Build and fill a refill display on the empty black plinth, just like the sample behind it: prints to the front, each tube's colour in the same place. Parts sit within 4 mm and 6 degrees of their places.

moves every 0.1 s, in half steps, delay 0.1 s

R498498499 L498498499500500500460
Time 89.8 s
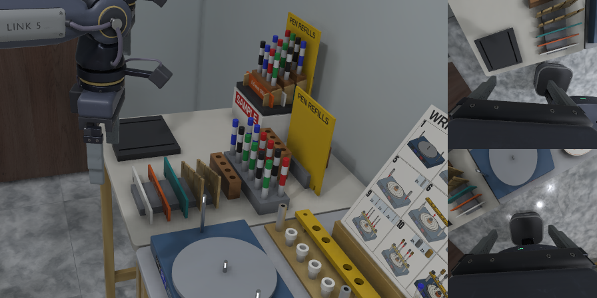C531 R463614423500600500499500400110e402549374 L452617535500600500500500400110e381549502

L505504493500506500460
L515514486500514500460
R497500498 L528524473500524500500
L540534467500532500460
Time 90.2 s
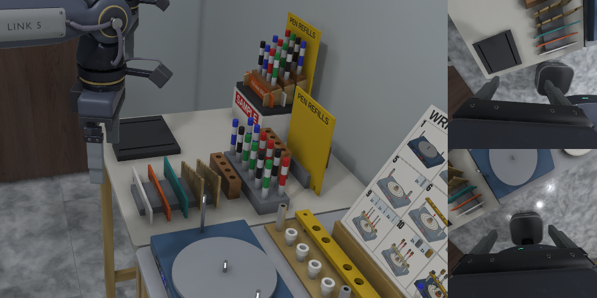C531 R463614423500600500499500400110e402549374 L455620532500600500490500400083e384550503

L548540463501536498460
L548542463501538498460
L546542462500540500469
L546540462500538500500
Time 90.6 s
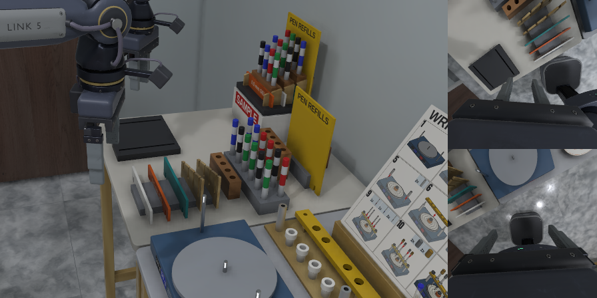C531 R463614423500600500499500400110e402549374 L465629525500600500464500407025e392553504

L549540461500538500500
L549542461501538498500
L547542464501538498500
L548540463498538499500
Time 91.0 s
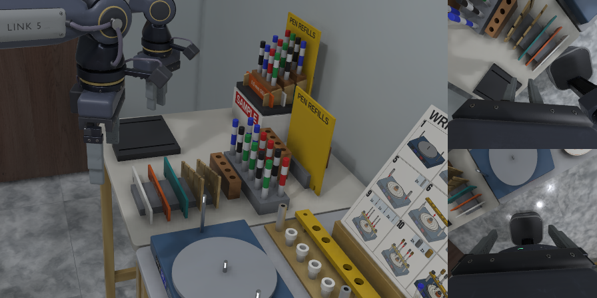C531 R463614423500600500499500400110e402549374 L475637519500600500442500418023e400556505

L548540463498538499500
L546540462501538498500
L545540463501538498500
L546542462500538500500
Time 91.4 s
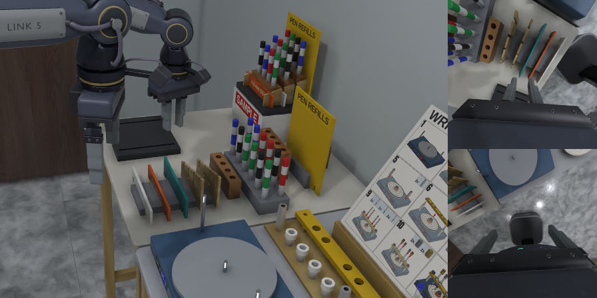C531 R463614423500600500499500400110e402549374 L487647510500600500420500440023e412564505

L547544464500536500500
L544548465501536498500
L534544472501528498500
L519534484498516499500
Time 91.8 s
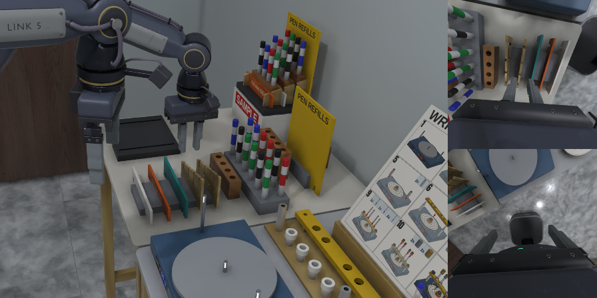C531 R463614423500600500499500400110e402549374 L496657504500600500408500462023e422572504

L507522493
L500516497
L500508497501500498500
L498502499
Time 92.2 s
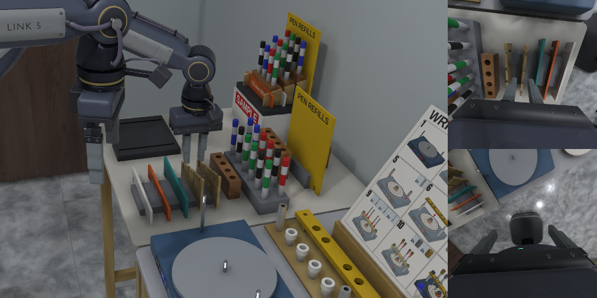C531 R463614423500600500499500400110e402549374 L497662503500600500407500464023e424574504

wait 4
L497496498
hold
L497496498
hold
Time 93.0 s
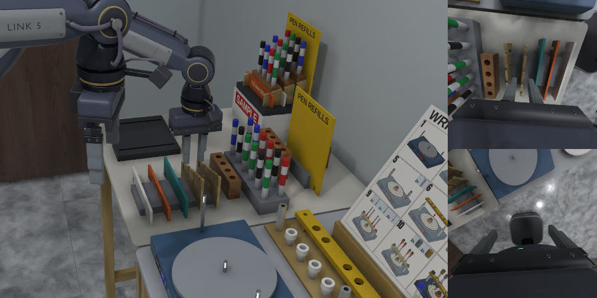C531 R463614423500600500499500400110e402549374 L497661503500600500407500464023e424573504

hold
L497500498
L497512498
L500526497
L500536497
L498538496
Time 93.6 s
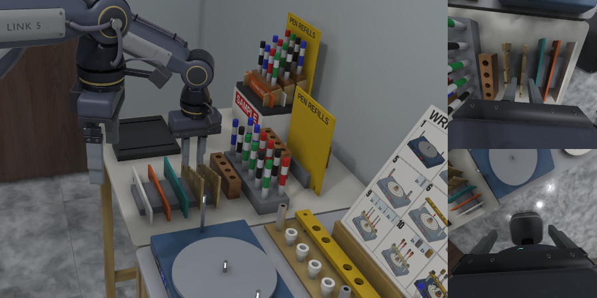C531 R463614423500600500499500400110e402549374 L497664503500600500407500464023e425574504

L497534498
L497528498
L498516499
hold
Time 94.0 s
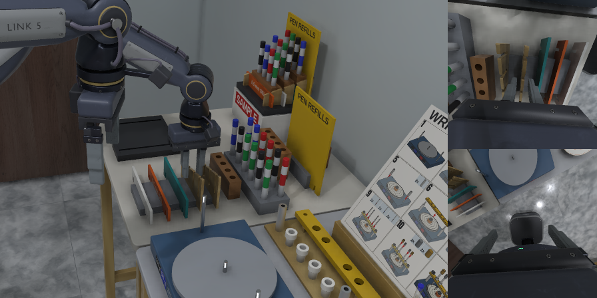C531 R463614423500600500499500400110e402549374 L497672503500600500407500464023e427577505

L498498499
L498498499500500500477
hold
hold
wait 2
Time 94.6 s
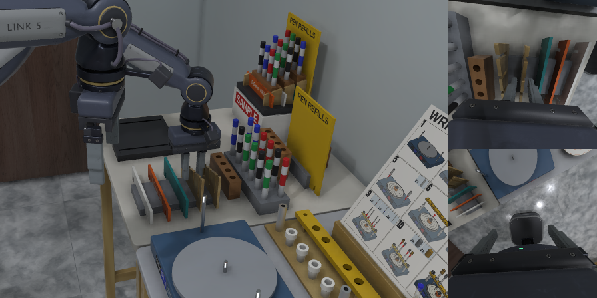C531 R463614423500600500499500400110e402549374 L497673503500600500407500464015e427578505

hold
hold
hold
L497472498
L496448502500498500500
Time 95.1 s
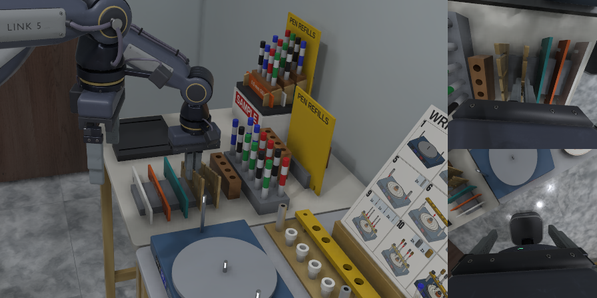C531 R463614423500600500499500400110e402549374 L497671503500600500406500465005e426577505

L486436520500486500500
L473440542500474500500
L464458558500466500500
L464480563500464500500
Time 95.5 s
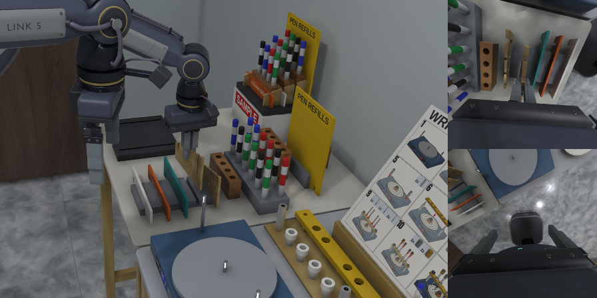C531 R463614423500600500499500400110e402549374 L492660510500600500413500450005e420571506

L463492567500462500500
L462496566498462499500
L462496566498462499500
L463496564500464500500
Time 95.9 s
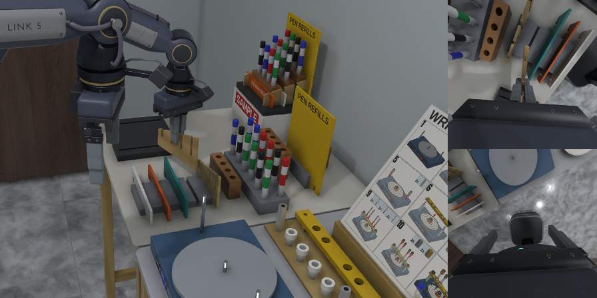C531 R463614423500600500499500400110e402549374 L484659524501600499430500428005e414568510

L463496564500464500500
L462498566500462500500
L462498566500462500500
L462496566501462498500
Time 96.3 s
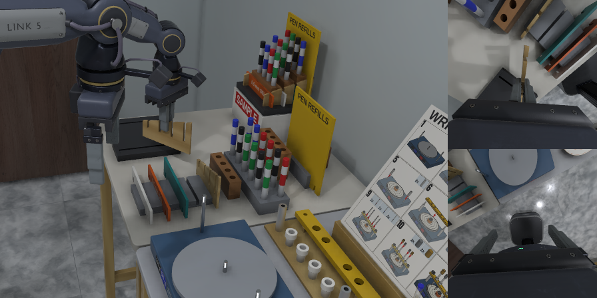C531 R463614423500600500499500400110e402549374 L477659538501600499452500412005e409567513

L462496566500462497500
L463496564500462497500
L464496565500462500500
L464496565500462500500
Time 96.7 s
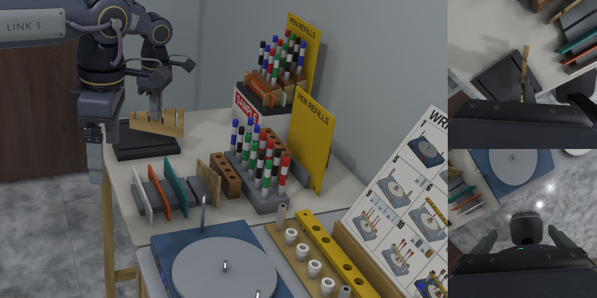C531 R463614423500600500499500400110e402549374 L469658552503600499478500403005e406567516

L460496567501462498500
L462496566501462498500
L460496567501462498500
L462498566500462500500
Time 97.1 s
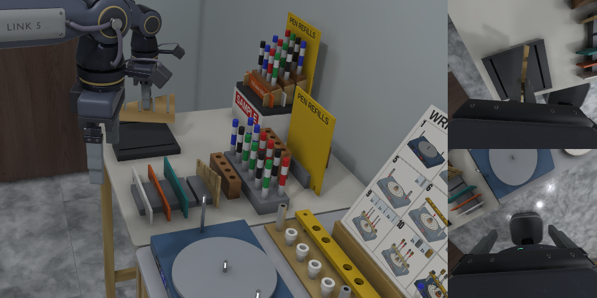C531 R463614423500600500499500400110e402549374 L461658566504600500505500400005e404569519

L463502564501462498500
L463510564501462498500
L470526550501470498500
L477538537501478498500
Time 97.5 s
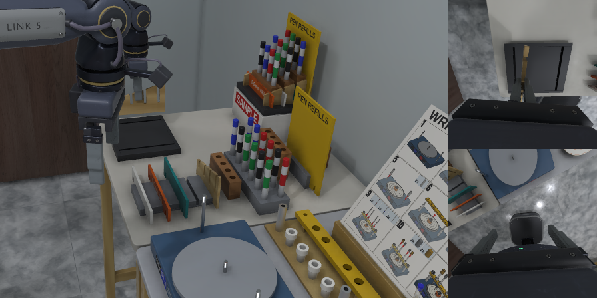C531 R463614423500600500499500400110e402549374 L454661579504600501531500405005e403572524

L489532519
L494520505500496500500
L498510499
L498508499
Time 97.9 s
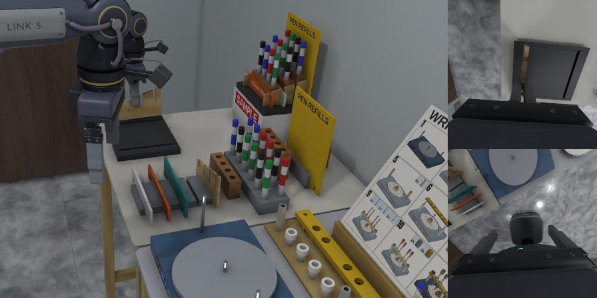C531 R463614423500600500499500400110e402549374 L453667581504600502536500407005e404575526

L498504499
hold
hold
hold
L498500499
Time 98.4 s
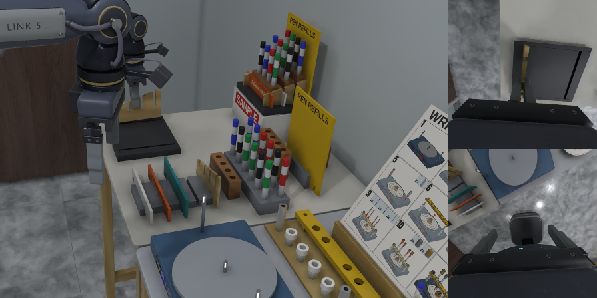C531 R463614423500600500499500400110e402549374 L453667582504600502535500406005e404576526

L500502500
L500504500
L498504499500502500500
L497504498
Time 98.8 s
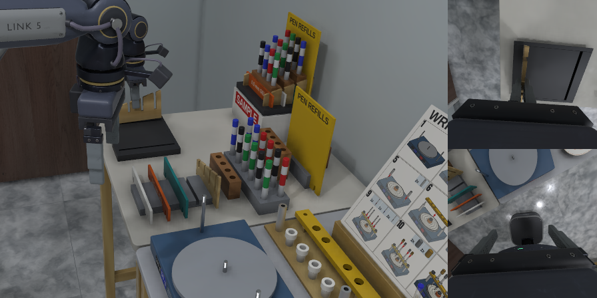C531 R463614423500600500499500400110e402549374 L453669582504600502535500406005e405576526

L495504497
L497504498499500502500
L498502499499500504500
L500502500499500504500
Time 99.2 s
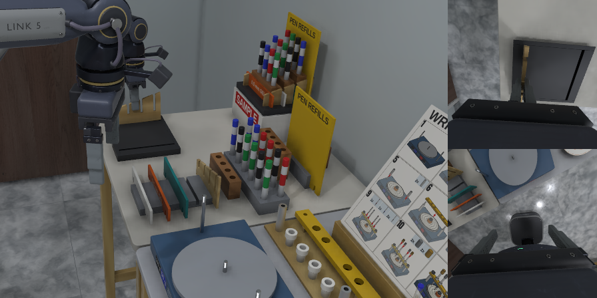C531 R463614423500600500499500400110e402549374 L452670582503600501535500406005e405577527

L501504498499500504500
L498504499
L498506499499500502500
L498504499
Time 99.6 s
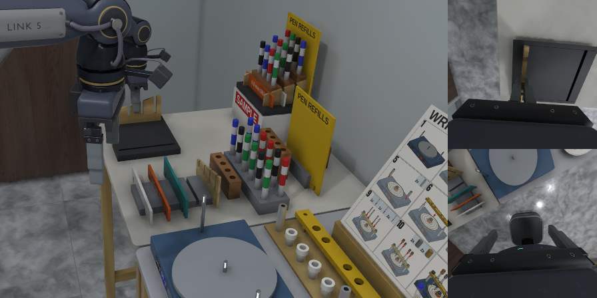C531 R463614423500600500499500400110e402549374 L453671582500600500535500406005e407579527

L500506497
hold
L498500499
hold
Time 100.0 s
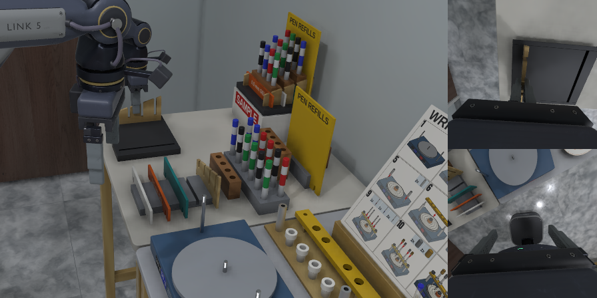C531 R463614423500600500499500400110e402549374 L453672582500600500535500406005e407580527

hold
hold
L498498499500500500515
hold
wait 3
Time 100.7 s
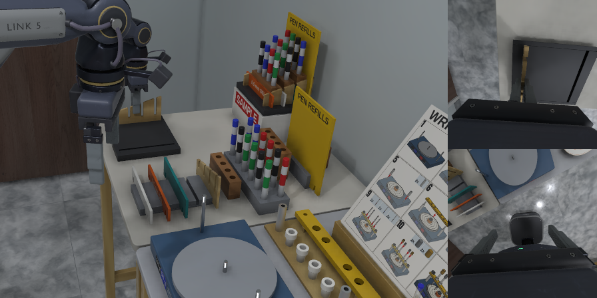C531 R463614423500600500499500400110e402549374 L453672582501600500535500406019e407580528

hold
hold
hold
L498472496
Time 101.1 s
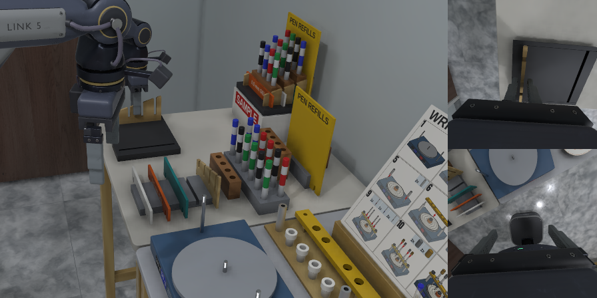C531 R463614423500600500499500400110e402549374 L453672582500600500535500406020e407580528

L498444496
L501412496
L504398491500504500503
L514394476500514500500
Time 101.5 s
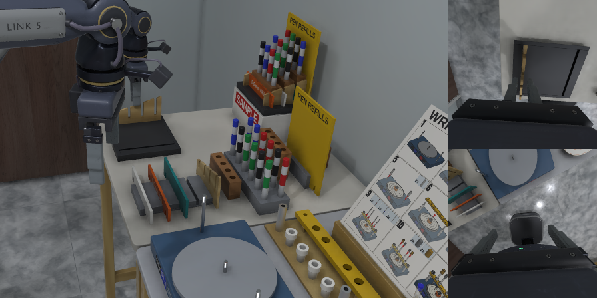C531 R463614423500600500499500400110e402549374 L453659581501600500534500406020e404574524

L524408458500524500500
L537438443500532500500
L543474435500538500500
L545498429499540502500
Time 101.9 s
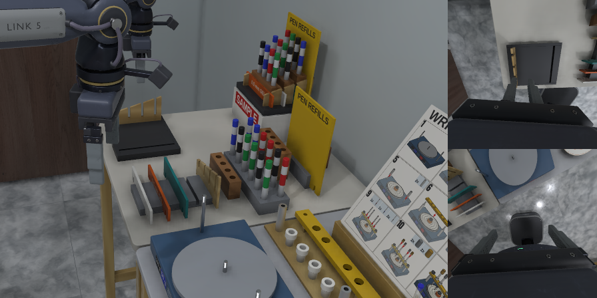C531 R463614423500600500499500400110e402549374 L459644573500600500517500401023e404568519

L544504430500540500500
L544508430500540500500
L545506432500540500500
L546508430500540500500
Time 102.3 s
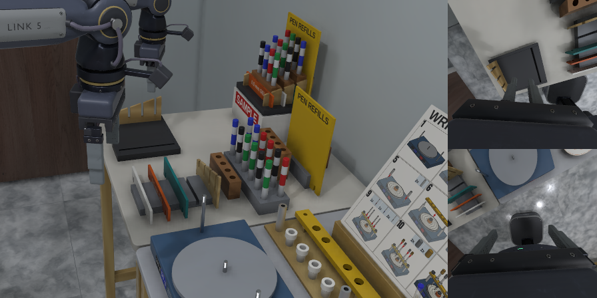C531 R463614423500600500499500400110e402549374 L468645560500600500491500400023e406567516

L544508430500540500500
L544508430500540500500
L544506430501540498500
L542506432501538498500
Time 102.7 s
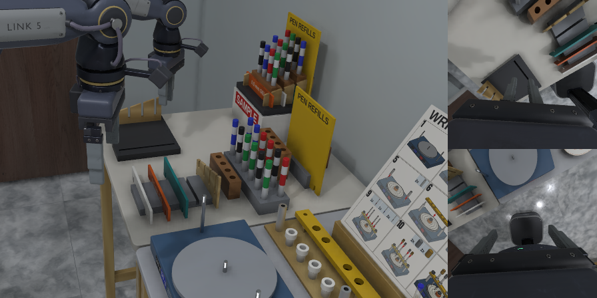C531 R463614423500600500499500400110e402549374 L478647546500600500463500407023e410568513

L545506429500540500500
L545508432500540500500
L545508432500540500500
L544506433500538500500
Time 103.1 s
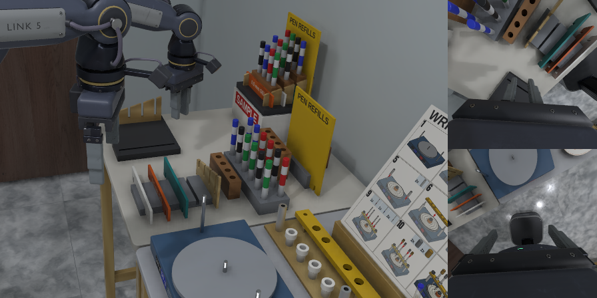C531 R463614423500600500499500400110e402549374 L488649532500600500438500422023e416569509

L545506429500540500500
L544508430498540499500
L544512430498540499500
L544524433501538498500
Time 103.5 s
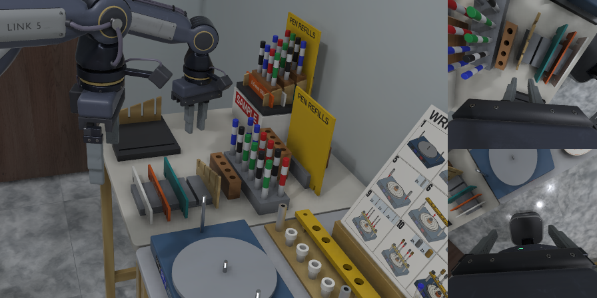C531 R463614423500600500499500400110e402549374 L498651519500600500418500443023e423573505

L538534441501534498500
L523540460500524500500
L511534481
L502524494e507516507
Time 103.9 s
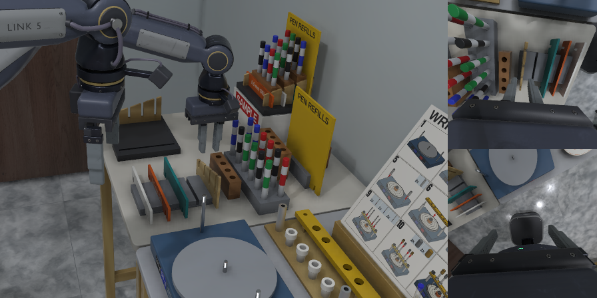C531 R463614423500600500499500400110e402549374 L506658507499600500407500464023e431580501

L500514497
L498506499
hold
hold
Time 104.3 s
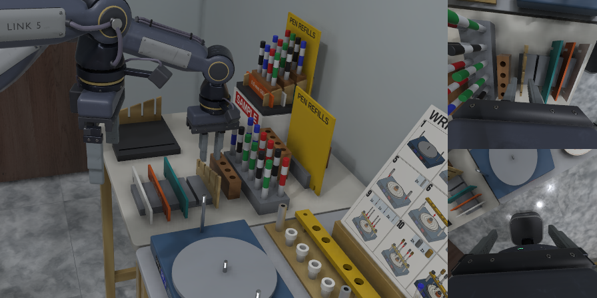C531 R463614423500600500499500400110e402549374 L507661506500600500407500464023e431581502

hold
L494520498501502498500
L494544498
L494552498500500500500
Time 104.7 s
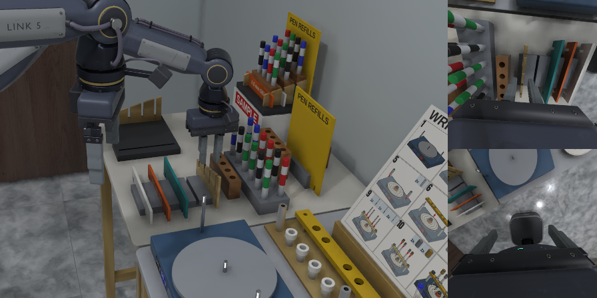C531 R463614423500600500499500400110e402549374 L506666506500600500406500465023e432582503

L498544496
L498526496
hold
L498498499
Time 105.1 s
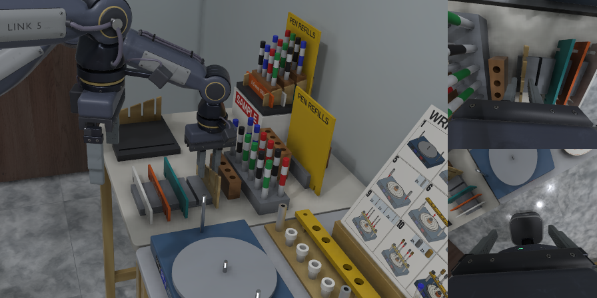C531 R463614423500600500499500400110e402549374 L506672506500600500406500465023e433585503

L498498499500500500477
L498498499
hold
hold
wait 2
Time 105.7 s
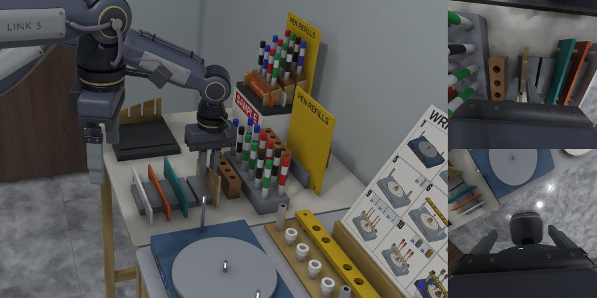C531 R463614423500600500499500400110e402549374 L506672506500600500406500465005e433585503

hold
hold
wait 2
L498474499
L494450501500498500500
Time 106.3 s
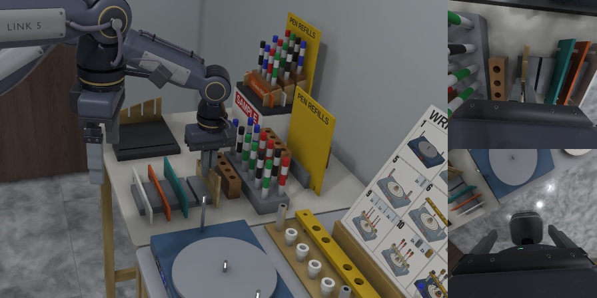C531 R463614423500600500499500400110e402549374 L506672506500600500406500465005e433584503

L486434510501488498500
L476440520500476500500
L469460530498466499500
L464482534498462499500
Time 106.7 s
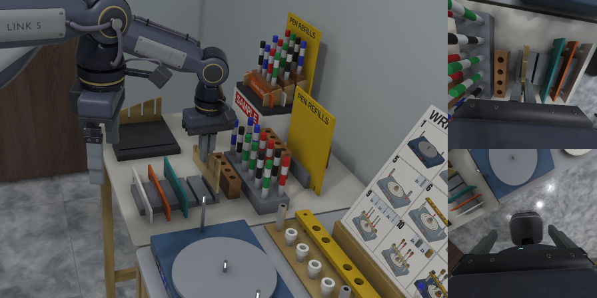C531 R463614423500600500499500400110e402549374 L503660509500600500411500454005e427577504

L464496534500462500500
L466500532500464500500
L464500534500462500500
L464500534498462499500
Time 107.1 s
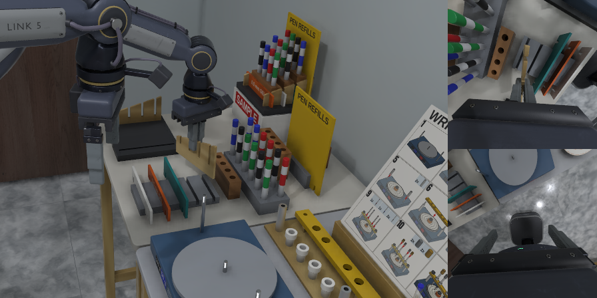C531 R463614423500600500499500400110e402549374 L496660517501600500427501432005e422573507

L464500534498462499500
L463500535500462500500
L464498534500462500500
L464498534500462500500
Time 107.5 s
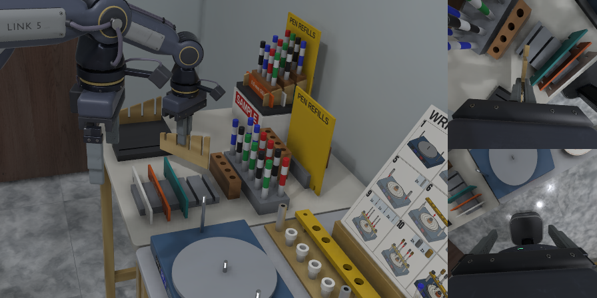C531 R463614423500600500499500400110e402549374 L489660524502600499448500414005e417570509

L464500534498464499500
L464500534498464499500
L466500535501462498500
L466500532501462498500
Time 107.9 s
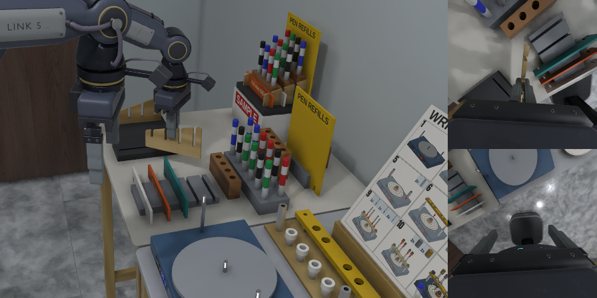C531 R463614423500600500499500400110e402549374 L481661531503600499473500404005e412567510

L466500532500464500500
L464500534500464500500
L464500534500462500500
L464500534501462498500
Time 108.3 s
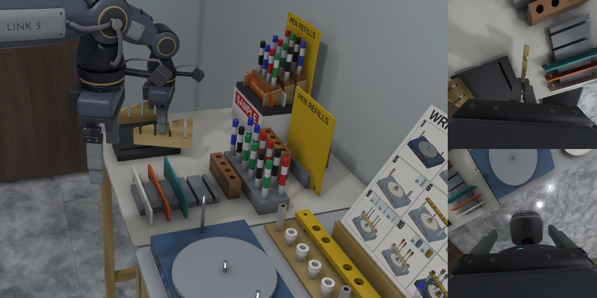C531 R463614423500600500499500400110e402549374 L474661538503600500500500400005e409565511

L463500535501462498500
L466504532501464498500
L471510528500468500500
L477516523500476500500
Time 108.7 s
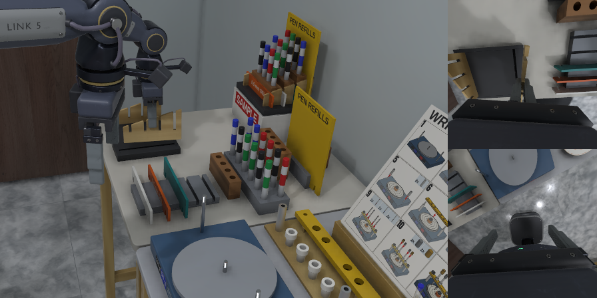C531 R463614423500600500499500400110e402549374 L468662545504600501524500403005e406564511

L486518512500486500500
L493514503
L497510498
L498510499
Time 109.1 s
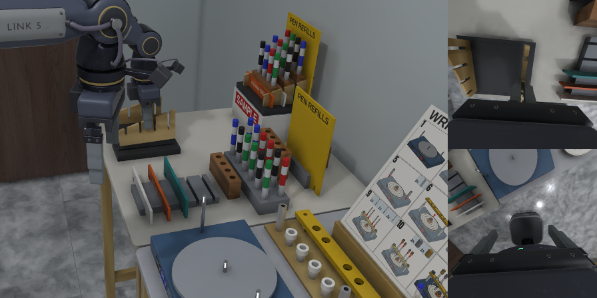C531 R463614423500600500499500400110e402549374 L465666548503600502535500406005e407565512

hold
hold
hold
hold
L498500496500498497500
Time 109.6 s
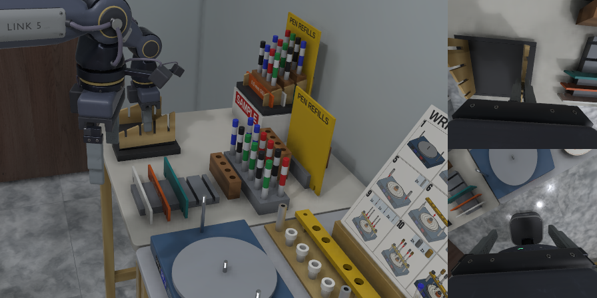C531 R463614423500600500499500400110e402549374 L465667548503600502535500406005e407565513

L498502496
L497504498
L498504499
L497506498
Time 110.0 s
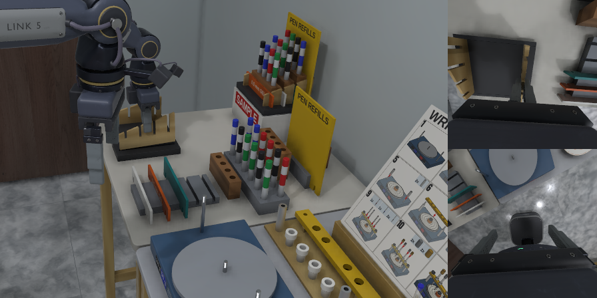C531 R463614423500600500499500400110e402549374 L465668548505600501536500407005e407565513

L495504497
L495502497499500502500
L498502499498500503500
L501504498498500506500
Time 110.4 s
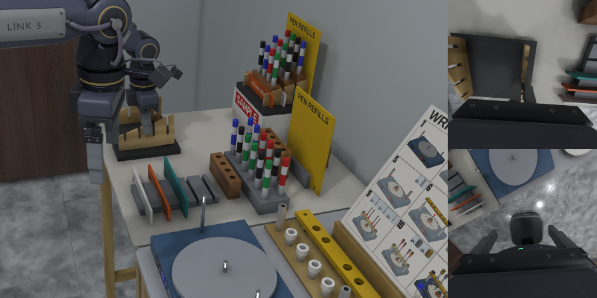C531 R463614423500600500499500400110e402549374 L465670548504600501536500407005e408566513

L501504498498500506500
L500504497
L498506499
L498506499
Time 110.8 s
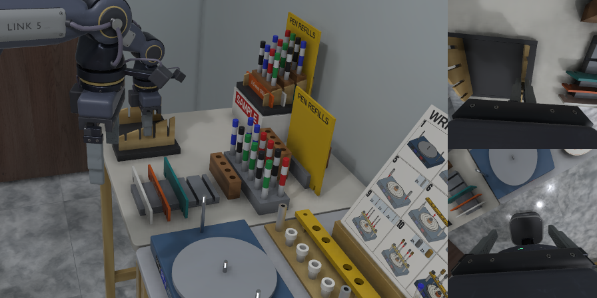C531 R463614423500600500499500400110e402549374 L465671548500600500535500407005e410568514

L498504499
L498502499
hold
hold
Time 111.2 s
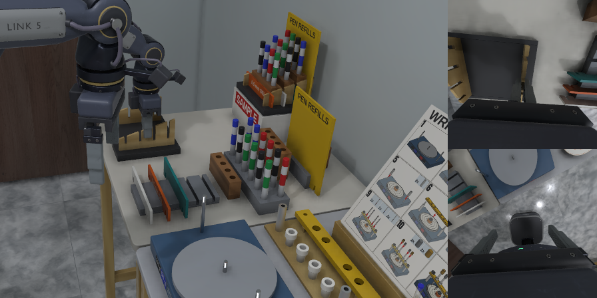C531 R463614423500600500499500400110e402549374 L465672548501600500536500407005e410568514

L498498499500500500515
hold
hold
hold
hold
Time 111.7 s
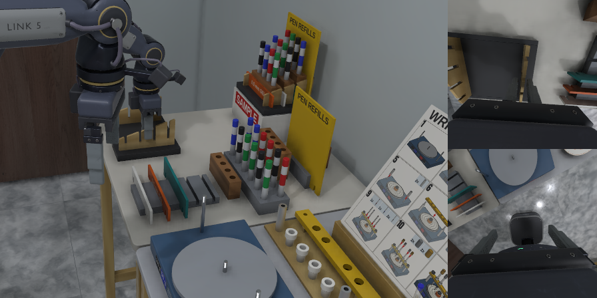C531 R463614423500600500499500400110e402549374 L465672548500600500536500407020e410568514

hold
hold
L500472497
L500444497
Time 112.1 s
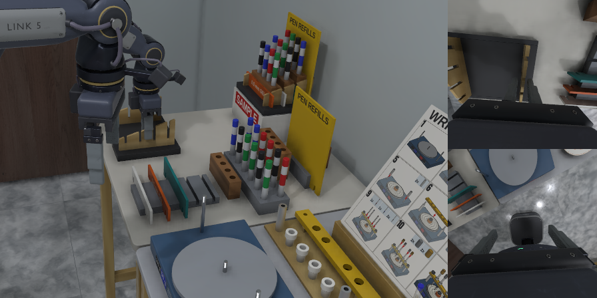C531 R463614423500600500499500400110e402549374 L465672548500600500536499407020e410568514

L500414497500498500500
L500398493500494500503
L505398482500486500500
L511410471500476500500
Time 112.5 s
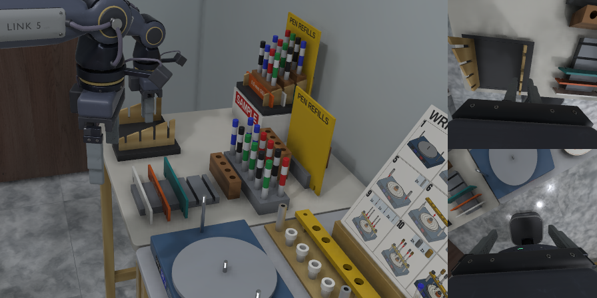C531 R463614423500600500499500400110e402549374 L466654547501600500538500408020e404561509

L515444461500468500500
L516482455500464500500
L518508454500462500500
L518514454500460500500
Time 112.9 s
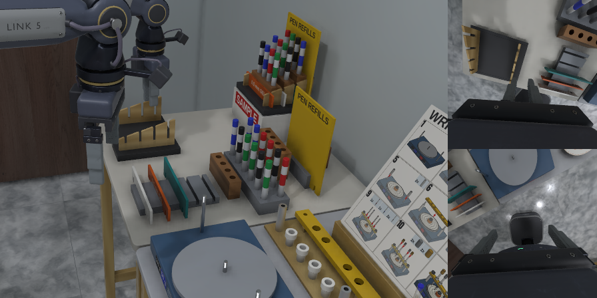C531 R463614423500600500499500400110e402549374 L469645539501600500559499419023e404558505

L519516452500460500500
L518516454500460500500
L518514454500462500500
L518514454500462500500
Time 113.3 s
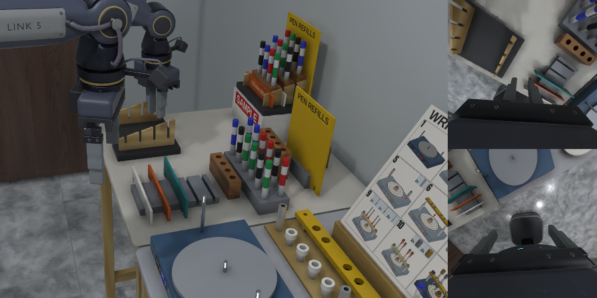C531 R463614423500600500499500400110e402549374 L473649530501600500579500439023e407558501

L519516452500460500500
L518516454500460500500
L518516454500460500500
L518516454500460500500
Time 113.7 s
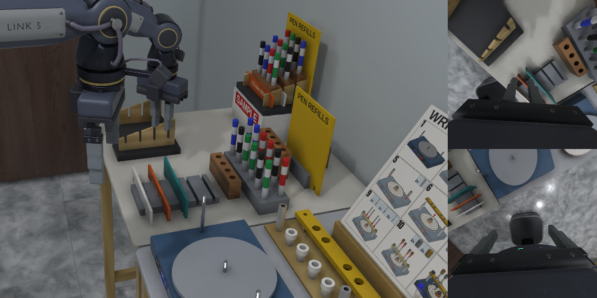C531 R463614423500600500499500400110e402549374 L478652521500600500593500464023e411559497

L518514454500460500500
L518514454500462500500
L519514452500462500500
L518516454500462500500
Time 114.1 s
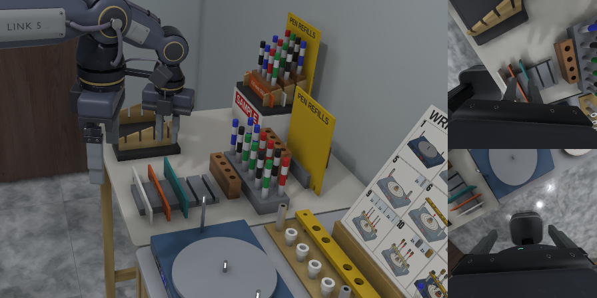C531 R463614423500600500499500400110e402549374 L482656511500600500600500492023e416560492

L518516454500462500500
L516516455500460500500
L516520455501462498500
L516522460500466497500
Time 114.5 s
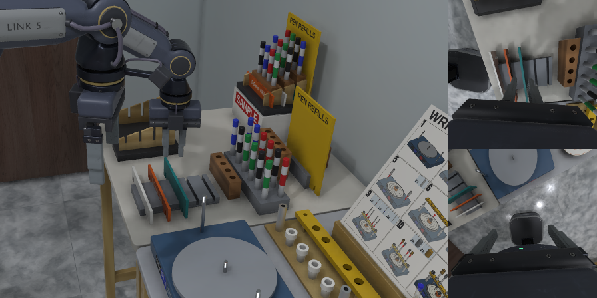C531 R463614423500600500499500400110e402549374 L486660502499600500598501521023e421562486

L511524471500476500500
L505524482500486500500
L500520493500494500500
L500512497
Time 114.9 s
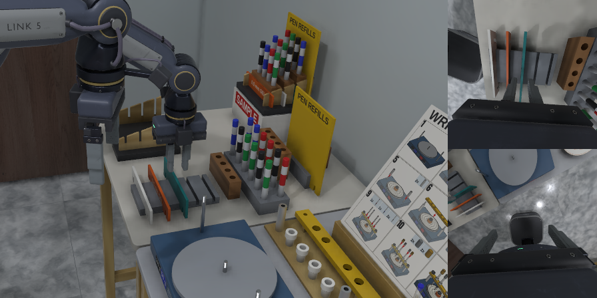C531 R463614423500600500499500400110e402549374 L489665497500600500594500535023e424564483

L498506499
hold
hold
hold
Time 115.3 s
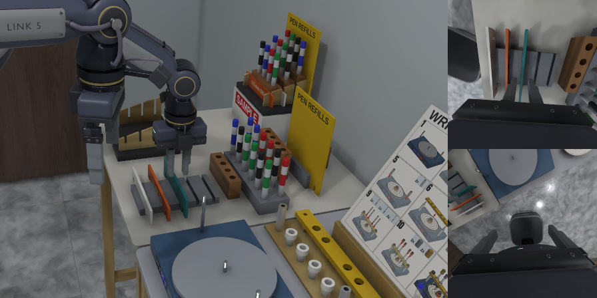C531 R463614423500600500499500400110e402549374 L489667497500600500593500536023e425565483

L497516500
L497536500
L496546499
L498540499
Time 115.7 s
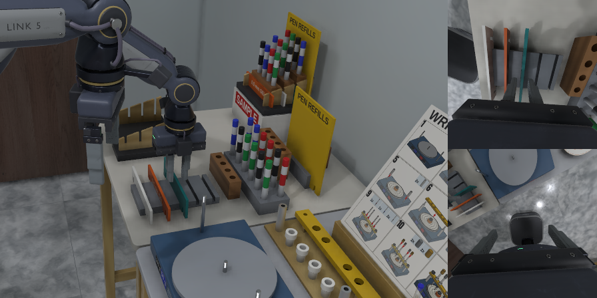C531 R463614423500600500499500400110e402549374 L488673497500600500593500536023e427567483

L497524498
hold
hold
L498496499501500498477
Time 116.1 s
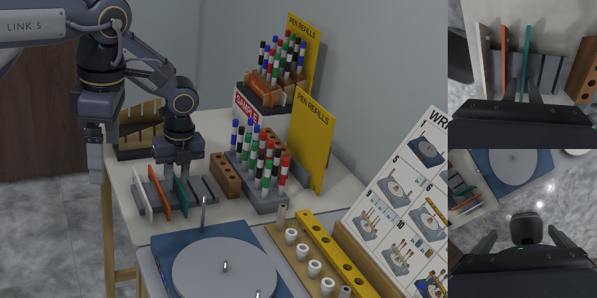C531 R463614423500600500499500400110e402549374 L488676497500600500593500536023e429569483

hold
hold
hold
hold
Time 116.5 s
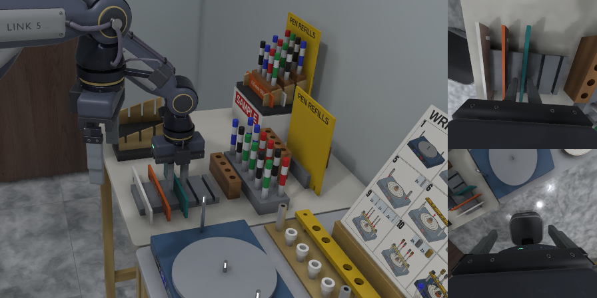C531 R463614423500600500499500400110e402549374 L488676497500600500593500536012e428568483

hold
hold
hold
L498472499e489492509
L498444503e476480510
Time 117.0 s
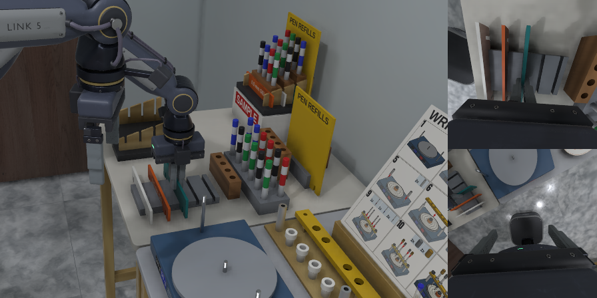C531 R463614423500600500499500400110e402549374 L488676497500600501593500535005e427567484

L492418519e465470512
L485410539e460468516
L476422566
L467442589
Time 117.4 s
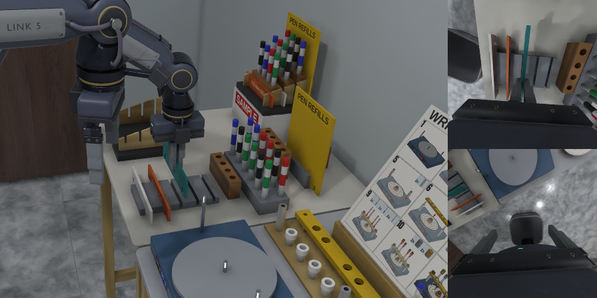C531 R463614423500600500499500400110e402549374 L486659502501600500593499536005e419561487

L464466601
L462476607
L462482607
L461482609
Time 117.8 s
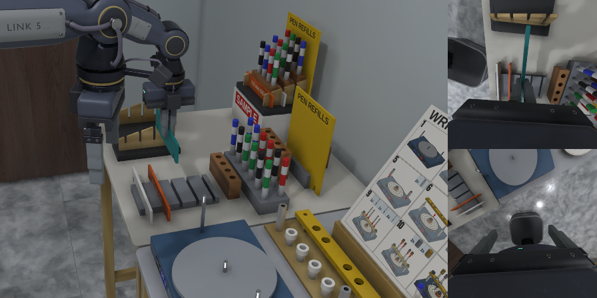C531 R463614423500600500499500400110e402549374 L479653524500600500593500536005e413560496

L461482605
L463482606
L462486607
L462494603
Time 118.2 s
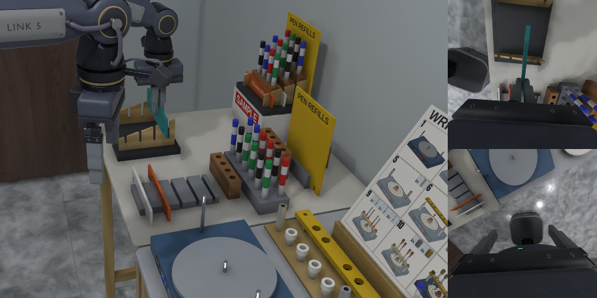C531 R463614423500600500499500400110e402549374 L471649547500600500593500536005e411563504

L468512588
L475528568
L485530536
L494520513
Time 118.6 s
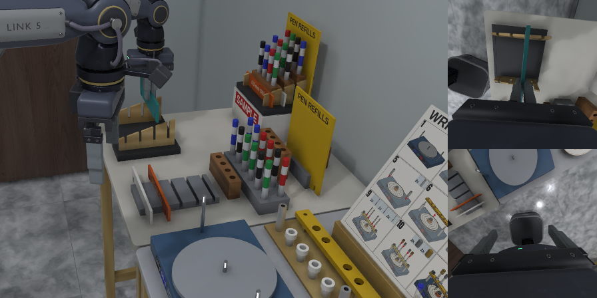C531 R463614423500600500499500400110e402549374 L465653563500600500593500536005e413568511

L497514500
L500510497
L498504499
hold
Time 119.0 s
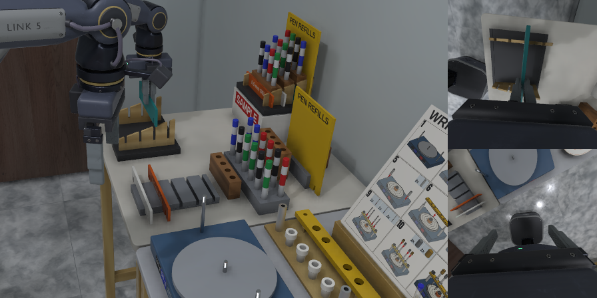C531 R463614423500600500499500400110e402549374 L464656564500600501593500536005e413569511

L497498498
hold
hold
L500500497
L500504497
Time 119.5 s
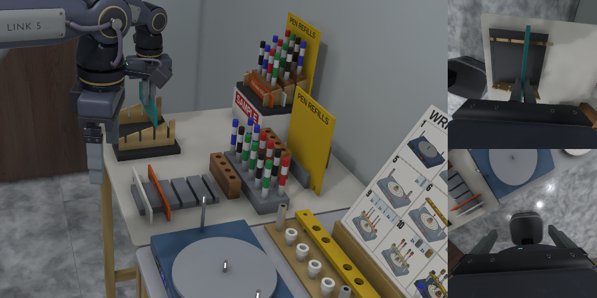C531 R463614423500600500499500400110e402549374 L464657564500600501593500536005e413569511

L500506497
L498506499
L498506499
L498508499
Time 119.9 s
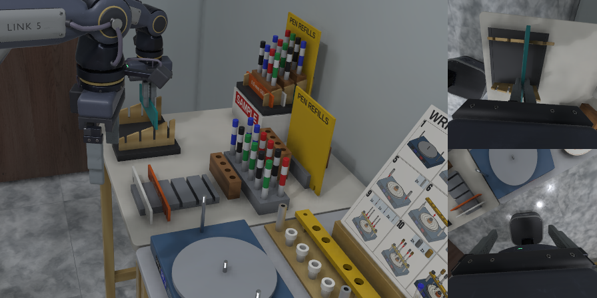C531 R463614423500600500499500400110e402549374 L464658564500600500593500536005e414569511

L497510498
L497510498
L498510499
L498508499
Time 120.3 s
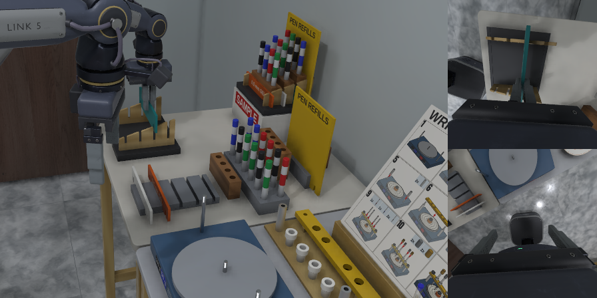C531 R463614423500600500499500400110e402549374 L464661564500600500593500536005e414570512

L498508499
L498508499500500500500
L498510499
L498510499
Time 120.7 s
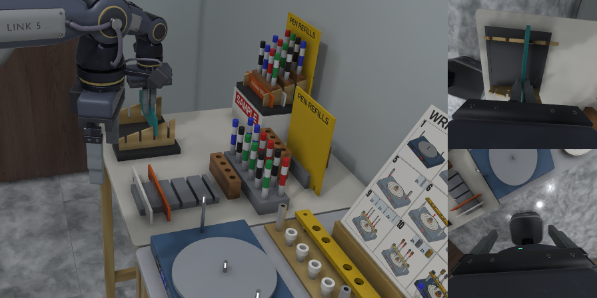C531 R463614423500600500499500400110e402549374 L464663564500600500593500536005e415571512

L497510498
L497510498
L498508499
L498510499
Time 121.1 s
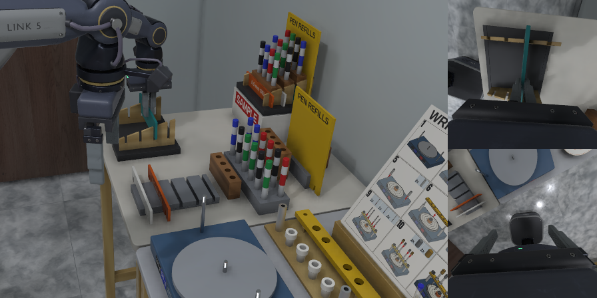C531 R463614423500600500499500400110e402549374 L464666564500600500593500536005e416572513

L498510499
L498510496
L500508497
L498508499
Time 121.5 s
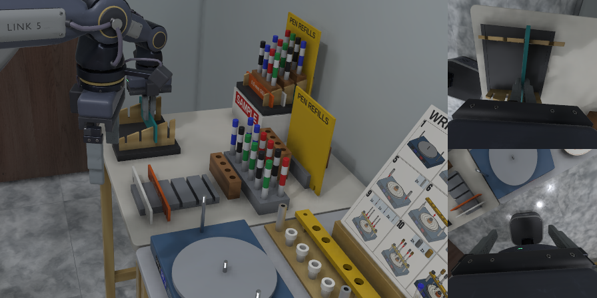C531 R463614423500600500499500400110e402549374 L464668564500600500593500536005e416573513

L498508499
L498510499
L500510497
L498508499
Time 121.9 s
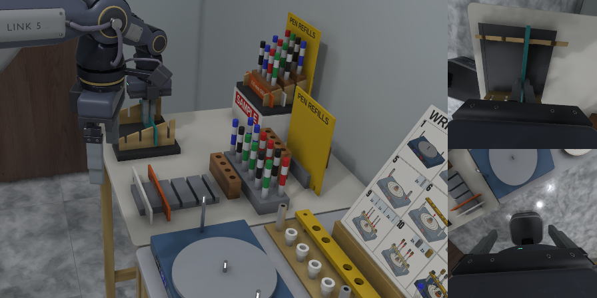C531 R463614423500600500499500400110e402549374 L464671564500600500593500536005e417574514

L497508498
L497508498
L500504497
hold
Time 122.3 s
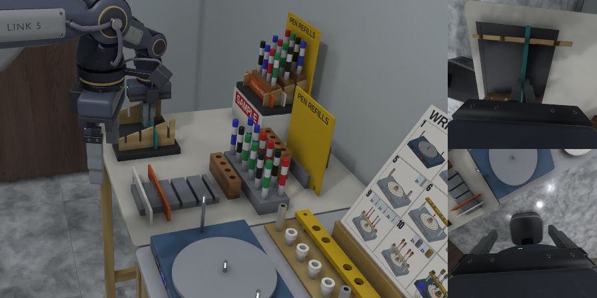C531 R463614423500600500499500400110e402549374 L464673564500600500593500536005e418575514

L498500499
hold
L498500499500500500515
hold
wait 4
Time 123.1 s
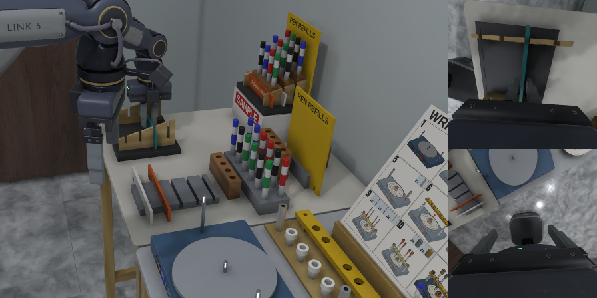C531 R463614423500600500499500400110e402549374 L464673564500600500593500536020e418575514

hold
hold
L498474499
L497450498
L496422492
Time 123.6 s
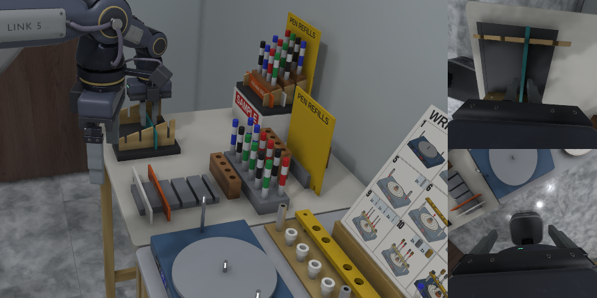C531 R463614423500600500499500400110e402549374 L464668564500600500593500536020e416573513

L493412478500500500503
L483424451
L475452424
L474484404
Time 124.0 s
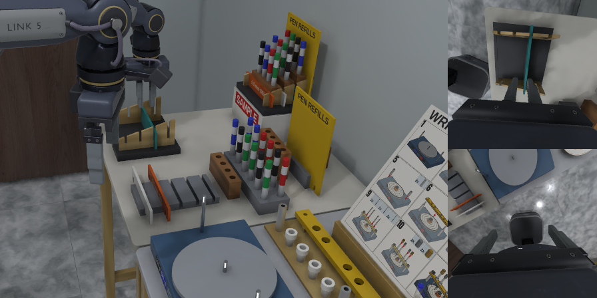C531 R463614423500600500499500400110e402549374 L462654555500600500593500536023e409562506

L480506399
L490518395
L500518395
L509518396
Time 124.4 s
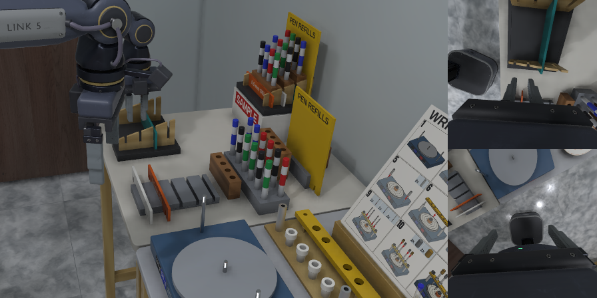C531 R463614423500600500499500400110e402549374 L460657534500600500593500536023e404556499

L515516394
L520518394
L520516397
L520518397
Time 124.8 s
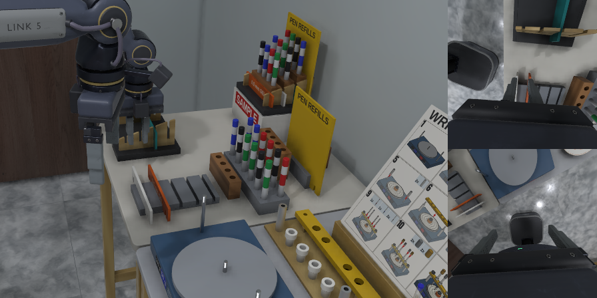C531 R463614423500600500499500400110e402549374 L464660515500600500593500536023e405554494

L520520397
L521524407
L517526419
L511524446
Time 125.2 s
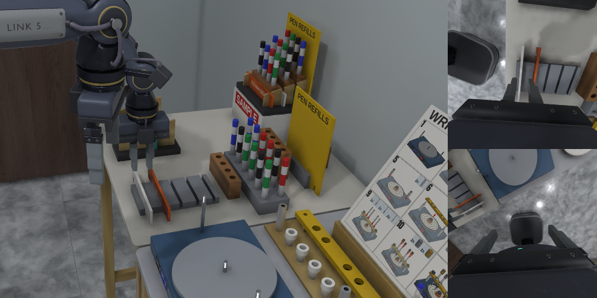C531 R463614423500600500499500400110e402549374 L469666494500600500593500536023e411555484

L503520471
R498498499 L499516492
L498512496
hold
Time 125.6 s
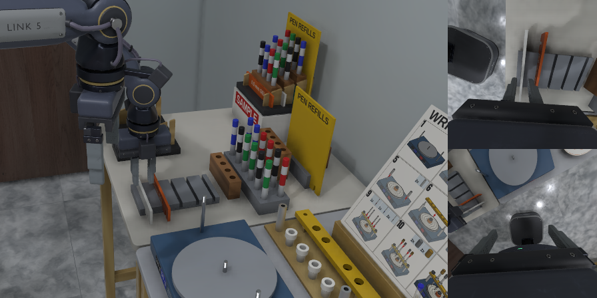C531 R463614423500600500499500400110e402549374 L470670490500600500593500536023e414556483

hold
hold
L497516500
L497534500
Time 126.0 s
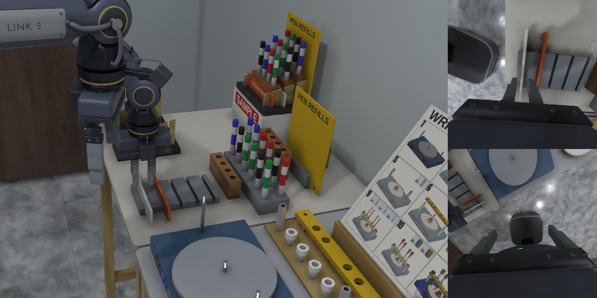C531 R463614423500600500499500400110e402549374 L470671490500600500593500536023e415557483

L497542500
L498536499
L498520499
L498506499
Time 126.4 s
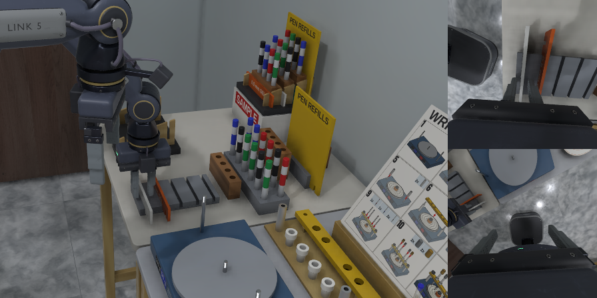C531 R464614423500600500499500400110e402549374 L470679490500600500593500535023e419560483

L498498499
L498498499500500500477
hold
hold
hold
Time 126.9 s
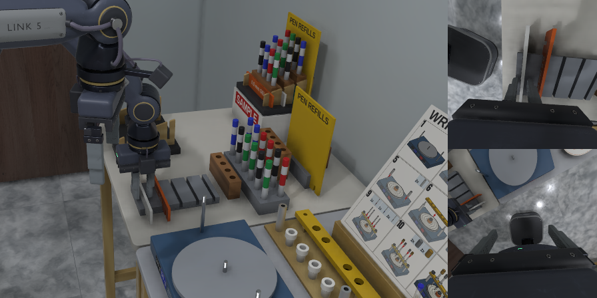C531 R463614423500600500499500400110e402549374 L470679490500600500593500536012e420560483

hold
hold
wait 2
L497474500e484488509
L497448505
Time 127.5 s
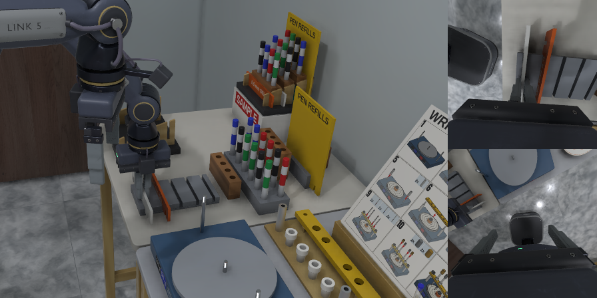C531 R464614423500600500499500400110e402549374 L470679490499600500594501535005e418560483

L493432531
L488432560
L483444588500500500500
L478460602
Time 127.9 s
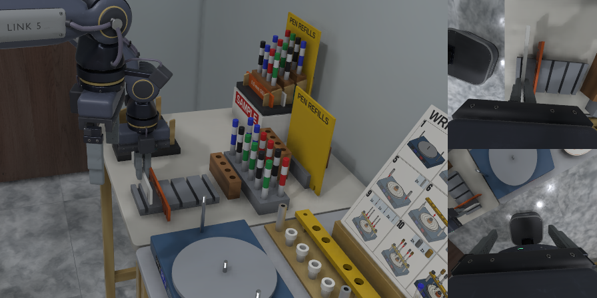C531 R463614423500600500499500400110e402549374 L468665498500600500593500535005e409555489

L478472609
L478476609
L479478607
L479478607
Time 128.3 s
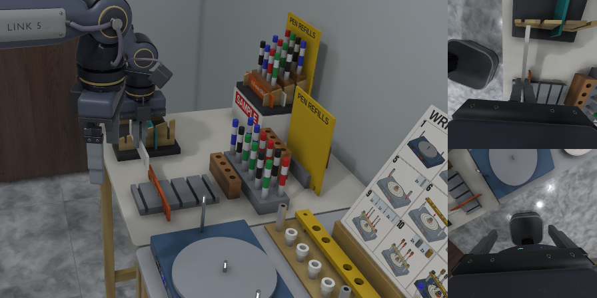C531 R463614423500600500499500400110e402549374 L463660521500600500594500535005e405555496

L479478607
L479480607
L477484606
L478490602
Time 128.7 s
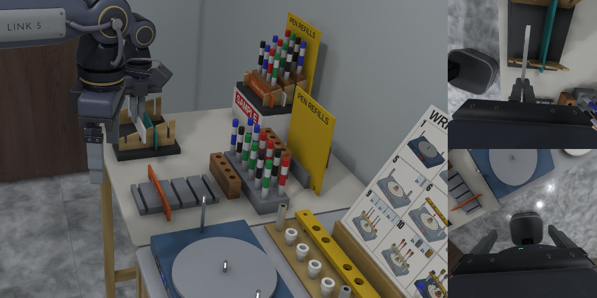C531 R463614423500600500499500400110e402549374 L459656544500600500594500535005e405558503

L482508590
L486526566
L492528533
L496520509
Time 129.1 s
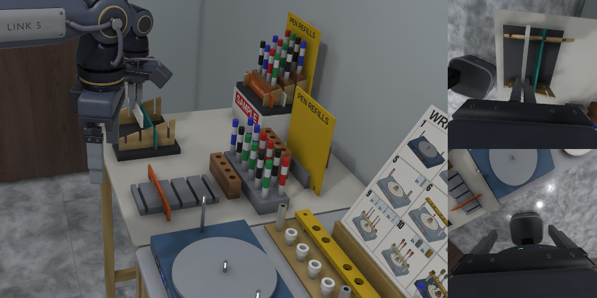C531 R464614423500600500499500400110e402549374 L455659560500600500593501536005e408564510

L498512499
L500510497
hold
hold
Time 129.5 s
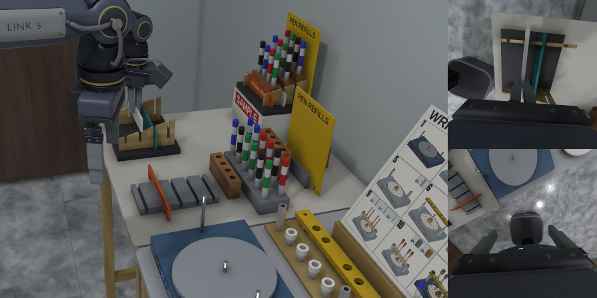C531 R463614423500600500499500400110e402549374 L455662561500600500594500535005e409565510

hold
hold
L497500498501500498500
L497502498
L500504497
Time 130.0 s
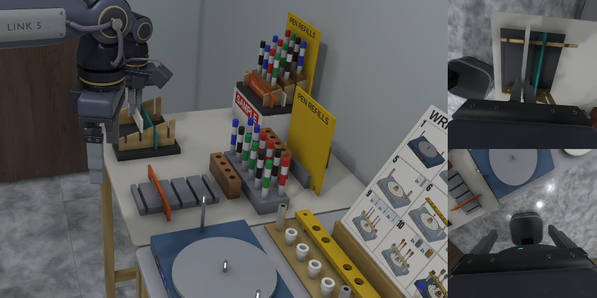C531 R463614423500600500499500400110e402549374 L455662561500600500594500535005e409565510

L500506497
L498506499
L498508499
L498510499
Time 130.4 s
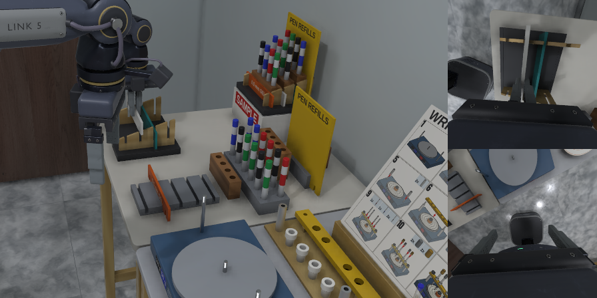C531 R463614423500600500499500400110e402549374 L455664561500600501594500535005e410565511

L500510497
L497508498
L497508498
L498510499
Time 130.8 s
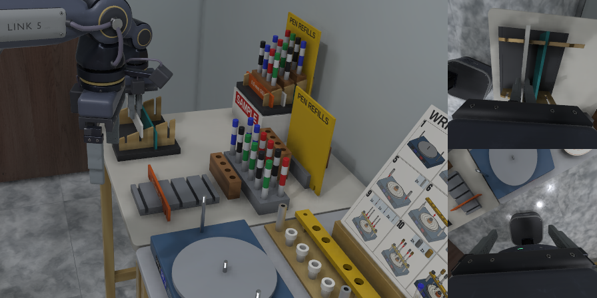C531 R463614423500600500499500400110e402549374 L455666561500600501594499535005e410566511

L500510497
L500510497
L498508499
L498508499
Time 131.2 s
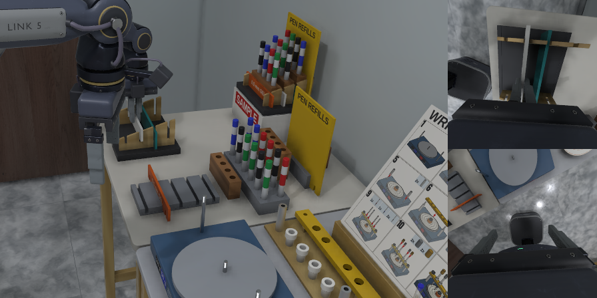C531 R463614423500600500499500400110e402549374 L455669561500600500594500535005e411567511

L498508499
L498510499
L498510499
L498510499
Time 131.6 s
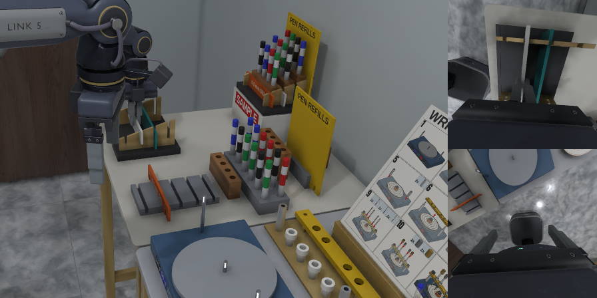C531 R463614423500600500499500400110e402549374 L456671561500600500594500535005e412568512

L498508499
L498508499
L498508499
L498510499
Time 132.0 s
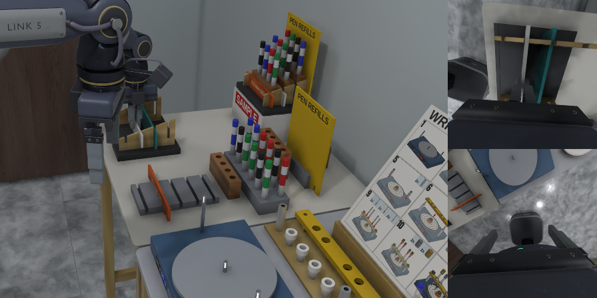C531 R463614423500600500499500400110e402549374 L456674561500600501594500535005e413569513

L498508499
L497504498
L497500498
L498498499
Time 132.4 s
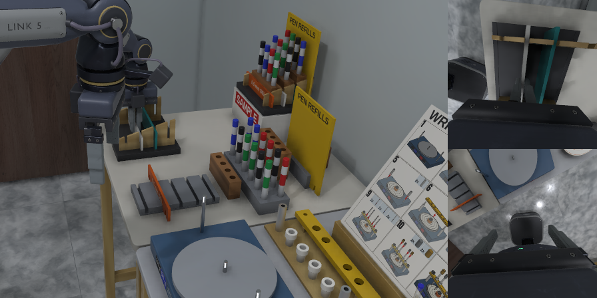C531 R463614423500600500499500400110e402549374 L455676561500600500594500535005e413570513

hold
L498498499500500500515
hold
hold
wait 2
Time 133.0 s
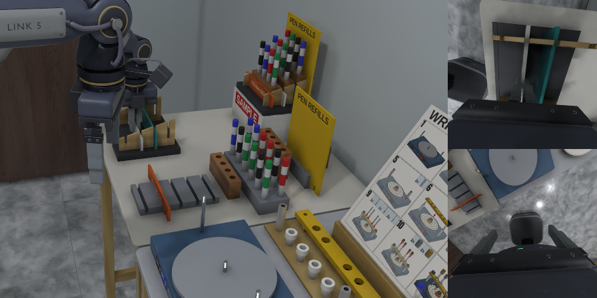C531 R463614423500600500499500400110e402549374 L455676561500600500594500535017e413570513

hold
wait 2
L500474497
L501448496
L503422485
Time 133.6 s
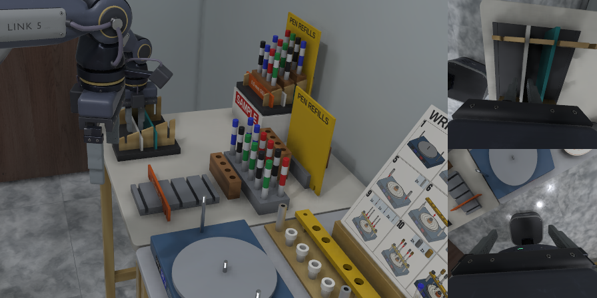C531 R464614423500600500499500400110e402549374 L456673561500600500594500535020e412568512

L508412467500500500503
L519432438
L526462413
L531490400
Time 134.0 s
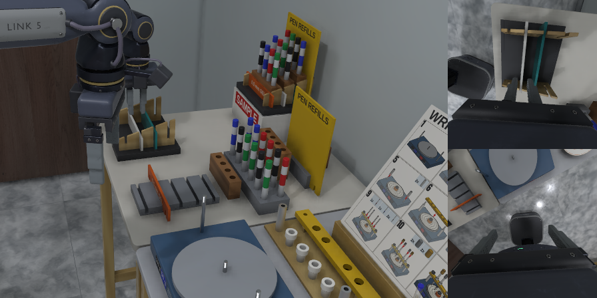C531 R463614423500600500499500400110e402549374 L459658552501600500594499535021e407560504

L533506394
L533514394
L534516395
L533516396
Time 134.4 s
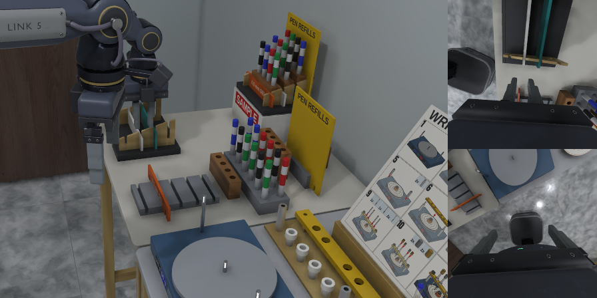C531 R464614423500600500499500400110e402549374 L466660530500600501594500535023e410558497

L531516395
L531514395
L532516398e526506467
L531520402
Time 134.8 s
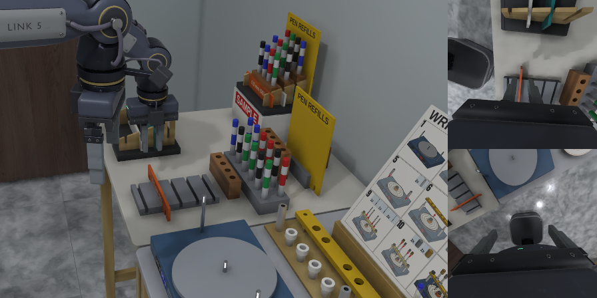C531 R463614423500600500499500400110e402549374 L474663509500600501594500535023e414558489

L527524416
L518524439
L507522469
L501516488
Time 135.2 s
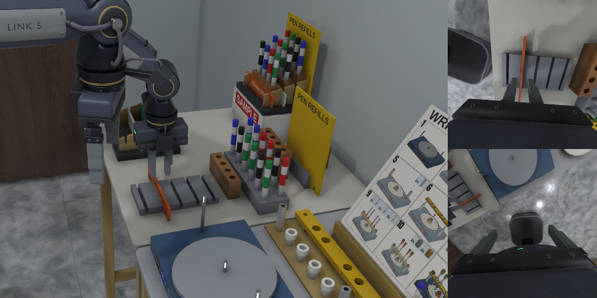C531 R464614423500600500499500400110e402549374 L479668494500600501594500535023e419560483

L500510497
L498506499
hold
hold
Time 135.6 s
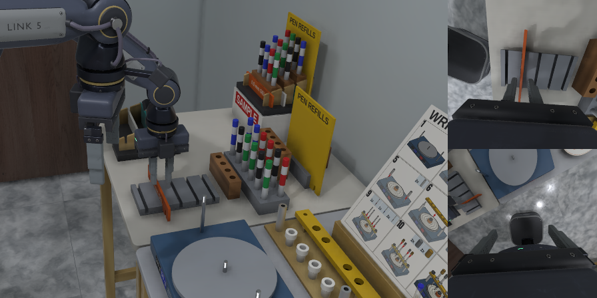C531 R463614423500600500499500400110e402549374 L479671493500600500594500535023e420561483

hold
L497514500
L496532499
L496540499499500502500
L498534499
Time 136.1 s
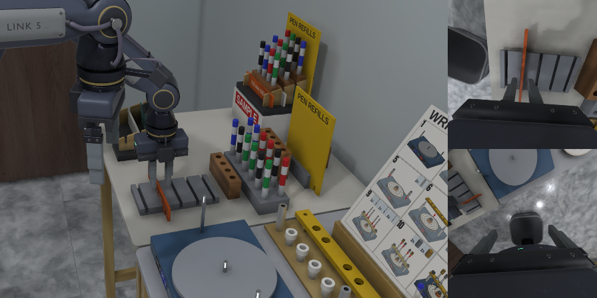C531 R463614423500600500499500400110e402549374 L479674493500600500594500535023e422562483

L498520499
hold
hold
L498498499500500500477
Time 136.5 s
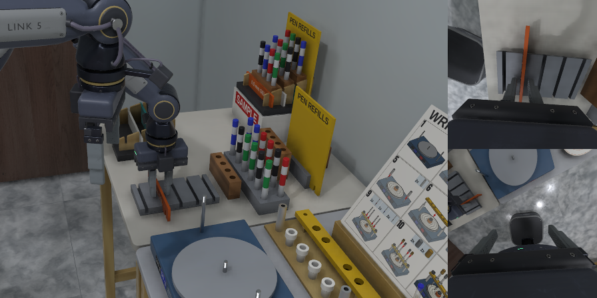C531 R463614423500600500499500400110e402549374 L479679493500600500594500535023e425565484

hold
hold
hold
hold
hold
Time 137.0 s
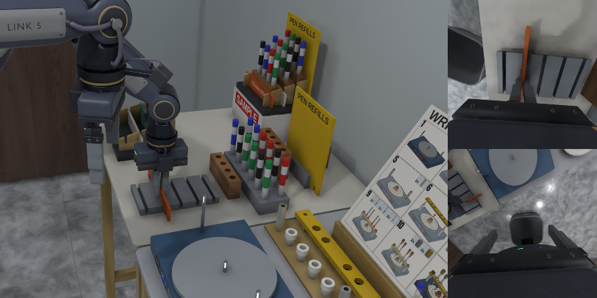C531 R463614423500600500499500400110e402549374 L479679493500600500594501535005e425565484

hold
hold
L498472499
L496446502
L490420518501500498500
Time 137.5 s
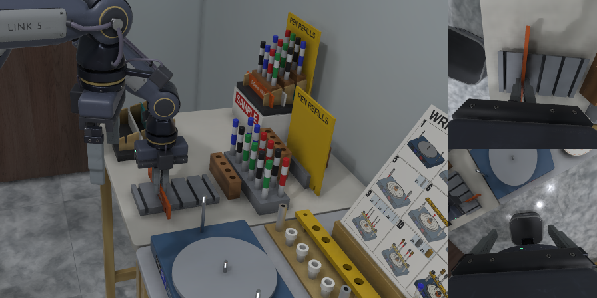C531 R464614423500600500499500400110e402549374 L479674494500600500594500535005e422562484

L479414537
L467430565
L458456585
L453480596
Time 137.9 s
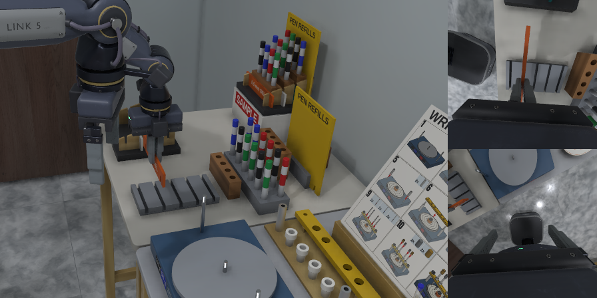C531 R463614423500600500499500400110e402549374 L473660506500600500594500535005e411556489

L449492598
L448498600
L449498601
L450498599
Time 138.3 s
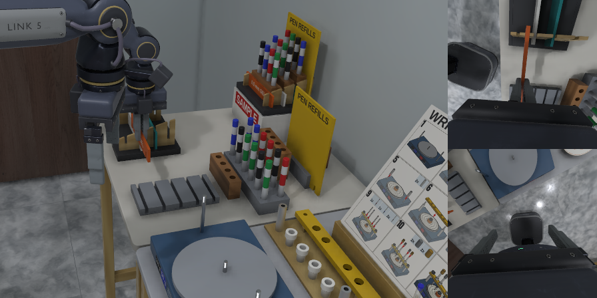C531 R463614423500600500499500400110e402549374 L462660527500600500594500535005e406555497

L450498599
L449498601
L450500597
L455508586
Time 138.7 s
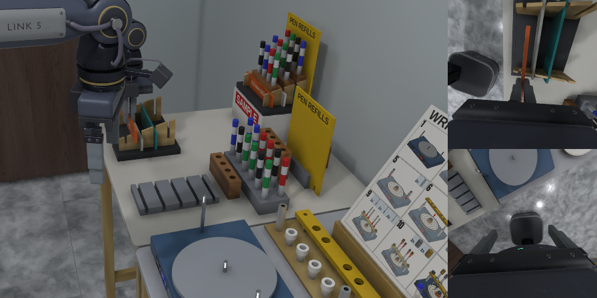C531 R463614423500600500499500400110e402549374 L453660545500600500594500535005e403557502

L465516568
L479518541
L490514515
L497510500
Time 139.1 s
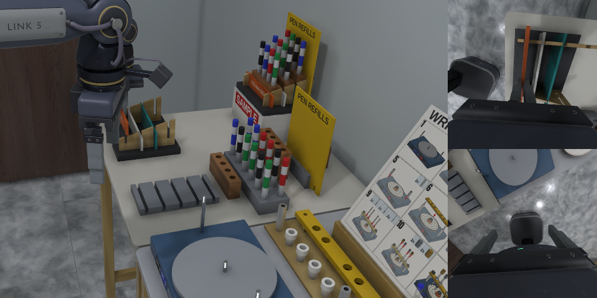C531 R463614423500600500499500400110e402549374 L447663558500600500594500535005e404560508

L500510497
hold
hold
hold
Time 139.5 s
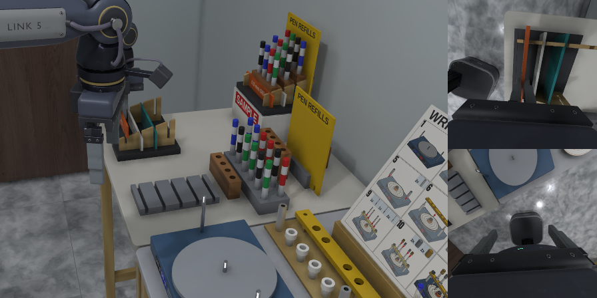C531 R463614423500600500499500400110e402549374 L447665557500600500594500535005e405561509

hold
L497500498
L497504498
L498506499
L498506499
L498506499
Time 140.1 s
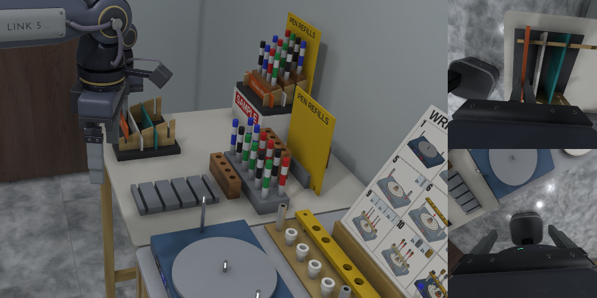C531 R463614423500600500499500400110e402549374 L447666558500600500594500535005e405561509

L497508498
L497508498
L498508499
L498508499
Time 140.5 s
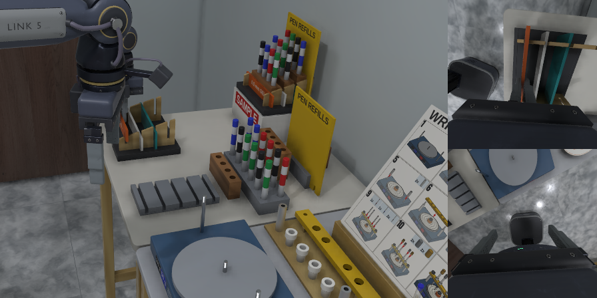C531 R463614423500600500499500400110e402549374 L446668557500600500594500535005e406562510

L500510497
L500510497
L498508499
L498508499
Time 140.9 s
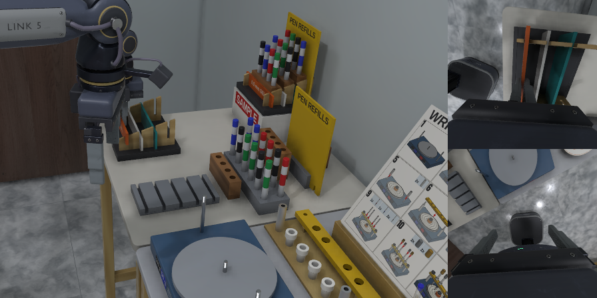C531 R463614423500600500499500400110e402549374 L447671557500600500594500535005e407563510

L498508499
L498510499
L498510499
L497510498
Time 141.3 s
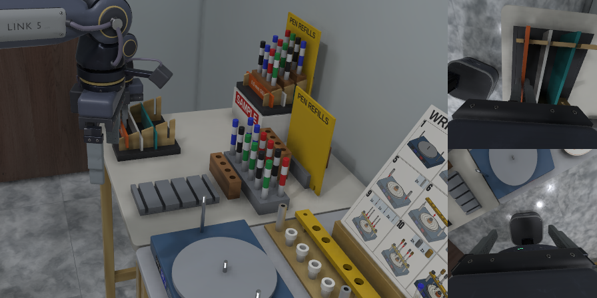C531 R463614423500600500499500400110e402549374 L447673558500600500594500535005e408564511

L497508498
L498508499
L498508499
L498504499
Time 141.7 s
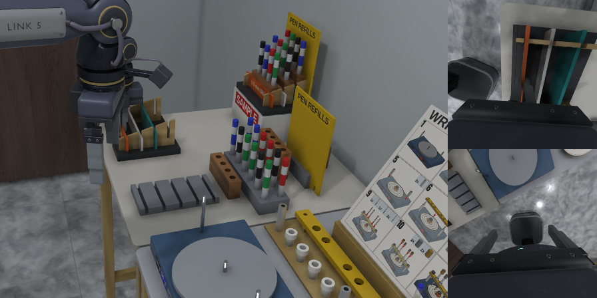C531 R463614423500600500499500400110e402549374 L446675557500600500594500535005e409565511

hold
hold
L498498499500500500515
hold
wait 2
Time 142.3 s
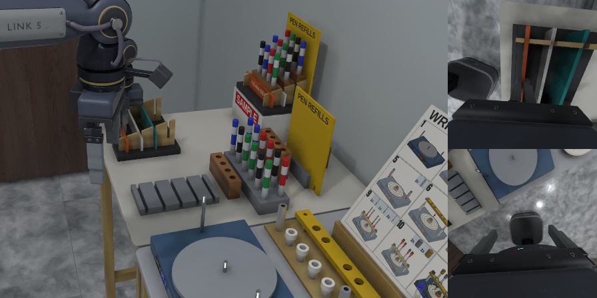C531 R463614423500600500499500400110e402549374 L446676557500600500594500535005e409566512

hold
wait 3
R497496498 L498494499
R497486498e500488500 L498486499e497488505
R498472499e502474501 L498472499e497474505
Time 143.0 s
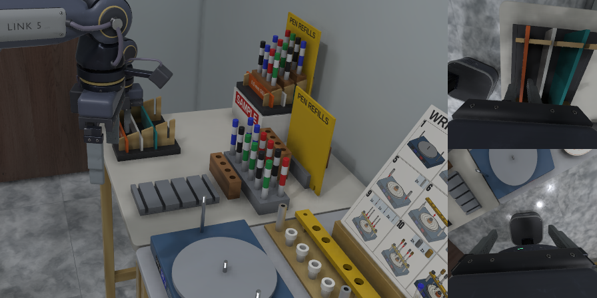C531 R463614423500600500499500400110e402549374 L446676557500600500594500535020e409566512

R498458499e502462501 L498458499e499462502
R497450498e502458501 L500448497e500456497
R498446496e500456500 L500444497e498452496
R498448499e502456501 L500446497e498454499
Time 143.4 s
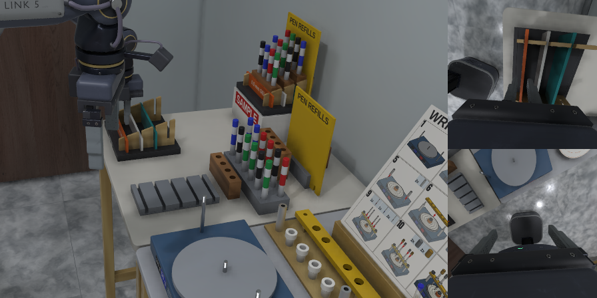C531 R463604423500600500499500400110e402539374 L446667558500600500594500535020e408556512

R498454499e502456501 L498452499e500456500
R498456499e502456501 L498456499e502458501
R498458496e502458501 L498458499e502460501
R497456498e502458501 L500456497e503458500
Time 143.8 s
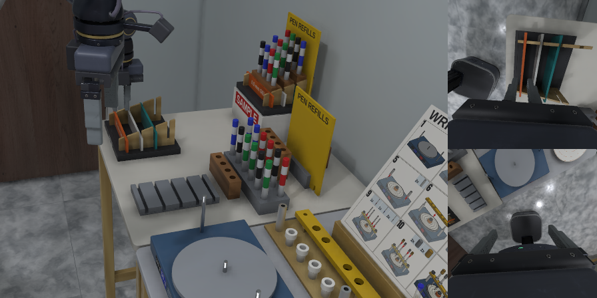C531 R463595423500600500499500400110e402530374 L446657558500600500594500535020e408546512

R497456498e502458501 L498454499e501458498
R498454499e502458501 L497454498e500458500
R498458499e502458501 L497456498e502460501
R497458498e502458501 L498458499e502458501
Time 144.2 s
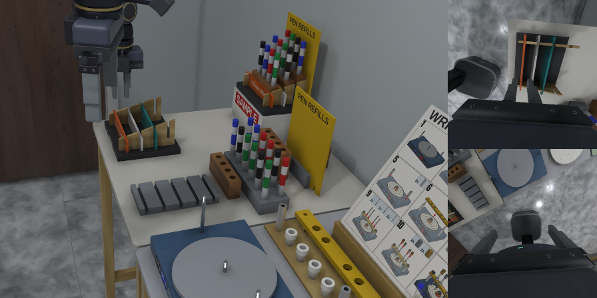C531 R463585423500600500499500400110e402521374 L446648558500600500594500535020e408537512

R498460496e502456501 L500458497e504460501
R498468496e502458501 L500468497e508464503
R498480499e502472501 L498480499e505476503
Le503492502
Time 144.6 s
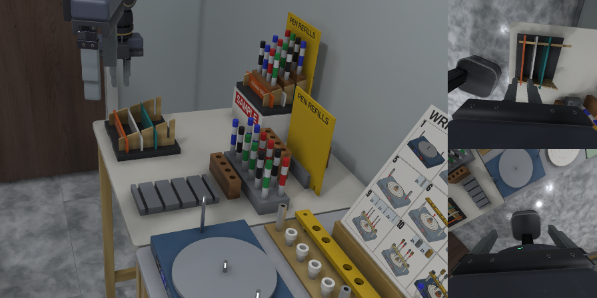C531 R463578423500600500499500400110e402513374 L447640557500600500594500535020e409530512

hold
hold
hold
B503503499
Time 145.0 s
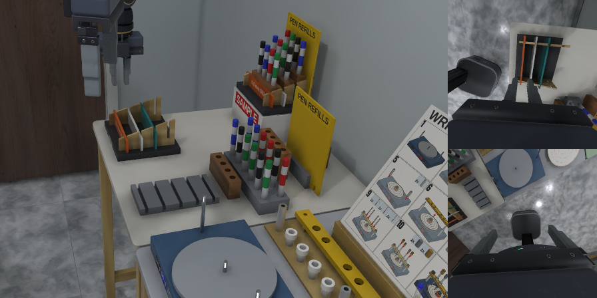C531 R464578423500600500499500400110e402513374 L447640558500600500594500535020e409530512

B512510497
B525521495
B536529493
R505502503 B541533492
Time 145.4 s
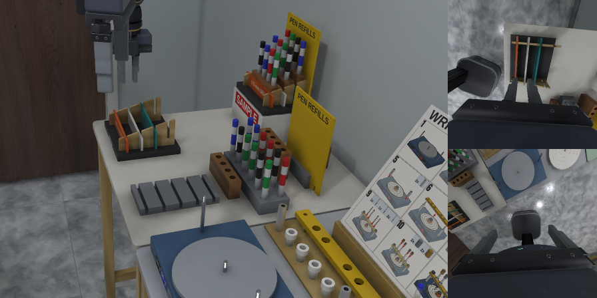C531 R472578428500600500498500400110e411513381 L457640563500600500594500534020e419530519

B539532492
B532527494
L492492494 B521518496
hold
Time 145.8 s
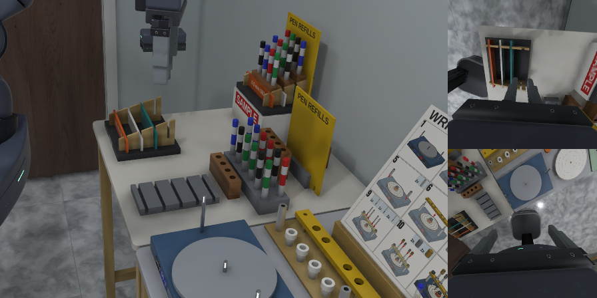C531 R487578438500600500496500400110e423513390 L474641573500600500595501532020e434530528

B502501499
hold
B502502500
B503503500
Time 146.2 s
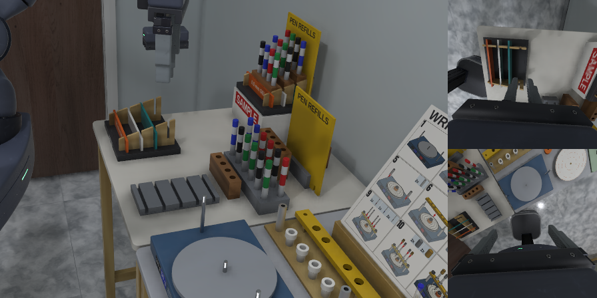C531 R487578437500600500496500400110e424513391 L474640572500600500595500532020e435530529

B504503499
B504503499
B504504499
B505505499
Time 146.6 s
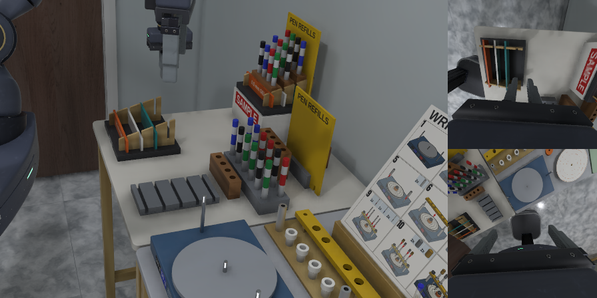C531 R489578438500600500495500400110e425513392 L476640574500600500595500532020e437530530

B506505499
B507505499
B507505499
B507506498
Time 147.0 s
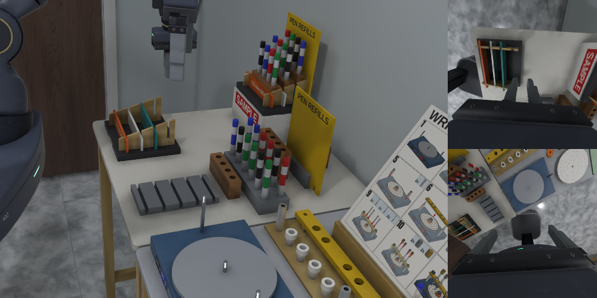C531 R492578441500600500495500400110e428513394 L480640576500600500595500532020e440530532

B508507498
B508507498
B508507499
B508507498
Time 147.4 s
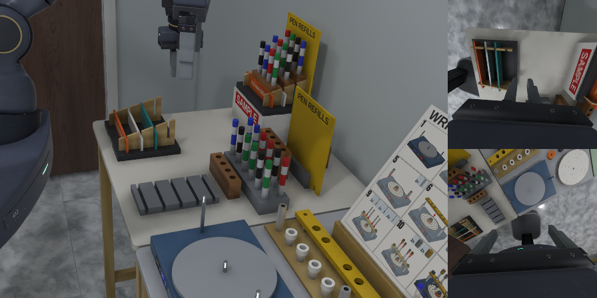C531 R495578443500600500495500400110e432513397 L484640578500600500595500531020e444530534

B509507498
B509507498
B509507499
B508507498
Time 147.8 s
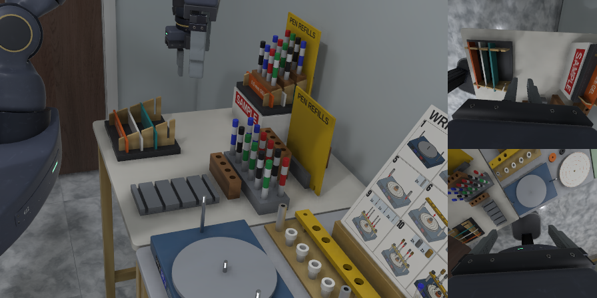C531 R499578445500600500494500400110e435513399 L489640580500600500595500531020e448530537

B508507498
B508507498
B508507499
B508506499
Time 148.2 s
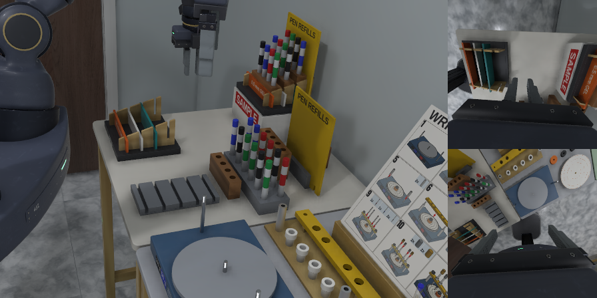C531 R502578447500600500493500400110e438513402 L493640582500600500595500530020e452530539

B507506499
B507506498
B506505498
B506504499
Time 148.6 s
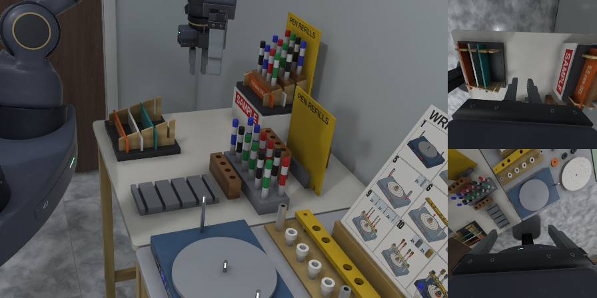C531 R505578449500600500493500400110e441513403 L496640584500600500595500530020e456530541

B505504499
B504504499
B504503499
B503503500
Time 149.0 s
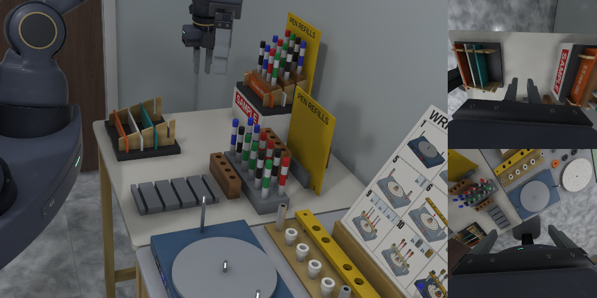C531 R507578450500600500493500400110e443513405 L499640585500600500596500530020e458530542

B502502500
B502501500
hold
hold
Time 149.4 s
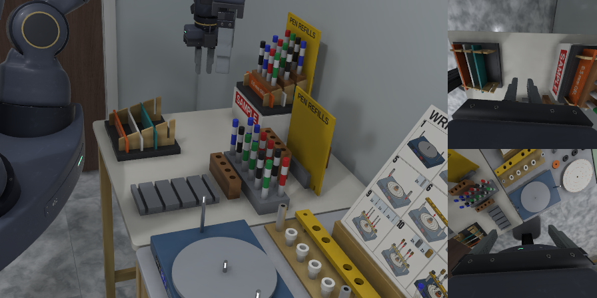C531 R508578450500600500493500400110e444513405 L499640586500600500596500530020e459530543

hold
hold
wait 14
R496498495 L501496496500500500503
R489498478 L517492483
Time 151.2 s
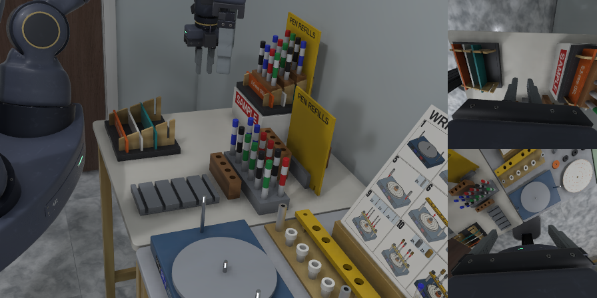C531 R508578450500600500493500400110e444513405 L500640586500600500596500530020e459530543

R479500456 L537488465
R469498429 L559482443500498500500
R462498410 L574476429
R460498404 L580474424500498500500
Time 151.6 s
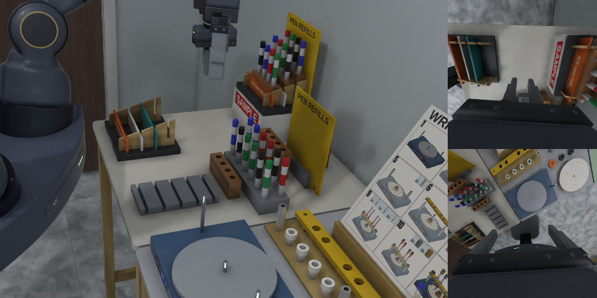C531 R504578440500600500493500400110e437510396 L509638578500600500595501530023e463530537

R458498400 L583474423
R456498401 L581476425501496498500
R455498403 L583476426
R456498401 L583474423500498500500
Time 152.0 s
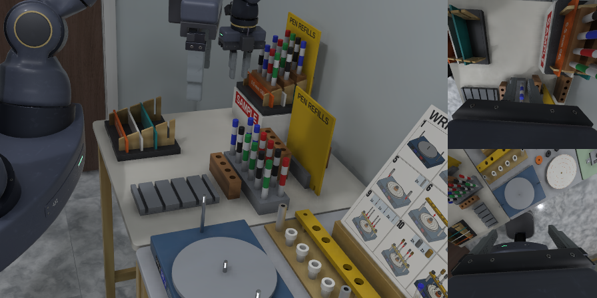C531 R496578419500600500493500400110e424508383 L527633562500600500595500532023e471532529

R458498403 L580476427500498500500
R457498404 L581476425
R456500401 L583476423500498500500
R456500401 L583474423500498500500
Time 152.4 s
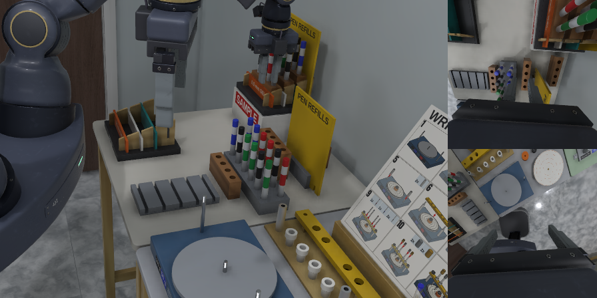C531 R488578399500600500493500400110e412509375 L545628547500600500594500533023e479538521

R458498403 L583476426
R458498403 L581482425501498498500
R457500404 L574490432
R457498407 L552500453498498499500
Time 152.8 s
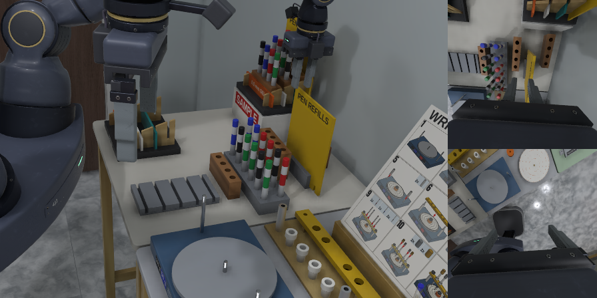C531 R480578379500600500493500400110e401511370 L562624532499600501594500535023e489550513

R458498410 L530510475498498499500
R467498428 L511514491
R477498450 L502512497
R487498474
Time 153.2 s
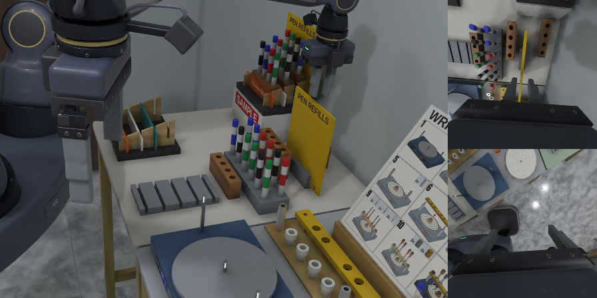C531 R473578362500600500493500400110e395512369 L569626527499600500593500536023e493557512

hold
hold
hold
hold
hold
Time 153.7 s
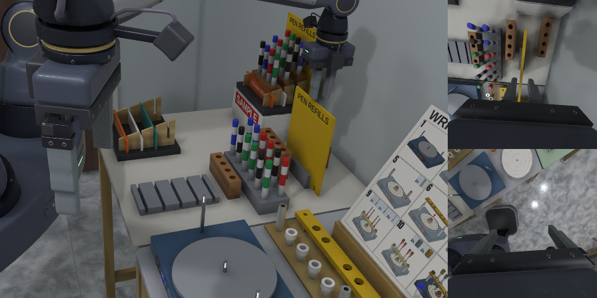C531 R472578360500600500493500400110e394512369 L569626527500600500593500536023e493557512

L496500502
R497498500
hold
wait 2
L496520499
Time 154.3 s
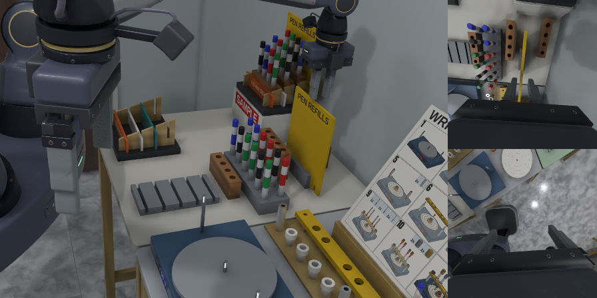C531 R472578360500600500493500400110e394512369 L569626527500600500593500536023e492556512

L494540498500502500500
L495548497
L497540498
L497524500
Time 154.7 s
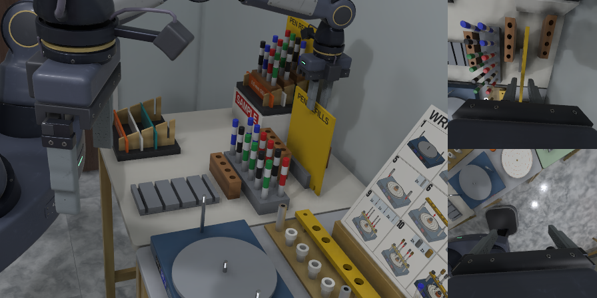C531 R472578360500600500493500400110e394512369 L568635526500600500594500535023e493558512

hold
hold
L498498499500500500477
hold
hold
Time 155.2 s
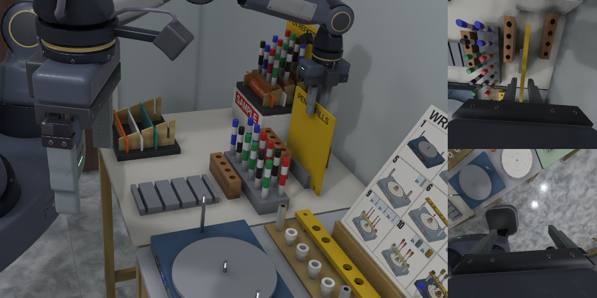C531 R472578360500600500493500400110e394512369 L568637526499600500594500535023e494559512

hold
hold
hold
hold
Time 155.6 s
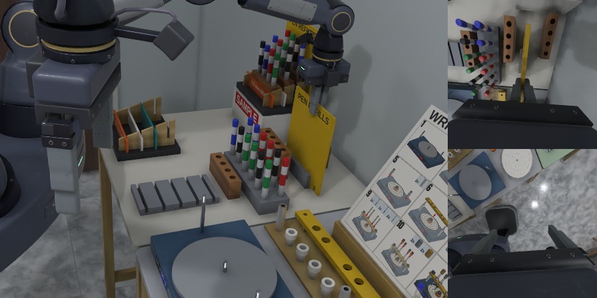C531 R472578360500600500493500400110e394512369 L568637526499600500594500535005e494559512

hold
L497474500
L497446500
L496414499
L494396498
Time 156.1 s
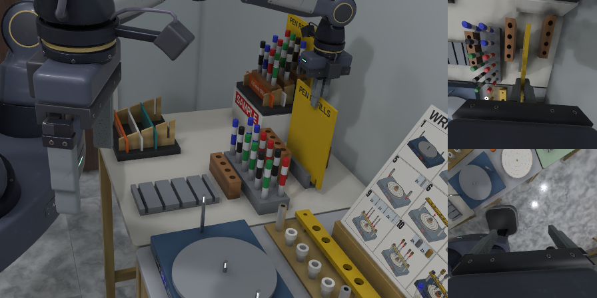C531 R472578360500600500493500400110e394512369 L568627526500600500594500535005e492555512

L488388496
L480392494
L460400487
L442414479
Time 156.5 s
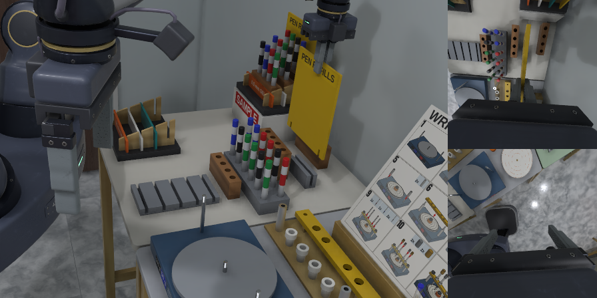C531 R472578360500600500493500400110e394512369 L564605525499600500594500535005e487545511

L420444471
L402476466
L393500465
L393510465
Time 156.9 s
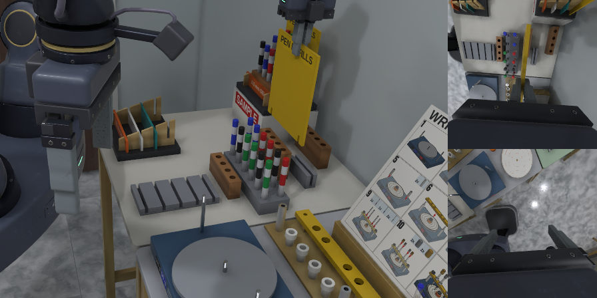C531 R472578360500600500493500400110e394512369 L546599518500600500594500535005e469525509

L394514463
L393514462
L391514463
L391514463
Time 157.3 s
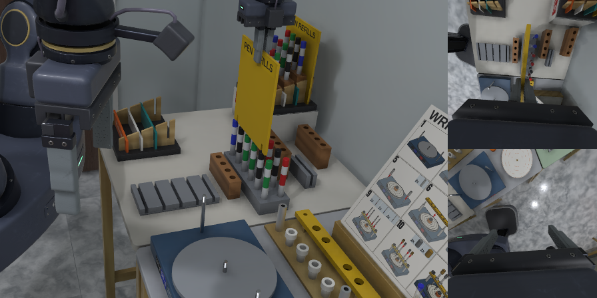C531 R472578360500600500493500400110e394512369 L524602510500600500594500535005e452513510

L395514466502498501500
L396514464
L394514463
L396516464
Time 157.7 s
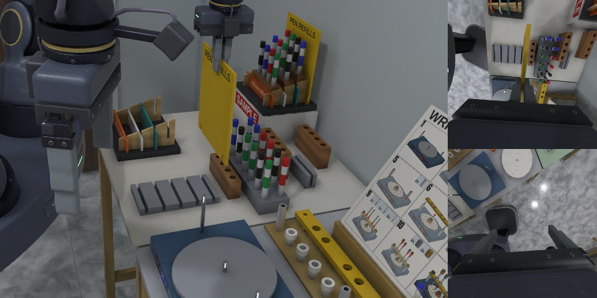C531 R472578360500600500493500400110e395512369 L503606501500600501593499536005e436508515

L401526468
L405542468
L425564475
L442584482
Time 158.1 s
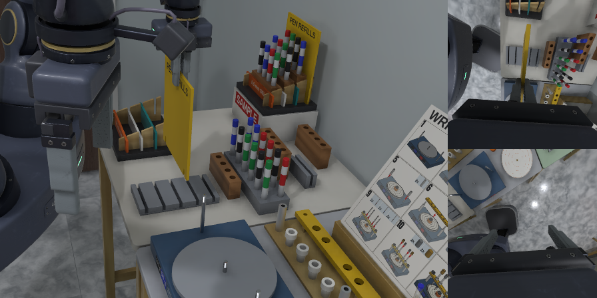C531 R472578360500600500493500400110e395512369 L484615495500600501593500536005e428508519

L468582490
L483572496
L493546500
L496526502
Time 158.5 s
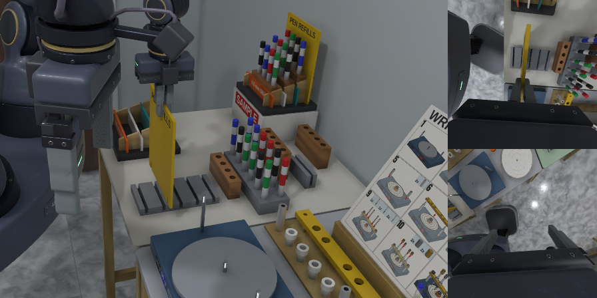C531 R472578360500600500493500400110e395512369 L480629493499600501593500536005e436508513

R496498502 L499512502
L497508500
L497504500
hold
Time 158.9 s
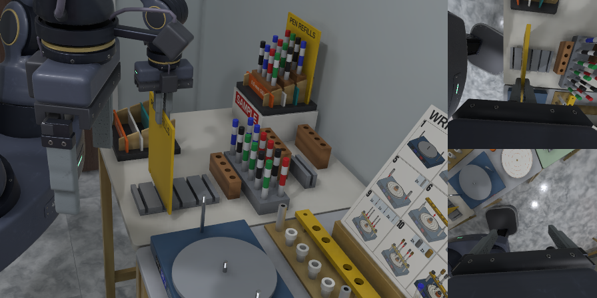C531 R472578360500600500493500400110e394512369 L480632493500600501593500536005e440509510

hold
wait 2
L496502502500502500500
L495504504
L495504504
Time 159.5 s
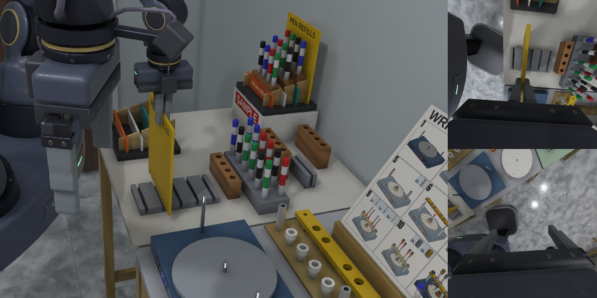C531 R472578360500600500493500400110e394512369 L479633493500600501594500535005e440509510

L496506502
L497508500
L498508499
L500506500
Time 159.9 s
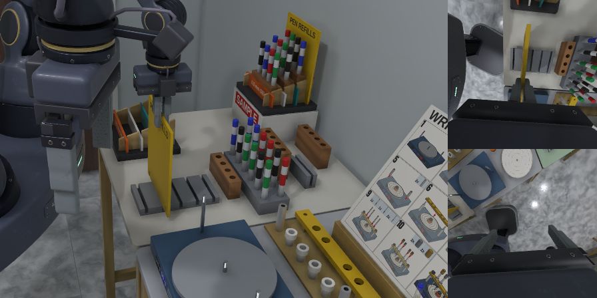C531 R472578360500600500493500400110e394512369 L479635493499600501594500535005e442509509

L499508502498500499500
L499508502
L497506500
hold
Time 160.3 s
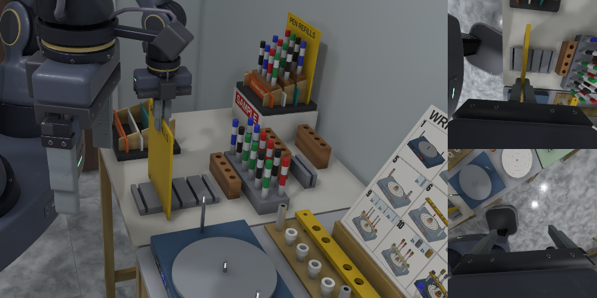C531 R472578360500600500493500400110e394512369 L479636493500600500594500535005e443510508

hold
hold
L499498502500500500515
hold
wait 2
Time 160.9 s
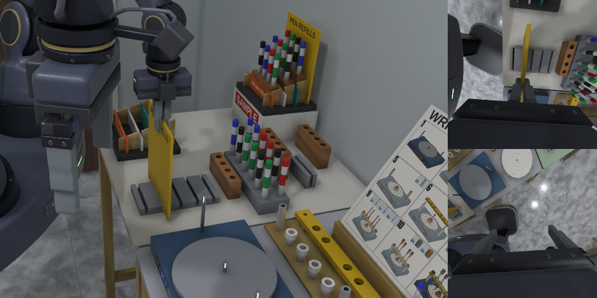C531 R472578360500600500493500400110e394512369 L479637493500600500594500535006e444510508

hold
L497500500
hold
hold
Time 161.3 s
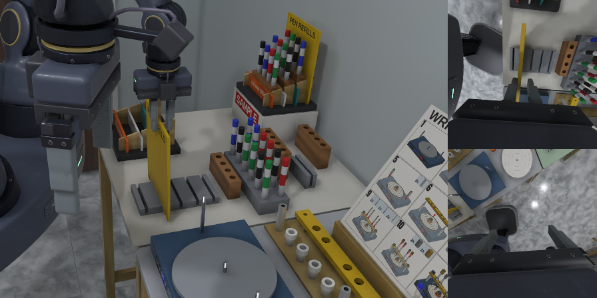C531 R472578360500600500493500400110e394512369 L479637493500600500594500535020e444510508

hold
L499476502
L499448502
L500418503
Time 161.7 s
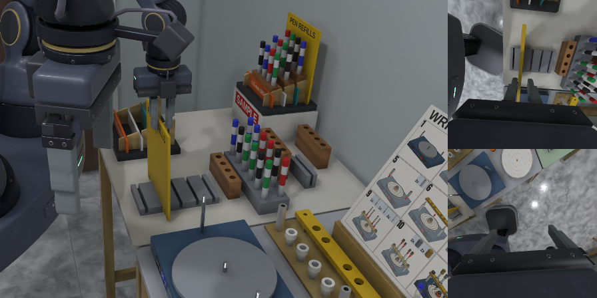C531 R472578360500600500493500400110e395512369 L479632493500600500594500535020e438509511

L507408507500500500540
L530432521501500498540
L550474533502500497540
L561528538502500497540
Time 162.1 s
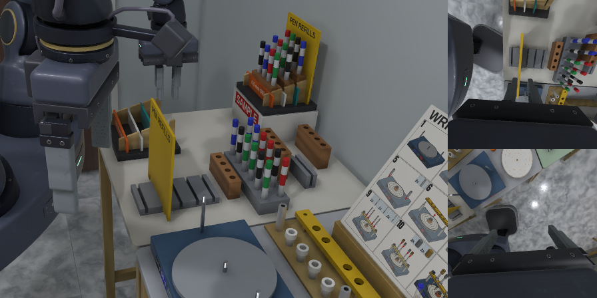C531 R472578360500600500493500400110e394512369 L485619497501600501594499535034e430508518

L561566538502500497538
L557584537502500497500
L557588537501500496500
L557588537502500494500
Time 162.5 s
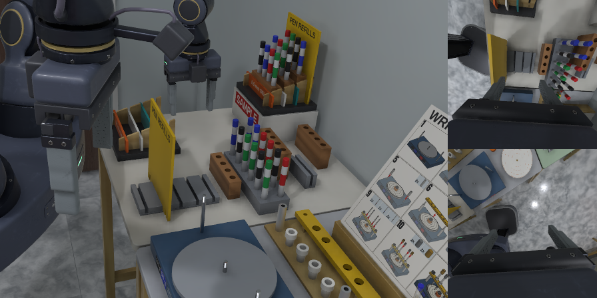C531 R472578360500600500493500400110e394512369 L497634505503600502594496535072e449512510

L555588536502500494500
L554588535
L552590534501500496500
L544592531501498496500
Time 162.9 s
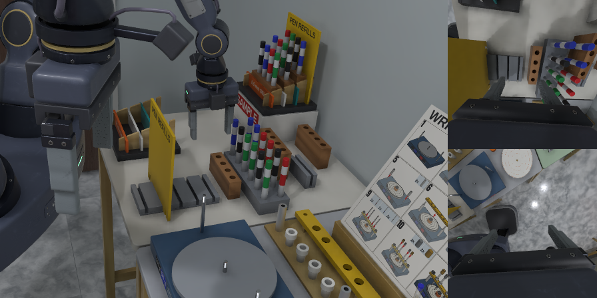C531 R472578360500600500493500400110e394512369 L509653512505600503593494535072e469525509

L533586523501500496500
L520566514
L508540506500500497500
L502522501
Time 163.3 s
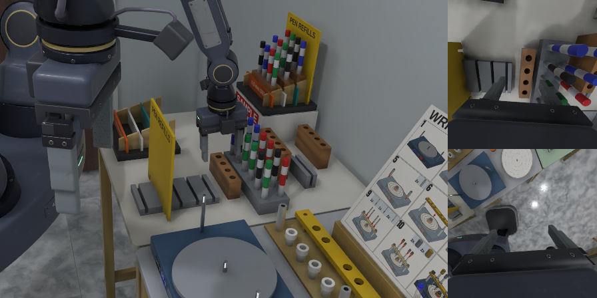C531 R472578360500600500493500400110e394512369 L514667516507600503593492535072e480536511

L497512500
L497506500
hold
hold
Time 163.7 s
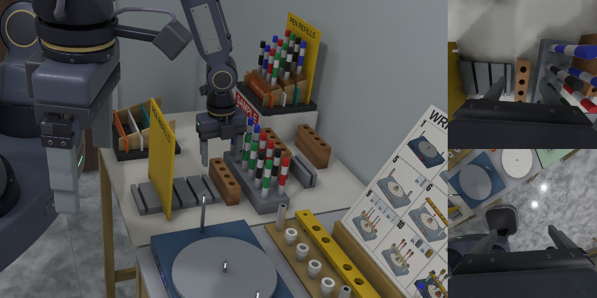C531 R472578360500600500493500400110e394512369 L514669516507600503593492535072e481537511

hold
L480494486499500502473
L469488474498500506500
L492482463496500509500e494490491
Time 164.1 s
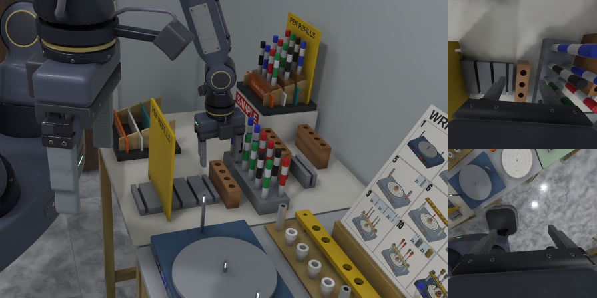C531 R472578360500600500493500400110e394512369 L511668513506600503593494535072e480536509

L523482460496502512500e503502495
L528496473496502509500e511514498
L516512487e514520498
L504516498e513516499
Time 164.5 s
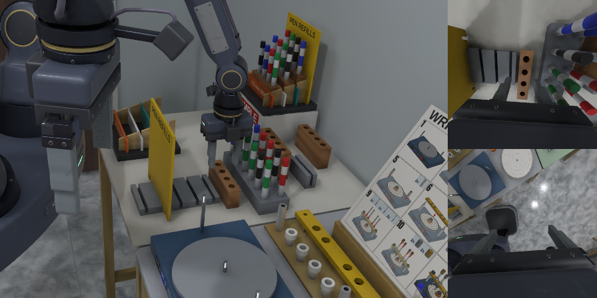C531 R472578360500600500493500400110e394512369 L515667507500600500594500535045e482537508

L500512500500500500500e510512500
L499506502
hold
hold
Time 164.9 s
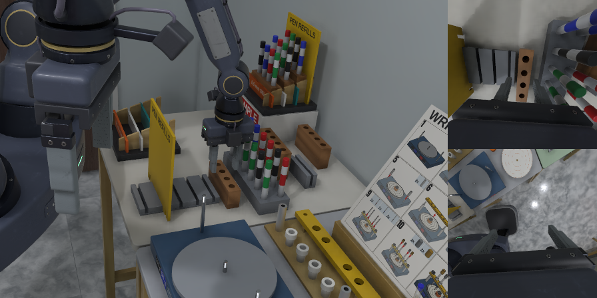C531 R472578360500600500493500400110e394512369 L516669507499600500594500535045e483539508

L499512502
L498524499
L498530499
L497526500
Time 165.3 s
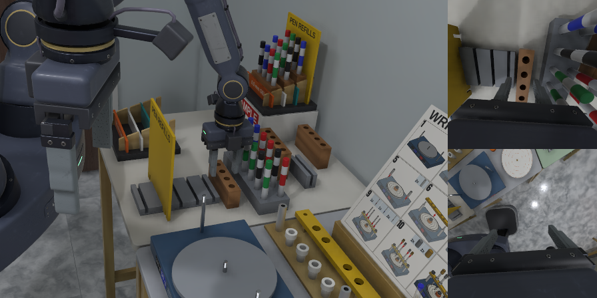C531 R472578360500600500493500400110e394512369 L516673507500600500594500535045e485542508

L497516500
hold
hold
L499498502498500499460
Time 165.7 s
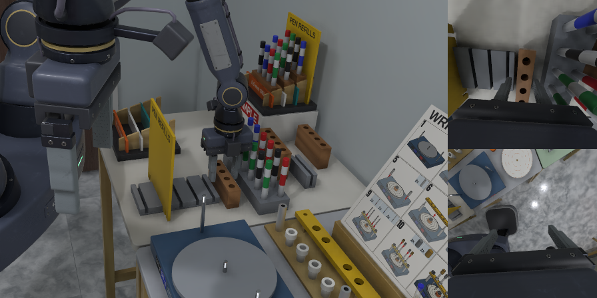C531 R472578360500600500493500400110e394512369 L516675507499600500594500535045e486544508

L499498502500500500460
L499498502500500500460
L498498499501500498460
L497500500501500498470
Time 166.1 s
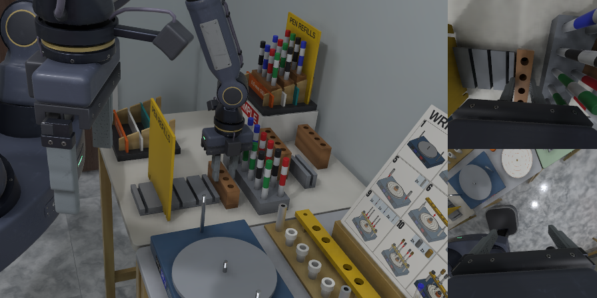C531 R472578360500600500493500400110e394512369 L516675507500600500594500535030e486544508

L497500500500500500500
hold
hold
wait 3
L499476502
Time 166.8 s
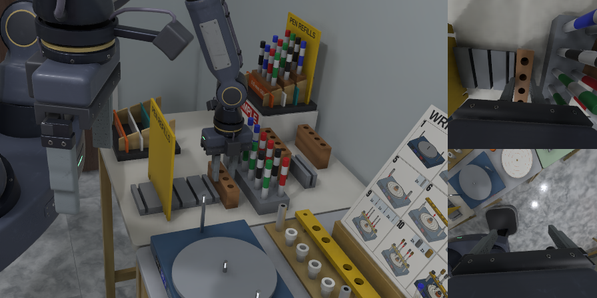C531 R472578360500600500493500400110e394512369 L516675507500600500594500535030e486544508

L496450502
L492420509
L479406517
L461410531
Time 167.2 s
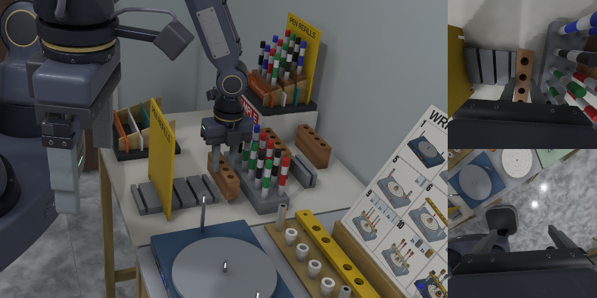C531 R472578360500600500493500400110e394512369 L514663508500600500594500535030e477532509

L444428546500500503500
L431454561501500506500
L420474569e447470548
L415488573502500504500e451476549
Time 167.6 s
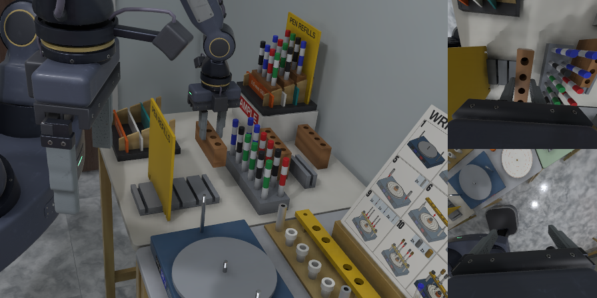C531 R472578360500600500493500400110e394512369 L502650518498600501594502535030e464522517

L416492571
L416492571502500504500
L416492571
L415492573499498504500
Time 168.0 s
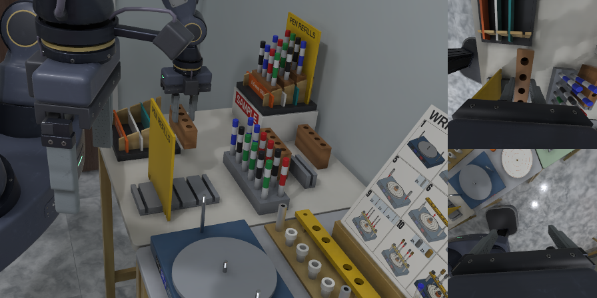C531 R472578360500600500493500400110e394512369 L485649533496600502594503535030e454518526

L415494573501498506500
L415494570
L414494572502500504500
L414498572
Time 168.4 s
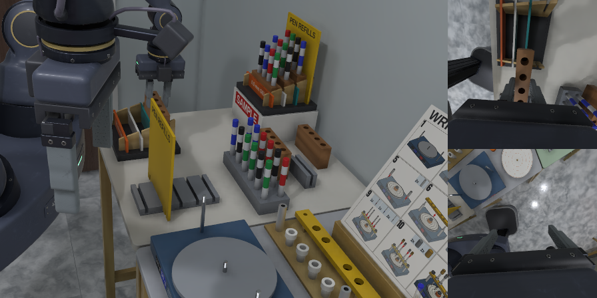C531 R472578360500600500493500400110e395512369 L467648548494600502593505536030e444516533

L420508566502500504500
L438524554
L457536538
L480530518
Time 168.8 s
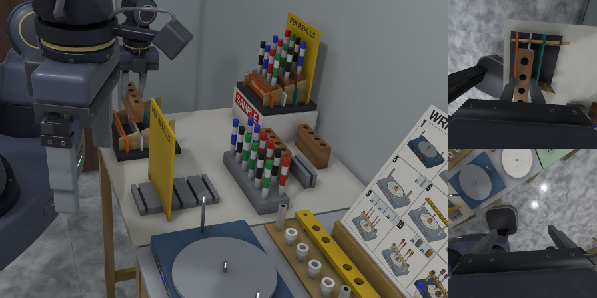C531 R472578360500600500493500400110e394512369 L452651560492600503593507536030e442519540

L492518504
L498512499
L498510499
hold
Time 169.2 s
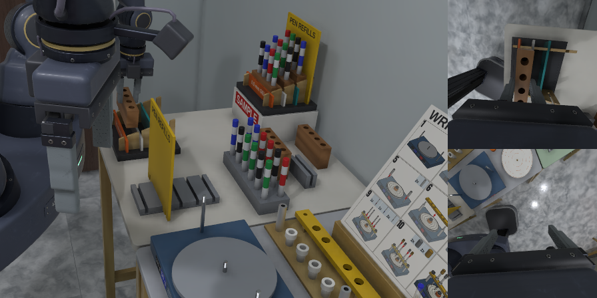C531 R472578360500600500493500400110e394512369 L450655561491600503593507536030e445522542

hold
L498498499
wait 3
L498500499
hold
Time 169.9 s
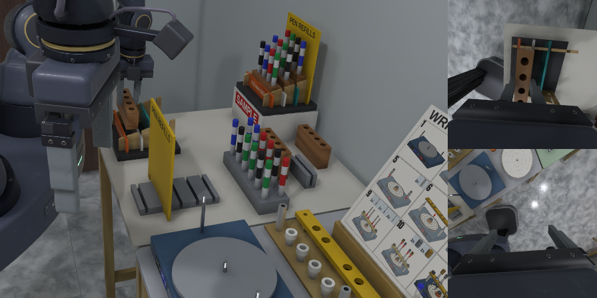C531 R472578360500600500493500400110e394512369 L451656561491600503593507536030e445522542

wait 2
L500500500
L499504502
L499508502497500500500
L499508502
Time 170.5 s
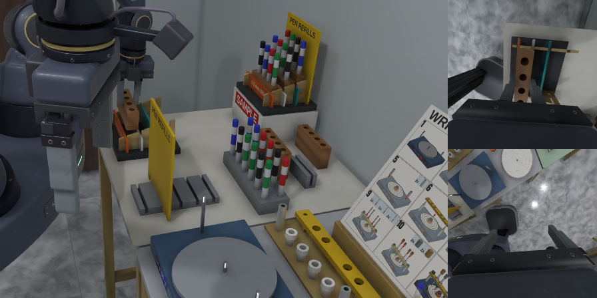C531 R472578360500600500493500400110e394512369 L451657561491600503593507536030e446523543

L500506500
L501504498
L500502497498500499500
L498502499497500498500
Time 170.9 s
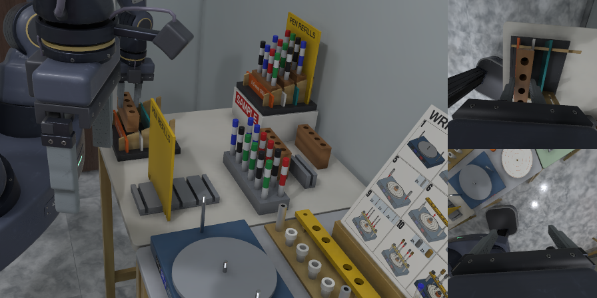C531 R472578360500600500493500400110e394512369 L451658561491600501593508536030e447524545

L497502500495500497500
L497504500494500498500
L497504500
L499508502498500499500
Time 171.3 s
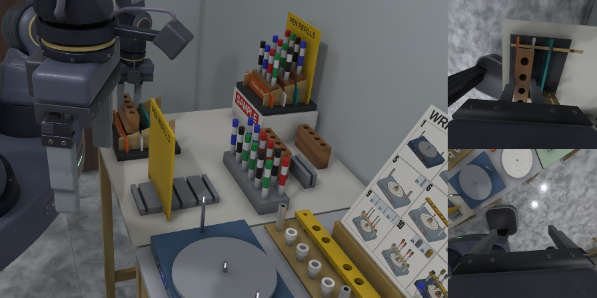C531 R472578360500600500493500400110e394512369 L451659561493600498593508535030e445525547

L499508502
L499506502
L500502500
L500502500
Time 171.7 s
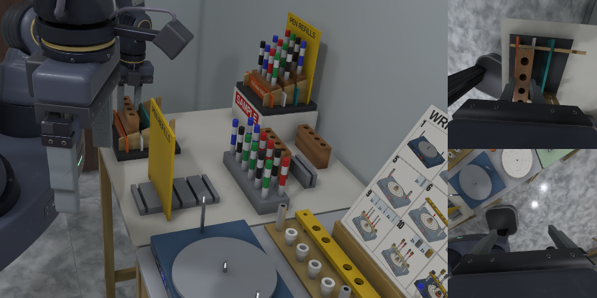C531 R472578360500600500493500400110e394512369 L451661562493600498593507535030e446526549

L502502501
L500504500501500496500
L497506498502500494500
L496506499503500492500
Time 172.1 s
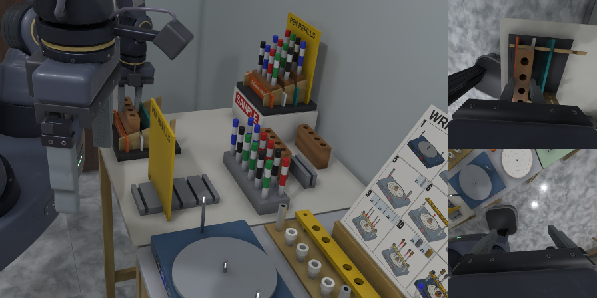C531 R472578360500600500493500400110e394512369 L451662562495600498593506536030e445527550

L496508499502500494500
L496508499502500494500
L497510498
L497510498
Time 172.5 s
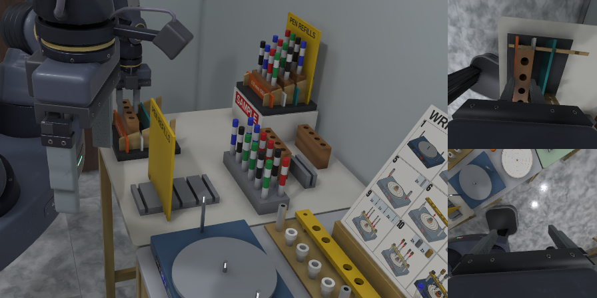C531 R472578360500600500493500400110e394512369 L450664562499600500593501535030e444528552

L498510499501500498500
L498510499
L498510499
L498510499
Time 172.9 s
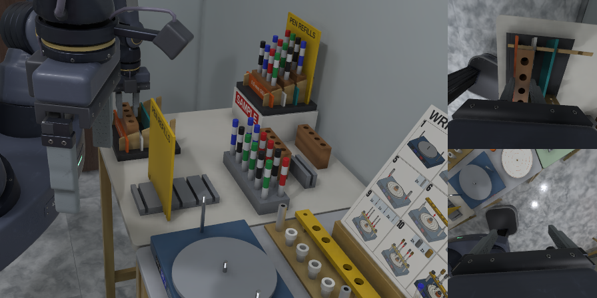C531 R472578360500600500493500400110e394512369 L450667562500600500593500535030e445531554

L499510502
L497510500
L498510499
L498510499
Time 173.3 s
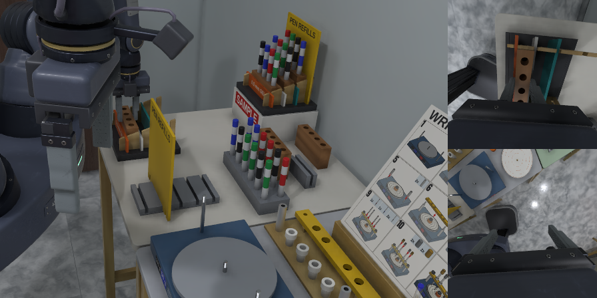C531 R472578360500600500493500400110e394512369 L450669562500600500593500536030e446533556

L498508499
hold
L498498499
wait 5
L500498500500500500514
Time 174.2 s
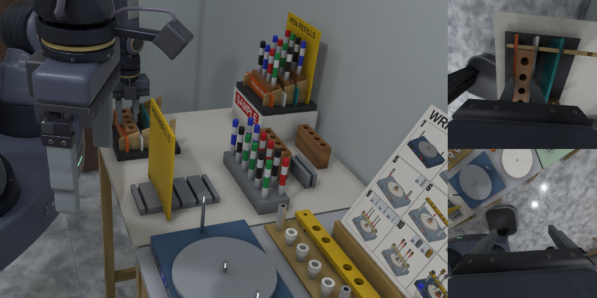C531 R472578360500600500493500400110e394512369 L450670562500600500593500535030e447534557

L500500500500500500508
hold
hold
hold
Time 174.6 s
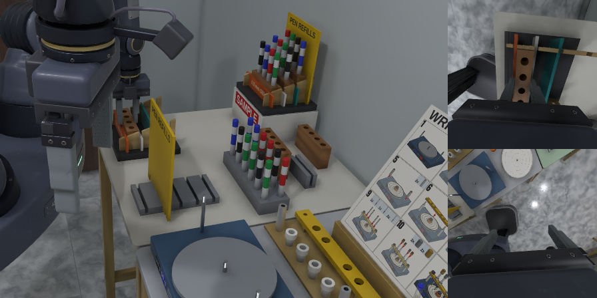C531 R472578360500600500493500400110e394512369 L450670562500600500593500535038e447534557

L497498500
hold
hold
L498496499
L498474499
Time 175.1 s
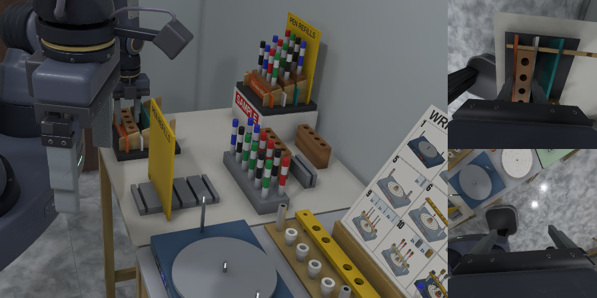C531 R472578360500600500493500400110e394512369 L450670562500600500593500535038e447534556

L504450498500500500524
L524428497
L548420497500500497500
L577440495501500496500
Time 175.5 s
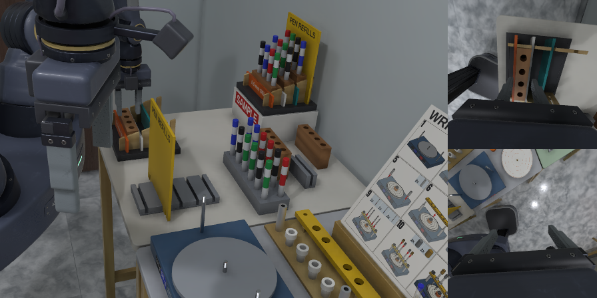C531 R472578360500600500493500400110e394512369 L453659561500600500593500535042e442523546

L598466495502500494500
L609492493502500494500
L614502494502500494500
L614508494502500494500
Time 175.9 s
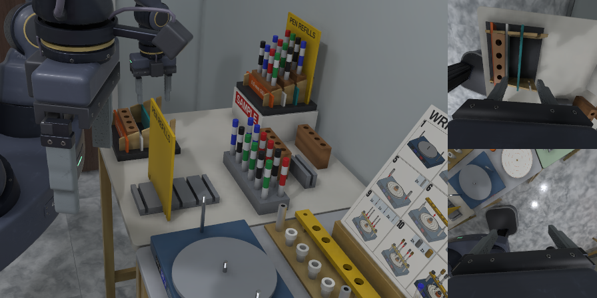C531 R472578360500600500493500400110e394512369 L474653561504600501593496536062e450523541

L611508494503500492500
L612506493503502492500e553530491
L614506494503502492500e551532489
L611506494502500494500e552534488
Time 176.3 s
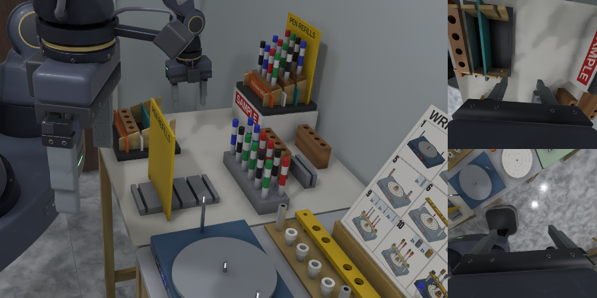C531 R472578360500600500493500400110e394512369 L498655560508600503593491535062e462529538

L612506493502500494500e555536484
L609506493503500492500e552540485
L611506494503500492500
L614506494503500492500
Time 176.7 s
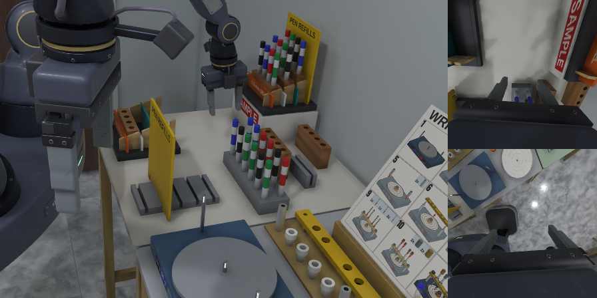C531 R472578360500600500493500400110e394512369 L522657559512599505593487535062e473538535

L611506494503500492500
L609506493503502492500
L611506494503502492500
L612506493503500492500
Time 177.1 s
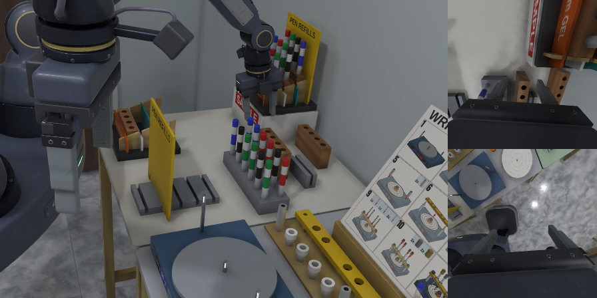C531 R472578360500600500493500400110e394512369 L543658559516599506592483534062e481546533

L609508493503500492500
L606512495502500494500
L594516497502500494500
L566518497502500494500
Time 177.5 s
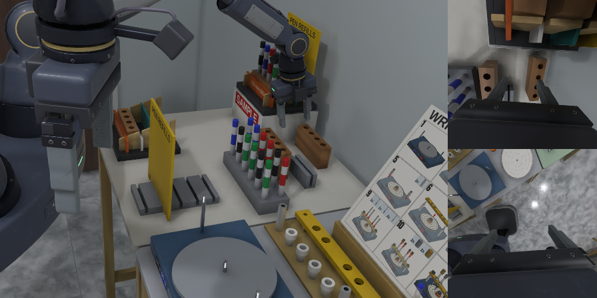C531 R472578360500600500493500400110e394512369 L566660558520598508592479534062e491563529

L534518500
L512516501
L502512501
hold
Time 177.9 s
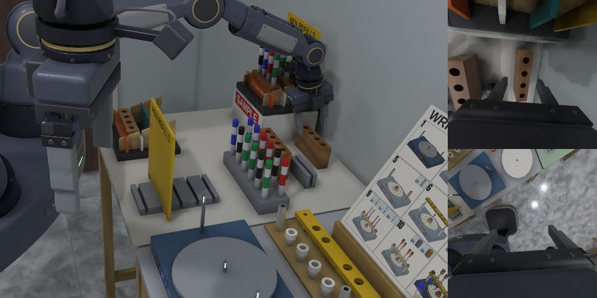C531 R472578360500600500493500400110e394512369 L576665557522597508591477534062e495577528

hold
hold
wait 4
L498510496
L497522493
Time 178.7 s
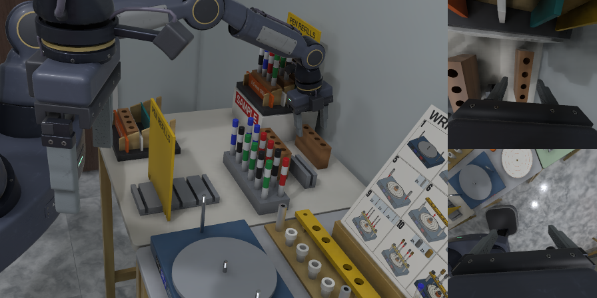C531 R472578360500600500493500400110e394512369 L576665557522597509591476533062e495578528

L496530495
L497526498
hold
L498504499
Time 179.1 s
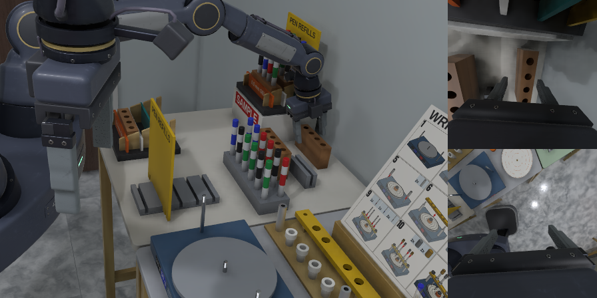C531 R472578360500600500493500400110e394512369 L575671556522597509591476533062e495581528

hold
L497498500500500500460
L497498500501500498460
L497498500501500498460
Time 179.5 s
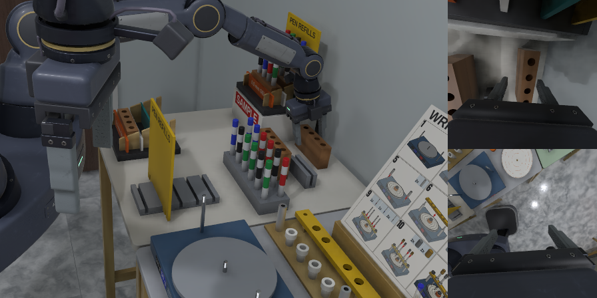C531 R472578360500600500493500400110e394512369 L575671556522597509591476533062e495581528

L498498499500500500460
L497500498499500502460
L496502499500500500469
hold
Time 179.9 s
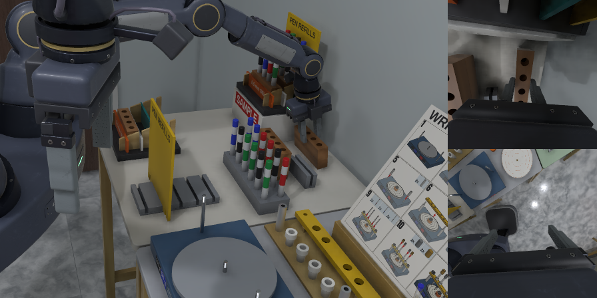C531 R472578360500600500493500400110e394512369 L575671556522597509591476533030e495581528

hold
hold
hold
L498476499
L498448499
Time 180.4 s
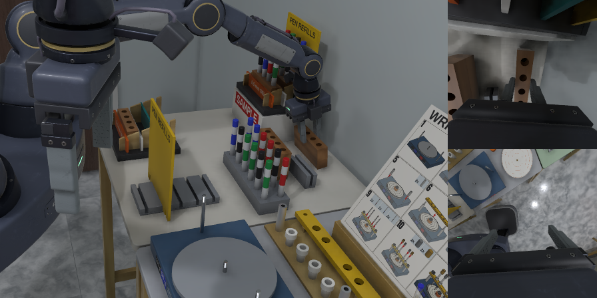C531 R472578360500600500493500400110e394512369 L575671556522597509591476533030e495579528

L497412500
L490394500
L484386501499500502500
L477388501
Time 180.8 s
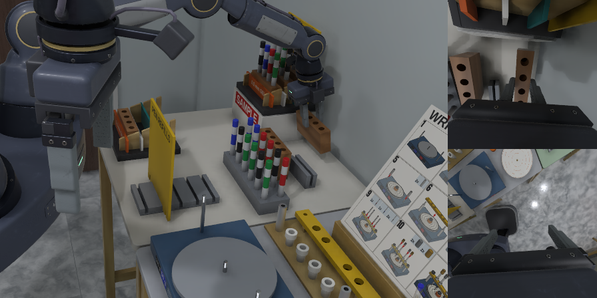C531 R472578360500600500493500400110e394512369 L575656556523597509591475533030e493568527

L462394503
L444402503500500503500
L419430507499500504500
L399460508498500506500
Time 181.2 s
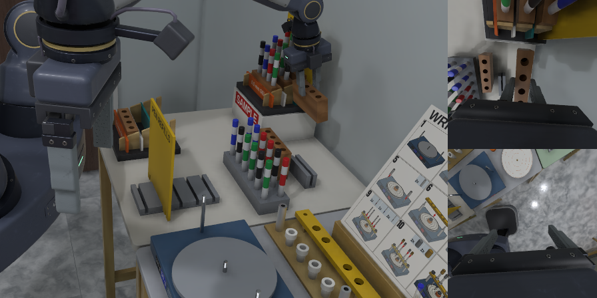C531 R472578360500600500493500400110e394512369 L566632557521597509591477533030e482545527

L388486510498500506500
L384496509501500506500e435432513
L384502509501500506500
L384502509500498507500
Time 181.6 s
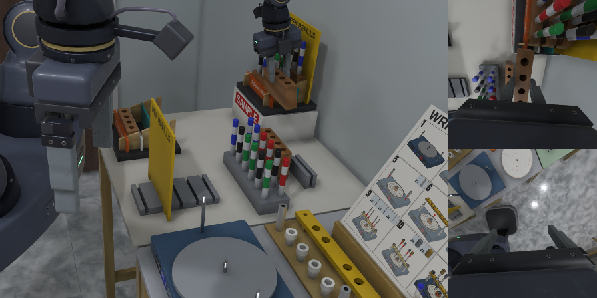C531 R472578360500600500493500400110e394512369 L543630559518598509592480533030e468530529

L385502510500498507500
L385502510500500507500
L385502510498500506500
L385502510498500506500
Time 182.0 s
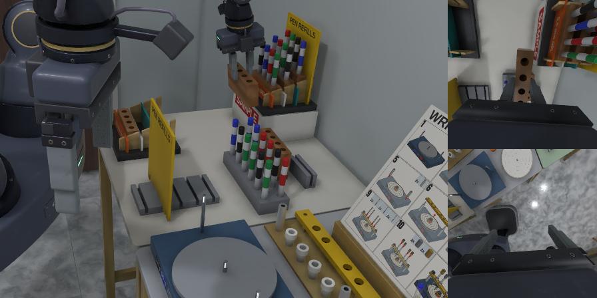C531 R472578360500600500493500400110e394512369 L522631560514599509593484534030e459523530

L384502509500498507500
L387502509
L384502509501500506500
L383502511500500507500
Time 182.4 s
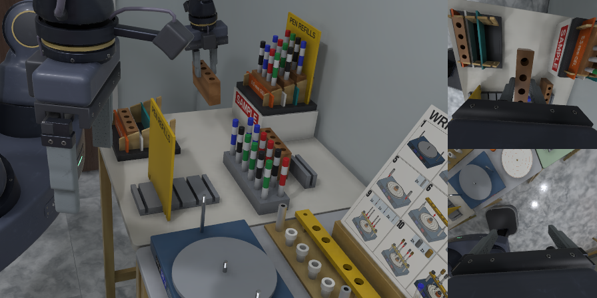C531 R472578360500600500493500400110e394512369 L495632562510599508593488535030e441515532

L383504511
L385508510498498506500
L391524509498498506500
L402542507500500507500
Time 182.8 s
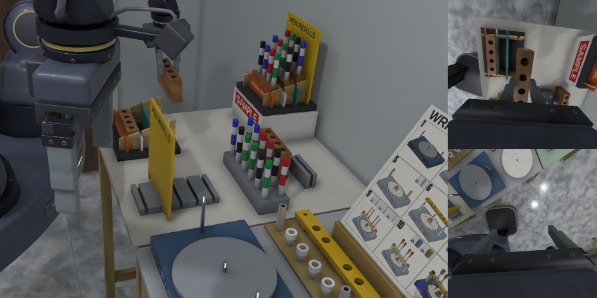C531 R472578360500600500493500400110e395512369 L472633564506600508593492535030e430512532

L431558505
L461562504
L482548502
L493528500
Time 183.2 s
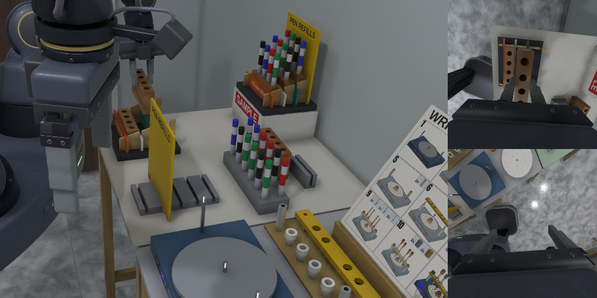C531 R472578360500600500493500400110e394512369 L459645565503600508593494535030e437516537

L498512499
L498508499
L500504500
hold
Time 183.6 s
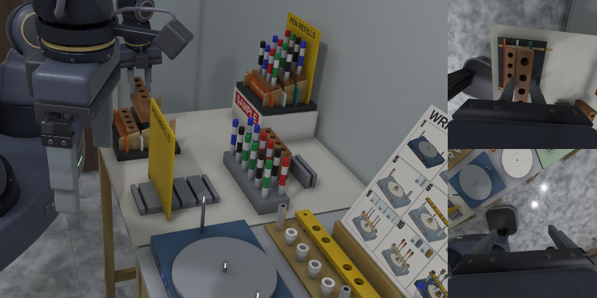C531 R472578360500600500493500400110e394512369 L459649564503600508593494535030e440517538

hold
hold
L497500500
L497504500499500502500
L500508500498500503500
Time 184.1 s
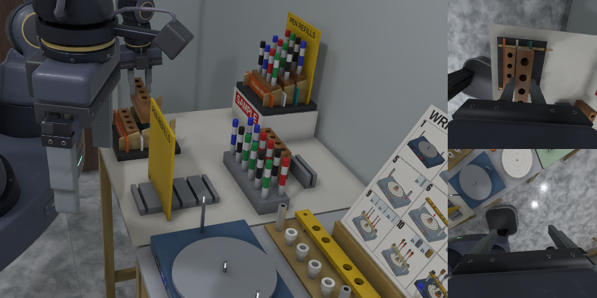C531 R472578360500600500493500400110e394512369 L459649565503600507593495535030e440518539

L500510500497500505500
L500510500
L498508499499500502500
L498506499
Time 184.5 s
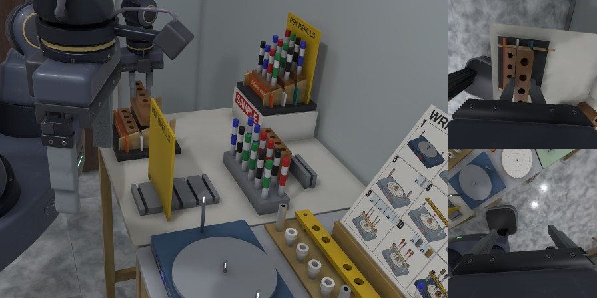C531 R472578360500600500493500400110e394512369 L459652565500600506594498535030e443519540

L500504497
L500502497498500499500
L498502499497500498500
L498502503494500498500
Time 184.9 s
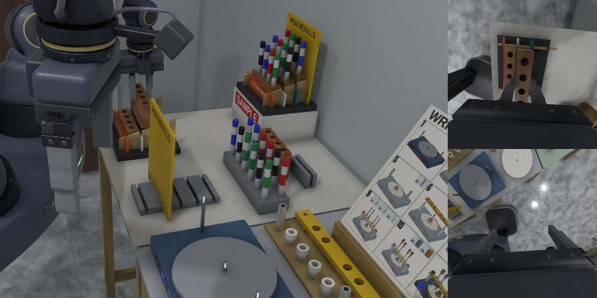C531 R472578360500600500493500400110e394512369 L459653564501600504594498535030e443520541

L498504503494500498500
L498504503
L497506500498500499500
L498508499
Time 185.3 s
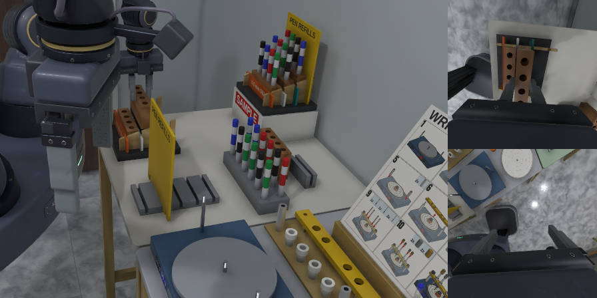C531 R472578360500600500493500400110e394512369 L459654565502600502594498535030e443521544

L497508500
L500508500
L502508501
L502508501
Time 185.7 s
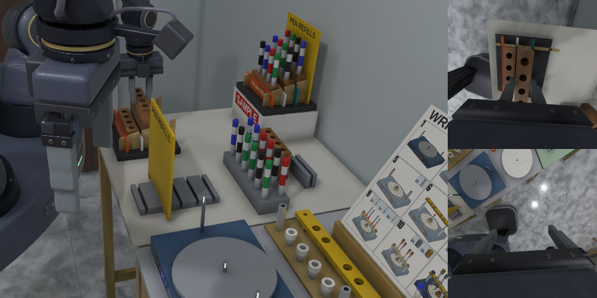C531 R472578360500600500493500400110e394512369 L459656565502600501594498535030e444523545

L500508500
L498510499
L497510500
L497510500
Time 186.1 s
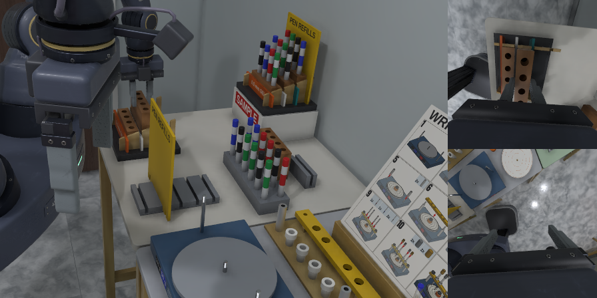C531 R472578360500600500493500400110e394512369 L459659565502600501594498535030e445525547

L498508499
L498508499
L497508500
L497508500
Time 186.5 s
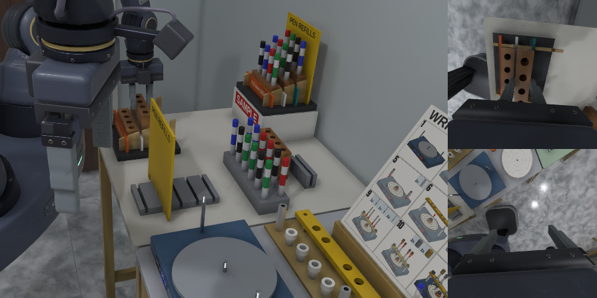C531 R472578360500600500493500400110e394512369 L459661565502600501594498535030e447527548

L498508499
L498508499
L498510499
L498510499
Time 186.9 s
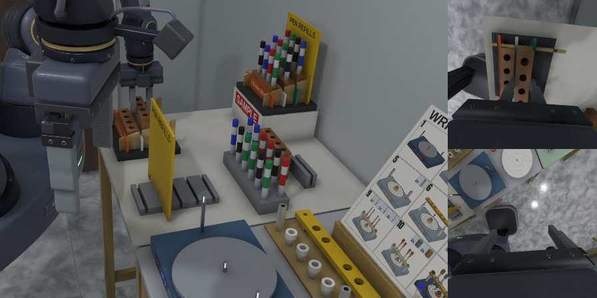C531 R472578360500600500493500400110e394512369 L459663565502600501594498535030e447528550

L498508499
L498508499
L498508499
L497508500
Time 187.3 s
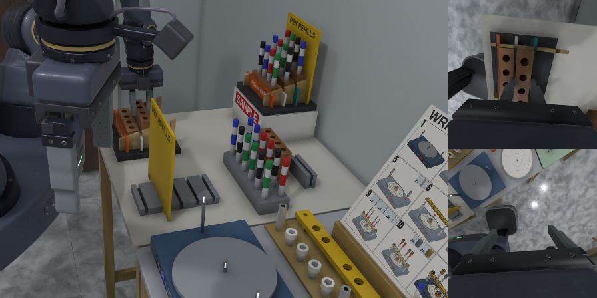C531 R472578360500600500493500400110e394512369 L459665565502600501594498535030e449530551

L497508500
L498508499
hold
hold
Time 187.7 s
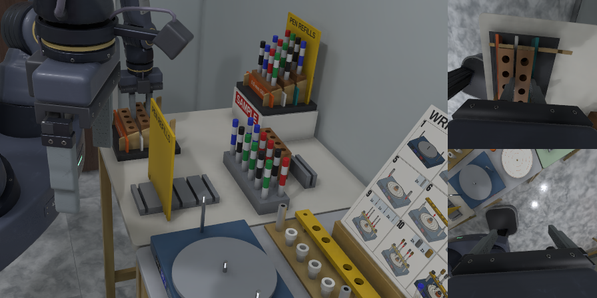C531 R472578360500600500493500400110e394512369 L459667565502600501594498535030e450531553

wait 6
L500498500500500500514
L500498500500500500508
hold
L497498500
hold
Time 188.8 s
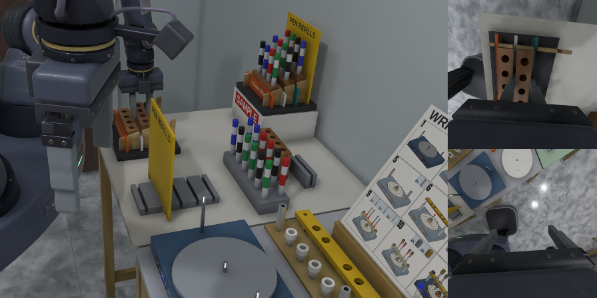C531 R472578360500600500493500400110e394512369 L459667565502600501594498535031e450532552

hold
L498500499
hold
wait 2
L498476499
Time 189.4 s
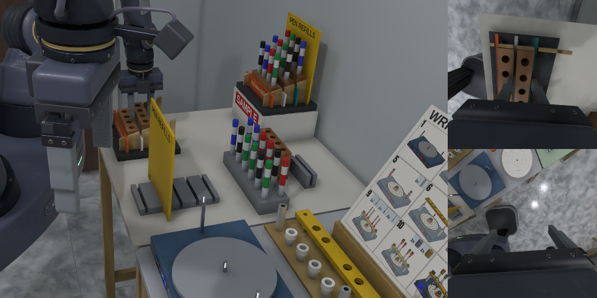C531 R472578360500600500493500400110e394512369 L459667565502600501594498535038e450532552

L501450498500500500503
L516424494
L535416488
L561426482
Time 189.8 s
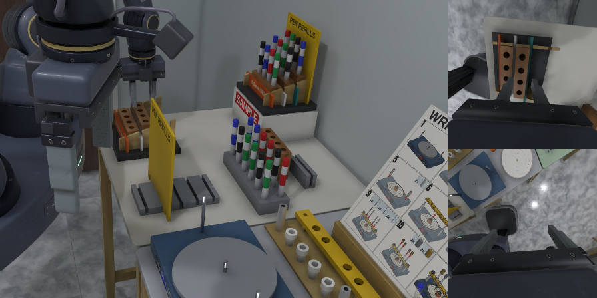C531 R472578360500600500493500400110e394512369 L461656565502600501594498535041e446525546

L582446477
L597468473
L601482470499500502500
L604488470
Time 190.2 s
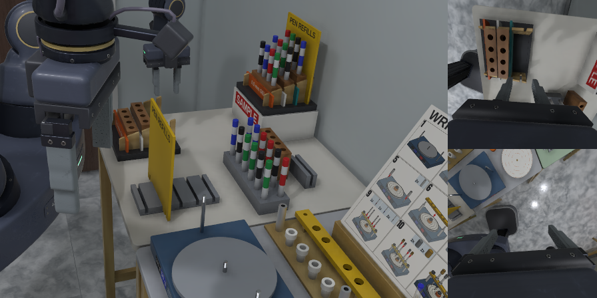C531 R472578360500600500493500400110e394512369 L482646559501600501594499535041e450519534

L604488470
L601488470500502500500e546520483
L604488470
L601488470
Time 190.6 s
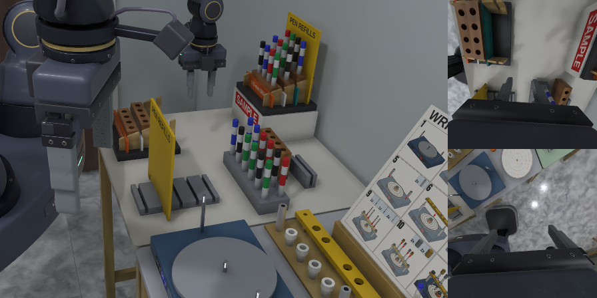C531 R472578360500600500493500400110e394512369 L501644554500600501594499534041e458522531

L601488470
L602488469
L601488470
L601492470499502502500
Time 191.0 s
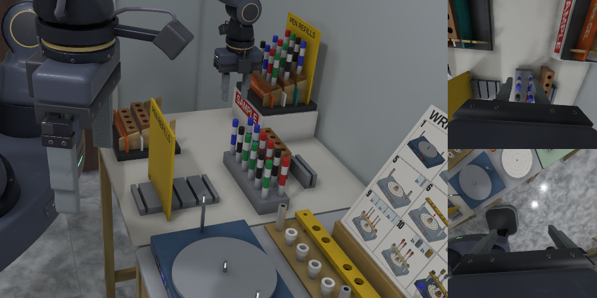C531 R472578360500600500493500400110e394512369 L525641548500600501594500534041e471530525

L603500472
L592526474
L579552477
L552574485
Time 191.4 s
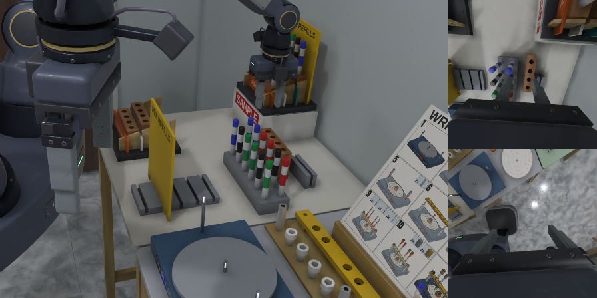C531 R472578360500600500493500400110e394512369 L543644543499600500594501534041e481540522

L529582493
L508564499
L501542498
L499520502
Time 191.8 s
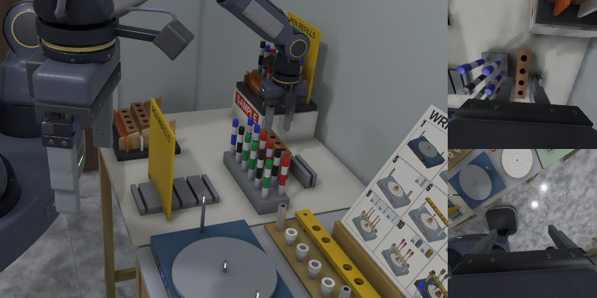C531 R472578360500600500493500400110e394512369 L549659541499600500594501534041e490554521

L499512502
hold
L498502499
hold
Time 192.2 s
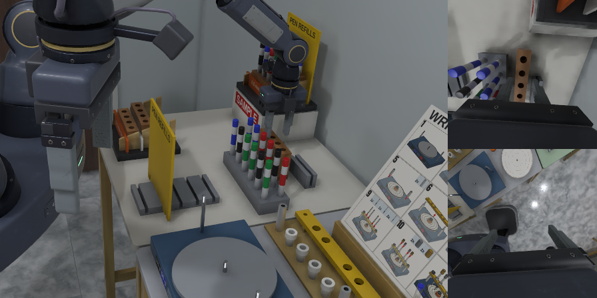C531 R472578360500600500493500400110e394512369 L549661541499600500594500534041e490555521

hold
L497512498
L495524497498502499500
L496530499
L497526500
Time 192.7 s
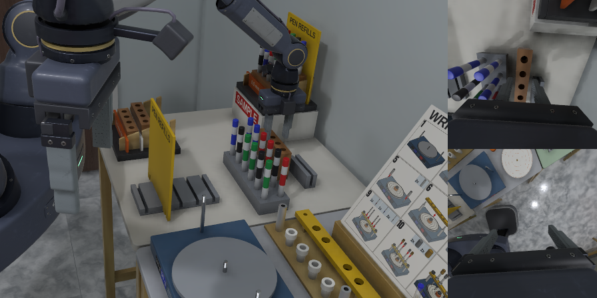C531 R472578360500600500493500400110e394512369 L549665541500600500594500533041e491558522

L497518500
hold
hold
L498498499500500500460
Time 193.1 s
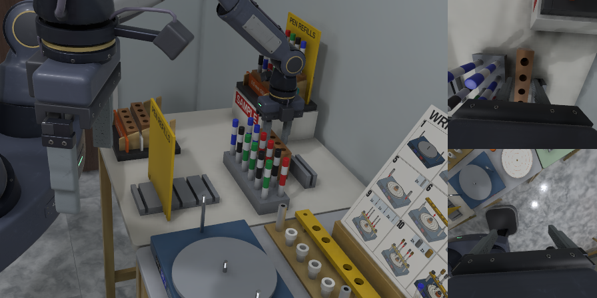C531 R472578360500600500493500400110e394512369 L549668541500600500595500533041e492559522

hold
hold
hold
hold
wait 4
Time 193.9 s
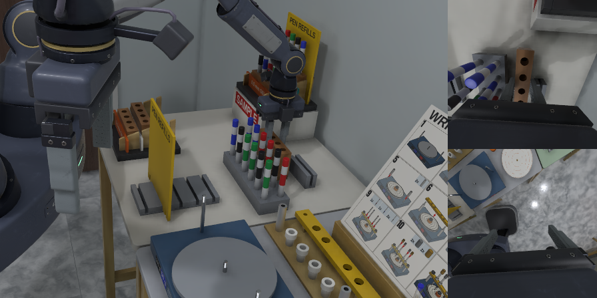C531 R472578360500600500493500400110e394512369 L549668541500600500595500533030e492559522

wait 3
L497474500
L497446500
L496414502
L492396501
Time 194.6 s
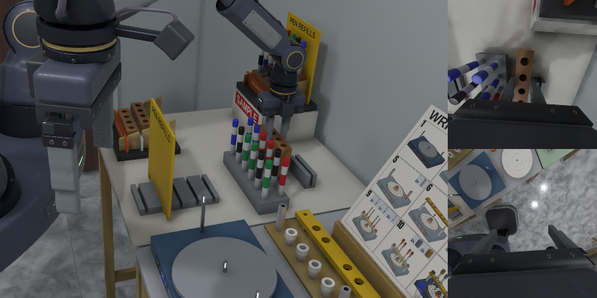C531 R472578360500600500493500400110e394512369 L549663541500600500594500533030e490556522

L488386504
L477388508
L462396513502498501500
L446406518
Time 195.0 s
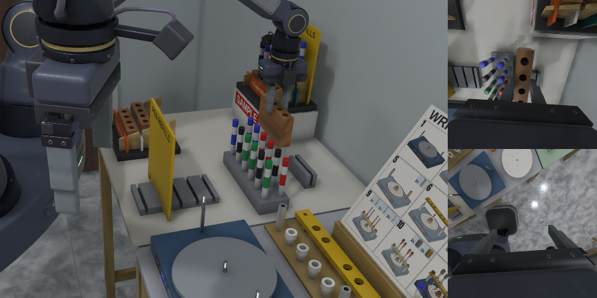C531 R472578360500600500493500400110e394512369 L545638542500600500594500533030e480538521

L423436527
L406470534502500501500
L393496538
L393506538502498501500
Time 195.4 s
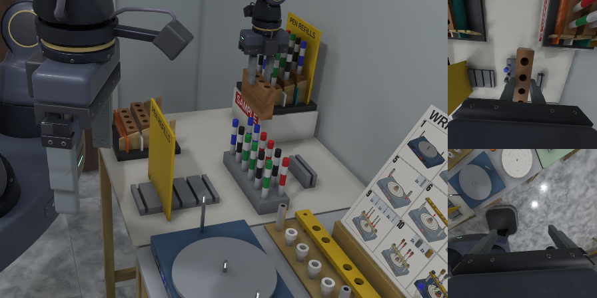C531 R472578360500600500493500400110e394512369 L529628548500600501594500533030e466525524

L393510538502498501500
L393508538
L389510537502498501500
L390510538
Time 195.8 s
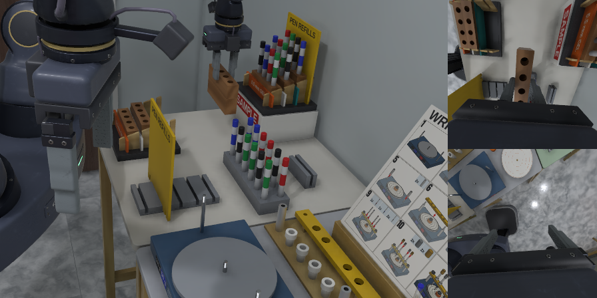C531 R472578360500600500493500400110e394512369 L507630555499600502594500534030e453518528

L392510537503500502500
L394510536
L396514535502498501500
L397522536502498501500
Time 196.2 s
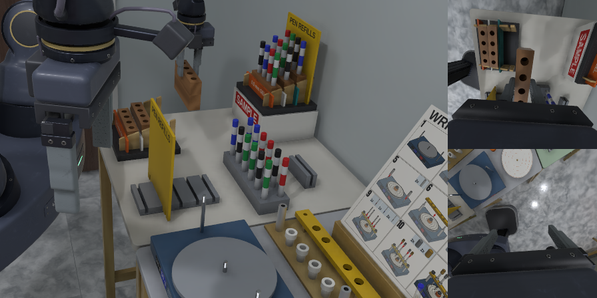C531 R472578360500600500493500400110e394512369 L487632561499600504594500534030e445515530

L419534529
L443542519
L469536510
L488522504
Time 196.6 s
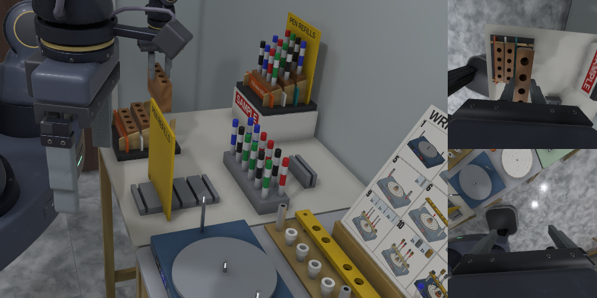C531 R472578360500600500493500400110e395512369 L469641567498600505594500535030e442516534

L498512499
L498508499
L500504500
hold
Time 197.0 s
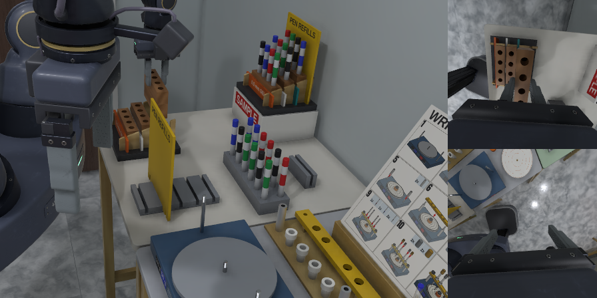C531 R472578360500600500493500400110e394512369 L468644568498600505594500535030e444517535

L498498499
hold
L497498500
L497502500
L497508500
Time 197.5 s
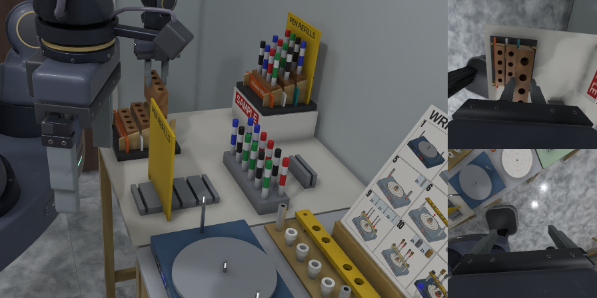C531 R472578360500600500493500400110e394512369 L468644568498600505594500535030e444518535

L498508499
L500506500
L500504497498500499500
L500502497
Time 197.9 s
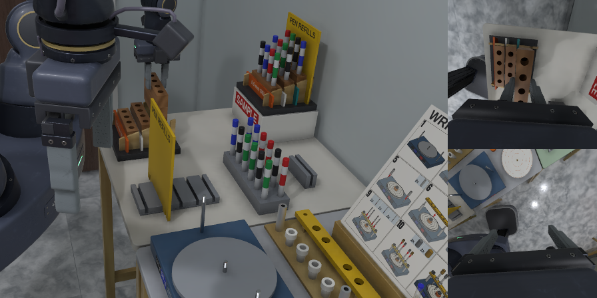C531 R472578360500600500493500400110e394512369 L469646568498600504594500535030e446519536

L498502499497500498500
L499502502495500497500
L498502503494500498500
L495504504496500499500
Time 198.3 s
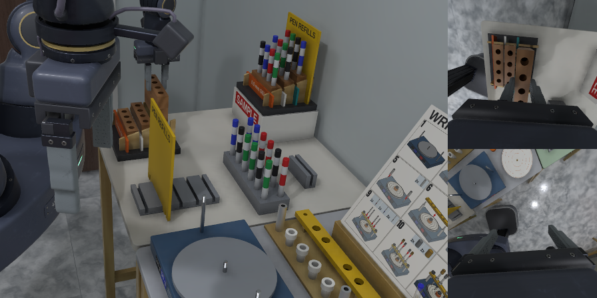C531 R472578360500600500493500400110e394512369 L469647568499600502594500535030e445519538

L496506502
L497508500498500499500
L497508500
L497510500
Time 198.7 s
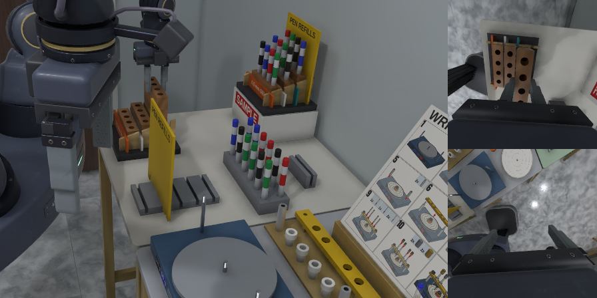C531 R472578360500600500493500400110e394512369 L468649568500600499593500535030e446521540

L500508500
L498508499
L497508500
L496510499
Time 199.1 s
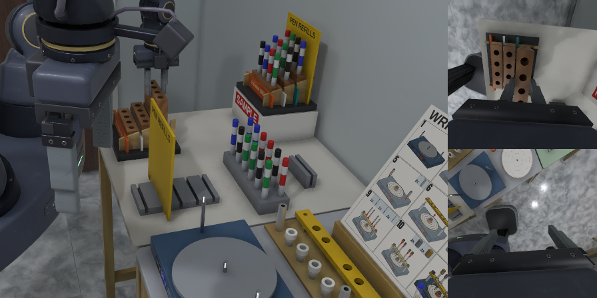C531 R472578360500600500493500400110e394512369 L468651568500600499594500535030e448522541

L496510499
L497510498
L497508498
L498508499
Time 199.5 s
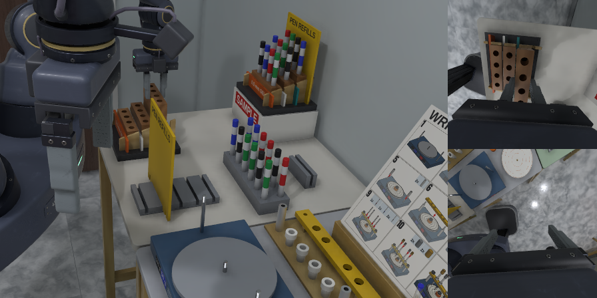C531 R472578360500600500493500400110e394512369 L468654568500600500594500535030e449524542

L498510499
L498510499
L497510500
L497510500
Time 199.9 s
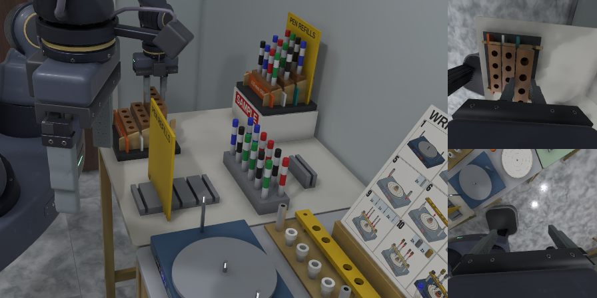C531 R472578360500600500493500400110e394512369 L468656568500600500594500535030e450525543

L498510499
L498508499
L498508499
L498510499
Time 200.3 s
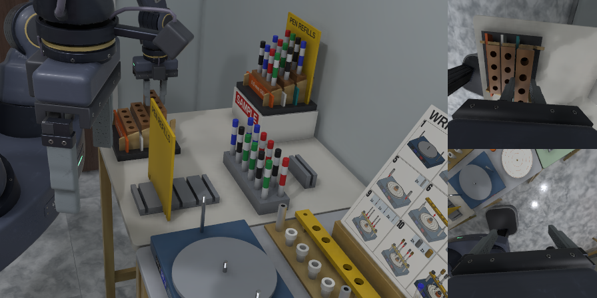C531 R472578360500600500493500400110e394512369 L468659568500600500594500535030e452527545

L498510499
L499508502
L497508500
L498510499
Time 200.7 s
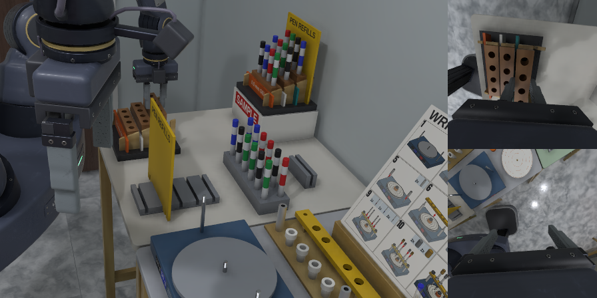C531 R472578360500600500493500400110e394512369 L468661568500600500594500535030e453529546

L498510499
L498510499
hold
hold
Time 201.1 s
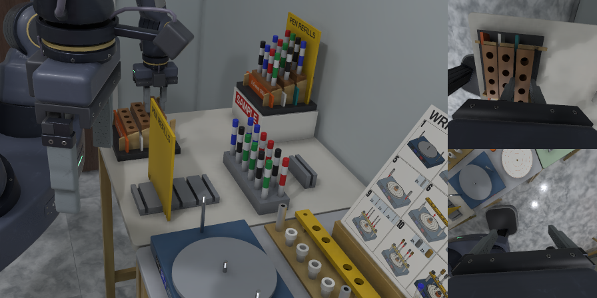C531 R472578360500600500493500400110e394512369 L468663568500600500594500535030e455531548

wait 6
L498498499500500500515
L497498500500500500508
hold
hold
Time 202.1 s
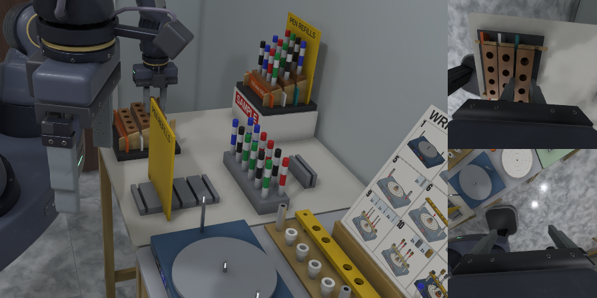C531 R472578360500600500493500400110e394512369 L468663568500600500594500535044e455531548

hold
hold
hold
hold
L498476499
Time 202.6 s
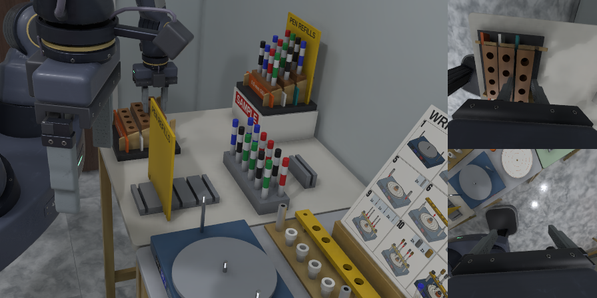C531 R472578360500600500493500400110e394512369 L468663568500600500594500535038e454530548

L503452500500502500500
L521428498500508500500
L542424495500516500500
L566450492500526500500
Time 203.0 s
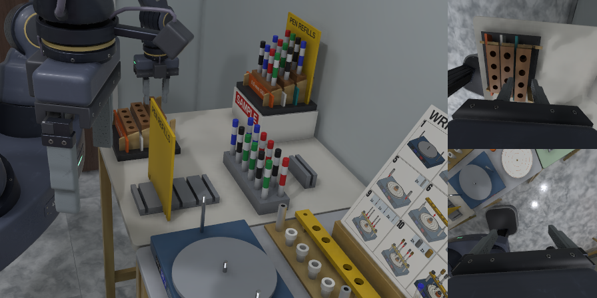C531 R472578360500600500493500400110e394512369 L471653568500600500595500532038e450523540

L583486492500532500500
L596514491500536500500
L592524491500536500500
L573524493500530500500
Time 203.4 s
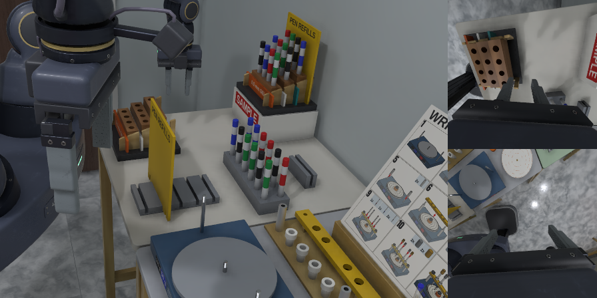C531 R472578360500600500493500400110e394512369 L488651567499600500600501509038e458527539

L549516495500520500500
L525506496500510497500
L508500499500504497500
hold
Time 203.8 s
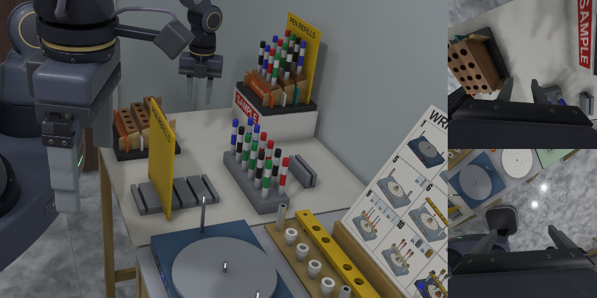C531 R472578360500600500493500400110e394512369 L498654566500600499600500496038e462530539

hold
L498500499 B500499501
B500495509
B501487525
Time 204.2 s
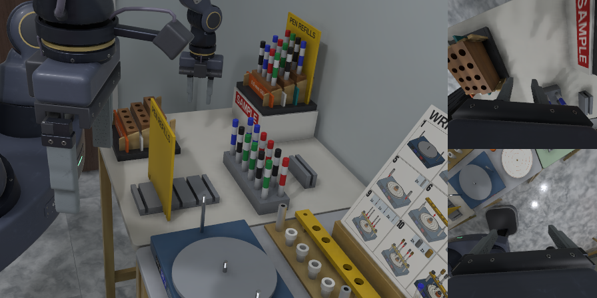C531 R472578360500600500493500400110e395512369 L498654566500600499600500496038e462530539

B502477543
B503469556
B503464565
B503463568
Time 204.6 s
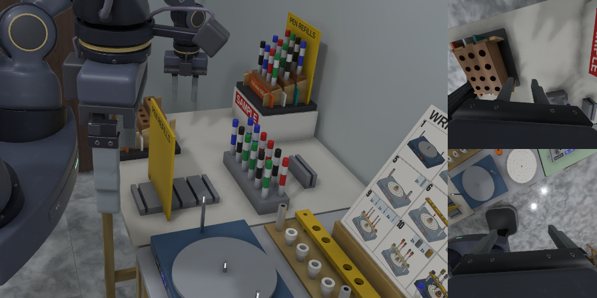C531 R484578360500600500506500400110e408512358 L482654568500600499600500509038e449530536

B503464568
B503468561
B502476546
B501484531
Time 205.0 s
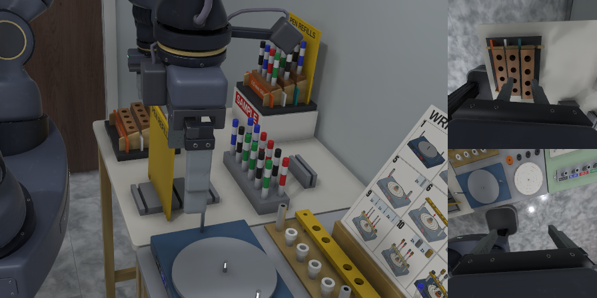C531 R498578363500600500523500403110e422512349 L462654567500600500597500526038e436531532

B501492514
hold
hold
hold
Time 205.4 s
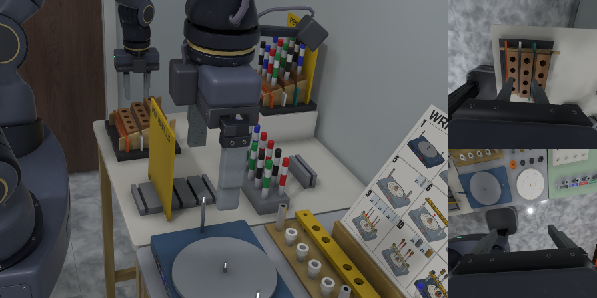C531 R503578364500600500528500404110e427512347 L456654567500600499595500531038e432530530

hold
hold
hold
L500494497500500500485
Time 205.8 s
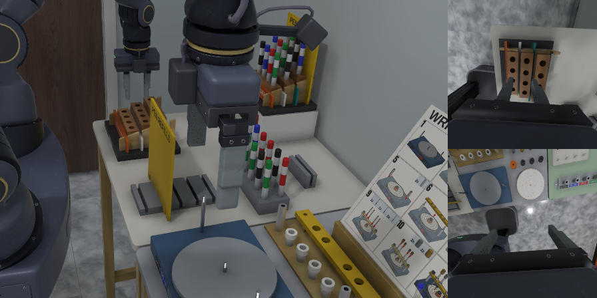C531 R503578364500600500528500404110e427512347 L456654567500600499595500531038e432530530

L501476491
L504454481
L510440454
L519438428
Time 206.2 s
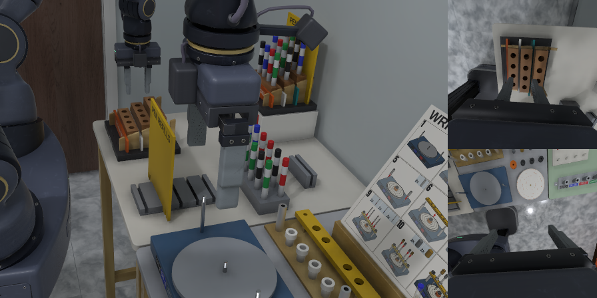C531 R503578365500600500528500404110e427512347 L457646562500600499595500531027e429525524

L524446409500498500500
L526454403
L526458399
L528460397500498500500
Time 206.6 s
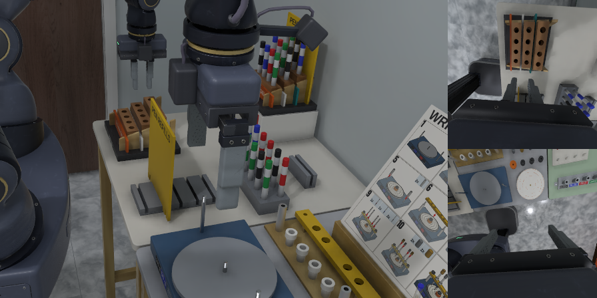C531 R503578364500600500528500404110e427512347 L464636543500600500595500532023e425516513

L526462396
L526462399
L526462399499498502500
L528460397
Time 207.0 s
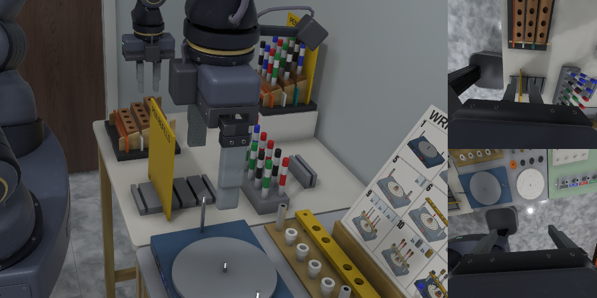C531 R503578364500600500528500404110e427512347 L470628522500600500594500533023e420511504

L528462397
L525466401500498500500
L525480401
L523496411
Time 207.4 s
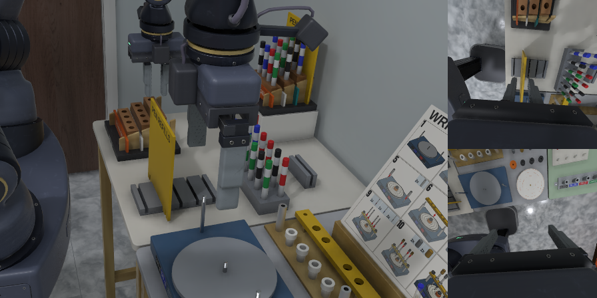C531 R503578364500600500528500404110e427512347 L476621501500600500594500534023e419509498

L516512443
L506522475
L500522493
L497514500
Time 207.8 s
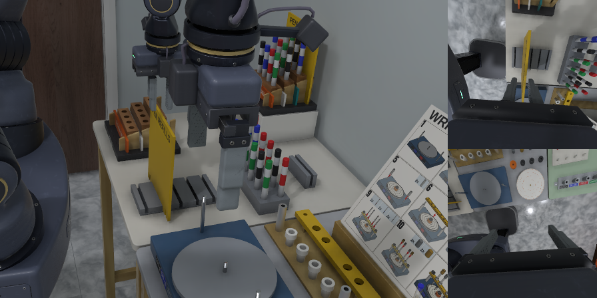C531 R503578364500600500528500404110e427512347 L479625493500600500594500534023e425510494

L497506500
hold
hold
hold
L502510504499498502500
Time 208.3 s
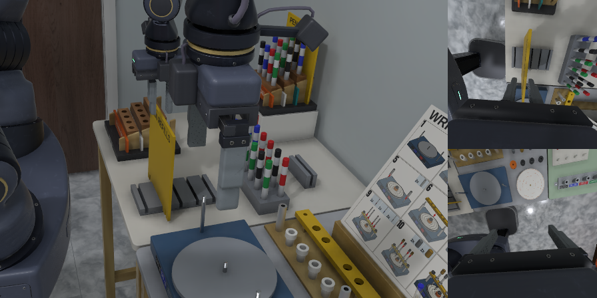C531 R503578364500600500528500404110e427512347 L479626493500600500594500534023e425510494

L507524507499498504500
L508534506
L503540502
L497536500
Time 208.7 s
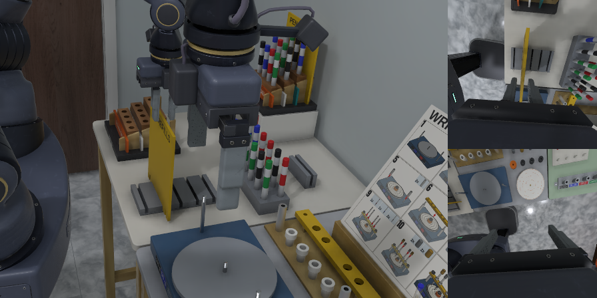C531 R503578364500600500528500404110e427512347 L480633494497600500594503535023e433513493

L496526499
L497514500
hold
hold
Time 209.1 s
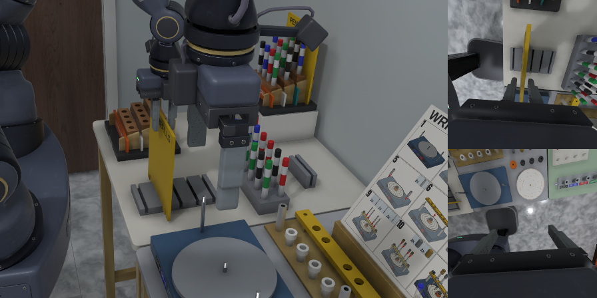C531 R503578364500600500528500404110e427512347 L480636494498600500594502535023e436514493

L497498500500500500477
hold
hold
hold
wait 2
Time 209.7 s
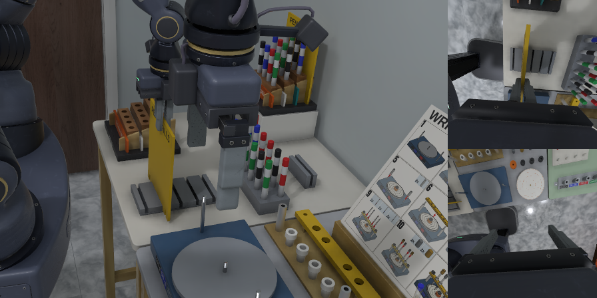C531 R503578364500600500528500404110e427512347 L480636494498600500594502535005e436514493

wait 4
L499500502
hold
hold
hold
L497478500
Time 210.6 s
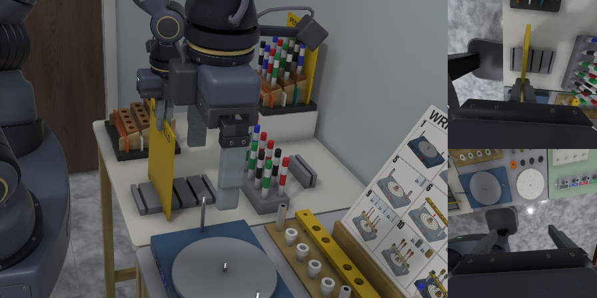C531 R503578364500600500528500404110e427512347 L480636494497600500594503535005e436514493

L499450502
L498420506
L497402515
L495406538
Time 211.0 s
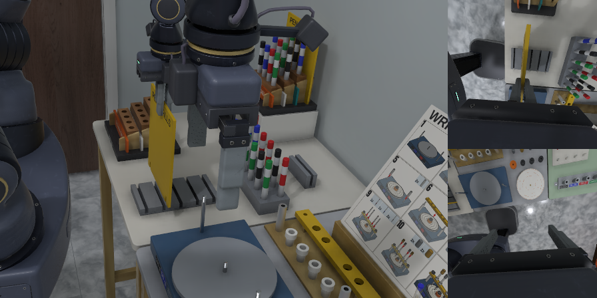C531 R503578364500600500528500404110e427512347 L480622495498600500594502535005e424510495

L494424564
L493450590
L491468604501500498500
L489482610
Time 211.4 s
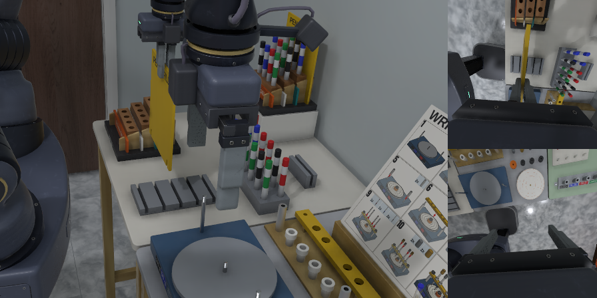C531 R503578364500600500528500404110e427512347 L479610512498600499594502535005e415509500

L491488611
L491492608
L492490609501502498500
L491490608
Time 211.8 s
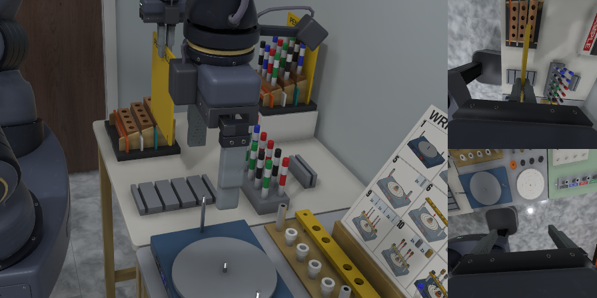C531 R503578364500600500528500404110e427512347 L477608535499600500594502535005e417511504

L489490607501500498500
L491492608
L490494605
L492502592503500500500
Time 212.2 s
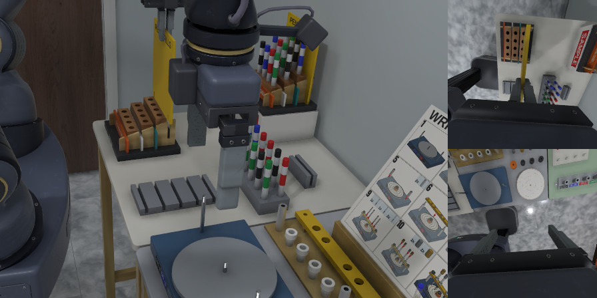C531 R503578364500600500528500404110e427512347 L475607555499600500594501535005e421513508

L494510569
L495514538
L498512513
L499512502
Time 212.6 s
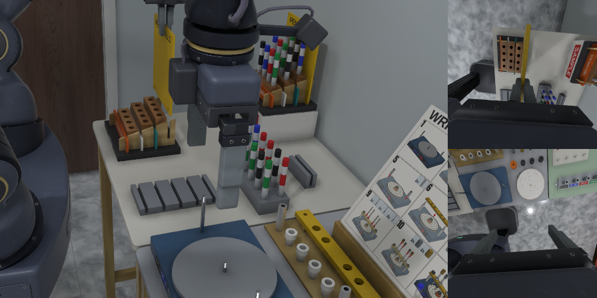C531 R503578365500600500528500404110e427512346 L474610568499600501594501535005e427518514

L500510497
hold
hold
hold
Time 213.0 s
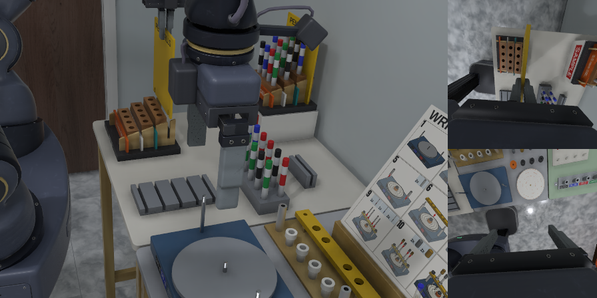C531 R503578364500600500528500404110e427512346 L474611568499600501594501535005e428518514

hold
hold
L497496498
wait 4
L498502499
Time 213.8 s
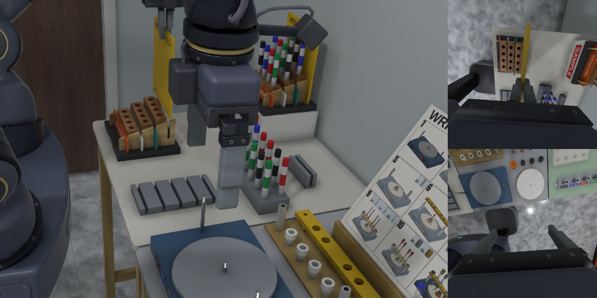C531 R503578364500600500528500404110e427512347 L474611567499600501594501535005e428518514

L498504499500500497500
L498506499
L497504500
L496506499
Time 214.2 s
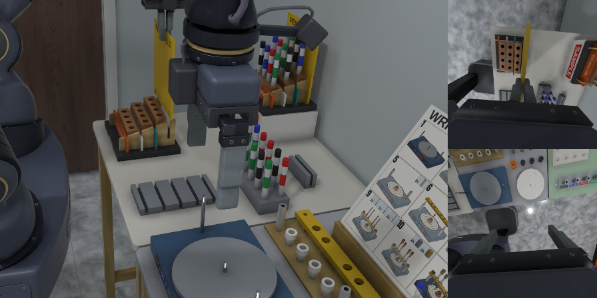C531 R503578364500600500528500404110e427512347 L474613567500600500594499535005e428518514

L497508498
L498510499
L498510499
L497510500
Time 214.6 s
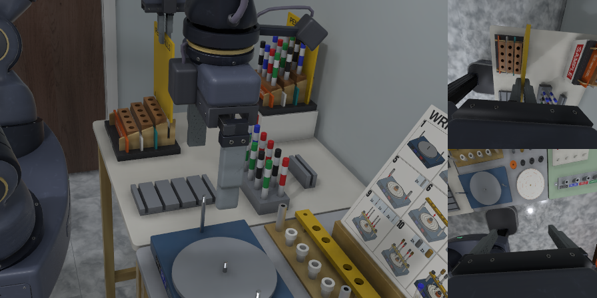C531 R503578364500600500528500404110e427512347 L474615567500600500594500535005e429519515

L498508499
L498508499
L498510499
L498510499
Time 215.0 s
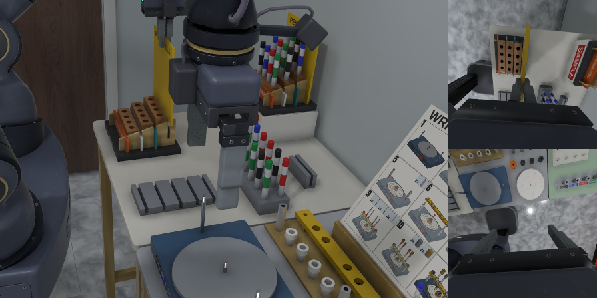C531 R503578364500600500528500404110e427512347 L474617567500600500594500535005e429519515

L498510499
L498508499
L498508499
L498508499
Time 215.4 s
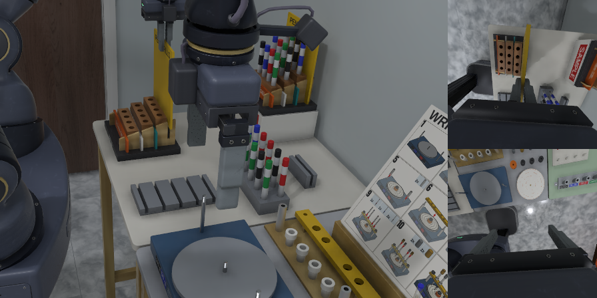C531 R503578364500600500528500404110e427512347 L474620568500600500594500535005e431520516

L498510499
L498498499500500500500
hold
hold
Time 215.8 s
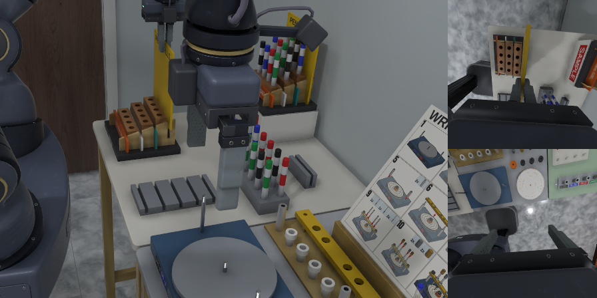C531 R503578364500600500528500404110e427512347 L474620568500600501594500535005e431520516

hold
hold
hold
L497492498497500500500
L497488498
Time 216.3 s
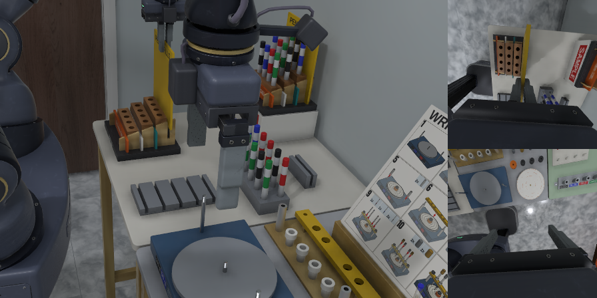C531 R503578364500600500528500404110e427512347 L474620568500600501594500535005e431520516

L498490499500500500500
hold
hold
hold
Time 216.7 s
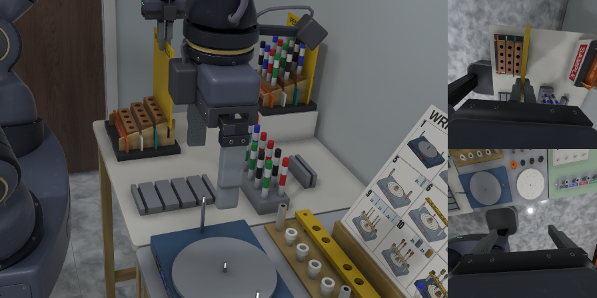C531 R503578364500600500528500404110e427512347 L474619567500600500594500535005e430520516

L497500500
L497504500
L497508500500498500500
L497510500
L497510500
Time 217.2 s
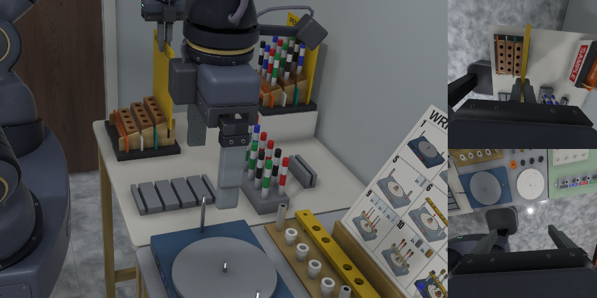C531 R503578364500600500528500404110e427512347 L473620568500600500594500535005e431520516

L498510499
L498510499
L498510499
L498508499
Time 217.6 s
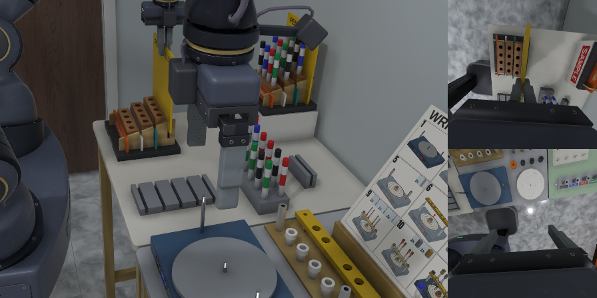C531 R503578364500600500528500404110e427512347 L473623568500600500594500535005e432521517

L498508499
L498508499
L498510499
L498510499
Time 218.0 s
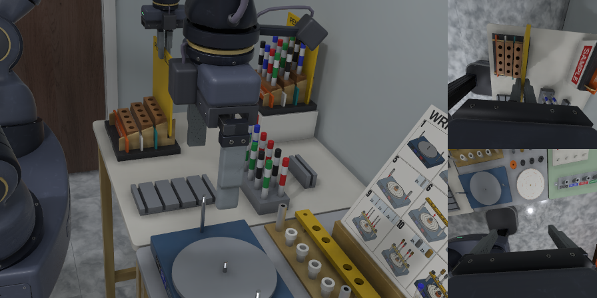C531 R503578364500600500528500404110e427512346 L473625568500600500594500535005e433522517

L498510499
L498508499
L498508499
L498508499
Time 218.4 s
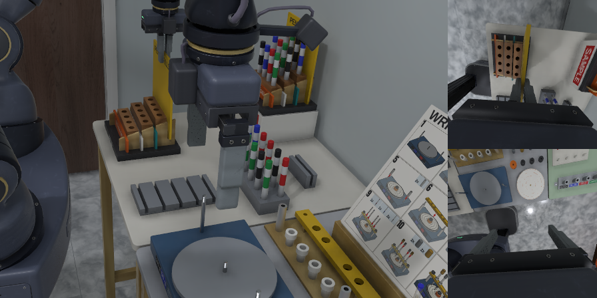C531 R503578364500600500528500404110e427512346 L474628568500600500594500535005e434523518

L498510499
L498510499
L498510499
L498508499
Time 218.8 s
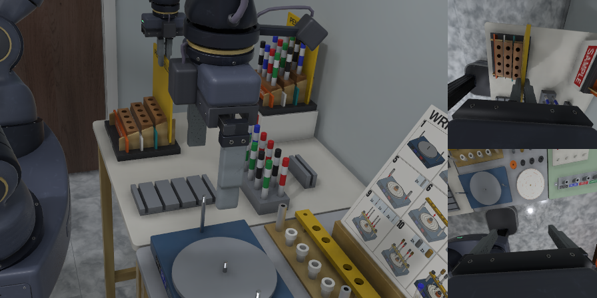C531 R503578364500600500528500404110e427512346 L473630568500600500593500535005e435524518

L498508499
L498508499
L498510499
L498508499
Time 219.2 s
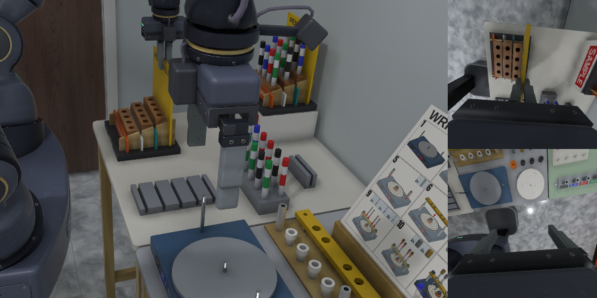C531 R503578364500600500528500404110e427512346 L474632568500600500594500535005e436525519

hold
hold
L497500500501500498514
hold
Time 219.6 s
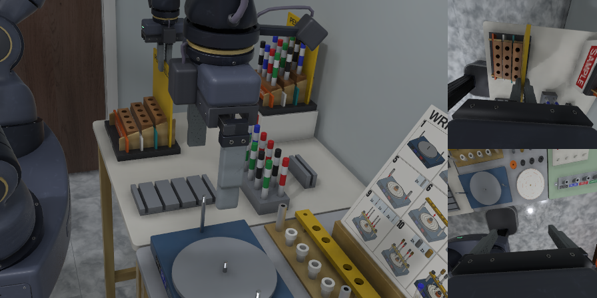C531 R503578364500600500528500404110e427512346 L474633568500600500594500535005e436525519

hold
L498498499
hold
hold
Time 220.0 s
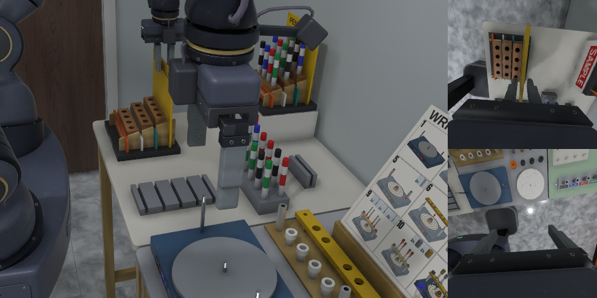C531 R503578364500600500528500404110e427512347 L473633568500600501593500535019e436525519

hold
hold
L498476499
L498448499
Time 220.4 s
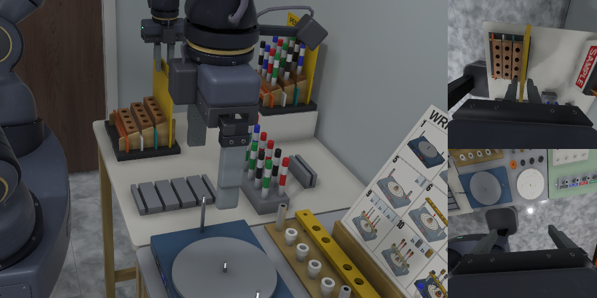C531 R503578364500600500528500404110e427512347 L473632568500600501594500535019e435524519

L501418498500502500500
L506404495502504501500
L525406488506512502500
L543422484509520504500
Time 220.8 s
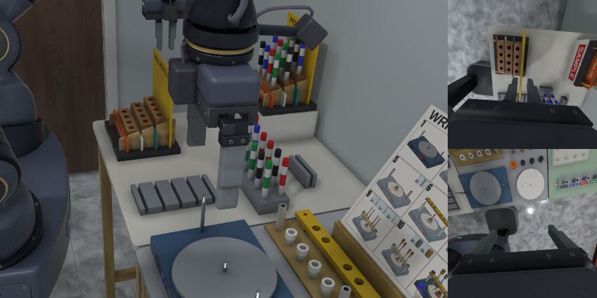C531 R503578364500600500528500404110e427512347 L476613567500600503595499532019e429518514

L552448492512528504500
L553466508515532503500
L548476526518534503500
L544476538516534501500
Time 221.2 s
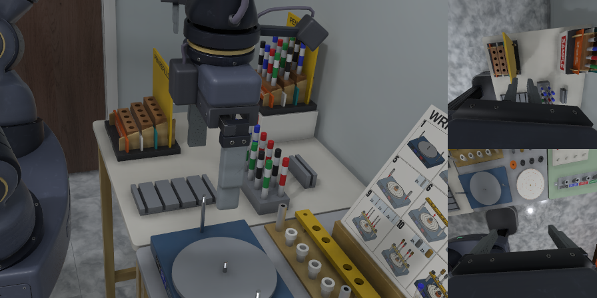C531 R503578364500600500528500404110e427512347 L486606567499599511599500513019e432518512

L541476543516534501500
L538476546516532499500
L530480538514526498500
L521484529511520498500
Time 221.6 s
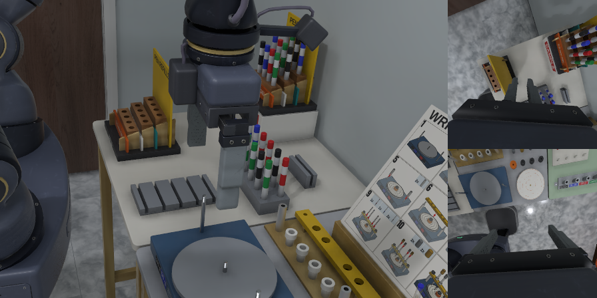C531 R503578364500600500528500404110e427512346 L495600577503597523599500488019e437522513

L510492514
hold
hold
L498498499
L501500496500502500503
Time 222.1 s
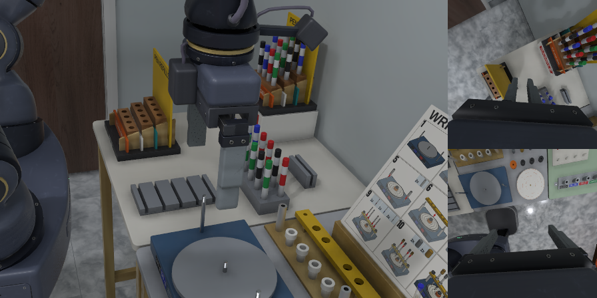C531 R503578364500600500528500404110e427512346 L496600579504597526599500483019e437522514

L510510482497508500500
L523522467496518499500
L537536447494528501500
L546546434492534501500
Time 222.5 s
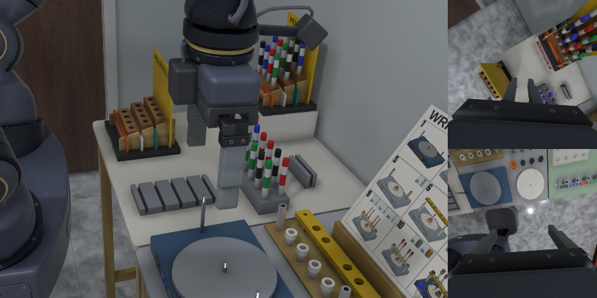C531 R503578364500600500528500404110e427512346 L501604573506597523596500472022e439523514

L552552429491536503500
L552552429492536504500
L551552426492538504500
L550552425491540506500
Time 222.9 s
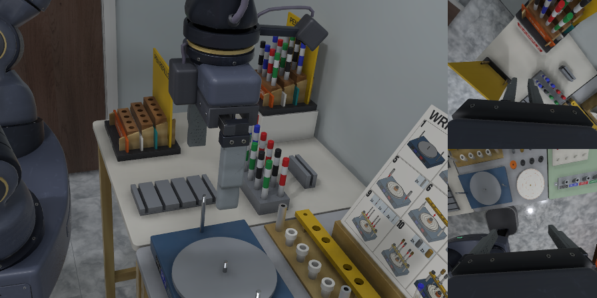C531 R503578364500600500528500404110e427512346 L512615558508599515585501448022e445527513

L550552428491538506500
L549550429492536504500
L550550428494538505500
L550552428493540507500
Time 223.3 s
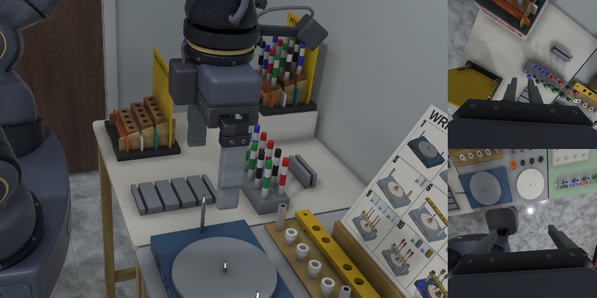C531 R503578364500600500528500404110e427512346 L524626544507600507567501426022e454534512

L549552429493538507500
L549554429494538508500
L547554433495536507500
L539554440497532505500
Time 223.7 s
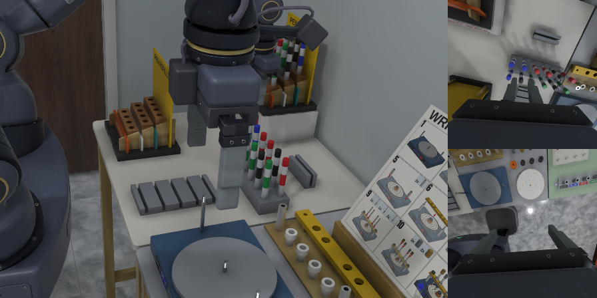C531 R503578364500600500528500404110e427512346 L535638529502600501545500411022e465545510

L526546459498522503500
L513534478499512502500
L505522493
L500512500
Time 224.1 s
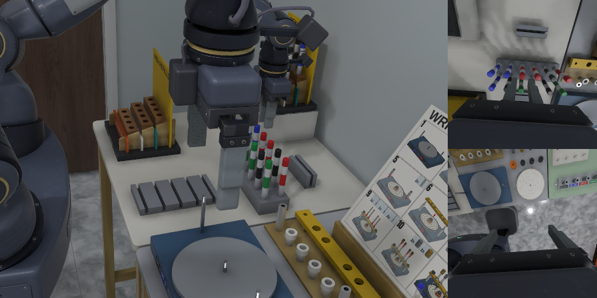C531 R503578364500600500528500404110e427512346 L539646523500600500535500406022e470552508

L497504500
hold
hold
hold
L499518502
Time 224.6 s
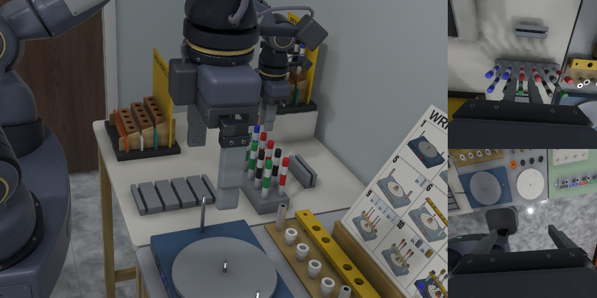C531 R503578364500600500528500404110e427512346 L539647523500600500535500406022e471552508

L498538503
L498546503
L499538502
L498520499
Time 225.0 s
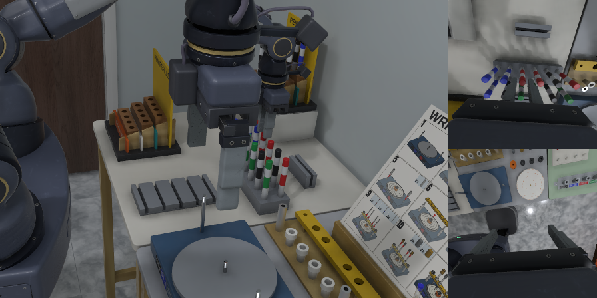C531 R503578364500600500528500404110e427512346 L539654524500600500535500406022e473557509

L498508499
hold
L497498500500498500477
hold
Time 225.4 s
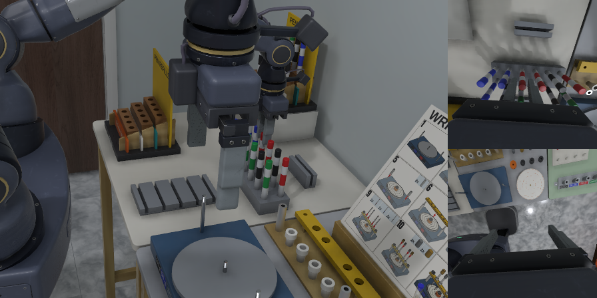C531 R503578364500600500528500404110e427512346 L539656524500600500535500406022e473557509

hold
hold
hold
hold
L498474499
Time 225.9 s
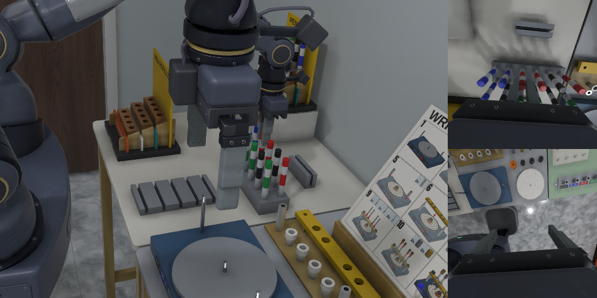C531 R503578364500600500528500404110e427512346 L539656524500600500536500407013e473557509

L498448499
L497420500
L494402501
L492392501
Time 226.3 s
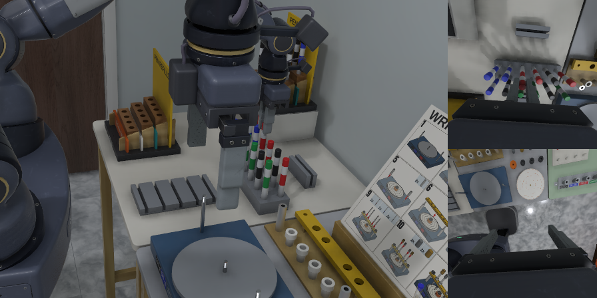C531 R503578364500600500528500404110e427512346 L539644524500600500536500407013e469549508

L486388502
L478392504
L465400508
L444414510
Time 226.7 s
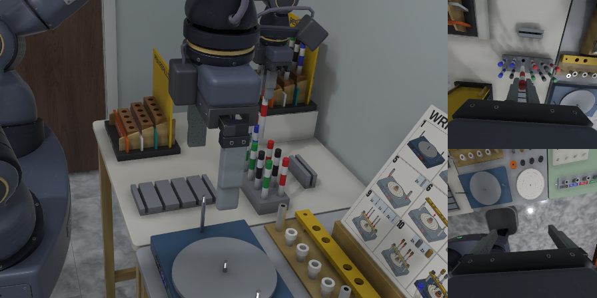C531 R503578364500600500528500404110e427512346 L535622524500600500536500407013e461538507

L424432515
L406468520
L397498521
L392516522
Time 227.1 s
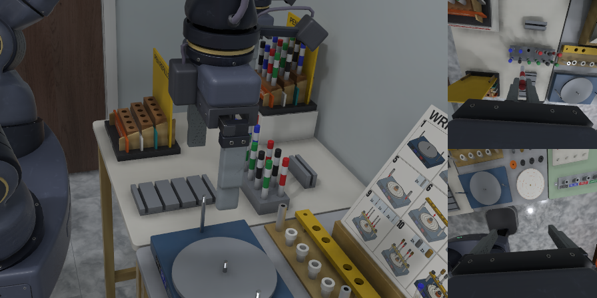C531 R503578364500600500528500404110e427512346 L519611527500600500536500407013e445525509

L393518521
L393518521
L393518521
L392518522
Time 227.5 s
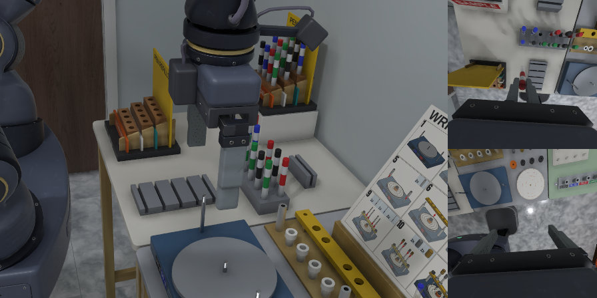C531 R503578364500600500528500404110e427512347 L497615531500600500536500407013e430517511

L394518526500502500500
L400518538
L408520555
L428518572
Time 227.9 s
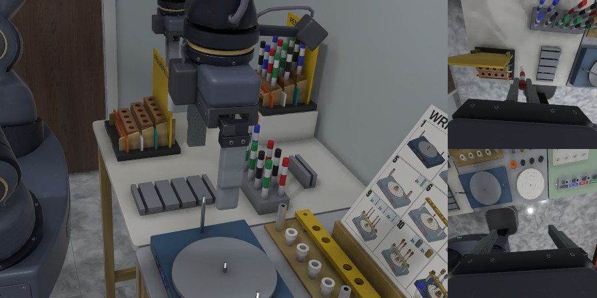C531 R503578364500600500528500404110e427512347 L478619536500600500535500406013e419514512

L446518589
L465516600
L480516606
L489516607
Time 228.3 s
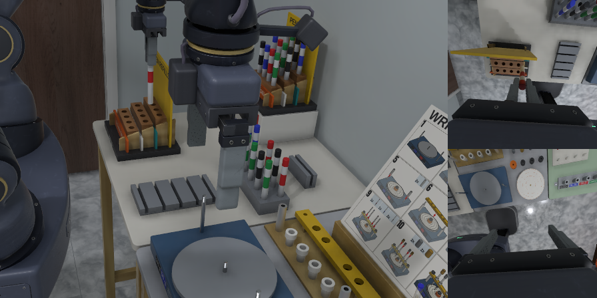C531 R503578364500600500528500404110e427512347 L466623556500600500535500406013e418517518

L493518605
L493522588
L495524567
L496522537
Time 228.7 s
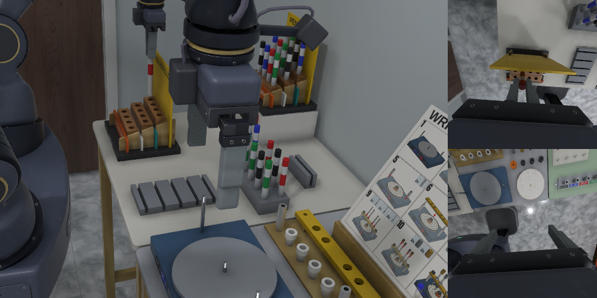C531 R503578365500600500528500404110e427512347 L464628576500600499535500406013e424525527

L498516513
L499512502
L498508499
L500504497
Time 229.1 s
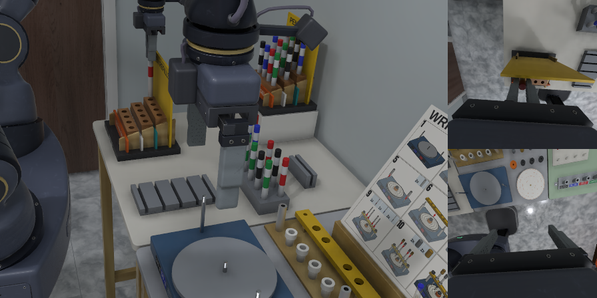C531 R503578364500600500528500404110e427512346 L464631580500600500535500406013e425527529

hold
hold
hold
L498500499
L497504498499498502500
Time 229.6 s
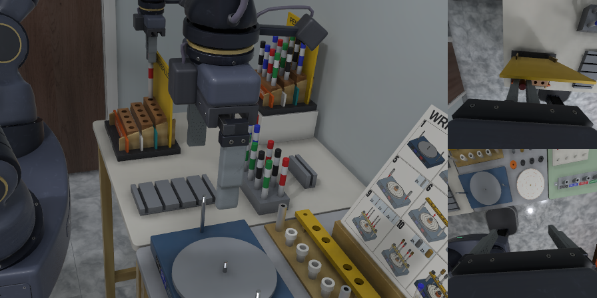C531 R503578364500600500528500404110e427512347 L464632579500600500535500406013e425527529

L497506498
L498506499
L498504499
L498504499
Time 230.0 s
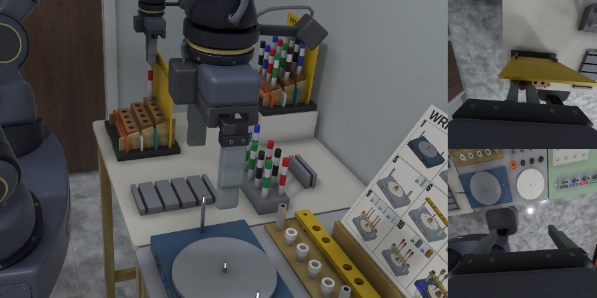C531 R503578364500600500528500404110e427512347 L464633579499600499536500407013e426528530

L498504499
L498508499
L498510499
L498510499
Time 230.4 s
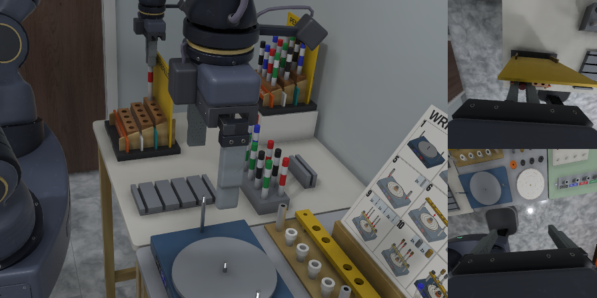C531 R503578364500600500528500404110e427512347 L464635579499600499536500407013e427528530

L497510498
L497510498
L498510499
L498510499
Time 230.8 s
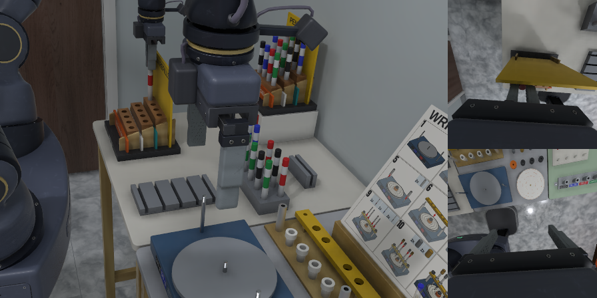C531 R503578364500600500528500404110e427512347 L464637579499600500536500407013e427529531

L498510499
L498508499
L498508499
L498510499
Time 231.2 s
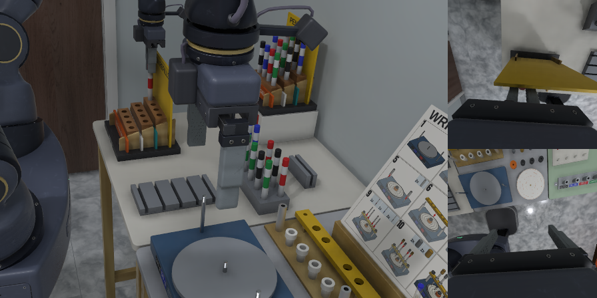C531 R503578364500600500528500404110e427512347 L464639579499600500536500407013e428530531

L498510496
L498510496
L498508499
hold
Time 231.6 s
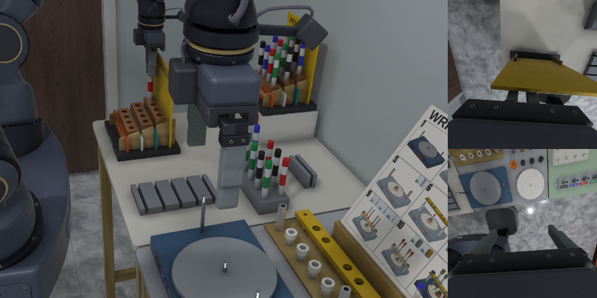C531 R503578364500600500528500404110e427512347 L464642579499600500535500407013e429531532

hold
hold
L498498499503500500514
L498498499503500500508
L498498499500500500500
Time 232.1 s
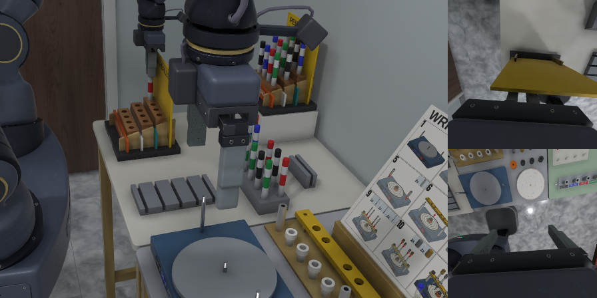C531 R503578364500600500528500404110e427512347 L464642579499600500536500407013e429531532

hold
hold
hold
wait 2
L498476499
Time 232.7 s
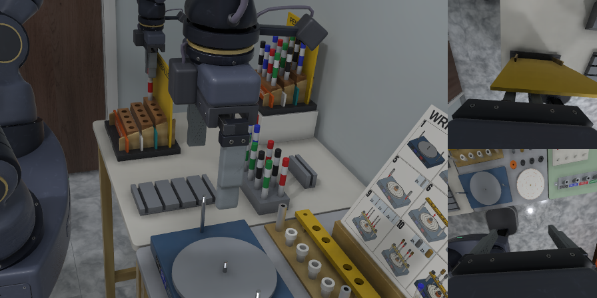C531 R503578364500600500528500404110e427512347 L464642579499600500535500407021e429531532

L498450499
L500420497
L502404494
L512396486
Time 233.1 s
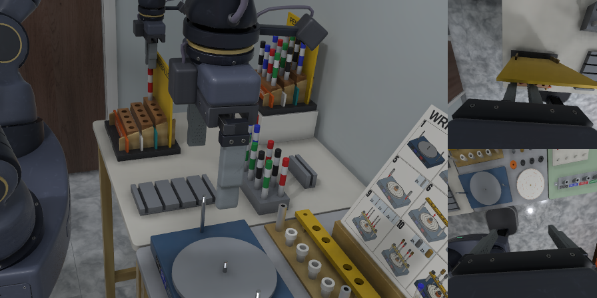C531 R503578365500600500528500404110e427512347 L464631579499600500536500407021e424525527

L525404474
L546438454
L565474438
L572510428
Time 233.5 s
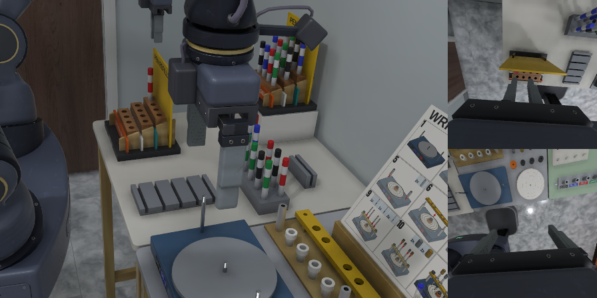C531 R503578364500600500528500404110e427512347 L471615572499600500536500407021e424521522

L572528428
L571536430
L572538428
L572538428
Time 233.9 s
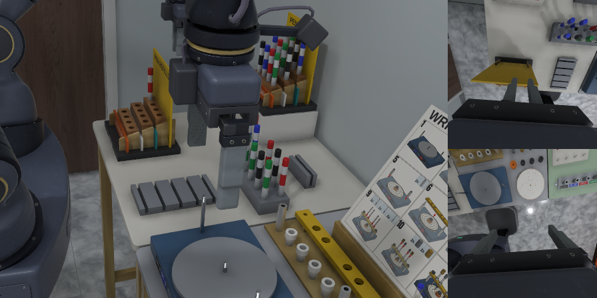C531 R503578364500600500528500404110e427512347 L487620558499600500536500407021e433523519

L574538429
L572536431
L570536431
L570536431
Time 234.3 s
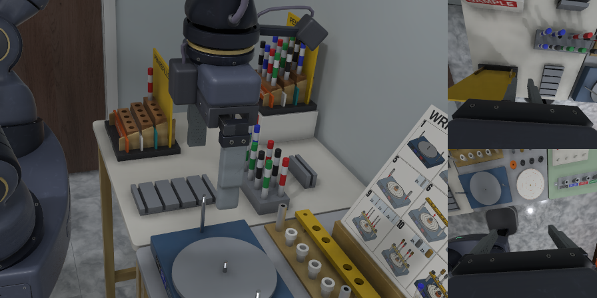C531 R503578364500600500528500404110e427512346 L503629544499600500536500407021e445528516

L570536431
L571538430
L568538433
L565540435501502498500
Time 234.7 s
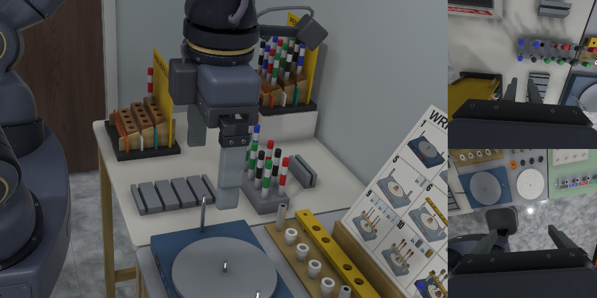C531 R503578364500600500528500404110e427512346 L518637530499600500536500407021e458536510

L555540446
L537534465
L517526483
L503518495
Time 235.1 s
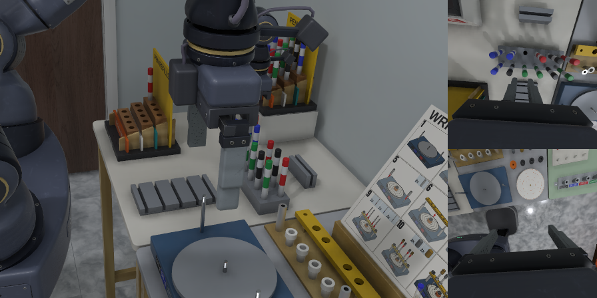C531 R503578364500600500528500404110e427512346 L529645520499600501535501406021e465542506

L498512499
hold
hold
hold
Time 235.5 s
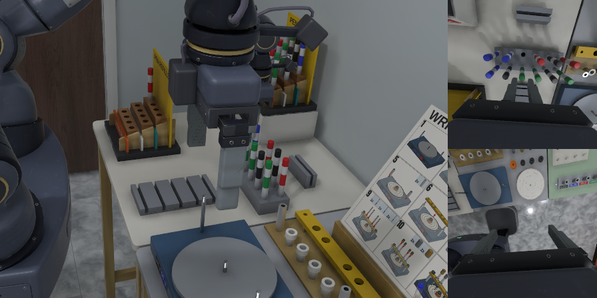C531 R503578364500600500528500404110e427512346 L529647520500600500535501406021e466543506

hold
hold
L499500502
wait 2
L497498500
hold
L497502500
L497518500498500499500
L497534500
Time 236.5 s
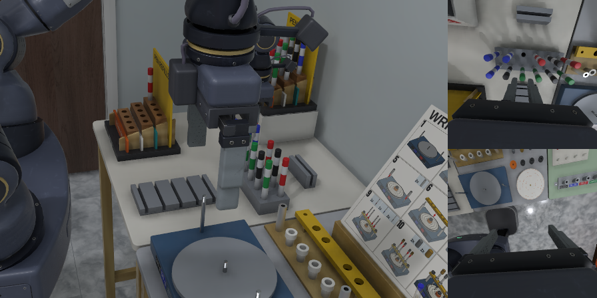C531 R503578364500600500528500404110e427512346 L529647520500600500535501406021e466543506

L499542502
L500536500
L497522500
L497506500
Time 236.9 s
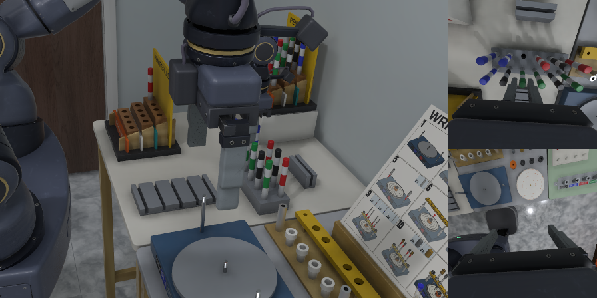C531 R503578364500600500528500404110e427512346 L529656520500600500535500406021e469548507

hold
L498498499500498500478
hold
hold
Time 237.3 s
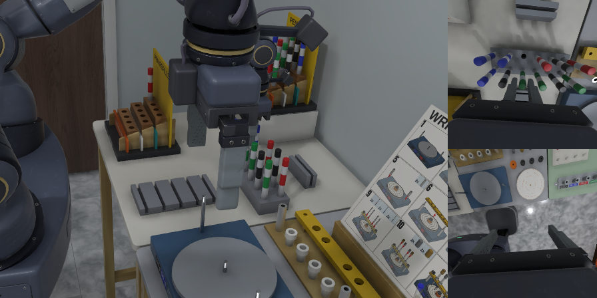C531 R503578364500600500528500404110e427512346 L529656520500600500536500407021e469548507

hold
hold
hold
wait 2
L499474502
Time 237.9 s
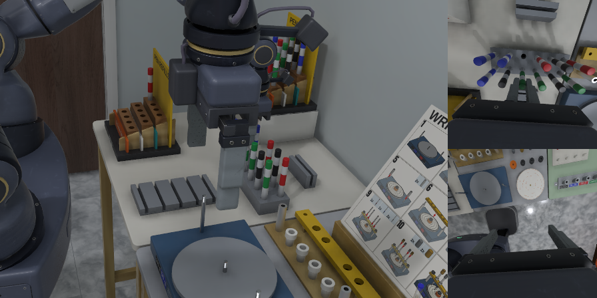C531 R503578364500600500528500404110e427512346 L529656520500600500536500407013e469548507

L497448500
L496418499
L492400501
L485388504
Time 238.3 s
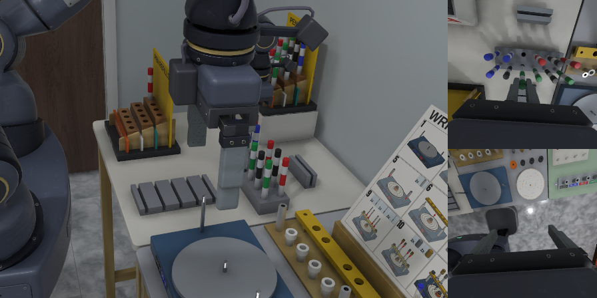C531 R503578364500600500528500404110e427512346 L528641520500600500536500407013e463540506

L472394505
L453406508
L430424512
L409452519
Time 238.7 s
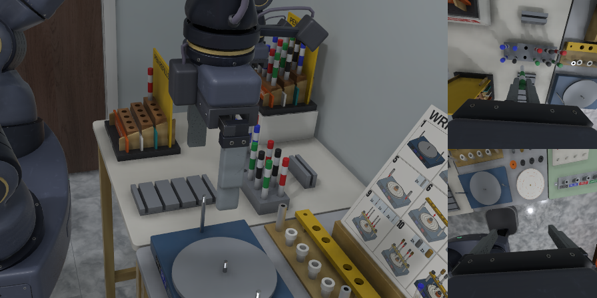C531 R503578364500600500528500404110e427512346 L521623521500600500536500407013e455531506

L396482520
L390502521
L389508523
L389510523
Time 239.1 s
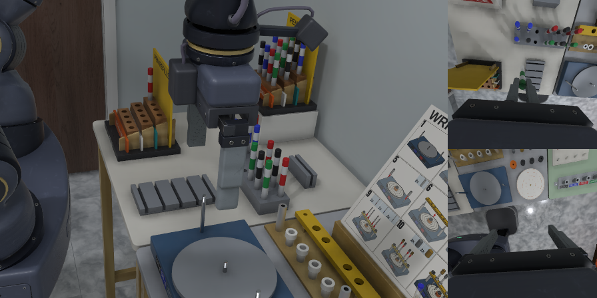C531 R503578364500600500528500404110e427512346 L500620525500600500536500407013e438520508

L392510522
L393510531502502501500
L399510540
L413510562
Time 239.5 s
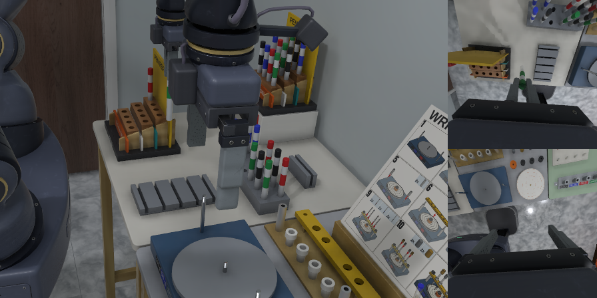C531 R503578364500600500528500404110e427512347 L475623532500600500535500406013e419514510

L434510581
L460510599
L482508607
L497508610
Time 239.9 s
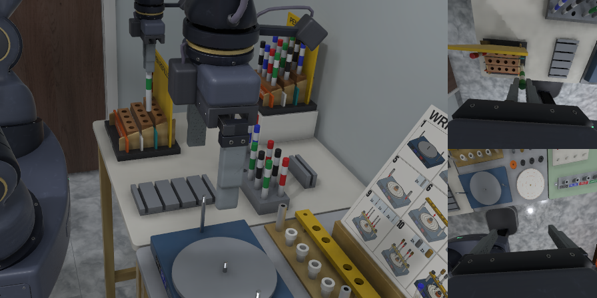C531 R503578364500600500528500404110e427512347 L466625551500600500535500406013e418516515

L505510606500500500500
L505516594
L502522570
L501520540
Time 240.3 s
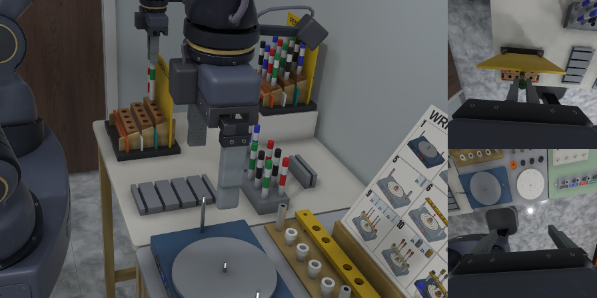C531 R503578365500600500528500404110e427512347 L466628569499600499535500406013e424521522

L500516514
L500510500
L500510497
hold
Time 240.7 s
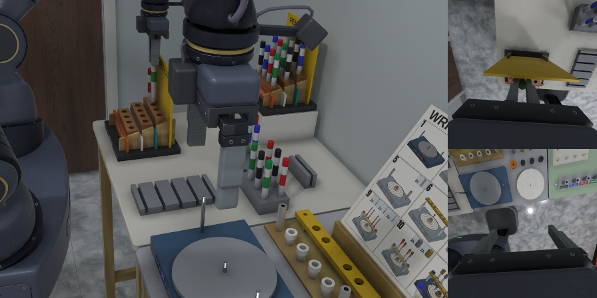C531 R503578364500600500528500404110e427512346 L467631572500600500535500406013e427524525

hold
hold
L497498498
hold
L497500498
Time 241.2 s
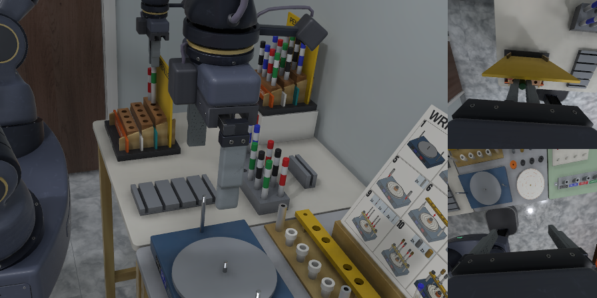C531 R503578364500600500528500404110e427512347 L466632572500600500535500406013e427524525

L497502498500498500500
L497504498
L498506496
L498504499
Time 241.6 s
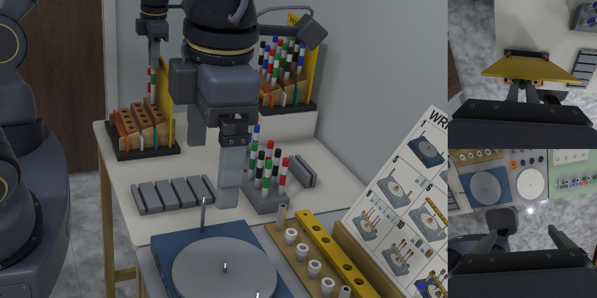C531 R503578364500600500528500404110e427512347 L466633572499600500536500407013e427525526

L498504499
L498504499
L498508499
L498508499
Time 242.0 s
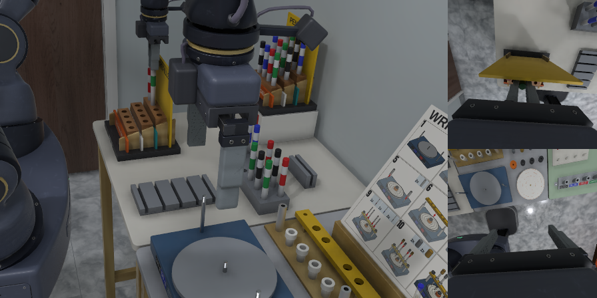C531 R503578364500600500528500404110e427512347 L466634572500600500536500407013e427525526

L498510499
L498510499
L498510499
L498510499
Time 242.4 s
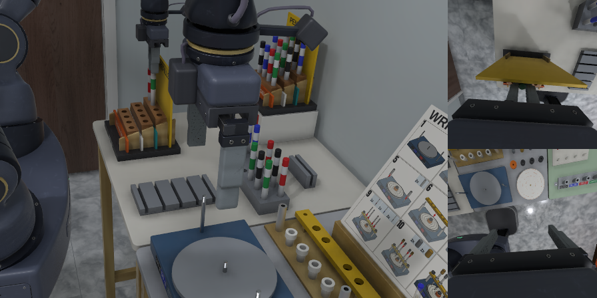C531 R503578364500600500528500404110e427512347 L466636572499600500536500407013e428526527

L498510499
L498510499
L498510499
L498510499
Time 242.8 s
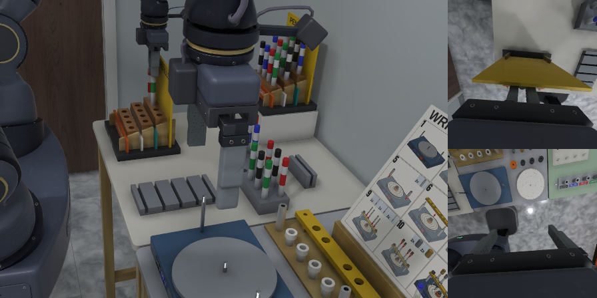C531 R503578364500600500528500404110e427512347 L466639572499600500536500407013e429527528

L498510499
L498510499
L498510499
L497506498
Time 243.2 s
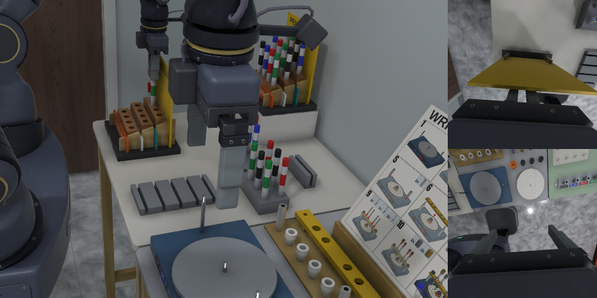C531 R503578364500600500528500404110e427512347 L466641572499600500536500407013e430529528

L497502498
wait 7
L500498497500500500515
L500498497500500500508
hold
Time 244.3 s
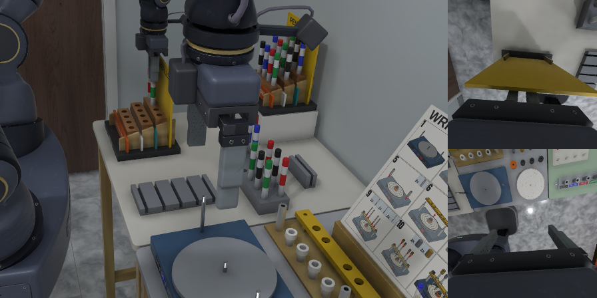C531 R503578364500600500528500404110e427512347 L466642571500600500536500407013e430528528

hold
hold
hold
hold
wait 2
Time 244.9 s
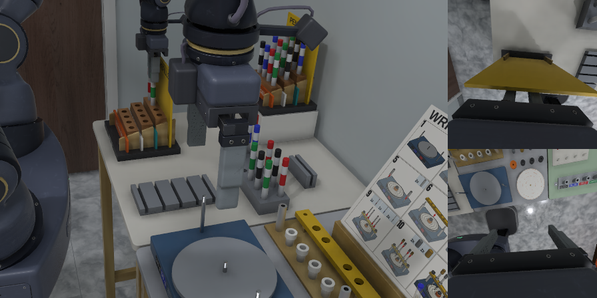C531 R503578364500600500528500404110e427512347 L466642571500600500536500407021e430528528

hold
L497476500
L498450499
L500422497
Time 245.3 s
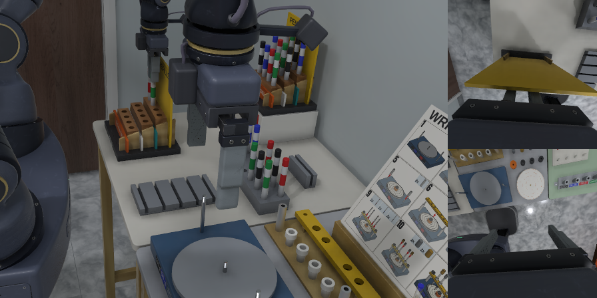C531 R503578365500600500528500404110e427512347 L466639572500600500536500407021e428526527

L503404495
L511394491
L523400482
L544428465
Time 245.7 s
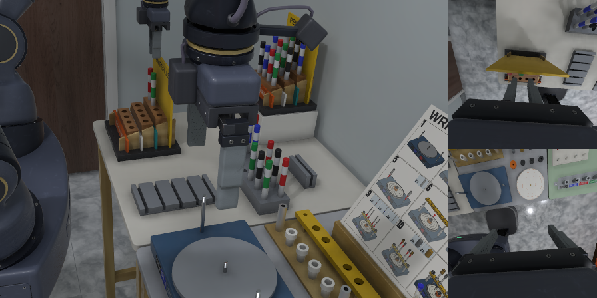C531 R503578364500600500528500404110e427512347 L468619570500600500536500407021e422519520

L563464451
L574504442
L577532439
L574546442
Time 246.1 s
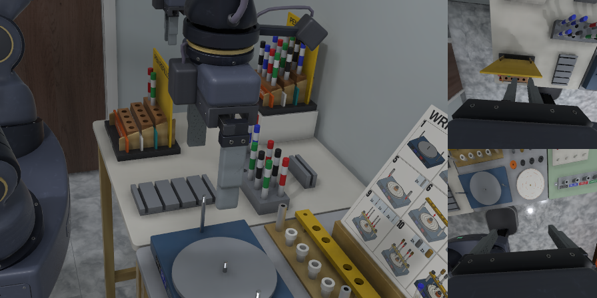C531 R503578364500600500528500404110e427512347 L482614560500600500536500407021e428520518

L576550440
L577550442
L574548442
L574548442
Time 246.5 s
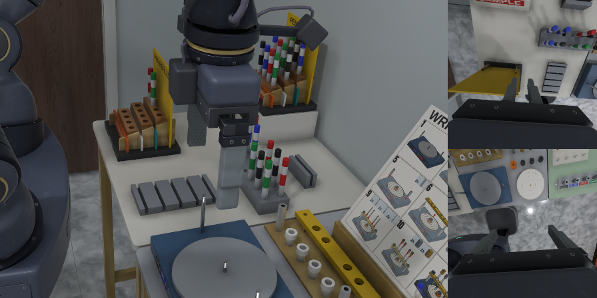C531 R503578364500600500528500404110e427512346 L498625549499600500536500407021e441526516

L576548440
L574548442
L573550444
L568552448
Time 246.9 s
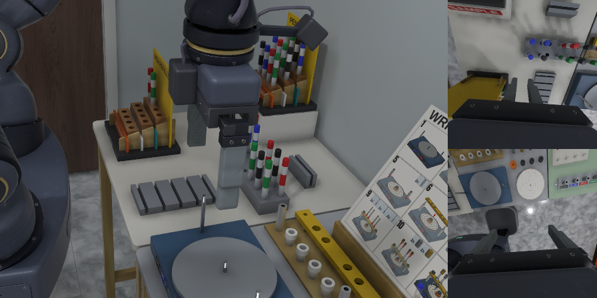C531 R503578364500600500528500404110e427512346 L512634539499600500536500407021e452532514

L558550455
L538540470
L517530485
L505518496
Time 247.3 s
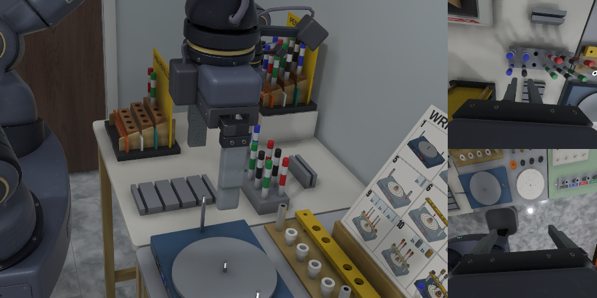C531 R503578364500600500528500404110e427512346 L525645529499600500536500407021e463542510

L500510500
L497506500
hold
hold
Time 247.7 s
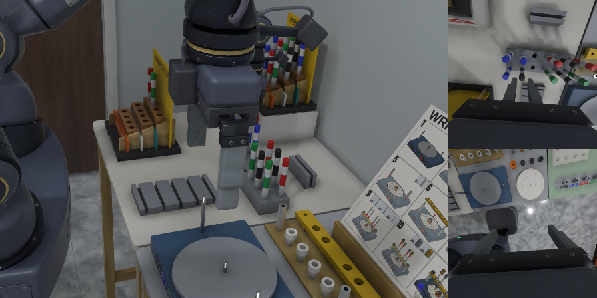C531 R503578364500600500528500404110e427512346 L525647529500600500536500407021e464543510

hold
L499516502
L499534502
L499542502
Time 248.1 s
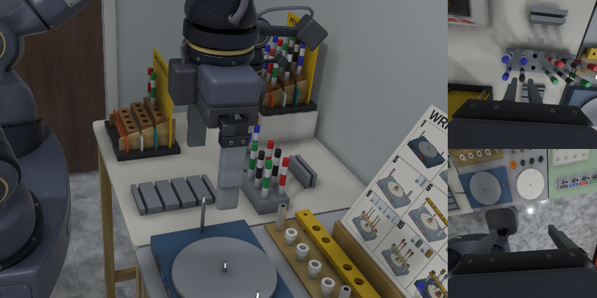C531 R503578364500600500528500404110e427512346 L525651529500600500536500407021e465545511

L499536502
L500522500
L498508499
hold
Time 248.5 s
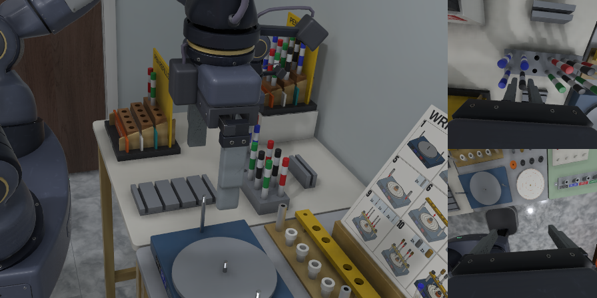C531 R503578364500600500528500404110e427512346 L526656529500600500536500407021e467548511

L497496500501502498478
L497498500
L497498500500500500500
hold
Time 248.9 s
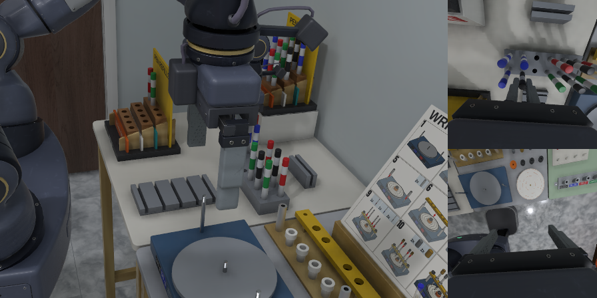C531 R503578364500600500528500404110e427512346 L525656529500600500535500406014e467548511

hold
hold
L498476499
L498448499
L496418499
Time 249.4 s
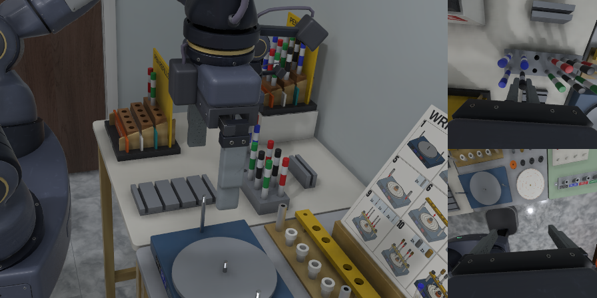C531 R503578364500600500528500404110e427512346 L526653529500600500535500406013e465545511

L493402500
L484392501
L474392499
L452406498
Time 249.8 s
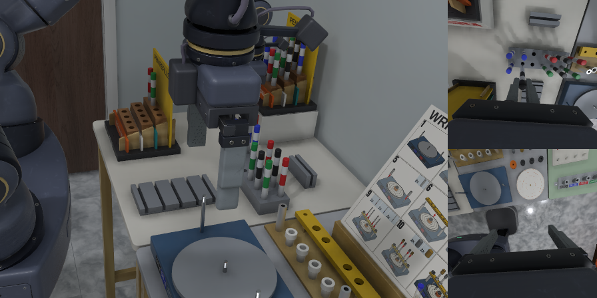C531 R503578364500600500528500404110e427512346 L524635529500600500535500406013e459537509

L429422497
L410456496
L396484496
L387504497
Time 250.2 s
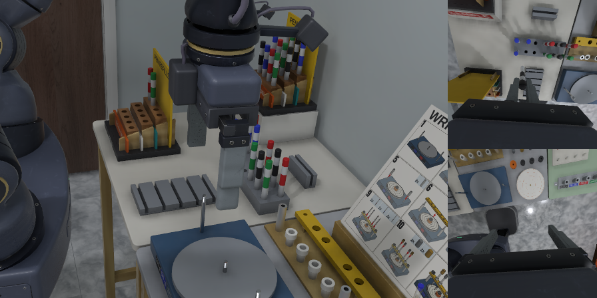C531 R503578364500600500528500404110e427512346 L508620528500600500535500406013e440521508

L390508497
L390510501
L394512509
L401512531
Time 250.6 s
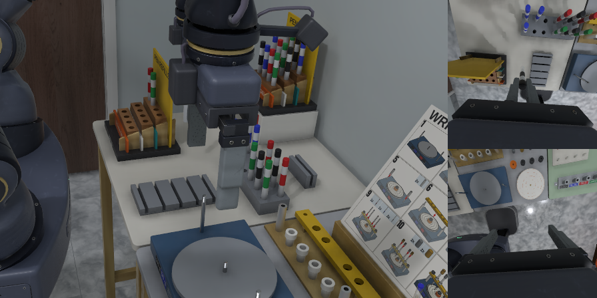C531 R503578364500600500528500404110e427512347 L485622528500600500535500406013e424514509

L415512555
L441512581
L469510598
L488510609
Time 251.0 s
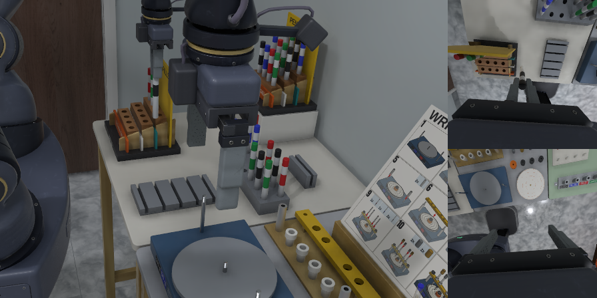C531 R503578364500600500528500404110e427512347 L470624541500600500535500406013e419515513

L497512605
L500518590
L501522569
L499520540
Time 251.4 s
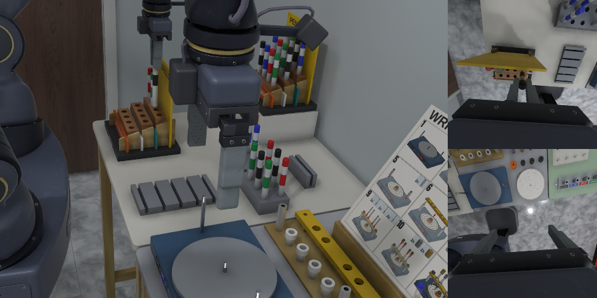C531 R503578364500600500528500404110e427512347 L469628561500600499535500406013e425521520

L500516514
L500510500
L498508499
L498504499
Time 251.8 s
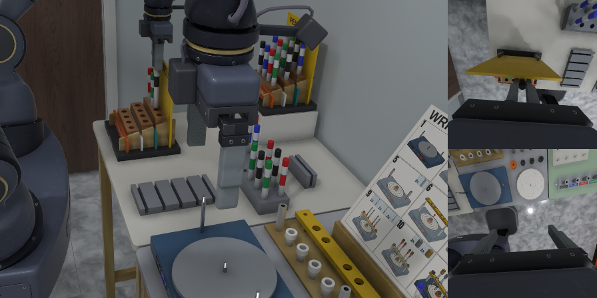C531 R503578364500600500528500404110e427512346 L469631564500600500535500406013e427522522

hold
hold
hold
L497500498
L497502498
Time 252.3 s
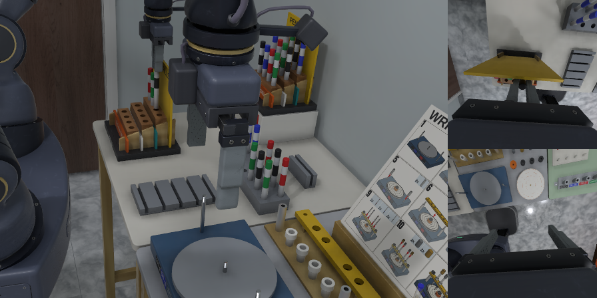C531 R503578364500600500528500404110e427512347 L469632564500600500535500406013e427522522

L498504499
L498504499
L498504499
L498504499
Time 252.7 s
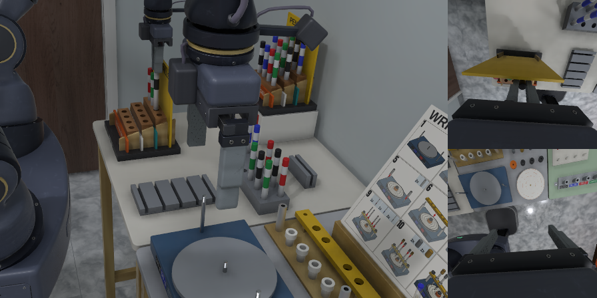C531 R503578364500600500528500404110e427512347 L469633564500600500535500406013e428523522

L498506499
L498508499
L497510498
L497510498
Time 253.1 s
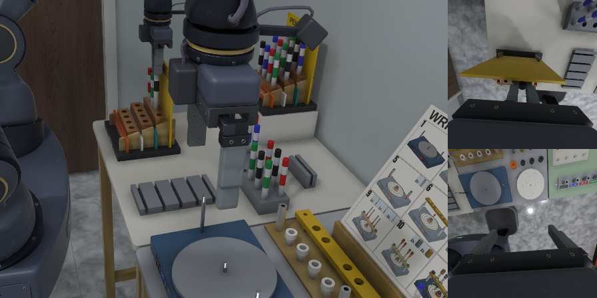C531 R503578364500600500528500404110e427512347 L469634564500600500535500406013e428523523

L498510499
L498510499
L498510499
L498510499
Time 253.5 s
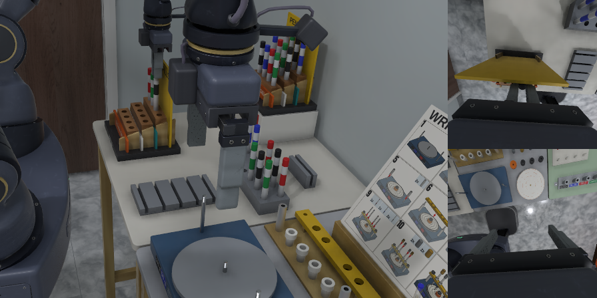C531 R503578364500600500528500404110e427512347 L469637564500600500535500406013e429524524

L498510499
L498510499
L498510499
L498510499
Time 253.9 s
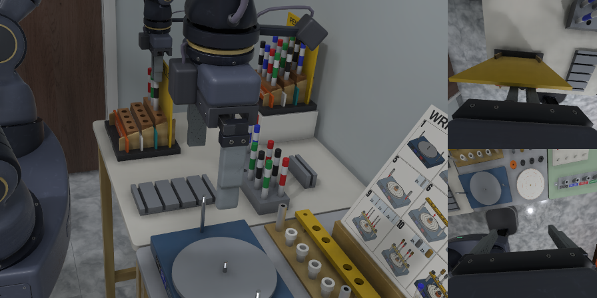C531 R503578364500600500528500404110e427512347 L469639564500600500535500406013e430526525

L498510499
L498510499
L497506500
L497502500
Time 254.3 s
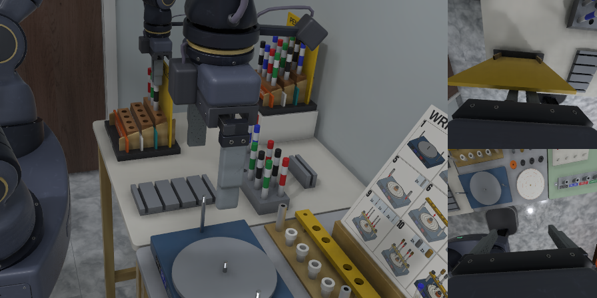C531 R503578364500600500528500404110e427512347 L469642564500600500535500406013e431526525

hold
hold
L498498499500498500515
L498498499500498500508
L498498499500500500500
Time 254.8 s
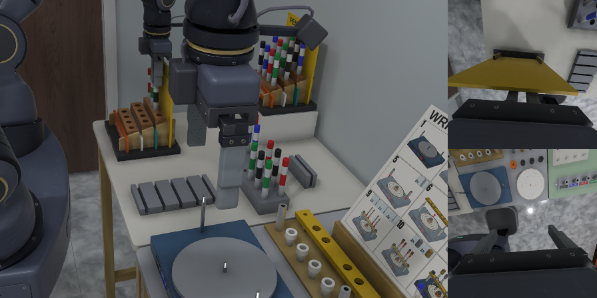C531 R503578364500600500528500404110e427512347 L469642564500600500536500407013e431527525

hold
hold
hold
hold
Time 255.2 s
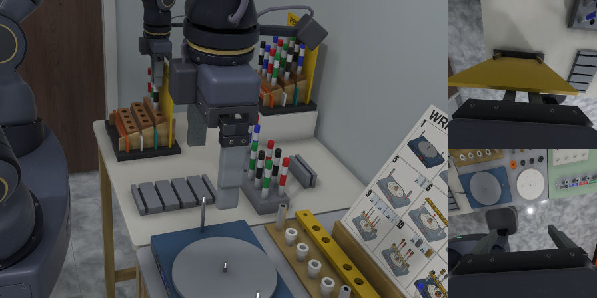C531 R503578364500600500528500404110e427512347 L469642564500600500536500407021e431527525

hold
L498476499e498490489
L498450499
L500420497
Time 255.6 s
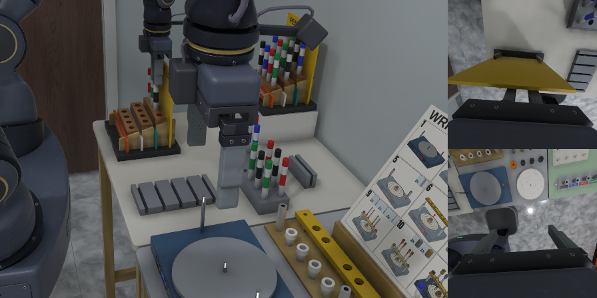C531 R503578365500600500528500404110e427512347 L469637564500600500536500407021e430524523

L501404496
L505396489
L514404480
L532440457
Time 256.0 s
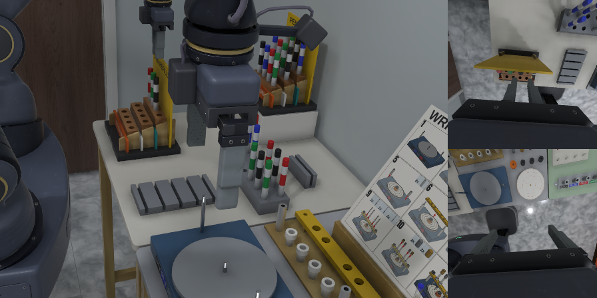C531 R503578364500600500528500404110e427512347 L471617562500600500536500407021e422517517

L549484437
L563524434
L572544443
L578552454
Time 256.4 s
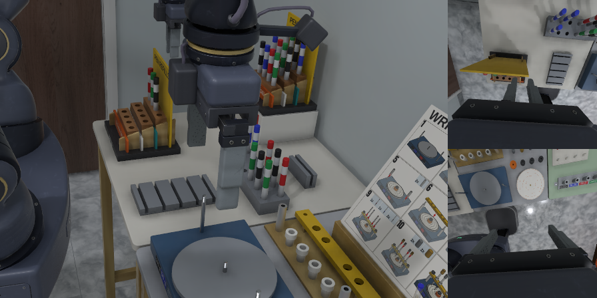C531 R503578364500600500528500404110e427512347 L484619550500600500536500407021e428518514

L582554462
L588552468
L588552471
L585552476
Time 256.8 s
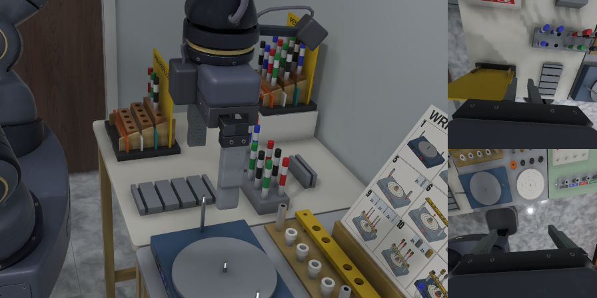C531 R503578364500600500528500404110e427512347 L502630544499600500536500407021e445527514

L586554475
L579554477
L569552482
L544542489
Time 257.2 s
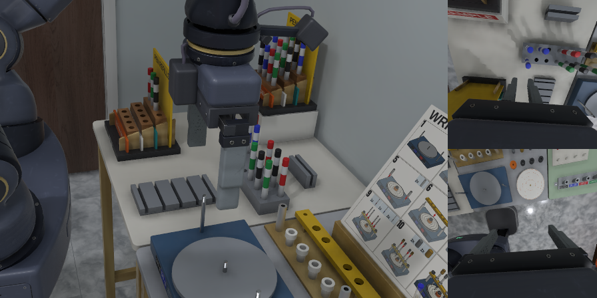C531 R503578364500600500528500404110e427512346 L519642539499600500536500407021e459540513

L521528495
L506518499
L500512500
hold
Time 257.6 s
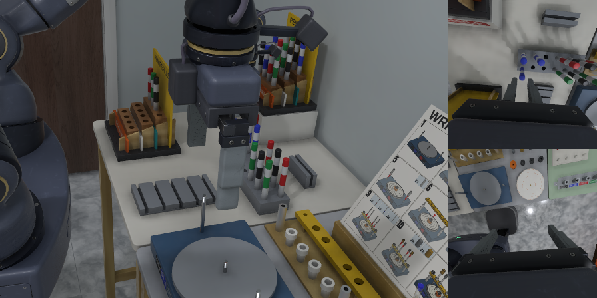C531 R503578364500600500528500404110e427512346 L522647539500600500536500407021e462544514

L498500499500502500500
hold
hold
L497518500
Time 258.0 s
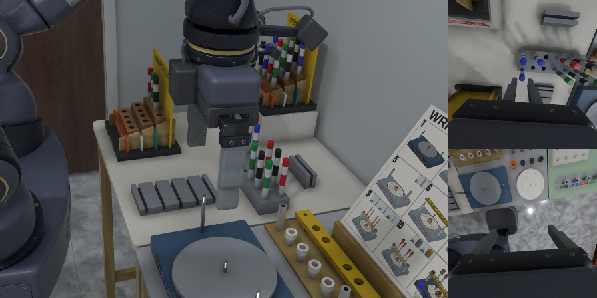C531 R503578364500600500528500404110e427512346 L522647539500600500535500406021e463544514

L496536502500498500500
L497546500
L497536500
L498522499
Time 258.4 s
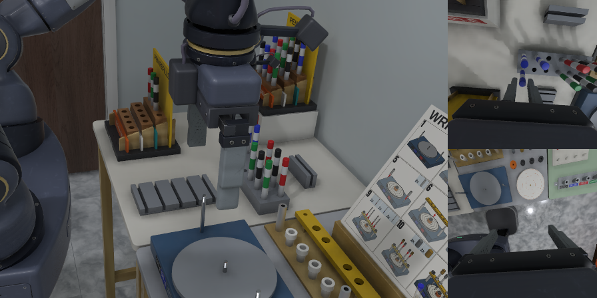C531 R503578364500600500528500404110e427512346 L522655539499600500536500407021e465548515

L497506500
hold
L497498500500500500478
L498498499
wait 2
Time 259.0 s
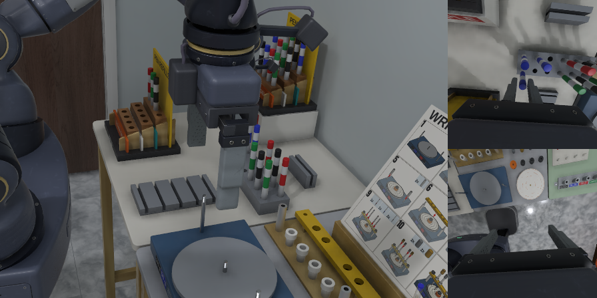C531 R503578364500600500528500404110e427512346 L522656539500600500536500407021e465549515

hold
hold
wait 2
L498476499
L497450500
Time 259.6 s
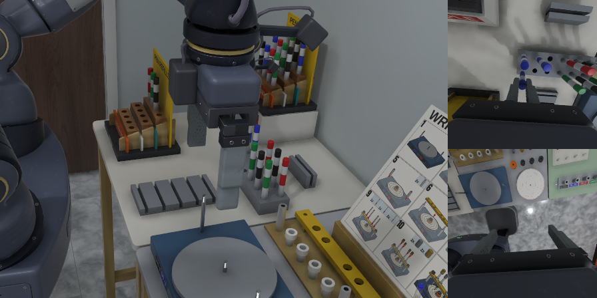C531 R503578364500600500528500404110e427512346 L522656539499600500536500407013e465548514

L496420499
L490406498
L475400490
L457408485
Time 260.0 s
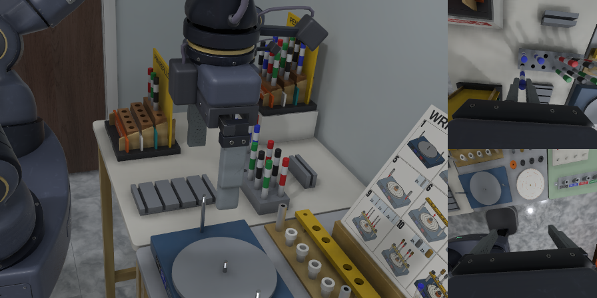C531 R503578364500600500528500404110e427512346 L521639538500600500536500407013e458537512

L434424476
L416448471
L405472465
L400486465
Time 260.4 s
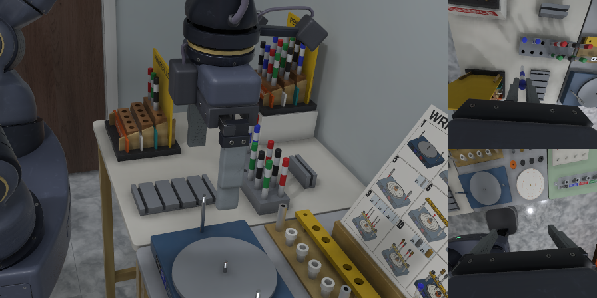C531 R503578364500600500528500404110e427512346 L509626534500600500536500407013e447526510

L398492468
L397494477
L402494505
L409492536
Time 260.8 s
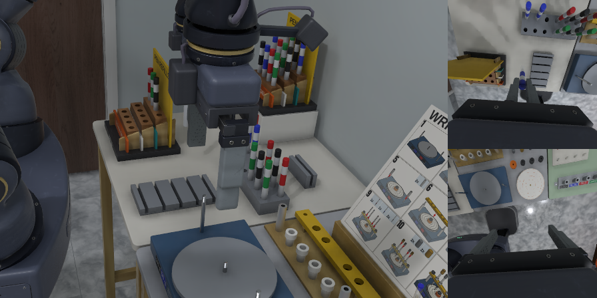C531 R503578364500600500528500404110e427512347 L486624527500600500536500407013e427515508

L436494570
L462496593
L480504603
L485512602
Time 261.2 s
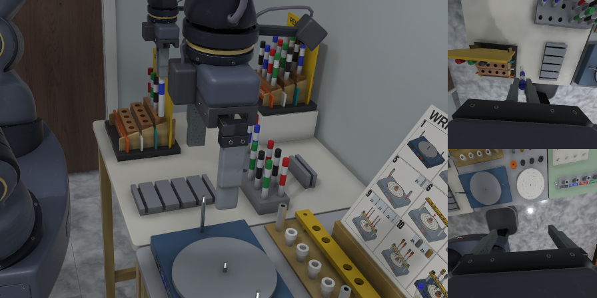C531 R503578364500600500528500404110e427512347 L474623542500600500536500407013e422515513

L492526578
L493536551
L496532524
L497518508500502500500
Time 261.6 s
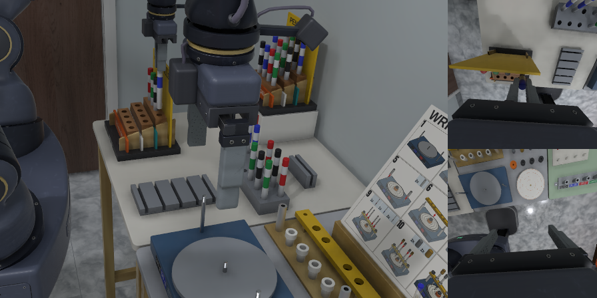C531 R503578364500600500528500404110e427512347 L472629556499600499536500407013e427520518

L500510500
L498508499
L498506499
hold
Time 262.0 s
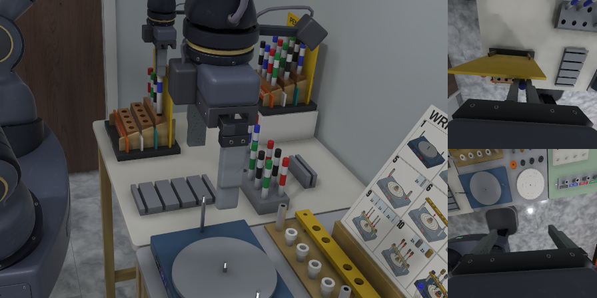C531 R503578364500600500528500404110e427512347 L472632557499600499535500406013e428521519

hold
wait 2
L498500499501498498500
L498502499
L498504499
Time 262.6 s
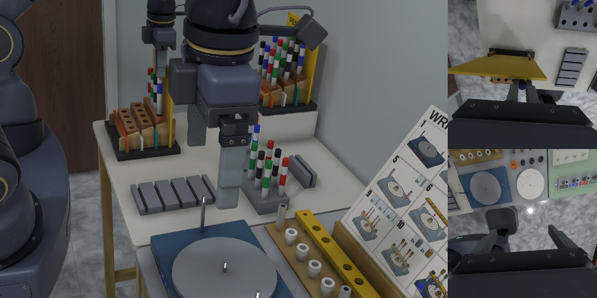C531 R503578364500600500528500404110e427512347 L472632557500600500536500407013e428521519

L498504499
L498504499
L498506499
L497508498
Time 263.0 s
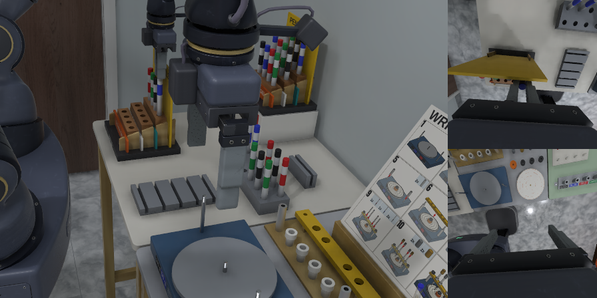C531 R503578364500600500528500404110e427512347 L472633557500600500536500407013e429521519

L497510498
L498510499
L498510499
L498510499
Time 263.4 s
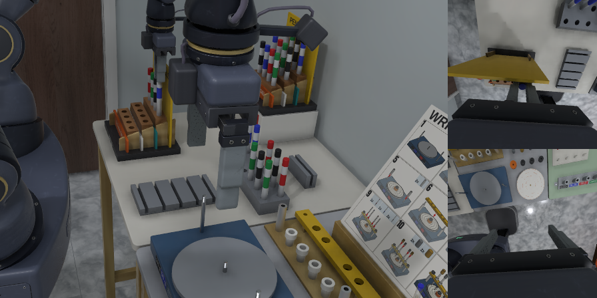C531 R503578364500600500528500404110e427512347 L472636557500600500536500407013e430522520

L498510499
L500510500
L499510502
L497510500
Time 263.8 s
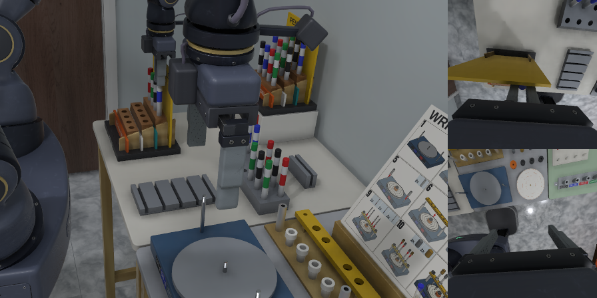C531 R503578364500600500528500404110e427512347 L472638557500600500536500407013e431523521

L498510499
L498510499
L498510499
L498510499
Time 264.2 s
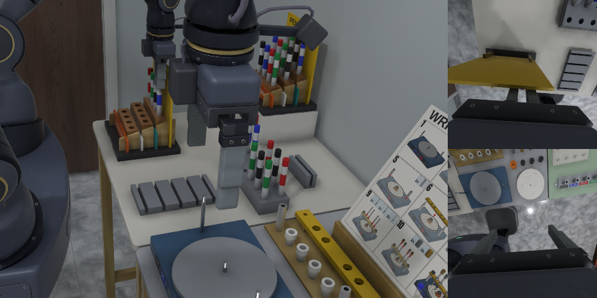C531 R503578364500600500528500404110e427512347 L472641557500600500536500407013e432524522

L498506499
L498502499
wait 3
L497498500500500500514
L497498500500500500508
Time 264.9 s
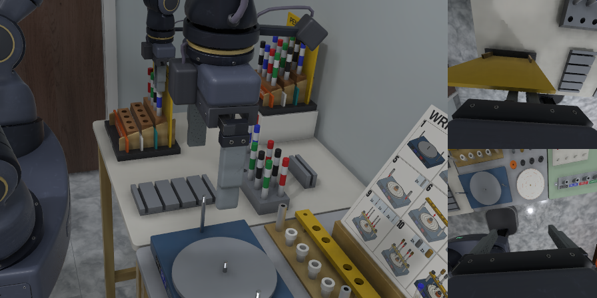C531 R503578364500600500528500404110e427512347 L472642557500600500536500407013e433525522

hold
hold
hold
hold
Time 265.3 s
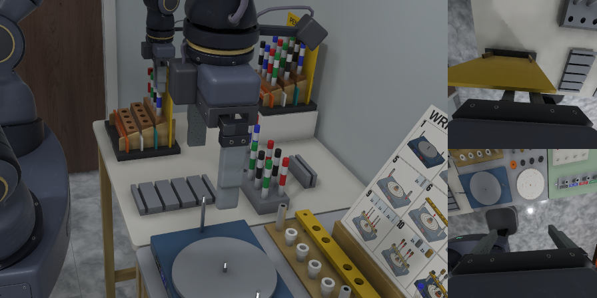C531 R503578364500600500528500404110e427512347 L472642557500600500536500407021e433525522

hold
hold
L498474499
L498444499
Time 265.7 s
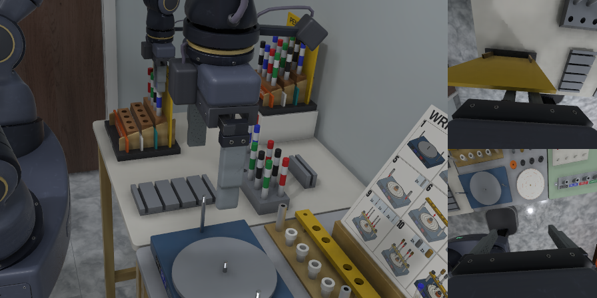C531 R503578364500600500528500404110e427512347 L472640557500600500536500407021e432524522

L501412498
L507396497
L527396492
L552414485
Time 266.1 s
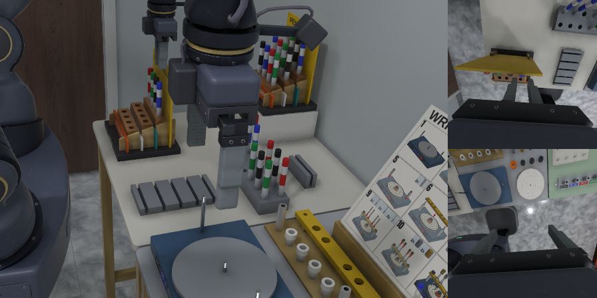C531 R503578364500600500528500404110e427512347 L474621556500600500536500407021e424517516

L578464479
L594512473
L600546472e590540497
L600554472
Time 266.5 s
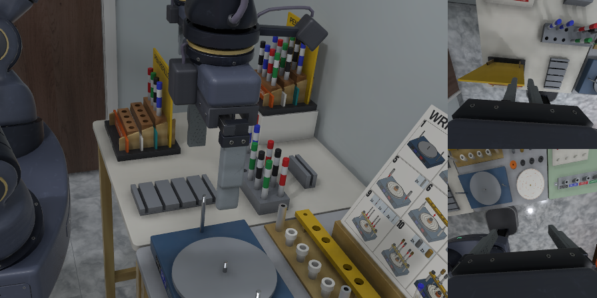C531 R503578364500600500528500404110e427512347 L490618552500600500536500407021e431520515

L596556474
L596554474
L599556474501502498500
L597558473
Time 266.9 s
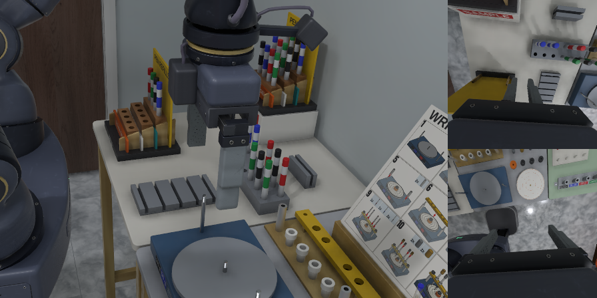C531 R503578364500600500528500404110e427512346 L514631547499600500535500406021e454534514

L590558475
L581556478
L554548486
L527536492
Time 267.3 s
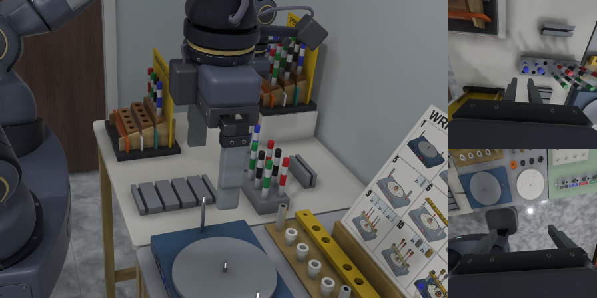C531 R503578364500600500528500404110e427512346 L529642543499600500535500406021e465547513

L511524498
L503514500
L499506502
hold
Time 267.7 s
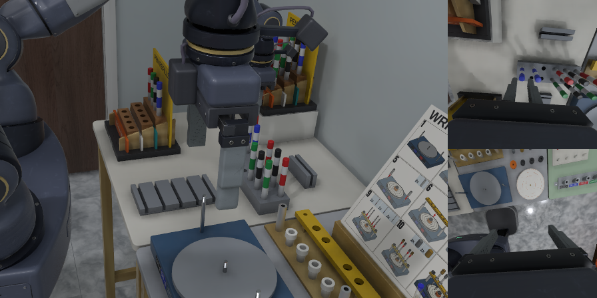C531 R503578364500600500528500404110e427512346 L532647542500600500535500406021e468552513

hold
hold
L496516499
L496534499
L497544500
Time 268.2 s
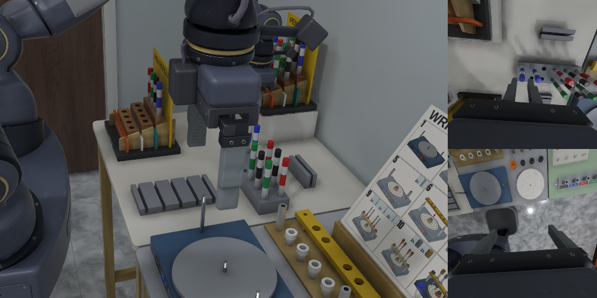C531 R503578364500600500528500404110e427512346 L532649542500600500535500406021e469554513

L499536502
L497520500
L497508500
hold
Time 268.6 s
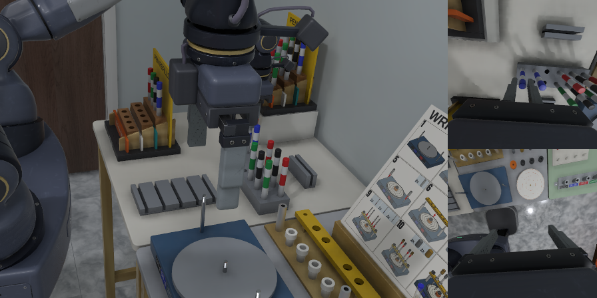C531 R503578364500600500528500404110e427512346 L532656542500600500535500406021e470557514

L497498500498500499478
hold
hold
hold
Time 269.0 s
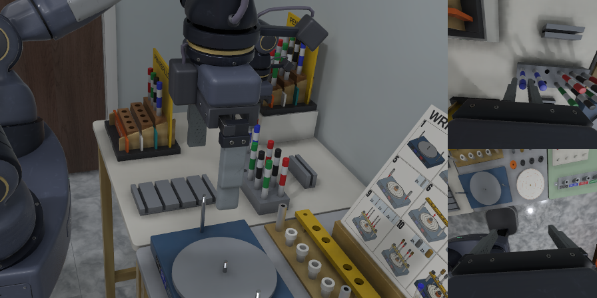C531 R503578364500600500528500404110e427512346 L531656543500600500535500406021e470557515

hold
hold
hold
hold
L498474499
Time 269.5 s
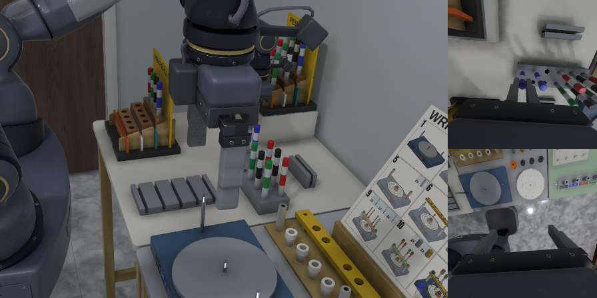C531 R503578364500600500528500404110e427512346 L531656542500600500535499406013e470557514

L498446499
L497414500
L493396500
L484388499
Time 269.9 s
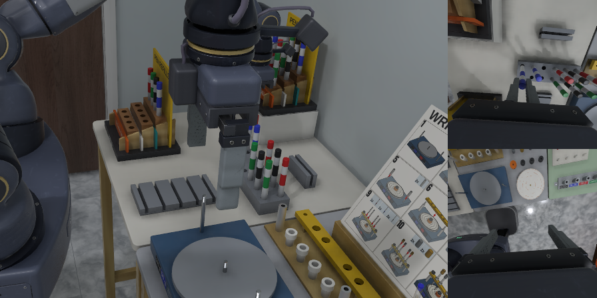C531 R503578364500600500528500404110e427512346 L531644543501600500535499406013e468551514

L470392498
L445408496
L424428493
L404460491
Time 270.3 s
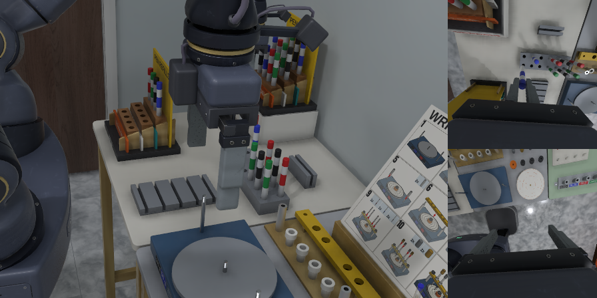C531 R503578364500600500528500404110e427512346 L521621542501600500535499406013e455533511

L391490492
L386510492
L385514490
L385514490
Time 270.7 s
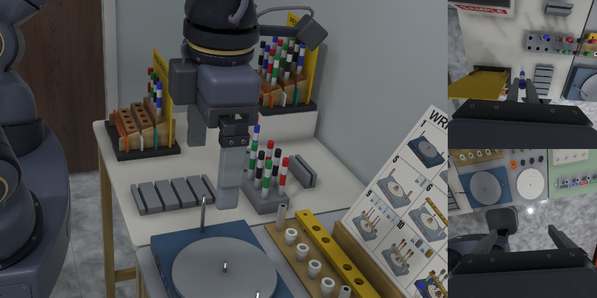C531 R503578364500600500528500404110e427512347 L498622539501600500535499406013e438521511

L385512493
L387514502
L389514513
L402514536
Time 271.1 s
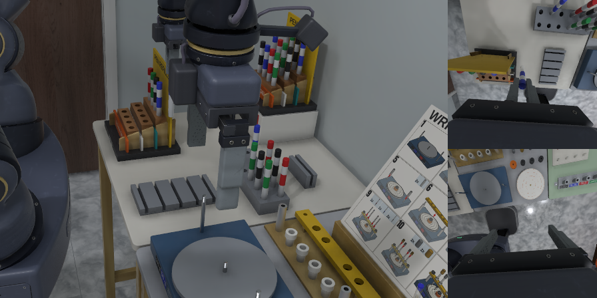C531 R503578364500600500528500404110e427512347 L475625539501600500535499406013e423515511

L412514560
L429514585
L450512597502500501500
L463512606
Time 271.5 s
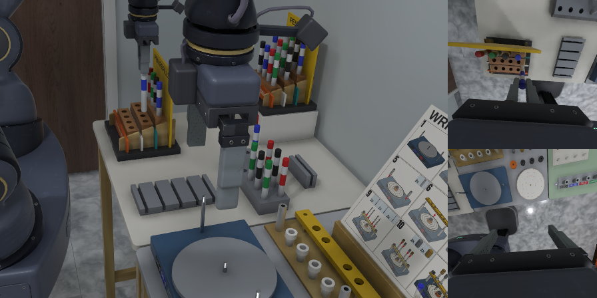C531 R503578364500600500528500404110e427512347 L461627552500600499535499406013e418515514

L472514607
L478518592
L481524572
L489522541
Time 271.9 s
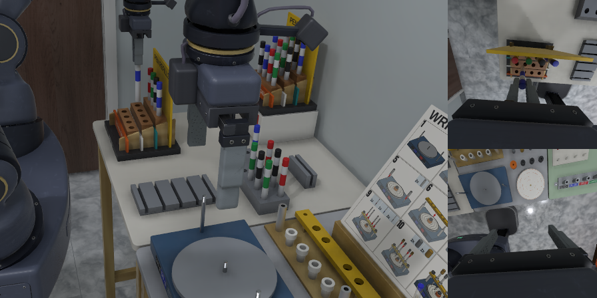C531 R503578365500600500528500404110e427512347 L455632574500600500535500406013e423522525

L494516515
L497512500
L500510497
hold
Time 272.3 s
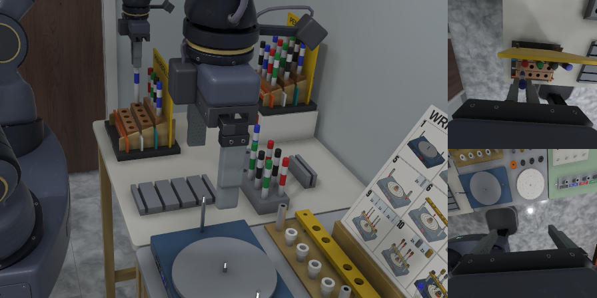C531 R503578364500600500528500404110e427512347 L454635576500600500535500406013e424524526

hold
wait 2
L500500497
L500504497
L500504497500498500500
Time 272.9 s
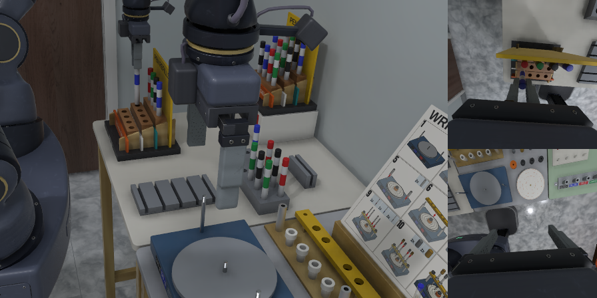C531 R503578364500600500528500404110e427512347 L455636576500600500535500406013e424524527

L498504499
L498504499
L498504499
L498506499
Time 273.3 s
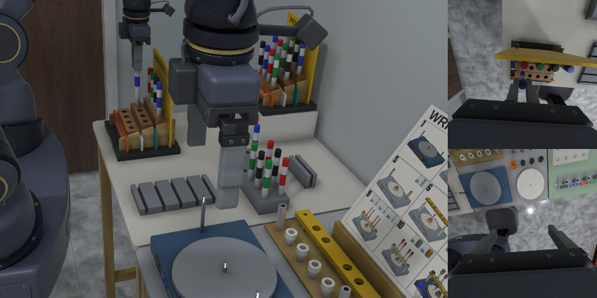C531 R503578364500600500528500404110e427512347 L455637576500600500536500407013e425525527

L498508499
L498510499
L498510499
L498510499
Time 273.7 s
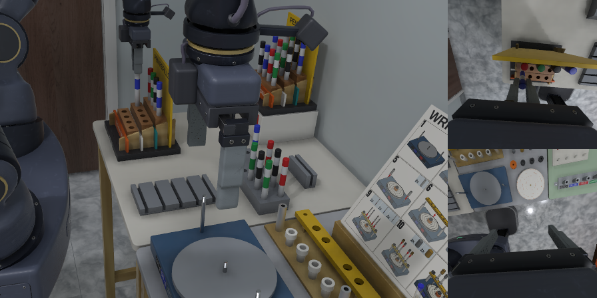C531 R503578364500600500528500404110e427512347 L455639576500600500536500407013e426526528

L498510499
L498510499
L498510499
L498508499
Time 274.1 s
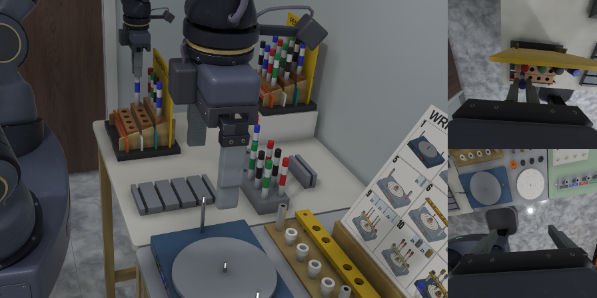C531 R503578364500600500528500404110e427512347 L455642576500600500536500407013e427527529

L498508499
L498510499
L498510499
L498510499
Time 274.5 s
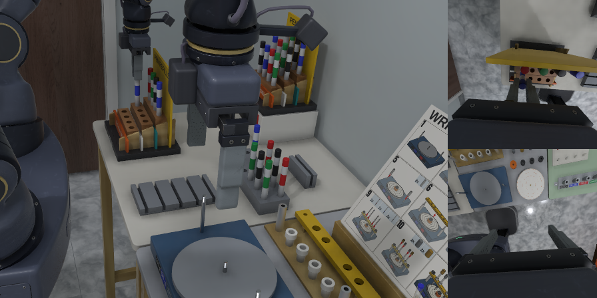C531 R503578364500600500528500404110e427512347 L455644576500600500536500407013e427528530

L498510499
hold
hold
hold
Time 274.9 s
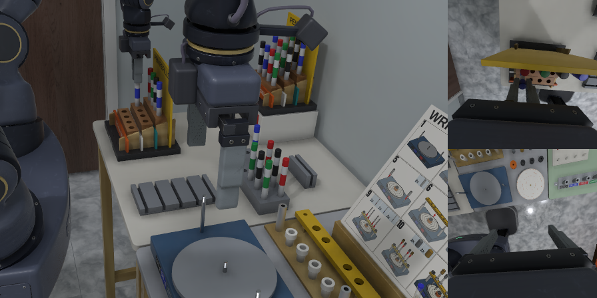C531 R503578364500600500528500404110e427512347 L455646576500600500536500407013e428529531

L498498499500500500514
L498498499500500500508
hold
hold
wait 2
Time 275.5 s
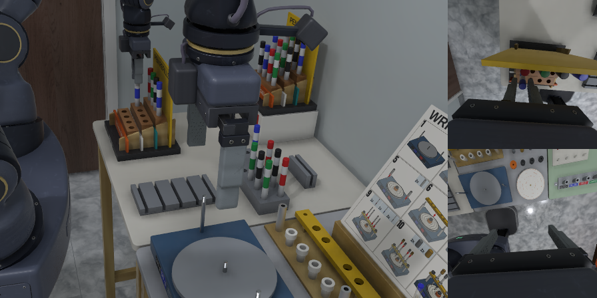C531 R503578364500600500528500404110e427512347 L455646576500600500536500407021e428529531

hold
hold
L498476499
L498448499
L503420495
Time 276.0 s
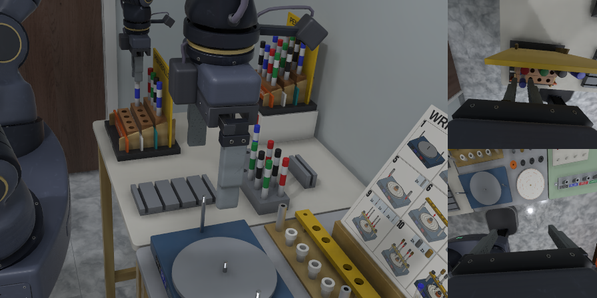C531 R503578365500600500528500404110e427512347 L455643576500600500536500407021e428528530

L510402490
L529406476
L548420463
L567456449e514486469
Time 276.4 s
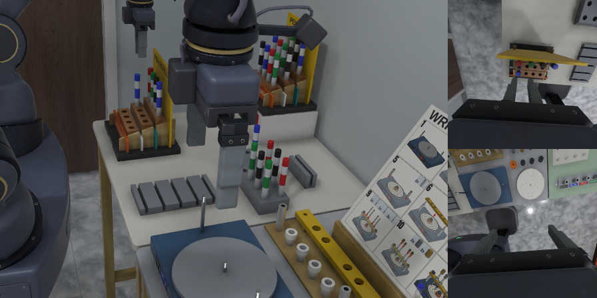C531 R503578364500600500528500404110e427512347 L461623572500600500536500407021e421519521

L581484439
L586510433
L587518434
L585520435
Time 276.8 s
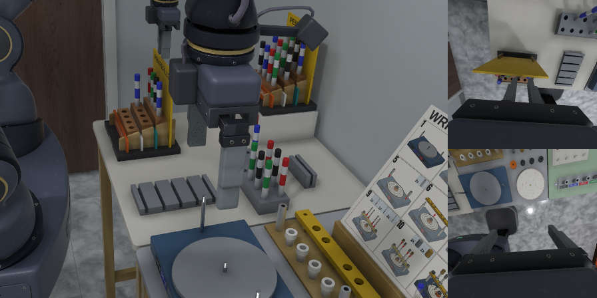C531 R503578364500600500528500404110e427512347 L478623559499600500536500407021e430520517

L583520436
L586520433
L586520433
L585520435
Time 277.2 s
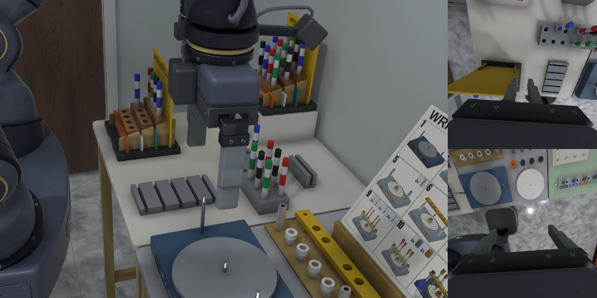C531 R503578364500600500528500404110e427512347 L496627546499600500536500407021e441524513

L586520436
L586520436501502498500
L586520436
L583520436
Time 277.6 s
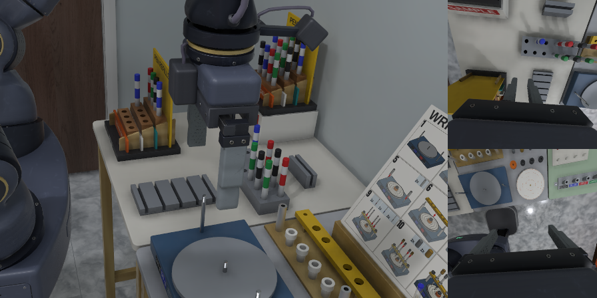C531 R503578364500600500528500404110e427512346 L515631533500600500535501406021e454531508

L582520438
L583522436498500499500
L581526439
L576538443
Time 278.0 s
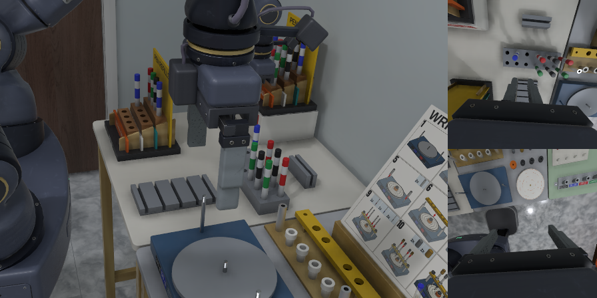C531 R503578364500600500528500404110e427512346 L531636522500600500535500406021e463538503

L560546456
L534542472
L514532488
L502520497
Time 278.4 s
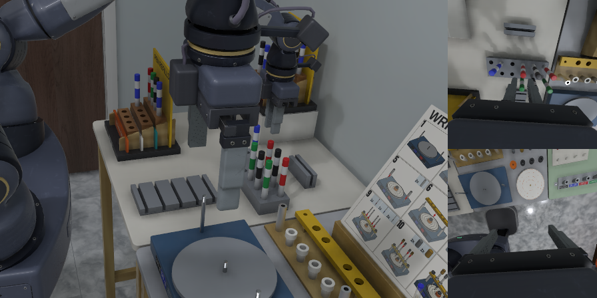C531 R503578364500600500528500404110e427512346 L542645514499600500535500406021e474551498

L499512502
hold
L497502500
hold
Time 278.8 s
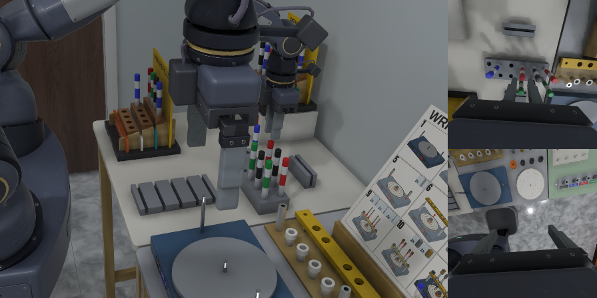C531 R503578364500600500528500404110e427512346 L542647514500600500535500406021e474552499

hold
L499516502
L499534502
L497544500
L499538502
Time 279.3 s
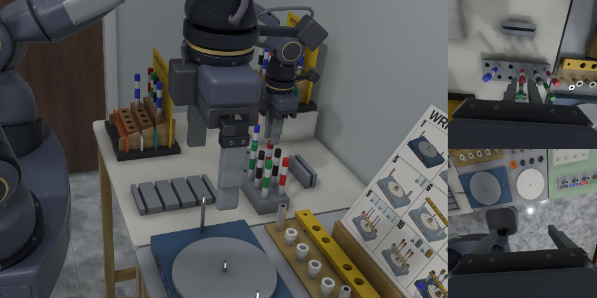C531 R503578364500600500528500404110e427512346 L542652514500600500535500406021e475554499

L497524500
hold
hold
L497498500500500500478
hold
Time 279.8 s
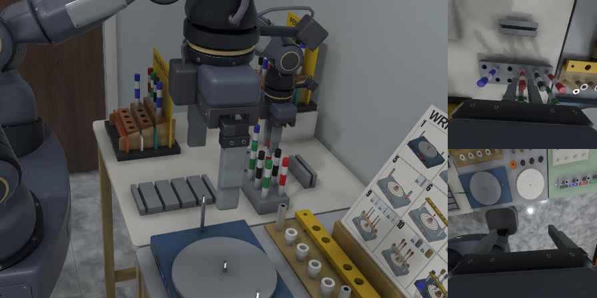C531 R503578364500600500528500404110e427512346 L542656514500600500535500406021e476557499

hold
hold
hold
hold
hold
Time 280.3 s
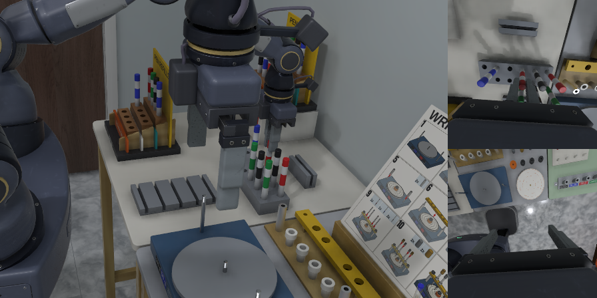C531 R503578364500600500528500404110e427512346 L542656514500600500535500406013e476557499

hold
L497474500
L497446500
L497414500
L496398499
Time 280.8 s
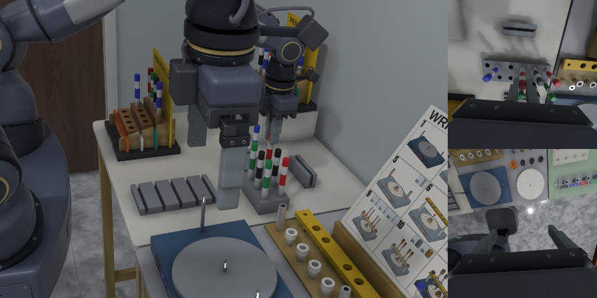C531 R503578364500600500528500404110e427512346 L542647514500600500535500406013e474552499

L492384501
L484386501
L472390505
L460398509
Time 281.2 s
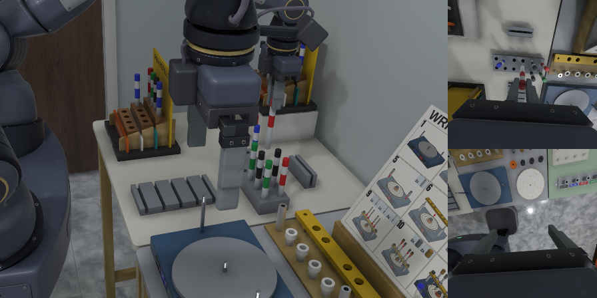C531 R503578364500600500528500404110e427512346 L539623515500600500535500406013e466539498

L436420511
L413448513
L396482516e424434503
L390506518e425444506
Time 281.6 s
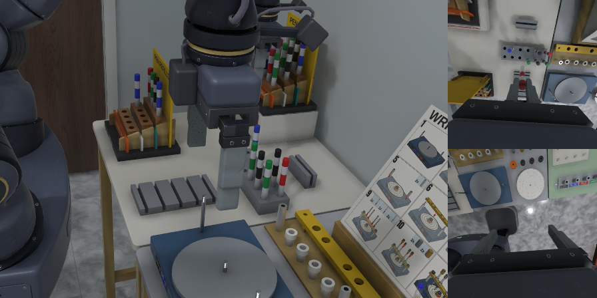C531 R503578364500600500528500404110e427512346 L523611517500600500535500406013e451525499

L390520518
L390522518
L390522518
L387520519
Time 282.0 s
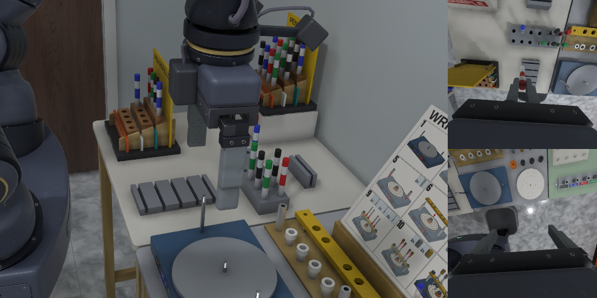C531 R503578364500600500528500404110e427512347 L503616520500600500535500406013e440518501

L387520519
L389522523
L396524535
L402524549
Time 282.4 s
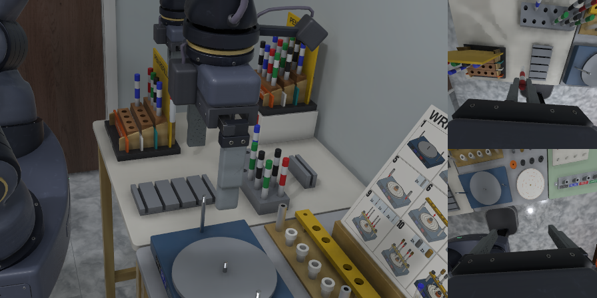C531 R503578364500600500528500404110e427512347 L477621525500600500535500406013e421512505

L419522568
L433520585
L454518597
L470518606
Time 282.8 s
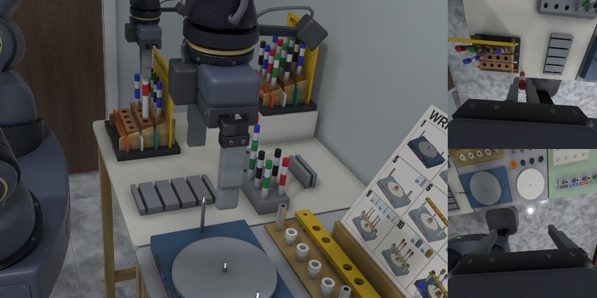C531 R503578364500600500528500404110e427512347 L463626542500600499535499406013e417513510

L478518609
L482520607
L485524592
L486528576
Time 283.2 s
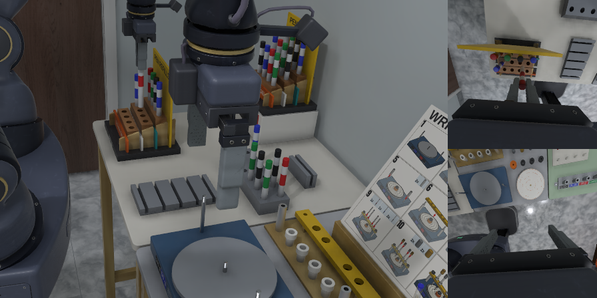C531 R503578364500600500528500404110e427512347 L459630563500600499535499406013e423519519

L490524542
L494518515
L499512502
L500510497
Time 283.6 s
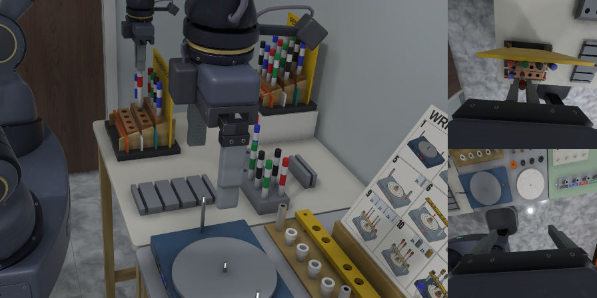C531 R503578364500600500528500404110e427512347 L458635569500600500535500406013e426522522

L500506497
hold
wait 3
L498500499
L498502496
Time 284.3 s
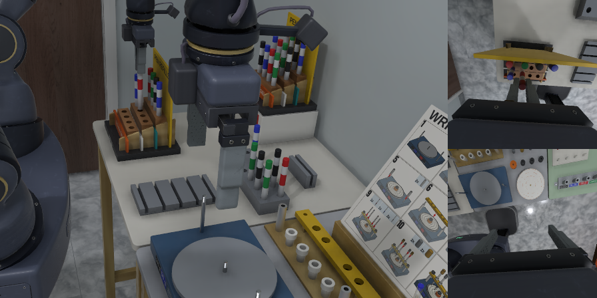C531 R503578364500600500528500404110e427512347 L458636569500600500535500406013e427522523

L498504496
L498504499
L498504499
L498506499
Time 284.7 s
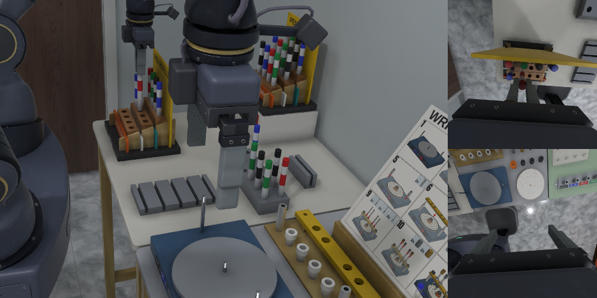C531 R503578364500600500528500404110e427512347 L458637569500600500535500406013e427523523

L498508499
L498510499
L498510499
L498510499
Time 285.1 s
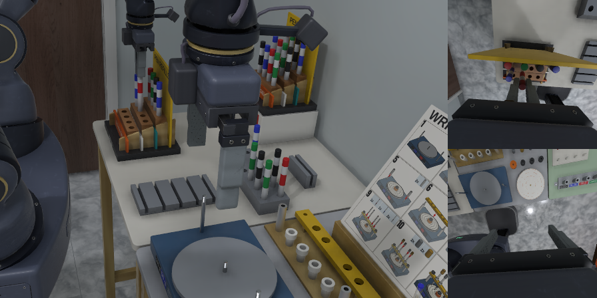C531 R503578364500600500528500404110e427512347 L458638569500600500535500406013e428524524

L497510500
L498510499
L498510499
L498510499
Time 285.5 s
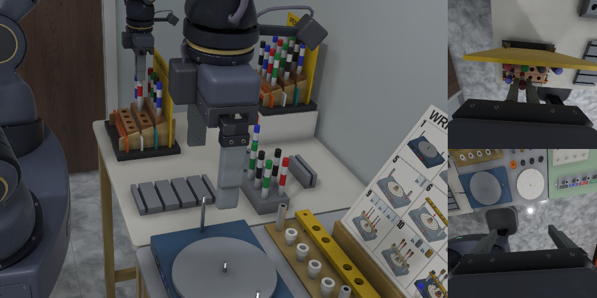C531 R503578364500600500528500404110e427512347 L458641569500600500535500406013e429525525

L498510499
L498510499
L498510499
L498510499
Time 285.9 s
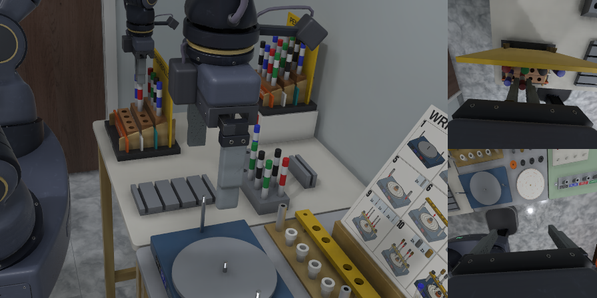C531 R503578364500600500528500404110e427512347 L458644569500600500535500406013e430526526

L498510499
L498506499
L498502499
hold
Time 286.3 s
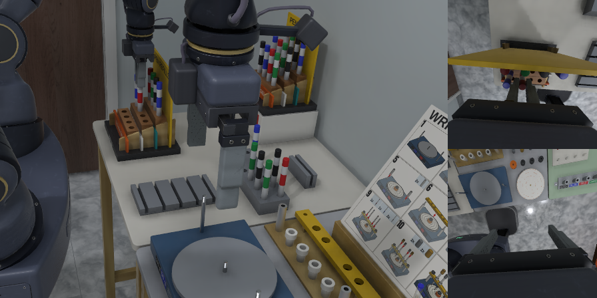C531 R503578364500600500528500404110e427512347 L458646569500600500535500406013e431527526

hold
L498500499500500500514
L498500499500500500508
L498498499
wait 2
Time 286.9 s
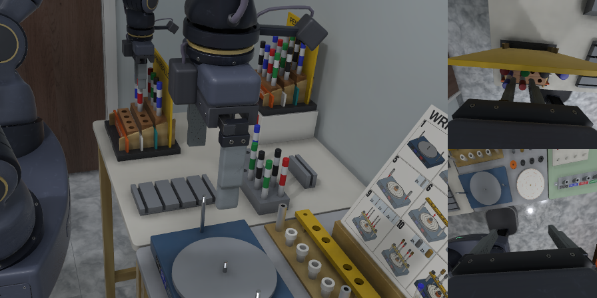C531 R503578364500600500528500404110e427512347 L458646569500600500535500406027e431527526

hold
hold
hold
L498474499
L498448499
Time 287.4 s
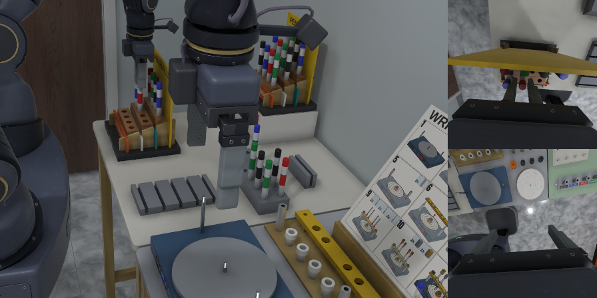C531 R503578364500600500528500404110e427512347 L458646569500600500535500406021e431527526

L503418495
L511404488
L530402475
L547420460
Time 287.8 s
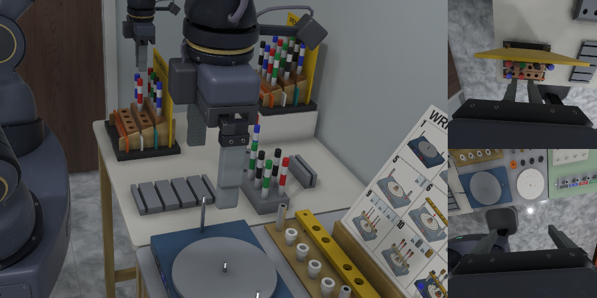C531 R503578364500600500528500404110e427512347 L460628567500600500535500406021e423519518

L569452443
L576486436
L584506429500500500500
L584514429e553510476
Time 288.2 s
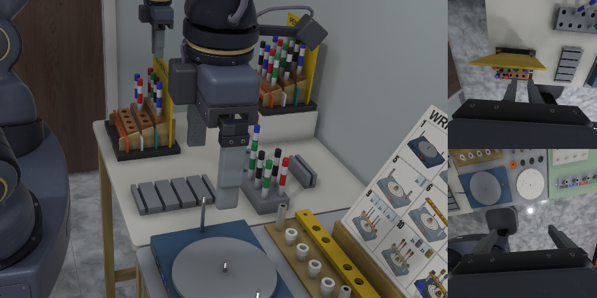C531 R503578364500600500528500404110e427512347 L475620556500600500535500406021e427517514

L582516431
L584516429
L584516429
L585516430
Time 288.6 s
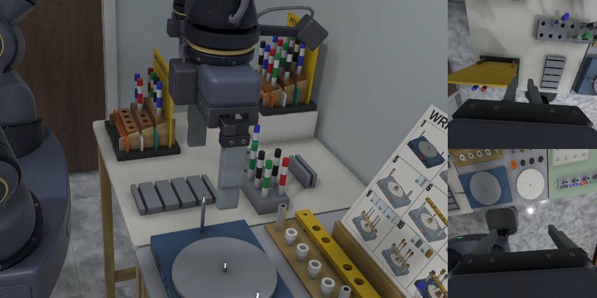C531 R503578364500600500528500404110e427512346 L492624542499600500535500406021e439521509

L585516430
L582516431
L584516429
L582518431
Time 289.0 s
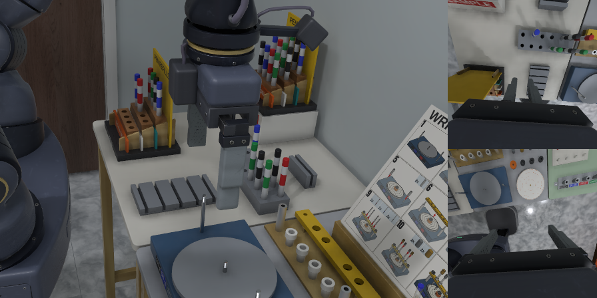C531 R503578364500600500528500404110e427512346 L511627527499600500535500406021e452527503

L580526434
L574538439
L560558449
L541570465
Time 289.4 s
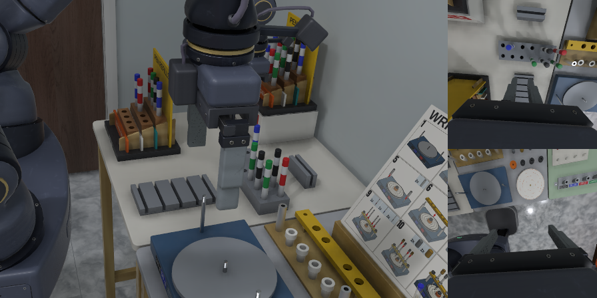C531 R503578364500600500528500404110e427512346 L526633515499600500535500406021e462534498

L520562482
L507542493
L500520500
L497512500
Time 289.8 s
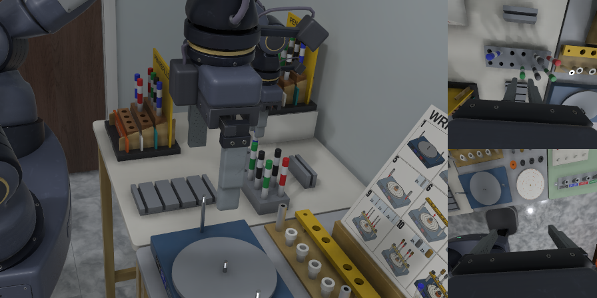C531 R503578364500600500528500404110e427512346 L532646510500600500535500406021e469543496

L497506500
hold
L499498502
hold
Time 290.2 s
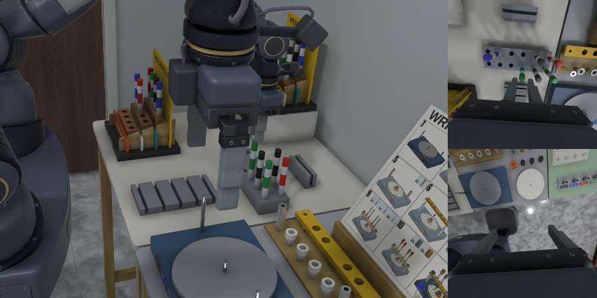C531 R503578364500600500528500404110e427512346 L532647510500600500535500406021e470543496

hold
hold
hold
L499498502
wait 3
L497518500
L497536500
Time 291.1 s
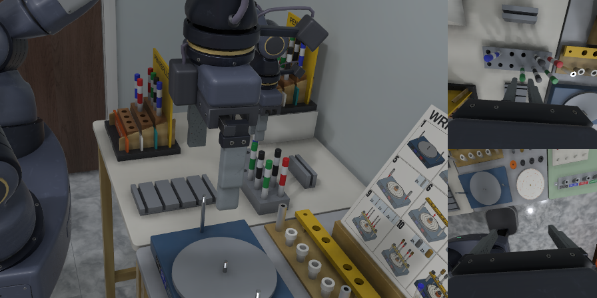C531 R503578364500600500528500404110e427512346 L533647511500600500535500406021e470544496

L497544500
L497538500
L497524500
hold
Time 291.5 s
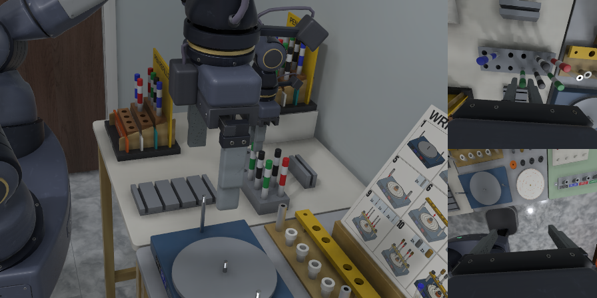C531 R503578364500600500528500404110e427512346 L532656511500600500535500406021e473548497

hold
L497498500500500500478
hold
hold
hold
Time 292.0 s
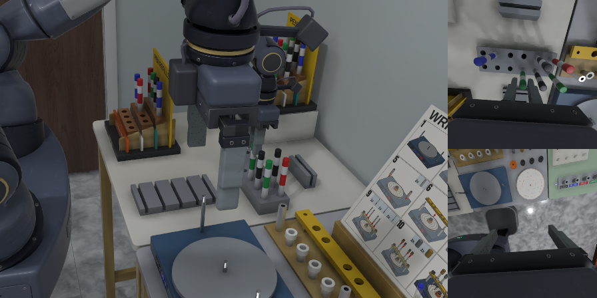C531 R503578364500600500528500404110e427512346 L532656511500600500535500406016e473549497

hold
hold
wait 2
L498472499
L497444500
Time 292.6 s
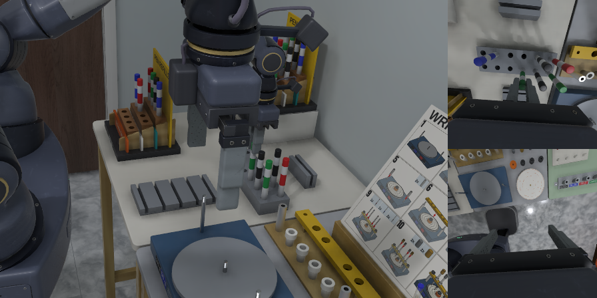C531 R503578364500600500528500404110e427512346 L532654511500600500535500406014e472547496

L496414502
L492396504
L484388506
L469390510
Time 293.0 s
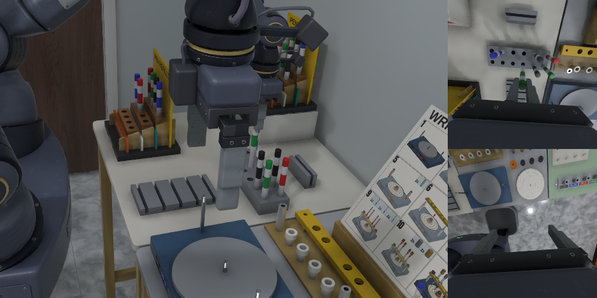C531 R503578364500600500528500404110e427512346 L531635511500600500535500406014e465537496

L445406520
L422430528
L404468536
L395496539e433454516
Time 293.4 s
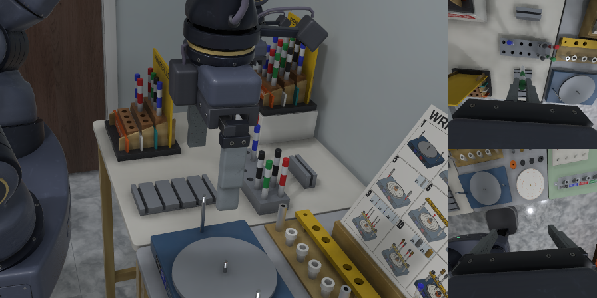C531 R503578364500600500528500404110e427512346 L516620516500600500535500406014e450524499

L392512539
L392514539
L390516543
L391514544
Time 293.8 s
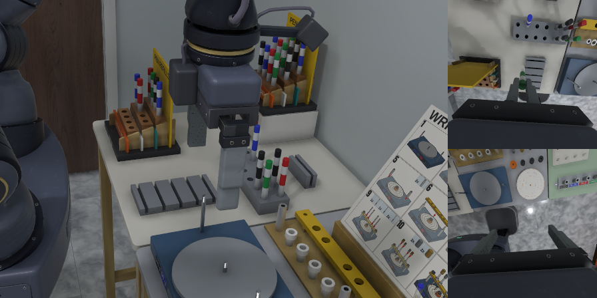C531 R503578364500600500528500404110e427512347 L494623524500600500535500406014e436516503

L397514550
L403514559
L413516573
L423516586
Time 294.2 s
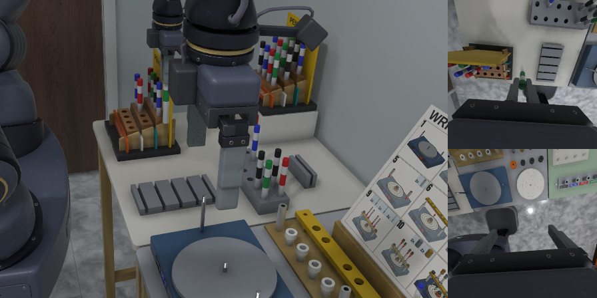C531 R503578364500600500528500404110e427512347 L476626534500600500535500406013e426514507

L438516596
L454516597
L464520590
L470524574
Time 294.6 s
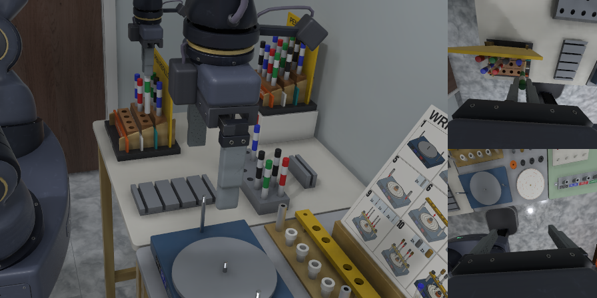C531 R503578364500600500528500404110e427512347 L463630556500600499535500406013e424517515

L482524543
L492518519
L498514503
L498510499
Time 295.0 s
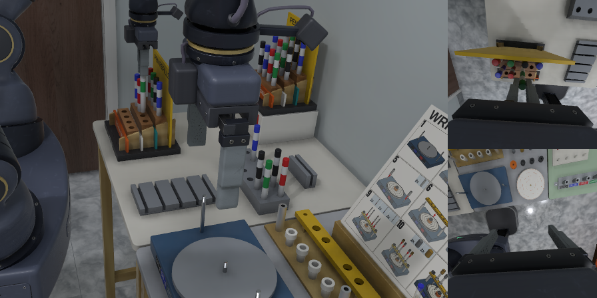C531 R503578364500600500528500404110e427512347 L461635562500600500535500406013e426520519

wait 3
L498500499
hold
L498502496
L499504494
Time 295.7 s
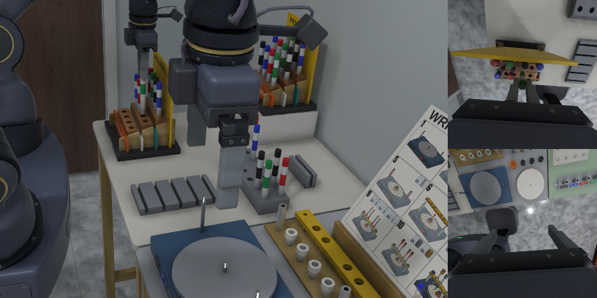C531 R503578364500600500528500404110e427512347 L461636562500600500535500406013e427521519

L498504496
L500504497
L498504499
L498504499
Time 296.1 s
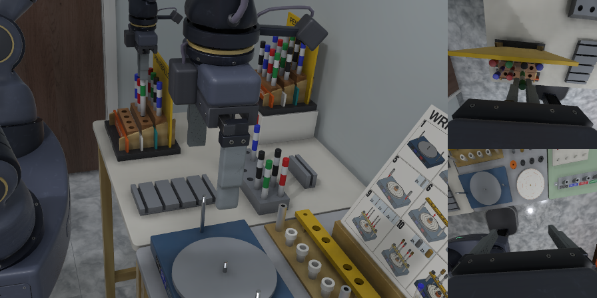C531 R503578364500600500528500404110e427512347 L461637561500600500535500406013e428521520

L497506498
L497510498
L498510499
L500510500
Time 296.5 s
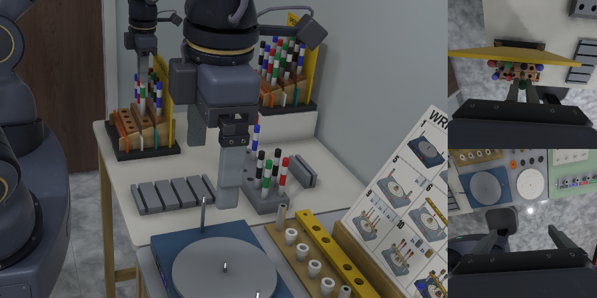C531 R503578364500600500528500404110e427512347 L460639561499600500535500406013e428522520

L498510499
L497510500
L498510499
L500510500
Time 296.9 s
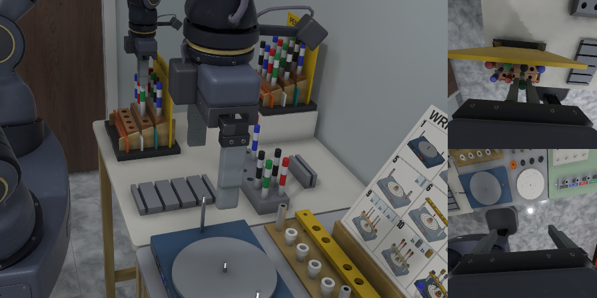C531 R503578364500600500528500404110e427512347 L460641561499600500535500406013e430523521

L498510499
L497510500
L496510499
L498510499
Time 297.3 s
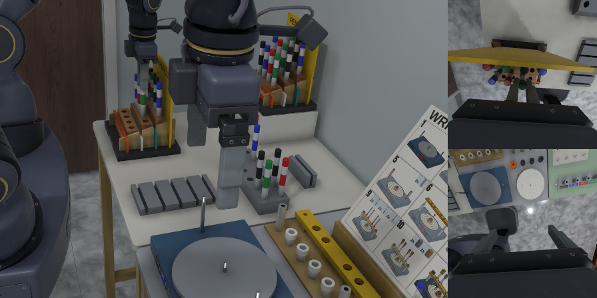C531 R503578364500600500528500404110e427512347 L460644561500600500535500406013e431524522

L498510499
L498508499
L498504499
hold
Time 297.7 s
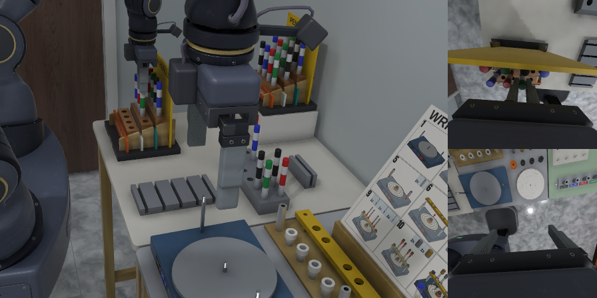C531 R503578364500600500528500404110e427512347 L460646561500600500535500406013e432525523

hold
hold
hold
L500500497
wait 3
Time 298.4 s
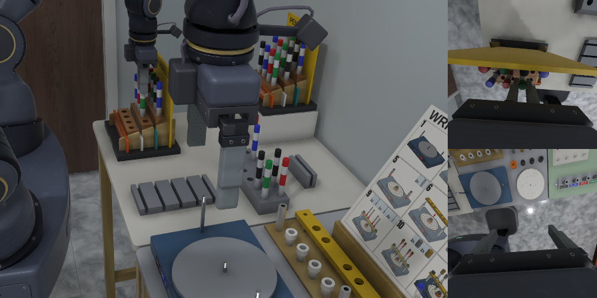C531 R503578364500600500528500404110e427512347 L461646561499600500535500406013e432525523

L498500499500500500514
L498500499500500500508
hold
hold
hold
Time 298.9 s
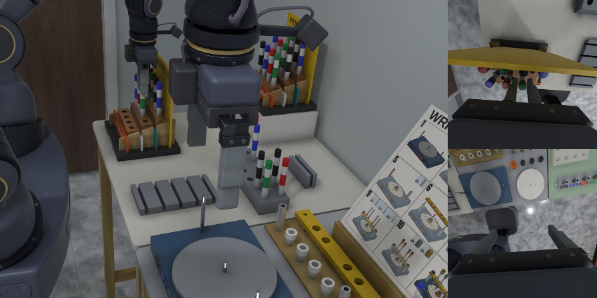C531 R503578364500600500528500404110e427512347 L461646561499600500535501406028e432525523

hold
hold
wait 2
L498476499
L498448499
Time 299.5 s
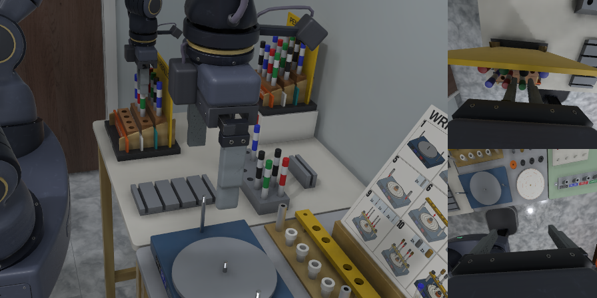C531 R503578364500600500528500404110e427512347 L461646561499600500535500406021e431524522

L502418497
L510406490
L529406476
L546424459
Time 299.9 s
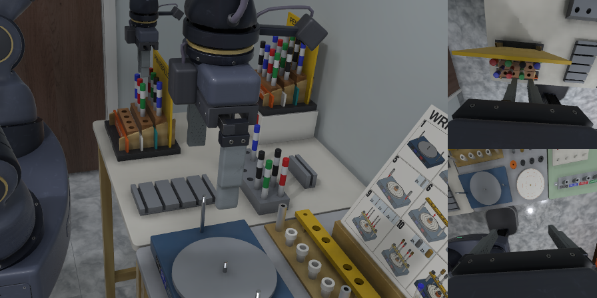C531 R503578364500600500528500404110e427512347 L462629560500600500535500406021e423517515

L566458444
L577490434
L582512431e555508477
L581518432
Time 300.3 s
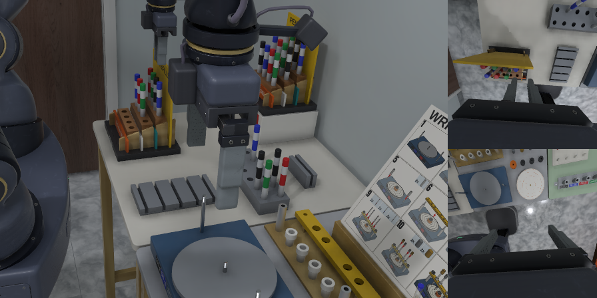C531 R503578364500600500528500404110e427512347 L477622548499600500535501406021e428516510

L581522429
L580522431
L580522431
L582522431
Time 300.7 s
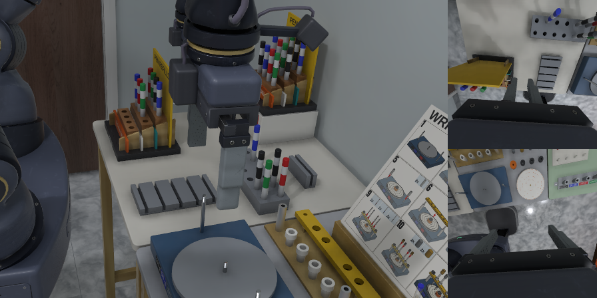C531 R503578364500600500528500404110e427512347 L494626534499600500535501406021e441520506

L582522431
L580522431
L582522431
L582522431
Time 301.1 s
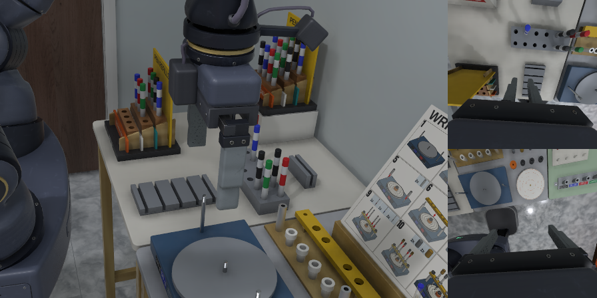C531 R503578364500600500528500404110e427512346 L512631520499600500535501406021e454527499

L580524434
L577530434
L567540442
L556546451
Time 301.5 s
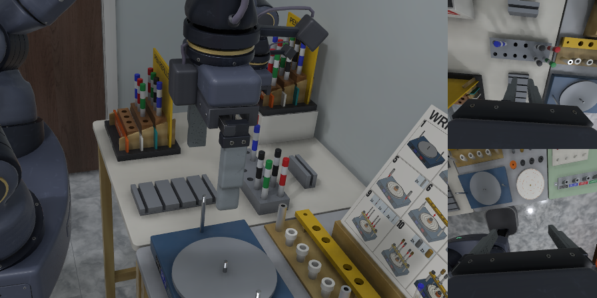C531 R503578364500600500528500404110e427512346 L527636508499600500535501406021e464535494

L535542471500500497500
L515532489
L501520498
L497512500
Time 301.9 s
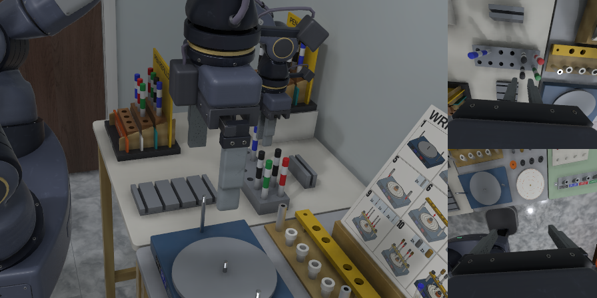C531 R503578364500600500528500404110e427512346 L536646501500600500535500406021e471544490

L497506500
hold
hold
hold
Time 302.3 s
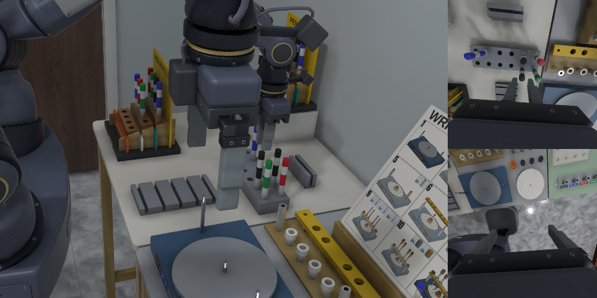C531 R503578364500600500528500404110e427512346 L536647501500600500535500406021e472544490

hold
hold
L498498503
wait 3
L497516500
L497534500
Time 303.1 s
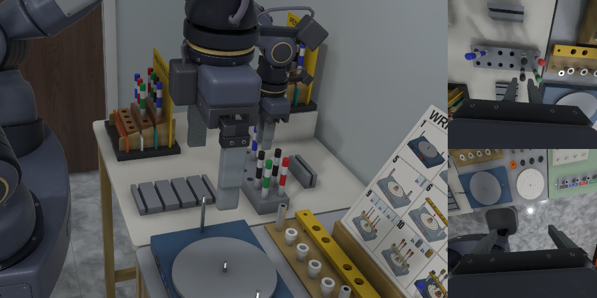C531 R503578364500600500528500404110e427512346 L536647501500600500535500406021e472545490

L497544500
L499538502
L497524500
hold
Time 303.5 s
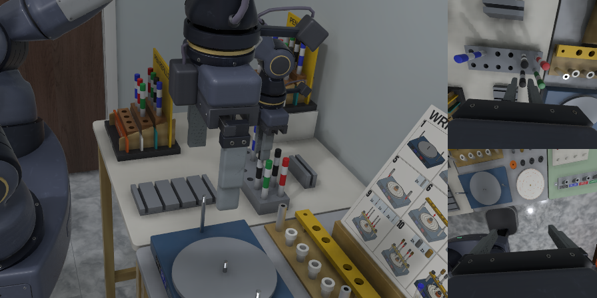C531 R503578364500600500528500404110e427512346 L536656501500600500535500406021e474549491

hold
L497498500500500500478
hold
hold
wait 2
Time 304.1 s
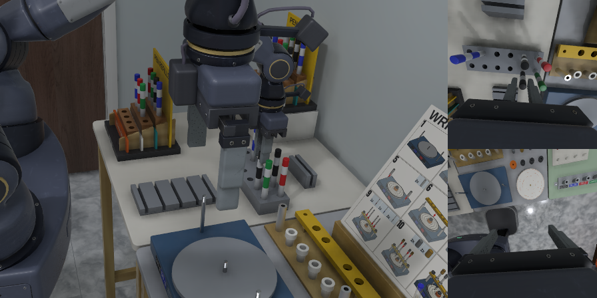C531 R503578364500600500528500404110e427512346 L536656501500600500535500406014e474549491

hold
hold
hold
L498476499
L497448500
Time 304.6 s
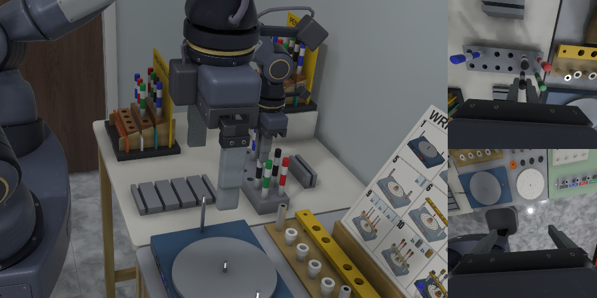C531 R503578364500600500528500404110e427512346 L536655501500600500535500406013e474549491

L496416502
L489400505
L474396509
L454404514
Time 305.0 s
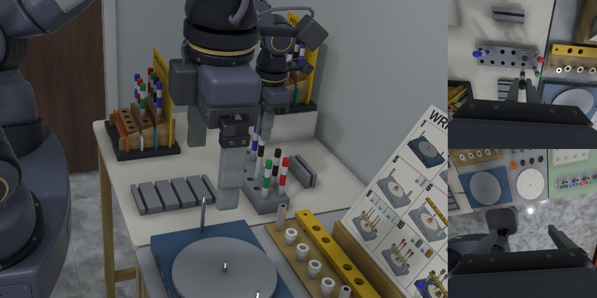C531 R503578364500600500528500404110e427512346 L534635502500600500535500406013e466537491

L430434524
L411460533e434438515
L401484544e436450519
L402494549
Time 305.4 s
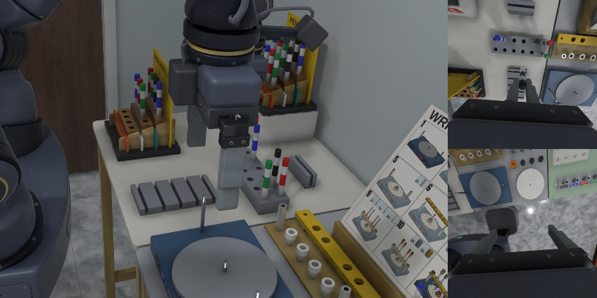C531 R503578364500600500528500404110e427512346 L519626507500600500535500406013e456527493

L406498559
L408498565
L414500572
L419500575
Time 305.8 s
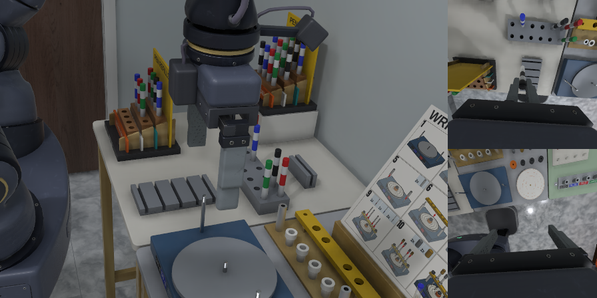C531 R503578364500600500528500404110e427512347 L498626521500600500535500406013e440518501

L419498578
L419498578
L419498578
L422500577
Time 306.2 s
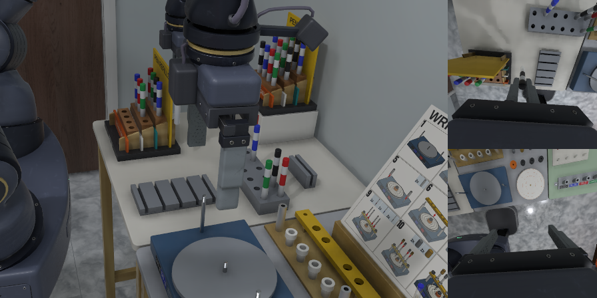C531 R503578364500600500528500404110e427512347 L483626535500600500535500406013e432516506

L422506577
L424514574
L439528560
L457538541
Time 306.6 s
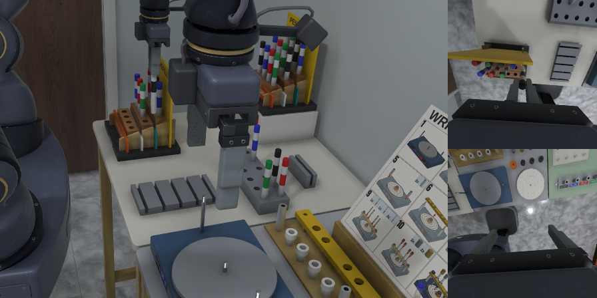C531 R503578364500600500528500404110e427512347 L466629552500600500535500406013e424516513

L477532518
L491520506
L498512499
L500510497
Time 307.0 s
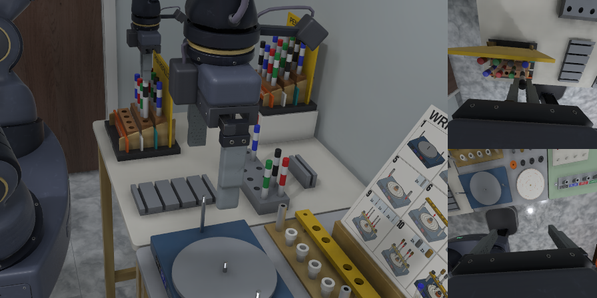C531 R503578364500600500528500404110e427512347 L463635554500600500535500406013e426518516

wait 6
L498500499
hold
hold
L498498499
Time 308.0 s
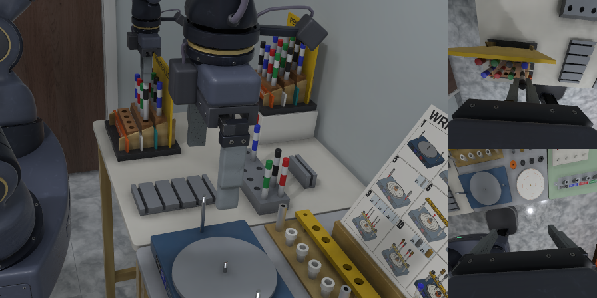C531 R503578364500600500528500404110e427512347 L463635554500600500535500406013e427519516

hold
L500500497
L498502496
L498504496
L498504499
L498504499
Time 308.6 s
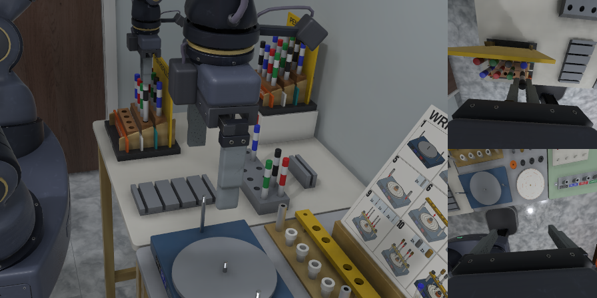C531 R503578364500600500528500404110e427512347 L463636554500600500535500406013e427519516

L498504499
L498506499
L497510500
L497510500
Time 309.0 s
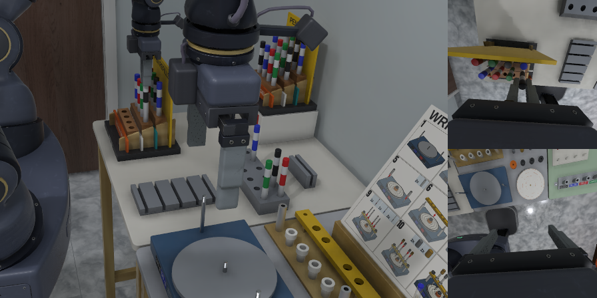C531 R503578364500600500528500404110e427512347 L464638554500600500535500406013e428519517

L498510499
L498510499
L498510499
L498510499
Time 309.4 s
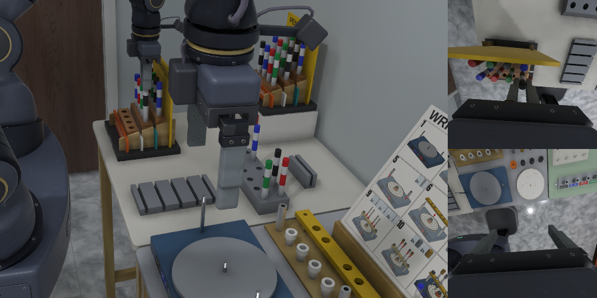C531 R503578364500600500528500404110e427512347 L463640554500600500535500406013e430521518

L498510499
L498510499
L498510499
L498510499
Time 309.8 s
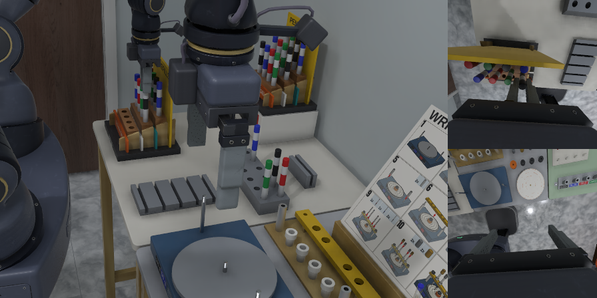C531 R503578364500600500528500404110e427512347 L463642554500600500535500406013e431522518

L498510499
L498510499
L498510499
hold
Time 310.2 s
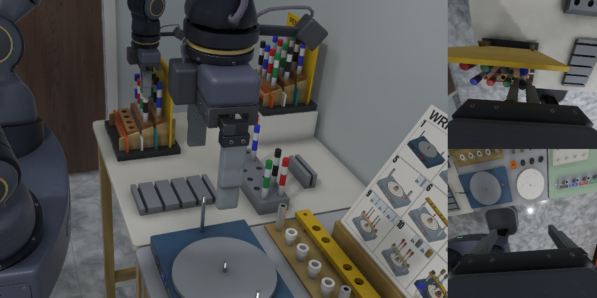C531 R503578364500600500528500404110e427512347 L463645553500600500535500406013e432523520

hold
hold
L497498500500500500514
L497498500500500500508
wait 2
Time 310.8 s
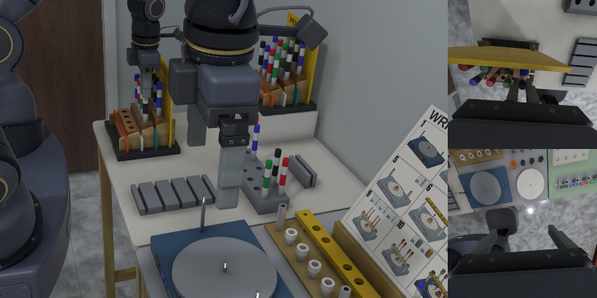C531 R503578364500600500528500404110e427512347 L463645554500600500535500406017e433523520

hold
hold
hold
hold
L498476499
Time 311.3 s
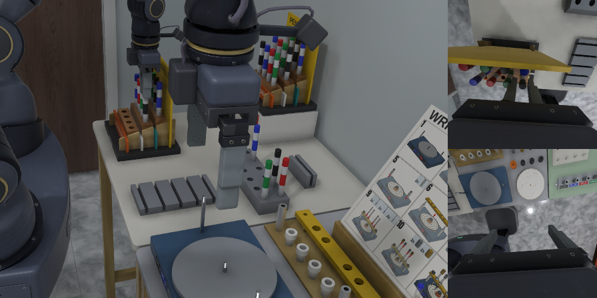C531 R503578364500600500528500404110e427512347 L463645554500600500535500406021e432523520

L501450498
L505420496
L511404491
L528406481
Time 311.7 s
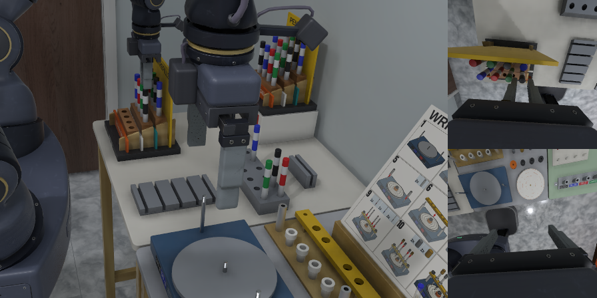C531 R503578364500600500528500404110e427512347 L464633553500600500535500406021e424517514

L550424467
L574456454
L585490447e551506479
L592512442
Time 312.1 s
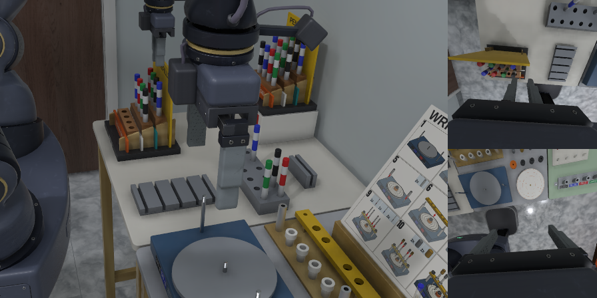C531 R503578364500600500528500404110e427512347 L476621546500600500535500406021e427515509

L592522442
L588524444
L589522442
L588522444
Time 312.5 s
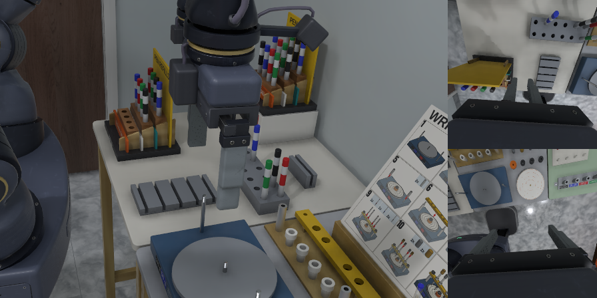C531 R503578364500600500528500404110e427512347 L496625535499600500535500406021e442521505

L588522444
L589522442
L588522444
L589524442
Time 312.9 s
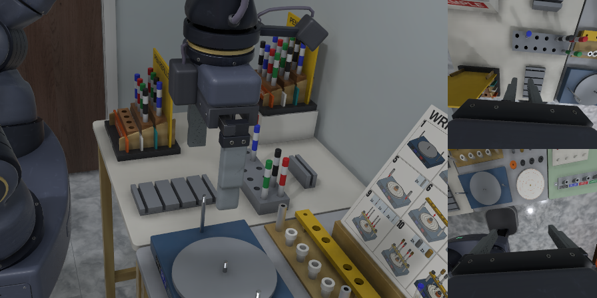C531 R503578364500600500528500404110e427512346 L515630523499600500535500406021e456529500

L589524445
L589526445
L585528447
L575538452
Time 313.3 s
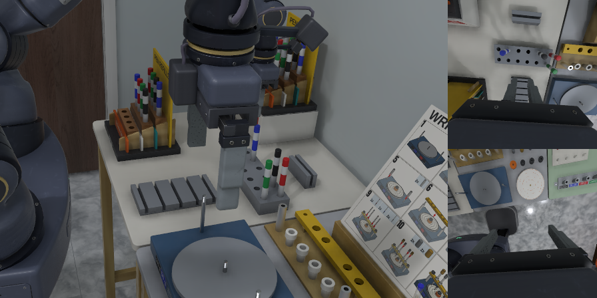C531 R503578364500600500528500404110e427512346 L534635512499600500535500406021e469541494

L563548459
L539546476
L517534490
L502520501
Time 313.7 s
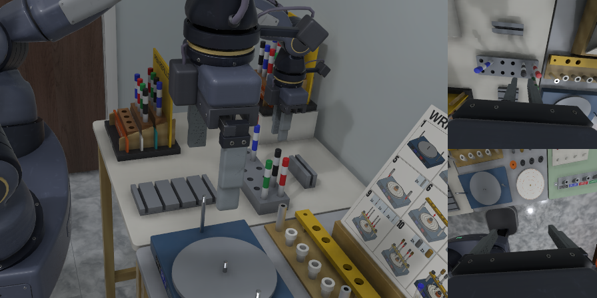C531 R503578364500600500528500404110e427512346 L546644505499600500535501406021e476553491

L497512500
L497506500
hold
hold
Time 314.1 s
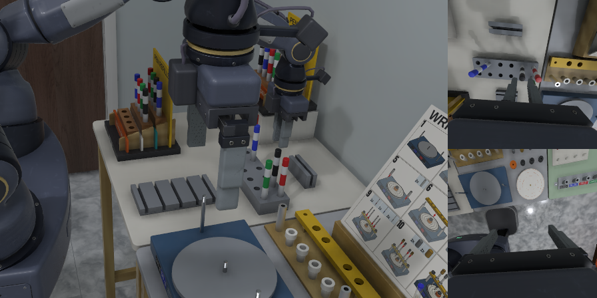C531 R503578364500600500528500404110e427512346 L546647505500600500535500406021e477554491

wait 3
L498498503
hold
hold
L497498500
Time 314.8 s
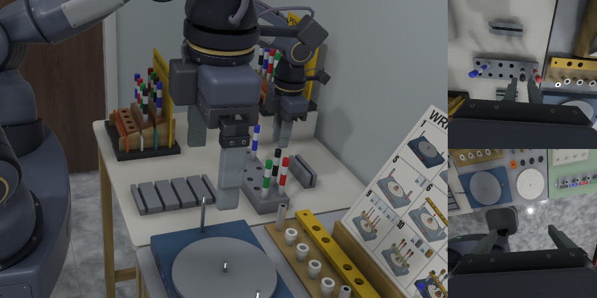C531 R503578364500600500528500404110e427512346 L546647505500600500535500406021e477554492

hold
L497500500
L497516500
L497534500
L498542499
L498538499
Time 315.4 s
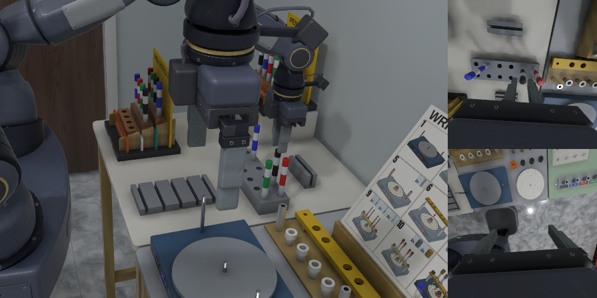C531 R503578364500600500528500404110e427512346 L546653505499600500535500406021e478557492

L497522500
hold
L497498500
L497498500498500499478
hold
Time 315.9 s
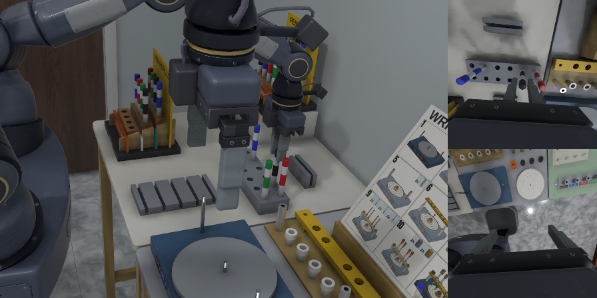C531 R503578364500600500528500404110e427512346 L546656505500600500535500406021e479558492

hold
hold
hold
hold
L498474499
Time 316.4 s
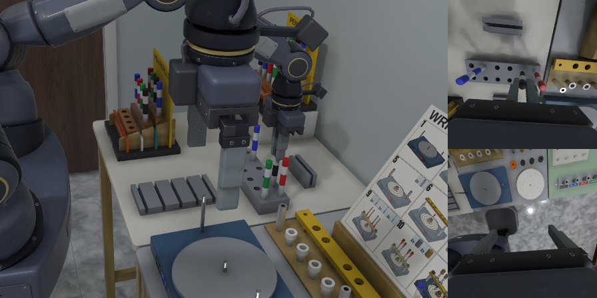C531 R503578364500600500528500404110e427512346 L546656505500600499535500406013e478558492

L497446500
L496416502
L492402501
L483390503
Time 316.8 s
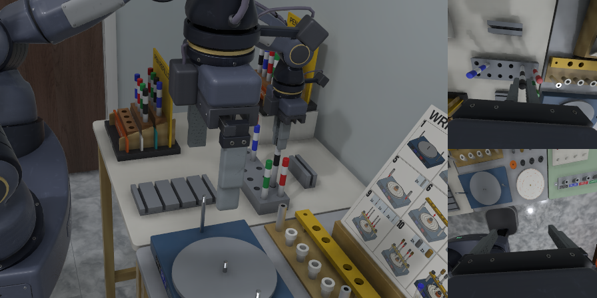C531 R503578364500600500528500404110e427512346 L545644505500600500535499406013e474550492

L471392507
L449408513e451430497
L429426519502500501500
L408458524
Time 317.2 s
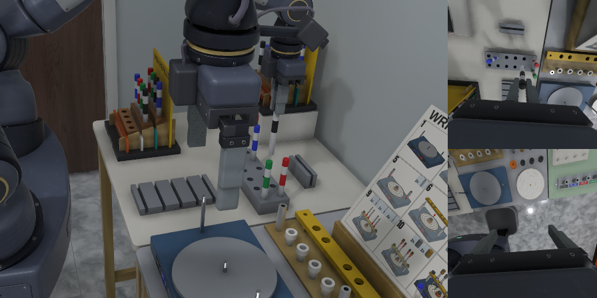C531 R503578364500600500528500404110e427512346 L538623507500600500535500406013e464534492

L396488527
L389506530
L390510528
L391512527
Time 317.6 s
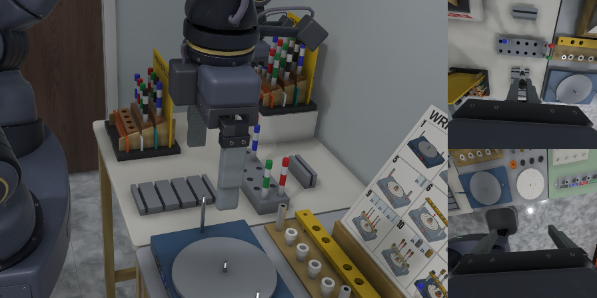C531 R503578364500600500528500404110e427512346 L517621512500600500535500406013e449522495

L388514527
L390512528
L390512528
L393512528
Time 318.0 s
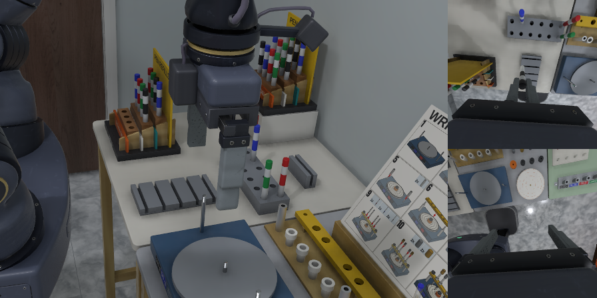C531 R503578364500600500528500404110e427512347 L494624517500600500535500406013e434515500

L390514528
L394514533
L397514540
L405512556
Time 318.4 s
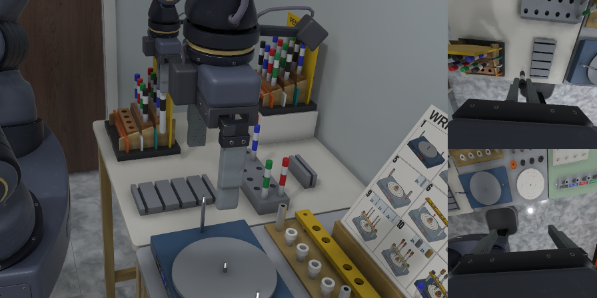C531 R503578364500600500528500404110e427512347 L472627523500600500535500406013e420511504

L418512569
L431512586
L445514596
L462512603
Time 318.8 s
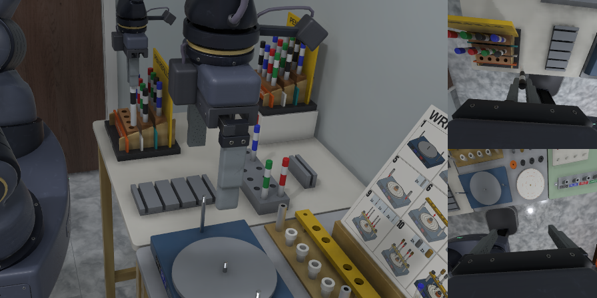C531 R503578364500600500528500404110e427512347 L457629536500600500535500406013e414511508

L472510607
L473512608
L474514604
L478520592
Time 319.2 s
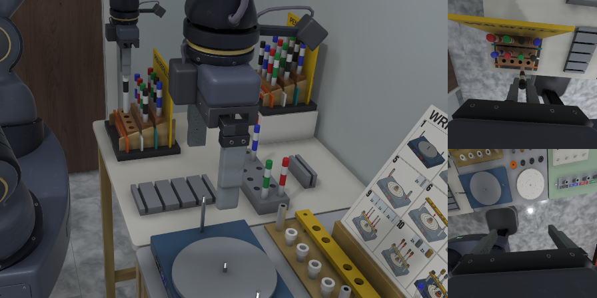C531 R503578364500600500528500404110e427512347 L449633561500600500535500406013e420517518

L484522569
L490520539
L495516514
L497512500
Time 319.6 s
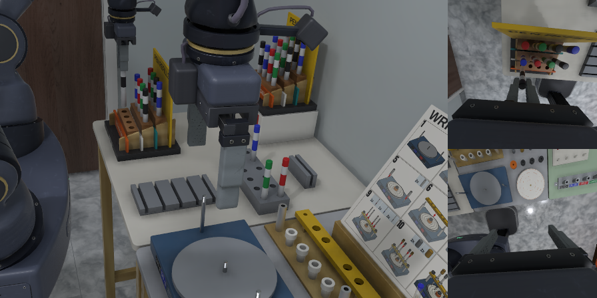C531 R503578365500600500528500404110e427512347 L446637573500600500535500406013e424522524

L498510499
hold
hold
hold
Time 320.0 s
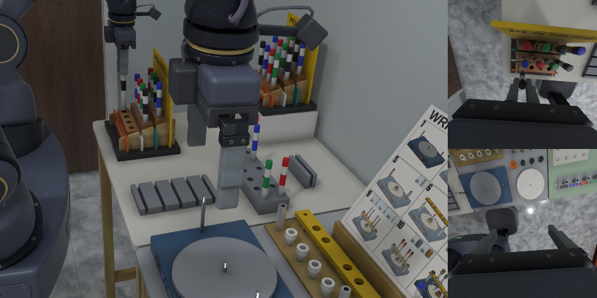C531 R503578364500600500528500404110e427512347 L446639573500600500535500406013e424523525

hold
hold
L498498496
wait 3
L498500499
L500504497
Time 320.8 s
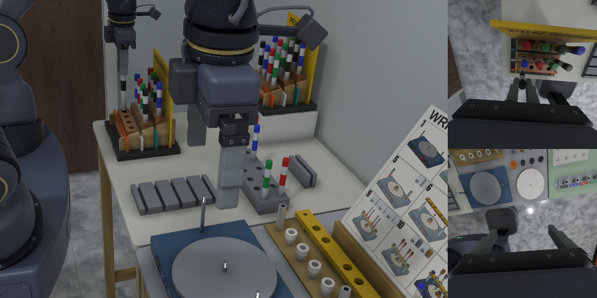C531 R503578364500600500528500404110e427512347 L446639573500600500535500406013e424523524

L500506497
L500506497
L498504499498500499500
L498502499
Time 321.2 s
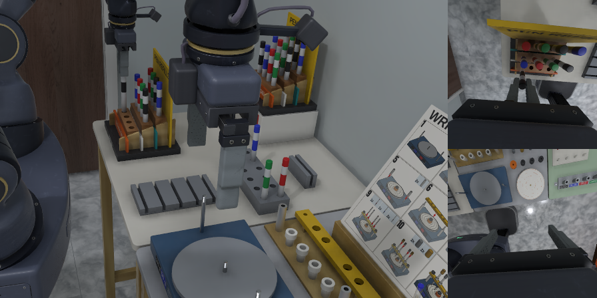C531 R503578364500600500528500404110e427512347 L446640573500600500535500406013e425524525

L498504499
L498508499
L498510499
L498510499
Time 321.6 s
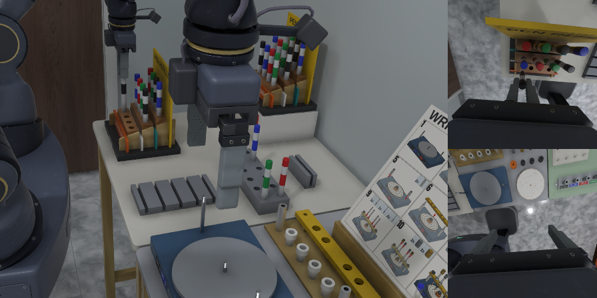C531 R503578364500600500528500404110e427512347 L446642573500600499535499406013e425525526

L498510499
L498510499
L498508499
L498510499
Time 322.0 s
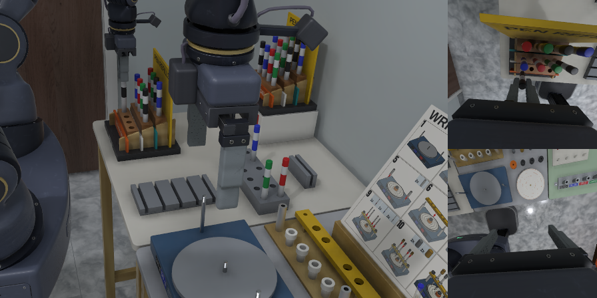C531 R503578364500600500528500404110e427512347 L446644573500600499535499406013e426526527

L498510499
L498510499
L498510499
L498510499
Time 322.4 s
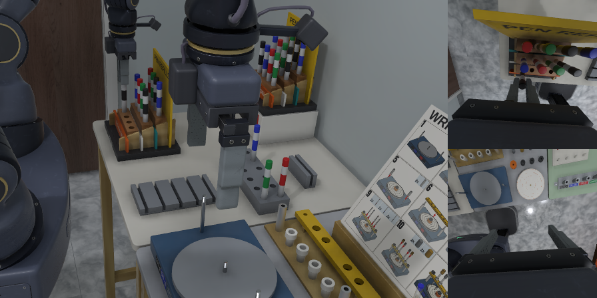C531 R503578364500600500528500404110e427512347 L446647573500600499535499406013e427527528

L498510499
L498508499
L497506498
hold
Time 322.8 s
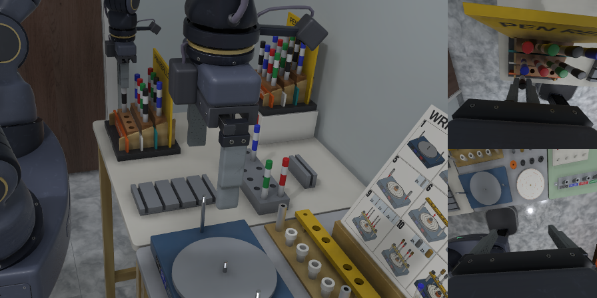C531 R503578364500600500528500404110e427512347 L446649573500600499535499406013e428528529

hold
hold
L498500499500500500515
L498500499500500500508
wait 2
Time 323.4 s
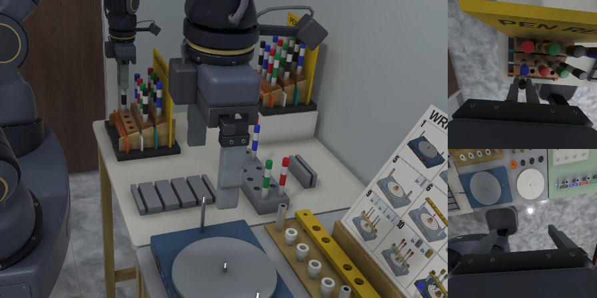C531 R503578364500600500528500404110e427512347 L446649573500600499535499406014e428528529

hold
hold
hold
hold
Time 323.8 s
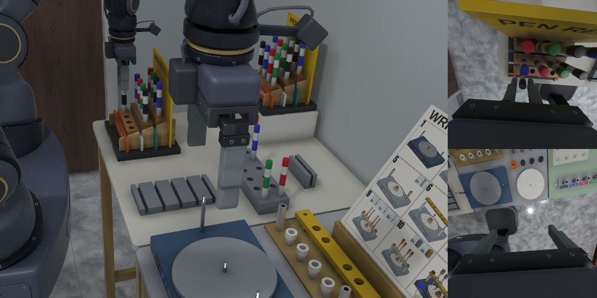C531 R503578364500600500528500404110e427512347 L446649573500600499535499406021e428528529

hold
hold
L498472499
L498444499e486470471
L501412498
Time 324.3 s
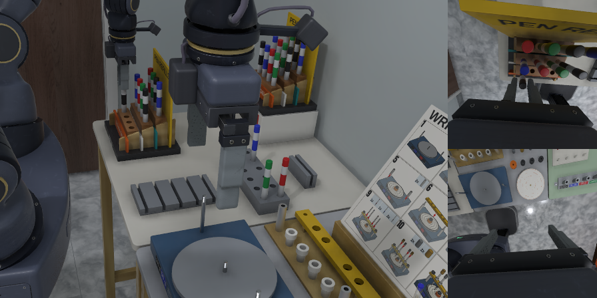C531 R503578365500600500528500404110e427512347 L446648573500600499535499406021e427527529

L506396495
L518388491
L533394484
L559426471
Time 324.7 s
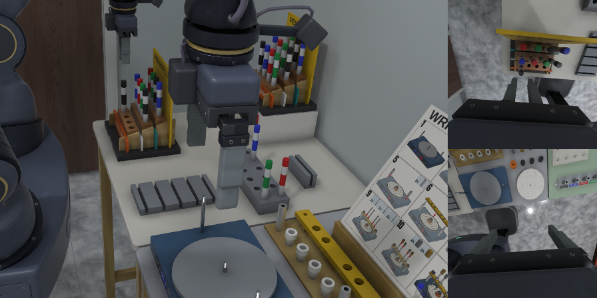C531 R503578364500600500528500404110e427512347 L448628572500600500535499406021e420518519

L582458459
L596496453
L598520454
L599532452
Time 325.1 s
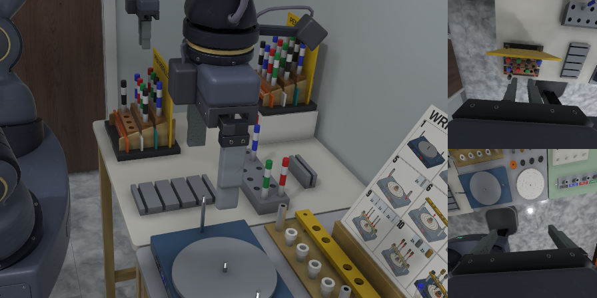C531 R503578364500600500528500404110e427512347 L466619564500600499535499406021e426517514

L599534452
L598534451
L600534450
L596532453
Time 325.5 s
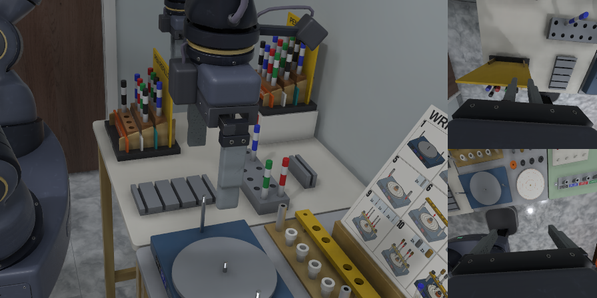C531 R503578364500600500528500404110e427512347 L487626554500600499535499406021e440523513

L596532453
L599532452501500498500
L599532452
L599532452
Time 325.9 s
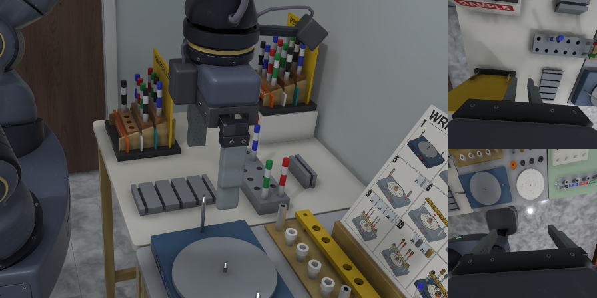C531 R503578364500600500528500404110e427512346 L509633545500600500535500406021e455533510

L595534454
L594538456
L583538461
L559536471
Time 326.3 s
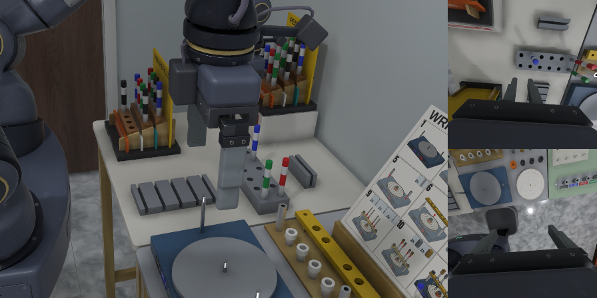C531 R503578364500600500528500404110e427512346 L527639537500600500535500406021e465542507

L530530485
L508520496
L500512500
hold
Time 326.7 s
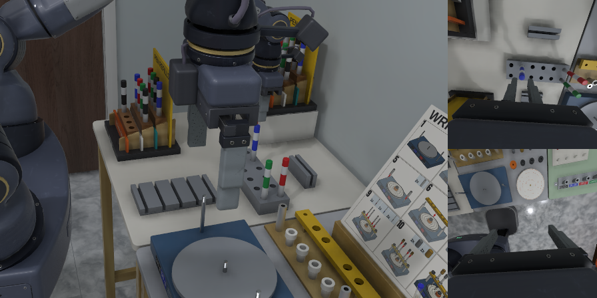C531 R503578364500600500528500404110e427512346 L535646533500600500535500406021e472551505

hold
hold
L497518500
L499536502
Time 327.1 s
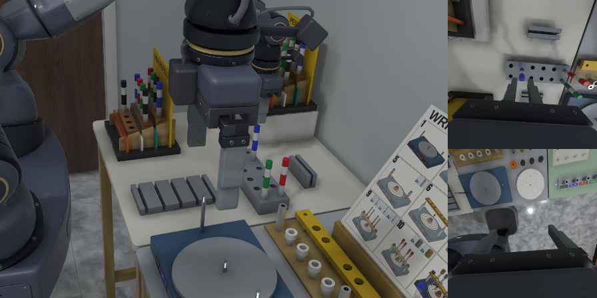C531 R503578364500600500528500404110e427512346 L535647533500600500535500406021e472552505

L497546500
L499538502
L497522500
hold
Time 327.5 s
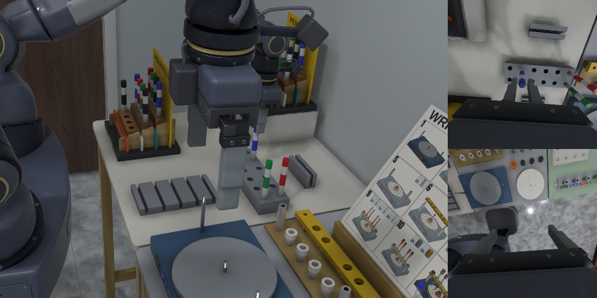C531 R503578364500600500528500404110e427512346 L535656533500600500535500406021e474557506

hold
L500498500500500500478
hold
L497498500
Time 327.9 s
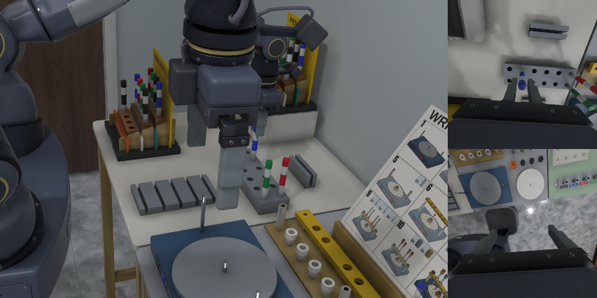C531 R503578364500600500528500404110e427512346 L536656533500600500535500406021e474557506

hold
hold
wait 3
L497476500e500490490
L497448500e492474487
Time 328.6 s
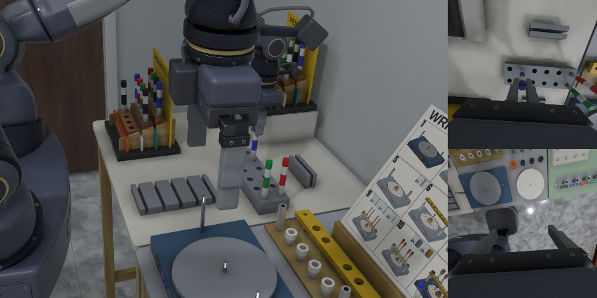C531 R503578364500600500528500404110e427512346 L535656533500600500535500406013e474556505

L496416499e482458490
L491402499
L484392499
L472394498
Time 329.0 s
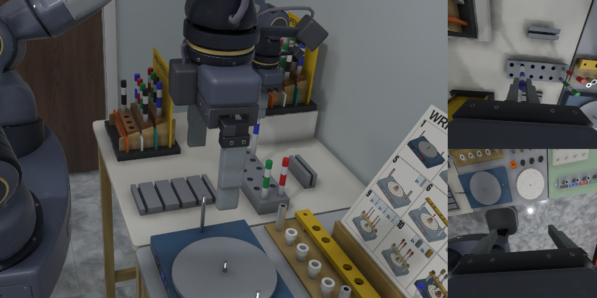C531 R503578364500600500528500404110e427512346 L534638533500600500535500406013e468545503

L452406496
L429426494
L408460492
L396490491
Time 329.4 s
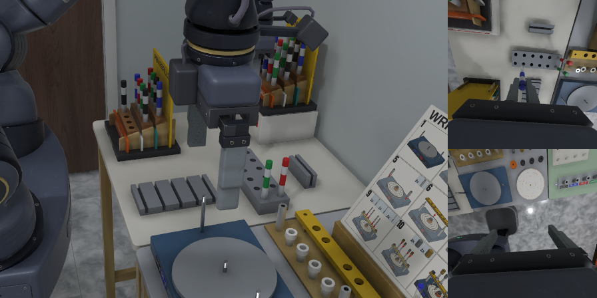C531 R503578364500600500528500404110e427512346 L523621532501600500535500406013e455529502

L389510491
L390516489
L388516490
L389516491
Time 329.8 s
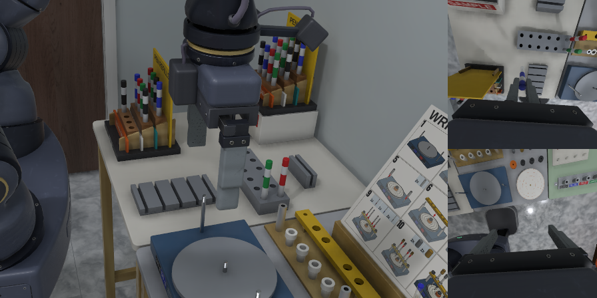C531 R503578364500600500528500404110e427512346 L501623529501600500535500406013e440519502

L392516491
L391516495
L395516507
L394518523
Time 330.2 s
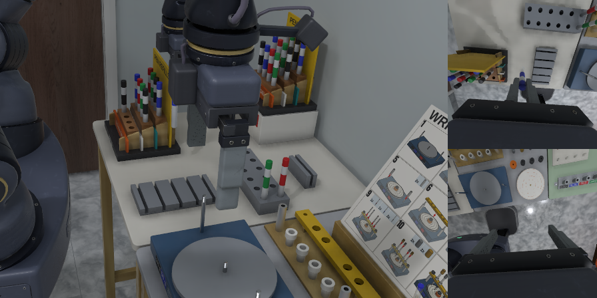C531 R503578364500600500528500404110e427512347 L478627528500600500535500406013e426513504

L406518547
L420516569
L438514586
L451512598
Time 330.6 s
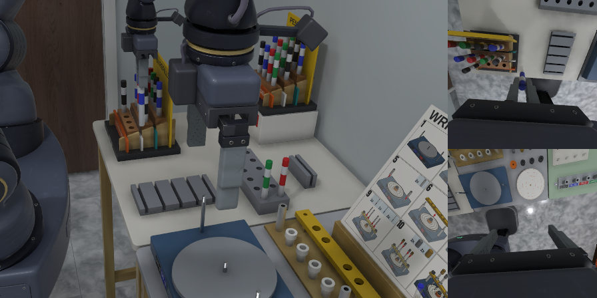C531 R503578364500600500528500404110e427512347 L460630538500600499535499406013e419513509

L458514602
L463516599
L469522586
L476526566
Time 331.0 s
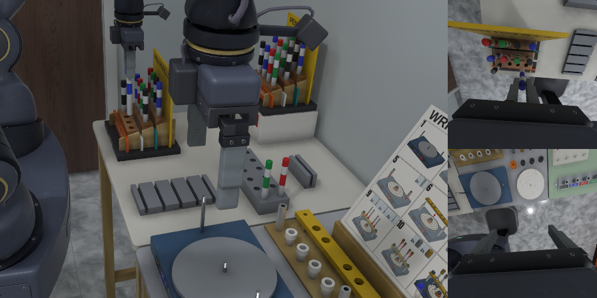C531 R503578364500600500528500404110e427512347 L452634559500600499535499406013e422518517

L488522535
L495516511
L497510500
L497508498
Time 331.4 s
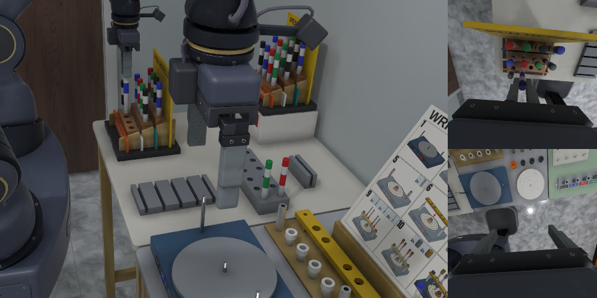C531 R503578364500600500528500404110e427512347 L449638566500600500535500406013e424521521

L498504499
Le507500497
hold
hold
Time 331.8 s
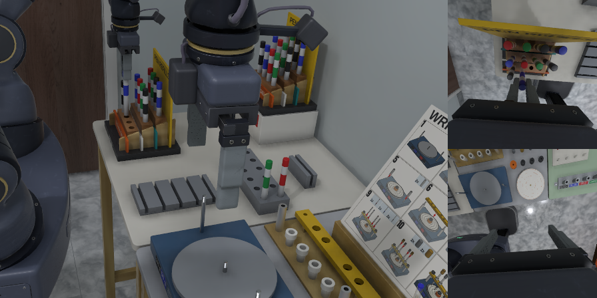C531 R503578364500600500528500404110e427512347 L449639566500600500535500406013e425521521

L498500499
L500502497
L500504497
L500504497
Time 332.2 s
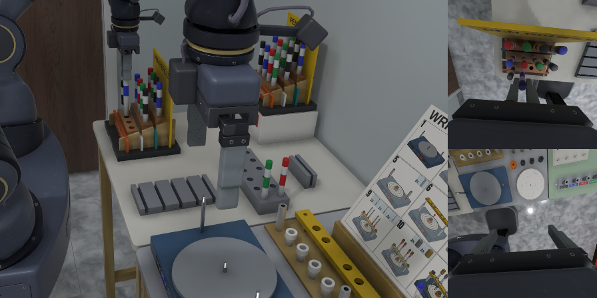C531 R503578364500600500528500404110e427512347 L449640565500600500535500406013e426521521

L498504499
L498504499
L498504499
L497506498
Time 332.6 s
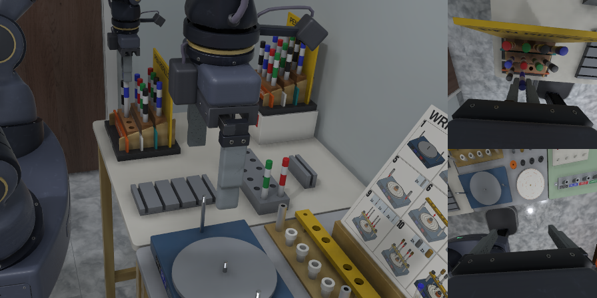C531 R503578364500600500528500404110e427512347 L450641565500600500535500406013e426522522

L497508498
L497510500
L497510500
L498510499
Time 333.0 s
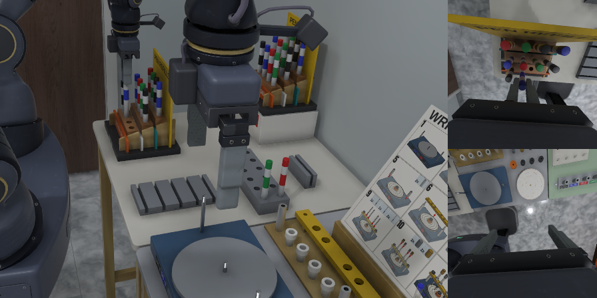C531 R503578364500600500528500404110e427512347 L449643565500600500535500406013e427523523

L498510499
L498510499
L498510499
L498508499
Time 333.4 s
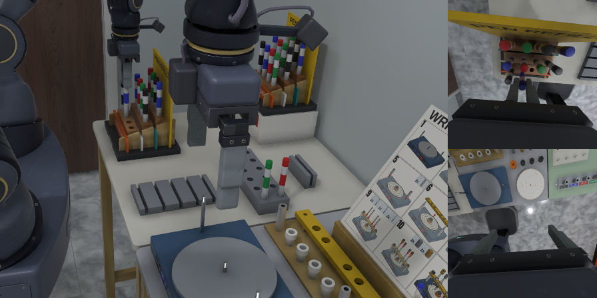C531 R503578364500600500528500404110e427512347 L449645565500600500535500406013e428524524

L498508499
L498510499
L498510499
L498510499
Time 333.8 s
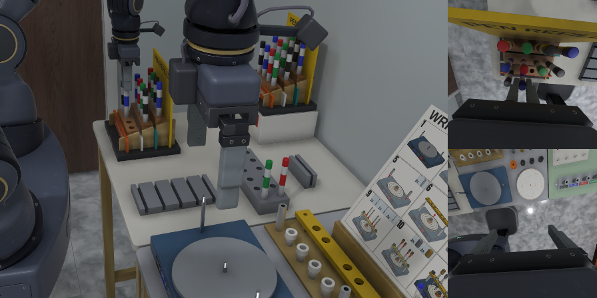C531 R503578364500600500528500404110e427512347 L449648565500600500535500406013e430525525

L498510499
hold
hold
hold
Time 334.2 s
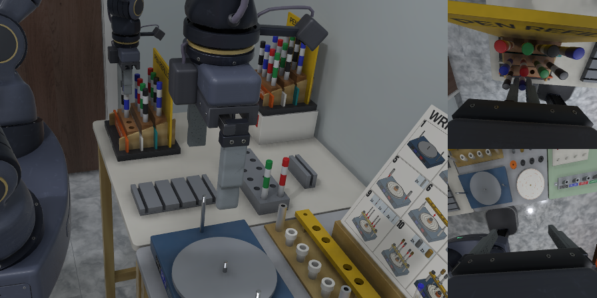C531 R503578364500600500528500404110e427512347 L449650565500600500535500406013e430526526

L498498499501500498515
L498498499501500498508
hold
hold
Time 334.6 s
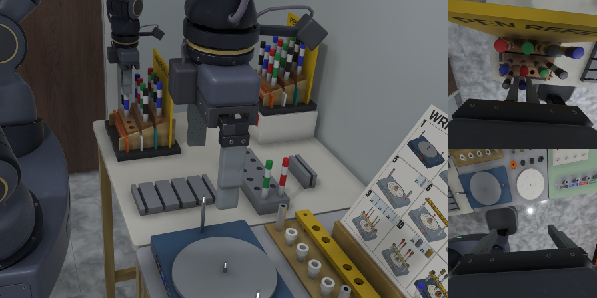C531 R503578364500600500528500404110e427512347 L449650565500600500535500406017e430526526

hold
hold
hold
hold
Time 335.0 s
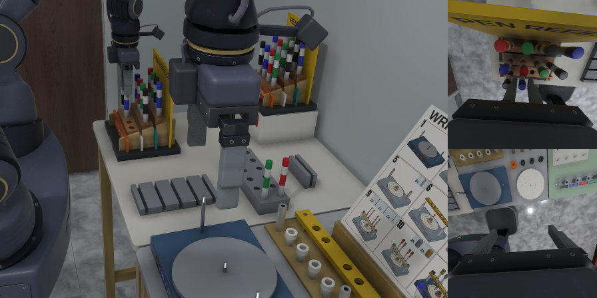C531 R503578364500600500528500404110e427512347 L449649565501600500535500406021e430526526

L498476499
L498448499
L502418494
L506402487
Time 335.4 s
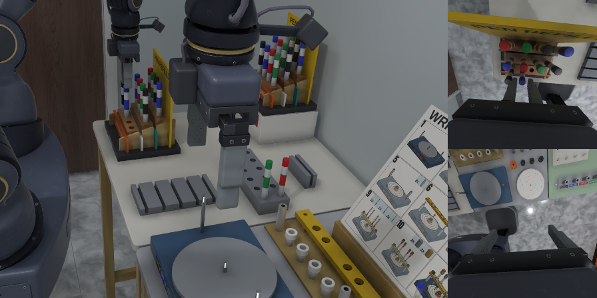C531 R503578364500600500528500404110e427512347 L450640565501600500535500406021e425521521

L523402470
L539420451
L556454434
L564486422
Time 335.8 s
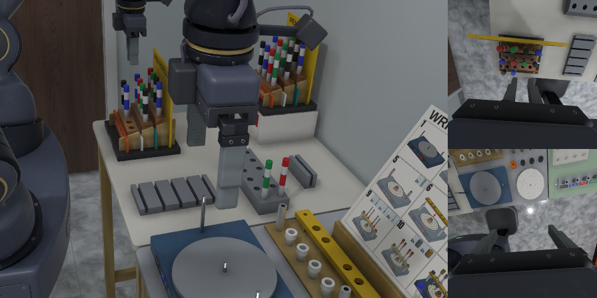C531 R503578364500600500528500404110e427512347 L456625558501600501535500406021e418515513

L570508420
L576514419
L578518423
L579518428e563512473
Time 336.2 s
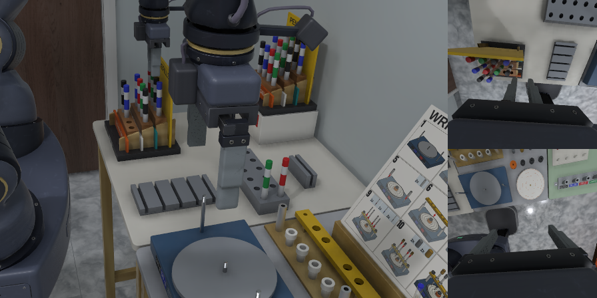C531 R503578364500600500528500404110e427512347 L473627540500600501535500406021e426514508

L586518433
L587516438
L590518441
L589518445
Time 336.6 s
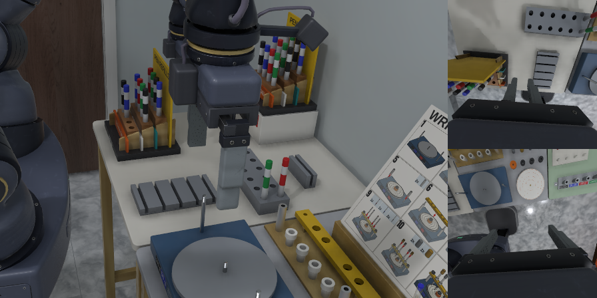C531 R503578364500600500528500404110e427512347 L492631527500600500535500406021e440518502

L593518443
L593518443
L592518445
L591516446
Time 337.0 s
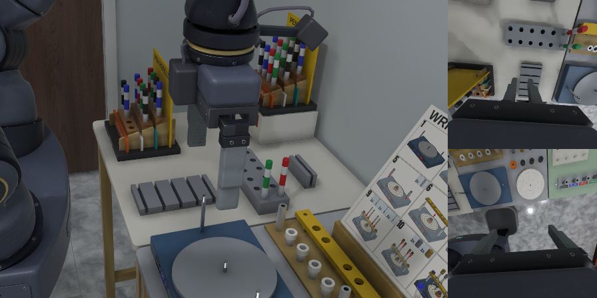C531 R503578364500600500528500404110e427512346 L510634517500600500535500406021e451524497

L592516445
L592518445
L591518446500502500500
L590520448
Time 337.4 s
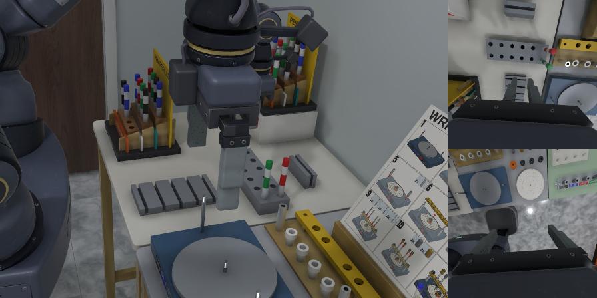C531 R503578364500600500528500404110e427512346 L532638505500600500535500406021e467538490

L587524448
L577526456
L552526471
L526524484
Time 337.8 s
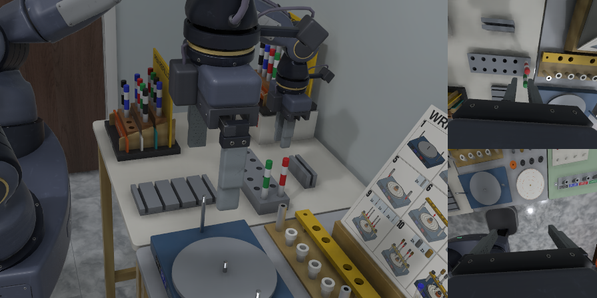C531 R503578364500600500528500404110e427512346 L548644496499600500535501406021e477553485

L508518496
L502512501
hold
hold
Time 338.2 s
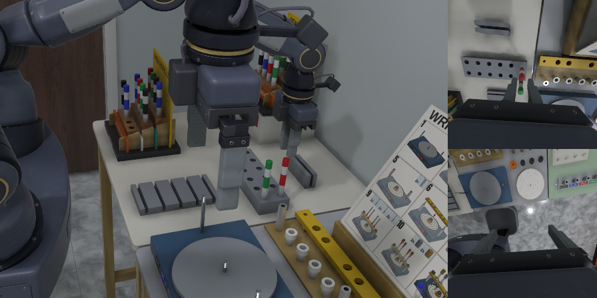C531 R503578364500600500528500404110e427512346 L549647495500600500535500406021e478556485

L497498500
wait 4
L498498503
hold
hold
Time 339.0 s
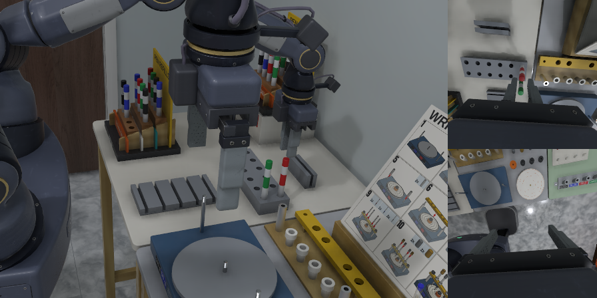C531 R503578364500600500528500404110e427512346 L549647495500600500535500406021e478556485

hold
L497518500
L499536502500498500500
L497544500
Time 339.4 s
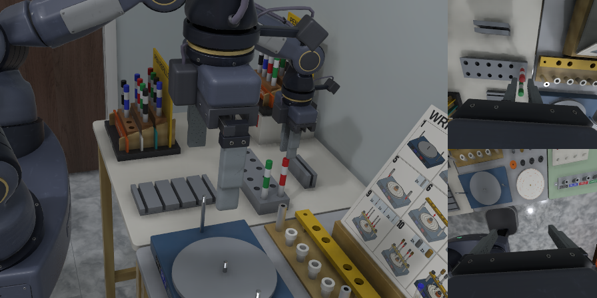C531 R503578364500600500528500404110e427512346 L549651496500600500535500406021e479558485

L497538500
L497522500
hold
hold
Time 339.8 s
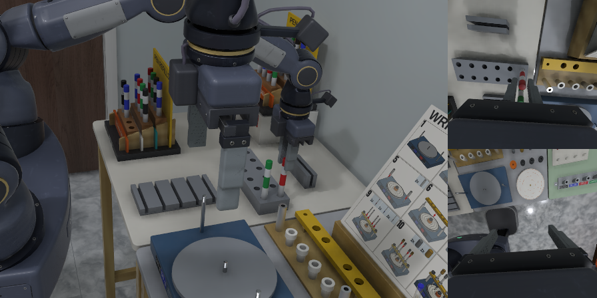C531 R503578364500600500528500404110e427512346 L549656495500600500535500406021e480561485

L497498500498500499478
hold
L496498502500500500500
hold
L499498502
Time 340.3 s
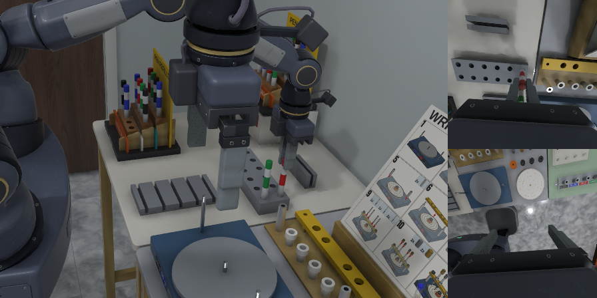C531 R503578364500600500528500404110e427512346 L549656496500600500535500406014e480561485

hold
hold
L497500500
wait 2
L497474500
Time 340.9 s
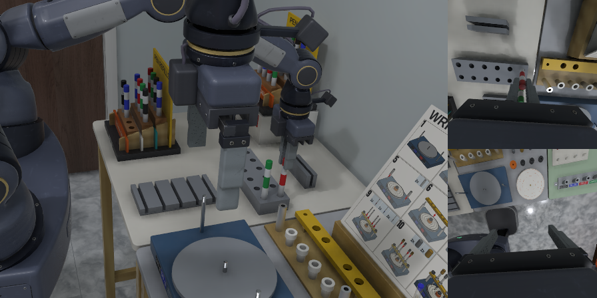C531 R503578364500600500528500404110e427512346 L549656496500600500535500406013e480561485

L497444500
L497410500
L494394501
L489386505
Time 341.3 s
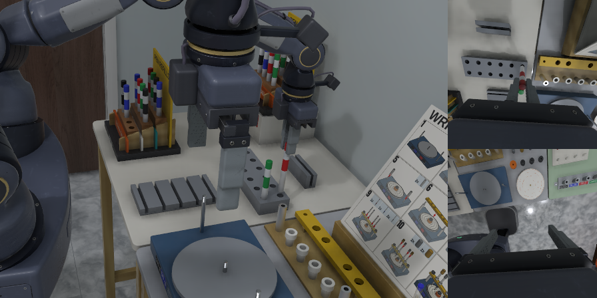C531 R503578364500600500528500404110e427512346 L549640495500600500535500406013e477552485

L483384507
L472386509
L458398515e457436499
L433422526
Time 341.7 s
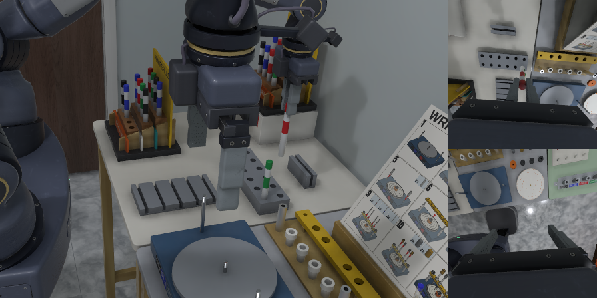C531 R503578364500600500528500404110e427512346 L544617497501600500535500406013e468538486

L412456536
L397488543
L393512542
L393524542
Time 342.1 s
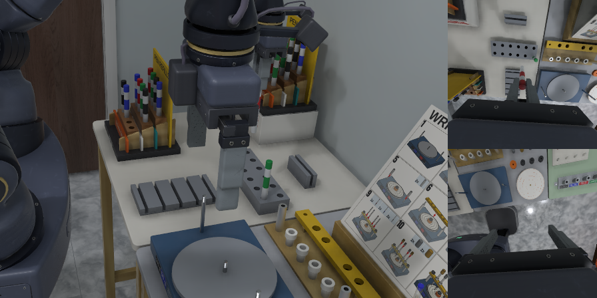C531 R503578364500600500528500404110e427512346 L524613505501600500535500406013e453524489

L395524542
L393524542
L394522541
L393524542
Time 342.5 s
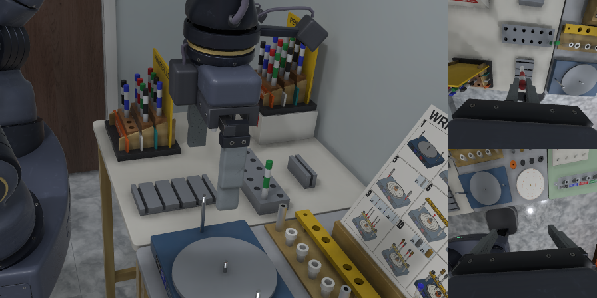C531 R503578364500600500528500404110e427512347 L502619513500600500535500406013e439516495

L395524542
L394524548
L399524554
L405524563
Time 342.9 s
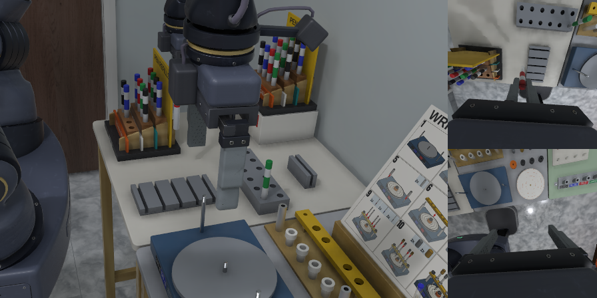C531 R503578364500600500528500404110e427512347 L481624523500600500535500406013e427512501

L411524572
L422522580
L428524589
L438524593
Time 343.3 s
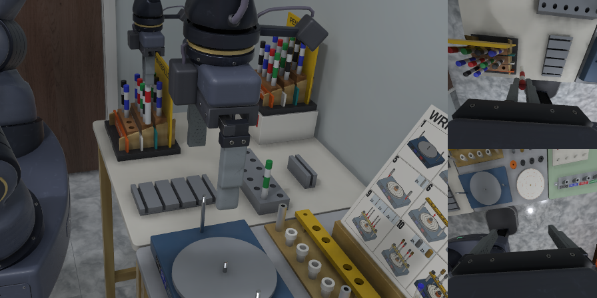C531 R503578364500600500528500404110e427512347 L464629539500600500535500406013e421513508

L441526595
L449530587
L460532567
L477526537
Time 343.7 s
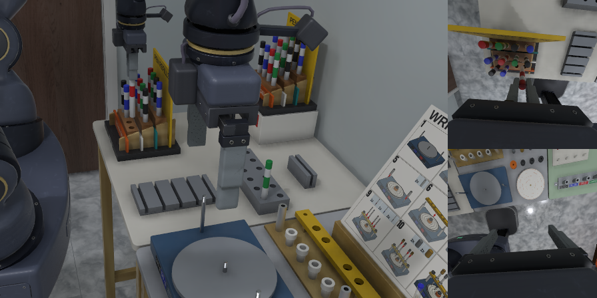C531 R503578364500600500528500404110e427512347 L453635556500600499535500406013e423517516

L489518516
L498512503
L498510499
L498506499
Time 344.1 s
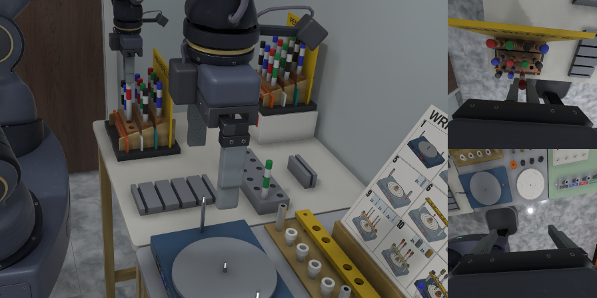C531 R503578364500600500528500404110e427512347 L452639558500600500535500406013e424519518

hold
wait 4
L500498497
hold
hold
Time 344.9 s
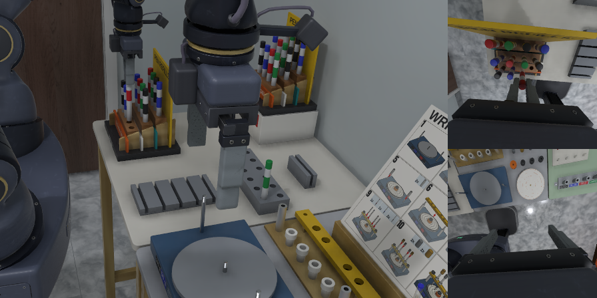C531 R503578364500600500528500404110e427512347 L452639558500600500535500406013e425519518

hold
L497500498
L495504497
L495504497
L497504498
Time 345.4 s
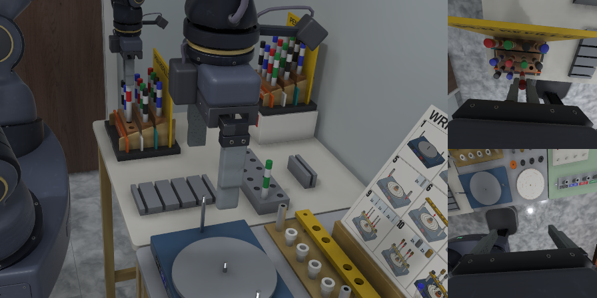C531 R503578364500600500528500404110e427512347 L452640558500600500535500406013e425519518

L498504499
L498504499
L498506499
L498508499
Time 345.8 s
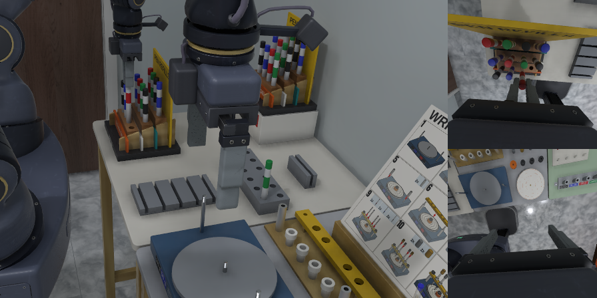C531 R503578364500600500528500404110e427512347 L452641558500600500535500406013e426520519

L498510499
L498510499
L498510499
L498510499
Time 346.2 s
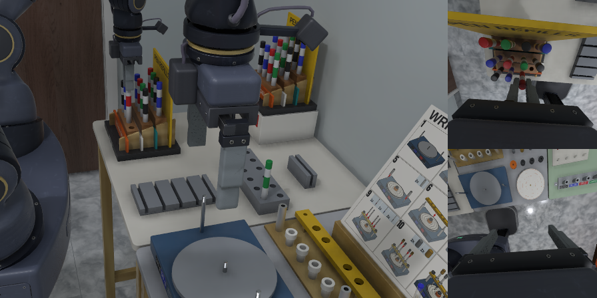C531 R503578364500600500528500404110e427512347 L452644558500600500535500406013e427521520

L498510499e509506501
L498508499e509506501
L498508499e508506503
L497510500e505506506
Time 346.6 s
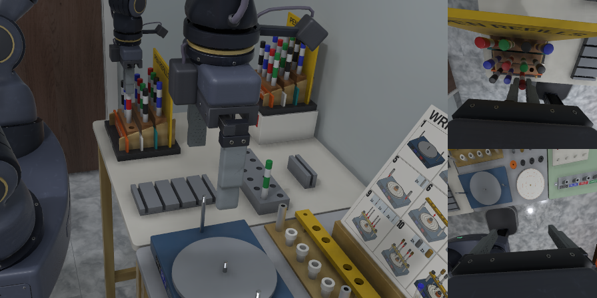C531 R503578364500600500528500404110e427512347 L452646558500600500535500406013e429522520

L497512500e505506506
L498510499e505506506
L498510499e507506505
L498510499e507506505
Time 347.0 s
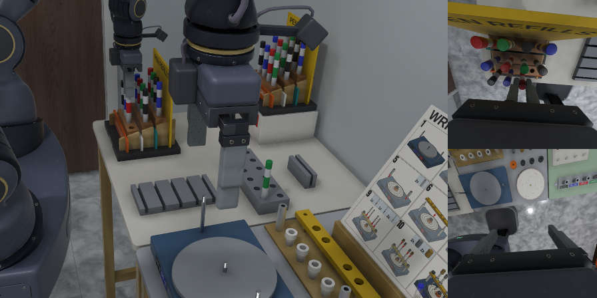C531 R503578364500600500528500404110e427512347 L452648558500600500535500406013e430524522

L498506499e505504503
L498502499e502502501
hold
hold
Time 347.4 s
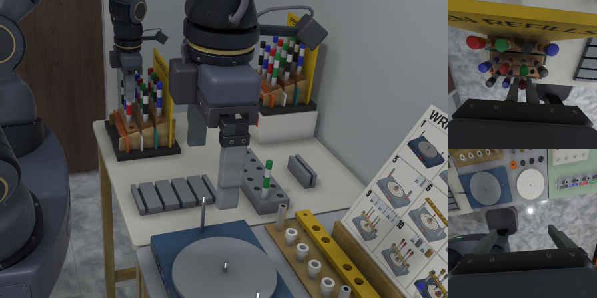C531 R503578364500600500528500404110e427512347 L452649558500600500535500406013e431524522

hold
L498500499498500499514
L498500499498500499508
hold
hold
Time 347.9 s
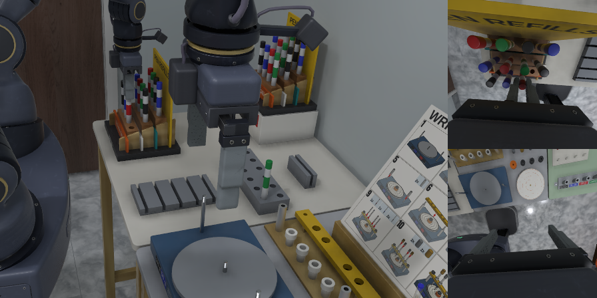C531 R503578364500600500528500404110e427512347 L452649558500600499535499407013e430524523

hold
hold
hold
hold
L498474499
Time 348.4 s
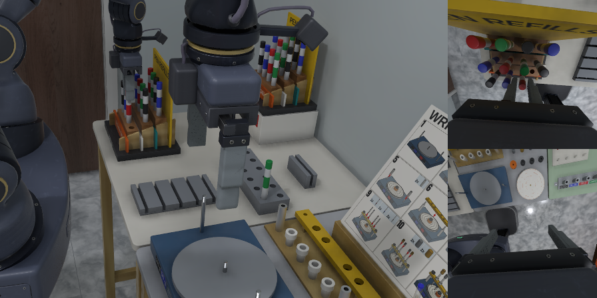C531 R503578364500600500528500404110e427512347 L452650558500600499535499406021e430524523

L498448499
L502418497
L510404490
L529406476
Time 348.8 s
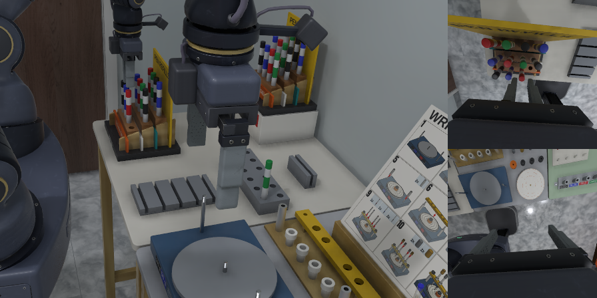C531 R503578364500600500528500404110e427512347 L453635557501600499535499406021e422517516

L546420462502500501500
L565454448
L577486439
L583510433
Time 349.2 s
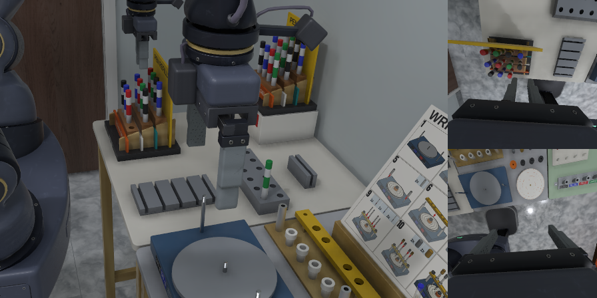C531 R503578364500600500528500404110e427512347 L466624547500600500535500407021e421514509

L584518432e562510477
L583520433e566512475
L583520433e564516474
L583520433e564520471
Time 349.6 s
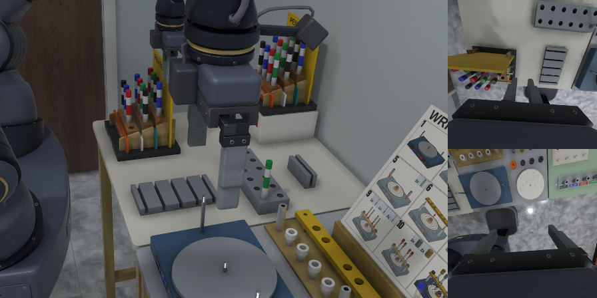C531 R503578364500600500528500404110e427512347 L484629534500600500535500406021e435516505

L581520432
L581518432
L583520433
L582520435
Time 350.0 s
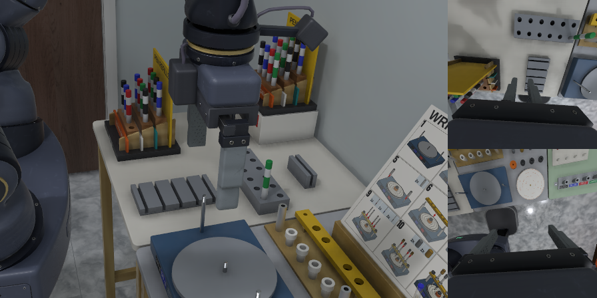C531 R503578364500600500528500404110e427512346 L502633520500600500535500406021e448522498

L584520432
L583520433
L582520435
L583520433
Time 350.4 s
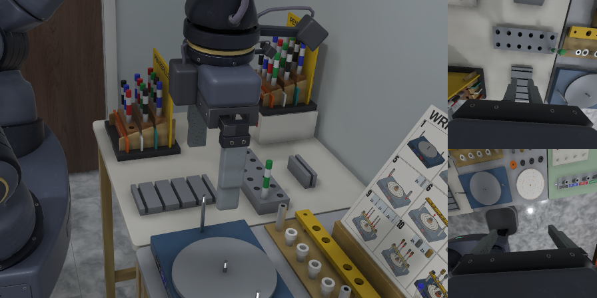C531 R503578364500600500528500404110e427512346 L520637506500600500535500406021e460530491

L582520435
L576524440
L567528446
L545528463
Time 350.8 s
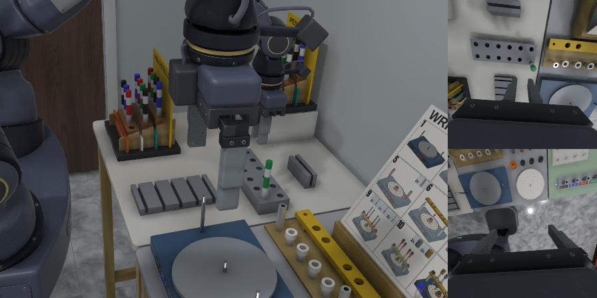C531 R503578364500600500528500404110e427512346 L536642494500600500535500407021e471542484

L524524480
L508518496
L500512500
hold
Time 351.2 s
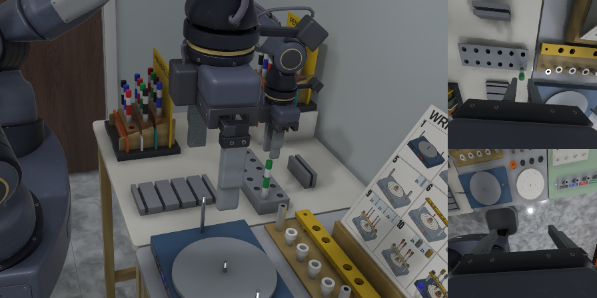C531 R503578364500600500528500404110e427512346 L539647491500600500535500406021e473546482

L496500502
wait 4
L498498503
hold
hold
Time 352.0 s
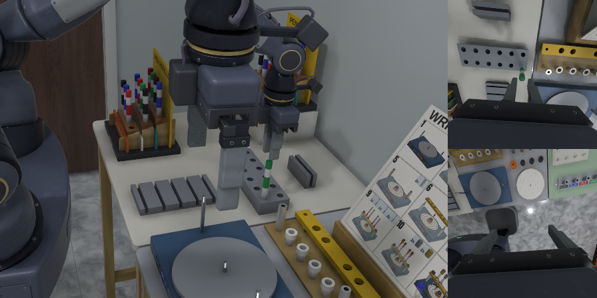C531 R503578364500600500528500404110e427512346 L539647492500600500535500406021e474546483

hold
L497518500
L497536500
L499544502
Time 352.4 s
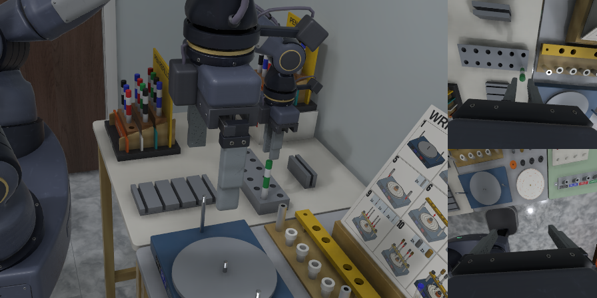C531 R503578364500600500528500404110e427512346 L539650492500600500535500406021e475548483

L499536502
L498522499500502500500
hold
hold
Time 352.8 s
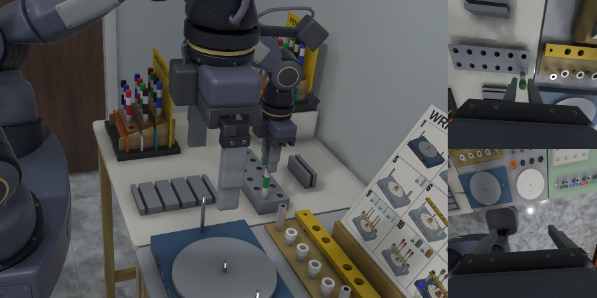C531 R503578364500600500528500404110e427512346 L539656492500600500535500406021e476551483

L499498502500500500478
hold
hold
L497498500
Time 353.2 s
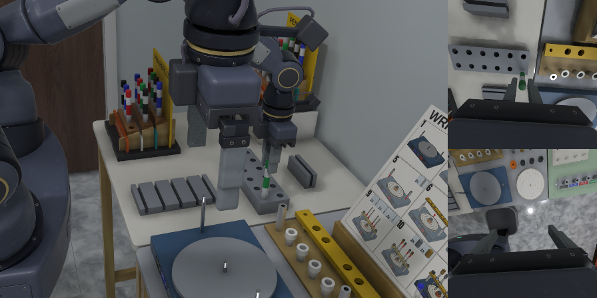C531 R503578364500600500528500404110e427512346 L540656492500600500535500406015e477552483

hold
hold
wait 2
L497474500
L497448500
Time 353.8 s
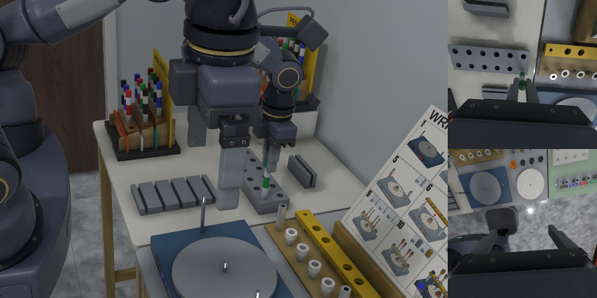C531 R503578364500600500528500404110e427512346 L539656492500600500535500406013e476551483

L496418502
L492400504
L486392510
L477392516
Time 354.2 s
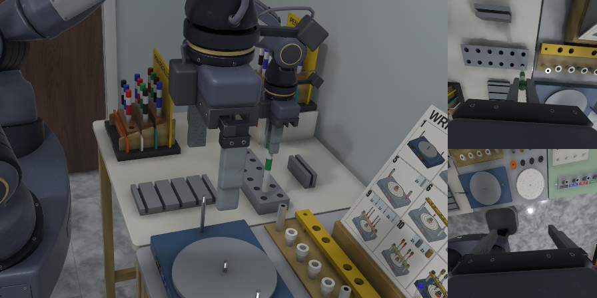C531 R503578364500600500528500404110e427512346 L539638492500600500535500406013e469540483

L461404529e451442507
L445418540
L426450551
L414478560
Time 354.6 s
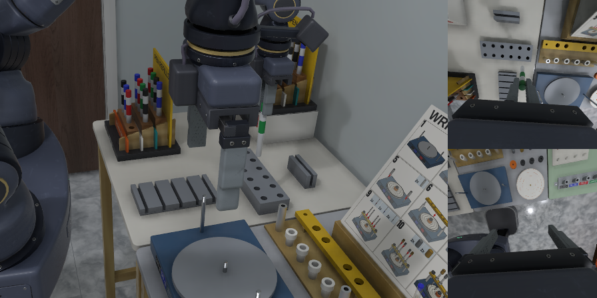C531 R503578364500600500528500404110e427512346 L530620498500600500535500406013e458527486

L408498565
L411504565
L408506565
L407504567
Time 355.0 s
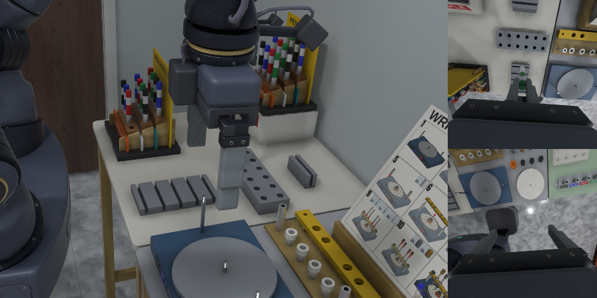C531 R503578364500600500528500404110e427512346 L514619510500600500535500406013e448521492

L409504564
L408506565
L409506564
L412506563
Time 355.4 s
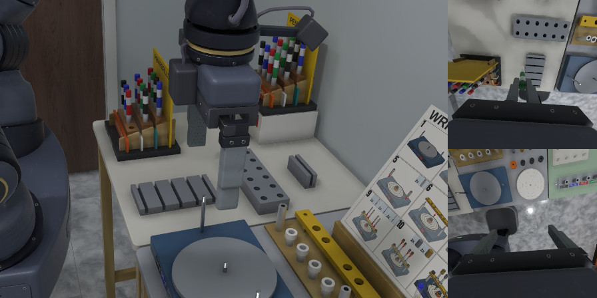C531 R503578364500600500528500404110e427512346 L494621523500600500535500406013e436516499

L408506565
L408506565
L408506565
L411512562
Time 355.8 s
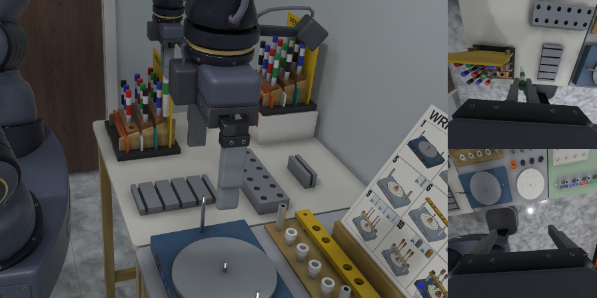C531 R503578364500600500528500404110e427512347 L476622536500600500535500406013e424513505

L414530560
L426548551
L448560537
L470562518
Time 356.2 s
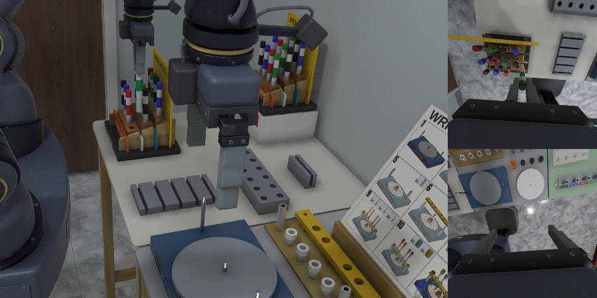C531 R503578364500600500528500404110e427512347 L457630549500600500535500406013e421515512

L488544506
L496524502
L498512499
L498510499
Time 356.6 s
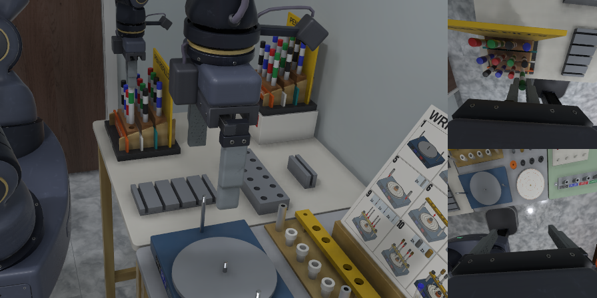C531 R503578364500600500528500404110e427512347 L455638551500600500535500406013e425517515

hold
L498500499
hold
hold
hold
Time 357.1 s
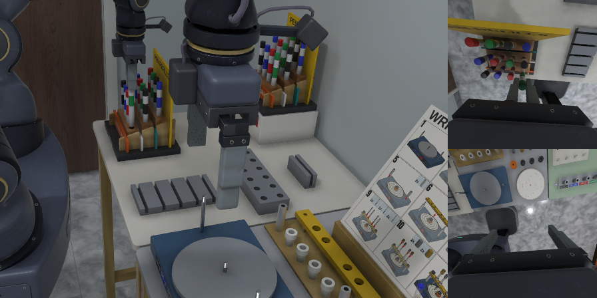C531 R503578364500600500528500404110e427512347 L455639551500600500535500406013e426518515

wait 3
L500500497
hold
L498498499
hold
hold
L497502498500498500500
L497504498
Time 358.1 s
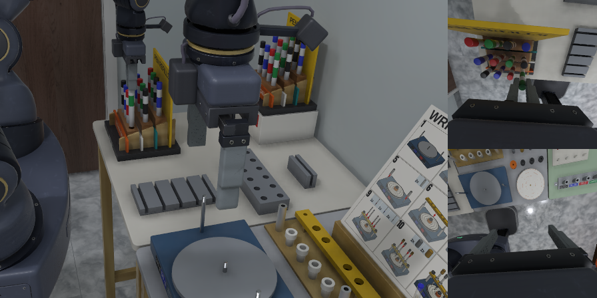C531 R503578364500600500528500404110e427512347 L455640550500600500535500406013e426518515

L498504499
L498504499
L498504499
L498506499
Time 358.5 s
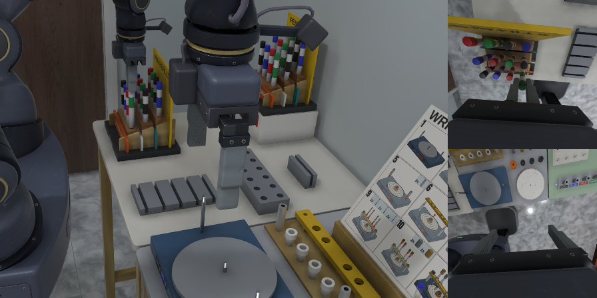C531 R503578364500600500528500404110e427512347 L455641550499600500535500406013e426518515

L498508499
L497510500
L497510500
L498510499
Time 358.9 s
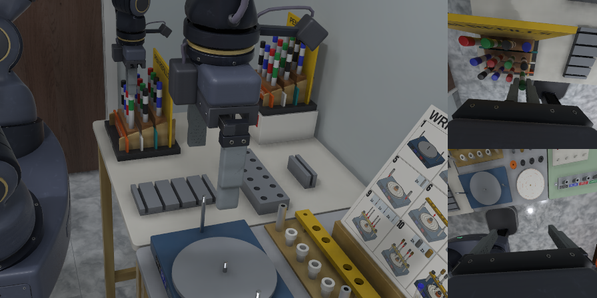C531 R503578364500600500528500404110e427512347 L455643550499600500535500407013e428519516

L498510499
L498510499e512504501
L498510499e512504501
L498510499e508504503
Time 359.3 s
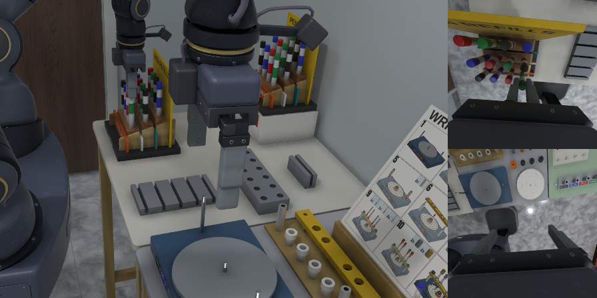C531 R503578364500600500528500404110e427512347 L455645550499600500535500406013e430520517

L496510499e507506505
L497510500
L498510499
L498510499
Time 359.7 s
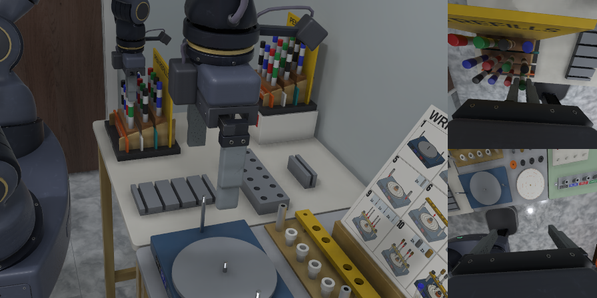C531 R503578364500600500528500404110e427512347 L455648550499600500535500407013e432522518

L498510499
L498506499
hold
hold
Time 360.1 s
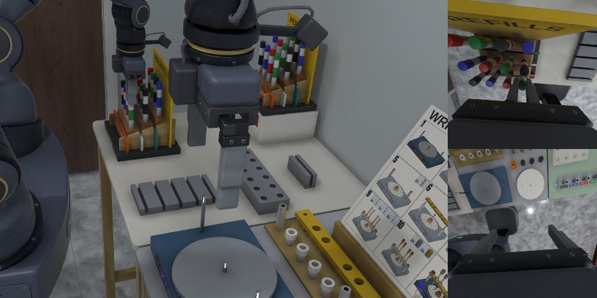C531 R503578364500600500528500404110e427512347 L455650550499600500535500406013e432523519

L498500499500500500515
L498500499500500500508
hold
hold
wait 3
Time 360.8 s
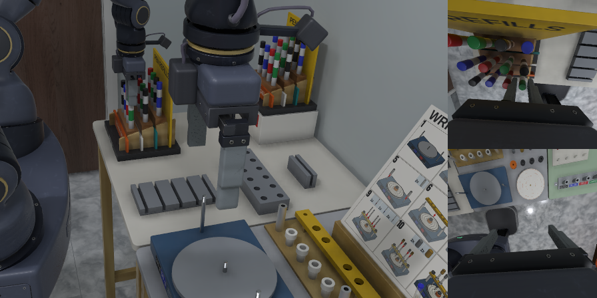C531 R503578364500600500528500404110e427512347 L455650550499600500535500406021e433523519

hold
L497478500
L497456500
L492430497
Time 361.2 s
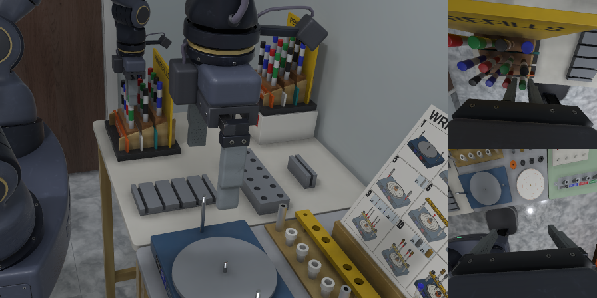C531 R503578364500600500528500404110e427512347 L454647550499600500535500406021e430520517

L486416493500500500540
L469414488500500500540
L451422483500500500540
L437430478500500500540
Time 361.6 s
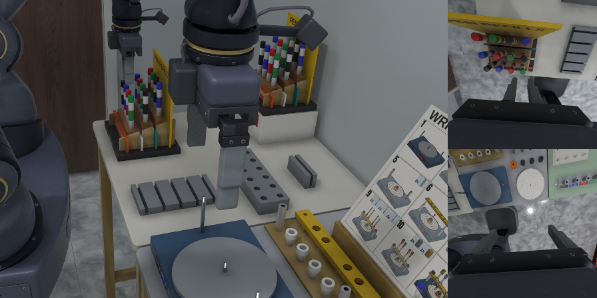C531 R503578364500600500528500404110e427512347 L452632549500600500535500406021e419514511

L436442477500500500537
L445456481
L460472487
L479484492
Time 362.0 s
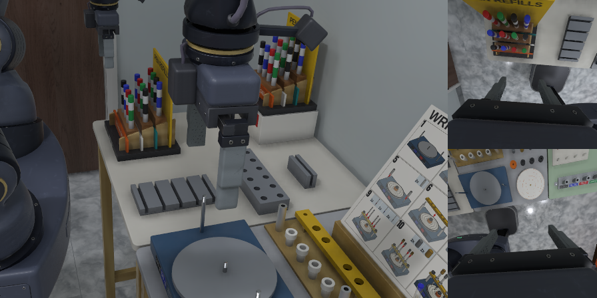C531 R503578364500600500528500404110e427512347 L439619544500600500535500406069e392510505

L492494497
hold
hold
hold
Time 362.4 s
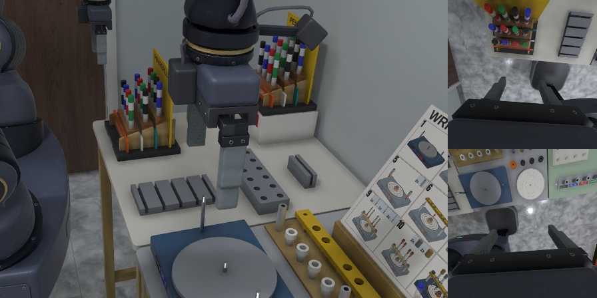C531 R503578364500600500528500404110e427512347 L437618544500600500535500406069e390510505

hold
hold
hold
hold
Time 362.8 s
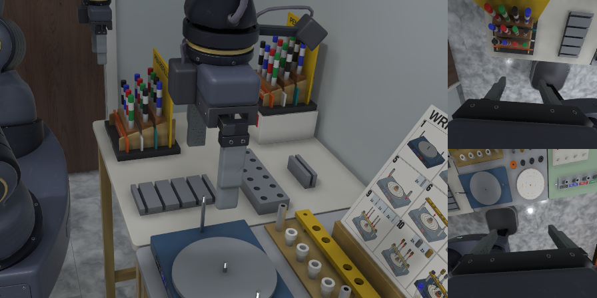C531 R503578364500600500528500404110e427512347 L437618544500600500535500406069e390510505

hold
hold
hold
hold
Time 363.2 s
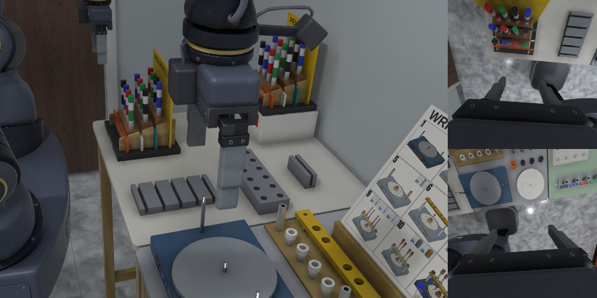C531 R503578364500600500528500404110e427512347 L437618544500600500535500406069e390510505

done
